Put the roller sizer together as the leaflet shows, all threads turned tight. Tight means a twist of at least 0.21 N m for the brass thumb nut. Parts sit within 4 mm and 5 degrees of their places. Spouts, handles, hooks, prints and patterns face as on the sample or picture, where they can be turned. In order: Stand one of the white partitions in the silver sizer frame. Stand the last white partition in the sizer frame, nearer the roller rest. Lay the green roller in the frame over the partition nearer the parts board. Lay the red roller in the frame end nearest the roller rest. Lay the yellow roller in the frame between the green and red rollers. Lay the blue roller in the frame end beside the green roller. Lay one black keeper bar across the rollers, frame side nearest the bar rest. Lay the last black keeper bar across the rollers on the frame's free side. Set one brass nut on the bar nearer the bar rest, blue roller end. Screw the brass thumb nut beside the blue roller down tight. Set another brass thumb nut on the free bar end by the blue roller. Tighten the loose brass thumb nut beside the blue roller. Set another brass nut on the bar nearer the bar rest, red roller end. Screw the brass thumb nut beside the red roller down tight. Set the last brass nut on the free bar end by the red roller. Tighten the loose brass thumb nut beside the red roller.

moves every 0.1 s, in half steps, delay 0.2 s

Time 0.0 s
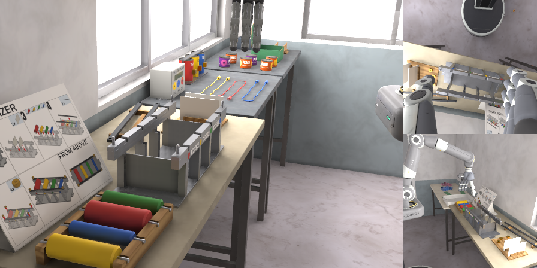C519 R533560634500600500490500400153t500408676i530590678m500590678r470590678e619464592

hold
B501500496
B504500485
B508500469
R498502504 B512500455
R500500504 B515499444
R501500503 B517499435
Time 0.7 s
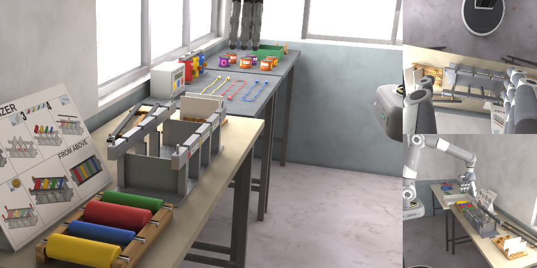C519 R535560648500600500480500402153t500408676i530590678m500590678r470590678e616464596

B517499431
B518499431
B518499433
B516499439
B513499448
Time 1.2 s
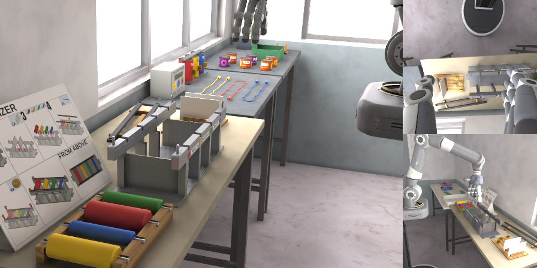C519 R546560677500600500457500410153t500408676i530590678m500590678r470590678e612464609

B510499460
B507500474
R499500497
R497498496 B507500503
B519500514
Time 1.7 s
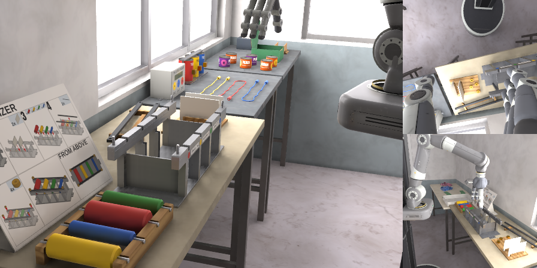C519 R554560692500600500446500416153t500408676i530590678m500590678r470590678e611464616

B533500525
B544501534
R496504500 B553502540
R499500497 B558502543
B559502542
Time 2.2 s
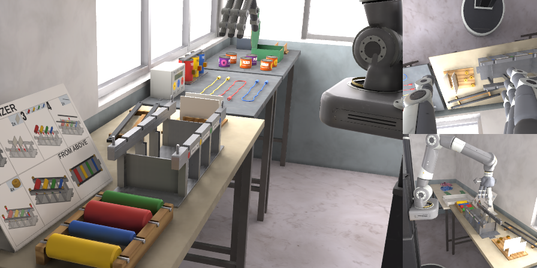C519 R527560692500600500455500411153t500408676i530590678m500590678r470590678e592464622

B555502540
B549502536
B539501529
B527501519
B513500510
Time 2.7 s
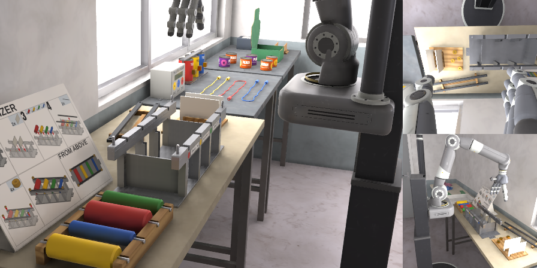C519 R488560688500600500468500405153t500408676i530590678m500590678r470590678e562464628

hold
hold
hold
hold
hold
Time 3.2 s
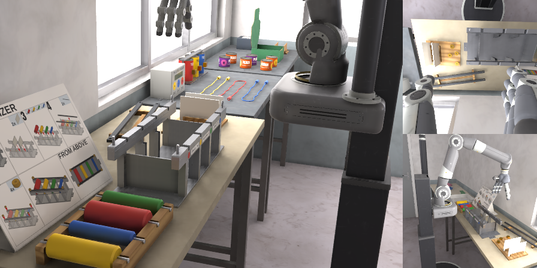C519 R484560687500600500469500405153t500408676i530590678m500590678r470590678e559464628

hold
hold
hold
R502506505500510500500t500505500i500494500m500494500r500494500
R503514512500522500500t500512500i500488500m500488500r500488500
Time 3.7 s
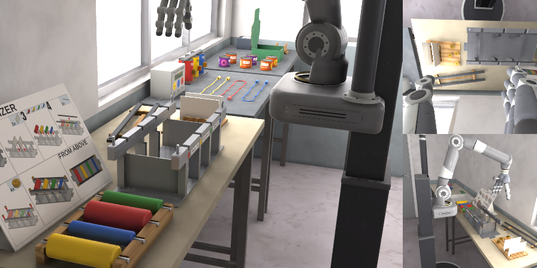C519 R484560687500600500468500405153t500408676i530590678m500590678r470590678e559464629

R506528525502538501500i500489500m500489500r500489500
R507540537503556499500t500510499i500490499m500490499r500490499
R510552545503574499500t500508499i500489499m500489499r500489499
R512560553504586502500t500507500i500489500m500489500r500489500
R513564555504590502500t500506500i500488500m500488500r500488500
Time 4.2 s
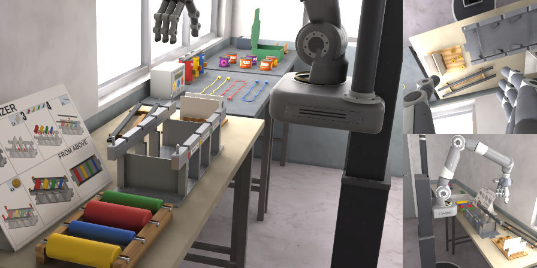C519 R486569695501600501431502428128t500422676i530573678m500573678r470573678e554466632

R515564556504592502500t500507500i500487500m500487500r500487500
R513564555505592503500t500508500i500488500m500488500r500488500
R513564555505592503500t500508499i500488500m500488500r500488500
R513562555505590504500t500509499i500488500m500488500r500488500
R512564557506590505500t500510500i500488500m500488500r500488500e447534519
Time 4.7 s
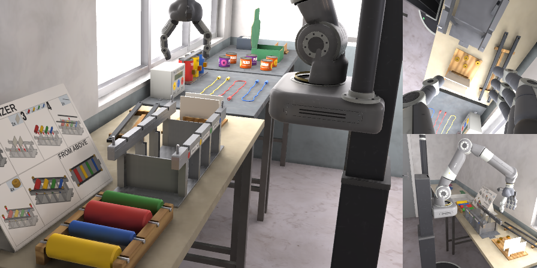C519 R491588712502600504401501517098t500433676i530554678m500554678r470554678e542472639

R514564558506592505500t500511500i500488500m500488500r500488500
R513564555506592505500t500511500i500488500m500488500r500488500
R513564555506592505500t500511500i500488500m500488500r500488500
R512564557505592507500t500511500i500488500m500488500r500488500
R513564555505590507500t500512500i500488500m500488500r500488500
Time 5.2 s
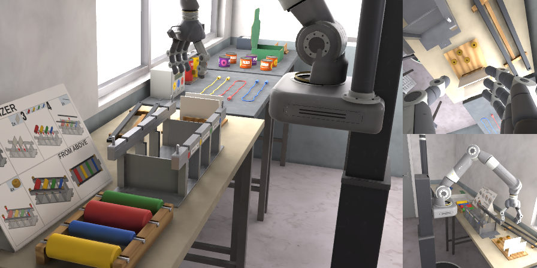C519 R494604726503600506444496583069t500446676i530538678m500538678r470538678e527483645

R513562555505588507500t500512500i500488500m500488500r500488500
R510554547505578507500t500512500i500488500m500488500r500488500
R509544540506566505500t500512500i500490500m500490500r500490500
R507530528505546504500t500512500i500495500m500495500r500495500e472536507
R504518515503526504500t500512500i500496500m500496500r500496500
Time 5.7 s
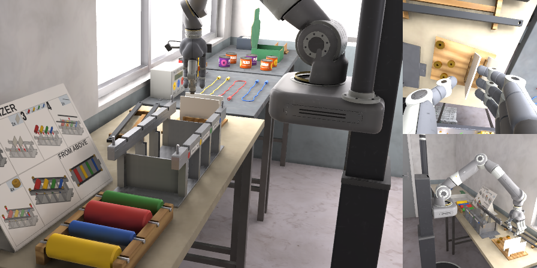C519 R498621741503600508523491597033t500464676i530519678m500519678r470519678e515498653

R502508505502512501500t500513500i500498500m500498500r500498500
Rt500509500i500499500m500499500r500499500
Rt500505498i500497499m500497499r500497499
Rt500503500i500499500m500499500r500499500
Rt500504499i500498499m500498499r500498499
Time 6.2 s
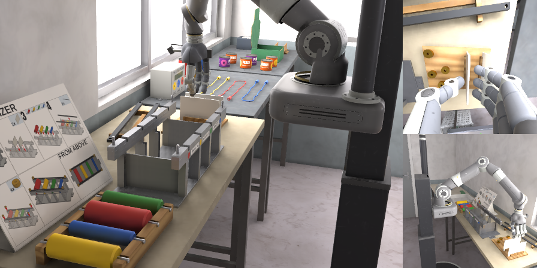C519 R498623742503600509531490595016t500477675i530516678m500516678r470516678e512502653

Rt500509498i500496499m500496499r500496499
R500500500t500500501i500501500m500501500r500501500
Rt500503499i500499500m500499500r500499500
R500502500t500499501i500503501m500503501r500503501
R503508499
R507518499502498501500t500499501
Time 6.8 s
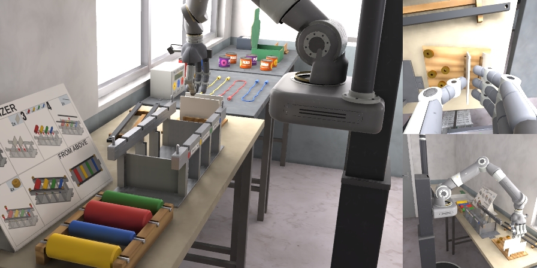C519 R498623742503600509531490595011t500482675i530516678m500516678r470516678e512502653

R512530499
R515540496
R515542496
R513540495
R511532496
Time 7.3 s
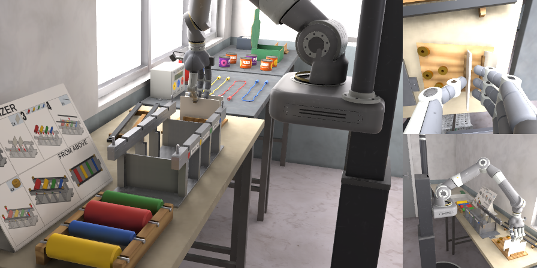C519 R501632741503599510530490595013t500481676i530517678m500517678r470517678e512504656

R508522497
R504510500
R503502499
hold
hold
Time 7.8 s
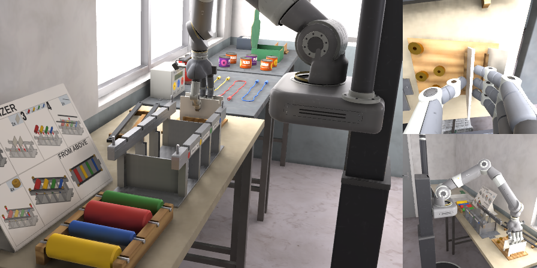C519 R503637741503599510530490595013t500481676i530517678m500517678r470517678e511506658

hold
Rt500505500i500495500m500495500r500495500
hold
Rt500505500i500495500m500495500r500495500
Rt500505500i500495500m500495500r500495500
Rt500505500i500495500m500495500r500495500
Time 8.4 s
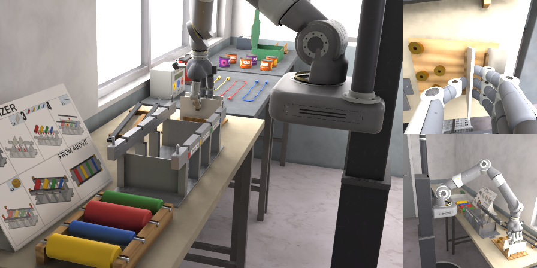C519 R503637741503599510530490595005t500485676i530513678m500513678r470513678e511506657

Rt500501500i500499500m500499500r500499500
Rt500508496i500496498m500496498r500496498
Rt500516492i500493496m500493496r500493496
Rt500521489i500490495m500490495r500490495
hold
R500496500i500489496m500489496r500489496
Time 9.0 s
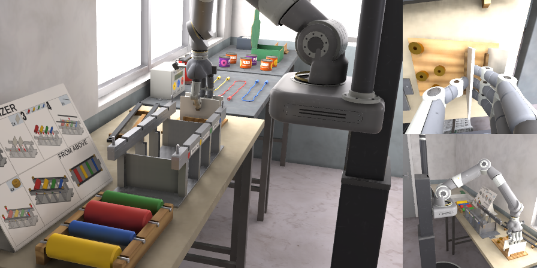C519 R503637741503599510530490595000t500487675i530510678m500510678r470510678e511506657

R500488500
R500476500
R500464500
R500464500
R500472500
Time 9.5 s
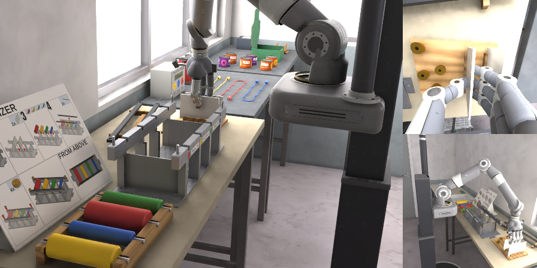C519 R503633741503599510530490595000t500487675i530510678m500510678r470510678e512503656

R500486500
R500494500
hold
hold
hold
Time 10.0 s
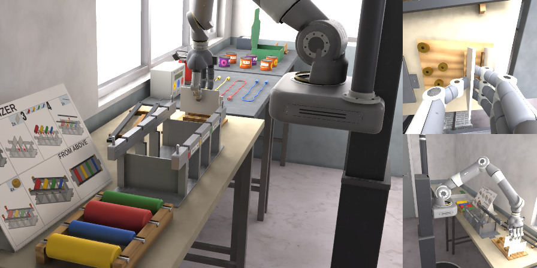C519 R503628741503599510530490595000t500487675i530510678m500510678r470510678e513501655

R498494490
R498486477
R496474458
R494462439
R491452422501500503500
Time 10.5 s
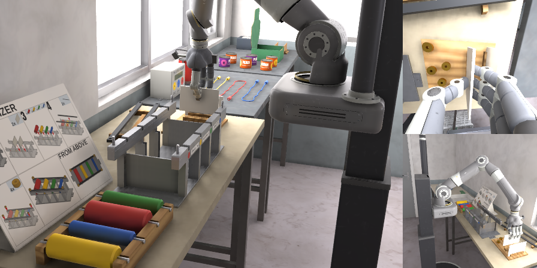C519 R502625736503599510530490595000t500487675i530510678m500510678r470510678e514497650

R490446411
R490442406500498500500
R487442407500498500500
R487442407e542454418
R490442406500500500500e548458419
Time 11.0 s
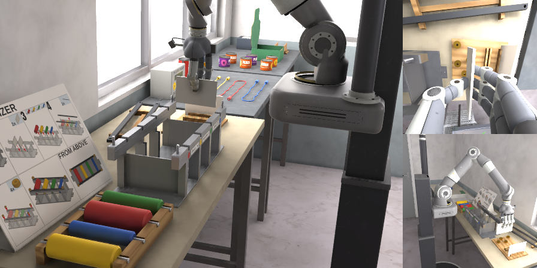C519 R498608709500599512529489595000t500487675i530510678m500510678r470510678e523482629

R490446406
R490452406500500500500
R487466403e571462454
R488480396500498500500e578464476
R488494392499498502500e571470486
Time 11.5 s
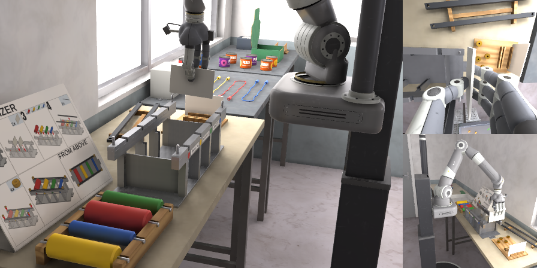C519 R495597685499599513529488595000t500487675i530510678m500510678r470510678e540470610

R488504392e553482481
R486510391500500500500
R486512391500500500500
R489512404499498502500
R492514420
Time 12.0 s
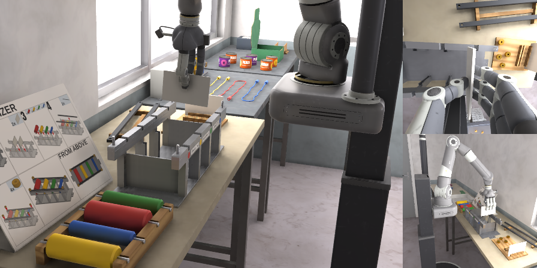C519 R491598655498599513529488595000t500487675i530510678m500510678r470510678e554465603

R495512446499500502500
R496510467
R499504484
hold
hold
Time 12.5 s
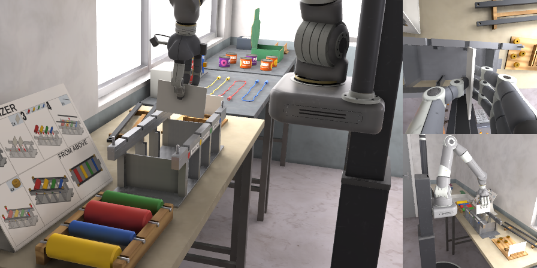C519 R489601641497599514528488595000t500487675i530510678m500510678r470510678e556465599

R499500502
hold
hold
hold
R500508500502500501500
R501518498
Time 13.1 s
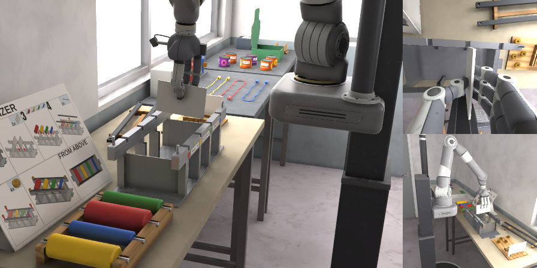C519 R489601642496599513528488595000t500487675i530510678m500510678r470510678e556465599

R501526498503498499500
R501528498
R503524499
R505516498
R504514500
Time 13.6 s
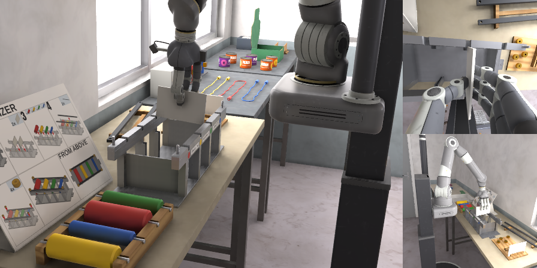C519 R489607641497599515528487595000t500487675i530510678m500510678r470510678e550467596

R499518502499500497500
R495524502498500495500
R493528501497500492500
R495530502
R496532503498500495500
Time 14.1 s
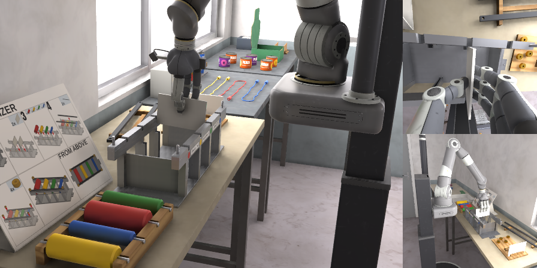C519 R489612641499599514527487595000t500487675i530510678m500510678r470510678e543471595

R497540501
R498548499
R500552500
R502552501
R502552501
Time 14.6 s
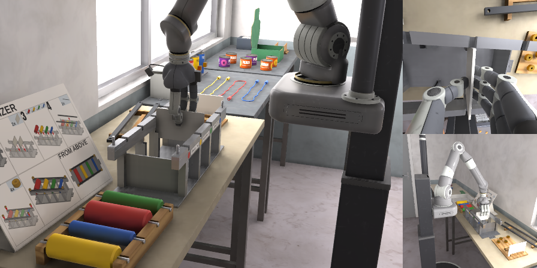C519 R488625642503599513527487595000t500487675i530510678m500510678r470510678e531477594

R500550500
R500540500
R502528501
R502512501
R500502500
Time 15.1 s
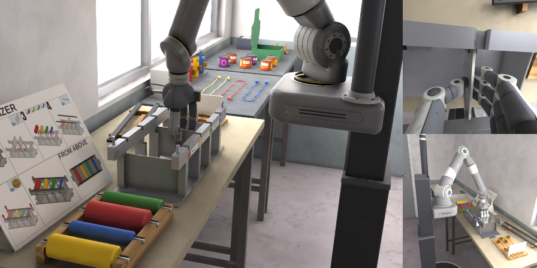C519 R488637642503599513527487595000t500487675i530510678m500510678r470510678e521484597

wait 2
Rt500510496i500494498m500494498r500494498
Rt500499500i500499500m500499500r500499500
Rt500498500i500501500m500501500r500502500
Rt500498500i500503500m500503500r500503500
Rt500497500i500504500m500504500r500504500
Rt500493500i500509500m500509500r500508500
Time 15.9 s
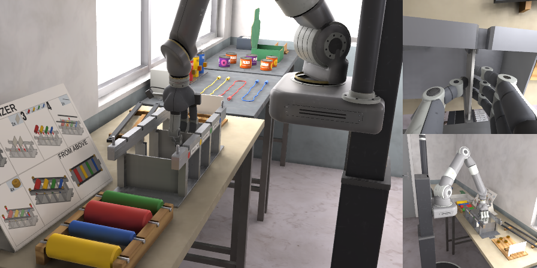C519 R489638642503599513527487595003t500485676i530511678m500511678r470511678e521484597

Rt500493500i500507500m500507500
Rt500496500
hold
hold
hold
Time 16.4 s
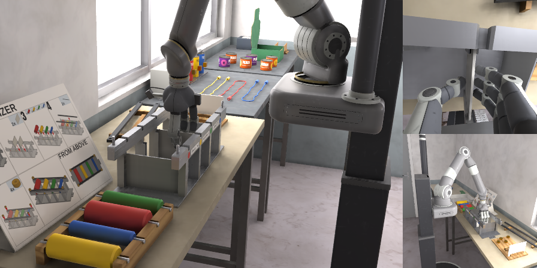C519 R489638642503599513527487595018t500479676i530519678m500519678r470519678e521484597

hold
R500484500
R500464500t500499500i500501500m500501500r500501500
R501436503500496500500
R503418512499490497500
R508428535497474496500t500499500
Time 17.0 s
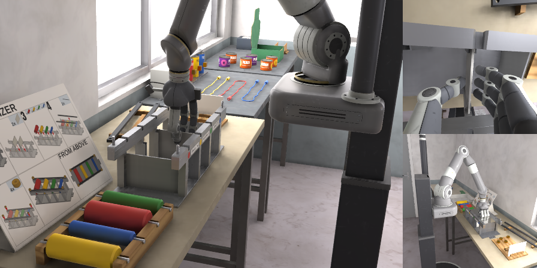C519 R489628642502599513525487596019t500478676i530520678m500520678r470520678e527479596

R511448556495458496500
R513470575495444493500
R515484583495436493500
R516490586496434494500
R516490586495432496500
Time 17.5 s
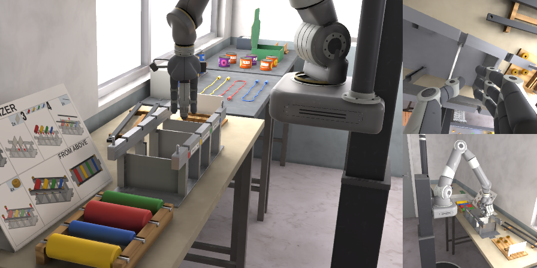C519 R492617658502600509483491598020t500477676i530520678m500520678r470520678e537471610

R518490587493432497500
R517492588495432497500
R517492588495430497500
R517494588495428497500
R518498591496428498500
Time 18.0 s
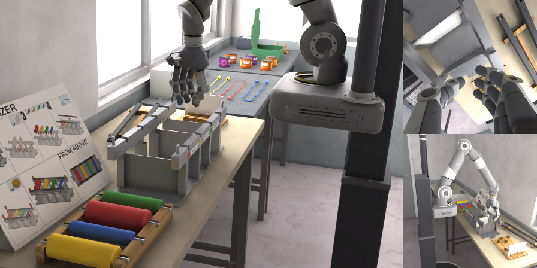C519 R498615684501600504421498562020t500477676i530520678m500520678r470520678e539471629

R518506591496430500500
R517510588496428500500
R517512593497426501500
R518512595496424503500
R520512596494422504500
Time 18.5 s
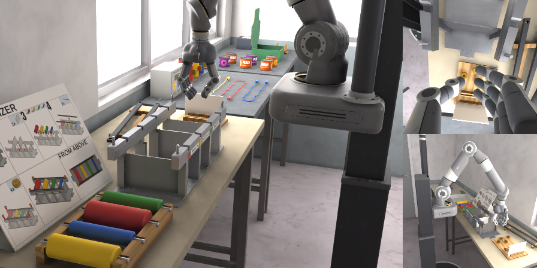C519 R503616707500600500400500504020t500477676i530520678m500520678r470520678e541476649

R520514601496422505500e513536579
R520514601497420505500
R520514601497418505500
R521514603497418507500
R519514594497426507500
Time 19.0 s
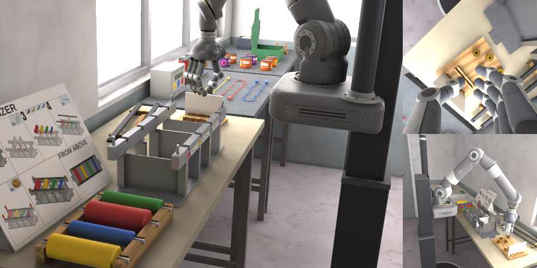C519 R509620734498600494425495434020t500477676i530520678m500520678r470520678e546487672

R516512577499438506500
R509506551500456504500
R505504531500474504500
hold
R501500503502498501500
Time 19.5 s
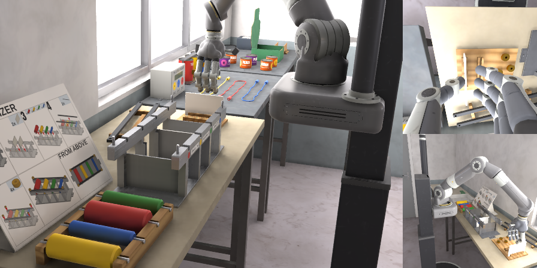C519 R513623753497599490468490406020t500477676i530520678m500520678r470520678e552499687

hold
hold
hold
R497508501
R493518501500498500500
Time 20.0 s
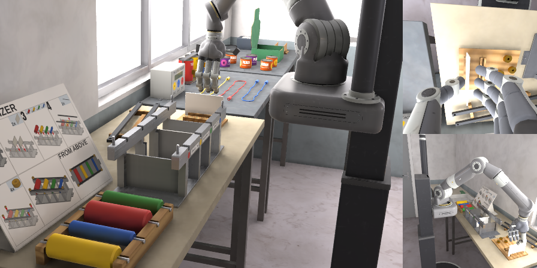C519 R513623753497600491469490405020t500477676i530520678m500520678r470520678e552498687

R488532503
R484540506t500503500i500497500m500497500r500497500
R484542506t500503499i500497499m500498499r500498499
R485540504500500500500t500503500i500498500m500498500r500498500
R488532503t500504499i500498499m500498499r500498499
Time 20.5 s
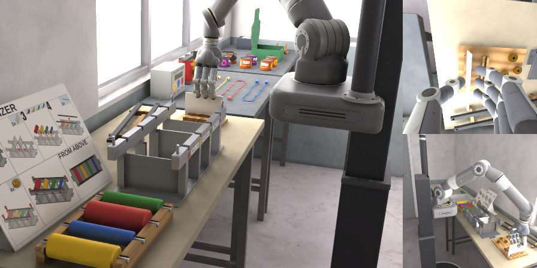C519 R510632754497599490470490405017t500479676i530519678m500519678r470519678e550505690

R490522502t500499500i500500501m500501500r500501500
R495510502t500500501i500499500m500499500r500499500
hold
hold
hold
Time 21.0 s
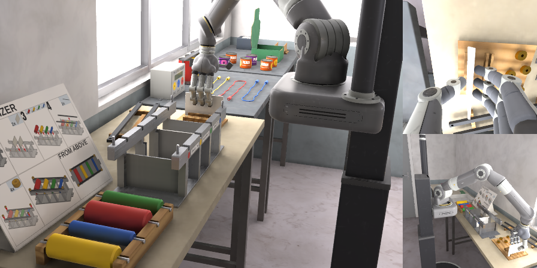C519 R507637755497599490470490405014t500480676i530517678m500517678r470517678e548509692

hold
Rt500505499i500496500m500496500r500497500
Rt500506499i500495500r500496500
Rt500506500i500495500m500495500r500496500
Rt500505500i500495500m500495500r500496500
Rt500505500i500495500m500495500r500496500
Rt500500499i500498500m500495500r500496500
Ri500500499m500501500r500499500
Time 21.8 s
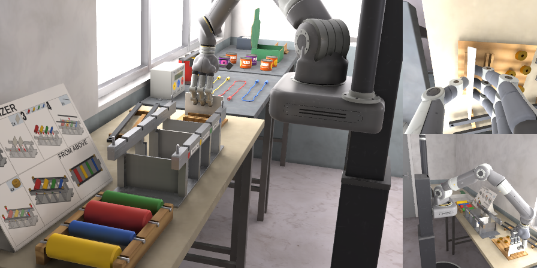C519 R507637755497600490470490405002t500486676i530512679m500512678r470512678e548509692

Rt500509496i500495498m500496498r500497499
Rt500518493i500492497m500493497r500494497
Rt500523490i500488496m500489496r500491496
R500498500t500521490i500489495m500489495r500490495
R500492500
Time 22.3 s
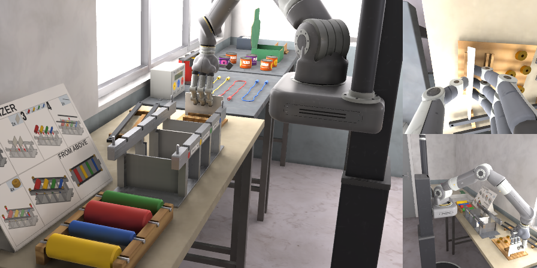C519 R507637755497599490470490405000t500488675i530510678m500511678r470511678e548509692

R500482500
R501470498
R500462500
R500466500
R500478500
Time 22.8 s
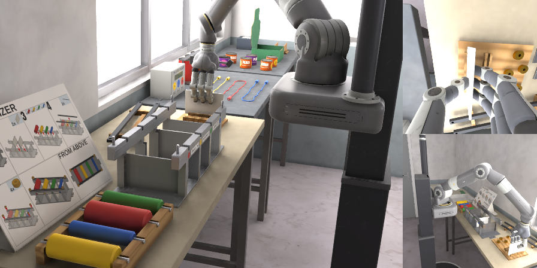C519 R508631755497600491470490405000t500488675i530510678m500511678r470511678e549506690

R500490500
hold
hold
R500496491500506500500
R497494479500512500500
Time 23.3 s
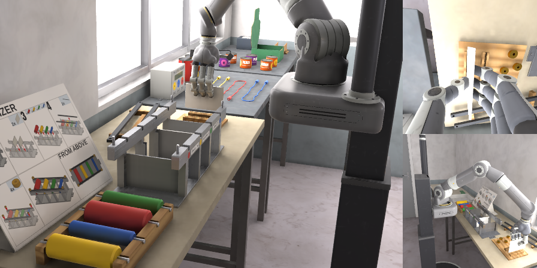C519 R507628755497600490470490405000t500488675i530510678m500511678r470511678e549504690

R494488462501524498500
R489484444502536496500
R486478422503548495500
R485474406503558495500e476440426
R483470394502566496500e475438414
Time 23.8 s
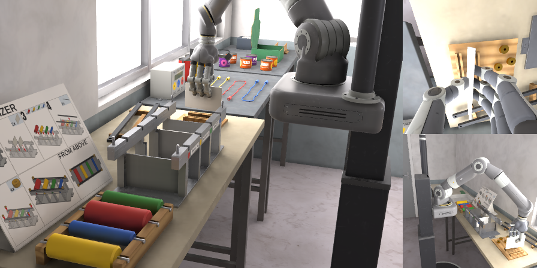C519 R506626745497600492449492415000t500488675i530510678m500511678r470511678e547494680

R481470388502570496500
R482470387502572496500
R483470388502572496500
R483470388502572496500
R481470388501572498500
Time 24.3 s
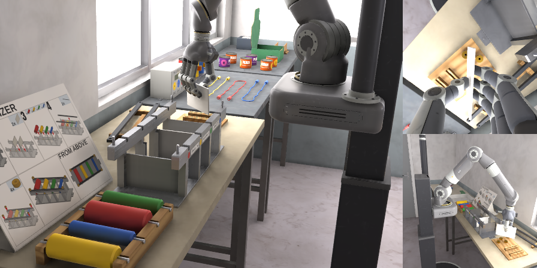C519 R499617712496600498405496470000t500488675i530510678m500511678r470511678e542478655

R481470393500570500500
R483472396500566500500
R484474401500564500500
R484474405500562500500
R485476408502560501500
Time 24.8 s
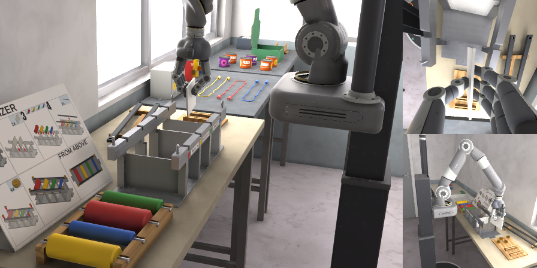C519 R494610685496600502404496529000t500488675i530510678m500511678r470511678e545469632

R486476409502560501500t500519491m500488495
R486476409501558503500
R485480411501556503500
R486484413501556503500
R484486414501556503500
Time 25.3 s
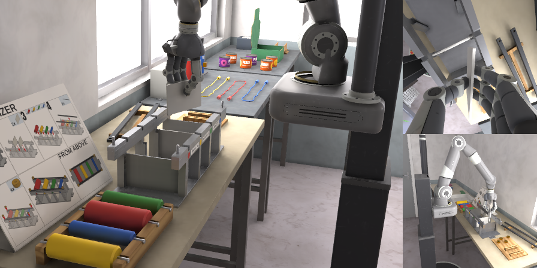C519 R489602657496600506439493579000t500488675i530510678m500510678r470511678e553464618

R485490413500556504500
R485494413500556504500
R487496412502558505500
R485496411502560505500
R486496415501554507500
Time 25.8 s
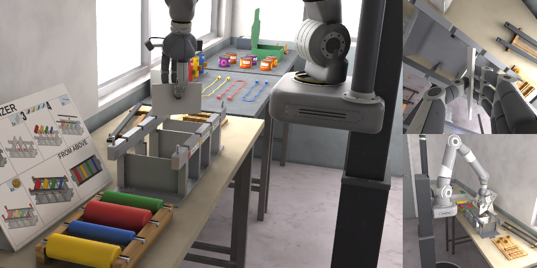C519 R485600636497599510483490598000t500488675i530510678m500510678r470511678e557463611

R488500428499546506500
R492504447500534504500
R493506468501522503500
R497504483499512502500
R499502493
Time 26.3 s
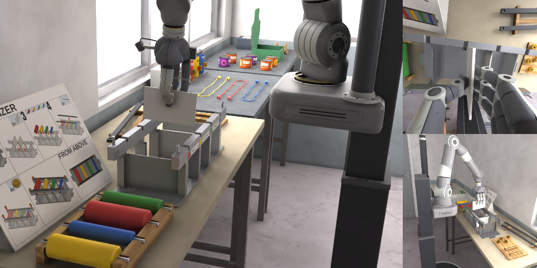C519 R481600616497599513528488595000t500488675i530510678m500510678r470511678e556464604

R500500500
hold
hold
hold
R502508501
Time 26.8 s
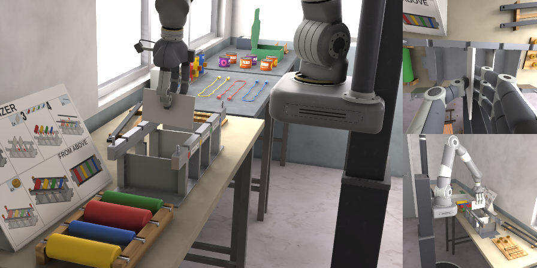C519 R481601615496599513529489595000t500488675i530510678m500510678r470511678e555464604

R503518499502500501500
R503526499
R503528499
R504524500
R507518499
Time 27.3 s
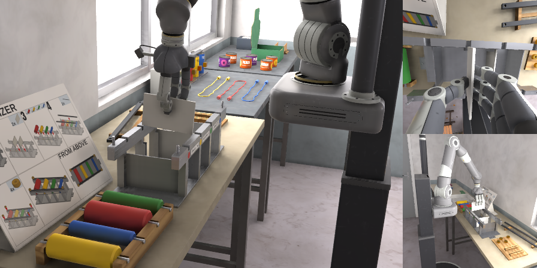C519 R482607615496599514529488595000t500488675i530510678m500510678r470511678e552465602

R504516500498500499500
R499516502499500497500
R495522502498500495500
R494528499497500492500
R495530502499500493500
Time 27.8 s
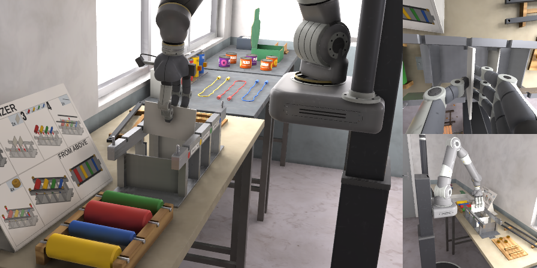C519 R482611615498599513529488595000t500488675i530510678m500510678r470511678e547468600

R495534502498500495500
R497542501
R499548502
R500550500
R501552498
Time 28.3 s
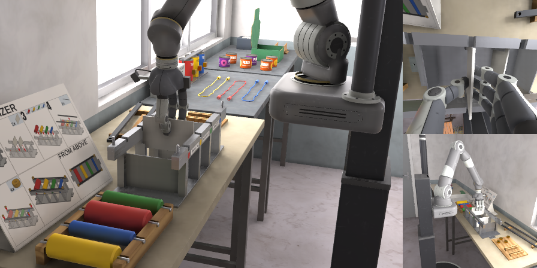C519 R481624615503599511529488595000t500488675i530510678m500510678r470511678e536473598

R502552501
R502550501500500500500
R500540500
R500528500
R500514500
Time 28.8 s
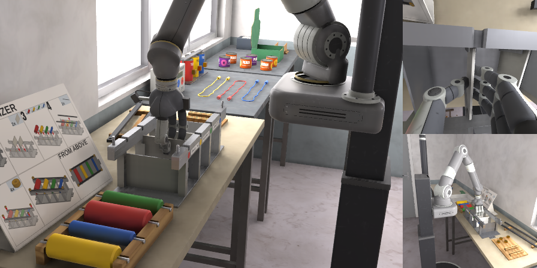C519 R481636615503599511529488595000t500488675i530510678m500510678r470511678e525481596

Rt500518491i500489496r500489495
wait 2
Rt500509496i500495498m500494497r500494498
Rt500501500i500500499m500499500r500500501
Rt500499500i500502500m500502500r500502500
Rt500497500i500503500m500503500r500503500
Rt500496500i500503500m500504500r500504499
Rt500492500i500507500m500507500r500507500
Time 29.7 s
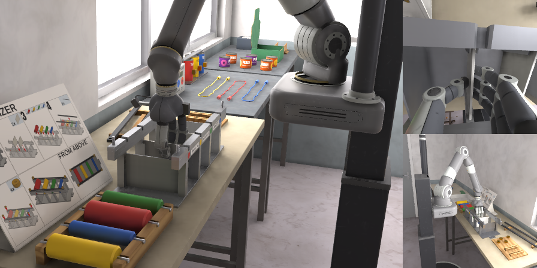C519 R481638615503599511529488595003t500486676i530512678m500513678r470513678e524482596

Rr500505500
hold
hold
hold
hold
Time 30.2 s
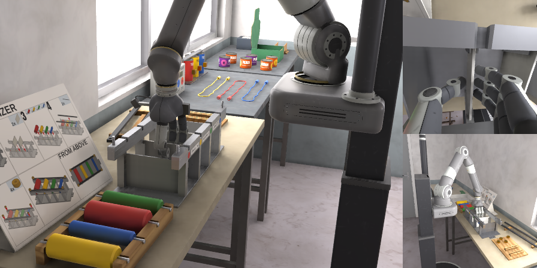C519 R481638615503599511529488595017t500479676i530519678m500519678r470519678e523482596

hold
hold
R500484500
R500464500t500496500i500504500m500504500r500505500
R501438494t500487500i500513500m500512500r500513500
R496420485497500501500t500484500i500516500m500515500r500516500
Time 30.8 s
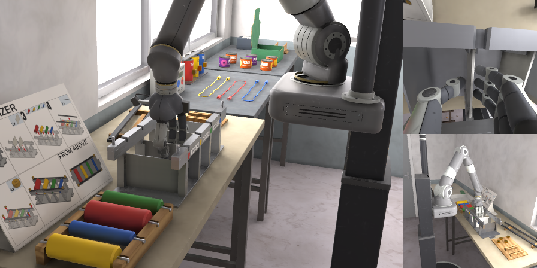C519 R481634615503599511529488595019t500478676i530520678m500520678r470520678e527480596

R486434460493500501500
R477462433488500503500t500493500
R468488406482500505500i500502500
R463504389478500505500
R460514385478500505500
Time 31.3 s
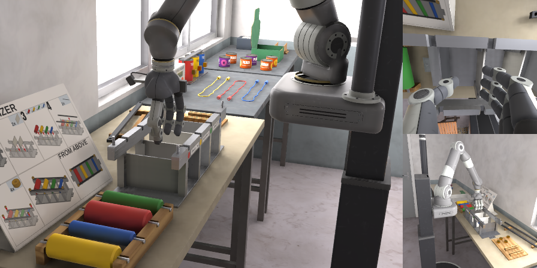C519 R476621600500600502529498596049t500463676i530536678m500535678r470535678e536473597

R460520385477500507500
R462528386475500506500
R464538391477500507500
R465544398479500507500
R469544412479502506500
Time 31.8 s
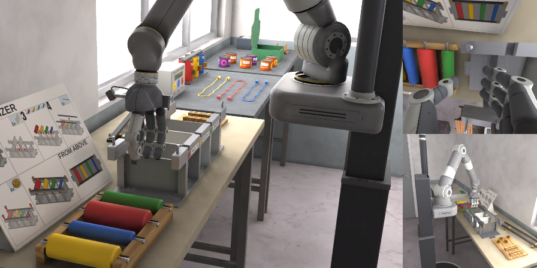C519 R464627569494598482528519594049t500463676i530535678m500535678r470536678e526480594

R480534437485502504500
R487522463489500504500
R494510484
R499504497
hold
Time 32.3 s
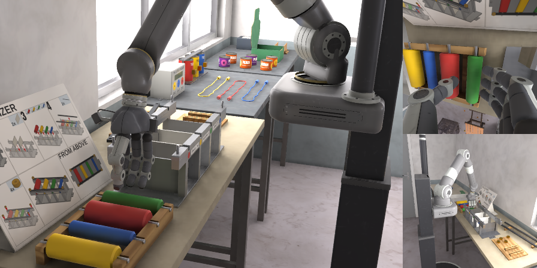C519 R459635553491595471528530591049t500463676i530535678m500535678r470536678e517488594

hold
hold
R503506499
R505516498500502500500
R510526498
R514534498
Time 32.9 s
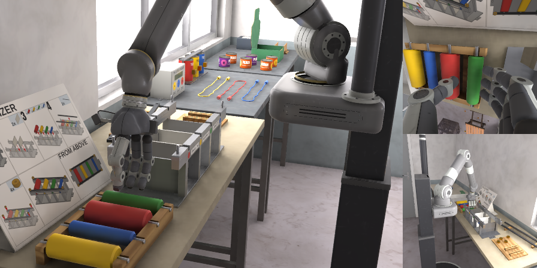C519 R459637553491595471528530591049t500463676i530535678m500535678r470536678e516489594

R515538496
R516536494
R512528497
R510518498
R504508500
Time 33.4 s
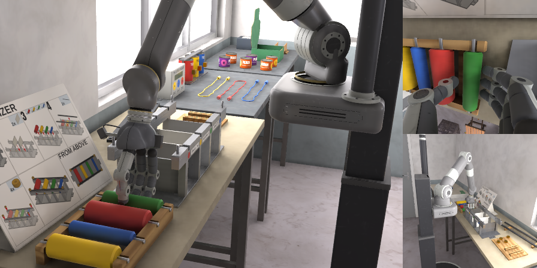C519 R463645552491595471529530591049t500463676i530535678m500535678r470536678e511494595

hold
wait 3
Rt500505500i500495500m500495500r500495500
hold
Rt500505500i500494500m500495500
Rt500505500i500495500m500495500r500495500
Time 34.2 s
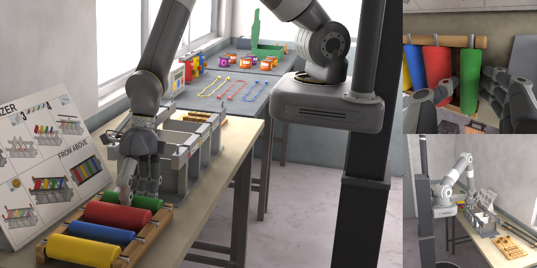C519 R464647552491595471529530591046t500464676i530533678m500533678r470534678e511494595

Rt500501500i500495500m500495500r500496500
Ri500499500m500499500r500495500
Rt500505499i500498499m500498499r500499500
Rt500514496i500494498m500494498r500496499
Rt500522493i500490497m500490497r500492498
Rt500523492i500489497m500489497r500490497
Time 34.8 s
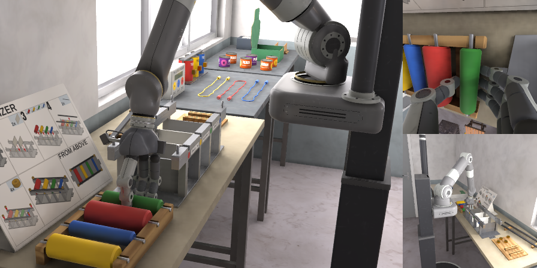C519 R464647552491595471529530591038t500468676i530529678m500529678r470529678e511494595

R500496500i500488497m500488497r500489497
R500488500
R500476500i500487496
R499462502m500487496
R499458502
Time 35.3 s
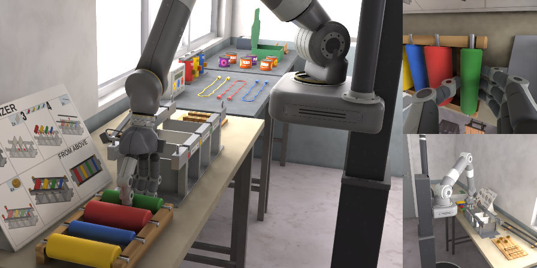C519 R464645552491595471529530591036t500470675i530529678m500529678r470529678e512493594

R500468500
R502484501
R500494500
hold
hold
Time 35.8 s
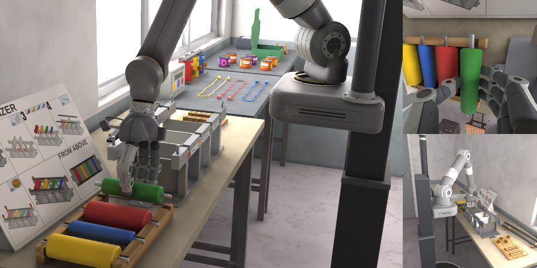C519 R464638552491595471529530591036t500470675i530529678m500529678r470529678e517488594

hold
R502486505
R504472511
R506450521503500499500
R508430530
R510412538504500500500
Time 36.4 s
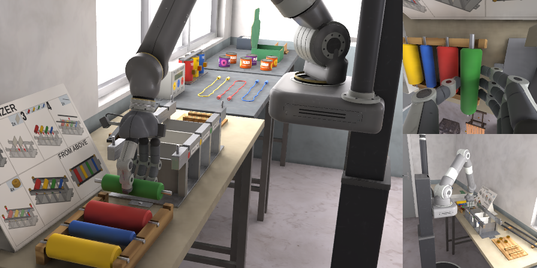C519 R464634553491595471529530591036t500470675i530529678m500529678r470529678e521484594

R513404551505500498500
R515408561506500496500
R517422575509500495500
R521448590511498496500
R525474603511498496500
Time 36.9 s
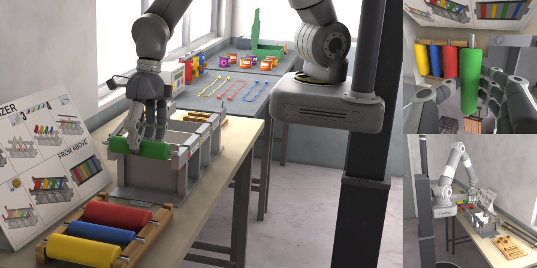C519 R468609569492597477529525592036t500470675i530529678m500529678r470529678e540471600

R527494609512500494500
R526504611512500494500
R527508609513498495500
R527508609513498495500t500520493r500488496
R526508611513500495500
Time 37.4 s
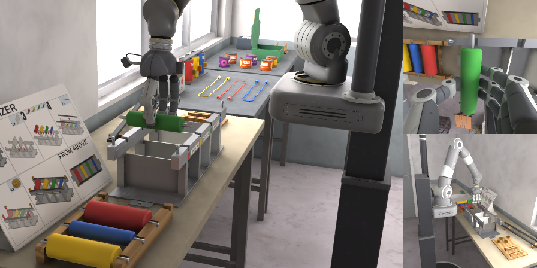C519 R476607598496599486529514595036t500470675i530529678m500529678r470529678e547467607

R526508611512500494500
R527508609512500494500
R526508606512500497500
R524506596512498497500
R521504581511500496500
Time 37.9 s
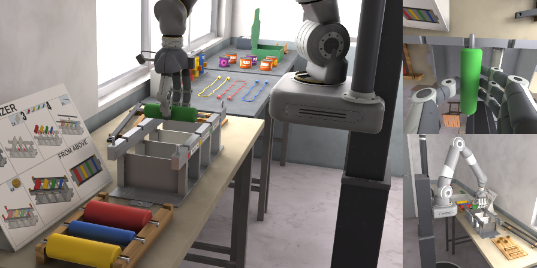C519 R485610628500600497529503596036t500470675i530529678m500529678r470529678e547466613

R513504555508500497500
R507502532
R504498515503500499500
hold
hold
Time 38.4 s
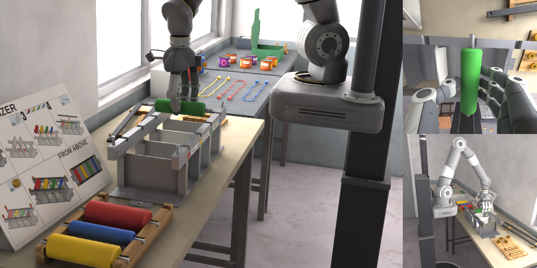C519 R488611642502600502528498596036t500470675i530529678m500529678r470529678e546467615

hold
hold
hold
R500508500
R500518500
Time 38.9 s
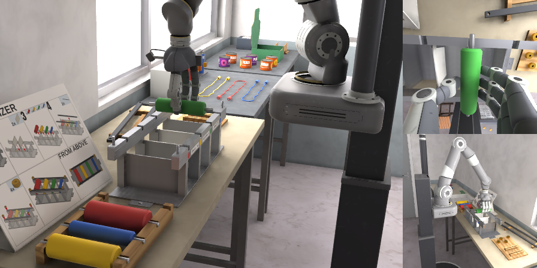C519 R488611642502600502528497596036t500470675i530529678m500529678r470529678e546467615

R500528500501500503500
R498536499
R501532498
R500526500
R500518500
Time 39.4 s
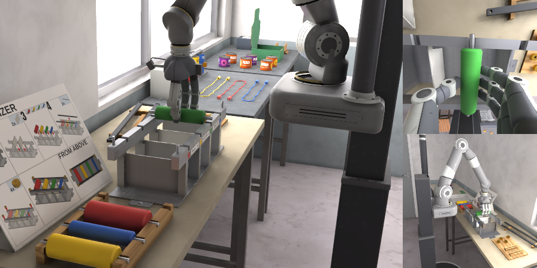C519 R488620642501600503528497596036t500470675i530529678m500529678r470529678e539470615

R500514500
hold
hold
hold
R502504501t500510498i500494499m500494499r500494499
Rt500501500i500499500m500499500r500499500
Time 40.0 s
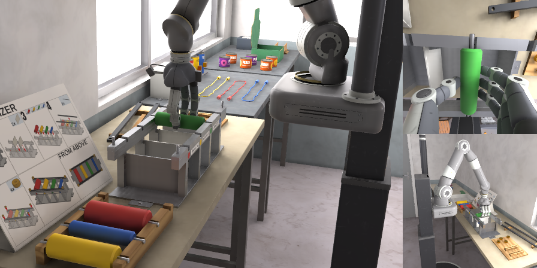C519 R488622642501600503528497596037t500469676i530529678m500529678r470529678e537471616

Rt500499500i500502500m500502500r500502500
R501504498t500498500i500503500m500503500r500503500
Rt500497500i500504500m500504500r500504500
Rt500494500i500506500m500506500r500506500
hold
Rr500503500
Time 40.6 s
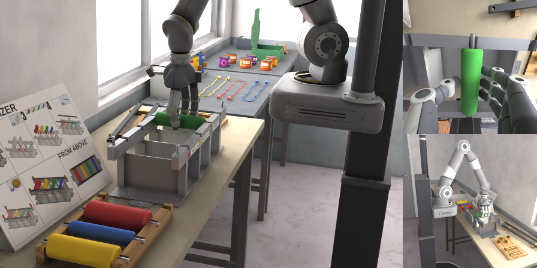C519 R488623642501600503528497596045t500465676i530533678m500533678r470533678e536471616

hold
hold
hold
hold
hold
hold
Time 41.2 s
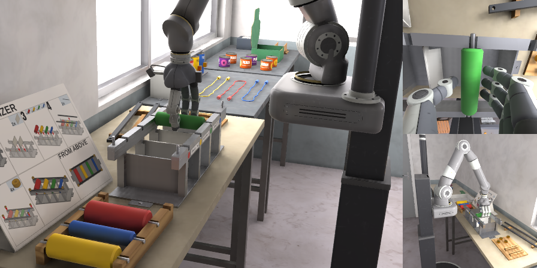C519 R488623642501600503528497596052t500462676i530536678m500536678r470536678e536471616

R500484500
R498466495t500496500i500504500m500504500r500504500
R494448479t500493500i500507500m500507500r500507500
R488440461t500493500
R479458430497500501500
R469486403
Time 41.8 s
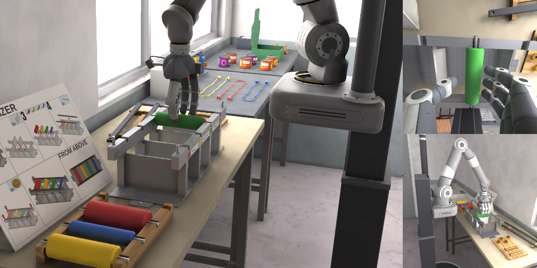C519 R487612637501600503528497596062t500457676i530542678m500542678r470541678e545467613

R464510387498500499500
R464524382497500501500
R467528384
R466528386495500502500
R465528385
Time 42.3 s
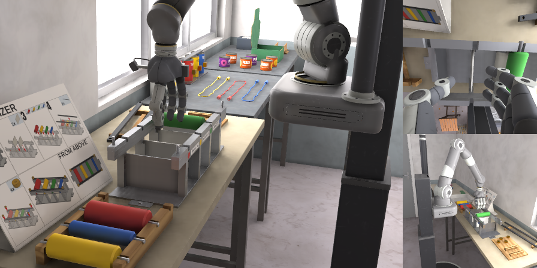C519 R477614607500600501529499596065t500455676i530543678m500543678r470543678e541470603

R465528385496500500500
R466528386495500502500
R466528386
R465528388496500503500
R465528385
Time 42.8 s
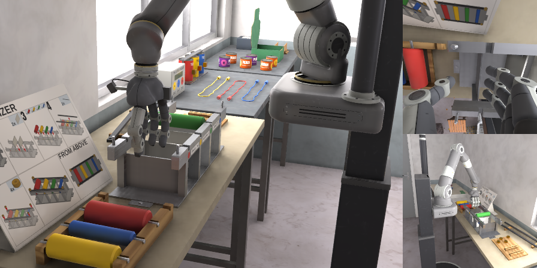C519 R466622575500600498529502596065t500455676i530543678m500543678r470543678e531479588

R465528385495502502500
R465526388
R468524396496500503500
R471522404496500503500
R478518431
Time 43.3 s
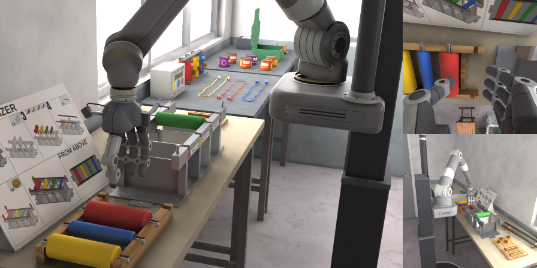C519 R456630544499600496530504595065t500455676i530543678m500543678r470543678e524492572

R488510461
R494502484
hold
hold
R499500502
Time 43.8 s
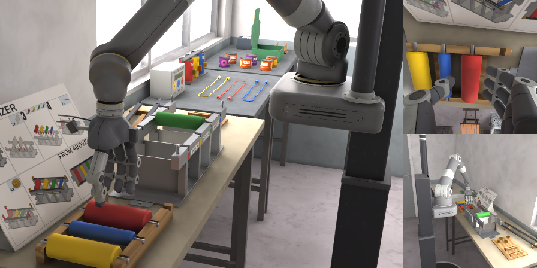C519 R453632533498600495530506595066t500455676i530543678m500543678r470543678e522498567

hold
hold
R504508502
R506520501
R510532498
R514540498498500499500
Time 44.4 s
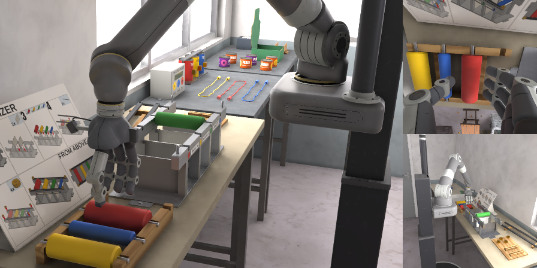C519 R453634534498600495530506595066t500455676i530543678m500543678r470543678e522499566

R515544496
R512540497
R511532496
R508522497
R504512500
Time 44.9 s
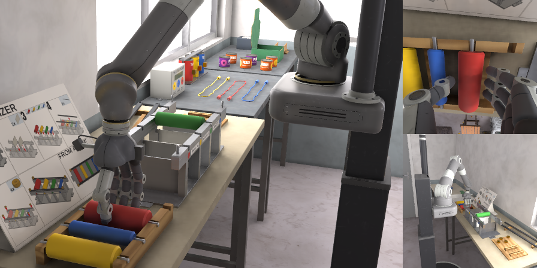C519 R457645533499600494530506595066t500455676i530543678m500543678r470543678e519504564

hold
hold
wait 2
Rt500505500i500495500m500495500r500495500
hold
Rt500505500i500495500m500495500r500495500
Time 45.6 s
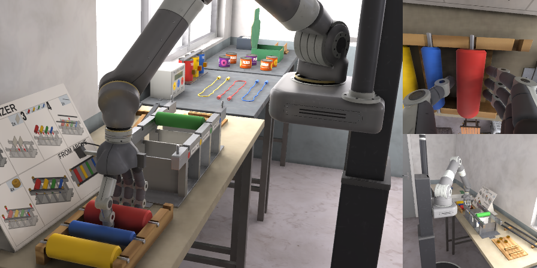C519 R457647532498600494530506595065t500455676i530543678m500543678r470543678e519504564

Rt500505500i500495500m500495500r500495500
Rt500505500i500495500m500495500r500495500
Rt500499500i500495500m500495500r500499500
Rt500505499i500498499m500498499r500498499
Rt500513497i500495499m500495499r500494499
Rt500522495i500491498m500491498r500490498
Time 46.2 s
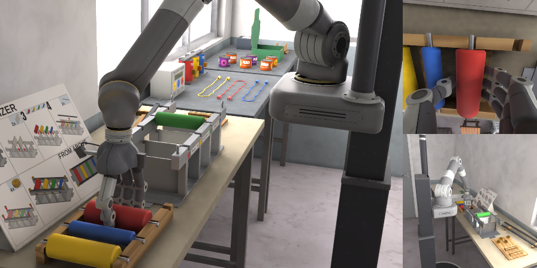C519 R457647532498600494530506595054t500459676i530536678m500536678r470536678e519504564

Rt500523494i500490498m500490498r500489498
R502494501t500523494i500488498m500488498r500488498
R502488501e503490508
R500474500m500488497e506484512
R499462502i500488497
R500456500
R502466501
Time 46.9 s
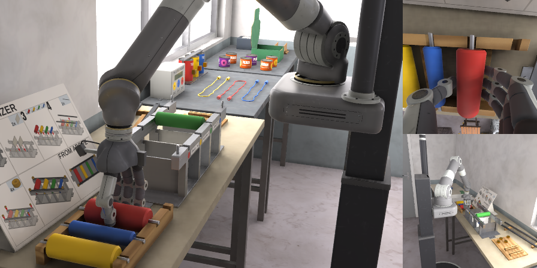C519 R457644532498600494530506595052t500461676i530536678m500536678r470536678e520501565

R500480500
hold
hold
hold
hold
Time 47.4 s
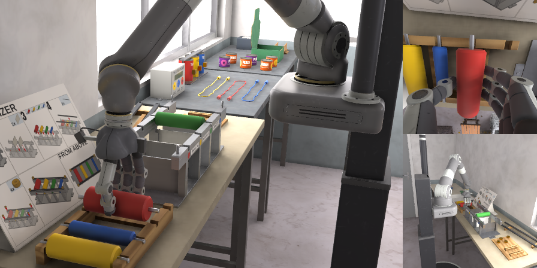C519 R457638532498600494530506595052t500461676i530536678m500536678r470536678e522499566

R502488510
R506478521
R509462536502498501500
R515448552503498499500
R517434566504500497500
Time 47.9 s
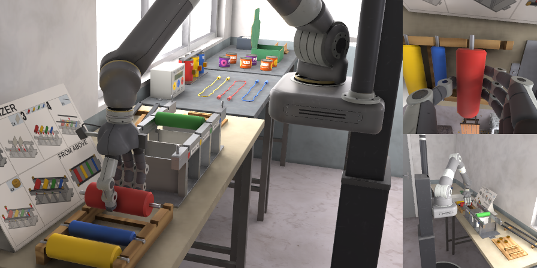C519 R458634537498600494529506596052t500461676i530536678m500536678r470536678e524495569

R518426578504500497500
R521424581504500497500
R521424581504500497500
R520426583505498498500
R521434586505498498500
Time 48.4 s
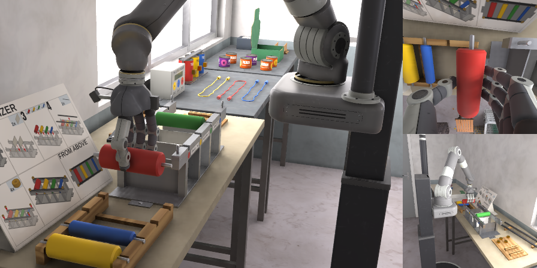C519 R465613559500600497529503596052t500461676i530536678m500536678r470536678e534480582

R524456594506500496500
R525482599
R521508590504500495500
R516522572504498497500
R510522547
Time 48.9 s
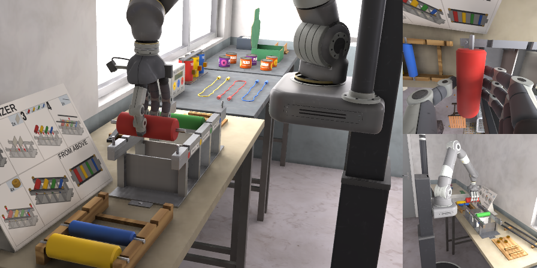C519 R471607582502600500528499596052t500461676i530536678m500536678r470536678e542471593

R508512529503500499500
R505504513
hold
hold
hold
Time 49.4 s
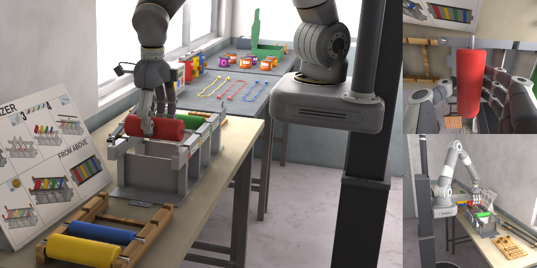C519 R473611589502600502527498596052t500461676i530536678m500536678r470536678e541472595

hold
R500504500
R500516500502500501500
R500528500
R500536500500502500500
R502532501
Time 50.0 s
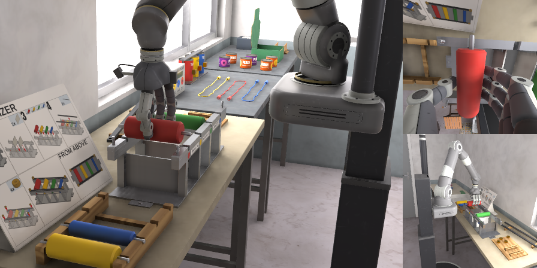C519 R473615589502600503527497596052t500461676i530536678m500536678r470536678e538473593

R501524503
R500516500
R500512500
R500506500
hold
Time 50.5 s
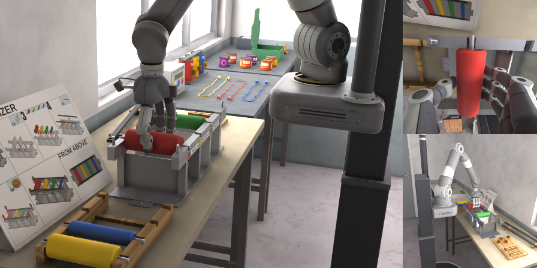C519 R473622589502600503528497596052t500461676i530536678m500536678r470536678e534476592

hold
R502504501t500511498i500494499m500494499r500494499
Rt500499500i500499500m500499500r500499500
Rt500498500i500501500m500501500r500502500
Rt500498500i500503500m500503500r500503500
Rt500497500i500504500m500504500r500504500
Rt500494500i500507500m500507500r500507500
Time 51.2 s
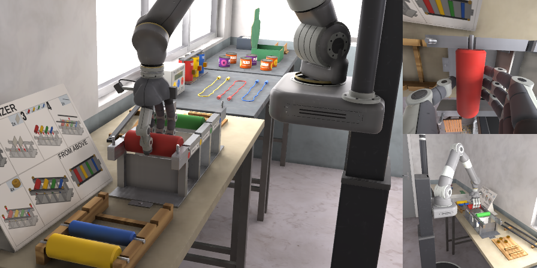C519 R473622589502600503528497596056t500458676i530537678m500537678r470538678e533476592

Rt500494500i500506500m500506500
Rt500497500
hold
hold
hold
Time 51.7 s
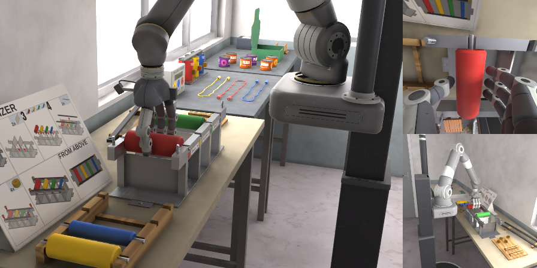C519 R473622589502600503528497596067t500453676i530544678m500544678r470544678e533476592

hold
hold
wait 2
R499484497
R498466495t500504500i500496500m500496500r500496500
R496446480t500503500i500499500m500498500r500498500
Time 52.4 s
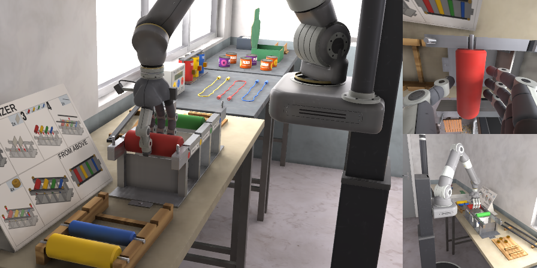C519 R473621589502600503528497596067t500453676i530544678m500544678r470544678e534476592

R490436462t500510498i500495499m500495499r500495499
R479456430502500501500t500502500i500499500m500499500r500499500
R467486402t500509499i500495500m500495500r500495500
R462514386t500499501i500499501m500499501r500499501
R463530384r500499500
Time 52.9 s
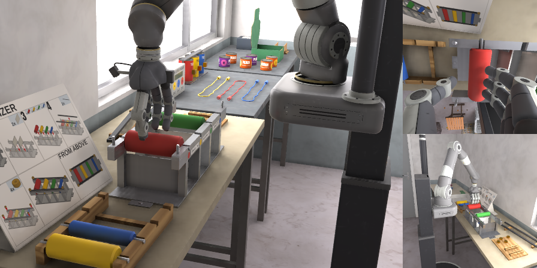C519 R469609578501600503528497596058t500459675i530541678m500540678r470541678e539475588

R465536385m500501500r500501500
R466536386
R464536387
R464536387498502504500t500499500
R464536387
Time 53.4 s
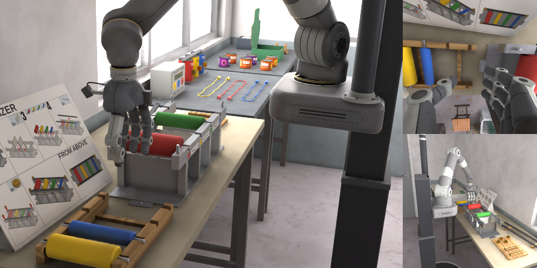C519 R458618546502600504528496596057t500459676i530540678m500539678r470539678e528490570

R464536387
R464538387
R465538390
R468532400
R471528413
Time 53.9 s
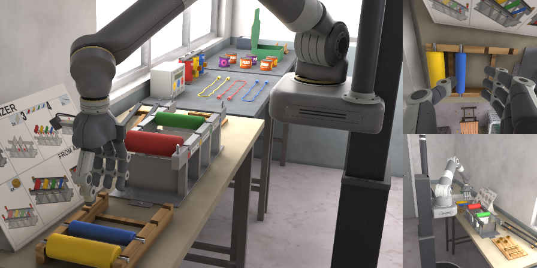C519 R447628514501600504529496596058t500459676i530540678m500539678r470540678e520514554

R477522433
R484516455
R489508477
R496502494
hold
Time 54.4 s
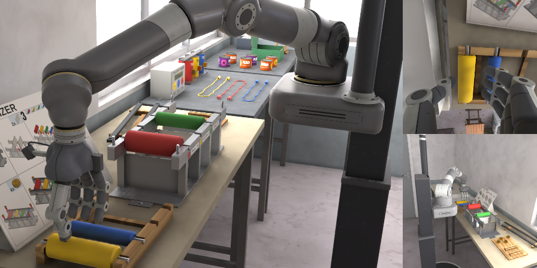C519 R441634495501600504529496596058t500459676i530540678m500539678r470540678e516534548

R500498500
hold
hold
R502508501
R507516499500502500500
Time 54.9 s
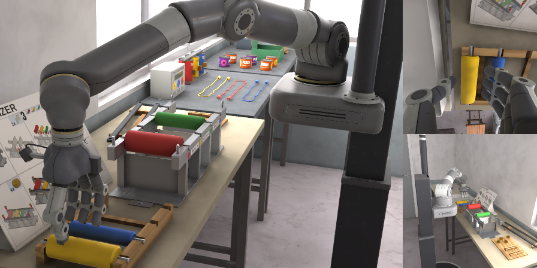C519 R440634495501600503529497596058t500459676i530540678m500539678r470540678e516533548

R512528497
R515536496
R515540496
R515538496
R512530499
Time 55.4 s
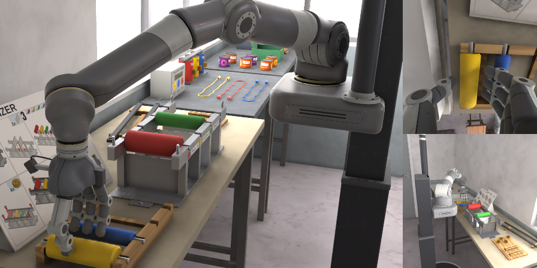C519 R444642494501600503530497595058t500459676i530540678m500539678r470540678e516536547

R507520499
R503510499
hold
hold
hold
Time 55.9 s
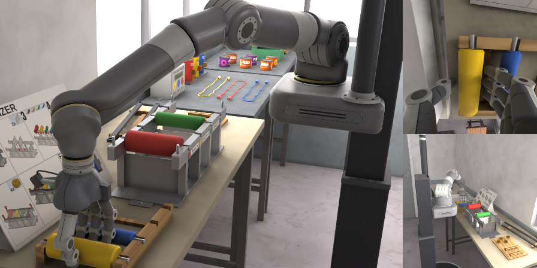C519 R445647494501600503530497595058t500459676i530540678m500539678r470540678e517538546

hold
Rt500505500i500495500m500495500r500495500
hold
Rt500505500i500494500m500495500r500495500
Rt500505500i500494500m500495500r500495500
Rt500505500i500494500m500495500r500495500
Rt500501500i500499500m500499500r500499500
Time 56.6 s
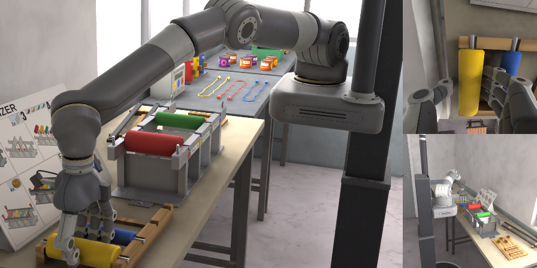C519 R445647494501600503530497595047t500463676i530533679m500534678r470534678e517538546

Rt500508498i500496499m500497499r500496499
Rt500517495i500492497m500493498r500493498
Rt500523493i500488497m500489497r500489497
hold
R502494501i500488497m500489497r500488497
R502486501
R500474500
R500460500
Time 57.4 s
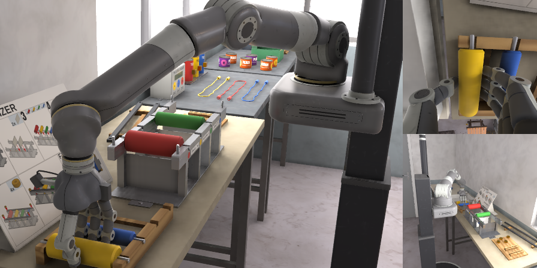C519 R445646494501600503530497595044t500465676i530532678m500533678r470533678e517537546

R500456500
R502466501
R500482500
R500492500
hold
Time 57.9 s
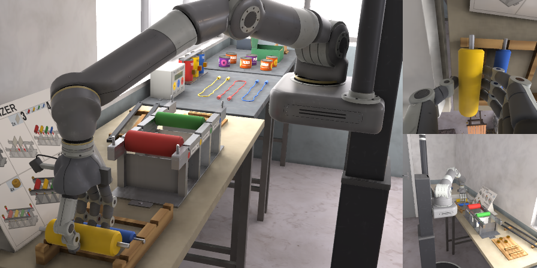C519 R445638493501600503530497595044t500465676i530532678m500533678r470533678e518532546

hold
R505492513
R508484529
R513472551
R520464574e509412536
R525456594e515400547
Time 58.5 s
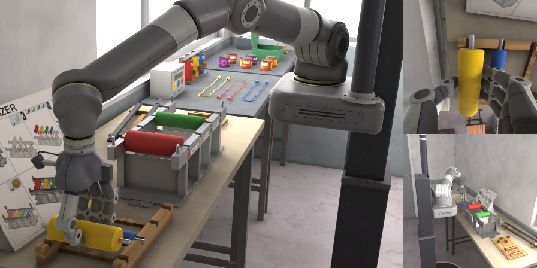C519 R447636498501600503530497595044t500465676i530532678m500533678r470533678e520523549

R526452606e522402551
R529452610
R530452608501500498500
R527454609
R527454609
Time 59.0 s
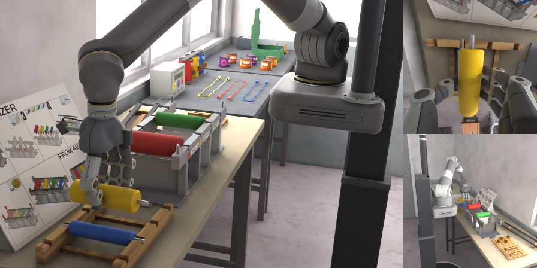C519 R454625525500600502530498595044t500465676i530532678m500533678r470533678e526497563

R529452610501500498500
R530452608
R527454609
R527456609
R526460611501498498500
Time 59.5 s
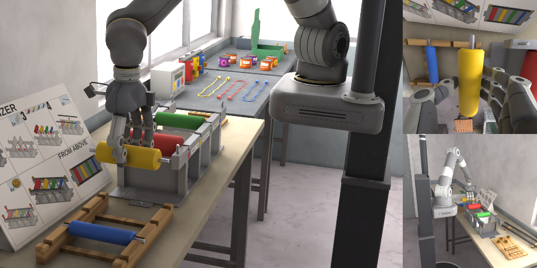C519 R464612557500600502530498595044t500465676i530532678m500533678r470533678e536479580

R527468613
R528482616
R528496616
R529508614
R530516612
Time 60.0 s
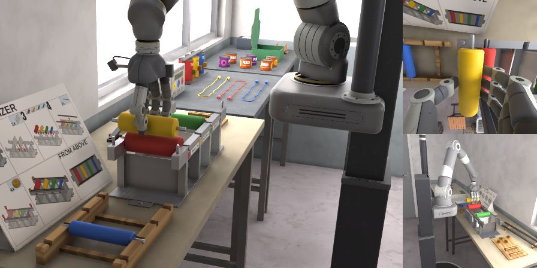C519 R472605585500600502529498596044t500465676i530532678m500533678r470533678e545470596

R526518602
R523518586501500498500
R515514561
R509508536
R506502516
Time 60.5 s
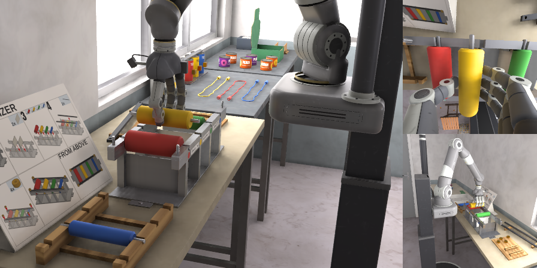C519 R480610613501600502529498596044t500465676i530532678m500533678r470533678e545468605

hold
hold
hold
hold
R500506500
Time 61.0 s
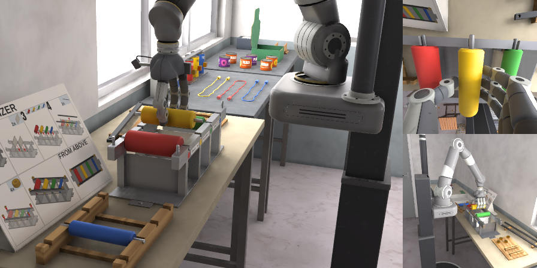C519 R480611616501600502529498596044t500465676i530532678m500533678r470533678e544468605

R500516500502500501500
R499528502
R502534501
R502530501
R502524501
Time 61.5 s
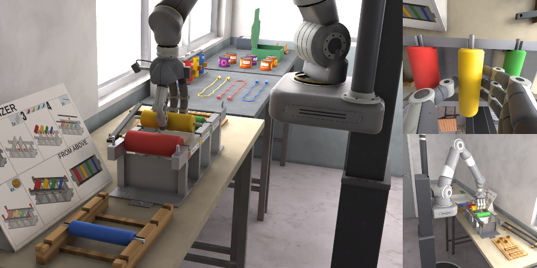C519 R480616616501600503529497596044t500465676i530532678m500533678r470533678e540470604

R502518501
R500512500
R501508503
hold
hold
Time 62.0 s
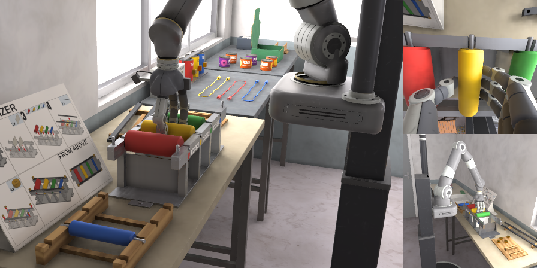C519 R480622616501600503529497596044t500465676i530532678m500532677r470533678e536472603

R502504501t500511497i500494499m500495499r500494499
Rt500499500i500499500m500499500r500500501
Rt500498500i500501500m500501500r500502500
Rt500498500i500503500m500503500r500503500
R500502500t500497500i500504500m500504500r500504500
Rt500495500i500507500m500506500r500506500
Rt500495500
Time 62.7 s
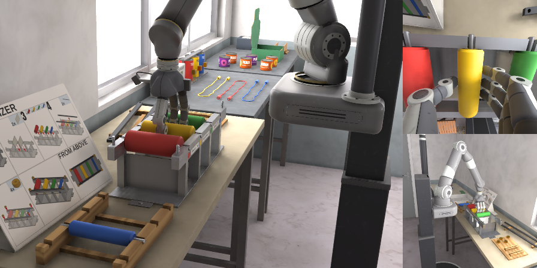C519 R480623616501600503529497596050t500462676i530535678m500535678r470535678e536473603

Rm500504500
Rt500498500
Rr500501500
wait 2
R500484500
R500468496t500504500i500496500m500496500r500496500
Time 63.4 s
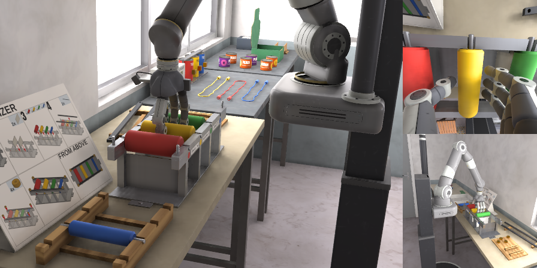C519 R480623616501600503529497596060t500457676i530540678m500540678r470540678e536473603

R495448482t500505500i500495500r500495500
R490436466r500495500
R479448434t500505500i500495500m500496500r500495500
R470468406t500505500i500495500m500496501r500495500
R465486390m500496501
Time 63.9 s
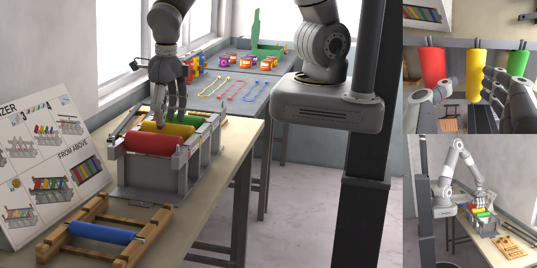C519 R478609608501600503529497596051t500462676i530535678m500536678r470535678e545468602

R465498385t500502500i500499500m500500501r500499500
R466508386t500506498i500497499m500497499r500496499
R466516386t500502500i500499500r500498500
R467528389t500501500i500500501m500498499r500499500
R467538393r500501500
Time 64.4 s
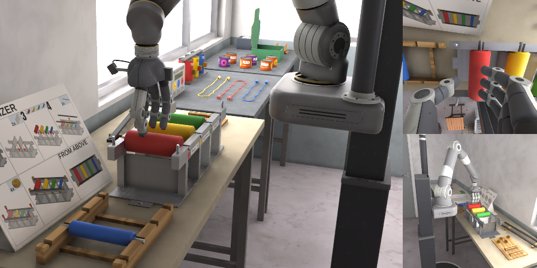C519 R468609577502600503529496596041t500468675i530531677m500532678r470530678e539474588

R467544393t500499501i500501500m500500501
R466546395r500501500
R468548396499500502500
R468548396
R468546396
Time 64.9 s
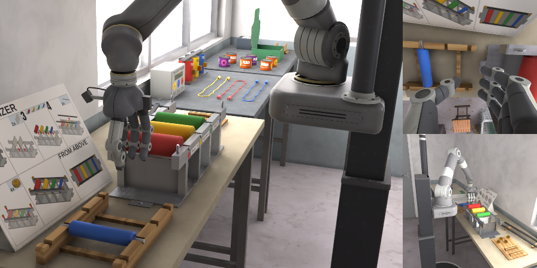C519 R458621547502600504529496596042t500466676i530532678m500532678r470531678e528489571

R468546396
R469544403
R472540415
R478528440
R486516464
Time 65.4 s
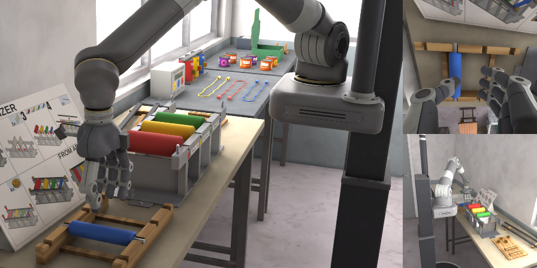C519 R449635518502600504529496596042t500466676i530532678m500531678r470531678e521510556

R494504486
R496500498
hold
hold
R499500502500502500500
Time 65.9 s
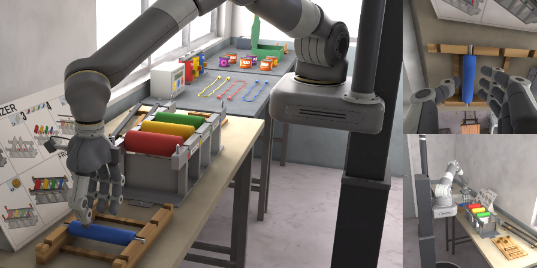C519 R447636514501600503529496596042t500466676i530532678m500531678r470531678e519515554

hold
hold
R502498501
hold
R500500500
R503506499
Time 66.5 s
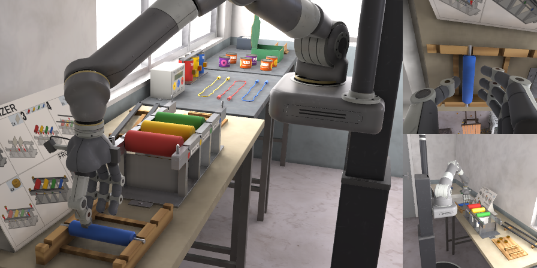C519 R447636515501600503530496595042t500466676i530532678m500531678r470531678e519515554

R505514498
R511522496
R513530495499500502500
R513532495
R513532495
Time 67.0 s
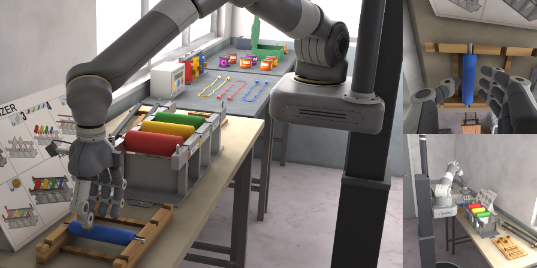C519 R449640514501600503530496595042t500466676i530532678m500531678r470531678e520517553

R511526496
R510516498
R504506500
hold
hold
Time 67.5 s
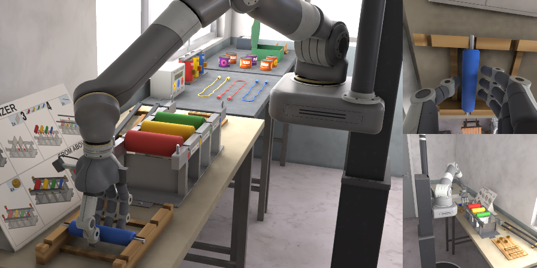C519 R452647513501600503530497595042t500466676i530532678m500531678r470531678e520519551

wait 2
Rt500506500i500495500m500494500r500495500
hold
Rm500494500
Rt500502500i500495500m500494500r500495500
Rt500500499i500495500m500499500
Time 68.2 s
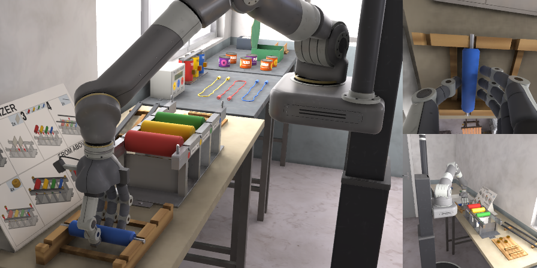C519 R452647513500600503530497595033t500470676i530528678m500527678r470527678e520519551

Ri500495500r500499500
Rt500506499i500499500m500497499r500499500
Rt500514496i500496498m500492497r500495498
Rt500522493i500492497m500488496r500491497
Rt500522492i500490496m500487496r500489496
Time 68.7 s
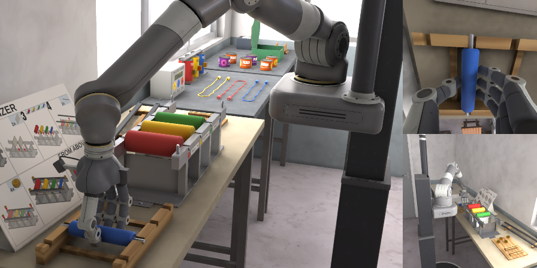C519 R452647513500600503530497595030t500471676i530525678m500525678r470525678e520519551

R500494500
R500488500i500490497
R500476500
R502462501
R500460500
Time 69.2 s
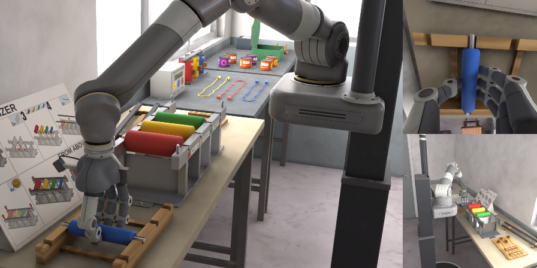C519 R452645513501600503530497595028t500473676i530524678m500524678r470524678e520517552

R499470502
R499484502
R500492500
R500496500
hold
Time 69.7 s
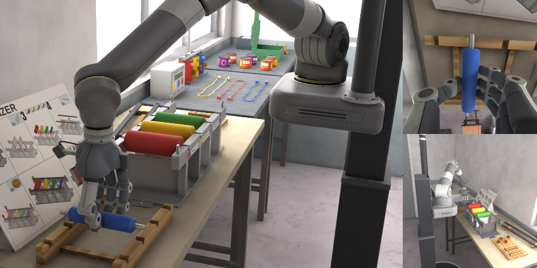C519 R452638513500600503530497595028t500473676i530524678m500524678r470524678e522514553

hold
R503492512
R507484526
R512472548
R519462571
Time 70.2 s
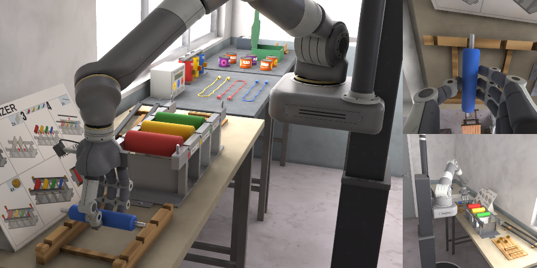C519 R453636517500600503530497595028t500473676i530524678m500524678r470524678e522511554

R522452588
R526448597501498498500e518424560
R526446602
R526444602
R527444600
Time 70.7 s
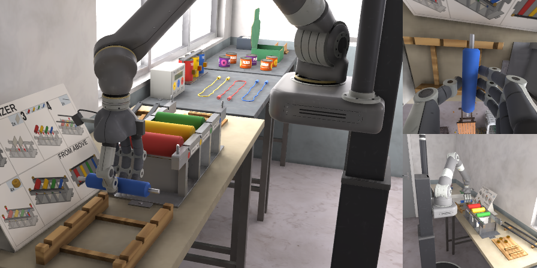C519 R459624539500600503529497596028t500473676i530524678m500524678r470524678e528491568

R526446602501500498500
R525448603
R527450604
R528462607
R529474610
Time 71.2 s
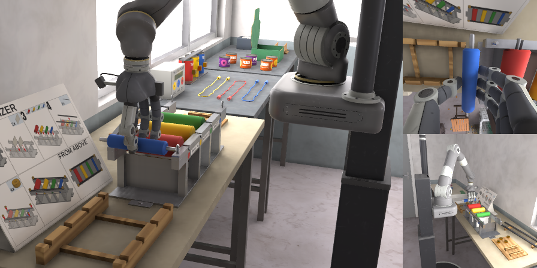C519 R467610567500600502529498596028t500473676i530524678m500524678r470524678e539475585

R527486613
R527496613
R529500614
R529502614
R530502612500498500500
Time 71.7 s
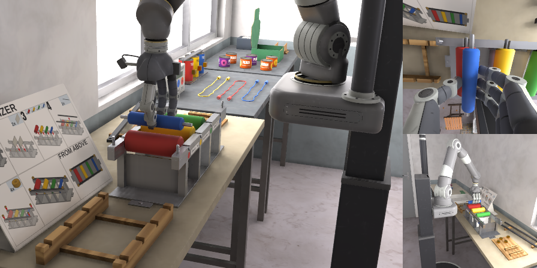C519 R476607598501600502529498596028t500473676i530524678m500524678r470524678e546468599

R528504611
R529504614
R528502611
R530502612
R530504612
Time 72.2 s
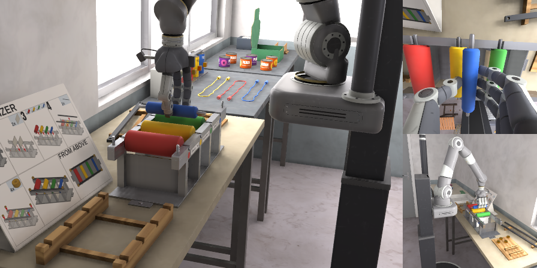C519 R485608633500600502528498596028t500473676i530524678m500524678r470524678e548466610

R529506614
R528506611503500499500
R525506599
R522506584
R515504561
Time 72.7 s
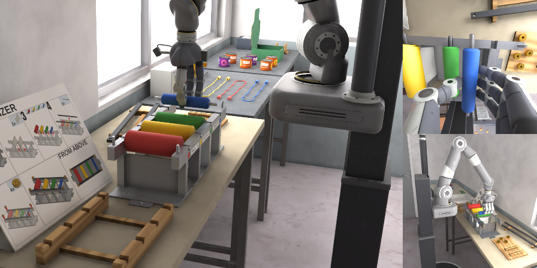C519 R494610662501600502528498596028t500473676i530524678m500524678r470524678e546467620

R509502537
R504500515
hold
R501498498
hold
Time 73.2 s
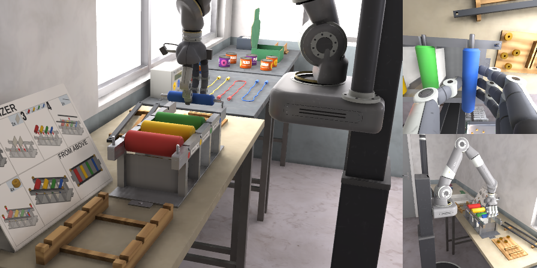C519 R496611669501600503528497596028t500473676i530524678m500524678r470524678e544468623

hold
R501506498
R501516498
R500528496
R500536496500498500500
R501532498
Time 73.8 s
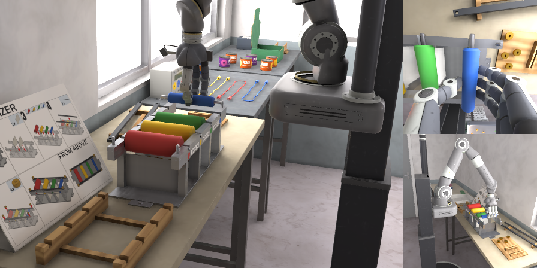C519 R496614669501600503528497596028t500473676i530524678m500524678r470524678e541469624

R500524500
R500518500
R500514500
hold
hold
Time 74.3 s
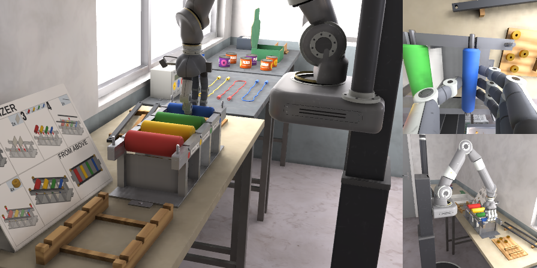C519 R496622668501600503527497596028t500473676i530525678m500524678r470524678e536472626

hold
R500502500t500515495i500492498m500491498r500492498
Rt500505498i500497499m500497499r500497499
Rt500499500i500501500m500501500r500501500
Rt500498500i500502500m500502500r500502500
Rt500497500i500503500m500503500r500503500
Rt500496500i500504500m500504500r500504500
Rt500494500i500505500m500506500r500505500
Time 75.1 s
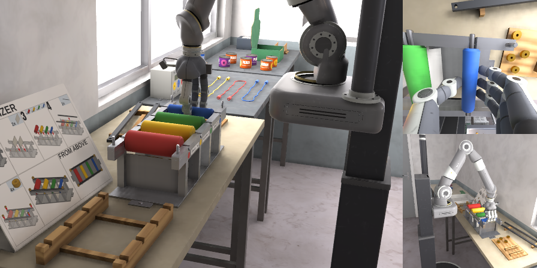C519 R496622668501600503527497596033t500471676i530526678m500526678r470526678e536472626

Rt500496500r500505500
Ri500503500r500503500
hold
hold
hold
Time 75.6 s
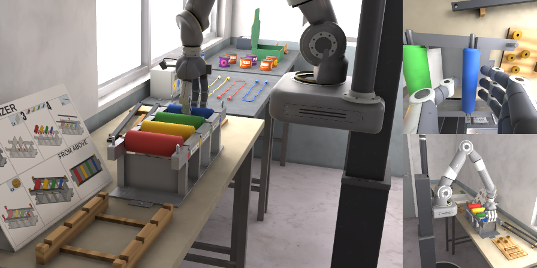C519 R496622668501600503527497596044t500465676i530532678m500532678r470532678e536472626

R500486500
R497470501500498500500t500504500i500496500m500495500r500496500
R484454506500488500500t500505500i500495500m500494500r500495500
R467448513500476500500
R443456526499458502500t500505500i500495500m500495500r500495500
R424470539499440502500t500501500i500499500m500499500r500500501
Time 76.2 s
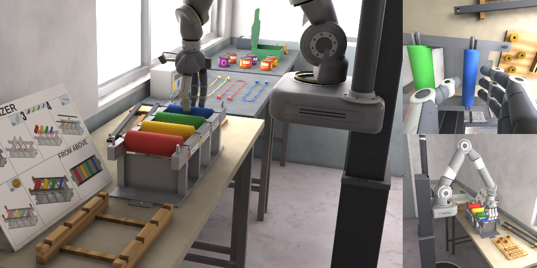C519 R493614669500600503520497598037t500469676i530529678m500528678r470529678e541470625

R413486551499426502500t500505499i500498500m500497499r500498500
R410500561501418503500t500503500i500498500m500498500r500498500
R418526569503418504500t500505499m500497499r500497499
R428550574502422505500t500509498i500495499m500494499r500494499
R439562579502424505500t500501500i500499500m500499500r500499500
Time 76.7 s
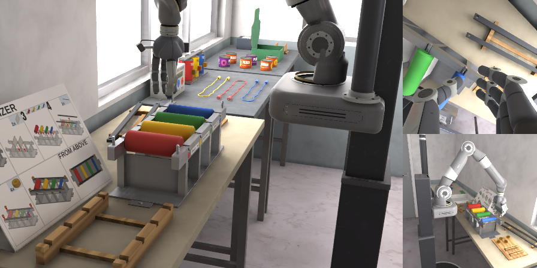C519 R471610683497600502457497590028t500473675i530525678m500524678r470525678e530478637

R451566583505426504500t500498501m500501500
R460570583505432504500m500503501
R468572580504438506500
R476566573504446506500
R484554561505456504500
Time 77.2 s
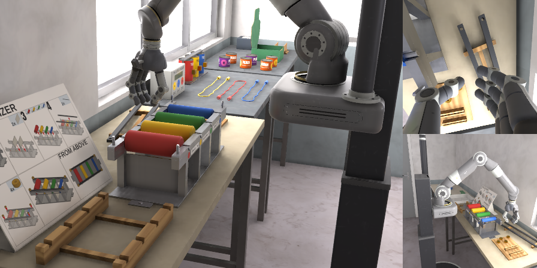C519 R456629707493600501407494536026t500475676i530523678m500524678r470524678e521497660

R491536542503470504500
R495522524503484504500
R498510513504494502500
R499502502502498501500
hold
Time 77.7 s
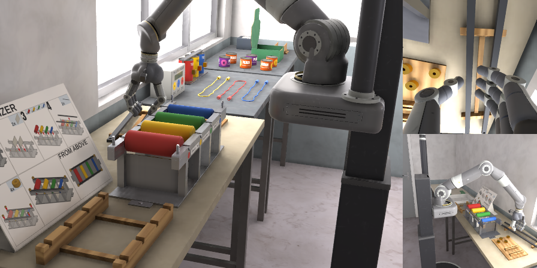C519 R454638718491600501401491511026t500474676i530524678m500524678r470524678e520507670

hold
hold
R500502509
R498502517
R499502515
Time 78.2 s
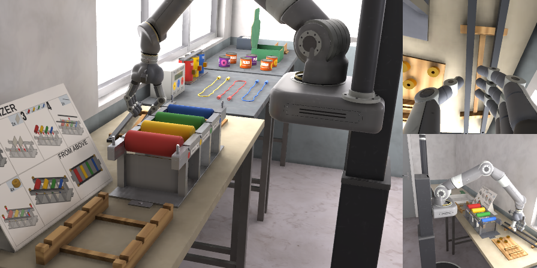C519 R454638719491600501401491511027t500474676i530524678m500524678r470524678e520507670

hold
hold
hold
hold
R500506504
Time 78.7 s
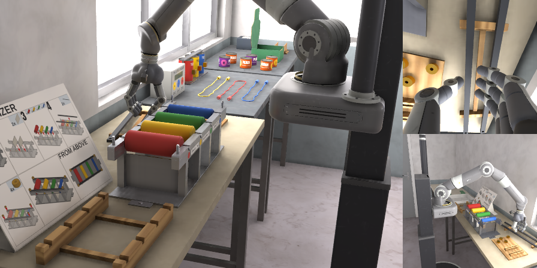C519 R454639720491600501401491511027t500474676i530524678m500524678r470524678e520508671

R501512507
R501522512
R501530516
R503534517
R501532516
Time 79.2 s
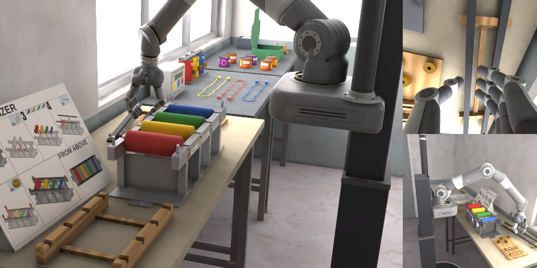C519 R454643723491600501401491511027t500474676i530524678m500524678r470524678e519512673

R501524512
R501516507
R500506504
hold
hold
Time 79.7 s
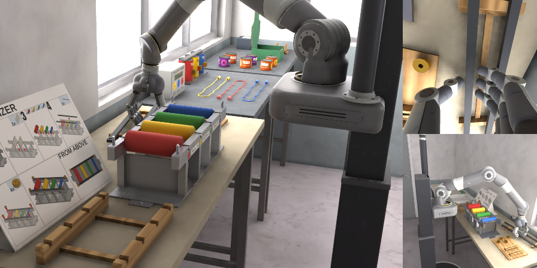C519 R454649726491600501401491511027t500474676i530524678m500524678r470524678e518517676

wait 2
Rt500505500i500496500m500495500r500495500
hold
Ri500496500m500494500r500495500
Rt500505500i500496500m500494500r500495500
Rt500505500i500496500m500495500r500495500
Rt500499500i500496500m500499500r500495500
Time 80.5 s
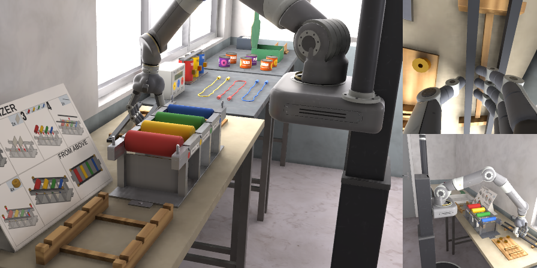C519 R454649726491600501401491511017t500478676i530520678m500519678r470519678e518517676

Rt500499500i500499500r500501500
Rt500509497i500497499m500494498r500496498
Rt500518493i500494497m500490496r500493497
Rt500523490i500490496m500487495r500489496
R500496500
R500488500r500489496
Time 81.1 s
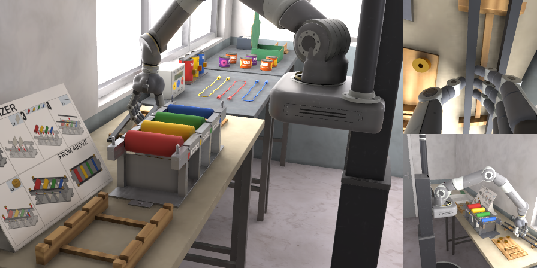C519 R454649726491600501401491511013t500481676i530517678m500516678r470516678e518517676

R500476500t500520491
R500464500
R500462500
R502472501
R500484500498500499500
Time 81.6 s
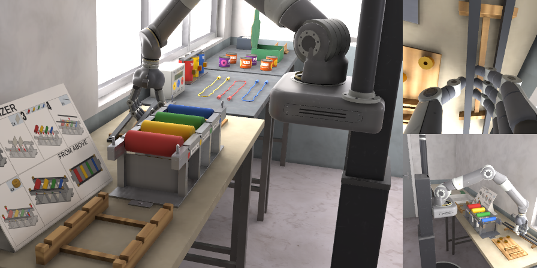C519 R454643726491600501401491511012t500481675i530517678m500516678r470516678e520512675

R500494500
hold
hold
R502494492
R503488479
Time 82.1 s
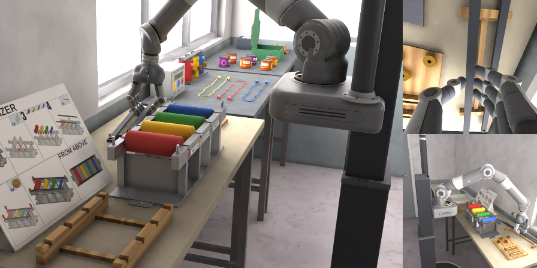C519 R454641726491600501401491511012t500481675i530517678m500516678r470516678e520512674

R506476461
R506466445500502500500
R508458428500504500500
R511454418500504500500
R511450412500504500500
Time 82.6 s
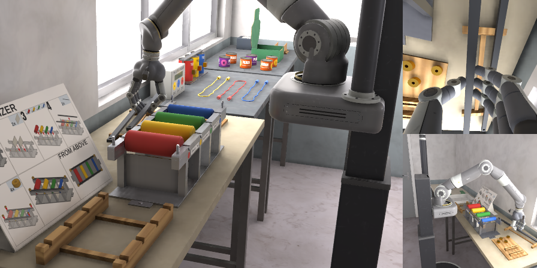C519 R456634714491600501401491512012t500481675i530517678m500516678r470516678e522501667

R513452413498506499500
R512456410499506497500
R513462409499504497500
R512468406498504499500
R512472406498504499500
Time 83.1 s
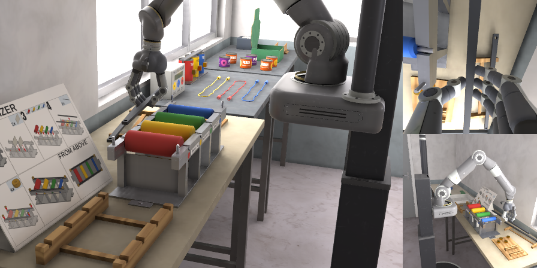C519 R459621689491600502402491517012t500481675i530517678m500516678r470516678e527485651

R512472406500504500500
R513474404500506500500
R513474404
R513474404499504497500
R513476404499506497500
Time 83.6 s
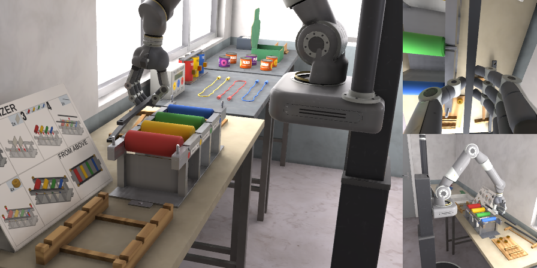C519 R462614662490599502403490521012t500481675i530517678m500516678r470516678e533475635

R512482406
R511490417498504499500
R509500431
R505504453500502500500
R502506472
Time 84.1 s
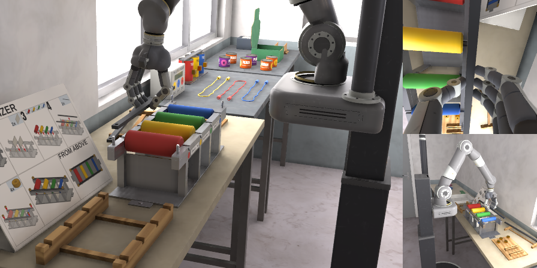C519 R464610638491600502404491526012t500481675i530517678m500516678r470516678e538471624

R502502487
R501500498498500499500
hold
hold
hold
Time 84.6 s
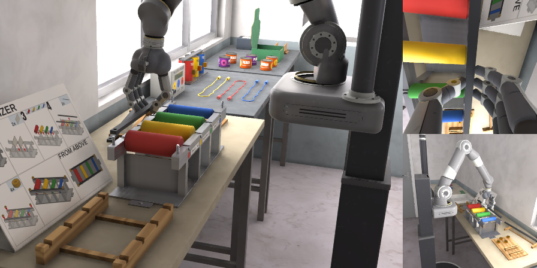C519 R465611635492600502404491526012t500481675i530517678m500516678r470516678e538471622

R499504497
R495512496
R497514496
R499514497499502502500
hold
R500504500500500500500
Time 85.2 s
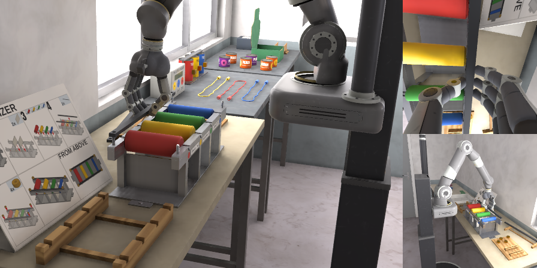C519 R464614634491600502404491527012t500481675i530517678m500516678r470516678e536472622

R500500500
hold
hold
R500508500
R500518500
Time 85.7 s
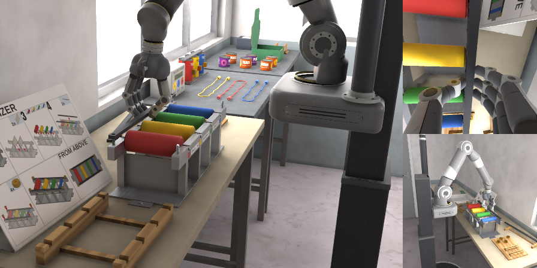C519 R464614634491600502404491527012t500481675i530517678m500516678r470516678e536472622

R500522500
R500520500
hold
hold
hold
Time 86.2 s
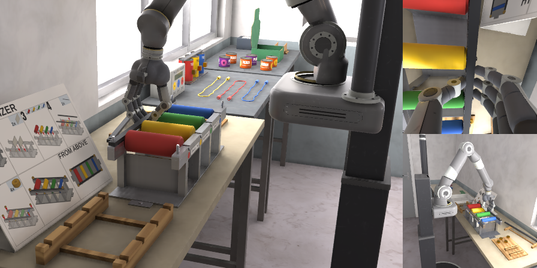C519 R464619634491600502404491527012t500481675i530517678m500516678r470516678e532474623

R500502500
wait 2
Rt500515494i500492497m500490496r500492497
Rt500505498i500497499m500497499r500497499
Rt500499500i500501500m500501500r500501500
Rt500498500i500502500m500502500r500502500
Rt500497500i500504500m500503500r500503500
Rt500496500i500504500m500504500r500504500
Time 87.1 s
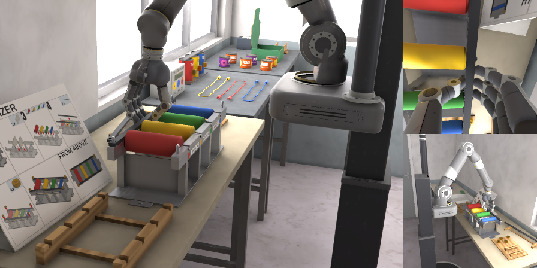C519 R464619634491600502404491527017t500479676i530519678m500518678r470518678e532474623

Rt500495500i500504500m500506500r500506500
Rt500497500i500503500
Rt500498500r500503500
Rm500501500
Ri500501500
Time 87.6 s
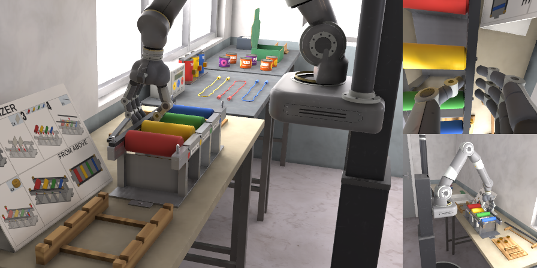C519 R464619634491600502404491527027t500474676i530524678m500524678r470524678e532474623

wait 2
R499486502
R499470506
R494454522500498500500
R486450542
R475468575500496500500
R468496598500494500500
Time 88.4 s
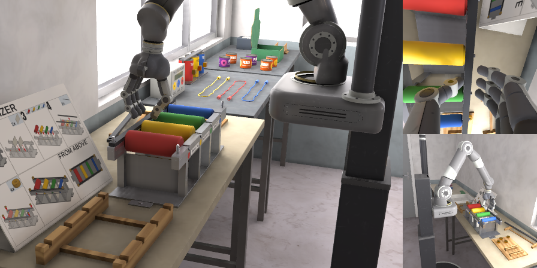C519 R462610639491600502404490526027t500474676i530524678m500524678r470524678e537471624

R464520607500494500500
R465534605500494500500
R466540603
R466542603502496501500
R466544603502494501500
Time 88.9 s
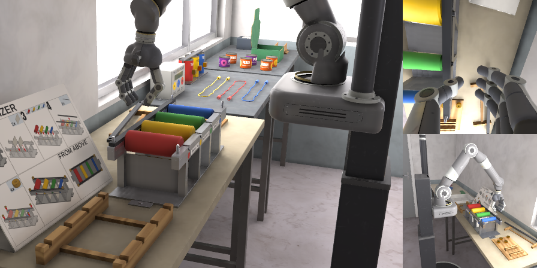C519 R454615667491600501403491521027t500474676i530524678m500524678r470524678e528480639

R466544603502494501500
R466544603502494501500
R466544603501494503500
R466544602501496503500
R466544602502496501500
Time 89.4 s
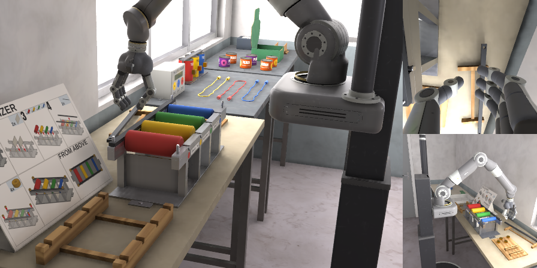C519 R446626694492600501402492516027t500474676i530524678m500524678r470524678e517497656

R468540593502494501500
R472536582
R480526559501498503500
R487514536501498503500
R493504514
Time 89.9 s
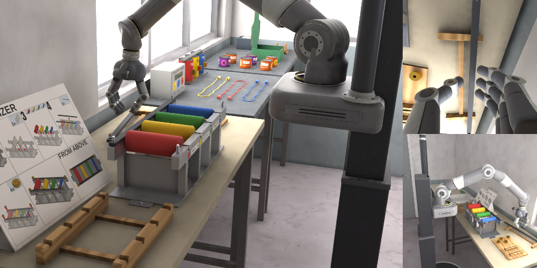C519 R438637719492600501401492512027t500474676i530524678m500524678r470524678e512518670

hold
hold
hold
hold
R499506502
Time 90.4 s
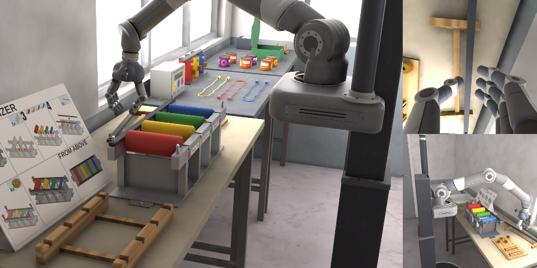C519 R437638722491600501401491511027t500474676i530524678m500524678r470524678e512520671

R499514506
R500524513
R500530518
R502534519
R501532516
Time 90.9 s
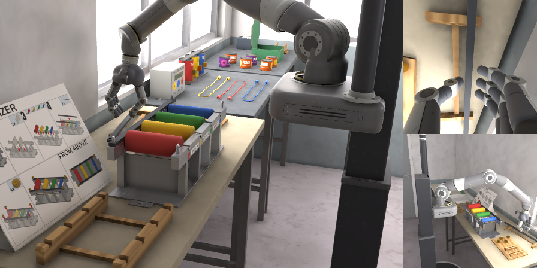C519 R437643725491600501401491511027t500474676i530524678m500524678r470524678e511525673

R501524512
R500516509
R500508504
hold
hold
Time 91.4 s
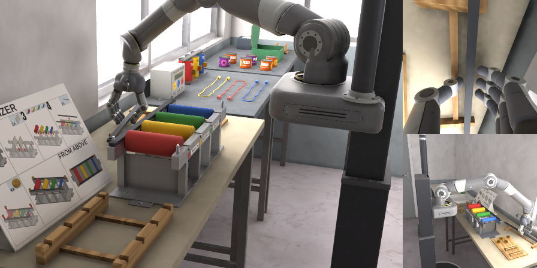C519 R437649728491600501401491511027t500474676i530524678m500524678r470524678e511531675

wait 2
R500500500501500498500t500504500i500496500m500495500r500496500
Rt500505500m500494500r500495500
Ri500496500m500494500r500495500
Rt500505500i500496500m500494500r500495500
Rt500505500i500496500m500494500r500495500
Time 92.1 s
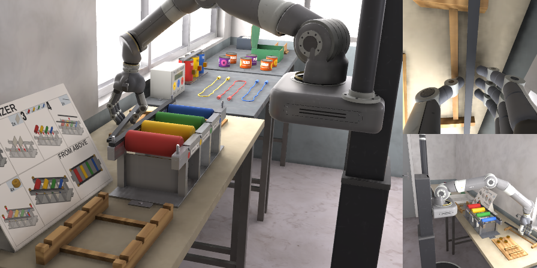C519 R437649728492600501401491511019t500478676i530521678m500519678r470520678e510531675

Rt500501500i500496500m500499499r500495500
Ri500495500r500499500
Rt500505498i500499499m500496498r500498499
Rt500513495i500496498m500492498r500494498
Rt500521492i500492497m500488497r500490496
R500498500t500522490i500490496m500487496r500489495
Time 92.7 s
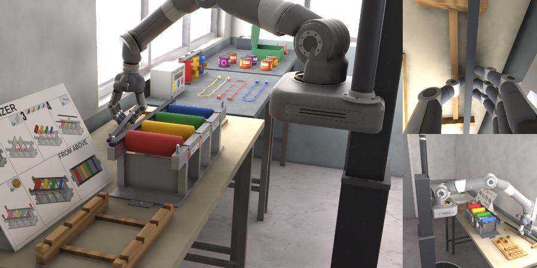C519 R437649728492600501401491511014t500479676i530517678m500516678r470517678e510531675

R500492500t500521491
R500482500r500489496
R500470500
R501462498
R501466498
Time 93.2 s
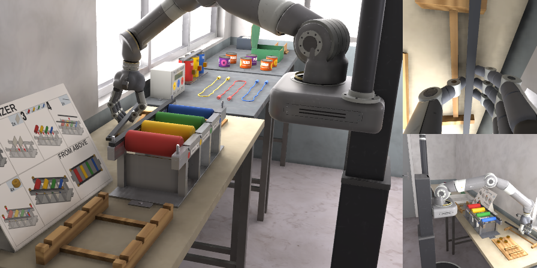C519 R437645728491600501401491511012t500481676i530517678m500516678r470516678e511528674

R500476500
R502490501
hold
R500498500
hold
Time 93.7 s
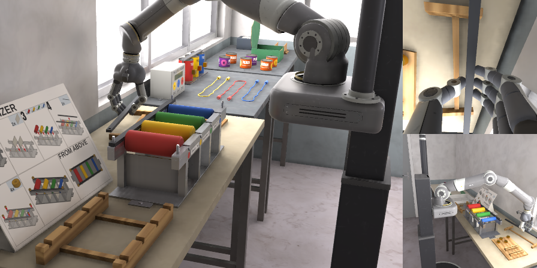C519 R437641728491600501401491511012t500481676i530517678m500516678r470516678e512525674

hold
R504496495500504500500
R511490492500510500500
R519482483498520499500
R530474475496528498500
R540466464496538498500
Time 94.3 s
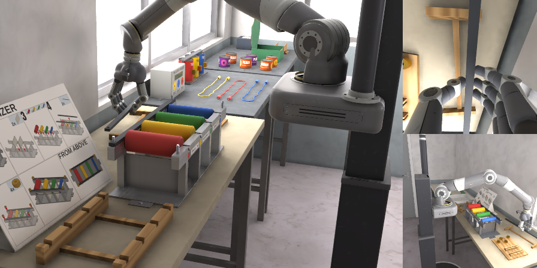C519 R440638725492600501403492522012t500481676i530517678m500516678r470516678e512520672

R547460458496546498500
R549456453496550498500
R549454450495550497500
R549454450495550496500
R549456450495552496500
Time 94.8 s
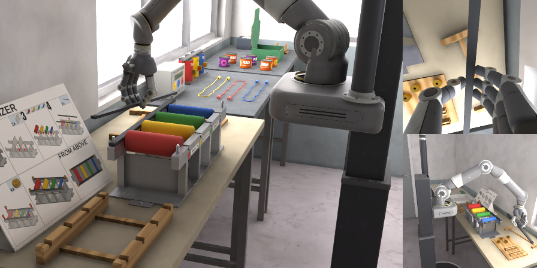C519 R453627713493600501422494563012t500481676i530517678m500516678r470516678e518501661

R547456449495552496500
R547454449495550496500
R545454448495550496500
R543458448497550496500
R541462447498550495500
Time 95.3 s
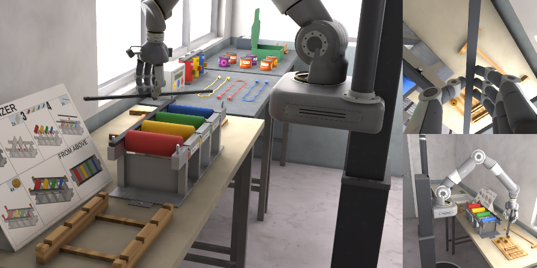C519 R465615700496600500457498590012t500481676i530517678m500516678r470516678e525485647

R540466444498552495500
R540476444497552496500
R540486446497550496500
R538494445498550495500
R536498444498552495500
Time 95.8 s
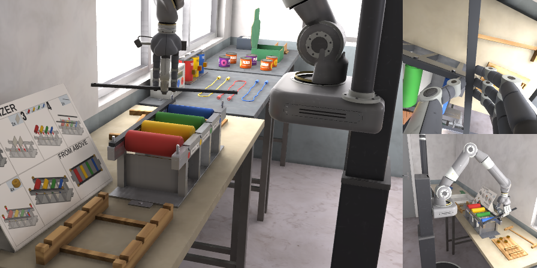C519 R476608684498600500506500600012t500481676i530517678m500516678r470516678e533475632

R537500442498552495500
R537500442500550496500
R535498441500550496500
R533498441499552497500
R533500441500552496500
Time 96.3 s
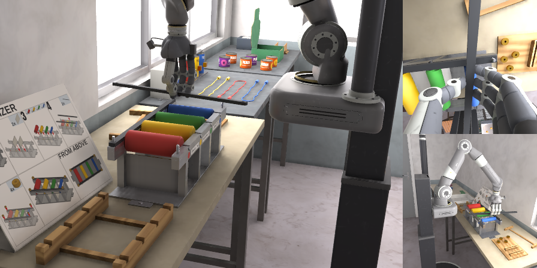C519 R486608668502600500553500585012t500481676i530517678m500516678r470516678e539470622

R532500442500550496500
R531500440502550496500
R531500440502552496500
R531500437502552496500
R529500436502552496500
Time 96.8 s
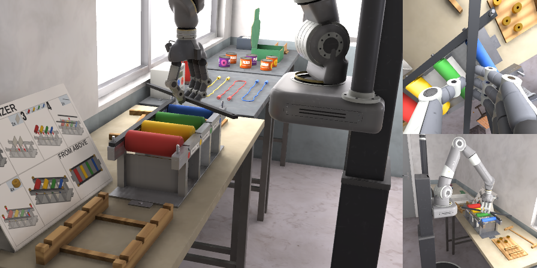C519 R495608649504600499589497545012t500481676i530517678m500516678r470516678e547466613

R526502437502552496500
R526504437502550496500
R526506437503550495500
R523506438502550496500
R520508445502542496500
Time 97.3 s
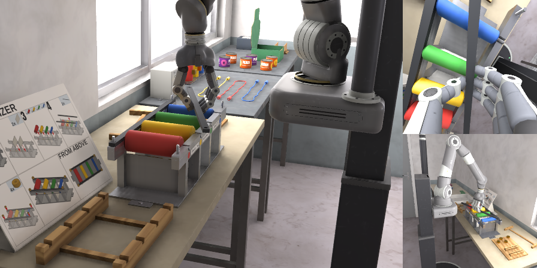C519 R502609631507600499600493497012t500481676i530517678m500516678r470516678e555464608

R516508459502534496500
R511510472499524497500
R506508483498512499500
R503504493500504500500
R501500498500502500500
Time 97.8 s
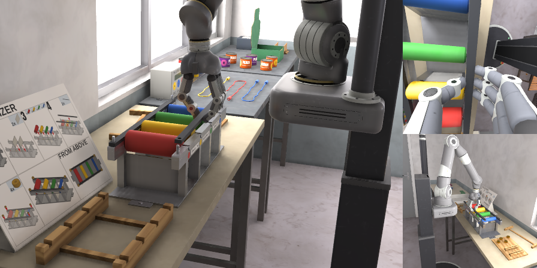C519 R505611622508600498596491474012t500481676i530517678m500516678r470516678e556464605

hold
hold
hold
R499504502
R500510504
R501514503
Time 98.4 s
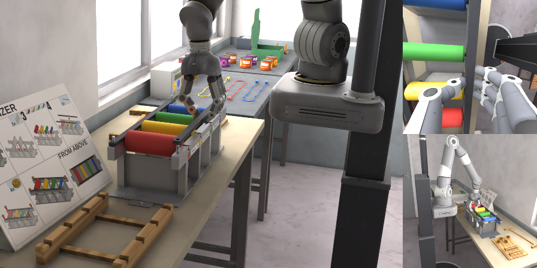C519 R505612622508600498596491473012t500481676i530517678m500516678r470516678e556464604

R500512500
R500506500
hold
hold
R502508501
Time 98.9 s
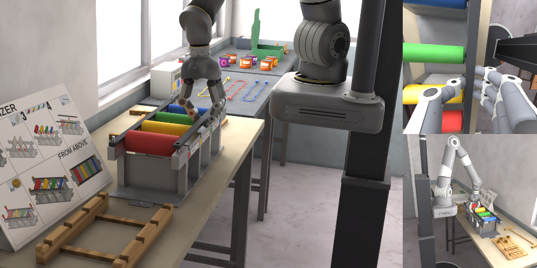C519 R505614623508600498596491473012t500481676i530517678m500516678r470516678e553465603

R502518501
R500522500
R500520500
R500512500
hold
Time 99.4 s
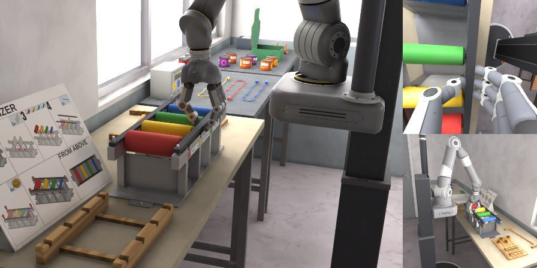C519 R505618623509600498596491473012t500481676i530517678m500516678r470516678e548467601

hold
Rt500516493i500494498m500489496r500494498
Rt500507499i500506503m500500501r500504502
Rt500480508i500542507m500528507r500537507
Rt500449508i500575499m500547506r500587493
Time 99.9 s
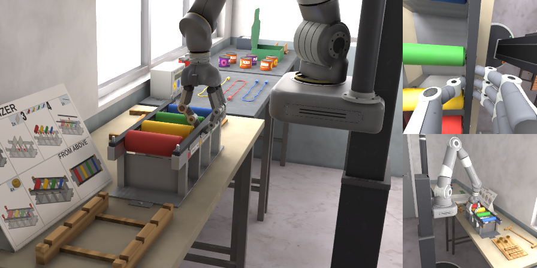C519 R505619623508600498596491473013t500481676i530518678m500517679r470517678e548467601

Rt500432500i500589483m500559501r500596480
Rt500448496i500562480m500542496r500571473
Rt500467492i500531484m500532492r500533480
Rt500484495i500514490r500512490
Rt500490496i500510492r500506495
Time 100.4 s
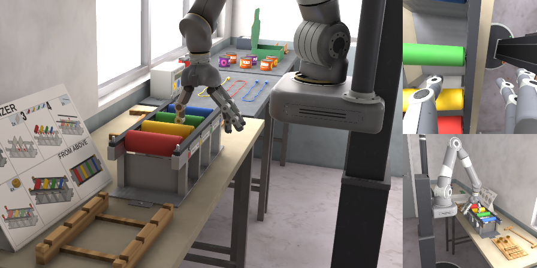C519 R506619623508600498596491473139t500417680i530612667m500580682r470619662e548467601

R499498502t500498498i500510492m500499499
R498486504500496500500t500508498m500488500
R495472506498488499500t500510499
R488464521497470501500t500510499m500489500
R478466536496450503500t500508499m500489499
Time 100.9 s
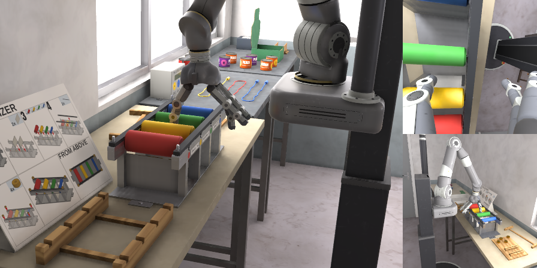C519 R505615624509600498598491481135t500419676i530624657m500577678r470625657e550466603

R470476548495434502500t500507500m500489500
R468486553495424502500t500507500m500489500
R466492557495420502500t500507500m500488500
R468492558495418502500t500507500m500488500
R469494559496418505500t500508500m500488500
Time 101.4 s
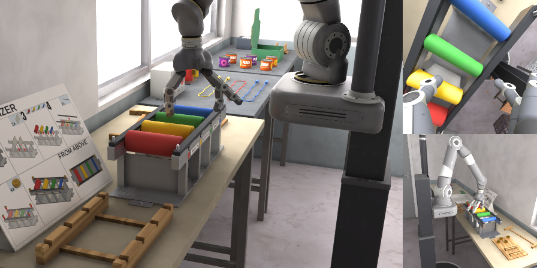C519 R496610638508600498588494547108t500429676i530624657m500560678r470625657e549466610

R471494559496418505500t500508500m500488500
R473494560496418503500t500509500m500488500
R473494560496418503500t500509500m500488500
R474494563494416504500t500510500m500488500
R476494564494414504500t500510500m500488500
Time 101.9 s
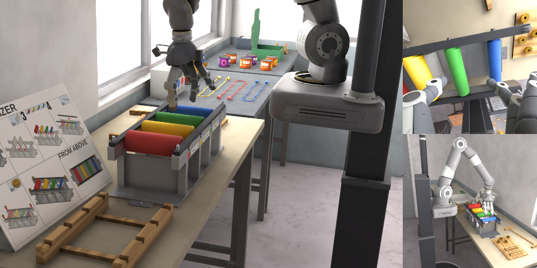C519 R489608655506600499527500596080t500440676i530624657m500543678r470625657e543468618

R478494565496414503500t500510500m500489500
R478498565498414504500t500510500m500495500
R480504564498416504500t500511500m500496500
R481506566496414503500t500512500
R482508569496412503500t500512500
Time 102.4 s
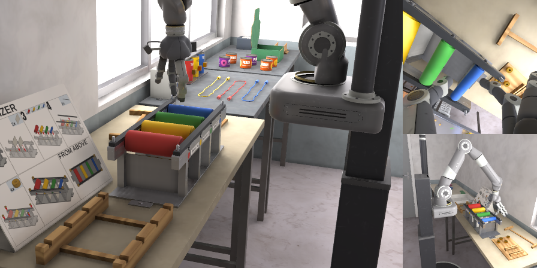C519 R484608671504600499454503589057t500452676i530624657m500532678r470625657e539471629

R484510570498412504500t500504500m500499500
R487516569498410504500t500505499i500499501m500492498r500498502
R487526569498410504500t500506499i500500499m500501500r500499500
R487544574498408504500t500507498i500499501m500494498r500499501
R490564575500408504500t500502500i500501499m500504501r500501499
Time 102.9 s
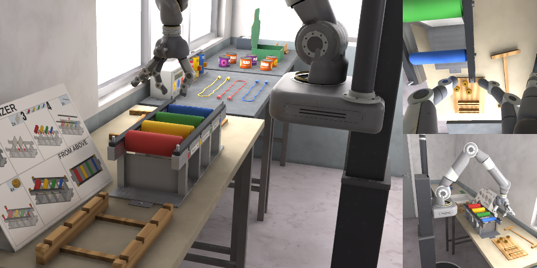C519 R479613693503600499401503514040t500464676i530623659m500528677r470623659e535477645

R491582573500410504500t500502500i500504496r500504496
R495586566501418503500i500503497r500502498
R495578556501430503500r500502498
R497558543501446503500i500503497r500503497
R499538526501466503500
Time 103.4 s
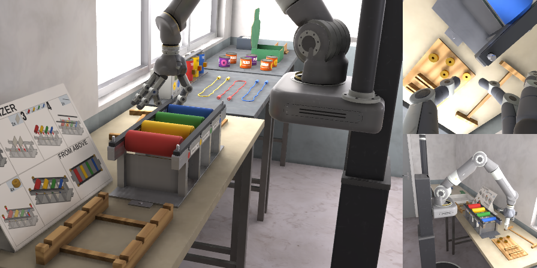C519 R478635711501600499420500441040t500467676i530622659m500530678r470622659e531493667

R500520513501482503500
R499508506502492501500
hold
hold
hold
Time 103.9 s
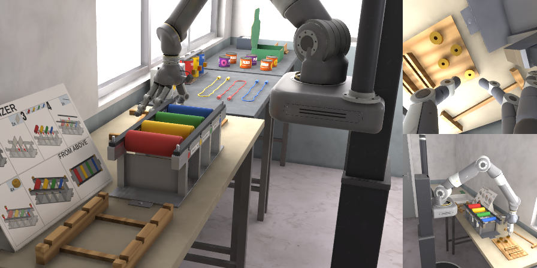C519 R477639714500600500428500430040t500467676i530622659m500530678r470622659e531498672

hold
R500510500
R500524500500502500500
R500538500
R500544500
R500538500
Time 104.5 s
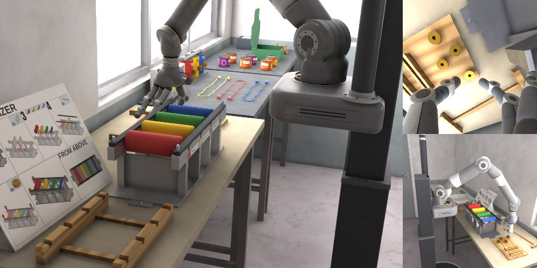C519 R477642714500600500427500431040t500467676i530622659m500530678r470622659e529501674

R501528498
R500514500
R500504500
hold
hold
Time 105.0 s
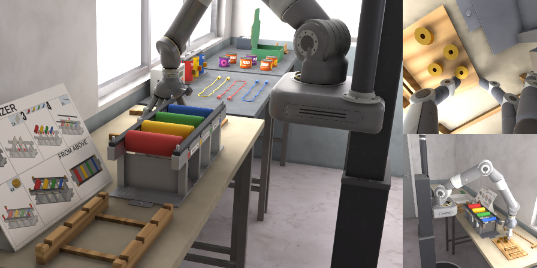C519 R477650714500600500427500431040t500467675i530622659m500531678r470622659e527504675

hold
R500486500499506502500
R503470499499516502500t500500501
R507460499500538500500
R510462498500564500500
R510472498500584500500
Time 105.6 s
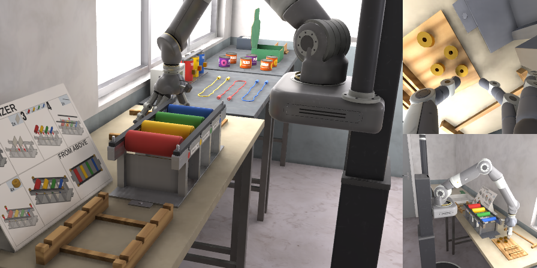C519 R478643714500600500414500449041t500467676i530622659m500531678r470622659e528500673

R512482499498594499500e481486462
R513490500498596499500e478492463
R512494497500596500500e480494468
R514496498500598500500
R514496498500596500500
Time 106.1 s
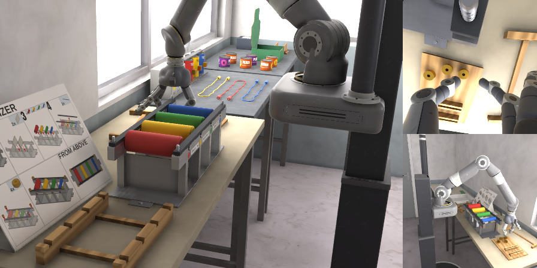C519 R481639713499600500404499528040t500467676i530622659m500531678r470622659e524496663

R512498499498590499500
R510496498498582499500
R507498499500560500500
R505498498500536500500
R504500500501516498500
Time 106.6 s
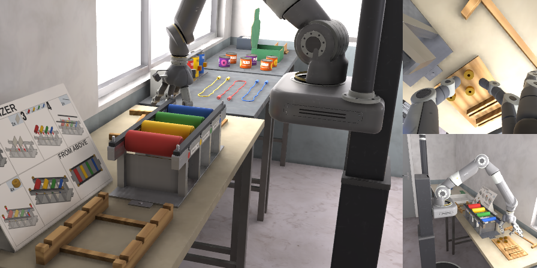C519 R484638713499600500453500588040t500467676i530622659m500531678r470622659e519496657

hold
R500500500500500500500
hold
hold
hold
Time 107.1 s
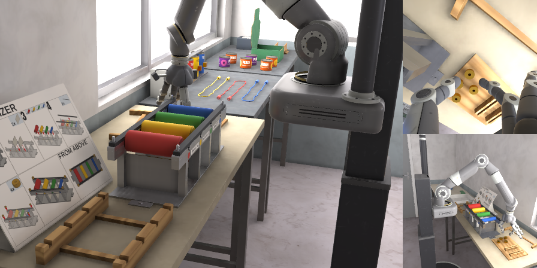C519 R485638713500600500460500592040t500467676i530622659m500531678r470622659e518496656

R500512500
R500524500
R500538500
R500542500500498500500
R501538498
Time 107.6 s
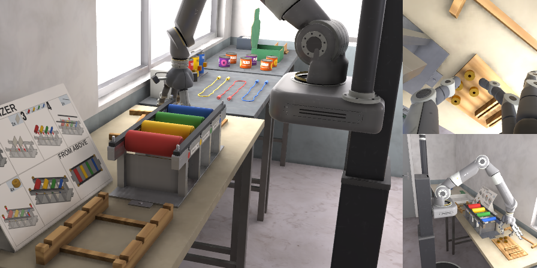C519 R485643713500600500460500592040t500467676i530622659m500531678r470622659e517499658

R500528500
R502514501
hold
R500502500
Rt500500499
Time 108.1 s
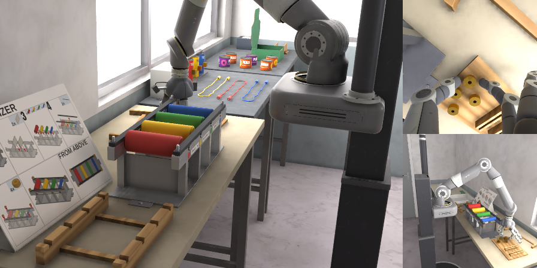C519 R485650713500600500460500591040t500467676i530622659m500530678r470622659e515503660

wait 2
Rt500509500i500503497m500495500r500502498
Rt500510500
Rt500506500
Rt500505500i500503497m500495500r500503497
Rm500495500
Rt500500501m500499500
Rt500507497i500502498m500489496r500502498
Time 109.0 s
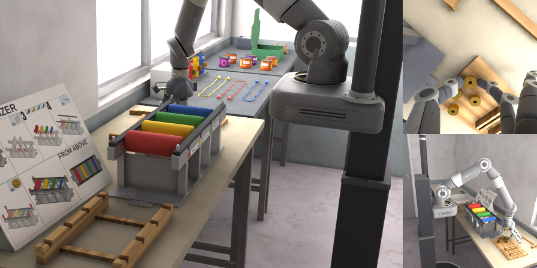C519 R485650713500600500460500591028t500474676i530621660m500525678r470621660e515503660

Rt500514494i500499501m500478491r500499501
R499498502t500516494i500494505m500476491r500495504
R499492502t500516494i500492506m500476490r500493506
R500480500t500517494i500492506m500473489r500492506
R500468500i500493505r500493505
R500468500i500494504r500495503
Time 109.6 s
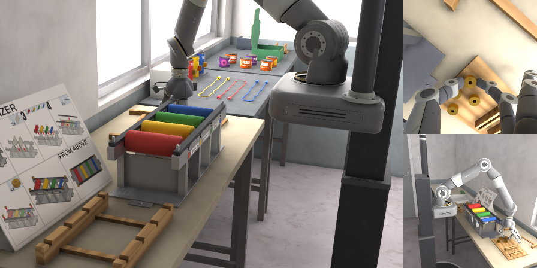C519 R485649713500600500459500591024t500476675i530614666m500523677r470615665e516502659

R501476498i500495503
R500486500
Rt500516494i500496502m500474489r500504498
Ri500495503
hold
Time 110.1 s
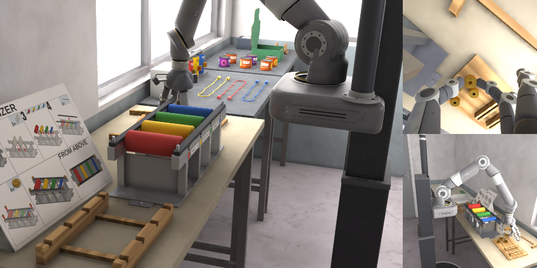C519 R485642713500600500460500591024t500476675i530606671m500523677r470603673e517498657

Ri500496502
R501496498500496500500r500499500
R499492497500490500500
R496486494500478500500i500498501r500498501
R496476489500464500500i500497501r500495503
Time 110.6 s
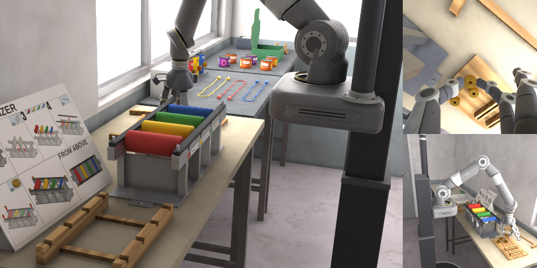C519 R485642713500600500457500590024t500476675i530600674m500523677r470606671e518498657

R494466486500448500500
R493456483500434500500
R492452480501424498500i500497501
R493450479501420498500
R493450479498420499500
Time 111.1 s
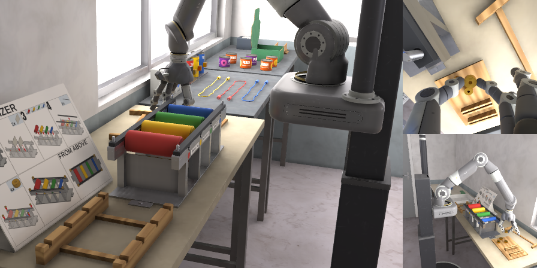C519 R483633709500600500420500561024t500476675i530597675m500523677r470602674e525490656

R493448479498420499500
R494450479500422500500
R495452478500422500500
R496454476498420499500
R494458479498420499500
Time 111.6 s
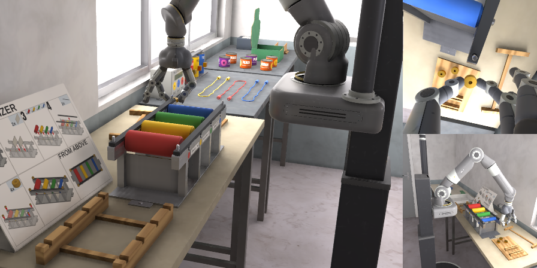C519 R481619703500600500401500487024t500476675i530595676m500523677r470601674e535481654

R496464480500420500500
R498468477500420500500
R498472477500420500500
R498478477499422497500
R498480477499422497500
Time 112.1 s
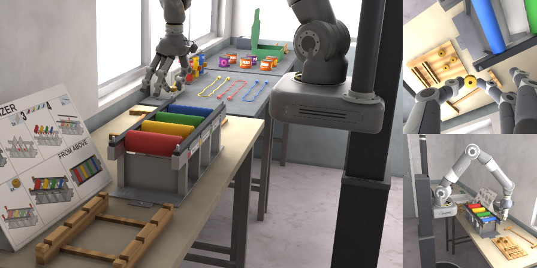C519 R480609697500600500439500421024t500476675i530595676m500523677r470601674e544476653

R500482478500420500500
R501484480500428500500
R502486483498440499500
R500490487498454499500
R500494491500470500500
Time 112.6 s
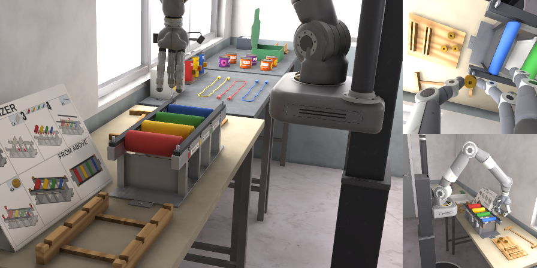C519 R480603691500600501507501400024t500476675i530595676m500523677r470601674e548474653

R500496496500484500500
hold
R500500500
hold
hold
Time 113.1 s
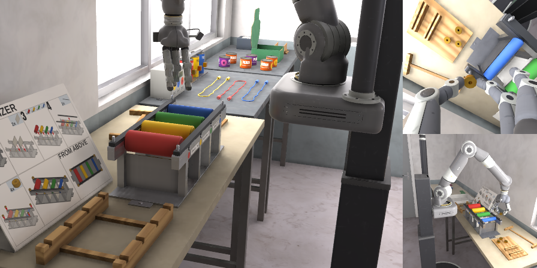C519 R480602689501600500528500404024t500476675i530595676m500523677r470601674e549474653

hold
R500506500
R500514500499500502500
R498526499
R498532499
R500530500
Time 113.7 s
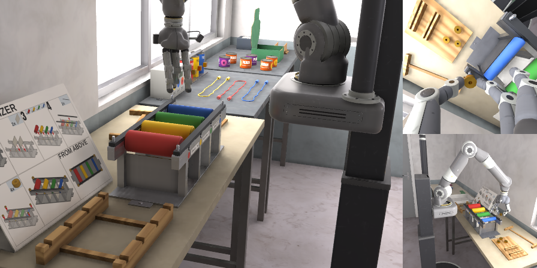C519 R480606689500600500527500404024t500476675i530595676m500523677r470601674e548475654

R500524500
R501516498
R500510500t500514495m500477491r500499500
R500506500t500508497i500499501m500486495
Rt500506498m500489497r500498501
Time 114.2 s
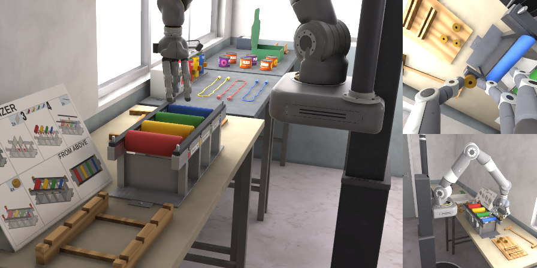C519 R479612689500600500527500404024t500476675i530595676m500523677r470601674e546477657

Ri500499500r500497501
Rt500507498
Ri500500499m500488496
Rr500497501
R500500500
R500506500
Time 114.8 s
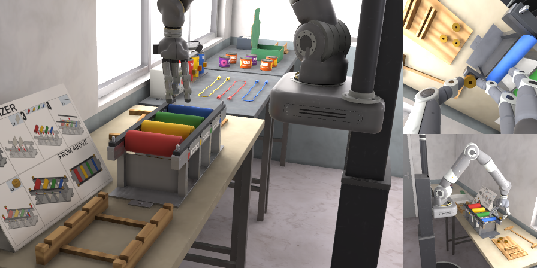C519 R480612689500600500527500404025t500476675i530593676m500524678r470596676e546477657

R500512500500504500500e490504497
R500508500500530500500
R501502498500560500500t500509497i500501500m500486495
R501502498500586500500t500512496m500482494
R500502500500600500500t500514495m500480492
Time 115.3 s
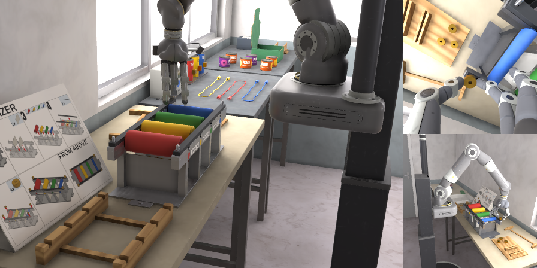C519 R480613689500600500504500400025t500475675i530594676m500523677r470595676e544477655

R501502498500604500500t500516494m500477491
R503502499500606500500t500518494m500474490
R503502499498608499500t500519493m500473489
R501502498498606499500
R501502498500606500500t500518493
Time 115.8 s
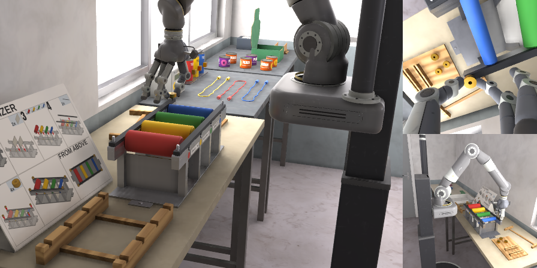C519 R480613690500600500418500442024t500476675i530595676m500523677r470595676e539477649

R502500496500606500500
R502500496500606500500
R502502496500606500500
R500502496500606500500
R500500496498606499500
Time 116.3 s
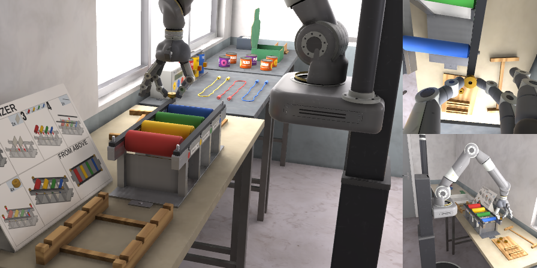C519 R480614689499600500412499548024t500476675i530595676m500523677r470595676e535477642

R500500496498606499500
R500502496500606500500
R499500497500606500500
R499500497498606499500e473510465
R497500496498606499500
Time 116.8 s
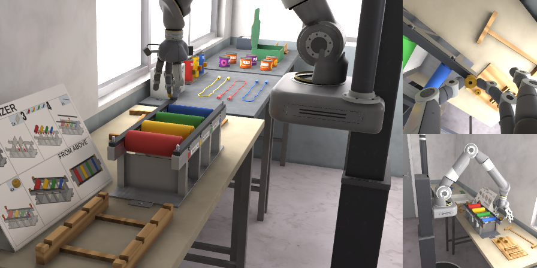C519 R480614689500600500496500600024t500477675i530595676m500523677r470595676e529478634

R497500496500606500500t500517494m500474490
R499500497500604500500
R499500497500604500500
R498500499500606500500
R498500499500604500500
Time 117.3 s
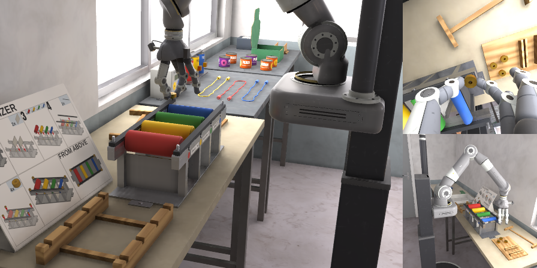C519 R480614689500600500577500564024t500477675i530595676m500523677r470595676e522482625

R498500499500604500500
R498500499500602500500t500515494m500475490
R500500500500590500500
R500500500500574500500t500512496m500481494
R500500500500546500500t500504499m500494498
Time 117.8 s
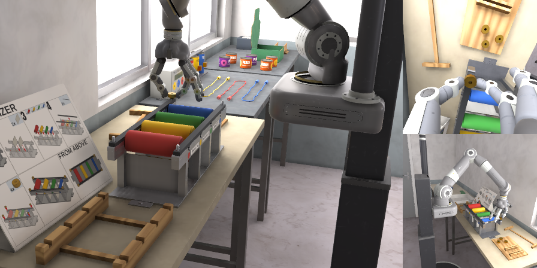C519 R479614689500600500596500473024t500476675i530595676m500523677r470595676e513489615

R500500500500518500500t500499500m500501500
R503500499t500498500m500502500
R504500500500492500500t500497500m500503500
R503498499500468500500t500496500m500504500
R502498501500442500500t500494500i500514493r500514492
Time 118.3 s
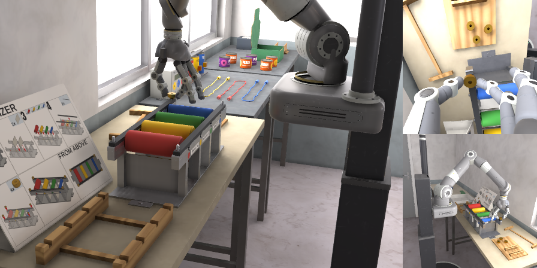C519 R480613689500600500589500455029t500473676i530595676m500526678r470595676e512490612

R502498501500418500500i500517491r500517491
R500498500500402500500t500499500i500520488m500499500r500517490
R499498502500396500500i500517488r500515490
R499498502500394500500i500513490r500513490
R500498500500394500500i500509493r500511492
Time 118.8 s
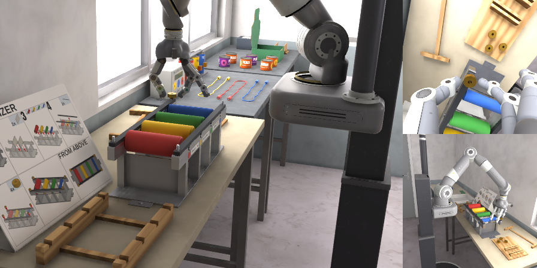C519 R480613689500600500591500542035t500469676i530618662m500528678r470616664e519484621

R500498500500394500500
R500498500500396500500
R500500500500396500500r500501499
R500500500500394500500
R500500500500394500500
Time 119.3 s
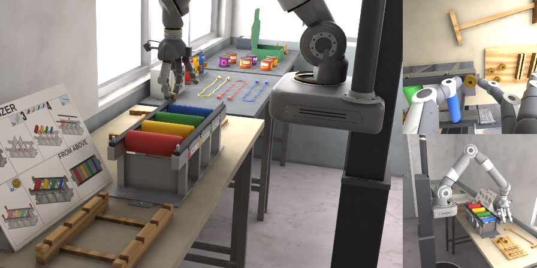C519 R480613689500600500521500598035t500470676i530625657m500527678r470624657e526479630

R500500500498396499500
R500500500498394499500
R500500500499394502500
R500500500499394502500
R500498500500396500500
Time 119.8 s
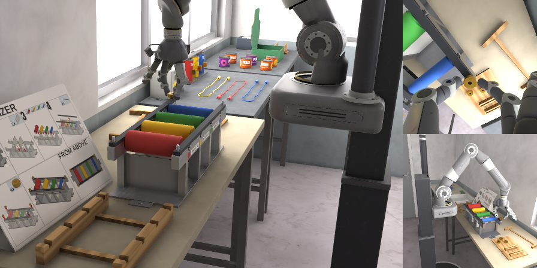C519 R479613689500600500427500568035t500470676i530625657m500527678r470625657e533477639

R500498500500396500500
R501500498500394500500
R503500499500394500500
R502500501500396500500
R500500500500396500500
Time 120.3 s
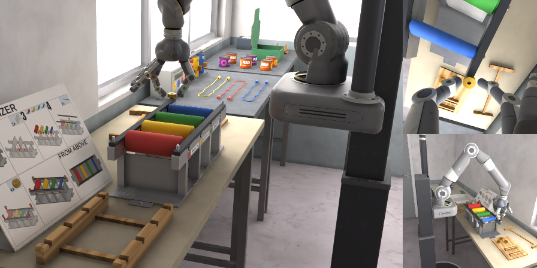C519 R480613689500600500404500473035t500470676i530625657m500527678r470625657e538476646

R500500500500394500500
R500500500500394500500
R500500500500396500500
R500500500500398500500t500504500m500497500
R500500500500408500500m500496500
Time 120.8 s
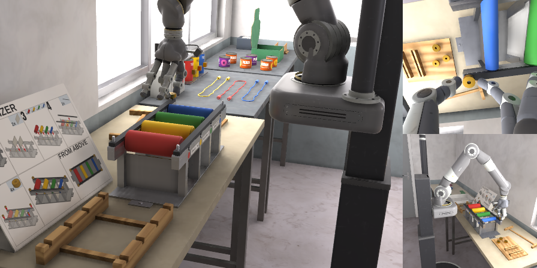C519 R480613689500600500483500401034t500470676i530625657m500527678r470625657e543477653

R502500501500426500500t500504500
R500500500500458500500t500499500m500496500
Rt500501500m500500501
Rt500508498i500498502m500489497r500496503
Rt500517495i500495505m500478491r500493506
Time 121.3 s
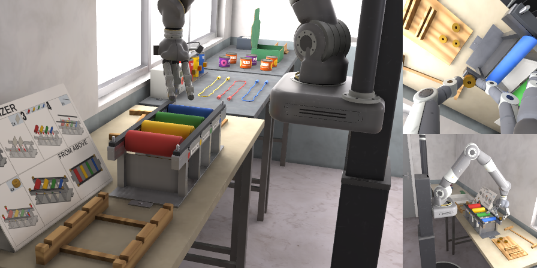C519 R480613689500600500528500404029t500472676i530625657m500523678r470625657e545477657

R500500500500506500500t500521492i500491508m500471486r500493506
R501500498500532500500i500491507m500473488r500492506
R501500498500562500500t500519493i500492506r500492506
R501500498500586500500i500492506m500475490r500492506e484496474
R501500498500600500500t500518494i500492505r500492505
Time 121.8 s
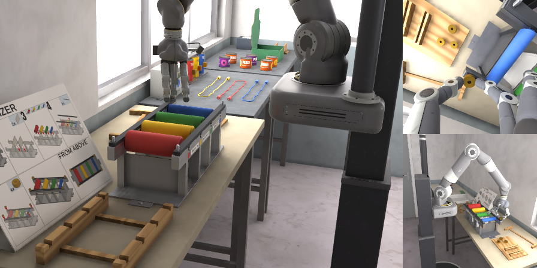C519 R480613689500600500504500400024t500474675i530614665m500521677r470615665e544477655

R501500498500606500500i500492505r500492505
R501500498500606500500i500495503m500476490r500492505
R501500498500606500500t500517494i500494503r500492505
R501500498498606499500r500492504
R502500496498606499500i500495502m500476491r500495502
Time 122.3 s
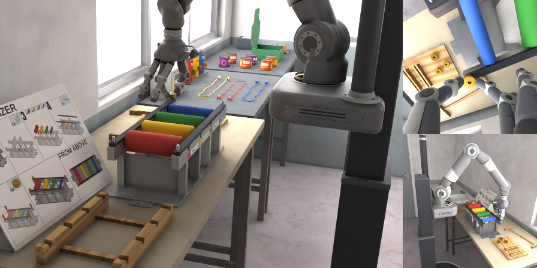C519 R480613689500600500413500451024t500475675i530603673m500521677r470602673e539476648

R502500496500606500500i500495502r500497501
R502500496500608500500i500495502m500477491r500496501
R502500496500608500500i500495502
R501500498500606500500
R499500497500606500500t500515495m500478491
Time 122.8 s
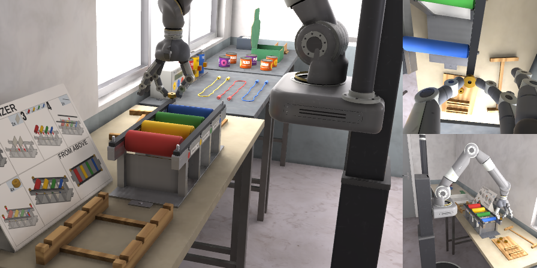C519 R480613690500600500408500539024t500475675i530596675m500522677r470595676e534477642

R499500497500606500500
R499500497500606500500
R499500497498606499500
R499500497498606499500e475510465
R499500497500606500500t500514495
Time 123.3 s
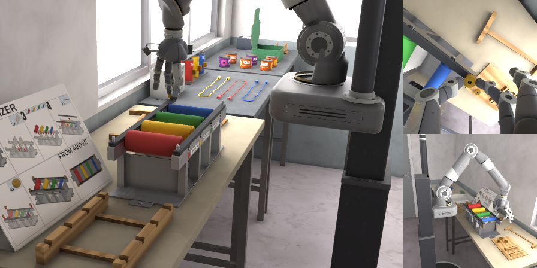C519 R480613689500600500485500599024t500475675i530595676m500522677r470594676e529478634

R499500497500606500500
R501500498500606500500
R499500497500606500500
R499500497500606500500
R500498500500606500500
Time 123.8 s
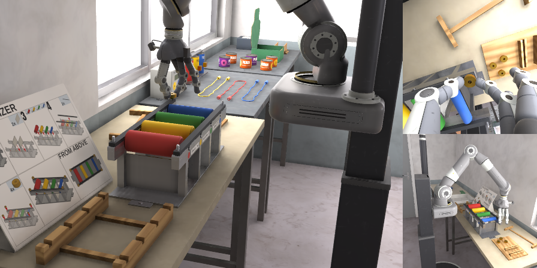C519 R480613689500600500577500564024t500475675i530595676m500522677r470594676e522482625

R500500500500606500500
R500500500500602500500
R500498500500590500500
R500498500500574500500t500511496m500483494
R501498498500544500500t500504499m500494498
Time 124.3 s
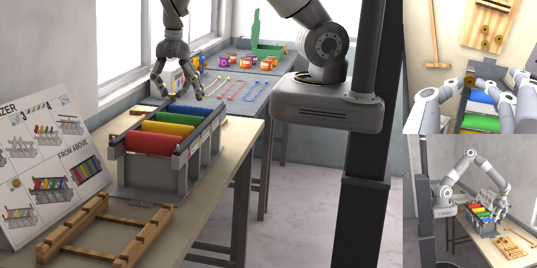C519 R480613689500600500596500472024t500475675i530595676m500522677r470594676e514488615

R501500498500518500500t500499500m500501500
Rt500498500m500502500
R502500501500492500500t500497500m500503500
R502500501500468500500t500496500m500504500
R502500501500442500500t500495500i500514493m500506500r500514493
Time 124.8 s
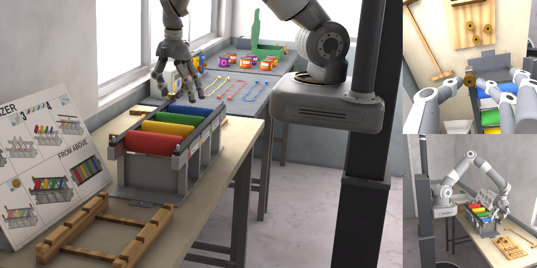C519 R480613689499600500589500455029t500472676i530595676m500524678r470594676e512490613

R502500501500418500500i500517491r500517491
R500500500500402500500t500501500i500521488m500501500r500521488
R499500502500396500500t500502500i500517488r500515490
R499500502500394500500i500512490r500512491
R500500500500394500500r500509493
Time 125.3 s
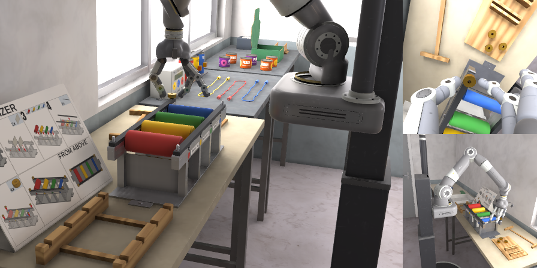C519 R480613689500600500595500532036t500469676i530618663m500528678r470615665e519484621

R500500500500394500500i500505496
R500500500500396500500i500508493
R498498499499396502500r500501499
R500498500499394502500i500504496
R500500500500394500500
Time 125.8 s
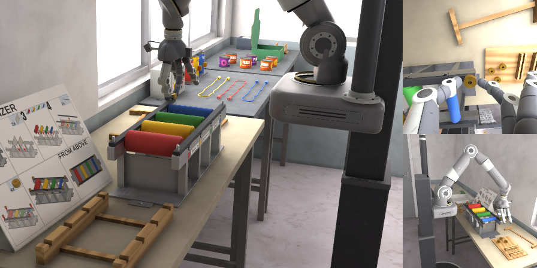C519 R480613689500600500522500598034t500470676i530624658m500528678r470624657e526479631

R501500498500394500500
R500500500500394500500i500503497
R500500500500396500500i500503497
R500500500500396500500
R500500500500394500500
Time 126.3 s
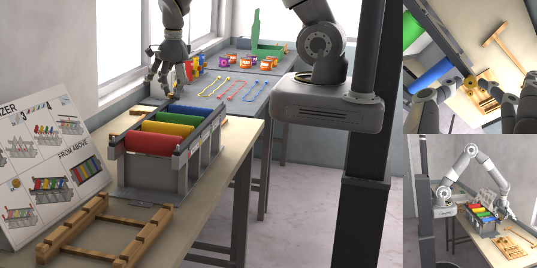C519 R480613689500600500421500561034t500470676i530621660m500528678r470625657e532477639

R500500500500394500500
R500498500500394500500i500503497
R500500500500394500500
R501500498500396500500
R503500499500396500500i500503497
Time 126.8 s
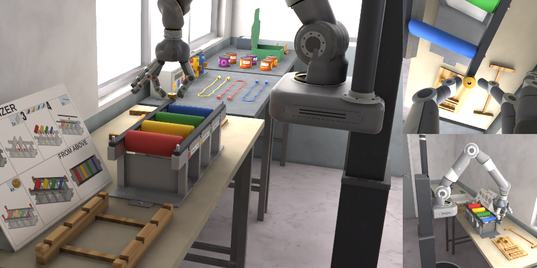C519 R480613689500600500407500463034t500470676i530620661m500528678r470625657e538476646

R502500501500394500500
R500500500500394500500i500503497
R500500500500396500500i500506495
R500500500500398500500t500504500m500497500
R500500500500408500500t500505500m500496500
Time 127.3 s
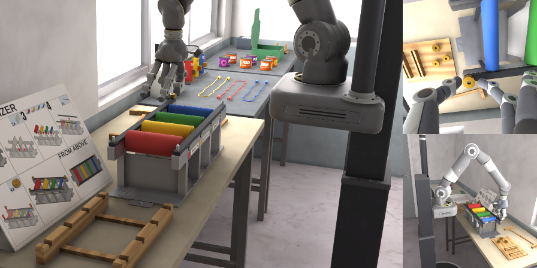C519 R480613689500600500473500404034t500470676i530619662m500528678r470625657e543477653

R500500500500426500500t500505500i500503497
R500500500500460500500t500499500m500496500
R501500498500488500500t500499500m500496501
R499500497t500505499m500495499r500499501
Rt500512496i500499501m500486495r500493506
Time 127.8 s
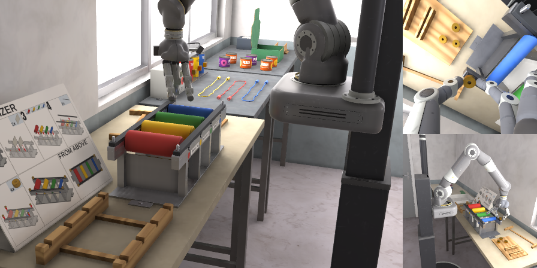C519 R480613689500600500528500404028t500472676i530621660m500522678r470625657e546477657

R500500500500506500500t500511497i500494505m500490496
R498500499500532500500t500511497i500491507m500489496r500492506
R498500499500562500500i500491507r500492506
R498500499500586500500i500493505m500488496r500492506
R499498497500600500500t500511497i500495504m500486495r500492505e481496471
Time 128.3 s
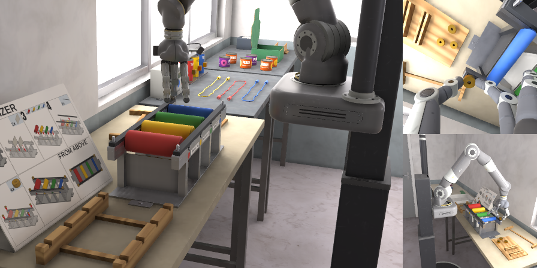C519 R480613689500600500495500400024t500475676i530613667m500521677r470614665e544477655

R501498498500604500500t500512496m500485494r500492505
R501500498500604500500t500513496m500484494r500492505
R500500500500604500500t500514495m500483493r500492505
R500498500500606500500r500492505
R501498498500606500500m500483494r500494503
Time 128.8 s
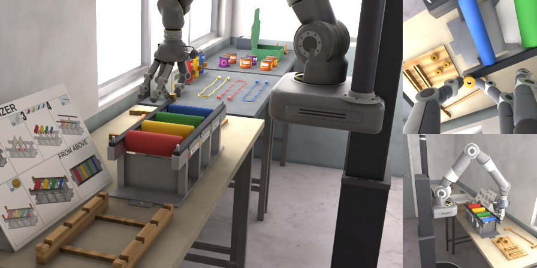C519 R480613689500600500418500442023t500475676i530607671m500521677r470604672e539477648

R501498498500606500500t500513496
R501498498500604500500
R501500498500604500500t500512496m500484494r500497501
R501500498500606500500m500485494
R501498498500606500500t500511497
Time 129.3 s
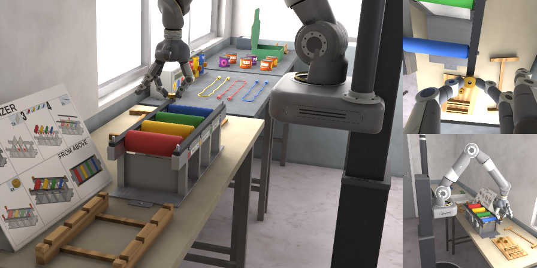C519 R480613689500600500408500540023t500476676i530606671m500522678r470597675e534477642

R501498498500604500500m500485495
R501500498500604500500m500484494
R501500498500606500500t500510497m500485495r500499500e476508466
R500498500500606500500t500509497m500486495
R500498500500604500500t500508497m500487495
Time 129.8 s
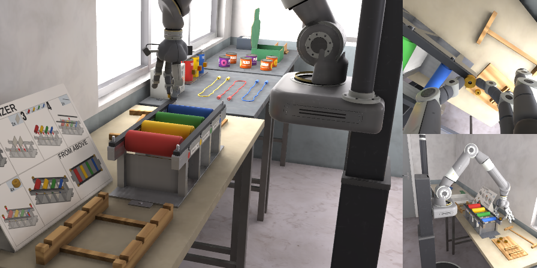C519 R480613689500600500496500600023t500476676i530606672m500522678r470594676e529478634

R501500498500606500500m500487496
R501500498500606500500
R501498498500604500500m500486495
R501498498500604500500
R501500498500606500500
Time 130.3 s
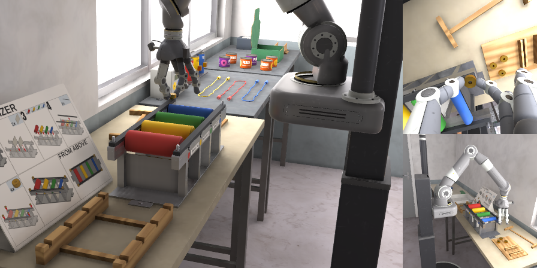C519 R480613689500600500577500564023t500476676i530606672m500523678r470594676e522482625

R501500498500604500500
R501498498500602500500
R501498498500590500500
R501498498500574500500t500507498i500501499m500489497
R501498498500546500500t500503499i500501500m500496499
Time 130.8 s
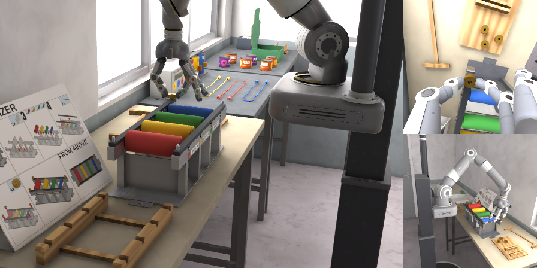C519 R480613689500600500596500472023t500476676i530606672m500522678r470594676e514488615

R501498498500518500500t500499500m500501500
R501500498500502500500t500498500i500502499m500503500
R502500501500492500500t500497500m500504500
R502500501500468500500t500496500i500499501m500505500
R500500500500442500500t500494499i500508494m500505500r500514493
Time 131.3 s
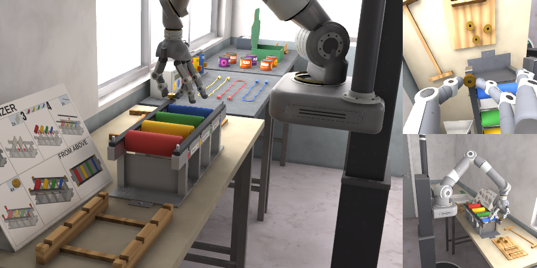C519 R480613689500600500589500454028t500473676i530607671m500524678r470594676e512490613

R502500501500420500500i500513490m500504500r500520489
R499500502500402500500t500500499i500512491m500500501
R499500502500394500500i500509493m500499500r500515490
R500500500500394500500t500502500i500505496r500512491
R500500500500394500500i500505496r500510492
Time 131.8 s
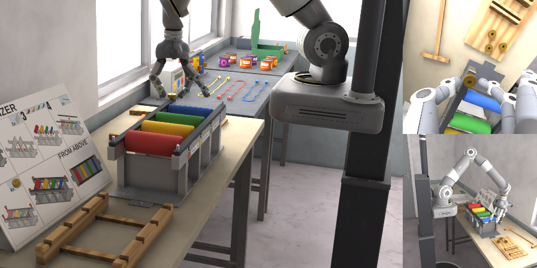C519 R480614689500600500591500542036t500469675i530617664m500528678r470616664e519484622

R500500500500394500500
R500500500500394500500i500505496
R500498500499396502500i500505495
R500498500499396502500i500504496r500501499
R500500500500394500500i500504496
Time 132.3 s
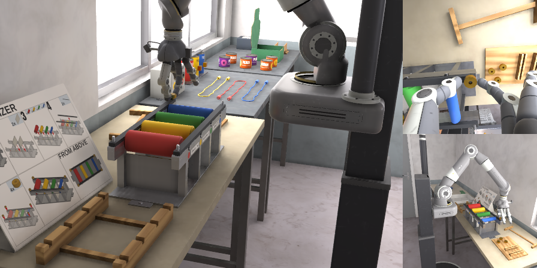C519 R480614689500600500521500598034t500470675i530621660m500528678r470624658e527479631

R500500500500394500500
R500500500500396500500
R500500500500396500500
R500500500500394500500
R500500500500394500500i500505496
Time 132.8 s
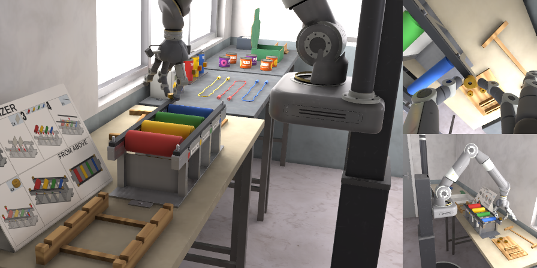C519 R480614689500600500428500569034t500470675i530621660m500528678r470625657e533477639

R500500500500396500500
R500498500500396500500
R500498500500394500500i500501499
R501500498500394500500
R503500499500396500500
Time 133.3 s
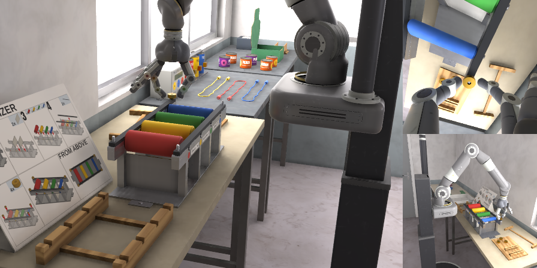C519 R479613689500600500404500473034t500470675i530625656m500528678r470625657e538477647

R502500501500396500500
R500500500500394500500
R500500500500394500500
R500500500500398500500t500503500m500496500
R500500500500410500500t500504500m500495500
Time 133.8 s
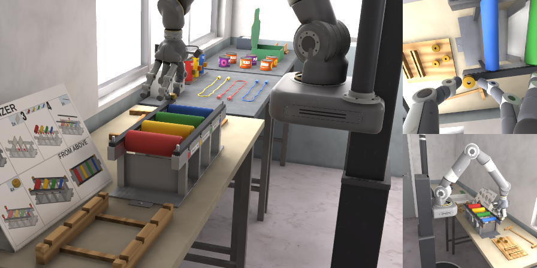C519 R480613689500600500483500402034t500470675i530625656m500528678r470625657e543477654

R500500500500426500500
R500500500500458500500t500504500m500496500
Rt500502500i500499501m500497499r500499501
Rt500508497i500496504m500487495r500495504
Rt500515494i500493506m500477490r500493506
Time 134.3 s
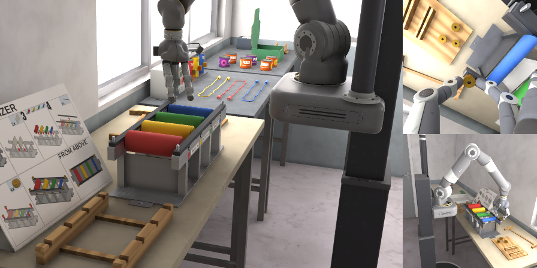C519 R480613689500600500528500404026t500473676i530625657m500522678r470624657e546478657

R501500498500506500500t500517494i500492507m500476490r500492506
R500500500500530500500t500517494i500490508m500476490r500492506
R500500500500560500500i500492506r500492506e487496480
R500500500500586500500r500492505
R501500498500600500500i500495503m500477491r500492505
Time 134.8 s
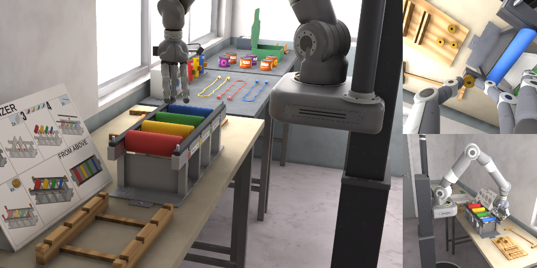C519 R480614689500600500495500400022t500475675i530612668m500520677r470613666e544477655

R501498498500604500500t500516494r500492505
R501498498500606500500i500498501m500478491r500492505
R501500498500606500500i500495503r500492504
R501500498500604500500t500515495i500494503r500491504
R501500498500604500500r500493504
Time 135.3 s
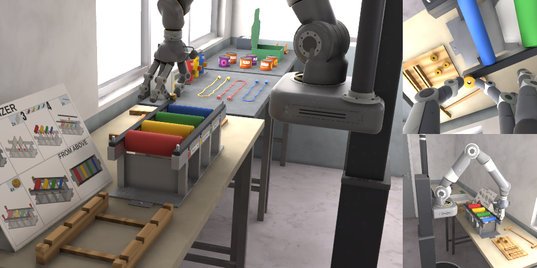C519 R480614689500600500418500443022t500475675i530607670m500520677r470602673e539477649

R501500498500604500500i500496502m500479492
R501498498498606499500i500495502
R502498496498606499500
R502500496500604500500t500514495i500495502
R502500496500604500500
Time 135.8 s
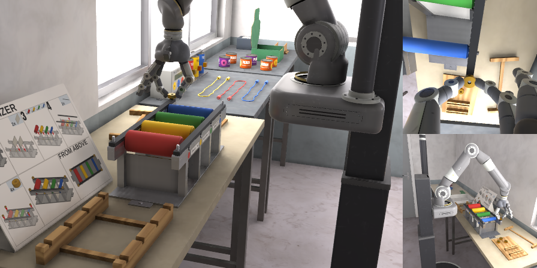C519 R480614689500600500413500549022t500476675i530598675m500521677r470595676e534477642

R502500496500606500500t500513496i500497501m500480492
R499500497500606500500
R500500496498606499500t500512496
R500500496498604499500m500481493e475510465
R499500497500604500500
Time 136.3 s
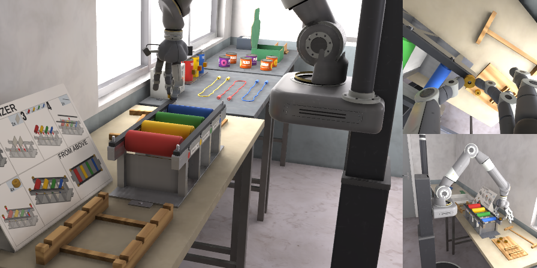C519 R480614689500600500496500600022t500476675i530594676m500521677r470595677e529478635

R499500497500606500500t500511496m500481493
R501500498500606500500
R499500497500604500500m500482493
R499500497498604499500
R499500497498606499500
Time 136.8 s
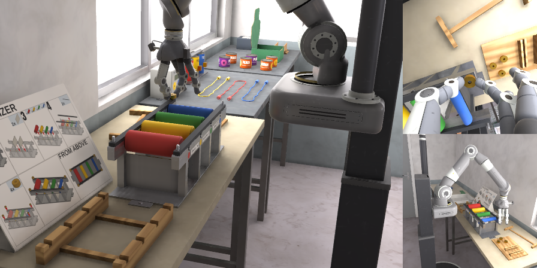C519 R480614689500600500577500564022t500476675i530594676m500521677r470595677e522482625

R499500497500606500500
R501500498500602500500
R501500498500590500500
R499498497500574500500t500508497m500486495
R499498497500546500500t500503499m500495499
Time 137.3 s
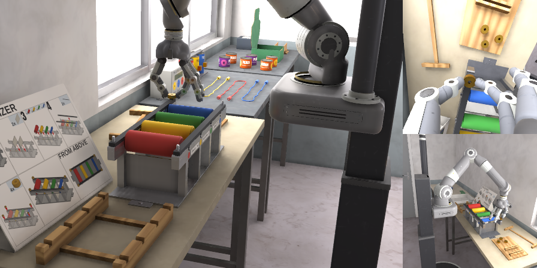C519 R480614689500600500596500472022t500476675i530594676m500521677r470595677e514488615

R501500498500518500500t500499500m500501500
Rt500498500m500502500
R501500498500492500500t500497500m500503500
R500500500500468500500t500496500m500504500
R500502500500442500500t500494500i500514493m500506500r500514492
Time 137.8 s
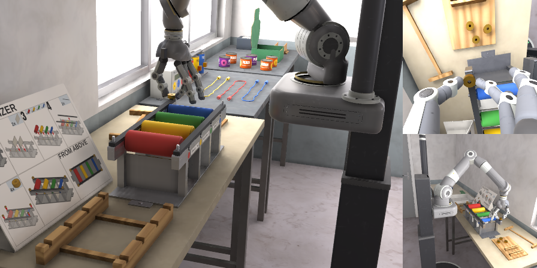C519 R480614689500600500590500457028t500472676i530594676m500524678r470595677e512490613

R501502503500418500500t500496500i500520489r500517491
R502500501500402500500t500500501m500501500r500517490
R500498500500394500500t500502500i500515490r500516489
R500500500500394500500t500502500i500512491m500499500r500511491
R499500502500394500500i500510492r500510492
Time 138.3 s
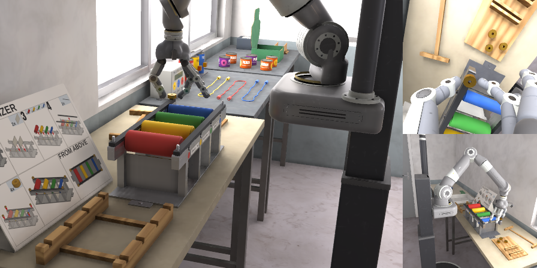C519 R480614689500600500591500542035t500470676i530616664m500528678r470617664e519484622

R499500502500394500500
R500500500500394500500
R501498498499396502500r500503497
R500500500499396502500i500501499
R500500500500394500500
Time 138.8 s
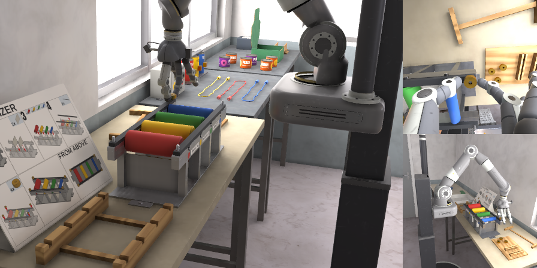C519 R480614689500600500521500598034t500470676i530624658m500527678r470623658e526479631

R500500500500394500500r500504497
R500498500500396500500
R500498500500396500500r500503497
R500500500500394500500
R500500500500394500500
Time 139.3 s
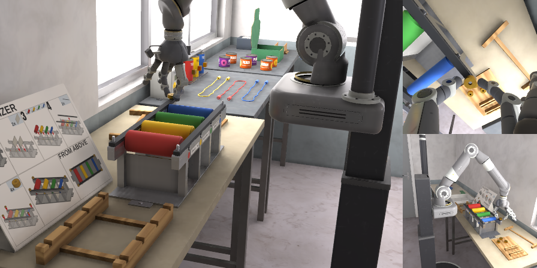C519 R480614689500600500421500561034t500470676i530625657m500527678r470625657e533477639

R500500500500394500500
R500500500500396500500
R500500500500396500500
R500500500500394500500
R501500498500394500500
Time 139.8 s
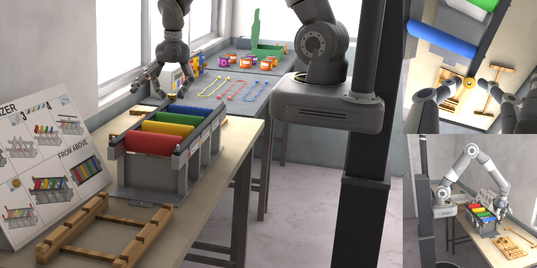C519 R480614689500600500407500464034t500470676i530625657m500527678r470625657e538477647

R503500499500396500500
R502500501500396500500
R500500500500394500500
R500500500500396500500t500504500m500497500
R500500500500410500500t500505500m500496500
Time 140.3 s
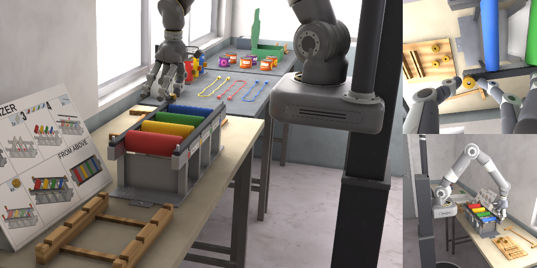C519 R480614689500600500473500404034t500470676i530625657m500527678r470625657e543477654

R500500500500428500500t500505500m500496500
R500500500500458500500t500499500m500496500
Rt500502499m500498499
Rt500508497i500496504m500489496r500495504
Rt500516495i500493506m500480492r500493506
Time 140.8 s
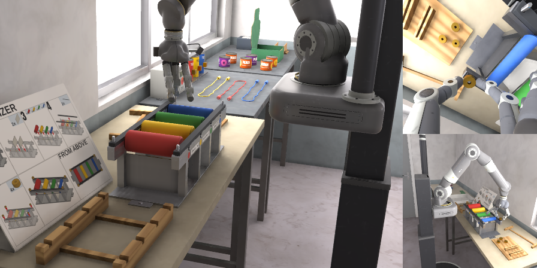C519 R480614689500600500528500404027t500472676i530625657m500523678r470625657e546478658

R500500500500506500500t500521492i500493506m500473488r500493506
R501500498500532500500i500492506r500492506
R501500498500562500500t500520492i500492506m500472488r500492506
R501500498500586500500i500492506r500492506
R501500498500604500500i500492505r500492505
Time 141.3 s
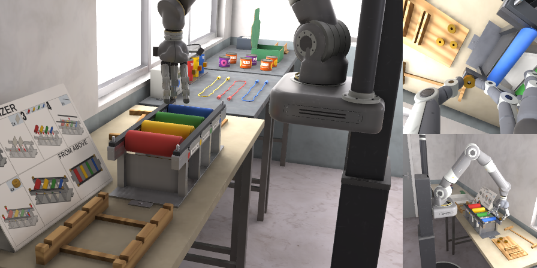C519 R480614689500600500495500400022t500475675i530614666m500520676r470613666e544478656

R501500498500610500500i500492505r500492505
R501500498498610499500i500492505r500492505
R501500498498612499500i500492505r500492505e477498469
R501500498500612500500i500493504r500492504
R501500498500612500500
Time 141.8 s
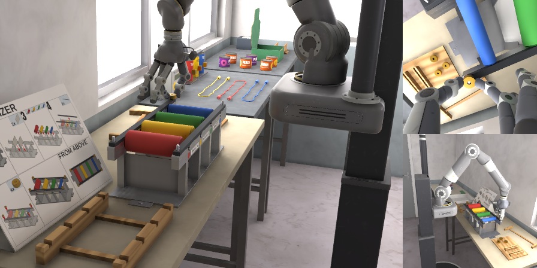C519 R480614689500600500411500455022t500475675i530602673m500520677r470602673e539477649

R501500498500610500500
R501500498500610500500i500498501r500497501
R502500496500612500500
R502500496500612500500
R502500496498610499500
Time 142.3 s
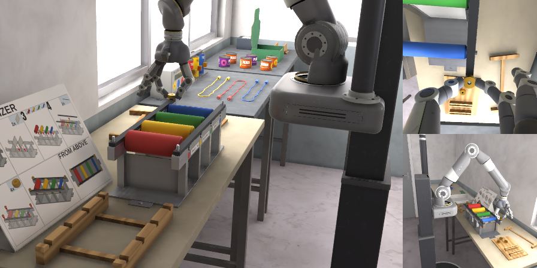C519 R480614689499600500412499547022t500476675i530598675m500520677r470596676e534477642

R502500496498610499500
R502500496500610500500
R502500496500612500500
R502502496498612499500
R500502496498610499500
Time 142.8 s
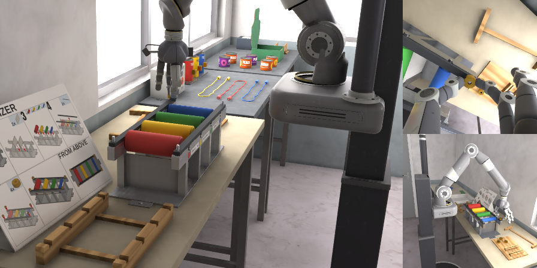C519 R480614689499600500498500600022t500476675i530598675m500521677r470595676e528479634

R500500496498610499500
R500500496500612500500
R500502496500612500500
R500500496498612499500
R499500497498608499500
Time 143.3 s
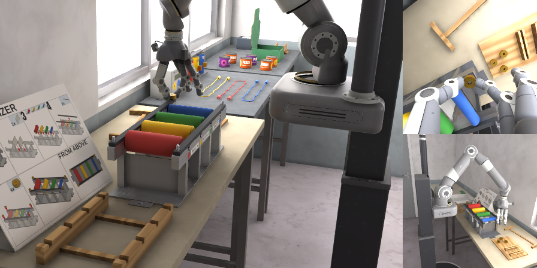C519 R480614689500600500591500541021t500476675i530598675m500521677r470595676e521482624

R501500498500592500500
R501500498500570500500
R500500500500540500500
hold
hold
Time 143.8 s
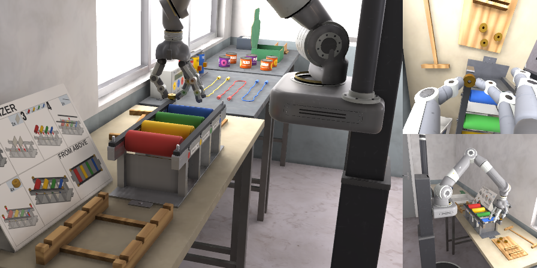C519 R480614688500600499598500479022t500476675i530598675m500521677r470595676e515487617

R502500505
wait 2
Rt500510497m500485494
Rt500499500m500499500
Rt500498500m500501500
Rt500497500m500502500
Rt500497500m500503500
Rt500494500i500508496m500507500r500508496
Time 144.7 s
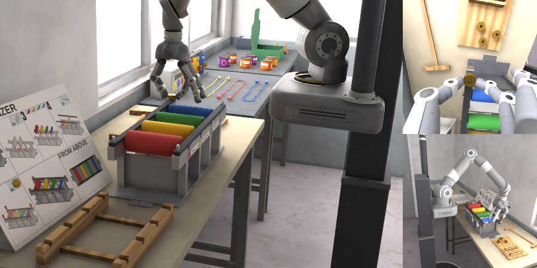C519 R480614688500600500598500478027t500473675i530598675m500523677r470595676e515487616

Rt500494500i500516491m500507500r500516491
Ri500516490r500517491
Rt500498500i500511492r500516490
Ri500505496r500514490
Ri500507495r500511491
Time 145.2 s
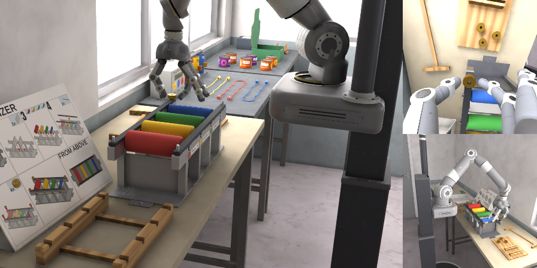C519 R480614689500600500598500478040t500467675i530612667m500530678r470611668e514487617

Ri500515488
Ri500512490
Ri500506494r500502498
Ri500502498
R500492500500498500500
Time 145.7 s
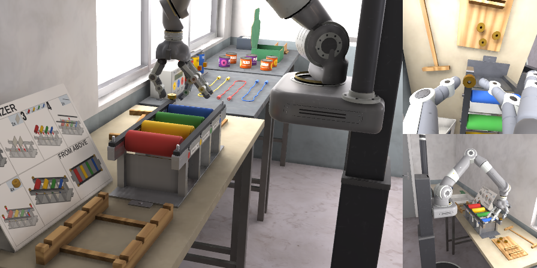C519 R480614689500600500598500478041t500467675i530624658m500531678r470624658e514487617

R501478503500492500500
R505470509500474500500
R508470515500448500500
R511478523500426500500
R513488528500412500500
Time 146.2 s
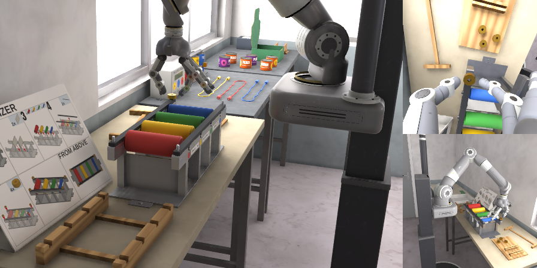C519 R481610690500600500600500494041t500467675i530625657m500531678r470624657e519483619

R515494529500404500500
R515498529500402500500
R513500528500404500500
R512502530500404500500
R514510531500402500500
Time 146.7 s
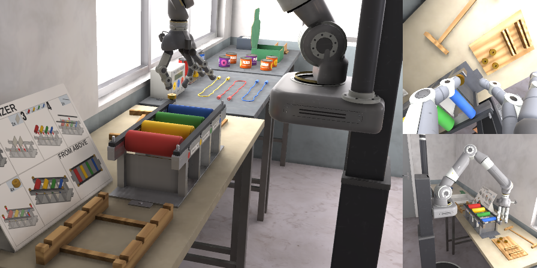C519 R485607699500600500561500579041t500467675i530625657m500531678r470625657e527479631

R515524529500404500500
R513534528500404500500
R513542528500402500500
R514546531499404502500
R514548531499404502500
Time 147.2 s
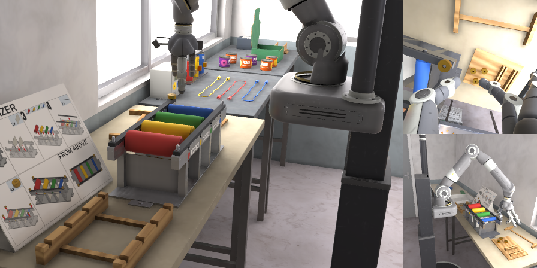C519 R489615707500600500472500596041t500467675i530625657m500531678r470625657e530481645

R515548529500402500500
R514546527502402501500
R515546529502404501500
R514546531500404500500
R513546528500408500500
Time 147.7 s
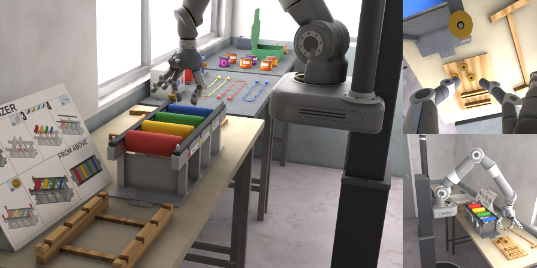C519 R492627714500600500409500542041t500467675i530625657m500531678r470625657e534487661

R512542526499416502500
R510532520501432503500
R507520512502456501500
R504512506500476500500
R501504503
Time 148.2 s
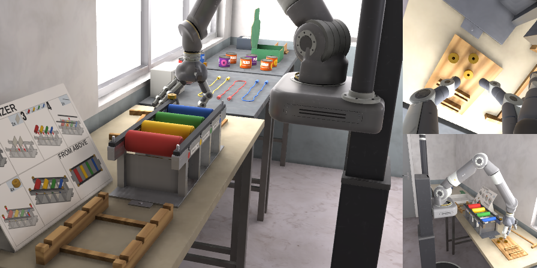C519 R496638721500600500407500464041t500467675i530625657m500531678r470625657e538493674

hold
hold
hold
hold
hold
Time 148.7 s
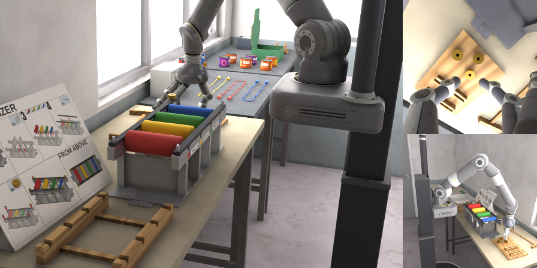C519 R496639721500600500408500460041t500467675i530625657m500531678r470625657e539494674

R498510499
R497524501
R497538501
R499542502
R500538500
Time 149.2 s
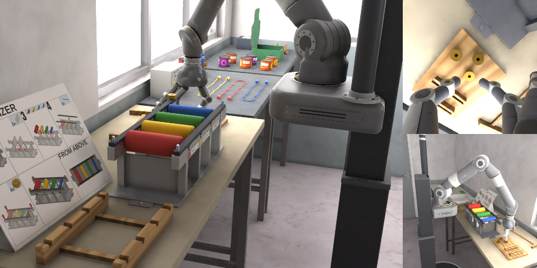C519 R495643722500600500408500460041t500467675i530625657m500531678r470625657e537497676

R500528500502500501500
R500514500
hold
hold
hold
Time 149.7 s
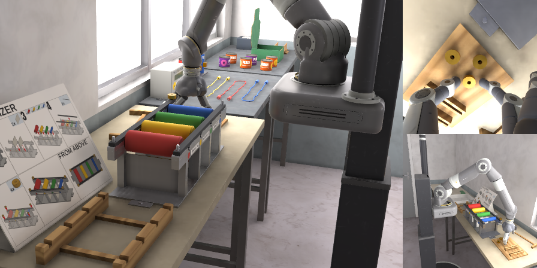C519 R495650722500600500408500460041t500467675i530625657m500531678r470625657e535501678

hold
Rt500507500m500493500
Rt500501500m500498500
Rt500508498i500496504m500488497r500496504
Rt500504500i500501500m500496500r500501500
Rm500497501
Rt500498501m500503502r500501499
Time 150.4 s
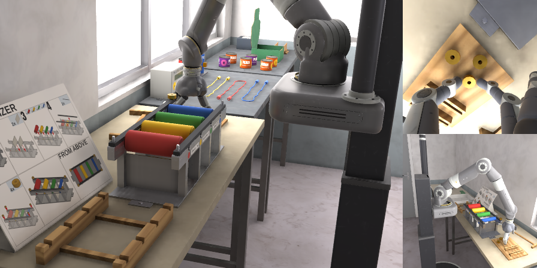C519 R495650722500600500408500460027t500473675i530623658m500522676r470624658e535501678

Rt500505499i500499501m500490497r500498502
Rt500515495i500495504m500476490r500495504
Rt500521492i500491507m500469486r500492506
Ri500492507m500473488r500491507
R500496500t500519493i500492506r500492506
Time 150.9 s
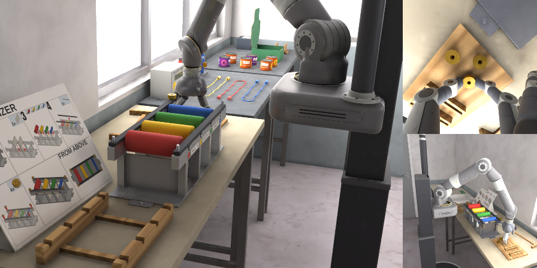C519 R495650722500600500408500460022t500475675i530619662m500520676r470618662e535501678

R500490500i500492506r500492505
R501480498t500518494i500492505m500474489r500492505
R501470498i500492505r500492505
R500468500t500517494i500493504r500492505
R500476500t500516494i500493504m500475489r500492504
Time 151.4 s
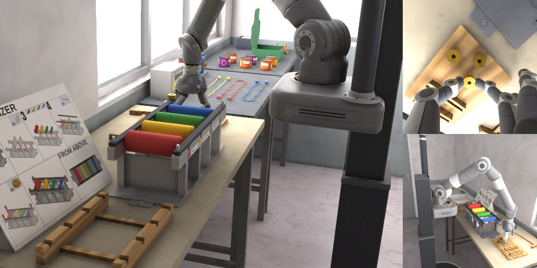C519 R495646722500600500408500460022t500476675i530607670m500520677r470606671e536498677

R500488500i500494503m500476490
R500496500t500515494i500495502r500496502
Rt500515495i500496502r500496502
Ri500496502m500477491
hold
R500494500i500497501
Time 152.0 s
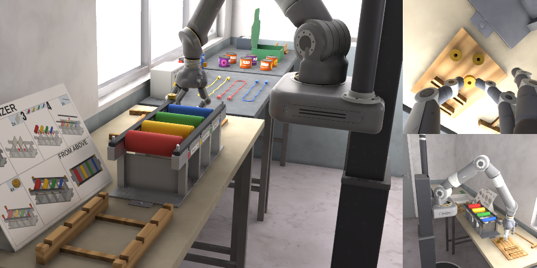C519 R495642722500600500408500460022t500476675i530597676m500521677r470596676e537496676

R501484498500498500500t500514495r500499500
R504468497500496500500m500478491
R505448494500494500500e512468475
R508428493500494500500
R509410491501492498500
R515404487499488497500
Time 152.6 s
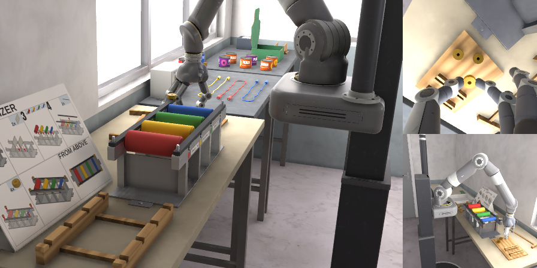C519 R496633721499600500410500457022t500476675i530595676m500521677r470594676e541488670

R518410482498484499500
R525430472498474499500
R535452459498462499500
R546470447498450499500
R554478430501440498500
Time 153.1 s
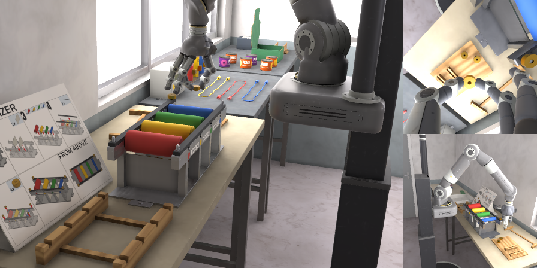C519 R501611715500600501419500441022t500476675i530595676m500521677r470594676e553475658

R555482418501432498500
R553484413498428499500
R548484414498432499500
R538486421498440499500
R529488432498448499500
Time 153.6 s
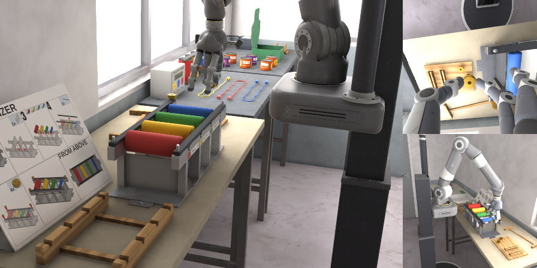C519 R515605694500600501468501405022t500476675i530595676m500521677r470594676e566465642

R520492445499458497500
R513494460498472499500
R508496475498482499500
R504498487498490499500
hold
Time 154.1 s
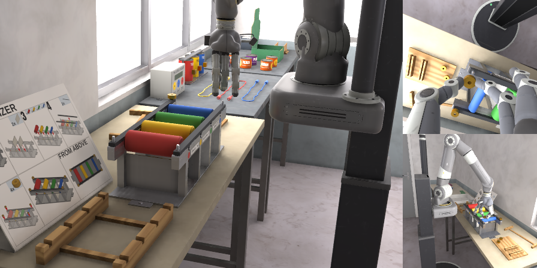C519 R522602678500600501510501400022t500476675i530595676m500521677r470594676e572462631

hold
hold
R500498500
hold
hold
hold
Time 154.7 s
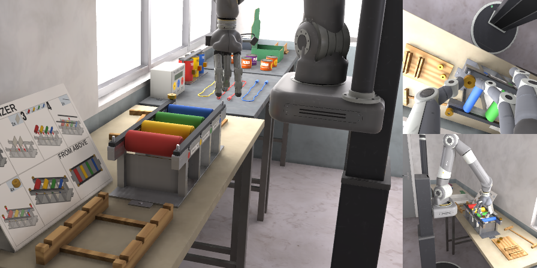C519 R522602677500600500511500401022t500476675i530595676m500521677r470594676e572461630

R500506500
R497514501
R497526501
R497534501
R500530500
R500522500
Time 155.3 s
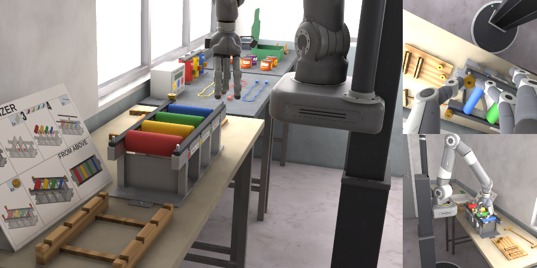C519 R521606677500600500511500401022t500476675i530595676m500521677r470594676e569463635

R500516500
R500512500
hold
hold
hold
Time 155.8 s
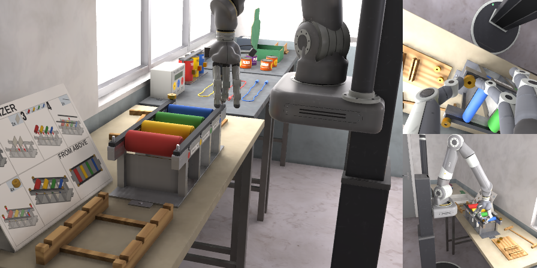C519 R521612677500600500511500401022t500476675i530595676m500521677r470594676e567464639

R500506500
R500512500500504500500
R500510500500530500500
R500502500500560500500
R498500499500584500500
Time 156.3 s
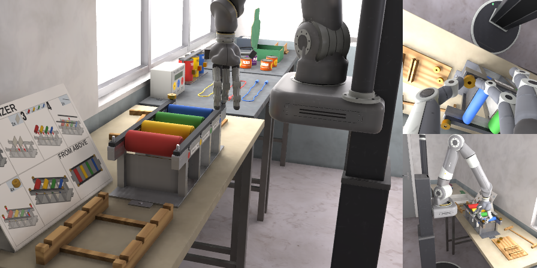C519 R521613677500600500501500400022t500476675i530595676m500521677r470594676e566464640

R499502502500596500500
R499500502500600500500
R500500500500602500500
R499502502500600500500
R499500502500600500500
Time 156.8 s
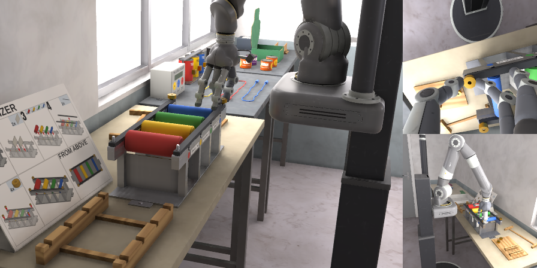C519 R521613677500600500429500429022t500476675i530595676m500521677r470594676e564464638

R500500500500600500500
R500500500500600500500
R499500502500600500500
R499500502500600500500
R500500500500600500500
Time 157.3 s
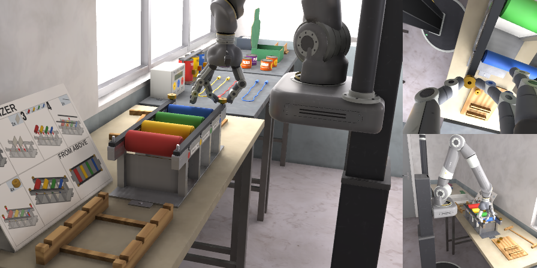C519 R521613677500600500402500519022t500476675i530595676m500521677r470594676e562464636

R500500500500600500500
R500500500500600500500
R500500500500600500500
R500500500500600500500
R500500500500600500500
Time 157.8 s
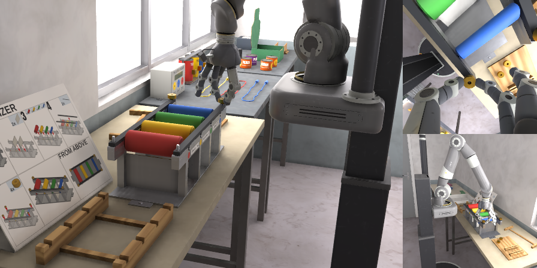C519 R521613678500600500460500592022t500476675i530595676m500521677r470594676e560464634

R500500500500600500500
R500500500500600500500
R500500500500600500500
R500500500500602500500
R500500500500606500500
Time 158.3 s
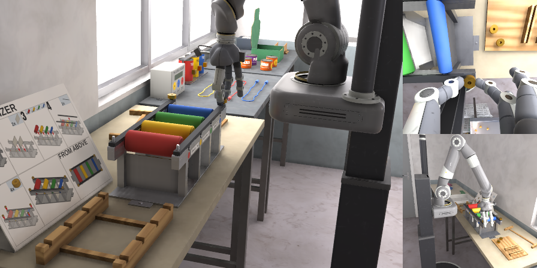C519 R521613677500600500561500579022t500476675i530595676m500521677r470594676e557464631

R500500500500606500500
R498500499500604500500
R498500499500604500500
R500500500500602500500e491502491
R500500500500590500500
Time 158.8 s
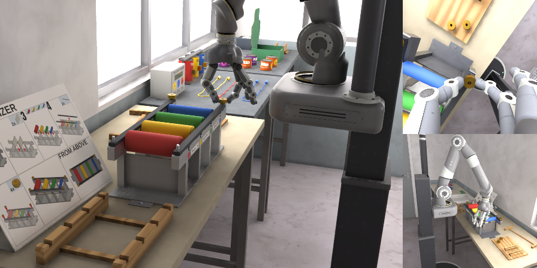C519 R521613677500600500600500500022t500476675i530595676m500521677r470594676e554465628

R500500500501572498500t500510497m500485495
R500500500501542498500t500503499m500495499
R500500500500516500500t500499500m500501500
Rt500498500m500502500
R499498502500490500500t500497500m500503500
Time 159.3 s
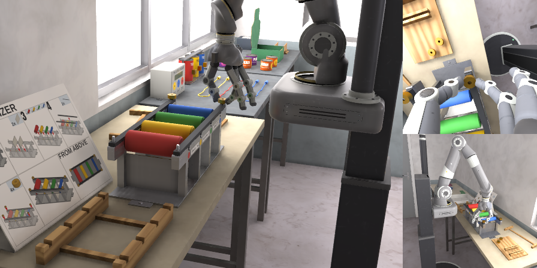C519 R521613677500600500579500439024t500475675i530595676m500522678r470594676e552465626

R500498500500466500500t500496500i500502499m500505500r500502499
R500498500500442500500t500494500i500515492m500506500r500515492
R500498500500416500500t500496500i500520489r500517491
R499498502500400500500t500500501i500520488m500501500r500517490
R500498500500398500500i500516489r500515489
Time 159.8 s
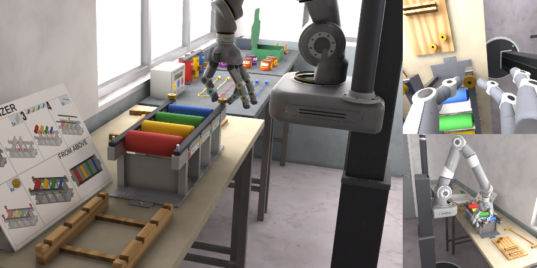C519 R521613677500600500595500468035t500470675i530602673m500528678r470602673e554465628

R500498500500398500500i500511491r500513490
R500500500498398499500r500510492
R500500500498400499500
R499500502500400500500i500502498
R500500500499400502500
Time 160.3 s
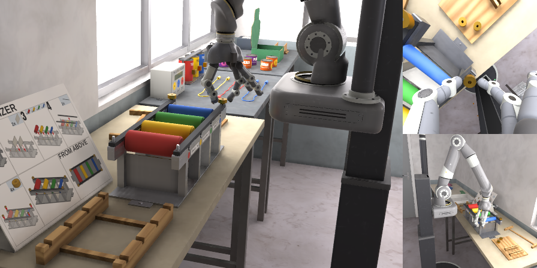C519 R521613677501600500579499562035t500470676i530623658m500528678r470623658e557464630

R501500498500400500500r500501499
R500500500500400500500
R500500500498400499500
R500500500498400499500
R500500500500398500500
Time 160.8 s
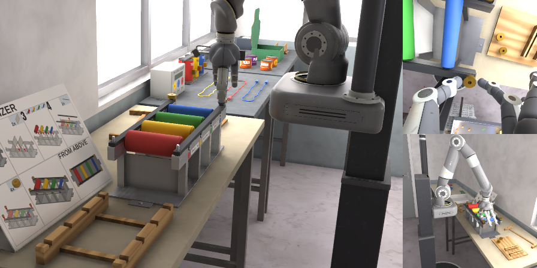C519 R521613677500600500493500600034t500471676i530624657m500528678r470624657e559464633

R500500500500398500500
R500500500500400500500
R500500500500400500500
R500500500500400500500
R500498500498400499500
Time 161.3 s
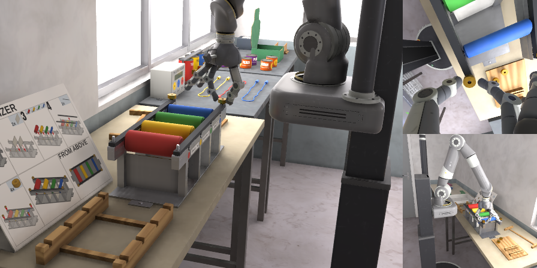C519 R521613677500600500413500549034t500471676i530624657m500528678r470625657e561464635

R500500500498400499500
R500500500500400500500
R501500498500400500500
R501500498500400500500
R500500500500398500500
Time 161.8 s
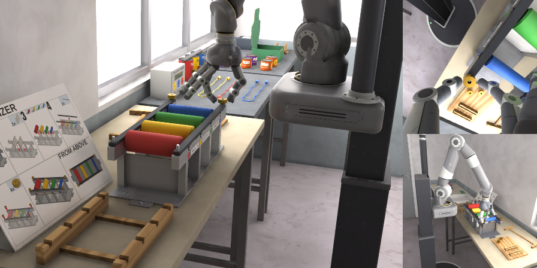C519 R521613677500600500410500456034t500471676i530624657m500528678r470625657e563464637

R502500501500398500500
R502500501500402500500t500505500m500497501
R500500500500412500500t500506500m500496501
R500500500500428500500m500496500
R500500500500460500500t500501500m500494500
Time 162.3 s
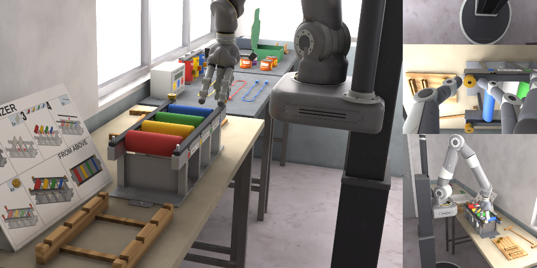C519 R521613677500600500485500401032t500472676i530624657m500527678r470625657e566464638

R500500500500488500500t500504498i500499501m500494498r500499501
Rt500509497i500494505m500488496r500494505
Rt500512496i500493506m500485494r500493506
R500500500500506500500i500492506r500492506
R500498500500532500500t500512496i500492506m500484494r500492506
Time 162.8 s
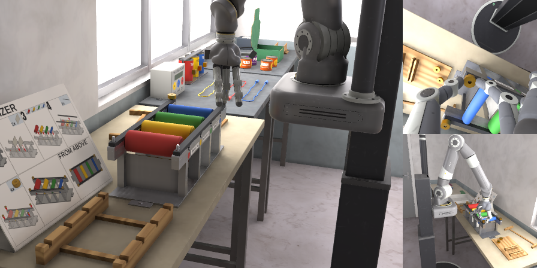C519 R521613677500600500511500401023t500476676i530620661m500522678r470620660e566464639

R498498499500562500500i500492506r500492506
R498498499500582500500i500492505m500485495r500492505
R498498499500594500500t500511496i500492505r500492505
R498498499500600500500i500492505m500486495r500492505
R498498499500602500500i500492505r500492505
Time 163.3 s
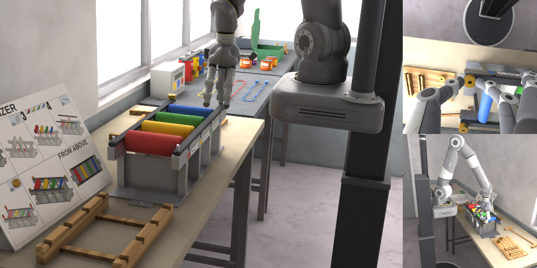C519 R521613677500600500461500408023t500476676i530609668m500522678r470610668e564464638

R498498499500600500500i500492505r500492505
R498498499500600500500t500510497i500492504r500491504
R498498499500600500500
R498498499500600500500
R498498499500600500500i500497501r500498501
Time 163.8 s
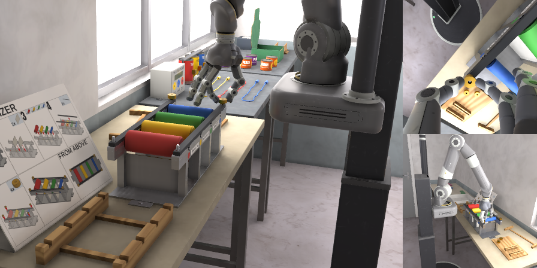C519 R521613677500600500401500490023t500476676i530597675m500522678r470596675e562464636

R498498499502600501500m500487496
R500498500502600501500
R500498500500600500500
R497498501500600500500m500488496
R497498501500600500500t500509497
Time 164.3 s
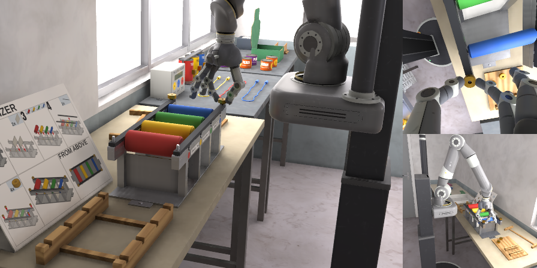C519 R521613677500600500435500576023t500476676i530594676m500522678r470594676e560464634

R499498502502602501500t500508497m500489496
R499498502502600501500
R500498500500600500500m500490496
R500498500500600500500
R499498502500600500500m500489496
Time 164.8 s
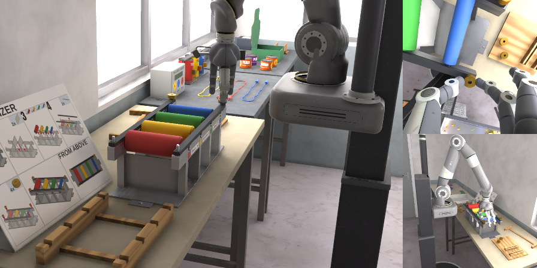C519 R521613677500600500527500596023t500476676i530594676m500522678r470594676e558464632

R500498500502600501500t500509497m500488496e500500496
R500498500502600501500t500510497m500486495
R500498500500602500500
R500498500500604500500
R500498500500606500500m500487495
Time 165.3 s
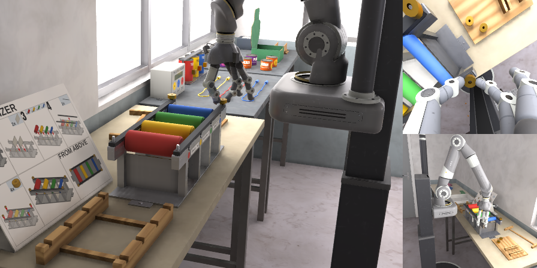C519 R521613677500600500591500541023t500476676i530594676m500522678r470594676e556465630

R500498500500604500500
R500498500500590500500
R500498500500574500500t500507498m500490497
R501498498500546500500t500502499m500496499
R501498498501518498500t500499500m500501500
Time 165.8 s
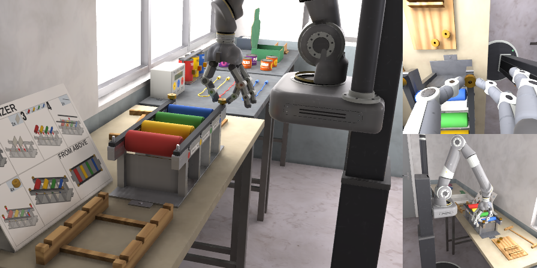C519 R521613677500600500587500451023t500477676i530594676m500523678r470594676e553465627

Rt500498500m500502500
R500500500500492500500t500497500m500503500
R500500500500468500500t500496500m500504500
R502500501500442500500t500493500i500514493m500505500r500514493
R500500500500418500500t500495500i500520489r500517491
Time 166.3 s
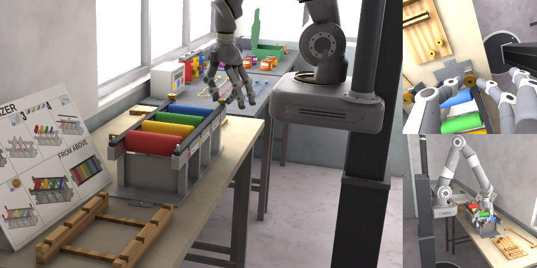C519 R521613677500600500582500443029t500473676i530594676m500525678r470594676e553465627

R500500500500402500500t500499500i500522487m500501500r500517490
R500500500500398500500i500516489m500499500r500516489
R500500500500398500500i500511491r500514490
R500500500500398500500i500507494r500511492
R500500500498400499500i500505496r500506495
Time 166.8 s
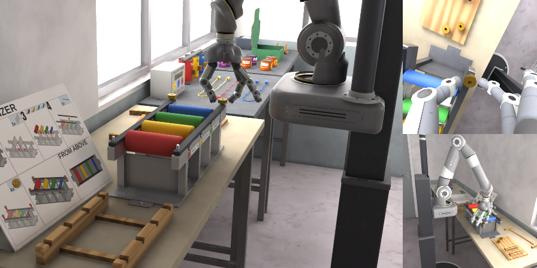C519 R521613677500600500597499525036t500469676i530618662m500528678r470616664e556464629

R500500500498400499500
R499500502500400500500
R500500500499400502500r500502498
R500500500498400499500
R500500500500400500500
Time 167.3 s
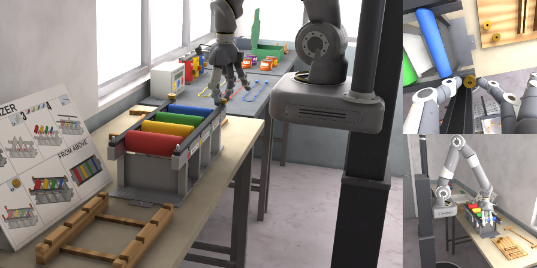C519 R521613677500600501534499594035t500470676i530625657m500528678r470623659e559464632

R500500500500400500500
R500500500500398500500
R500500500498398499500
R500500500498400499500
R500500500500400500500
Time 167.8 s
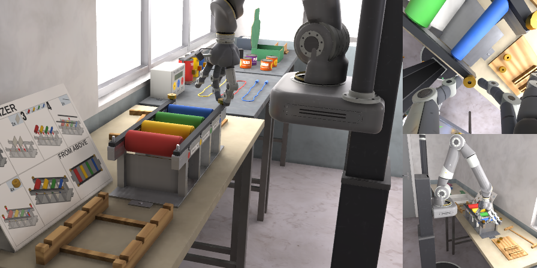C519 R521613677500600500433500574035t500470676i530625657m500528678r470623659e560464634

R500500500500400500500
R501500498500400500500
R500500500500400500500
R500500500500400500500
R500500500500398500500
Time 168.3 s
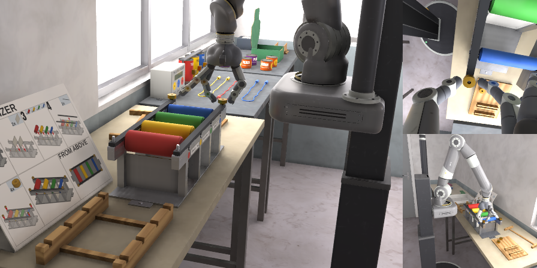C519 R521613677500600500400500496035t500470676i530625657m500528678r470623659e563464636

R500500500500398500500
R500500500498400499500
R500500500498400499500
R502500501500400500500t500504500m500496500r500502498
R503498499500410500500t500506500m500495500
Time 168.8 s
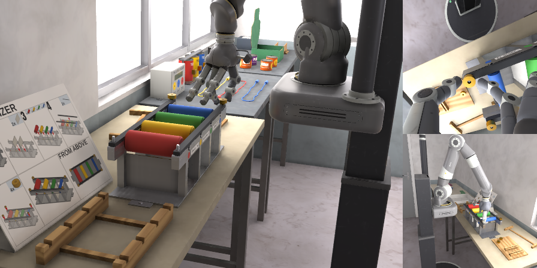C519 R521613677500600500448500414035t500470676i530625657m500528678r470623659e565464639

R501498498500426500500m500495500
R500500500500456500500t500502499m500498499
Rt500506498i500498502m500491497r500501499
Rt500511495i500494505m500483493r500497503
Rt500515495i500491508m500479492r500493506
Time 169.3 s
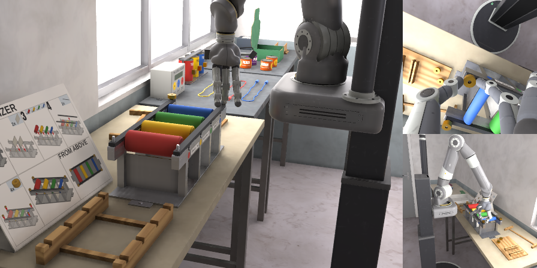C519 R521613677500600500511500401026t500474676i530624657m500523678r470622660e566464639

R500500500500504500500t500514495i500492507r500491507
R498498499500528500500t500516495i500492506m500478492r500491506
R498498499500558500500i500492506r500493505
R498498499500580500500t500515495i500494504r500494504
R498498499500594500500t500514495m500481492r500492505
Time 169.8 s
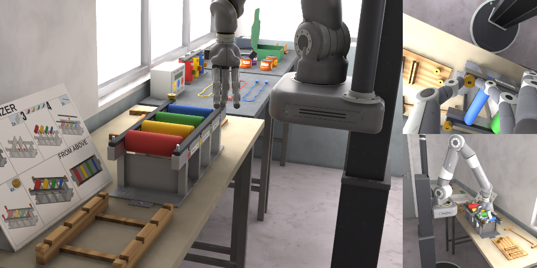C519 R521613677500600500495500400022t500476675i530612667m500521677r470611668e565464639

R498500499500600500500t500513495m500482493r500495503
R498500499502600501500t500512496i500502499m500483494r500496502
R498498499500600500500m500484494r500497501
R500498500500600500500r500497502
R500500500500600500500t500512496r500496502
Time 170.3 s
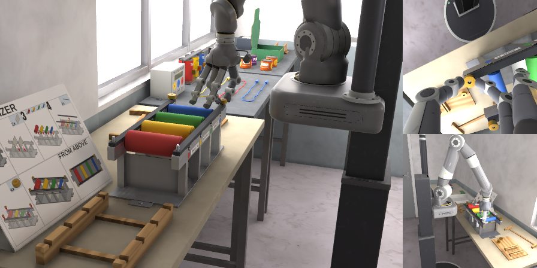C519 R521613677500600500418500443022t500475676i530605672m500521677r470603673e563464637

R498498499500602500500r500496502
R500498500500602500500m500485494r500498501
R500500500500600500500r500498500
R498498499500600500500
R498498499500600500500
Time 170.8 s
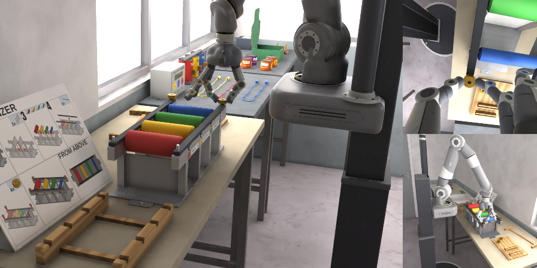C519 R521613677500600500407500536023t500475676i530607671m500521677r470599675e561464635

R500500500500600500500r500497501
R500498500500600500500
R498498499500600500500
R500498500502600501500
R500498500502600501500
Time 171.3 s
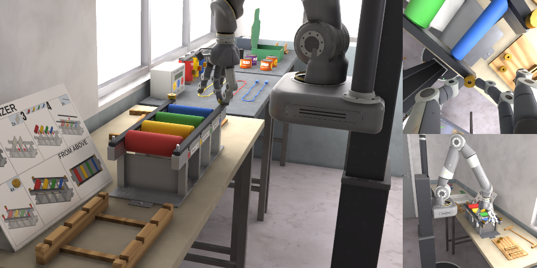C519 R521613677500600500477500597023t500475676i530607671m500521677r470595676e559464633

R498498499500600500500
R498498499500600500500
R500498500500600500500
R500498500500600500500e497500496
R500498500500602500500
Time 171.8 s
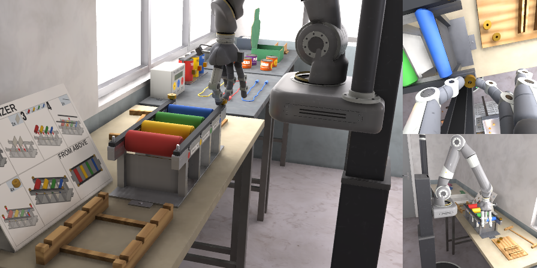C519 R521613677500600500567500574023t500476676i530607671m500522677r470595676e557464630

R500498500500604500500
R498498499500604500500
R500498500500604500500
R500498500501592498500
R498498499501576498500t500508497m500486495
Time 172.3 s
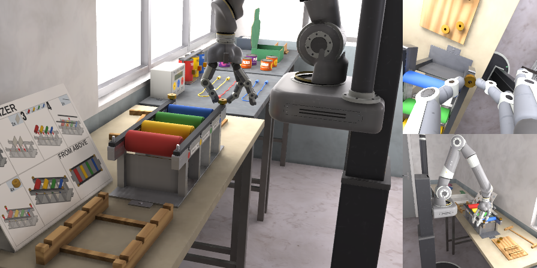C519 R521613677500600500596500474023t500476676i530607671m500522677r470595676e554465628

R498498499500548500500t500503499i500501500m500495499
R500498500502520501500t500499500m500501500
Rt500498500m500502500
R501500498500494500500t500497500i500500501m500503500
R500500500500472500500t500496500i500498502m500503500
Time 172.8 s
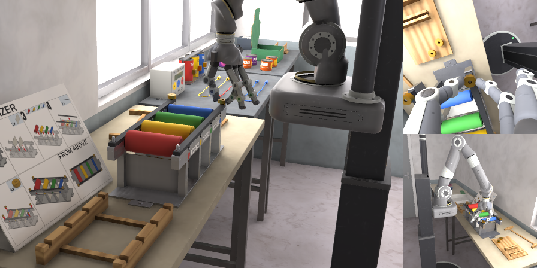C519 R521613677500600501579500439026t500475676i530607671m500524678r470595676e553465626

R500500500500446500500t500494500i500507495m500505500r500513493
R500500500500420500500i500512491r500520489
R500502500498402499500t500499500i500510493m500501500
R502502501498398499500i500510492m500499500r500514490
R500500500500400500500i500509493r500512491
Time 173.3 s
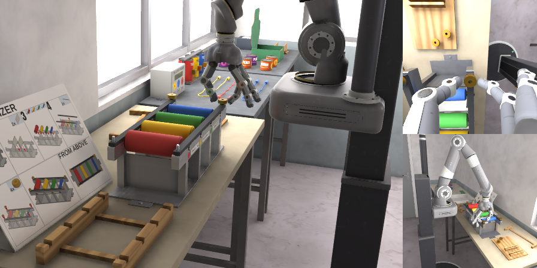C519 R521613677500600500600500494037t500469676i530615665m500529678r470611667e554465629

R500500500500400500500i500506495r500510492
R500500500500398500500i500505496
R500500500500398500500i500503497
R500498500500400500500
R500498500498400499500r500501499
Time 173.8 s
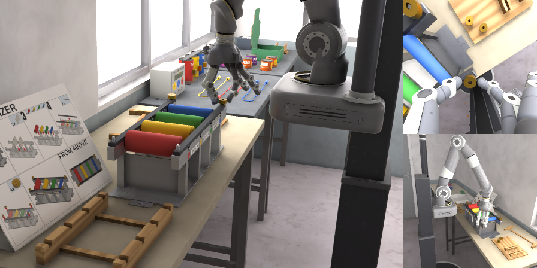C519 R521613677500600501568499573034t500470676i530623658m500528678r470623658e557464631

R500500500498400499500i500504497
R500502500500400500500
R500500500500398500500i500502498
R500498500500400500500i500501499
R500500500498400499500
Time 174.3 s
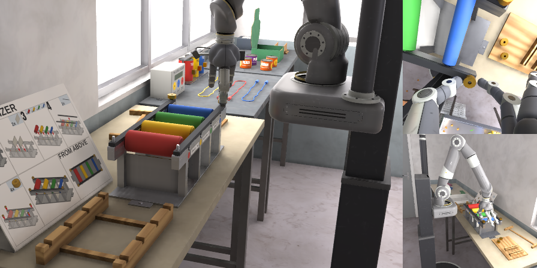C519 R521613677500600501478500597034t500470676i530624657m500528678r470625657e559464634

R500500500498400499500
R500500500500400500500
R500500500500400500500
R500500500500398500500
R500500500498398499500
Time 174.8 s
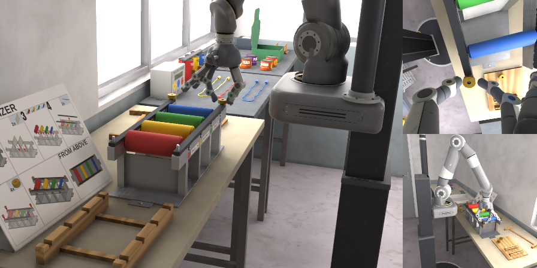C519 R521613677500600501407500536034t500470676i530625657m500528678r470625657e562464636

R500500500498400499500
R500500500500400500500
R500500500500400500500
R501500498500400500500
R502500501500400500500
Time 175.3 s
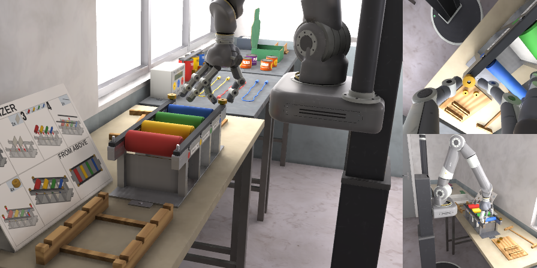C519 R521613677500600500418501442034t500470676i530625657m500528678r470625657e564464638

R502500501500400500500t500502500m500498500
R500500500500408500500t500505500m500495500
R500500500500424500500
R500500500498452499500t500505500m500495500
Rt500502499m500497499r500500501
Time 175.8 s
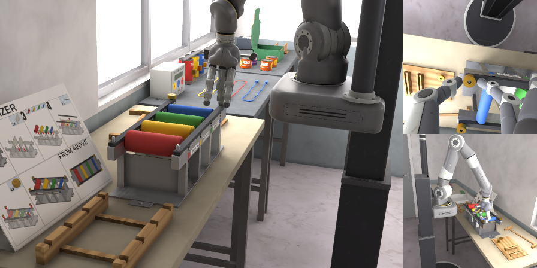C519 R521613677500600501497501400029t500473676i530625657m500525678r470625657e566464640

R500500500500498500500t500509497i500495504m500486495r500496504
Rt500516494i500493506m500476490r500493506
R500498500500504500500t500516494i500493506m500476490r500493506
R500498500500526500500t500517494i500492506r500492506
R500498500500556500500t500516494i500492506m500478491r500492506
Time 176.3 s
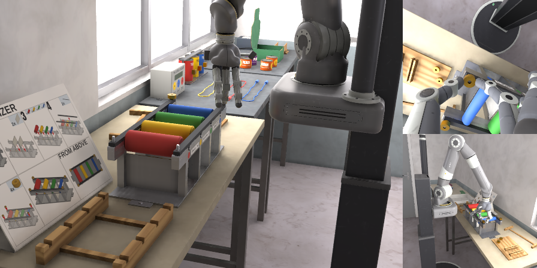C519 R521613677500600500511500401023t500475675i530620661m500521677r470620661e566464640

R500498500500580500500t500515495i500492506r500492506
R500498500500594500500t500514495i500492505m500479492r500492505
R500498500500598500500i500492505m500480492r500492505
R499498497500600500500i500492505r500492505
R499498497500600500500t500513496i500492505m500480493r500492505
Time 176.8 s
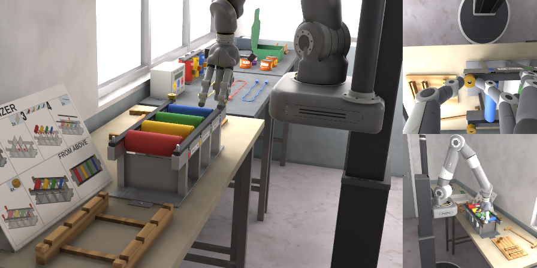C519 R521613677500600500447500415022t500476675i530608669m500521677r470609669e564464638

R498498499500600500500i500492504m500481493r500492504
R498498499500600500500
R501498498500600500500
R501498498500600500500t500512496i500497501m500484494r500497501
R499498497500600500500i500497501r500497501
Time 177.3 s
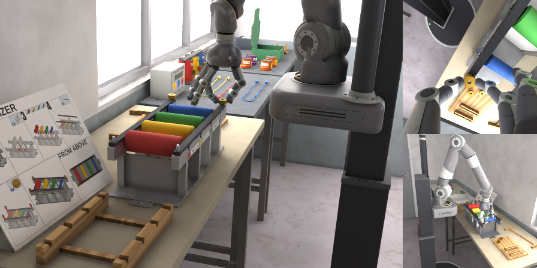C519 R521613677500600500400500505023t500475676i530597675m500521677r470597675e562464636

R498498499500600500500t500511496m500485494
R498498499500600500500
R499498497500600500500m500486495
R498498499500600500500
R498498499500600500500
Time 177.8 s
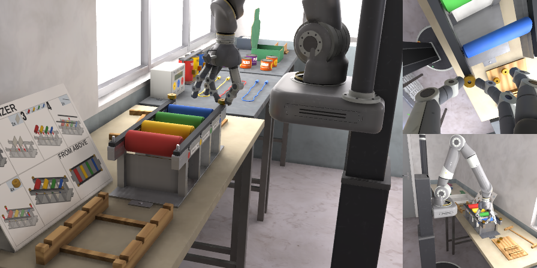C519 R521613678500600500448500585023t500475676i530594676m500521678r470595676e560464634

R498498499500600500500
R498498499500600500500e498500495
R498498499501600498500
R498498499500600500500
R498498499502600501500
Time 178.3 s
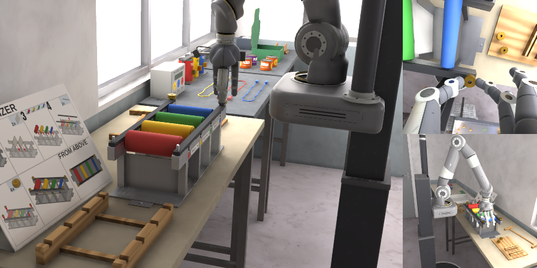C519 R521613677501600500541500591023t500476675i530594676m500522678r470595676e558464632

R498498499502602501500t500510497m500484494
R498498499500602500500
R500498500500604500500
R500498500500606500500
R500498500500604500500
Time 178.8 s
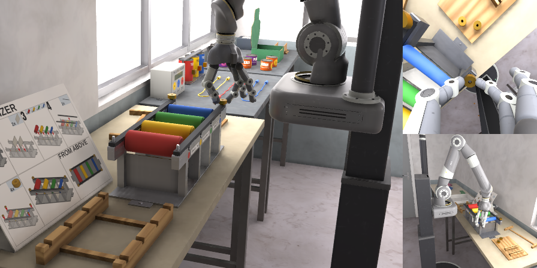C519 R521613677500600500597500526023t500476676i530594676m500522678r470595676e555465629

R500498500500594500500
R500498500500578500500t500508497m500487495
R500498500500550500500t500503499m500494498
R500498500500524500500t500499500m500501500
Rt500498500m500502500
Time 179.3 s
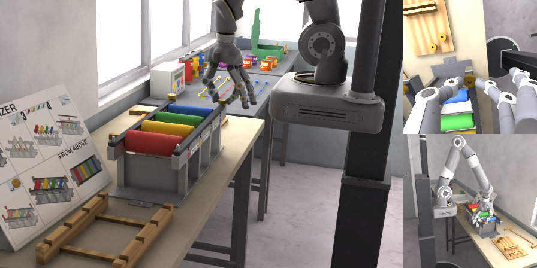C519 R521613677500600500582500443023t500476676i530594676m500522678r470595676e552465627

R500498500501494498500t500497500m500503500
R500500500501472498500t500496500m500504500
R500502500500448500500t500494500i500513494m500505500r500512494
R500500500499424502500i500517491r500520489
R502500501500404500500t500499500i500517490m500501500r500520488
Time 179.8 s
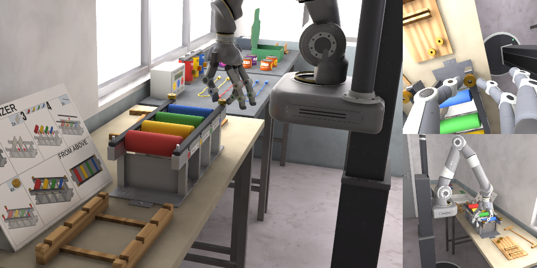C519 R521613677501600500587499450031t500472676i530595676m500526678r470595676e553465627

R500500500500398500500t500501500i500516489m500499500r500517488
R500502500500398500500i500514489r500512491
R500500500500398500500i500511492r500509493
R500500500500400500500i500506495
R500500500500400500500
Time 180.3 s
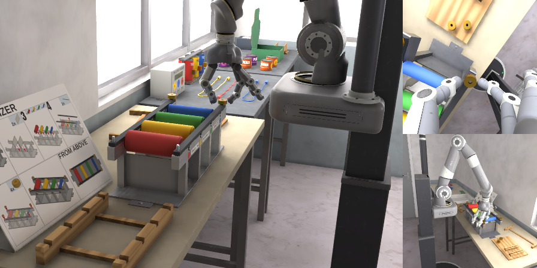C519 R521614677500600500592500540035t500470676i530620661m500528678r470622660e556465630

R500500500498400499500i500501499
R500500500498400499500
R500500500500400500500
R500498500500398500500
R500498500500400500500
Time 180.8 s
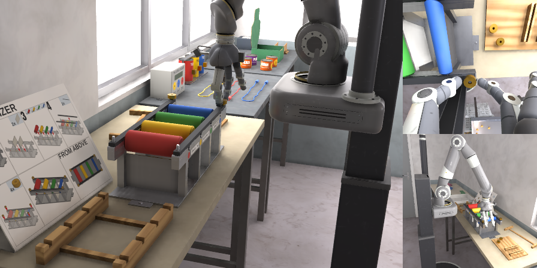C519 R521614677500600500519500598035t500470676i530624657m500528678r470624658e558464633

R499500502500400500500
R500502500498400499500
R500500500498400499500
R500500500500400500500
R500500500500398500500
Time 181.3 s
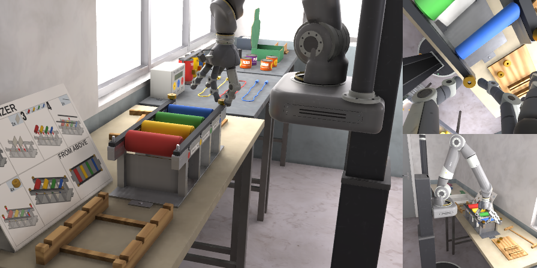C519 R521614677500600500429500570035t500470676i530625657m500528678r470624658e560464635

R500500500500398500500
R500500500500400500500
R501500498498400499500
R501500498498400499500
R500500500500400500500
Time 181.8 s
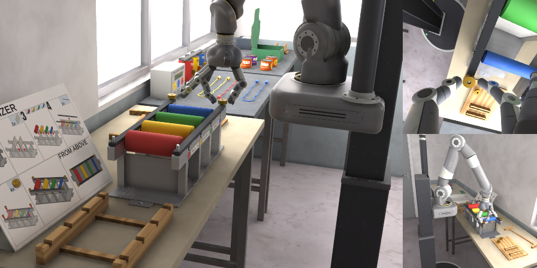C519 R521614677500600500402500480035t500470676i530625657m500528678r470624657e563464637

R500500500500400500500
R500500500500400500500
R502500501500400500500t500502500m500498500
R502500501500408500500t500505500m500495500
R500500500500420500500t500505500
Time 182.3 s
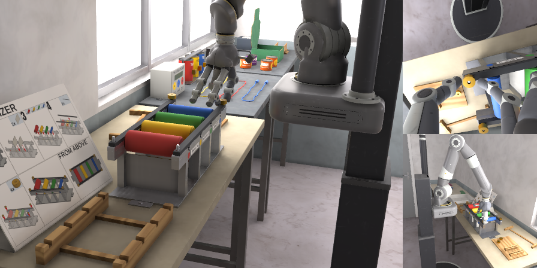C519 R521614677500600500471500404034t500470676i530625657m500527678r470624657e565464639

R500500500500448500500t500505500m500495500e511502510
Rt500503499i500499501m500496499
R500498500t500509496i500494505m500486494r500496503
Rt500515494i500493506m500476490r500493506
R500500500500500500500i500492506m500478491r500493506
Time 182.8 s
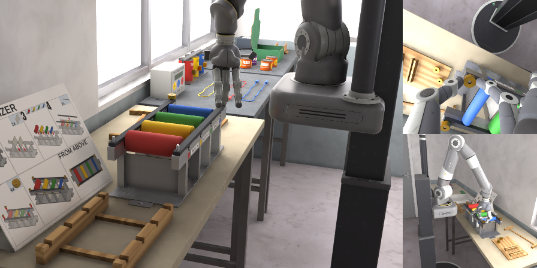C519 R521614677500600500511500401026t500474676i530624657m500523678r470624658e567465641

R500498500t500516495i500492506m500477491r500492506
R500498500500510500500t500519493i500492506m500473488r500492506
R500498500500538500500t500520492i500492505m500471487r500492506
R500498500500566500500i500492505r500492505
R500498500500586500500i500492505r500492505
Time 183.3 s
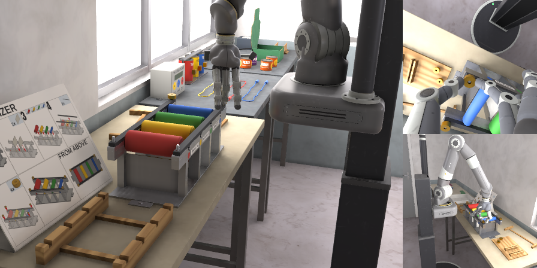C519 R521614677500600500504500400022t500476675i530612667m500521677r470613667e566465641

R500498500500596500500i500492505
R500498500500598500500i500492505r500494503
R500498500500600500500i500492504r500495503
R500498500500600500500
R500498500500600500500r500496502
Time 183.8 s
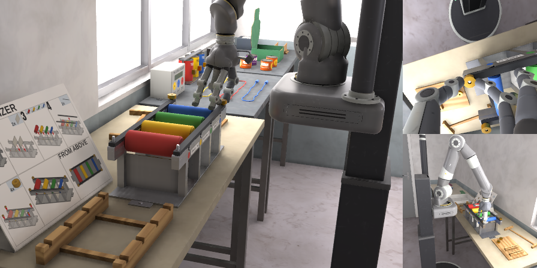C519 R521614677500600500427500432022t500476675i530600674m500521677r470603673e564465639

R498498499500600500500i500497501r500498501
R500498500500598500500
R500498500500598500500r500498500
R498498499500600500500
R498498499500600500500
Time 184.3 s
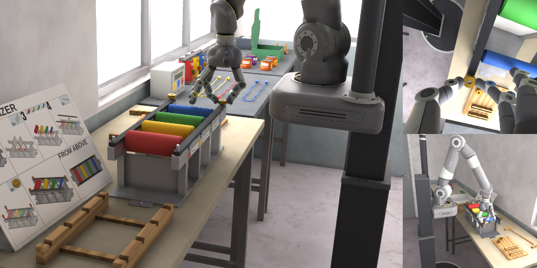C519 R521614678500600500402500522022t500476675i530594676m500521677r470599675e562465637

R500498500500600500500r500498501
R499500497501600498500
R499500497501600498500
R498498499502600501500
R500498500502600501500
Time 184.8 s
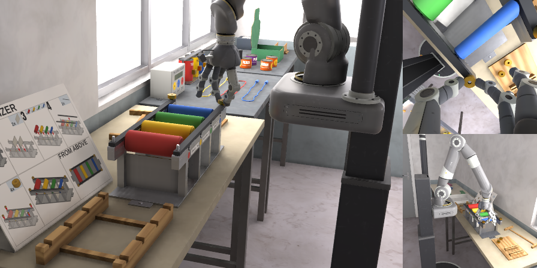C519 R521614677501600500463500593022t500476675i530594676m500521677r470595676e559465634

R500500500500602500500
R498500499500604500500
R498498499500604500500
R498500499500604500500
R498500499500606500500
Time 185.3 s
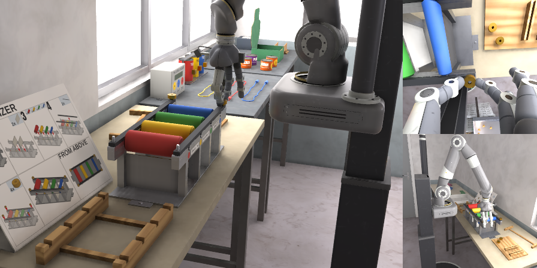C519 R521614677500600500557500582022t500476675i530594676m500521677r470595676e557465632

R500498500502606501500
R500500500500606500500
R500500500500598500500
R500500500500582500500
R500498504502558501500
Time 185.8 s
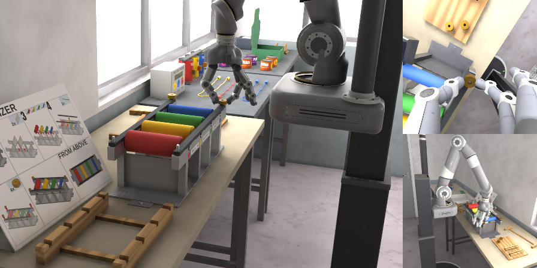C519 R521614676500600500599500488022t500476675i530594676m500521677r470595676e554465628

R503498508500528500500
R503500508
hold
hold
hold
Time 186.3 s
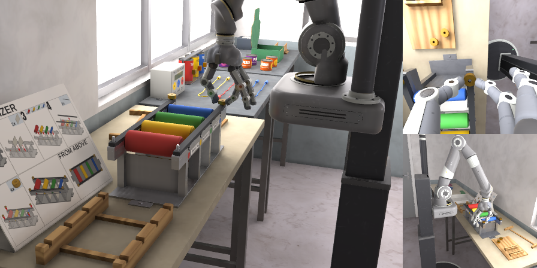C519 R521614676500600499593500462022t500476675i530594676m500521677r470595676e553465627

Rt500511497m500483494
Rt500501500m500498500
Rt500499500m500501500
R502500505t500497500m500502500
Rt500496499m500503499
Rt500494500i500507497m500506500r500507497
Ri500518490m500507500r500517491
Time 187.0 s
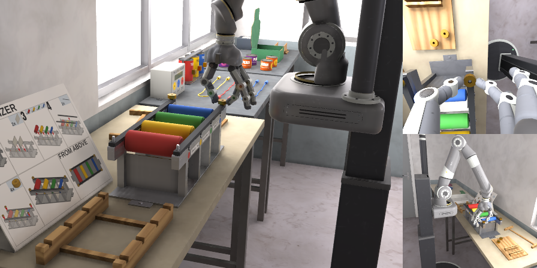C519 R521614677500600500593500462027t500474675i530594676m500524678r470595676e553465628

Ri500520489r500522486
Ri500518488r500519487
Ri500514489r500514489
Rt500499500i500510492r500509493
hold
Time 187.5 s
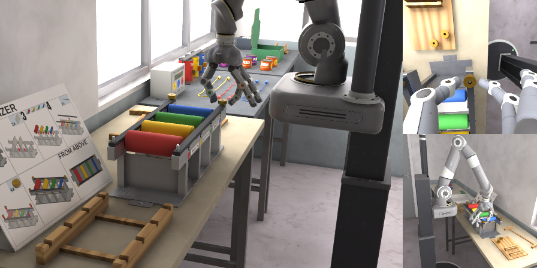C519 R521614677500600500593500462039t500469675i530616664m500531678r470617663e553465628

Ri500503497r500503498
Ri500501499
hold
R499494502500498500500
R500482504500492500500
R499474511500478500500
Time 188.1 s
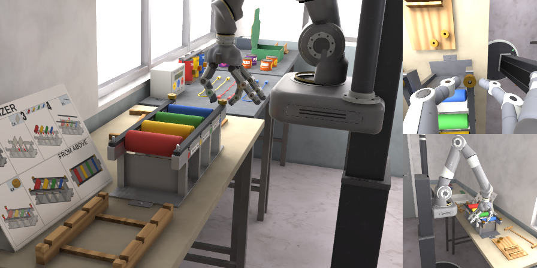C519 R521614677500600500593500463040t500468675i530625657m500531678r470625657e553465627

R499476520500454500500
R497488530500434500500
R494506535500424500500
R492518539500420500500
R492524539500416500500
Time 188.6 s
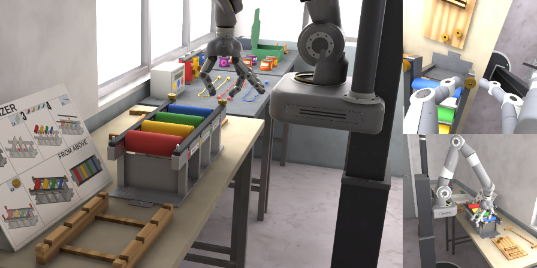C519 R520610685500600500598500518040t500468675i530625657m500531678r470625657e555465630

R492526539500414500500
R490530539502410501500
R488532539502408501500e489518555
R487532540500406500500e492520558
R484532541500406500500
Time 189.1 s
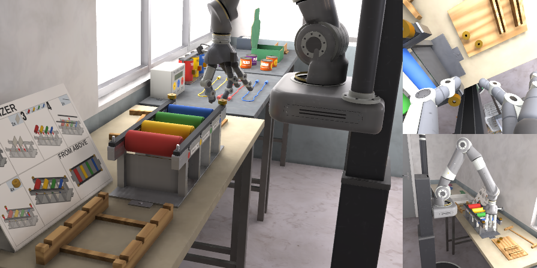C519 R518618694501600500558499582040t500468675i530625657m500531678r470625657e549470643

R483536539499406502500
R482540538499406502500
R482544538502406501500
R480548537502406501500
R480546532500414500500
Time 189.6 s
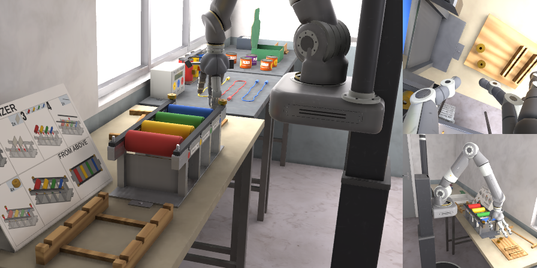C519 R514628706500600500470500595040t500468675i530625657m500531678r470625657e546478659

R483540530500426500500
R488528521502446501500
R492516512501468503500
R496506505501486503500
hold
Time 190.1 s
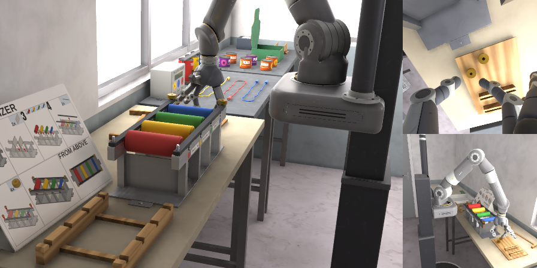C519 R509638712500600500420500561040t500468675i530625657m500531678r470625657e546487671

R500500500500500500500
hold
hold
R500512500
R498524499
R498536499
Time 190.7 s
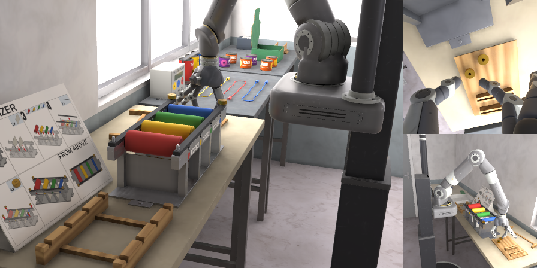C519 R509639713500600500419500559040t500468675i530625657m500531678r470625657e546487672

R499544502
R500540500
R500528500
R500514500
hold
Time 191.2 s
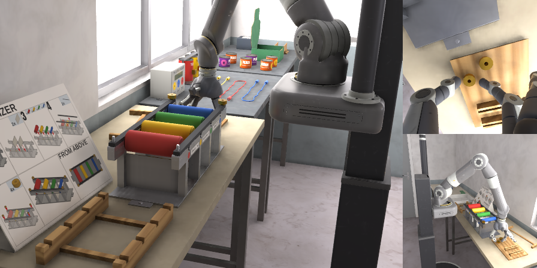C519 R509649713500600500419500559040t500468675i530625657m500531678r470625657e542494677

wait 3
Rt500507500m500492500
Rt500501500m500497500
Rt500508498i500495504m500487496r500497502
Rt500504500i500501500m500496500r500500499
Rt500503501i500501499r500501499
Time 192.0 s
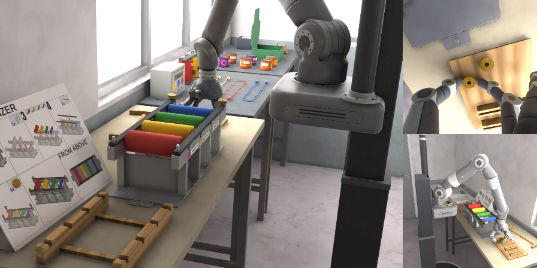C519 R509650713500600500419500559031t500471675i530624657m500525677r470624658e542494677

Rt500502500i500501499m500497500r500501499
Rt500509497i500495505m500484494r500496504
Rt500516493i500493506m500473488r500493506
R500496500t500518493i500492506m500473488r500492506
R500490500t500519493i500490508m500472488r500492506
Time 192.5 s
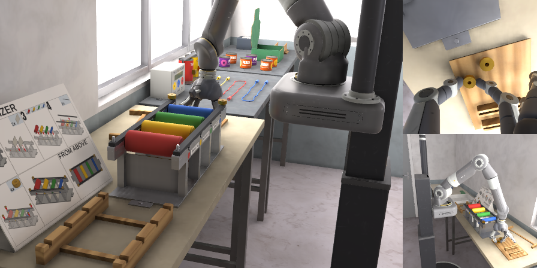C519 R509650713500600500419500559024t500474675i530622659m500521677r470622659e542494677

R501480498i500494504r500492506
R500470500i500497502r500492505
R500468500i500498501r500492505
R501476498i500495503r500492505
R500486500r500492505
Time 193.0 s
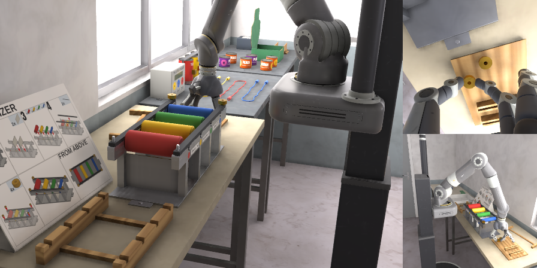C519 R509644713500600500419499559022t500475675i530609669m500520676r470608669e544490674

Ri500495503r500492505
Ri500496502r500492504
hold
Ri500497501
R499494497i500497502r500497501
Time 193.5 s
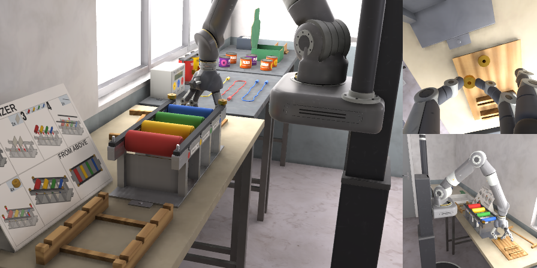C519 R509642713500600500419500559022t500475675i530603673m500520676r470598675e544489673

R496486494501496498500i500496502
R490470488501488498500
R483450481500482500500
R476430471500476500500
R471414464500470500500i500499500
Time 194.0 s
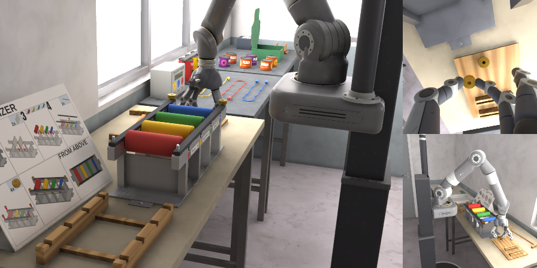C519 R507635710500600500415500552022t500475675i530598675m500520676r470594676e546485669

R467406457498464499500
R465404452498462499500i500498500
R463418449498458499500
R456444439498450499500
R448468428498440499500
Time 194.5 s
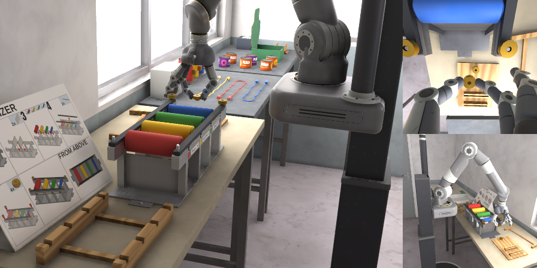C519 R499613700500600501403500525022t500475675i530595676m500520676r470594676e553473654

R442484414498430499500
R442492405500424500500e489500490
R441496401500422500500
R446496401498422499500
R447496399498422499500
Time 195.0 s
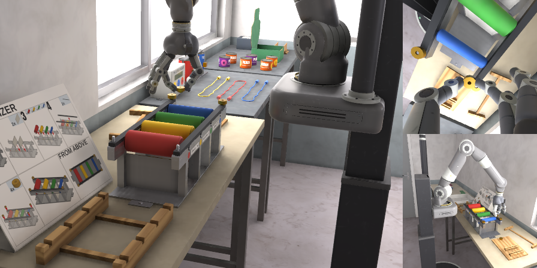C519 R482606675500600501411501454022t500475675i530595676m500520676r470594676e551471649

R448494397499422502500
R450494396499420502500
R455496396498422499500
R458496395498422499500
R458496393497422501500
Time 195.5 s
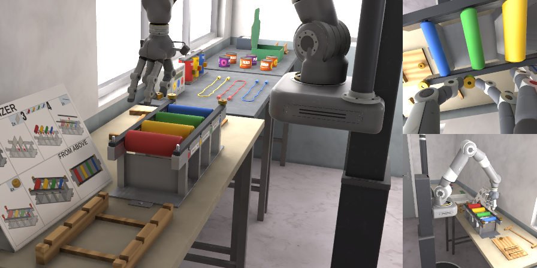C519 R468605649500600501461501408022t500475675i530595676m500520676r470594676e543474646

R461494392499422502500
R466494392499422502500
R466496390499422502500
R471496390500422500500
R474496389498422499500
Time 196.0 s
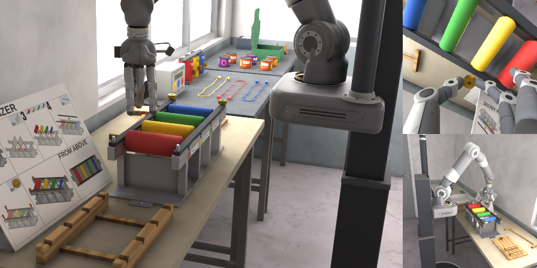C519 R456604616500600500543500410022t500475675i530595676m500520676r470594676e533478643

R476494393497426501500
R479494401499432502500
R484496414499442502500
R489498430499454502500
R492498452500468500500e477520489
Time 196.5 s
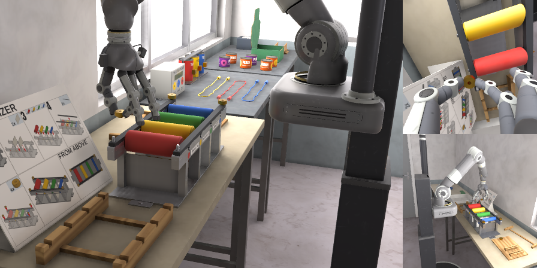C519 R449602588500600500590500457022t500475675i530595676m500520676r470594676e520486637

R495498469498480499500
R496498485497488501500
hold
Rt500517494i500499501
R502500501
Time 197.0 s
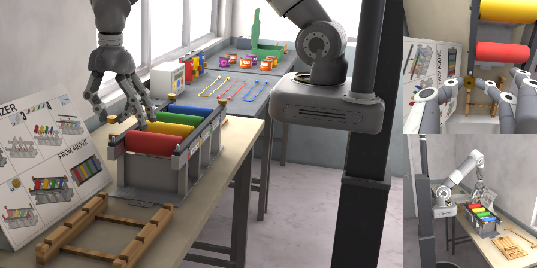C519 R448602580500600499597500475022t500475675i530595676m500520676r470594676e517489636

hold
hold
hold
R500506500503500499500
R503514499
R504526497
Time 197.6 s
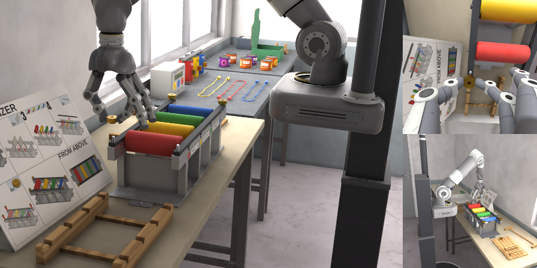C519 R448602580500600500597500475022t500475675i530594677m500520676r470594676e516489635

R505534498
R504530500
R500522500
R500516500
R500512500
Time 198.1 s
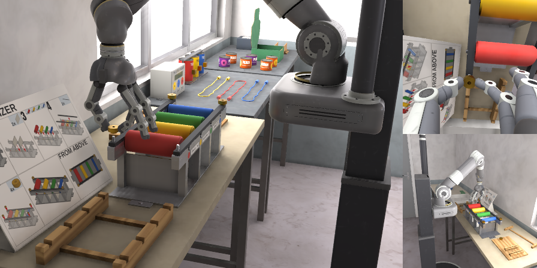C519 R448610580501600500597500475022t500475675i530594677m500520676r470594676e513492635

hold
hold
R502500501
hold
hold
hold
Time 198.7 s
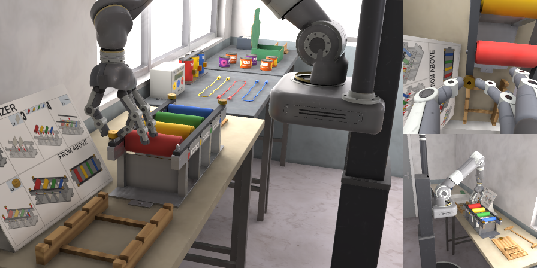C519 R449612580500600500597500475022t500475675i530594677m500520676r470594676e513492635

R500506500
R500510500500504500500
R500508500500530500500
R502502501500562500500
R500502500500584500500
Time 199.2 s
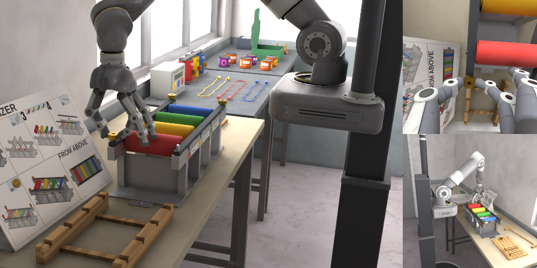C519 R448613580500600500591500459022t500475675i530594677m500520676r470594676e512493634

R500502500502598501500t500517494m500474488
R500502500502604501500
R500502500500604500500
R500502500500604500500
R500502500500604500500e506490478
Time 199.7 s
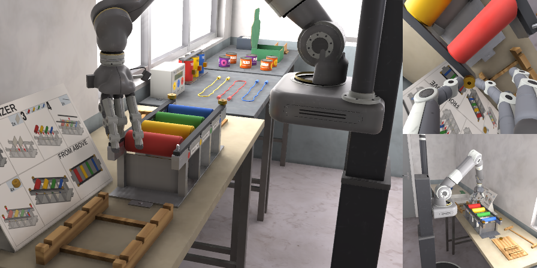C519 R448613580500600501530500405022t500475675i530594677m500520676r470594676e514489627

R500502500500602500500
R500502500502602501500
R499502502502604501500
R499502502500604500500
R501502503500602500500
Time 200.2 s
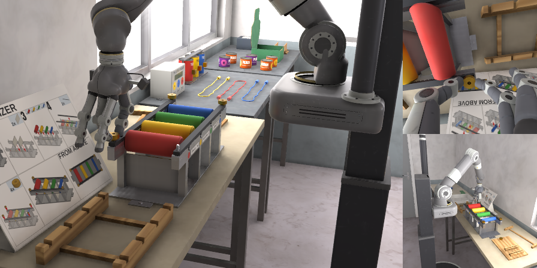C519 R448613580500600501436501423022t500475675i530594677m500520676r470594676e516486619

R502502501502602501500
R502502501502604501500
R501502503499604502500
R501502503499604502500
R502502501500602500500
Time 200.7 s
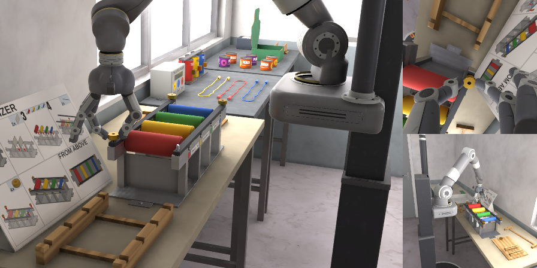C519 R448613580500600500403500522022t500475675i530594677m500520676r470594676e519484611

R502502501500602500500e505498476
R502500501500604500500
R502500501502604501500
R502502501502600501500
R502500501500590500500
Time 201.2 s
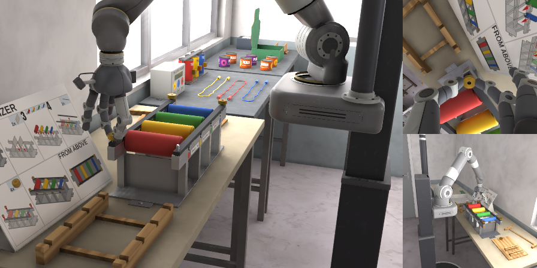C519 R448613580500600501466499594022t500475675i530594677m500520676r470594676e521482603

R502500501500574500500t500513496m500480492
R502502501500544500500t500504499m500493498
R502502501500518500500t500499500m500501500
R500500500t500498500m500502500
R501500498502492501500t500497500m500503500
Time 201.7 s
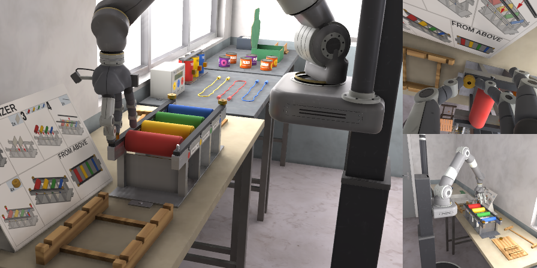C519 R448613580501600500513500599025t500473675i530594677m500522677r470594676e523482598

R501500498500468500500t500496500m500503500
R500498500500442500500m500503500
R499498502500420500500t500499500
R500498500500404500500t500502500i500511494r500511494
R500498500498396499500t500501500i500517491m500501501r500517491
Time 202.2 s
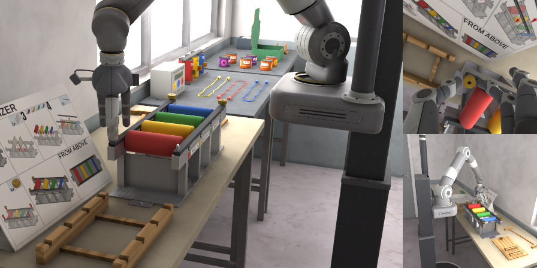C519 R448613580500600501472499596033t500470675i530594677m500525677r470594676e522482601

R500498500499396497500i500517491m500501501r500517491
R499498502501396498500i500516489m500501501r500516490e489506537
R500498500500396500500i500514489r500514489
R500500500498396499500i500511491m500501500r500511491
R500500500498396499500i500508494r500507494
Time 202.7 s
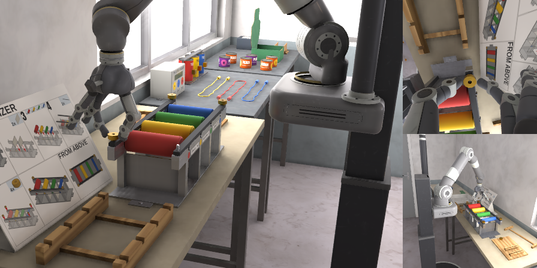C519 R448613580500600501402500518033t500471675i530619661m500527678r470619662e520483611

R500500500498396499500r500504497
R500500500501396498500
R500500500500398500500
R501500498498398499500
R502500501501396498500
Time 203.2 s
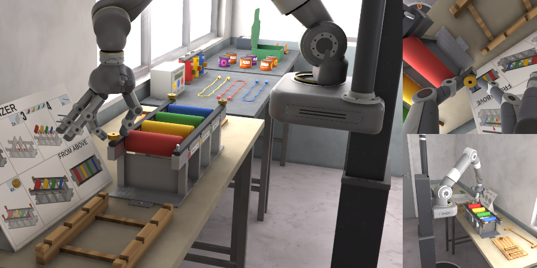C519 R448613580500600500432500426034t500471675i530625657m500528678r470625657e517485619

R499500502500396500500
R500500500498396499500
R502500501501396498500
R500500500500396500500
R499500497498398499500
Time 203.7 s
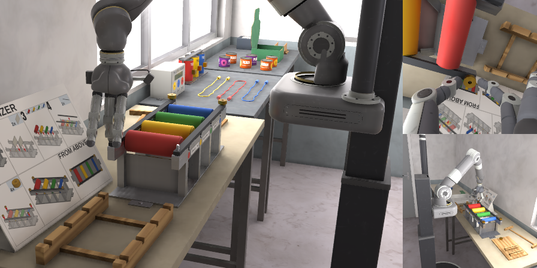C519 R448613580501600501517501401034t500471675i530625657m500528678r470625657e515488626

R502502501500400500500e487518531
R499500502500402500500t500502500m500497500
R500500500498412499500t500503500m500496500
R501500498500426500500m500496500
R502500501500456500500t500503501m500496501
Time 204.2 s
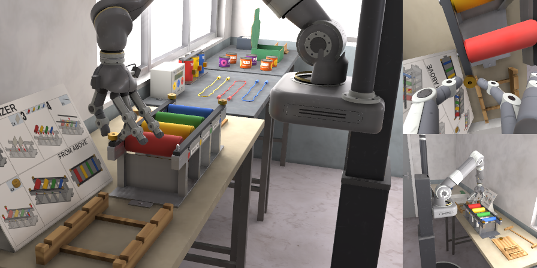C519 R448613580500600500593500463029t500473675i530625657m500525678r470625657e513492634

Rt500499501m500499500
R500500500500498500500t500506498i500498501m500490496r500498502
Rt500514495i500495504m500479491r500495505
Rt500518493i500493506m500473488r500491508
R500500500500504500500t500518493i500492506m500473488r500491507
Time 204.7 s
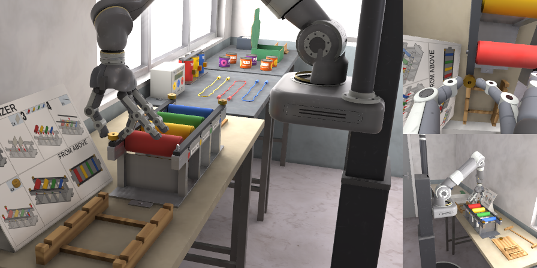C519 R448613580500600500597500475025t500474675i530622659m500522677r470623659e512493635

R500498500500530500500t500519493i500492506m500472488r500492506
R500498500500560500500i500492506r500492506
R500500500500582500500i500492505m500473489r500492505
R500498500500596500500t500518494i500492505r500492505
R500498500502602501500t500517494i500492505
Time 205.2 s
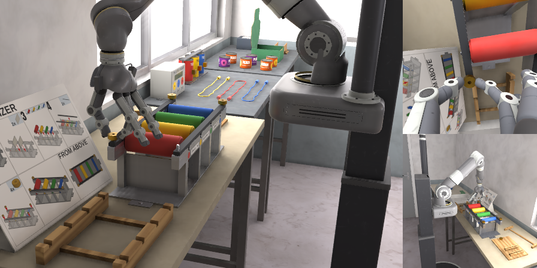C519 R448613580500600500573500432023t500475675i530609669m500521677r470608670e513491632

R500500500502604501500i500492505m500474489r500494504
R500498500500604500500t500516494i500492505m500475490r500494503
R500498500500602500500
R500500500500602500500t500515494i500497501m500476490r500498501
R500498500502604501500r500497501e509490478
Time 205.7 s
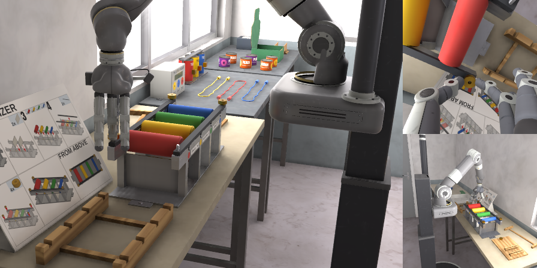C519 R448613580501600501492501400023t500475675i530599675m500521677r470600674e515487624

R500498500502604501500t500515495m500477491
R500500500500602500500i500497501
R500498500499602502500r500497501
R500498500502602501500
R502500501502602501500
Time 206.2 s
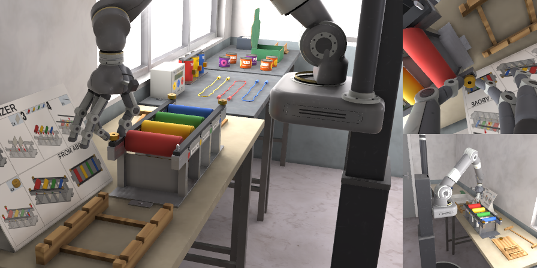C519 R448613580501600500412501453023t500475675i530596676m500521677r470597675e518485617

R502498501500604500500
R502498501500604500500
R500500500502602501500
R502498501502602501500t500513495m500478492
R502498501501602503500m500479492
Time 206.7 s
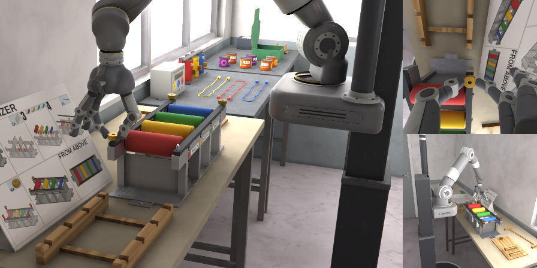C519 R448613580501600501418500557023t500476675i530595676m500522677r470595676e520483608

R502500501499604502500
R502498501500602500500
R502498501500590500500e505500480
R502498501502576501500t500510496m500483494
R502498501502548501500t500504499m500493498
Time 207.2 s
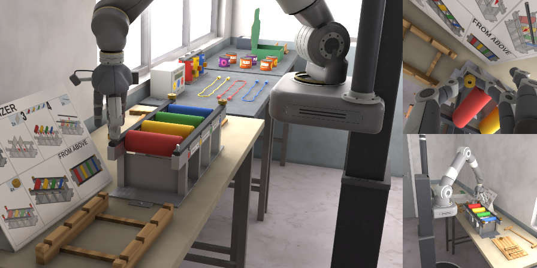C519 R448613580501600500490500599023t500476675i530595676m500522678r470595676e522482601

R500500500500520500500t500499500m500501500
Rt500498500m500502500
R502500501500494500500t500497500m500503500
R502500501500470500500t500496500m500504500
R500500500500446500500t500495500i500513493m500505500r500513493
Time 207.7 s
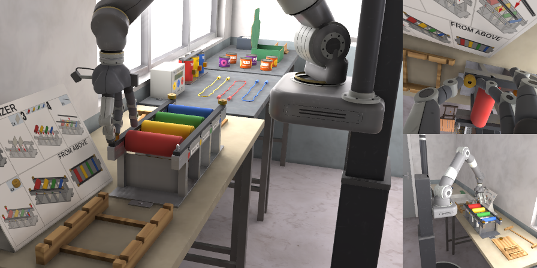C519 R448613580500600501511499599028t500473675i530595676m500524678r470595676e523482599

R499500502500422500500i500520489r500517491
R499500502500404500500t500500501i500522486m500501500r500517490
R500500500498398499500t500501500i500516489m500499500r500516489
R500500500499396497500i500511491r500513490
R500500500501396498500i500507494r500510492
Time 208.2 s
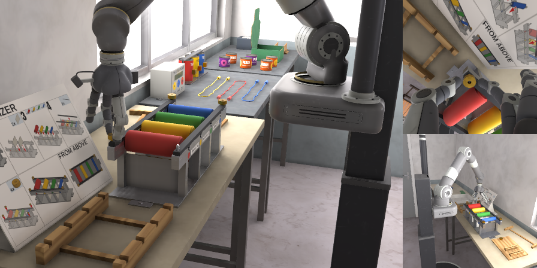C519 R448613580500600501439500579036t500469676i530617663m500528678r470614666e521482605

R500500500500396500500r500506495
R500500500498396499500i500502498
R500500500498396499500
R500500500498396499500e487508536
R500500500500398500500i500501500
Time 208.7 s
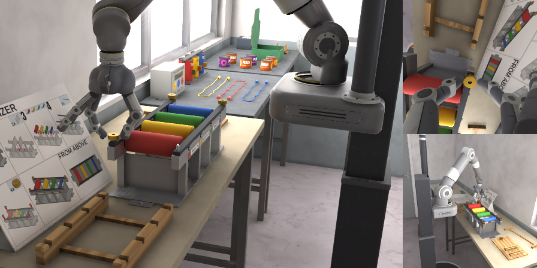C519 R448613580500600500402500479034t500470676i530624657m500528678r470624657e519484613

R500500500500398500500
R503500499501396498500
R500500500501396498500
R499500502498396499500
R500500500498396499500
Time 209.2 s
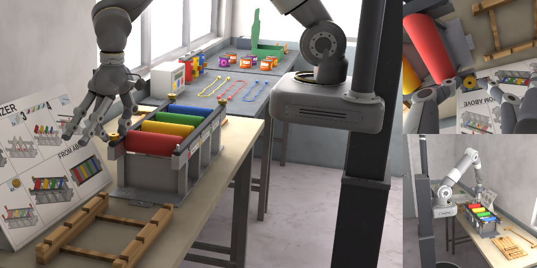C519 R448613580500600501456501410034t500470676i530625657m500528678r470624657e516486621

R500500500500398500500
R500500500500398500500
R502500501501396498500e490518531
R502500501501398498500
R500500500498402499500t500502500m500498500
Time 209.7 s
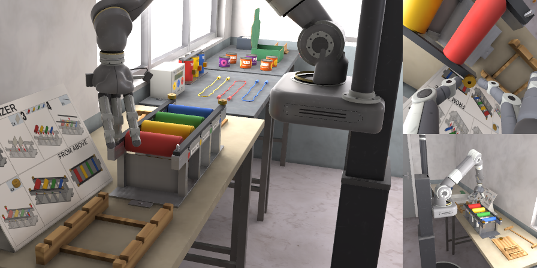C519 R448613580500600501552500415034t500470676i530625657m500528678r470624657e514490630

R500500500498412499500t500504500m500495500
R500500500500424500500t500504500
R500500500500452500500t500504500m500495500
Rt500499500m500499500
R500500500500498500500t500506498i500498501m500490497r500498502
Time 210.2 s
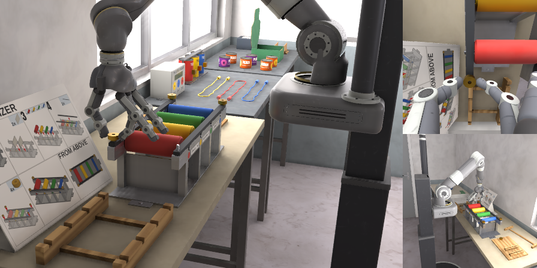C519 R448613580500600500597500474028t500473676i530625657m500524678r470624657e512493635

Rt500514495i500495505m500479491r500493506
R500500500500502500500t500520492i500493506m500471487
R500498500500526500500t500518493i500492506m500473488r500492506
R500498500500556500500t500519493i500492506m500473488r500492506
R500498500502580501500i500492506m500472488r500492506
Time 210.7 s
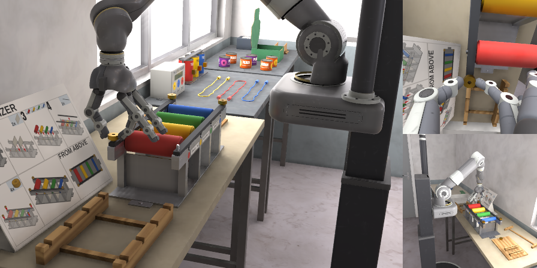C519 R448613580501600500592499461024t500475675i530616664m500522677r470616664e512493634

R500498500502596501500i500492505r500492505
R500498500500602500500i500492505r500492505
R500498500500602500500i500492505r500492505e507488481
R500498500502602501500i500492505r500492505
R500498500502604501500i500492505r500492504
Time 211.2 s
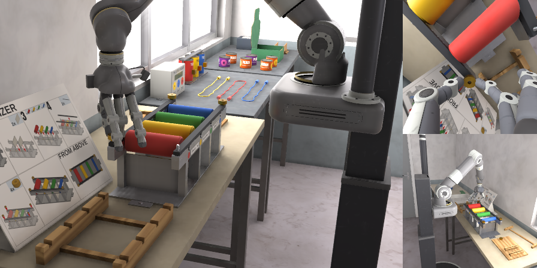C519 R448613580501600500534500406024t500475675i530606671m500522677r470606671e514489628

R502498501501604503500
R502498501501602503500
R500498500500602500500t500518494i500499500m500473489r500496501
R500498500500604500500
R500498500500604500500
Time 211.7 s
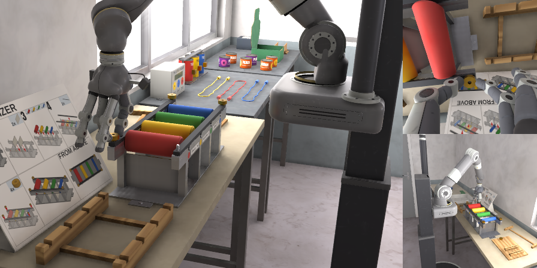C519 R448613580501600500431501427024t500475675i530598675m500522677r470596676e516486620

R502498501502602501500i500498501
R502498501502602501500e509494478
R500498500500602500500t500516494i500497501m500474489
R500498500499604502500m500475490
R500498500502604501500
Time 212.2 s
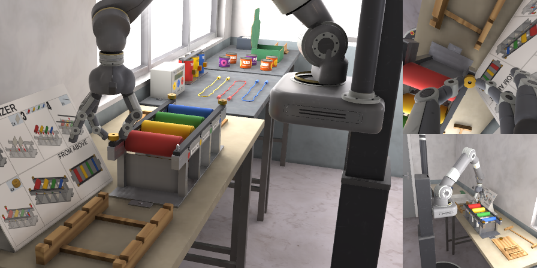C519 R448613580501600500400501509024t500475675i530596676m500522677r470594676e518484613

R500498500502602501500
R500498500500602500500
R502498501499602502500
R502498501502602501500
R502498501502592501500
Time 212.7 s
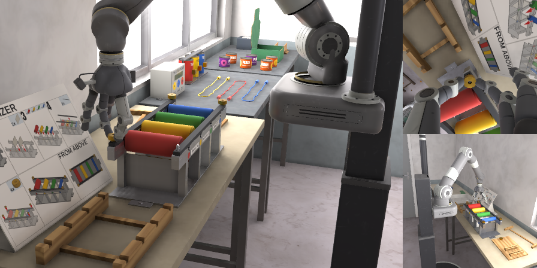C519 R448613580501600500453500588024t500475675i530595676m500522678r470594676e521482604

R500498500500578500500t500513496m500479492
R500498500500552500500t500505498m500491497
R500498500500522500500t500499500m500501500
Rt500498500m500502500
R502498501500496500500t500497500m500502500
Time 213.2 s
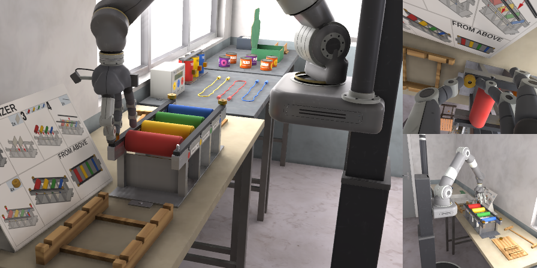C519 R448613580501600500512500599026t500474675i530595676m500523678r470594676e522482599

R502500501500474500500t500496500m500503500
R500500500500448500500t500495500i500512494m500505500r500512494
R500500500500424500500i500517491r500517491
R500502500500406500500t500500501i500517490m500501500r500521488
R500502500500398500500t500501500i500516489m500499500r500515490
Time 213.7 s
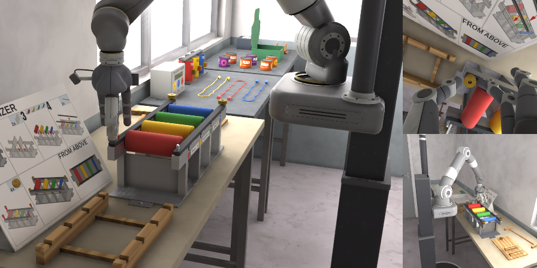C519 R448613580500600501466499594038t500469676i530607670m500529678r470606670e522482602

R499500502498396499500i500514489r500512491e488504539
R500500500499396497500t500501500r500509493
R499500502500396500500i500506495
R500500500500396500500r500504497
R502500501499396497500i500502499
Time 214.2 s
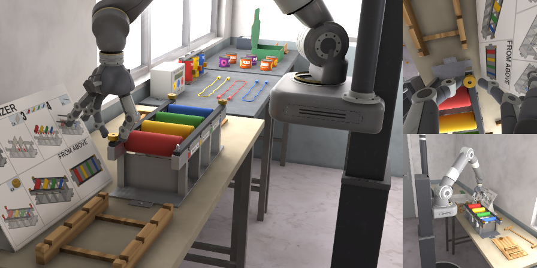C519 R448613580500600501405500531035t500470676i530623658m500528678r470623658e519483610

R500500500499396497500
R500500500498398499500
R500498500500398500500
R500500500500396500500i500501499
R500500500498396499500
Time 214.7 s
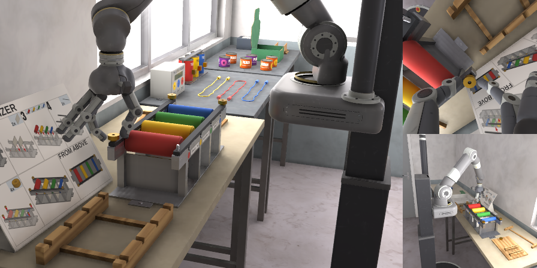C519 R448613580500600501423501437035t500470676i530623658m500528678r470625657e517485618

R502500501498396499500e488514534
R502500501500396500500
R500500500500396500500
R500500500501398498500
R500500500501398498500
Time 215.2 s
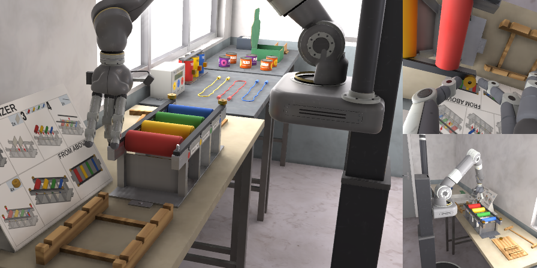C519 R448613580500600500513500401035t500470676i530623658m500528678r470625657e515488627

R500500500500398500500
R500500500498400499500t500502500m500499500
R502500501498410499500t500505500m500495500
R499500502500422500500
R500500500500448500500t500505500m500495500e493512514
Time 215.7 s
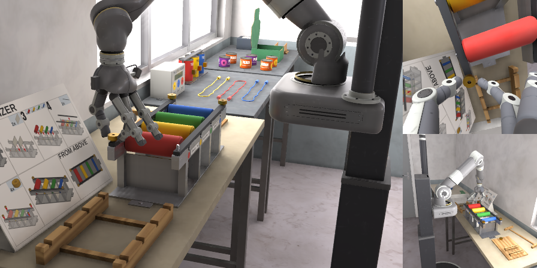C519 R448613580500600500588500453032t500472676i530623658m500527678r470625657e513492633

Rt500501500m500498500
R501500498500498500500t500507498i500499500m500490497r500497503
Rt500513495i500496504m500480492r500493506
Rt500516494i500492506m500477490r500493506
Rt500514495i500492506m500480492r500492506
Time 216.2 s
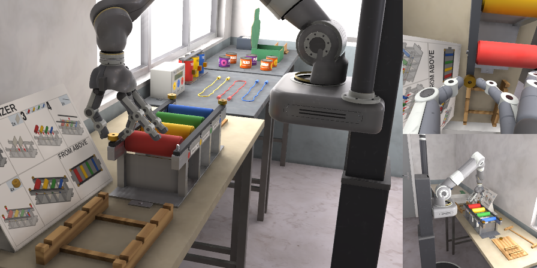C519 R448613580500600501597500475024t500475676i530620661m500522678r470622659e512493635

R500498500500510500500t500515495i500492506m500479492r500492506
R502498501500536500500i500492505r500492506
R502498501500566500500i500492505r500492505
R501498498500588500500i500493504r500492505
R501498498502598501500i500492504m500480493r500492505
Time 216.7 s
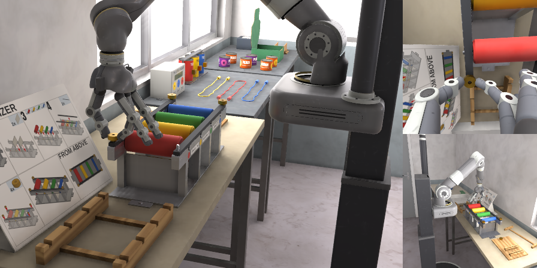C519 R448613580501600500586500449023t500476675i530607670m500521677r470610668e513492633

R500498500502602501500t500514495i500493504r500492505
R500498500500604500500i500494503m500481493
R500498500500602500500i500494503r500497502e507488481
R500498500502602501500t500513495i500496502m500482493
R500498500501604503500t500513496i500497501
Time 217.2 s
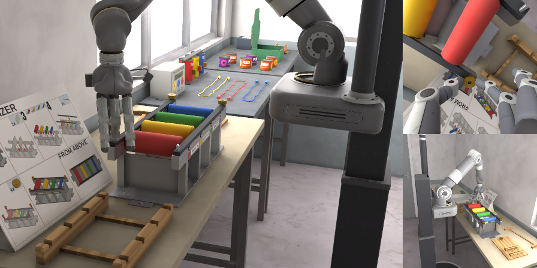C519 R448613580501600501506501400023t500476675i530598675m500521677r470600675e514488626

R500498500499604502500i500498501r500501499
R500498500500602500500
R500498500500602500500
R500498500502604501500t500512496m500483494r500498501
R500498500502604501500m500484494r500497501
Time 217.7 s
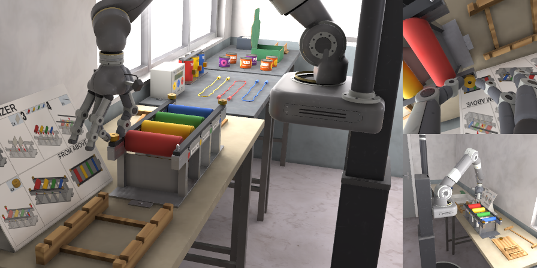C519 R448613580501600500419501441023t500475676i530595676m500521677r470601674e517485618

R500498500500602500500
R500498500499602502500r500498501
R502498501502602501500r500497501e510494476
R502498501502602501500
R500498500500604500500
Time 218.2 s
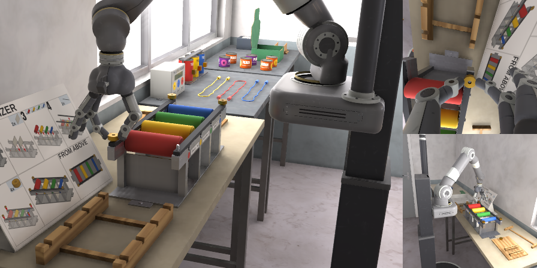C519 R448613580501600501407500536023t500476676i530595677m500522678r470597675e519483610

R500498500499604502500
R502498501502602501500
R502498501502598501500
R500498500502586501500
R502498501500568500500t500507498m500490497
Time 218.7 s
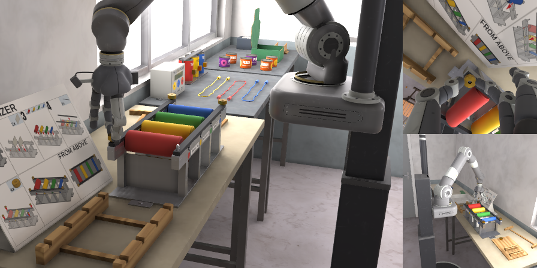C519 R448614580501600501478499598023t500476676i530595677m500522678r470595676e521482602

R502498501500540500500t500502499m500498499
R502498501500514500500t500499500m500501500
Rt500497500m500502500
R500500500500488500500t500496500m500503500
R500500500500464500500t500495500i500504498m500505500r500504498
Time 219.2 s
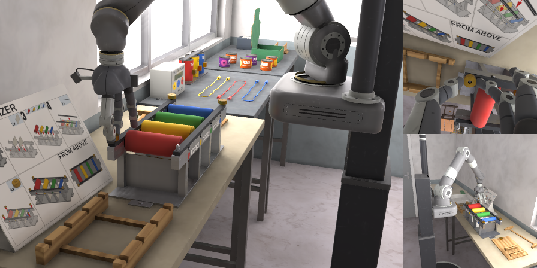C519 R448613580501600500512500599027t500474676i530595677m500524678r470595676e522482599

R500500500500438500500t500495500i500516491m500505500r500515492
R500500500500416500500i500521488r500517491
R499500502500402500500t500501500i500520487m500499500r500516490
R500500500498396499500t500501500i500514490m500499500r500516489e488504539
R500500500498396499500i500506495r500513490
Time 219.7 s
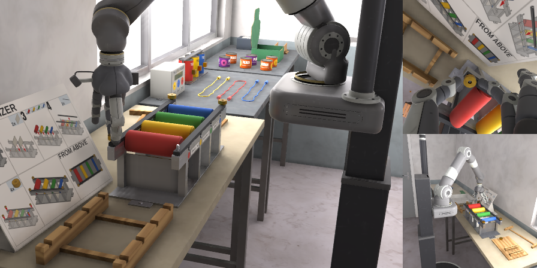C519 R448613580500600501450499587037t500469676i530615665m500529678r470611668e521482604

R499500502500396500500i500505496
R501500498501396498500i500505495r500503497
R501500498499396497500r500502498
R500500500498398499500i500503497r500503497
R501500503498398499500i500505496
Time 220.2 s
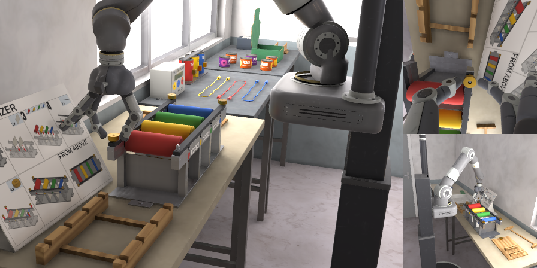C519 R448613580501600501400501503035t500470676i530621660m500528678r470622660e518484613

R502500501500396500500
R500500500500396500500
R500500500501396498500i500501499
R500500500501396498500e486514533
R500500500498396499500
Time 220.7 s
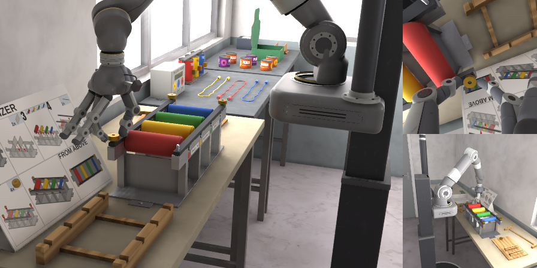C519 R448613580500600501452501412035t500470676i530625657m500528678r470622659e516486621

R500500500498398499500
R500500500500398500500
R501500498500396500500
R500500500500396500500
R501500503501400498500
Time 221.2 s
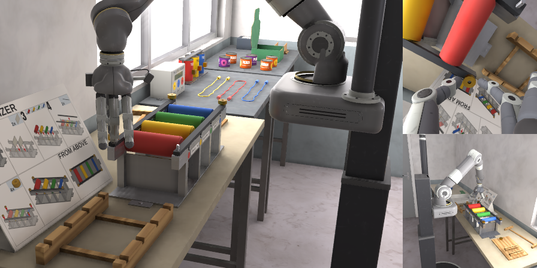C519 R448613579500600501540500408035t500470676i530625657m500528678r470622659e514490629

R502502501501404498500t500505500m500495500r500503497
R500500500498414499500
R500500500498430499500t500505500m500495500
R500500500500462500500t500501500m500499500r500503497
Rt500505498i500498502m500493497r500502499
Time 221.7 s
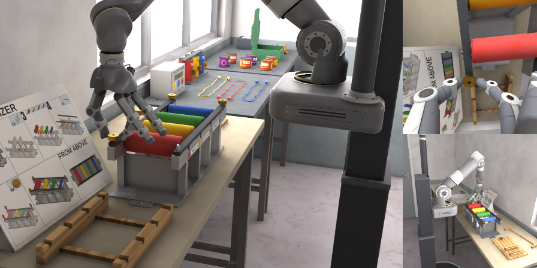C519 R448613580501600500596499470027t500473676i530625657m500524678r470622660e512493635

R501500498500500500500t500511496i500494505m500484494r500498502
Rt500515494i500493506m500477491r500494505
R502498501500508500500t500516494i500493506m500477491r500492506
R502498501500534500500i500492506r500491507
R500498500500564500500t500516494i500492506r500492506e504494491
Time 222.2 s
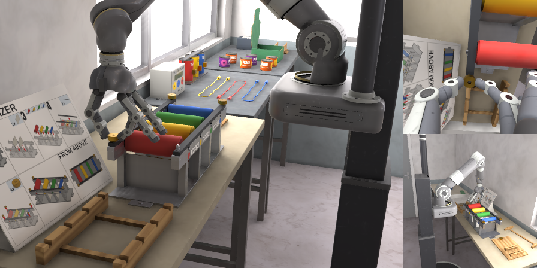C519 R448614580501600500596500473022t500475675i530619662m500521677r470617664e512493635

R500498500502586501500i500492506r500492505
R502498501502598501500i500492505r500495504
R502498501500602500500
R502498501500604500500t500515495i500497502m500479492r500496502
R502498501502604501500i500496502r500497501
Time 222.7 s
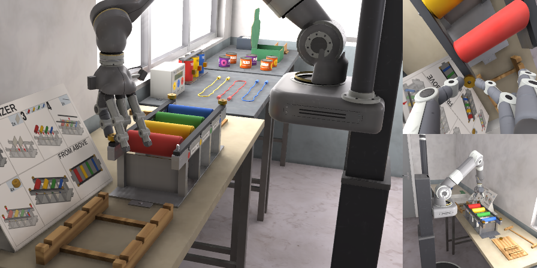C519 R448614580501600500537500407022t500476675i530606671m500521677r470608670e513490630

R502498501502604501500
R502498501499602502500i500497501r500496502
R502498501499602502500t500514495i500497502m500480492r500493503
R502498501500604500500i500496502e507492477
R503498499500604500500r500495502
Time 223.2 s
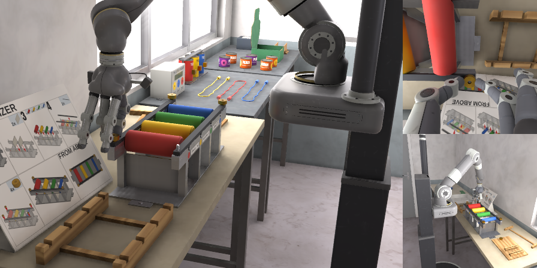C519 R448614580500600500442500418022t500476675i530602673m500521677r470599674e516486622

R502498501502602501500t500513496i500498501m500481493r500496502
R502498501502602501500i500498501
R501498498500604500500
R500498500500604500500
R500498500500602500500
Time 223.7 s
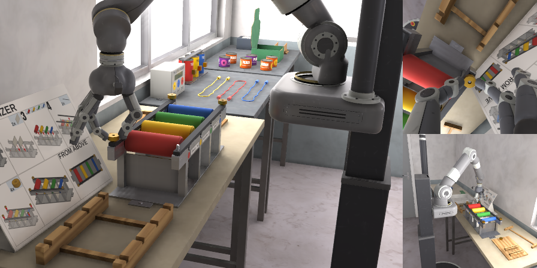C519 R448614580501600500400501505022t500476675i530598676m500521677r470594676e518484614

R501498498502602501500t500511496m500483494
R500498500502604501500
R500498500499602502500m500484494
R500498500499602502500e509496478
R500498500502600501500
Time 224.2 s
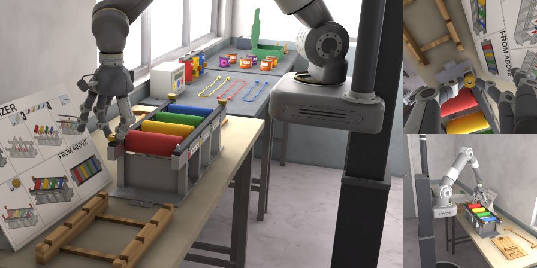C519 R448614580501600500442500581022t500476676i530597676m500521677r470594676e521483605

R500498500502588501500
R500498500500570500500t500507497m500489496
R500498500500542500500t500502499m500497499
R500498500500516500500t500499500m500501500
Rt500498500m500502500
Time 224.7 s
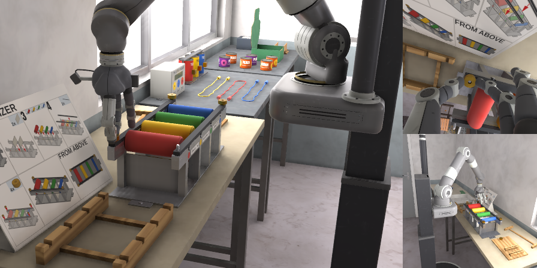C519 R448614580501600501512499599024t500475675i530597676m500522678r470594677e522482599

R502500501500490500500t500496500m500503500
R502500501500466500500t500495500i500502499m500504500r500502499
R500500500500442500500t500495500i500514492m500505500r500515492
R499502502500418500500t500496500i500520487r500520489
R499502502500402500500t500500501i500520487m500501500r500522486
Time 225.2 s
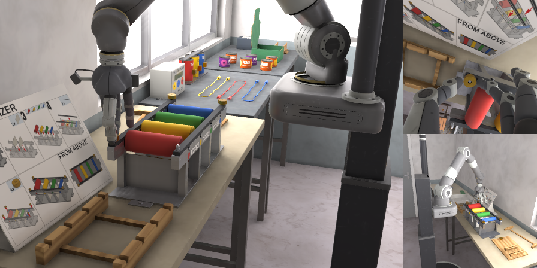C519 R448613580500600501488499599033t500471676i530601674m500527678r470598675e522482601

R500500500498396499500t500501500i500514490m500499500r500516489
R502500501499396497500i500509493r500511491e488506539
R500500500501396498500i500505496
R500500500500396500500r500502498
R500500500498396499500i500502498
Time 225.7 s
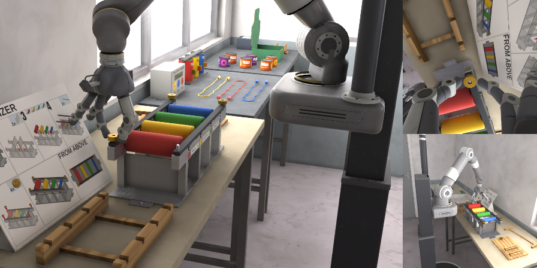C519 R448614580501600501410500544034t500470676i530623659m500528678r470621660e519483610

R500500500498398499500r500503497
R500500500498398499500i500502498r500505496
R500500500501396498500i500503497
R502500501501396498500
R500500500500396500500r500504496
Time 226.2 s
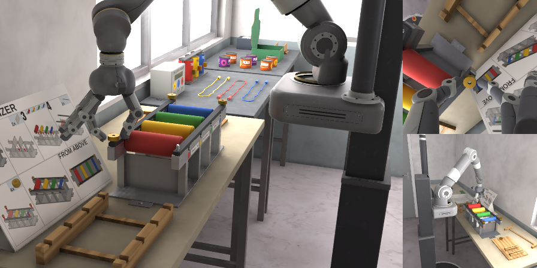C519 R448614580501600501415501448034t500470676i530622659m500527678r470621660e517485618

R500500500498396499500
R502500501498398499500
R500500500500398500500r500504496e489514532
R500500500500396500500
R500500500501396498500
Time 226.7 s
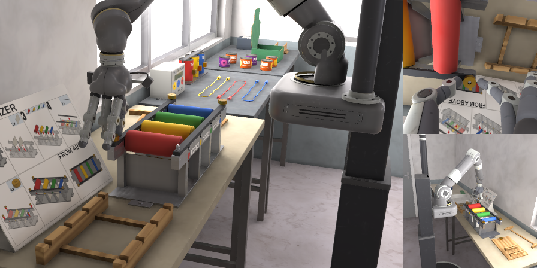C519 R448614580500600501509501400034t500470676i530622659m500527678r470622660e515488626

R500500500501398498500
R500500500498400499500
R502500501498402499500t500504500i500502498m500497500r500503497
R501500503500412500500t500505500m500496500
R500502500500428500500m500496500
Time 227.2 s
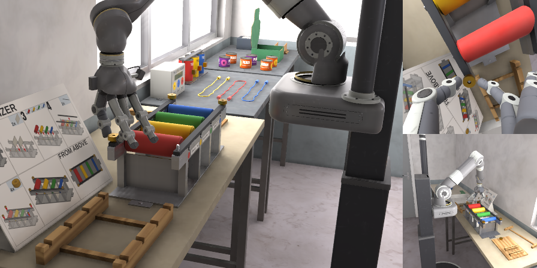C519 R448614580501600500583500444033t500471676i530622659m500527678r470622660e512492633

R500500500500458500500t500499500i500503497m500496500
Rt500502499m500497499r500503497
Rt500509497i500501499m500487495r500501499
Rt500517494i500497502m500476490r500497502
R500500500500506500500t500520493i500494505m500472488r500494505
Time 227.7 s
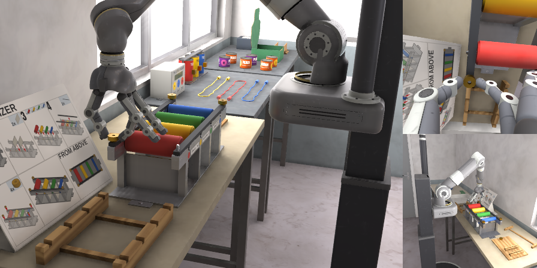C519 R448614580500600501597500475025t500474675i530620661m500522677r470620661e512493635

R501500498500532500500t500520493i500493505m500472488r500493505
R501500498500562500500i500495504m500472488r500495504
R501502498500584500500i500496503r500496503e515474456
R501500498500598500500i500494504r500494504e520468441
R501500498502602501500i500497502r500497502
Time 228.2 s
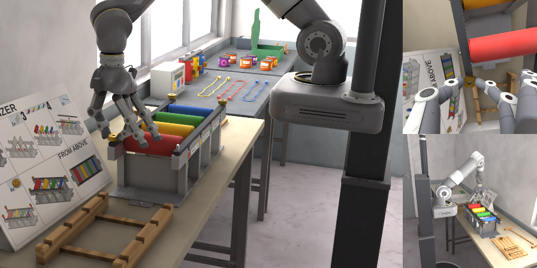C519 R448614580501600500578500437022t500476675i530611668m500521677r470611668e513491630

R500500500502602501500
R500502500500602500500t500520492i500499501r500499501
R500502500500604500500
R500502500502606501500
R500502500502606501500i500501500r500501499
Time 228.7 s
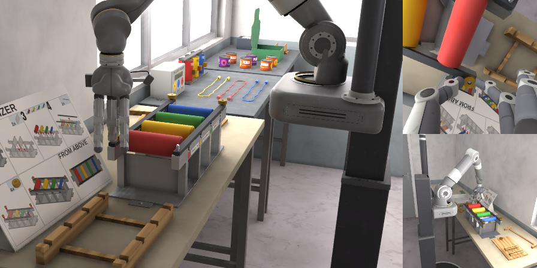C519 R448614580501600500490501401022t500476675i530607671m500521677r470607671e516486620

R500502500499606502500
R500502500499608502500
R500502500502608501500r500497501
R500502500502608501500
R502502501500608500500r500495503
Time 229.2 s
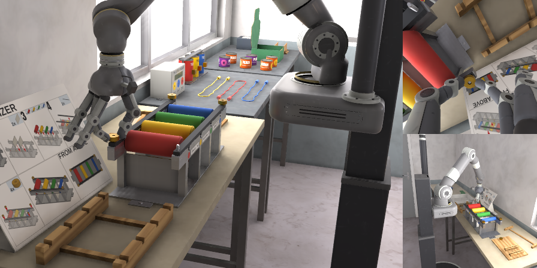C519 R448614580500600501405500468022t500476675i530607671m500521677r470606671e519484611

R502502501500608500500r500493503
R502502501500608500500
R502502501500608500500
R502502501502608501500r500496502
R502502501502608501500
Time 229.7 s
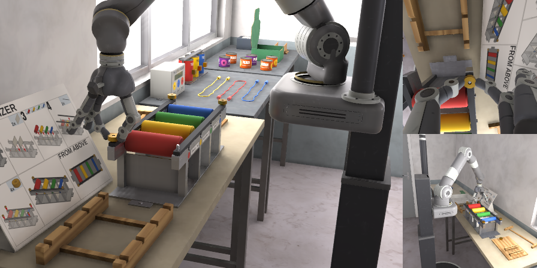C519 R448614580500600500418500558022t500476675i530607671m500521677r470598675e521483602

R502502501500596500500
R502502501500578500500
R507504503501550498500
R512502503501520498500
hold
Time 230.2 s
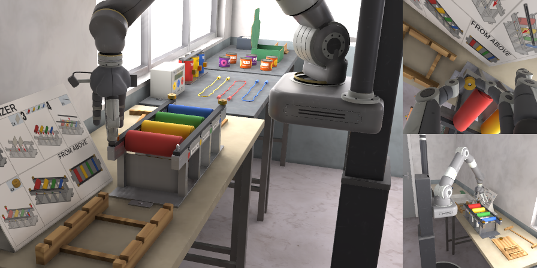C519 R447614580500600501483499599022t500477675i530607671m500522677r470595676e523483595

hold
hold
Rt500512496m500480493
Rt500503499i500501500m500495499
Rt500499500m500501500
Rt500498500m500502500
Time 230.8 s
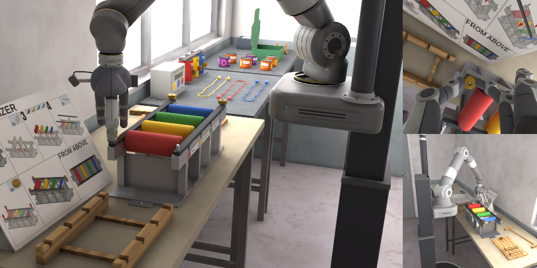C519 R447614580500600501485499599023t500476675i530607671m500522678r470595676e523483595

Rt500497500i500501500m500503500
Rt500495500i500501500m500505500r500504498
Rt500493500i500509493m500506500r500516491
Ri500510492r500517491
Ri500511491r500516490
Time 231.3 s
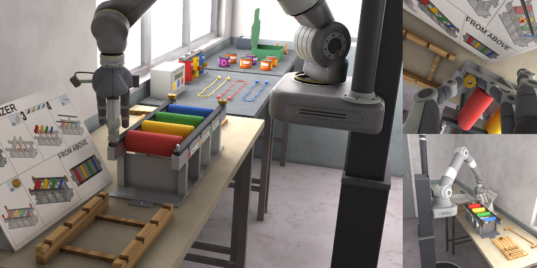C519 R448614580501600501485499599033t500471675i530609669m500527678r470599674e523483595

Ri500510492r500515489
Ri500508494r500512490
Rr500509493
Ri500505496r500505496
Ri500505496
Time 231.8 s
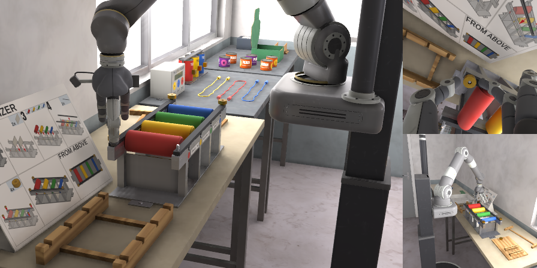C519 R448614580501600501485499599040t500467675i530618663m500530678r470623658e523483595

Ri500505495
R499496502i500505496
R503482508500498500500i500505496
R507470521500494500500
R519466552500484500500i500501498
R529472583500472500500i500501499
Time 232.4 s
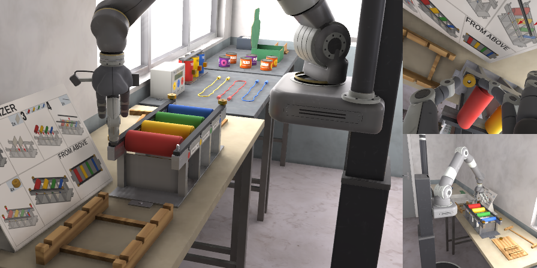C519 R449612581500600501483499599040t500467675i530624658m500530678r470624657e525481596

R537484607498466499500i500502498
R542494620498462499500i500504496
R541498622500460500500
R542500620501460498500
R544500621501462498500i500504496
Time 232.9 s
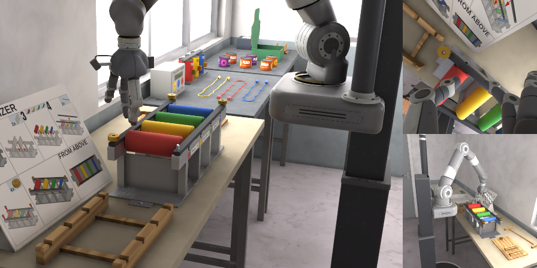C519 R459607611499600500451500587040t500467675i530622659m500530678r470624657e534473611

R542500620501462498500
R542500620501460498500
R542500620500460500500
R543500623500460500500
R543500623503460499500
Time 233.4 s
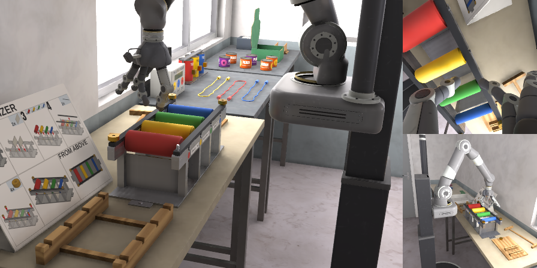C519 R472607644500600500422500563040t500467675i530622660m500530678r470624657e541470625

R542500620503460499500
R542500620500460500500
R542500620500460500500
R542506620500462500500
R541518618501462498500
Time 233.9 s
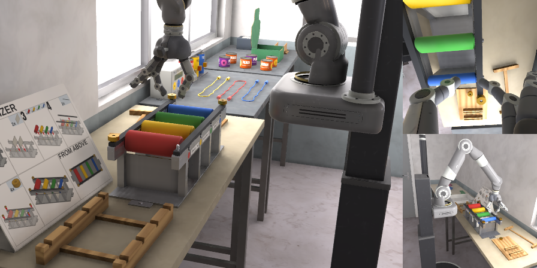C519 R483607674500600499405500533040t500467675i530622660m500530678r470624657e545470638

R538538610503464499500
R532570591502470501500
R524594569502478501500
R515606547502484501500
R509598527502490501500
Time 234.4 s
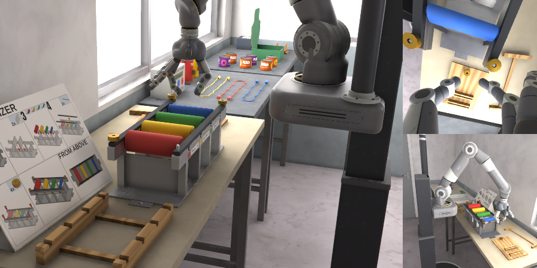C519 R495622705500600499400500499040t500467675i530622660m500530678r470624657e542480658

R504572511
R499542502
R499518497
hold
hold
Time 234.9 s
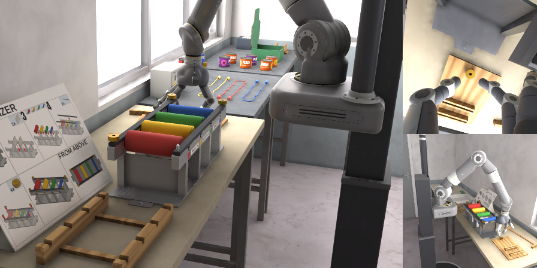C519 R496639709500600500400500494040t500467675i530622660m500530678r470624657e536489667

hold
hold
R497510501500498500500
R497522501
R497536501
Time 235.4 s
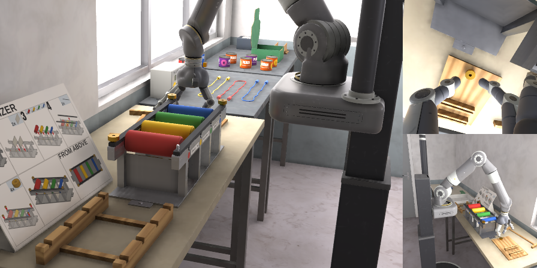C519 R496639709500600500400500494040t500467675i530622660m500530678r470624657e536490667

R499544502
R499538502
R500526500
R500514500
hold
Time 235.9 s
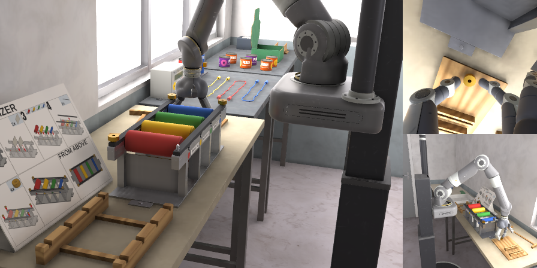C519 R496649709500600500400500493040t500467675i530622660m500530678r470624657e532496671

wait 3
Rt500507500i500503497m500492500
Rt500501500m500497499
Rt500507499i500500499m500488497r500496503
Rt500504501i500503497m500496501r500501499
hold
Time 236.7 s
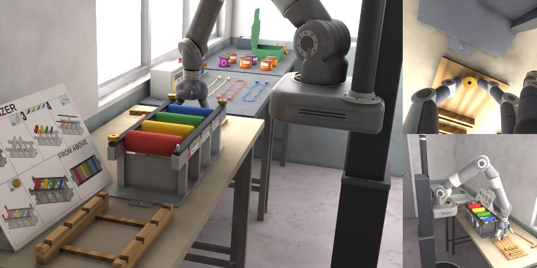C519 R496650709500600500400500493031t500470675i530620661m500525677r470623658e532496672

Rt500500501m500500501r500502498
Rt500507497i500503498m500487494r500496503
Rt500514494i500498501m500476489r500493506
R500498500t500515494i500494505m500476489r500492506
R500490500t500515494i500492506m500477490r500492506
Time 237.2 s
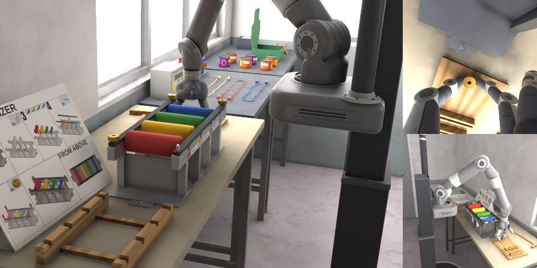C519 R496650709500600500400500493024t500474675i530621661m500520677r470622659e532496672

R500480500t500516494i500492506m500475489r500492506
R500468500t500519494i500492506m500472488r500492505
R500468500i500492505r500492505
R500476500t500518493r500492505
R500486500i500498501r500492505
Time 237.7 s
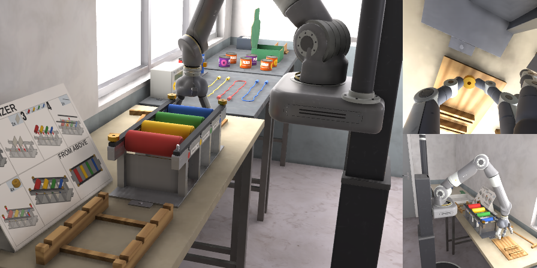C519 R496644709500600500400500493022t500475675i530609670m500520677r470609669e534492669

Rt500516494i500496502m500474489r500492504
Ri500495502m500475489r500491504
Rt500515495m500475490r500493504
Ri500495502
R500494500t500514495i500494503
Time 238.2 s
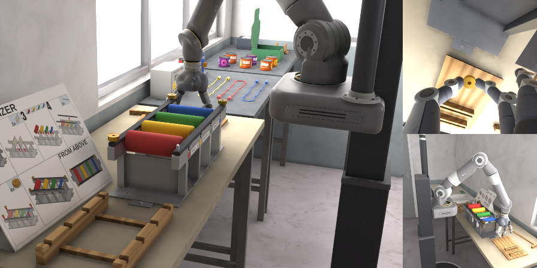C519 R496642709500600500400500493022t500475675i530601673m500520677r470598674e535491669

R500484500
R500464500t500514495m500477490r500499500
R500442500t500513495
R499420497m500478491
R500402496500496500500
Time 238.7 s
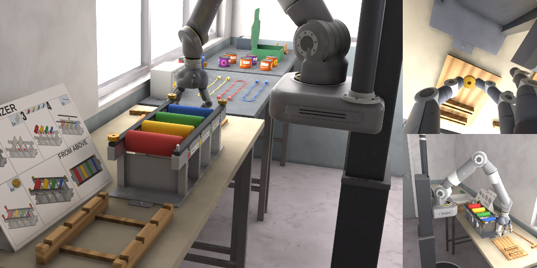C519 R496636709500600500400500493022t500475675i530595676m500520677r470594677e538487665

R500396487498490499500
R501402476499484497500
R499422462501474498500
R497450443500462500500
R499474424498448499500
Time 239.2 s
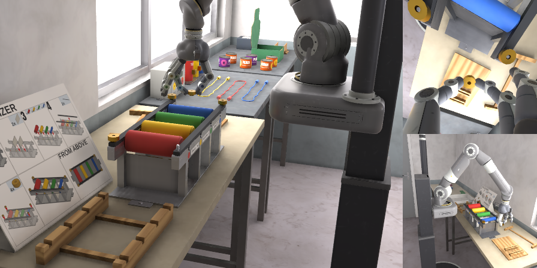C519 R496610705500600501401500484022t500475675i530595676m500520677r470594676e549474652

R498488408498436499500
R497494396498428499500
R498496390499424497500
R499498388500424500500
R498498390500424500500
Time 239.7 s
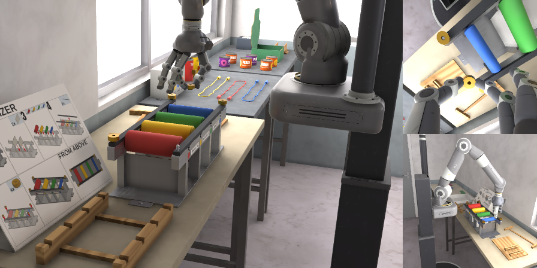C519 R494605681500600500427500432022t500475675i530595676m500520677r470594676e556467641

R498496390498424499500
R496496389498424499500
R497498387498424499500
R499498388498424499500
R499498388498424499500
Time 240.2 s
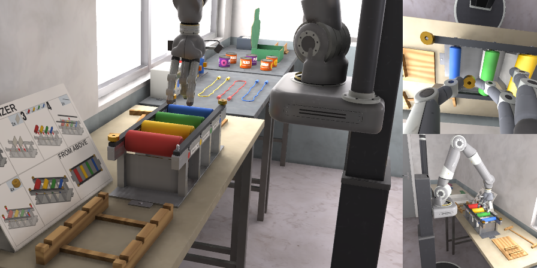C519 R493604647500600501500501400022t500475675i530595676m500520677r470594676e560464631

R496496389498422499500
R498496390498422499500
R499498388497424501500
R499498388497424501500
R496496389498424499500
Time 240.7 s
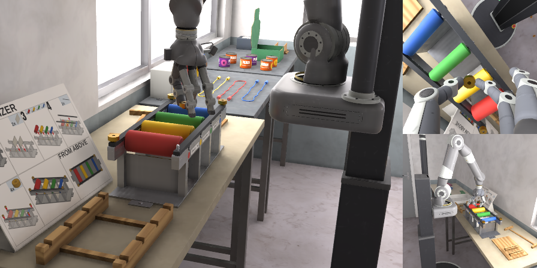C519 R492603619500600501563501422022t500475675i530595676m500520677r470594676e560463624

R496496389498424499500
R496498389498424499500
R498498394498428499500e456514503
R498498403497434501500e456516503
R499498420497444501500
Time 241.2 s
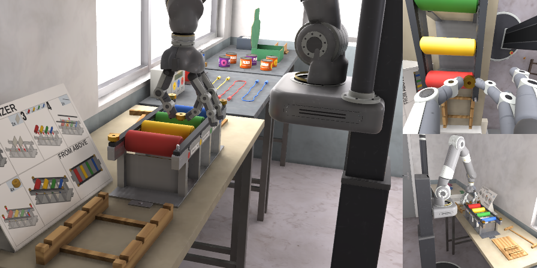C519 R490603588501600501599500486022t500475675i530595676m500520677r470594676e551466623

R498498435498456499500
R500498453498468499500
R499498470497480501500
R501498485497490501500
hold
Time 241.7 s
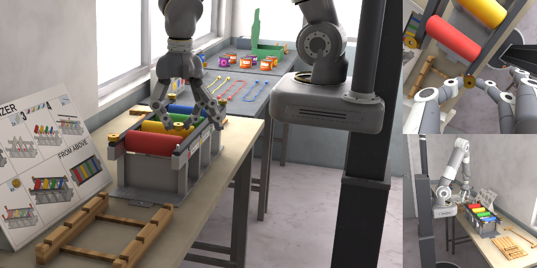C519 R490602569501600500595499530022t500475675i530595676m500520677r470594676e542469622

R500500500500500500500t500513496m500477490
hold
hold
hold
R499506502
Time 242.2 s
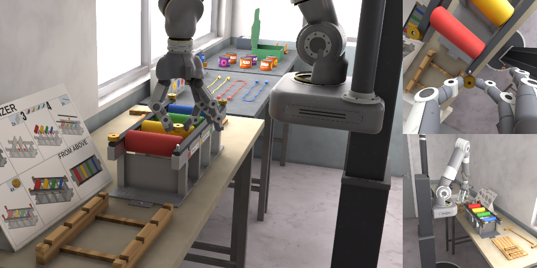C519 R490602568500600500595500533022t500475675i530595676m500520677r470594676e542469622

R499516502
R502526501
R502532501
R502530501
R501524503
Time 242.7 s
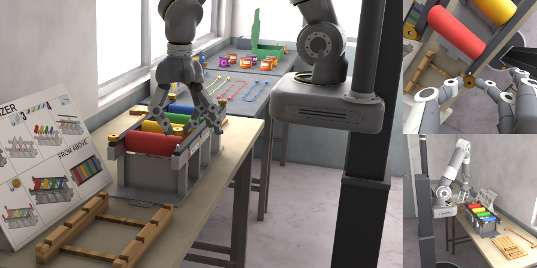C519 R490607568500600500595500532022t500475675i530595676m500520677r470594676e538471622

R502516501
R500510500
R500506500
hold
hold
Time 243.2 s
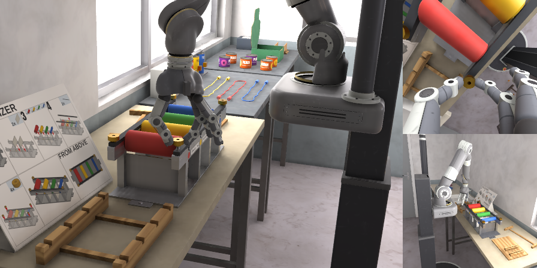C519 R490612568500600500595500532022t500475675i530595676m500520677r470594676e534473622

hold
R500506500
R499512502502504501500
R500508500500530500500
R500502500500562500500
R500502500500586500500
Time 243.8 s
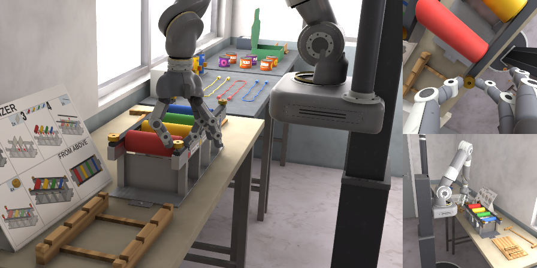C519 R490613568500600500596500528022t500475675i530595676m500520677r470594676e534473621

R500502500500600500500
R500502500500606500500
R500502500500608500500
R497502501500608500500
R497502501500608500500
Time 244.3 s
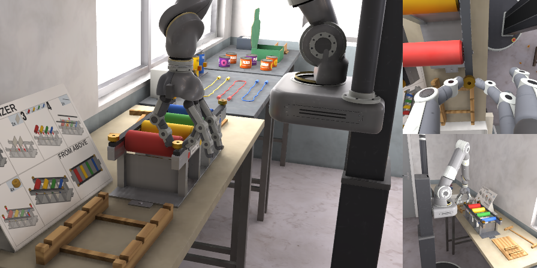C519 R490613568500600500577500436022t500475675i530595676m500520677r470594676e538471614

R497502501500608500500
R497502501500606500500
R499502502500606500500
R499502502500608500500
R499502502500608500500
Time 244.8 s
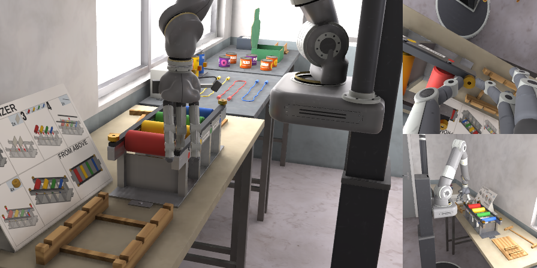C519 R490613567500600500496500400022t500475675i530595676m500520677r470594676e541470607

R499502502500606500500
R499502502500606500500
R498502504500604500500
R499502502500594500500
R499502502500576500500t500510497m500483493
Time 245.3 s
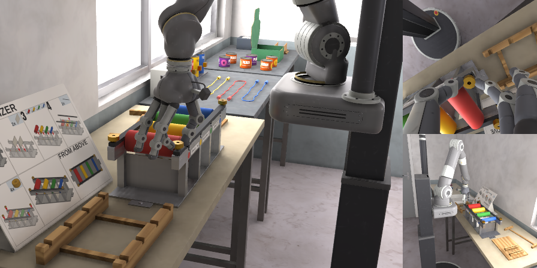C519 R489614568500600500413500451022t500475675i530595676m500520677r470594676e543469602

R499502502499546502500t500503499m500494498
R499502502499520502500t500499500m500501500
R501500503t500498500m500502500
R502500501500494500500t500497500m500503500
R502500501500470500500t500496500m500504500
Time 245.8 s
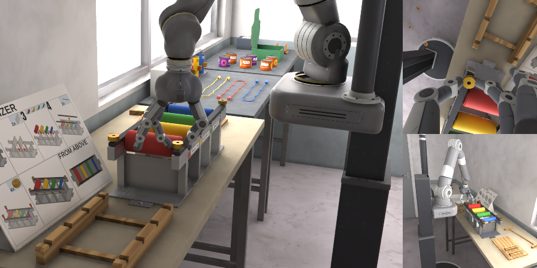C519 R489613568500600500400500498025t500473675i530595676m500521677r470594676e545469600

R500498500500442500500t500495500i500515492m500507500r500515492
R499498502500418500500t500497500i500519489m500506501r500520489
R500498500500402500500t500501500i500519489m500502501r500522486
R500498500500394500500i500516489r500517488
R500498500500392500500t500502500i500512491r500511491
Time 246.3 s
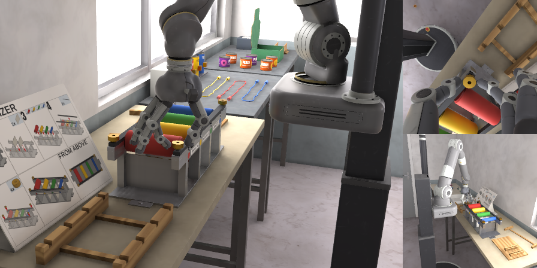C519 R489613568500600500419500441037t500469676i530612667m500529678r470612667e543469603

R500498500500394500500r500507494
R502498501500394500500i500504496
R502500501501394498500i500503497r500502498
R500500500501394498500i500503497
R498500499500392500500i500505496
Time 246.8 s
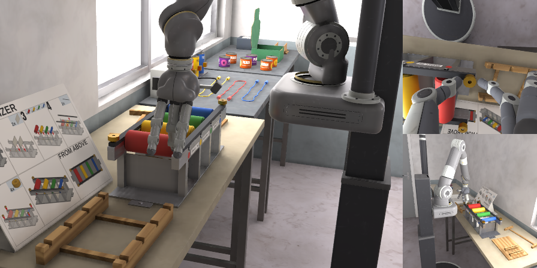C519 R490613568500600500510500401034t500470675i530621660m500528678r470624657e540470609

R500500500500394500500r500501500e492502516
R502500501500394500500i500503497
R502500501500392500500
R499500502500394500500
R499500502500396500500t500503500m500496500
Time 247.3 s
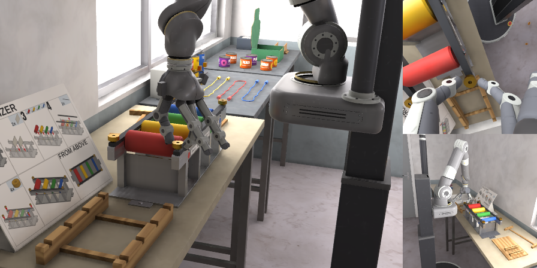C519 R490613568500600500586500450034t500470675i530625657m500528678r470626656e537471615

R500500500500408500500t500504500m500495500
R500500500500428500500m500495500
R500500500500460500500t500504500m500495500
Rt500501501m500499500
Rt500506498i500497503m500488496r500498502
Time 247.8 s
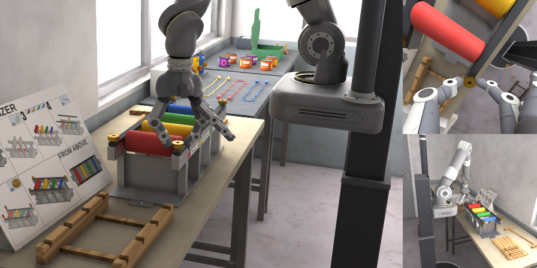C519 R490613568500600500595500532027t500474675i530625657m500524678r470625657e534473621

R500500500500500500500t500513495i500493506m500478491r500494505
Rt500516494m500474489r500491508
Rt500514495i500492506m500477491r500492507
R499500502500506500500t500514495i500492506r500492506
R500500500500532500500i500492506r500492506
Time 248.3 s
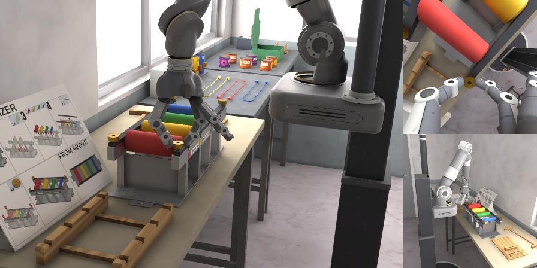C519 R490613568500600500594500533023t500475675i530619662m500521677r470618662e534473621

R500498500500562500500i500492505m500479492r500494504
R500498500500584500500i500492505r500498501
R500500500500598500500t500513495i500492505m500480492
R498500499500606500500t500513496i500492505r500502499
R498498499500606500500i500492504
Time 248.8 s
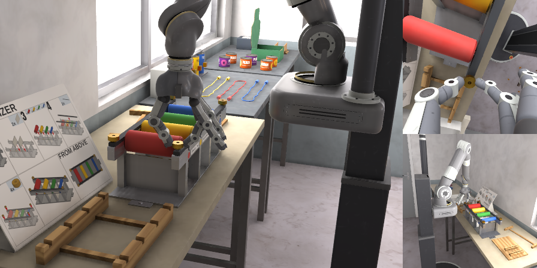C519 R490613568500600500598500481023t500476675i530607670m500521678r470605672e536471616

R497498501500606500500
R497500501500606500500
R497500501502604501500t500512496i500496502m500480493
R497498501502604501500t500511496m500481493
R497498501499606502500i500497501
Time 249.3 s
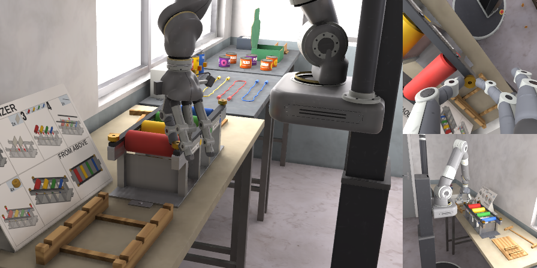C519 R490613568501600500535500406023t500476675i530598675m500522678r470607671e540470610

R497500501499606502500
R497500501500606500500t500510496m500482493
R497498501500606500500
R499498502500606500500
R498500504500602500500
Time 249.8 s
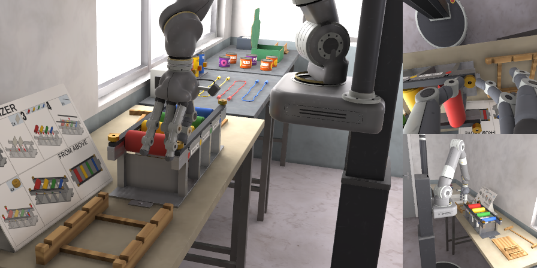C519 R490613568500600500438500422023t500476675i530594676m500521678r470607671e543469604

R498500504500590500500t500512496m500481493
R499498502502574501500t500509497m500486495
R499498502500546500500t500503499m500495499r500501500
R499498502500518500500t500499500m500501500
Rt500498500m500502500
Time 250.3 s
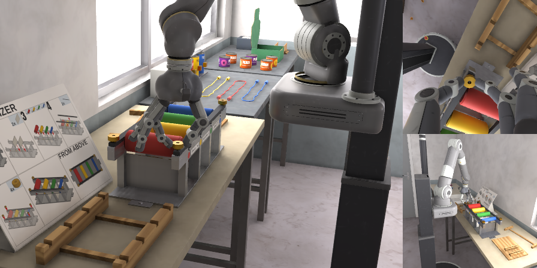C519 R489613568500600500400500494023t500475675i530594676m500521678r470607671e545469600

R501500503500492500500t500497500m500504500
R502502501500468500500t500497500m500505500r500499501
R500502500500442500500t500494500i500514493m500506500r500508494
R500500500500418500500t500496500i500517491m500505500r500512491
R500500500500402500500t500501500i500521488m500501500r500508494
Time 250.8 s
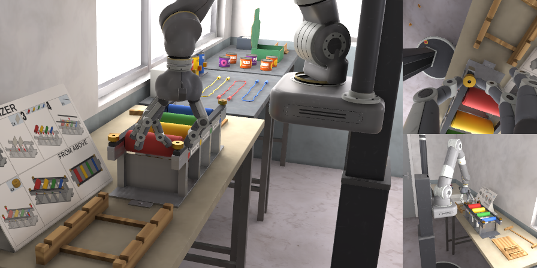C519 R489613568500600500403500475033t500470676i530597675m500527678r470609670e544469601

R502500501500394500500t500502500i500517488r500507495
R502500501500392500500i500513490r500511491
R500500500500392500500i500506495r500509492
R500500500500394500500i500503497r500505495
R500500500500394500500i500505496r500504497
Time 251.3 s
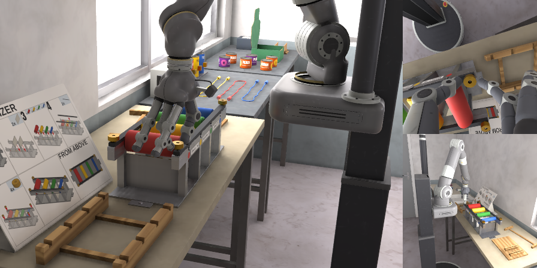C519 R490613568500600500470500405035t500470676i530620661m500528678r470621660e542469607

R502500501501394498500
R502500501501394498500e490504515
R499500502500394500500
R500500500500394500500
R500500500500394500500
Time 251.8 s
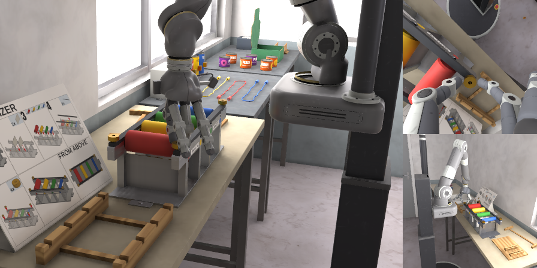C519 R490613568500600500566500425034t500470676i530624657m500528678r470624657e539470612

R499500502500394500500
R499500502500396500500t500504500m500496500
R500500500500408500500
R500500500500426500500t500504500m500496500
R500500500500458500500t500504500m500496500
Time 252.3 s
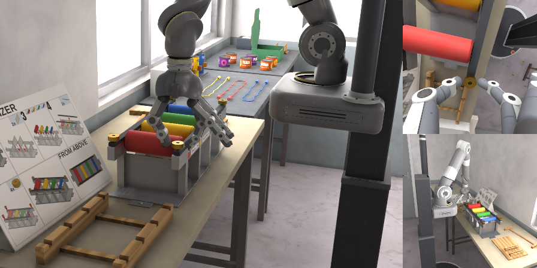C519 R490613568500600500599500514030t500473676i530624657m500525678r470624657e535473619

Rt500503499i500499500m500494498r500499501
Rt500511496i500496504m500482493r500494505
Rt500518493i500493506m500472488r500493506
R500500500500506500500t500518493i500492506r500492506
R501498498500530500500t500518493i500492506m500473489r500492506
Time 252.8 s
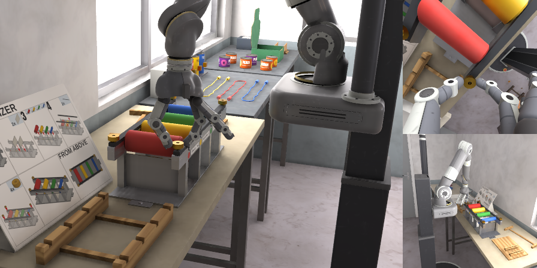C519 R490613568500600501595500532025t500475675i530622659m500522677r470622660e534473621

R502498496500562500500t500516494i500492506m500477491r500492506
R502498496500586500500t500513496i500492505m500481493r500492505
R502498496499600502500t500515495i500492505m500478492r500492505
R499498497499606502500t500517494i500492505m500475490r500492505
R499498497500606500500i500492505m500474489r500492505
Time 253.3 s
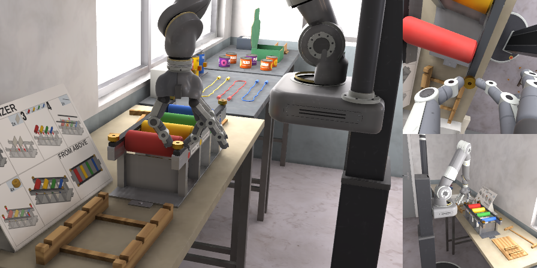C519 R490613568500600500598500481024t500475675i530609669m500522677r470609668e536471616

R497498496500606500500i500492505m500475490r500492505
R497498496500606500500i500493503r500493504
R496498498499606502500t500516494i500496502m500476490
R496498498499606502500
R496498500500606500500i500497501
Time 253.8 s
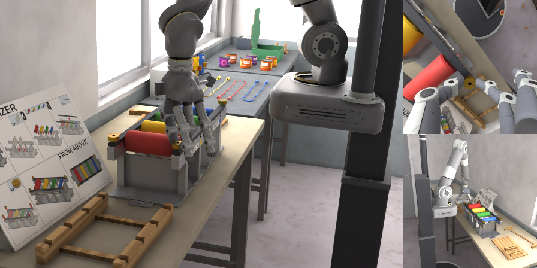C519 R490613568501600500535500406023t500476675i530598675m500522677r470599675e540470610

R496498500500608500500
R495498502502608501500
R495498502502606501500
R496498503500606500500
R496498505499606502500
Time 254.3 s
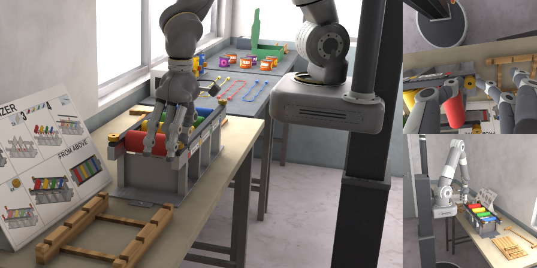C519 R490613567500600500439501421023t500475675i530594676m500522677r470597676e543469604

R497498505502594501500
R497498505500574500500t500512496m500482494
R497498505500546500500t500504499m500494498
R499498506500520500500t500499500m500501500
Rt500498500m500502500
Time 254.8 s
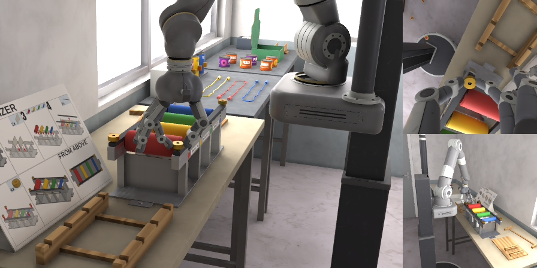C519 R490613567500600500400500493024t500475675i530594676m500522677r470597676e545469600

R499500506502494501500t500497500m500503500
R498500504502470501500t500496500m500503500
R500500500500442500500t500495500i500514493m500505500r500513492
R500500500500418500500i500520489r500520488
R502500501500402500500t500501500i500522486m500501500r500520487
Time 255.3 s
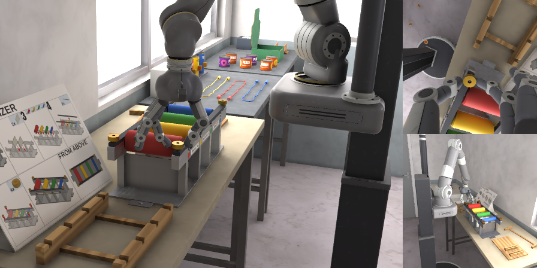C519 R489613568500600500403500475034t500470676i530597675m500527678r470599675e544469601

R502500501500394500500t500502500i500516489m500499500r500515489
R500500500500392500500t500502500i500512491
R500500500501392498500r500508493
R500500500501394498500i500503497r500505496
R500500500500394500500i500501499r500505496
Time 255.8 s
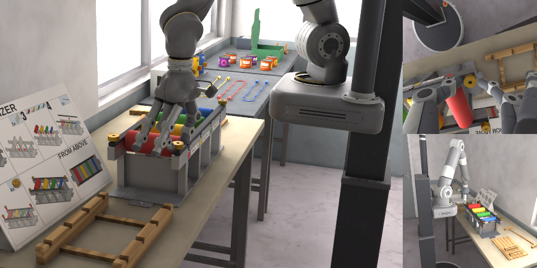C519 R490613568500600500460500409035t500470676i530622659m500528678r470619662e541469607

R500500500500394500500i500501499
R502500501500394500500i500504496
R500500500500394500500i500504497e489504517
R499500502500392500500r500502498
R500500500500392500500i500502498
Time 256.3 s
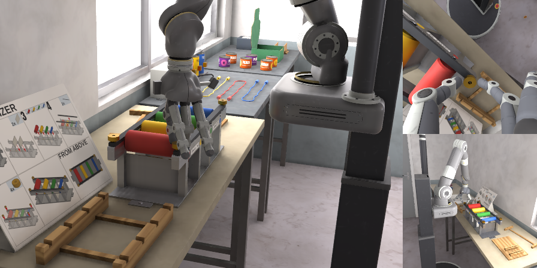C519 R490613568500600500558500419034t500470676i530623659m500528678r470623659e538470612

R501500503501394498500
R499500502501398498500t500504500m500497500r500502498
R498500499500408500500t500505500m500496500
R500500500500426500500m500496500
R502500501500460500500t500505500m500496500
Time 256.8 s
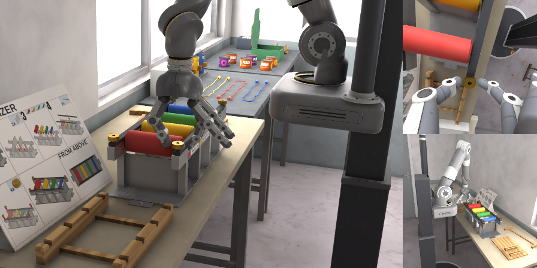C519 R490613568500600500600500506032t500472676i530625656m500526678r470622659e534473620

R502500501498488499500t500501500m500499500
Rt500508497i500496503m500489496r500501499
Rt500515494i500493506m500479491r500497502
Rt500518493i500493506m500475490r500493506
Rt500516494i500492506m500478491r500492506
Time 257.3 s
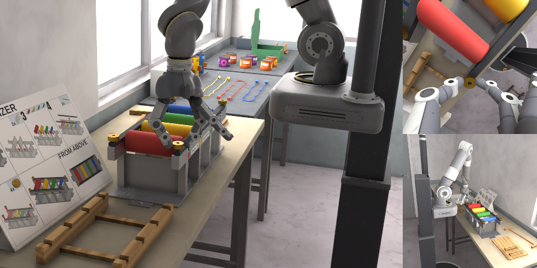C519 R490613568500600500595500533024t500475676i530623658m500522677r470621660e533473622

R501498498500518500500t500517494i500492506m500477491r500494504
R501498498500546500500i500492506r500495503
R502498496500574500500t500516494i500492505r500493504
R502498496502594501500i500492505m500478491r500492505
R501498498502602501500i500492505m500478492r500492505
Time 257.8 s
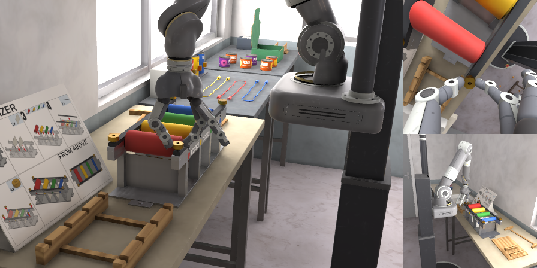C519 R490613568500600500600500500022t500476675i530610668m500521677r470609669e535472619

R501498498500606500500t500515495i500492505m500479492r500493504
R499498497499606502500i500492504
R499498497499606502500
R499498497500606500500
R496498498500606500500t500514495i500496502m500480493r500498501
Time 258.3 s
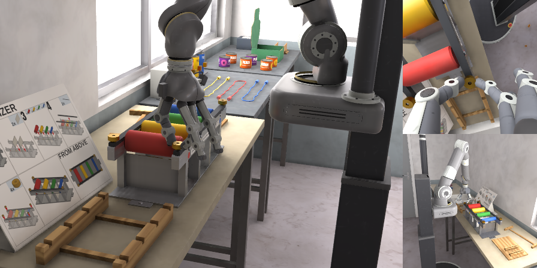C519 R490613568500600500553500415022t500476675i530598675m500521677r470600674e539470612

R496498498500606500500m500481493
R497498501500604500500
R497498501502604501500t500513495i500499500r500498500
R497498501502606501500
R496498503500606500500m500482493r500498500
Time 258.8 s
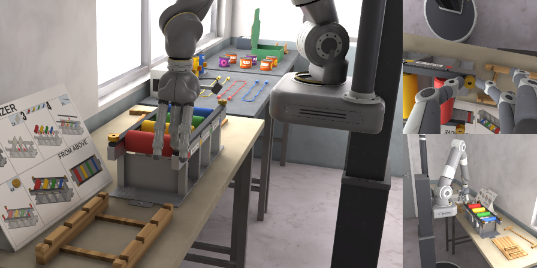C519 R490613568500600500465500406022t500476675i530595677m500521677r470598675e542469606

R496498503500606500500r500498501
R498498504500598500500
R498498504502584501500
R498498504502560501500t500506498m500491497
R500498504500532500500t500501500m500499500r500501499
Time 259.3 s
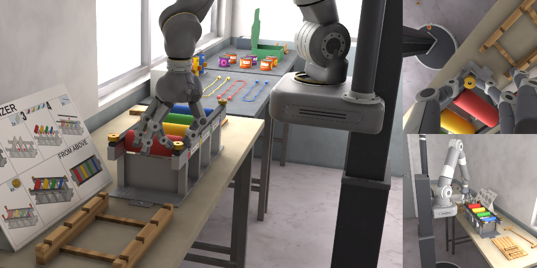C519 R490613567500600500403500477022t500476675i530594676m500521677r470595676e544469601

Rt500499500m500501500
R500498504500498500500t500498500m500503500
R501500503500480500500t500496500m500503500
R500502500500456500500t500494500i500509496m500506500r500508496
R499502502500430500500i500519490r500518490
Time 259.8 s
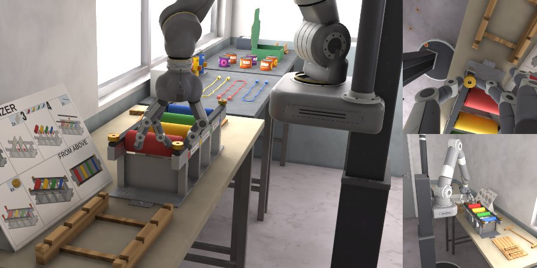C519 R490613568500600500400500496027t500473676i530594676m500524678r470596675e545469600

R500500500500408500500i500520489r500518490
R502500501500396500500t500501500i500516489m500499500r500515490
R502500501500394500500i500512491r500512491
R500500500500392500500i500509492r500510492
R500500500500392500500r500507495
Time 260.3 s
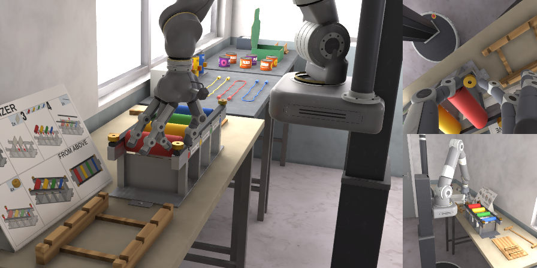C519 R490613568500600500433500426036t500469676i530616664m500528678r470615664e542469605

R500500500500394500500i500502498r500504497e491502514
R500500500500394500500i500505496
R500500500500394500500i500505496
R501500503501394498500i500504496r500502498
R501500503500394500500
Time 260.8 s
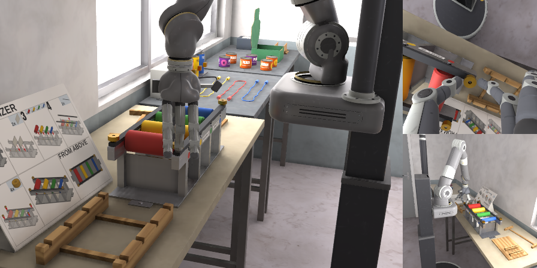C519 R490613568500600500540500408034t500470676i530624658m500527678r470622659e539470610

R500500500500394500500
R500500500500394500500i500504496
R500500500500394500500
R500500500500400500500t500505500i500504497m500496501r500502498
R500500500500416500500
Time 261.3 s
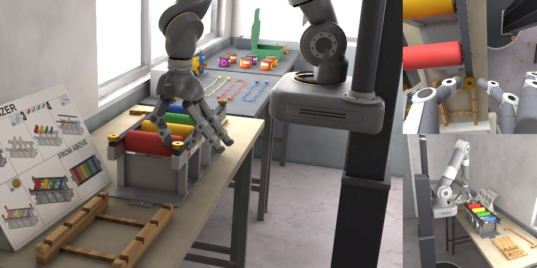C519 R490613568500600500599500488034t500470676i530621660m500527678r470623659e536472617

R500500500500442500500t500505500m500496500
R500500500500474500500t500502500m500497499
Rt500507498i500497503m500489496r500500499
Rt500512495i500493506m500482493r500496503
Rt500514495i500493506m500479492r500493506
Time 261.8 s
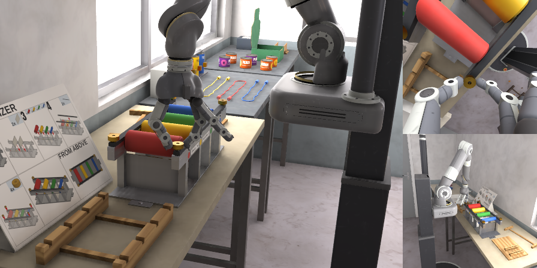C519 R490613568500600500594500533026t500474676i530624657m500523678r470622660e533473621

R500498500500518500500t500514495i500492506r500494505
R502498501500548500500t500509497i500492506m500486495r500495504
R500498500500574500500t500508498i500492506m500489497r500495503
R500498500500592500500t500509497i500492505m500487496
R500498500500602500500t500511497i500492505m500484495r500498502
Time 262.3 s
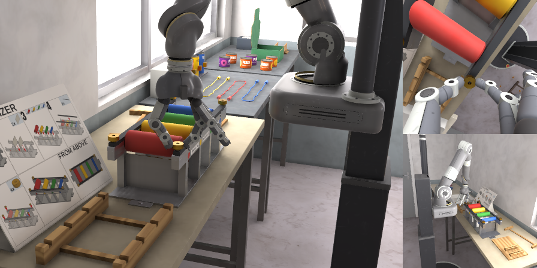C519 R490614568500600500600500500023t500475676i530612667m500522678r470610669e535472619

R500498500500606500500t500512496i500493504m500482494r500494503
R500498500500606500500i500493504m500481493r500493504
R500498500500606500500i500494503m500482493
R500498500500606500500t500511496i500495503m500483494r500494503
R500498500502606501500t500510496i500496502m500484494
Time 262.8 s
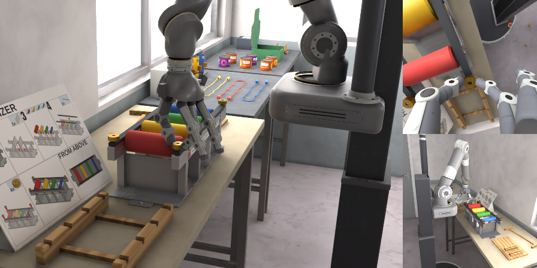C519 R490614568500600500561500421023t500476676i530602673m500522678r470603673e538470612

R500498500502604501500t500510497i500496501r500496502
R497498501500606500500i500498500m500485495r500496501
R499498502500606500500i500498501r500497501
R499498502500604500500
R499498502502604501500t500509497i500498501r500499501
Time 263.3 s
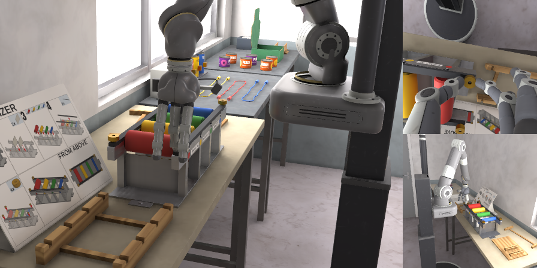C519 R490614568500600500464500407023t500476676i530596675m500522678r470596676e541469606

R499498502502606501500m500486495
R499498502500598500500
R499498502500584500500m500487495
R499498502500560500500t500504499m500493498
R499498502500530500500t500501500m500500501
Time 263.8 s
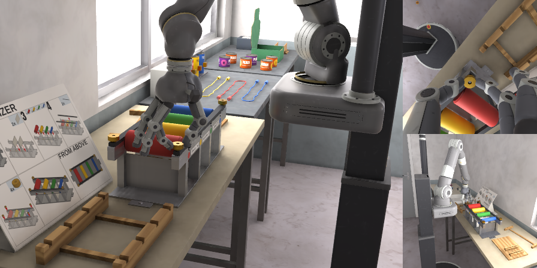C519 R490614568500600500403500477023t500476676i530594676m500522678r470595676e544469601

Rt500499500m500502500r500501500
Rt500498500m500503500
R502500501500482500500t500497499m500504499
R502500501500456500500t500494499i500509496m500506500r500508496
R500500500500430500500i500517491r500518489
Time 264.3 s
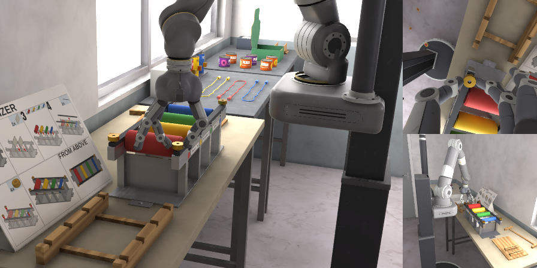C519 R490613568500600500400500493029t500473676i530594676m500525678r470596676e544469600

R500502500500408500500t500496500i500517490r500519488
R500502500500396500500t500501500i500516489m500499500r500518488
R502500501500392500500i500515489r500513490
R502500501500394500500i500512491r500509493
R500500500500394500500
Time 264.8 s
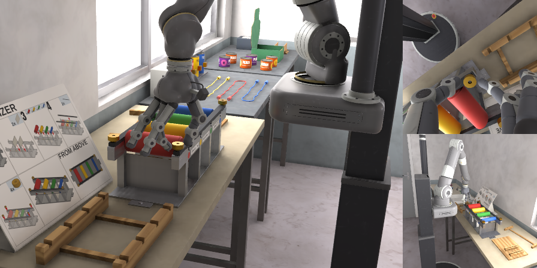C519 R490614568500600500442500419036t500469676i530617663m500528678r470619662e542469605

R500500500500392500500r500503497e492502516
R500500500500394500500i500501499r500501499
R502500501500394500500
R499500502501394498500
R499500502501394498500
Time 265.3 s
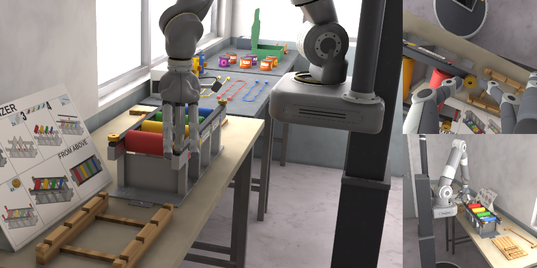C519 R490614568500600500530500405034t500470676i530624658m500527678r470624657e539470610

R500500500500394500500
R502500501500394500500i500502498
R500500500500394500500
R500500500500400500500t500504500m500495500
R500500500500414500500i500502498
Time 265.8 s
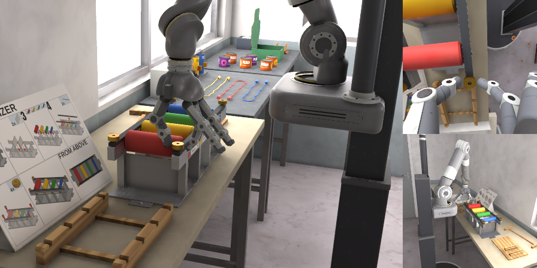C519 R490614568500600501597500477034t500470676i530623658m500527678r470625657e535472618

R500498500500442500500t500504500i500502498m500495500
R500500500500476500500t500499500m500499500
R500500500t500507498i500500499m500489496r500497502
Rt500515495i500497502m500477491r500493506
Rt500520493i500494505m500471487r500493506
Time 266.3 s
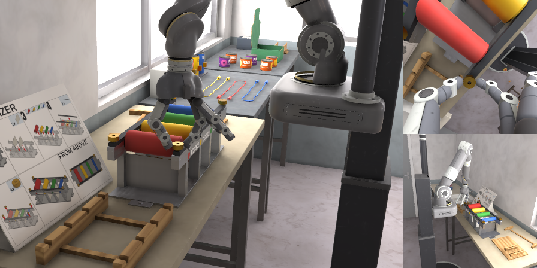C519 R490614568500600500595500532027t500473676i530622660m500523678r470624658e533473621

R500500500500518500500i500494505r500492506
R500500500500546500500i500495504m500473488r500492506
R501498498500574500500i500496503m500474489r500492506
R501498498500594500500t500517494i500496503r500492505
R500498500500602500500t500516494m500475490r500492505
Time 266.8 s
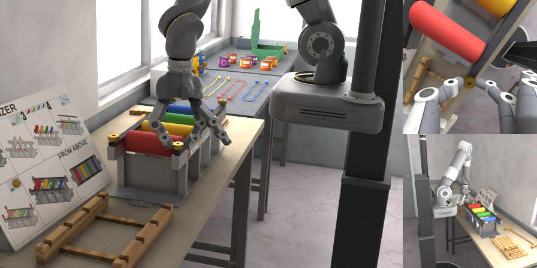C519 R490614568500600500600500508024t500475675i530612667m500521677r470613666e535472619

R498498499500606500500i500498501r500492505
R498498499499606502500m500476490r500492505
R498498499499606502500
R498498499500606500500t500515495i500497502r500496502
R497498501500606500500i500495503m500476491
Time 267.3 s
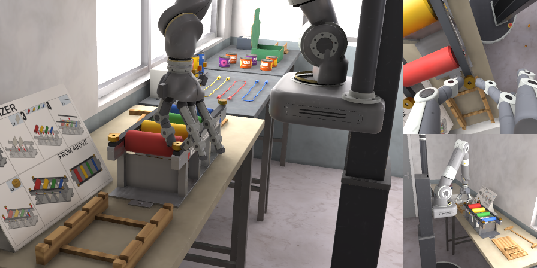C519 R490614568500600500561500421024t500475675i530608670m500522678r470602674e538470612

R497498501500604500500r500499500
R497498501500604500500i500498501r500498500
R496500503500606500500i500498501m500477491r500498501
R498498504502606501500t500514495i500498501r500497501
R498498504502606501500
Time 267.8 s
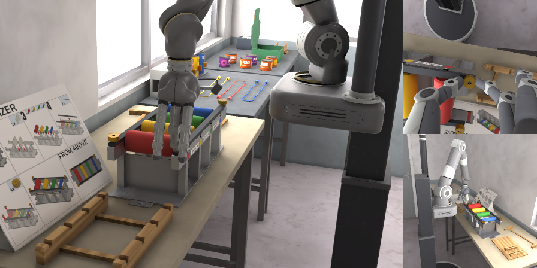C519 R490614568500600500464500407024t500475675i530603673m500522678r470597675e541469606

R498500504500606500500
R498498504500598500500i500498501m500478491r500499500
R500498504500584500500
R500498504500560500500t500507498i500499500m500489496
R500498504500530500500t500501500i500501499m500499500
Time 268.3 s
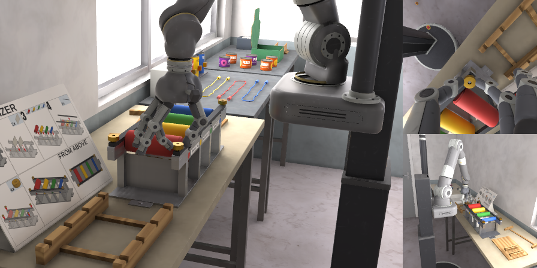C519 R490614568500600500401500485024t500475675i530601674m500522678r470594676e544469601

Rt500499500m500501500r500501500
Rt500498500m500503500
R501502503502482501500t500497500i500501500m500504500
R502502501500454500500t500495500i500507496m500506500r500508496
R502500501501428498500t500495500i500514491r500517491
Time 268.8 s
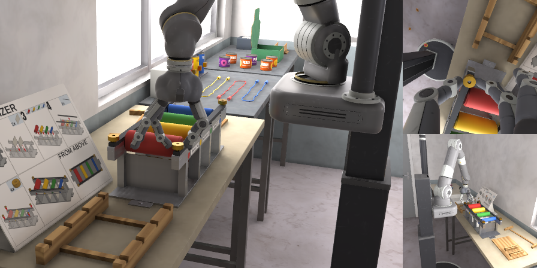C519 R489613568500600500400500497029t500472676i530602673m500524678r470595676e544469600

R501500503501408498500t500497500i500515490r500520488
R500502500500396500500t500502500i500514489m500499500r500517488
R500500500500394500500i500510492r500513490
R500500500500394500500t500502500i500507494r500509493e494502513
R500500500500394500500t500501500r500506495
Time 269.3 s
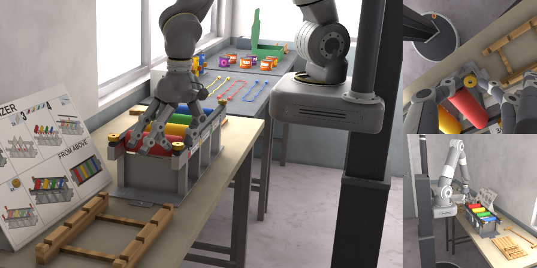C519 R490614568500600500433500425037t500469676i530619662m500529678r470616664e542469605

R501500498500392500500
R500500500500394500500i500501499
R501500503500394500500r500501499
R502500501501394498500
R500500500501394498500
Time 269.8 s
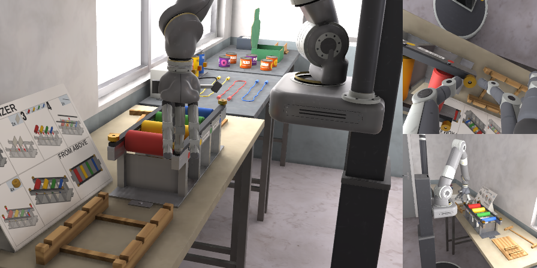C519 R490614568500600500530500405035t500470676i530624657m500528678r470624657e539470610

R500500500500394500500
R502500501500394500500
R501500503500392500500
R499500502500402500500t500505500m500495500
R498500499500416500500
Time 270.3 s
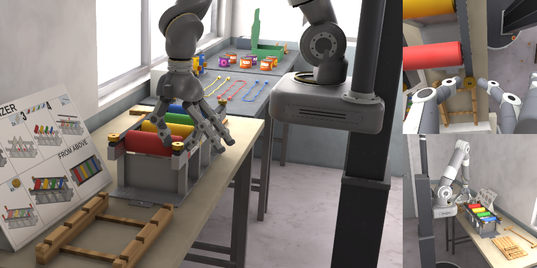C519 R490614568500600501597500478035t500470676i530624657m500528678r470624657e535472617

R500500500500442500500t500505500m500495500
R500500500500476500500t500502499m500497499
Rt500507497i500496503m500490496r500496504
R502500501500500500500t500512496i500493506m500482493r500493506
Rt500514495i500492506m500479492r500493506
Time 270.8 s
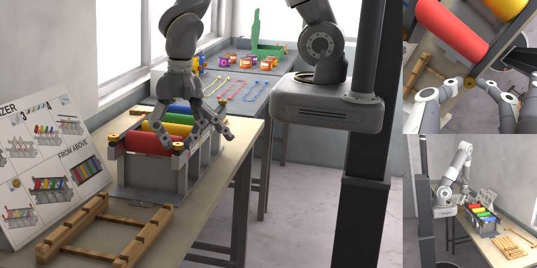C519 R490614568500600500595500532026t500474676i530624657m500523678r470624657e533473621

R500498500t500515494i500492506m500478491r500492506
R500498500500518500500i500492506r500492506
R501498498500548500500t500516495i500492505r500492506
R501496498500574500500i500492505r500492505
R501496498500592500500i500492505r500492505
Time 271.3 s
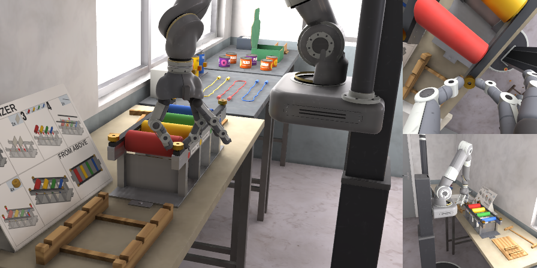C519 R490614568500600500599500516022t500475675i530612667m500521677r470612667e534473620

R501498498500602500500i500492505m500479492r500492505
R501498498500606500500t500514495i500492505r500492505
R498496499500606500500i500491504m500480492r500493504
R498498499499606502500t500513496i500493503m500481493r500496502
R498498499499606502500t500512496i500495502m500482493
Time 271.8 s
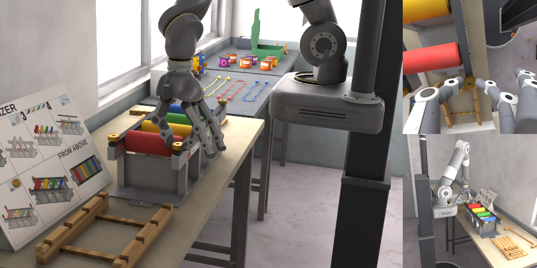C519 R490614568501600500569500428022t500476675i530600674m500521677r470601674e537471613

R498496499500606500500r500499500
R497498501500606500500m500483494r500498500
R497498501500604500500t500511496r500498501
R497496501500604500500r500497501
R496498503500606500500m500484494
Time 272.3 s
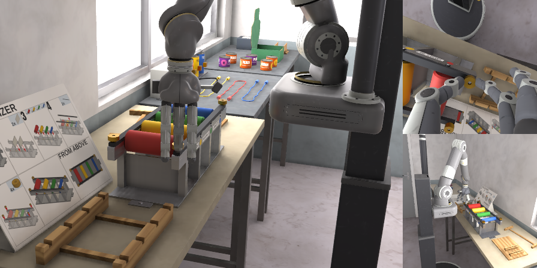C519 R490614568500600500474500403023t500476676i530595676m500521678r470597675e541470607

R498498504502606501500
R498498504502606501500t500510496
R498498504500598500500
R498496504500584500500
R500498504500560500500t500505498m500492497
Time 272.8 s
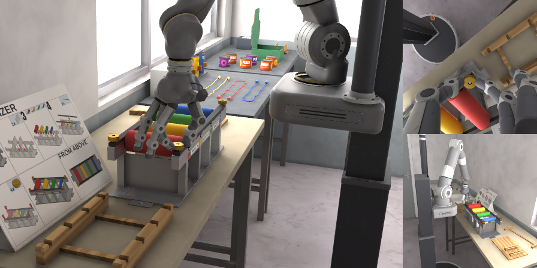C519 R490614568500600500408500462023t500476676i530595676m500521678r470595676e544469601

R500498504500530500500t500501500m500500501
Rt500499500m500502500
Rt500498500m500503500
R501500503500482500500t500497499m500504499
R502502501500456500500t500494500i500508496m500506500r500509496
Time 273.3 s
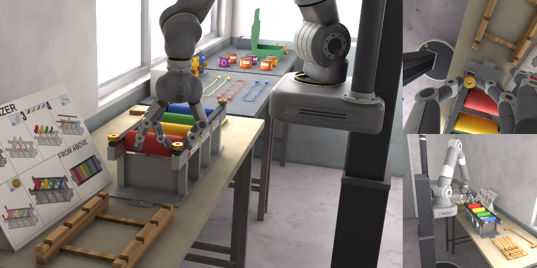C519 R489614568500600500400500498026t500474676i530595676m500523678r470595676e545469600

R502502501500430500500t500495500i500519490r500517491
R500500500500408500500i500520489r500517490
R500500500500396500500t500501500i500519488m500499500r500516489
R500500500500392500500i500512490m500499500r500515489
R502500501500392500500i500509493
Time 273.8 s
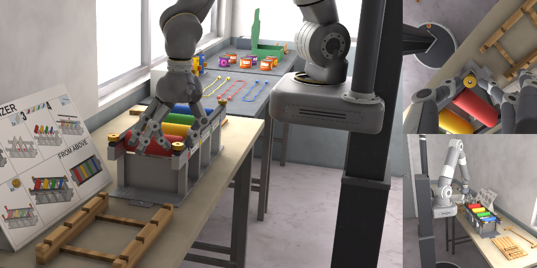C519 R490614568500600500419500441037t500468676i530613666m500529678r470610668e543469604

R502500501500394500500r500507494
R499500502500394500500
R500500500500394500500i500501499e489504513
R500500500500392500500
R502500501502392501500
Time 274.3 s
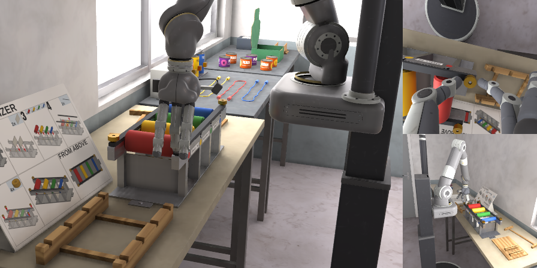C519 R490614568500600500510500400035t500470676i530624657m500528678r470623658e540470609

R499500502502394501500r500501500
R500500500500394500500
R500500500500394500500
R500500500501394498500
R499500502501402498500t500504500m500495500
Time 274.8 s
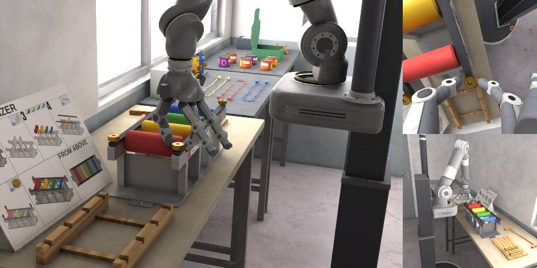C519 R490614568500600500591500458035t500470676i530624657m500528678r470625656e536471616

R499500502500416500500
R502500501500442500500t500504500
R503500499500476500500t500504500m500496500
Rt500503499i500499501m500495498r500499501
R500500500t500510496i500494505m500484494r500496504
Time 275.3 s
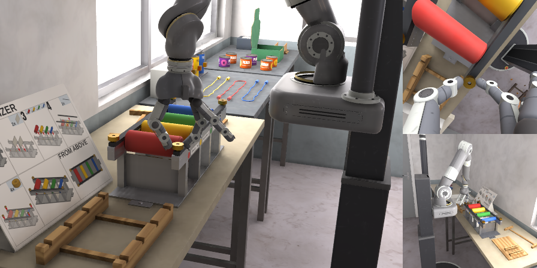C519 R490614568500600501595500532027t500473676i530624657m500523678r470625657e533473621

Rt500516494i500493506m500476490r500493506
R500500500500516500500t500517494i500492506m500475490r500492507
R501500498500546500500t500517494i500492506m500474490r500492506
R501500498500572500500t500518493i500492506m500473488r500492506
R501500498500588500500t500520492i500492505m500471487r500492506
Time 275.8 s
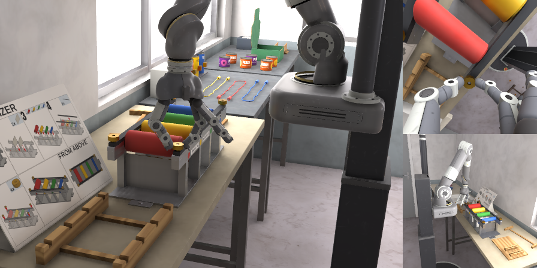C519 R490614568500600501597500522022t500475675i530617663m500521677r470618663e534473619

R501500498500596500500i500492505r500492505
R499500497499596502500i500492505r500493504
R498500499499596502500t500519493i500492505r500497502
R498500499500598500500i500492505r500495503
R498502499500598500500i500493504r500494503
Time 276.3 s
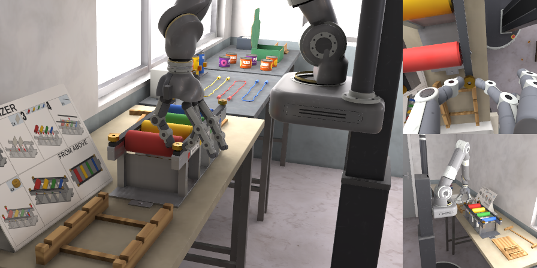C519 R490614568500600500580500440022t500476675i530605671m500521677r470606671e537471613

R498502499500596500500r500497502
R497500501500596500500r500498501
R497500501500598500500r500498501
R497502501502598501500r500499500
R499502502502598501500r500499500
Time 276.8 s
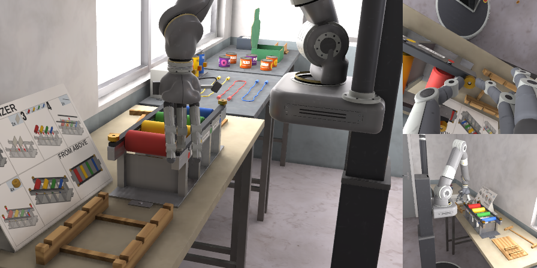C519 R490614568500600500498500400022t500476675i530597676m500521677r470602674e540470607

R499500502500598500500r500498501
R499500502500598500500
R499500502500590500500r500497501
R502500501500578500500
R502500501500554500500
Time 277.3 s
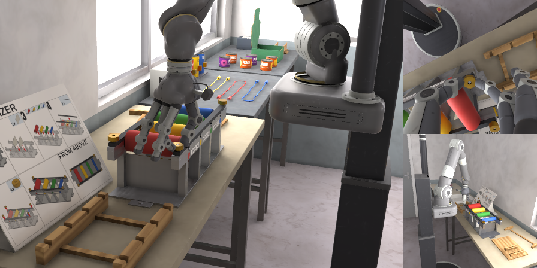C519 R489614568500600500418500442022t500476675i530597676m500521677r470599675e543469602

R502500501500524500500r500498501
R500500500500508500500
hold
hold
hold
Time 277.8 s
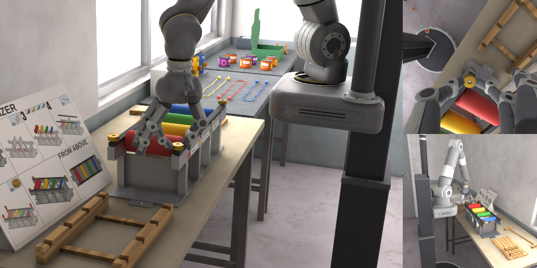C519 R489614568500600500405500470023t500476675i530597676m500522677r470595676e543469601

R501502498500532500500
R501502498500558500500
R503500495500542500500
R502500492500516500500
hold
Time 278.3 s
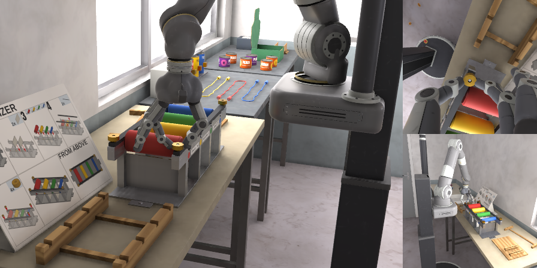C519 R490614569500600500400500498021t500476675i530597676m500520677r470595676e544469600

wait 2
Rt500510497m500485495
Rt500499500m500499500
Rt500498500m500501500
Rt500497500m500502500
Rt500497500m500503500
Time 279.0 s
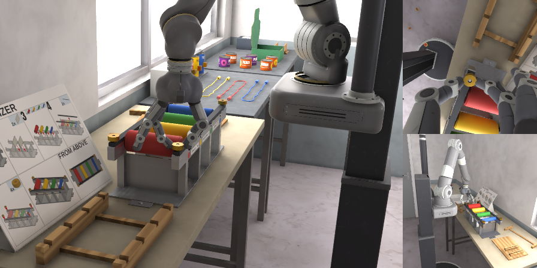C519 R490614569500600500400500499025t500474675i530597676m500522678r470595676e544469600

Rt500494500i500508496m500506500r500508496
Rt500495500i500516491m500507500r500517491
R500500500i500520487r500520487
Ri500516488r500519487
Ri500510492m500501500r500513490
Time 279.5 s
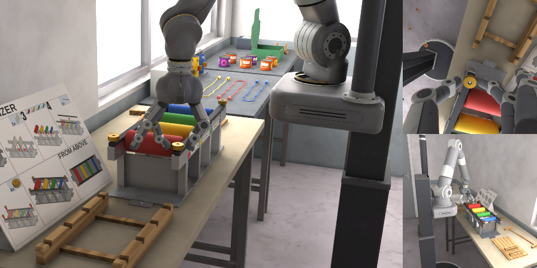C519 R490614568500600500400500499039t500468676i530614666m500530678r470612667e544469599

Ri500509493r500510493
hold
Rr500503498
Ri500503497
hold
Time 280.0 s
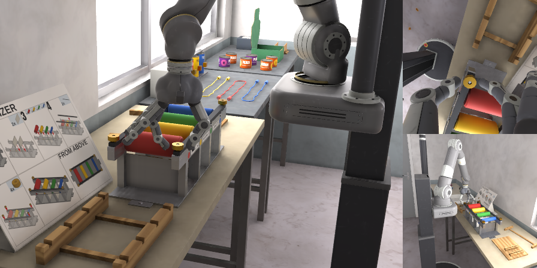C519 R490614568500600500400500499040t500468676i530623659m500531678r470624658e544469599

R500494500
R500484500
R500464500
R500442500
R500424500t500491500m500509500
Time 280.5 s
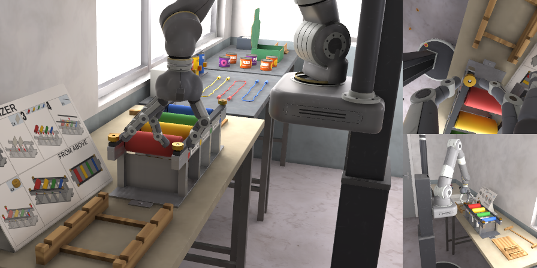C519 R490610568500600500400500499040t500468676i530624657m500531678r470624657e547468601

R502414501t500482500m500517500
R500414500t500475500m500524500
R500420500t500476500m500523500
R500438500
R500458500
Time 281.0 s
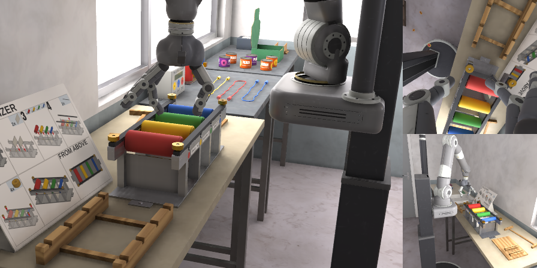C519 R490586568499600500400499499089t500444676i530624657m500556678r470624657e562462606

R500478500
hold
hold
hold
R500500500
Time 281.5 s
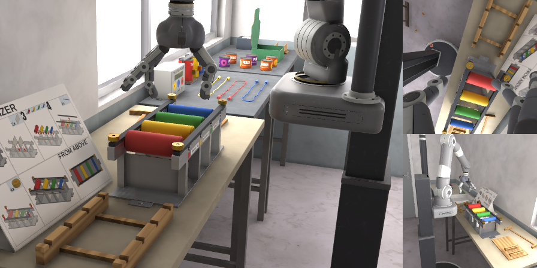C519 R490582568500600500400500499099t500438676i530624657m500560678r470624657e565462607

hold
hold
hold
hold
hold
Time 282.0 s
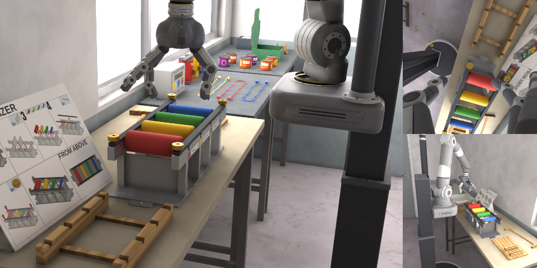C519 R490582568500600500400500499099t500438676i530624657m500560678r470624657e565462607

hold
hold
hold
hold
hold
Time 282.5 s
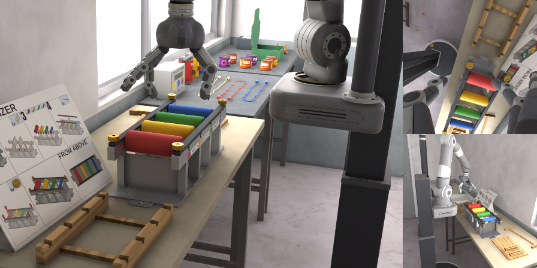C519 R490582568500600500400500499099t500438676i530624657m500560678r470624657e565462607

done
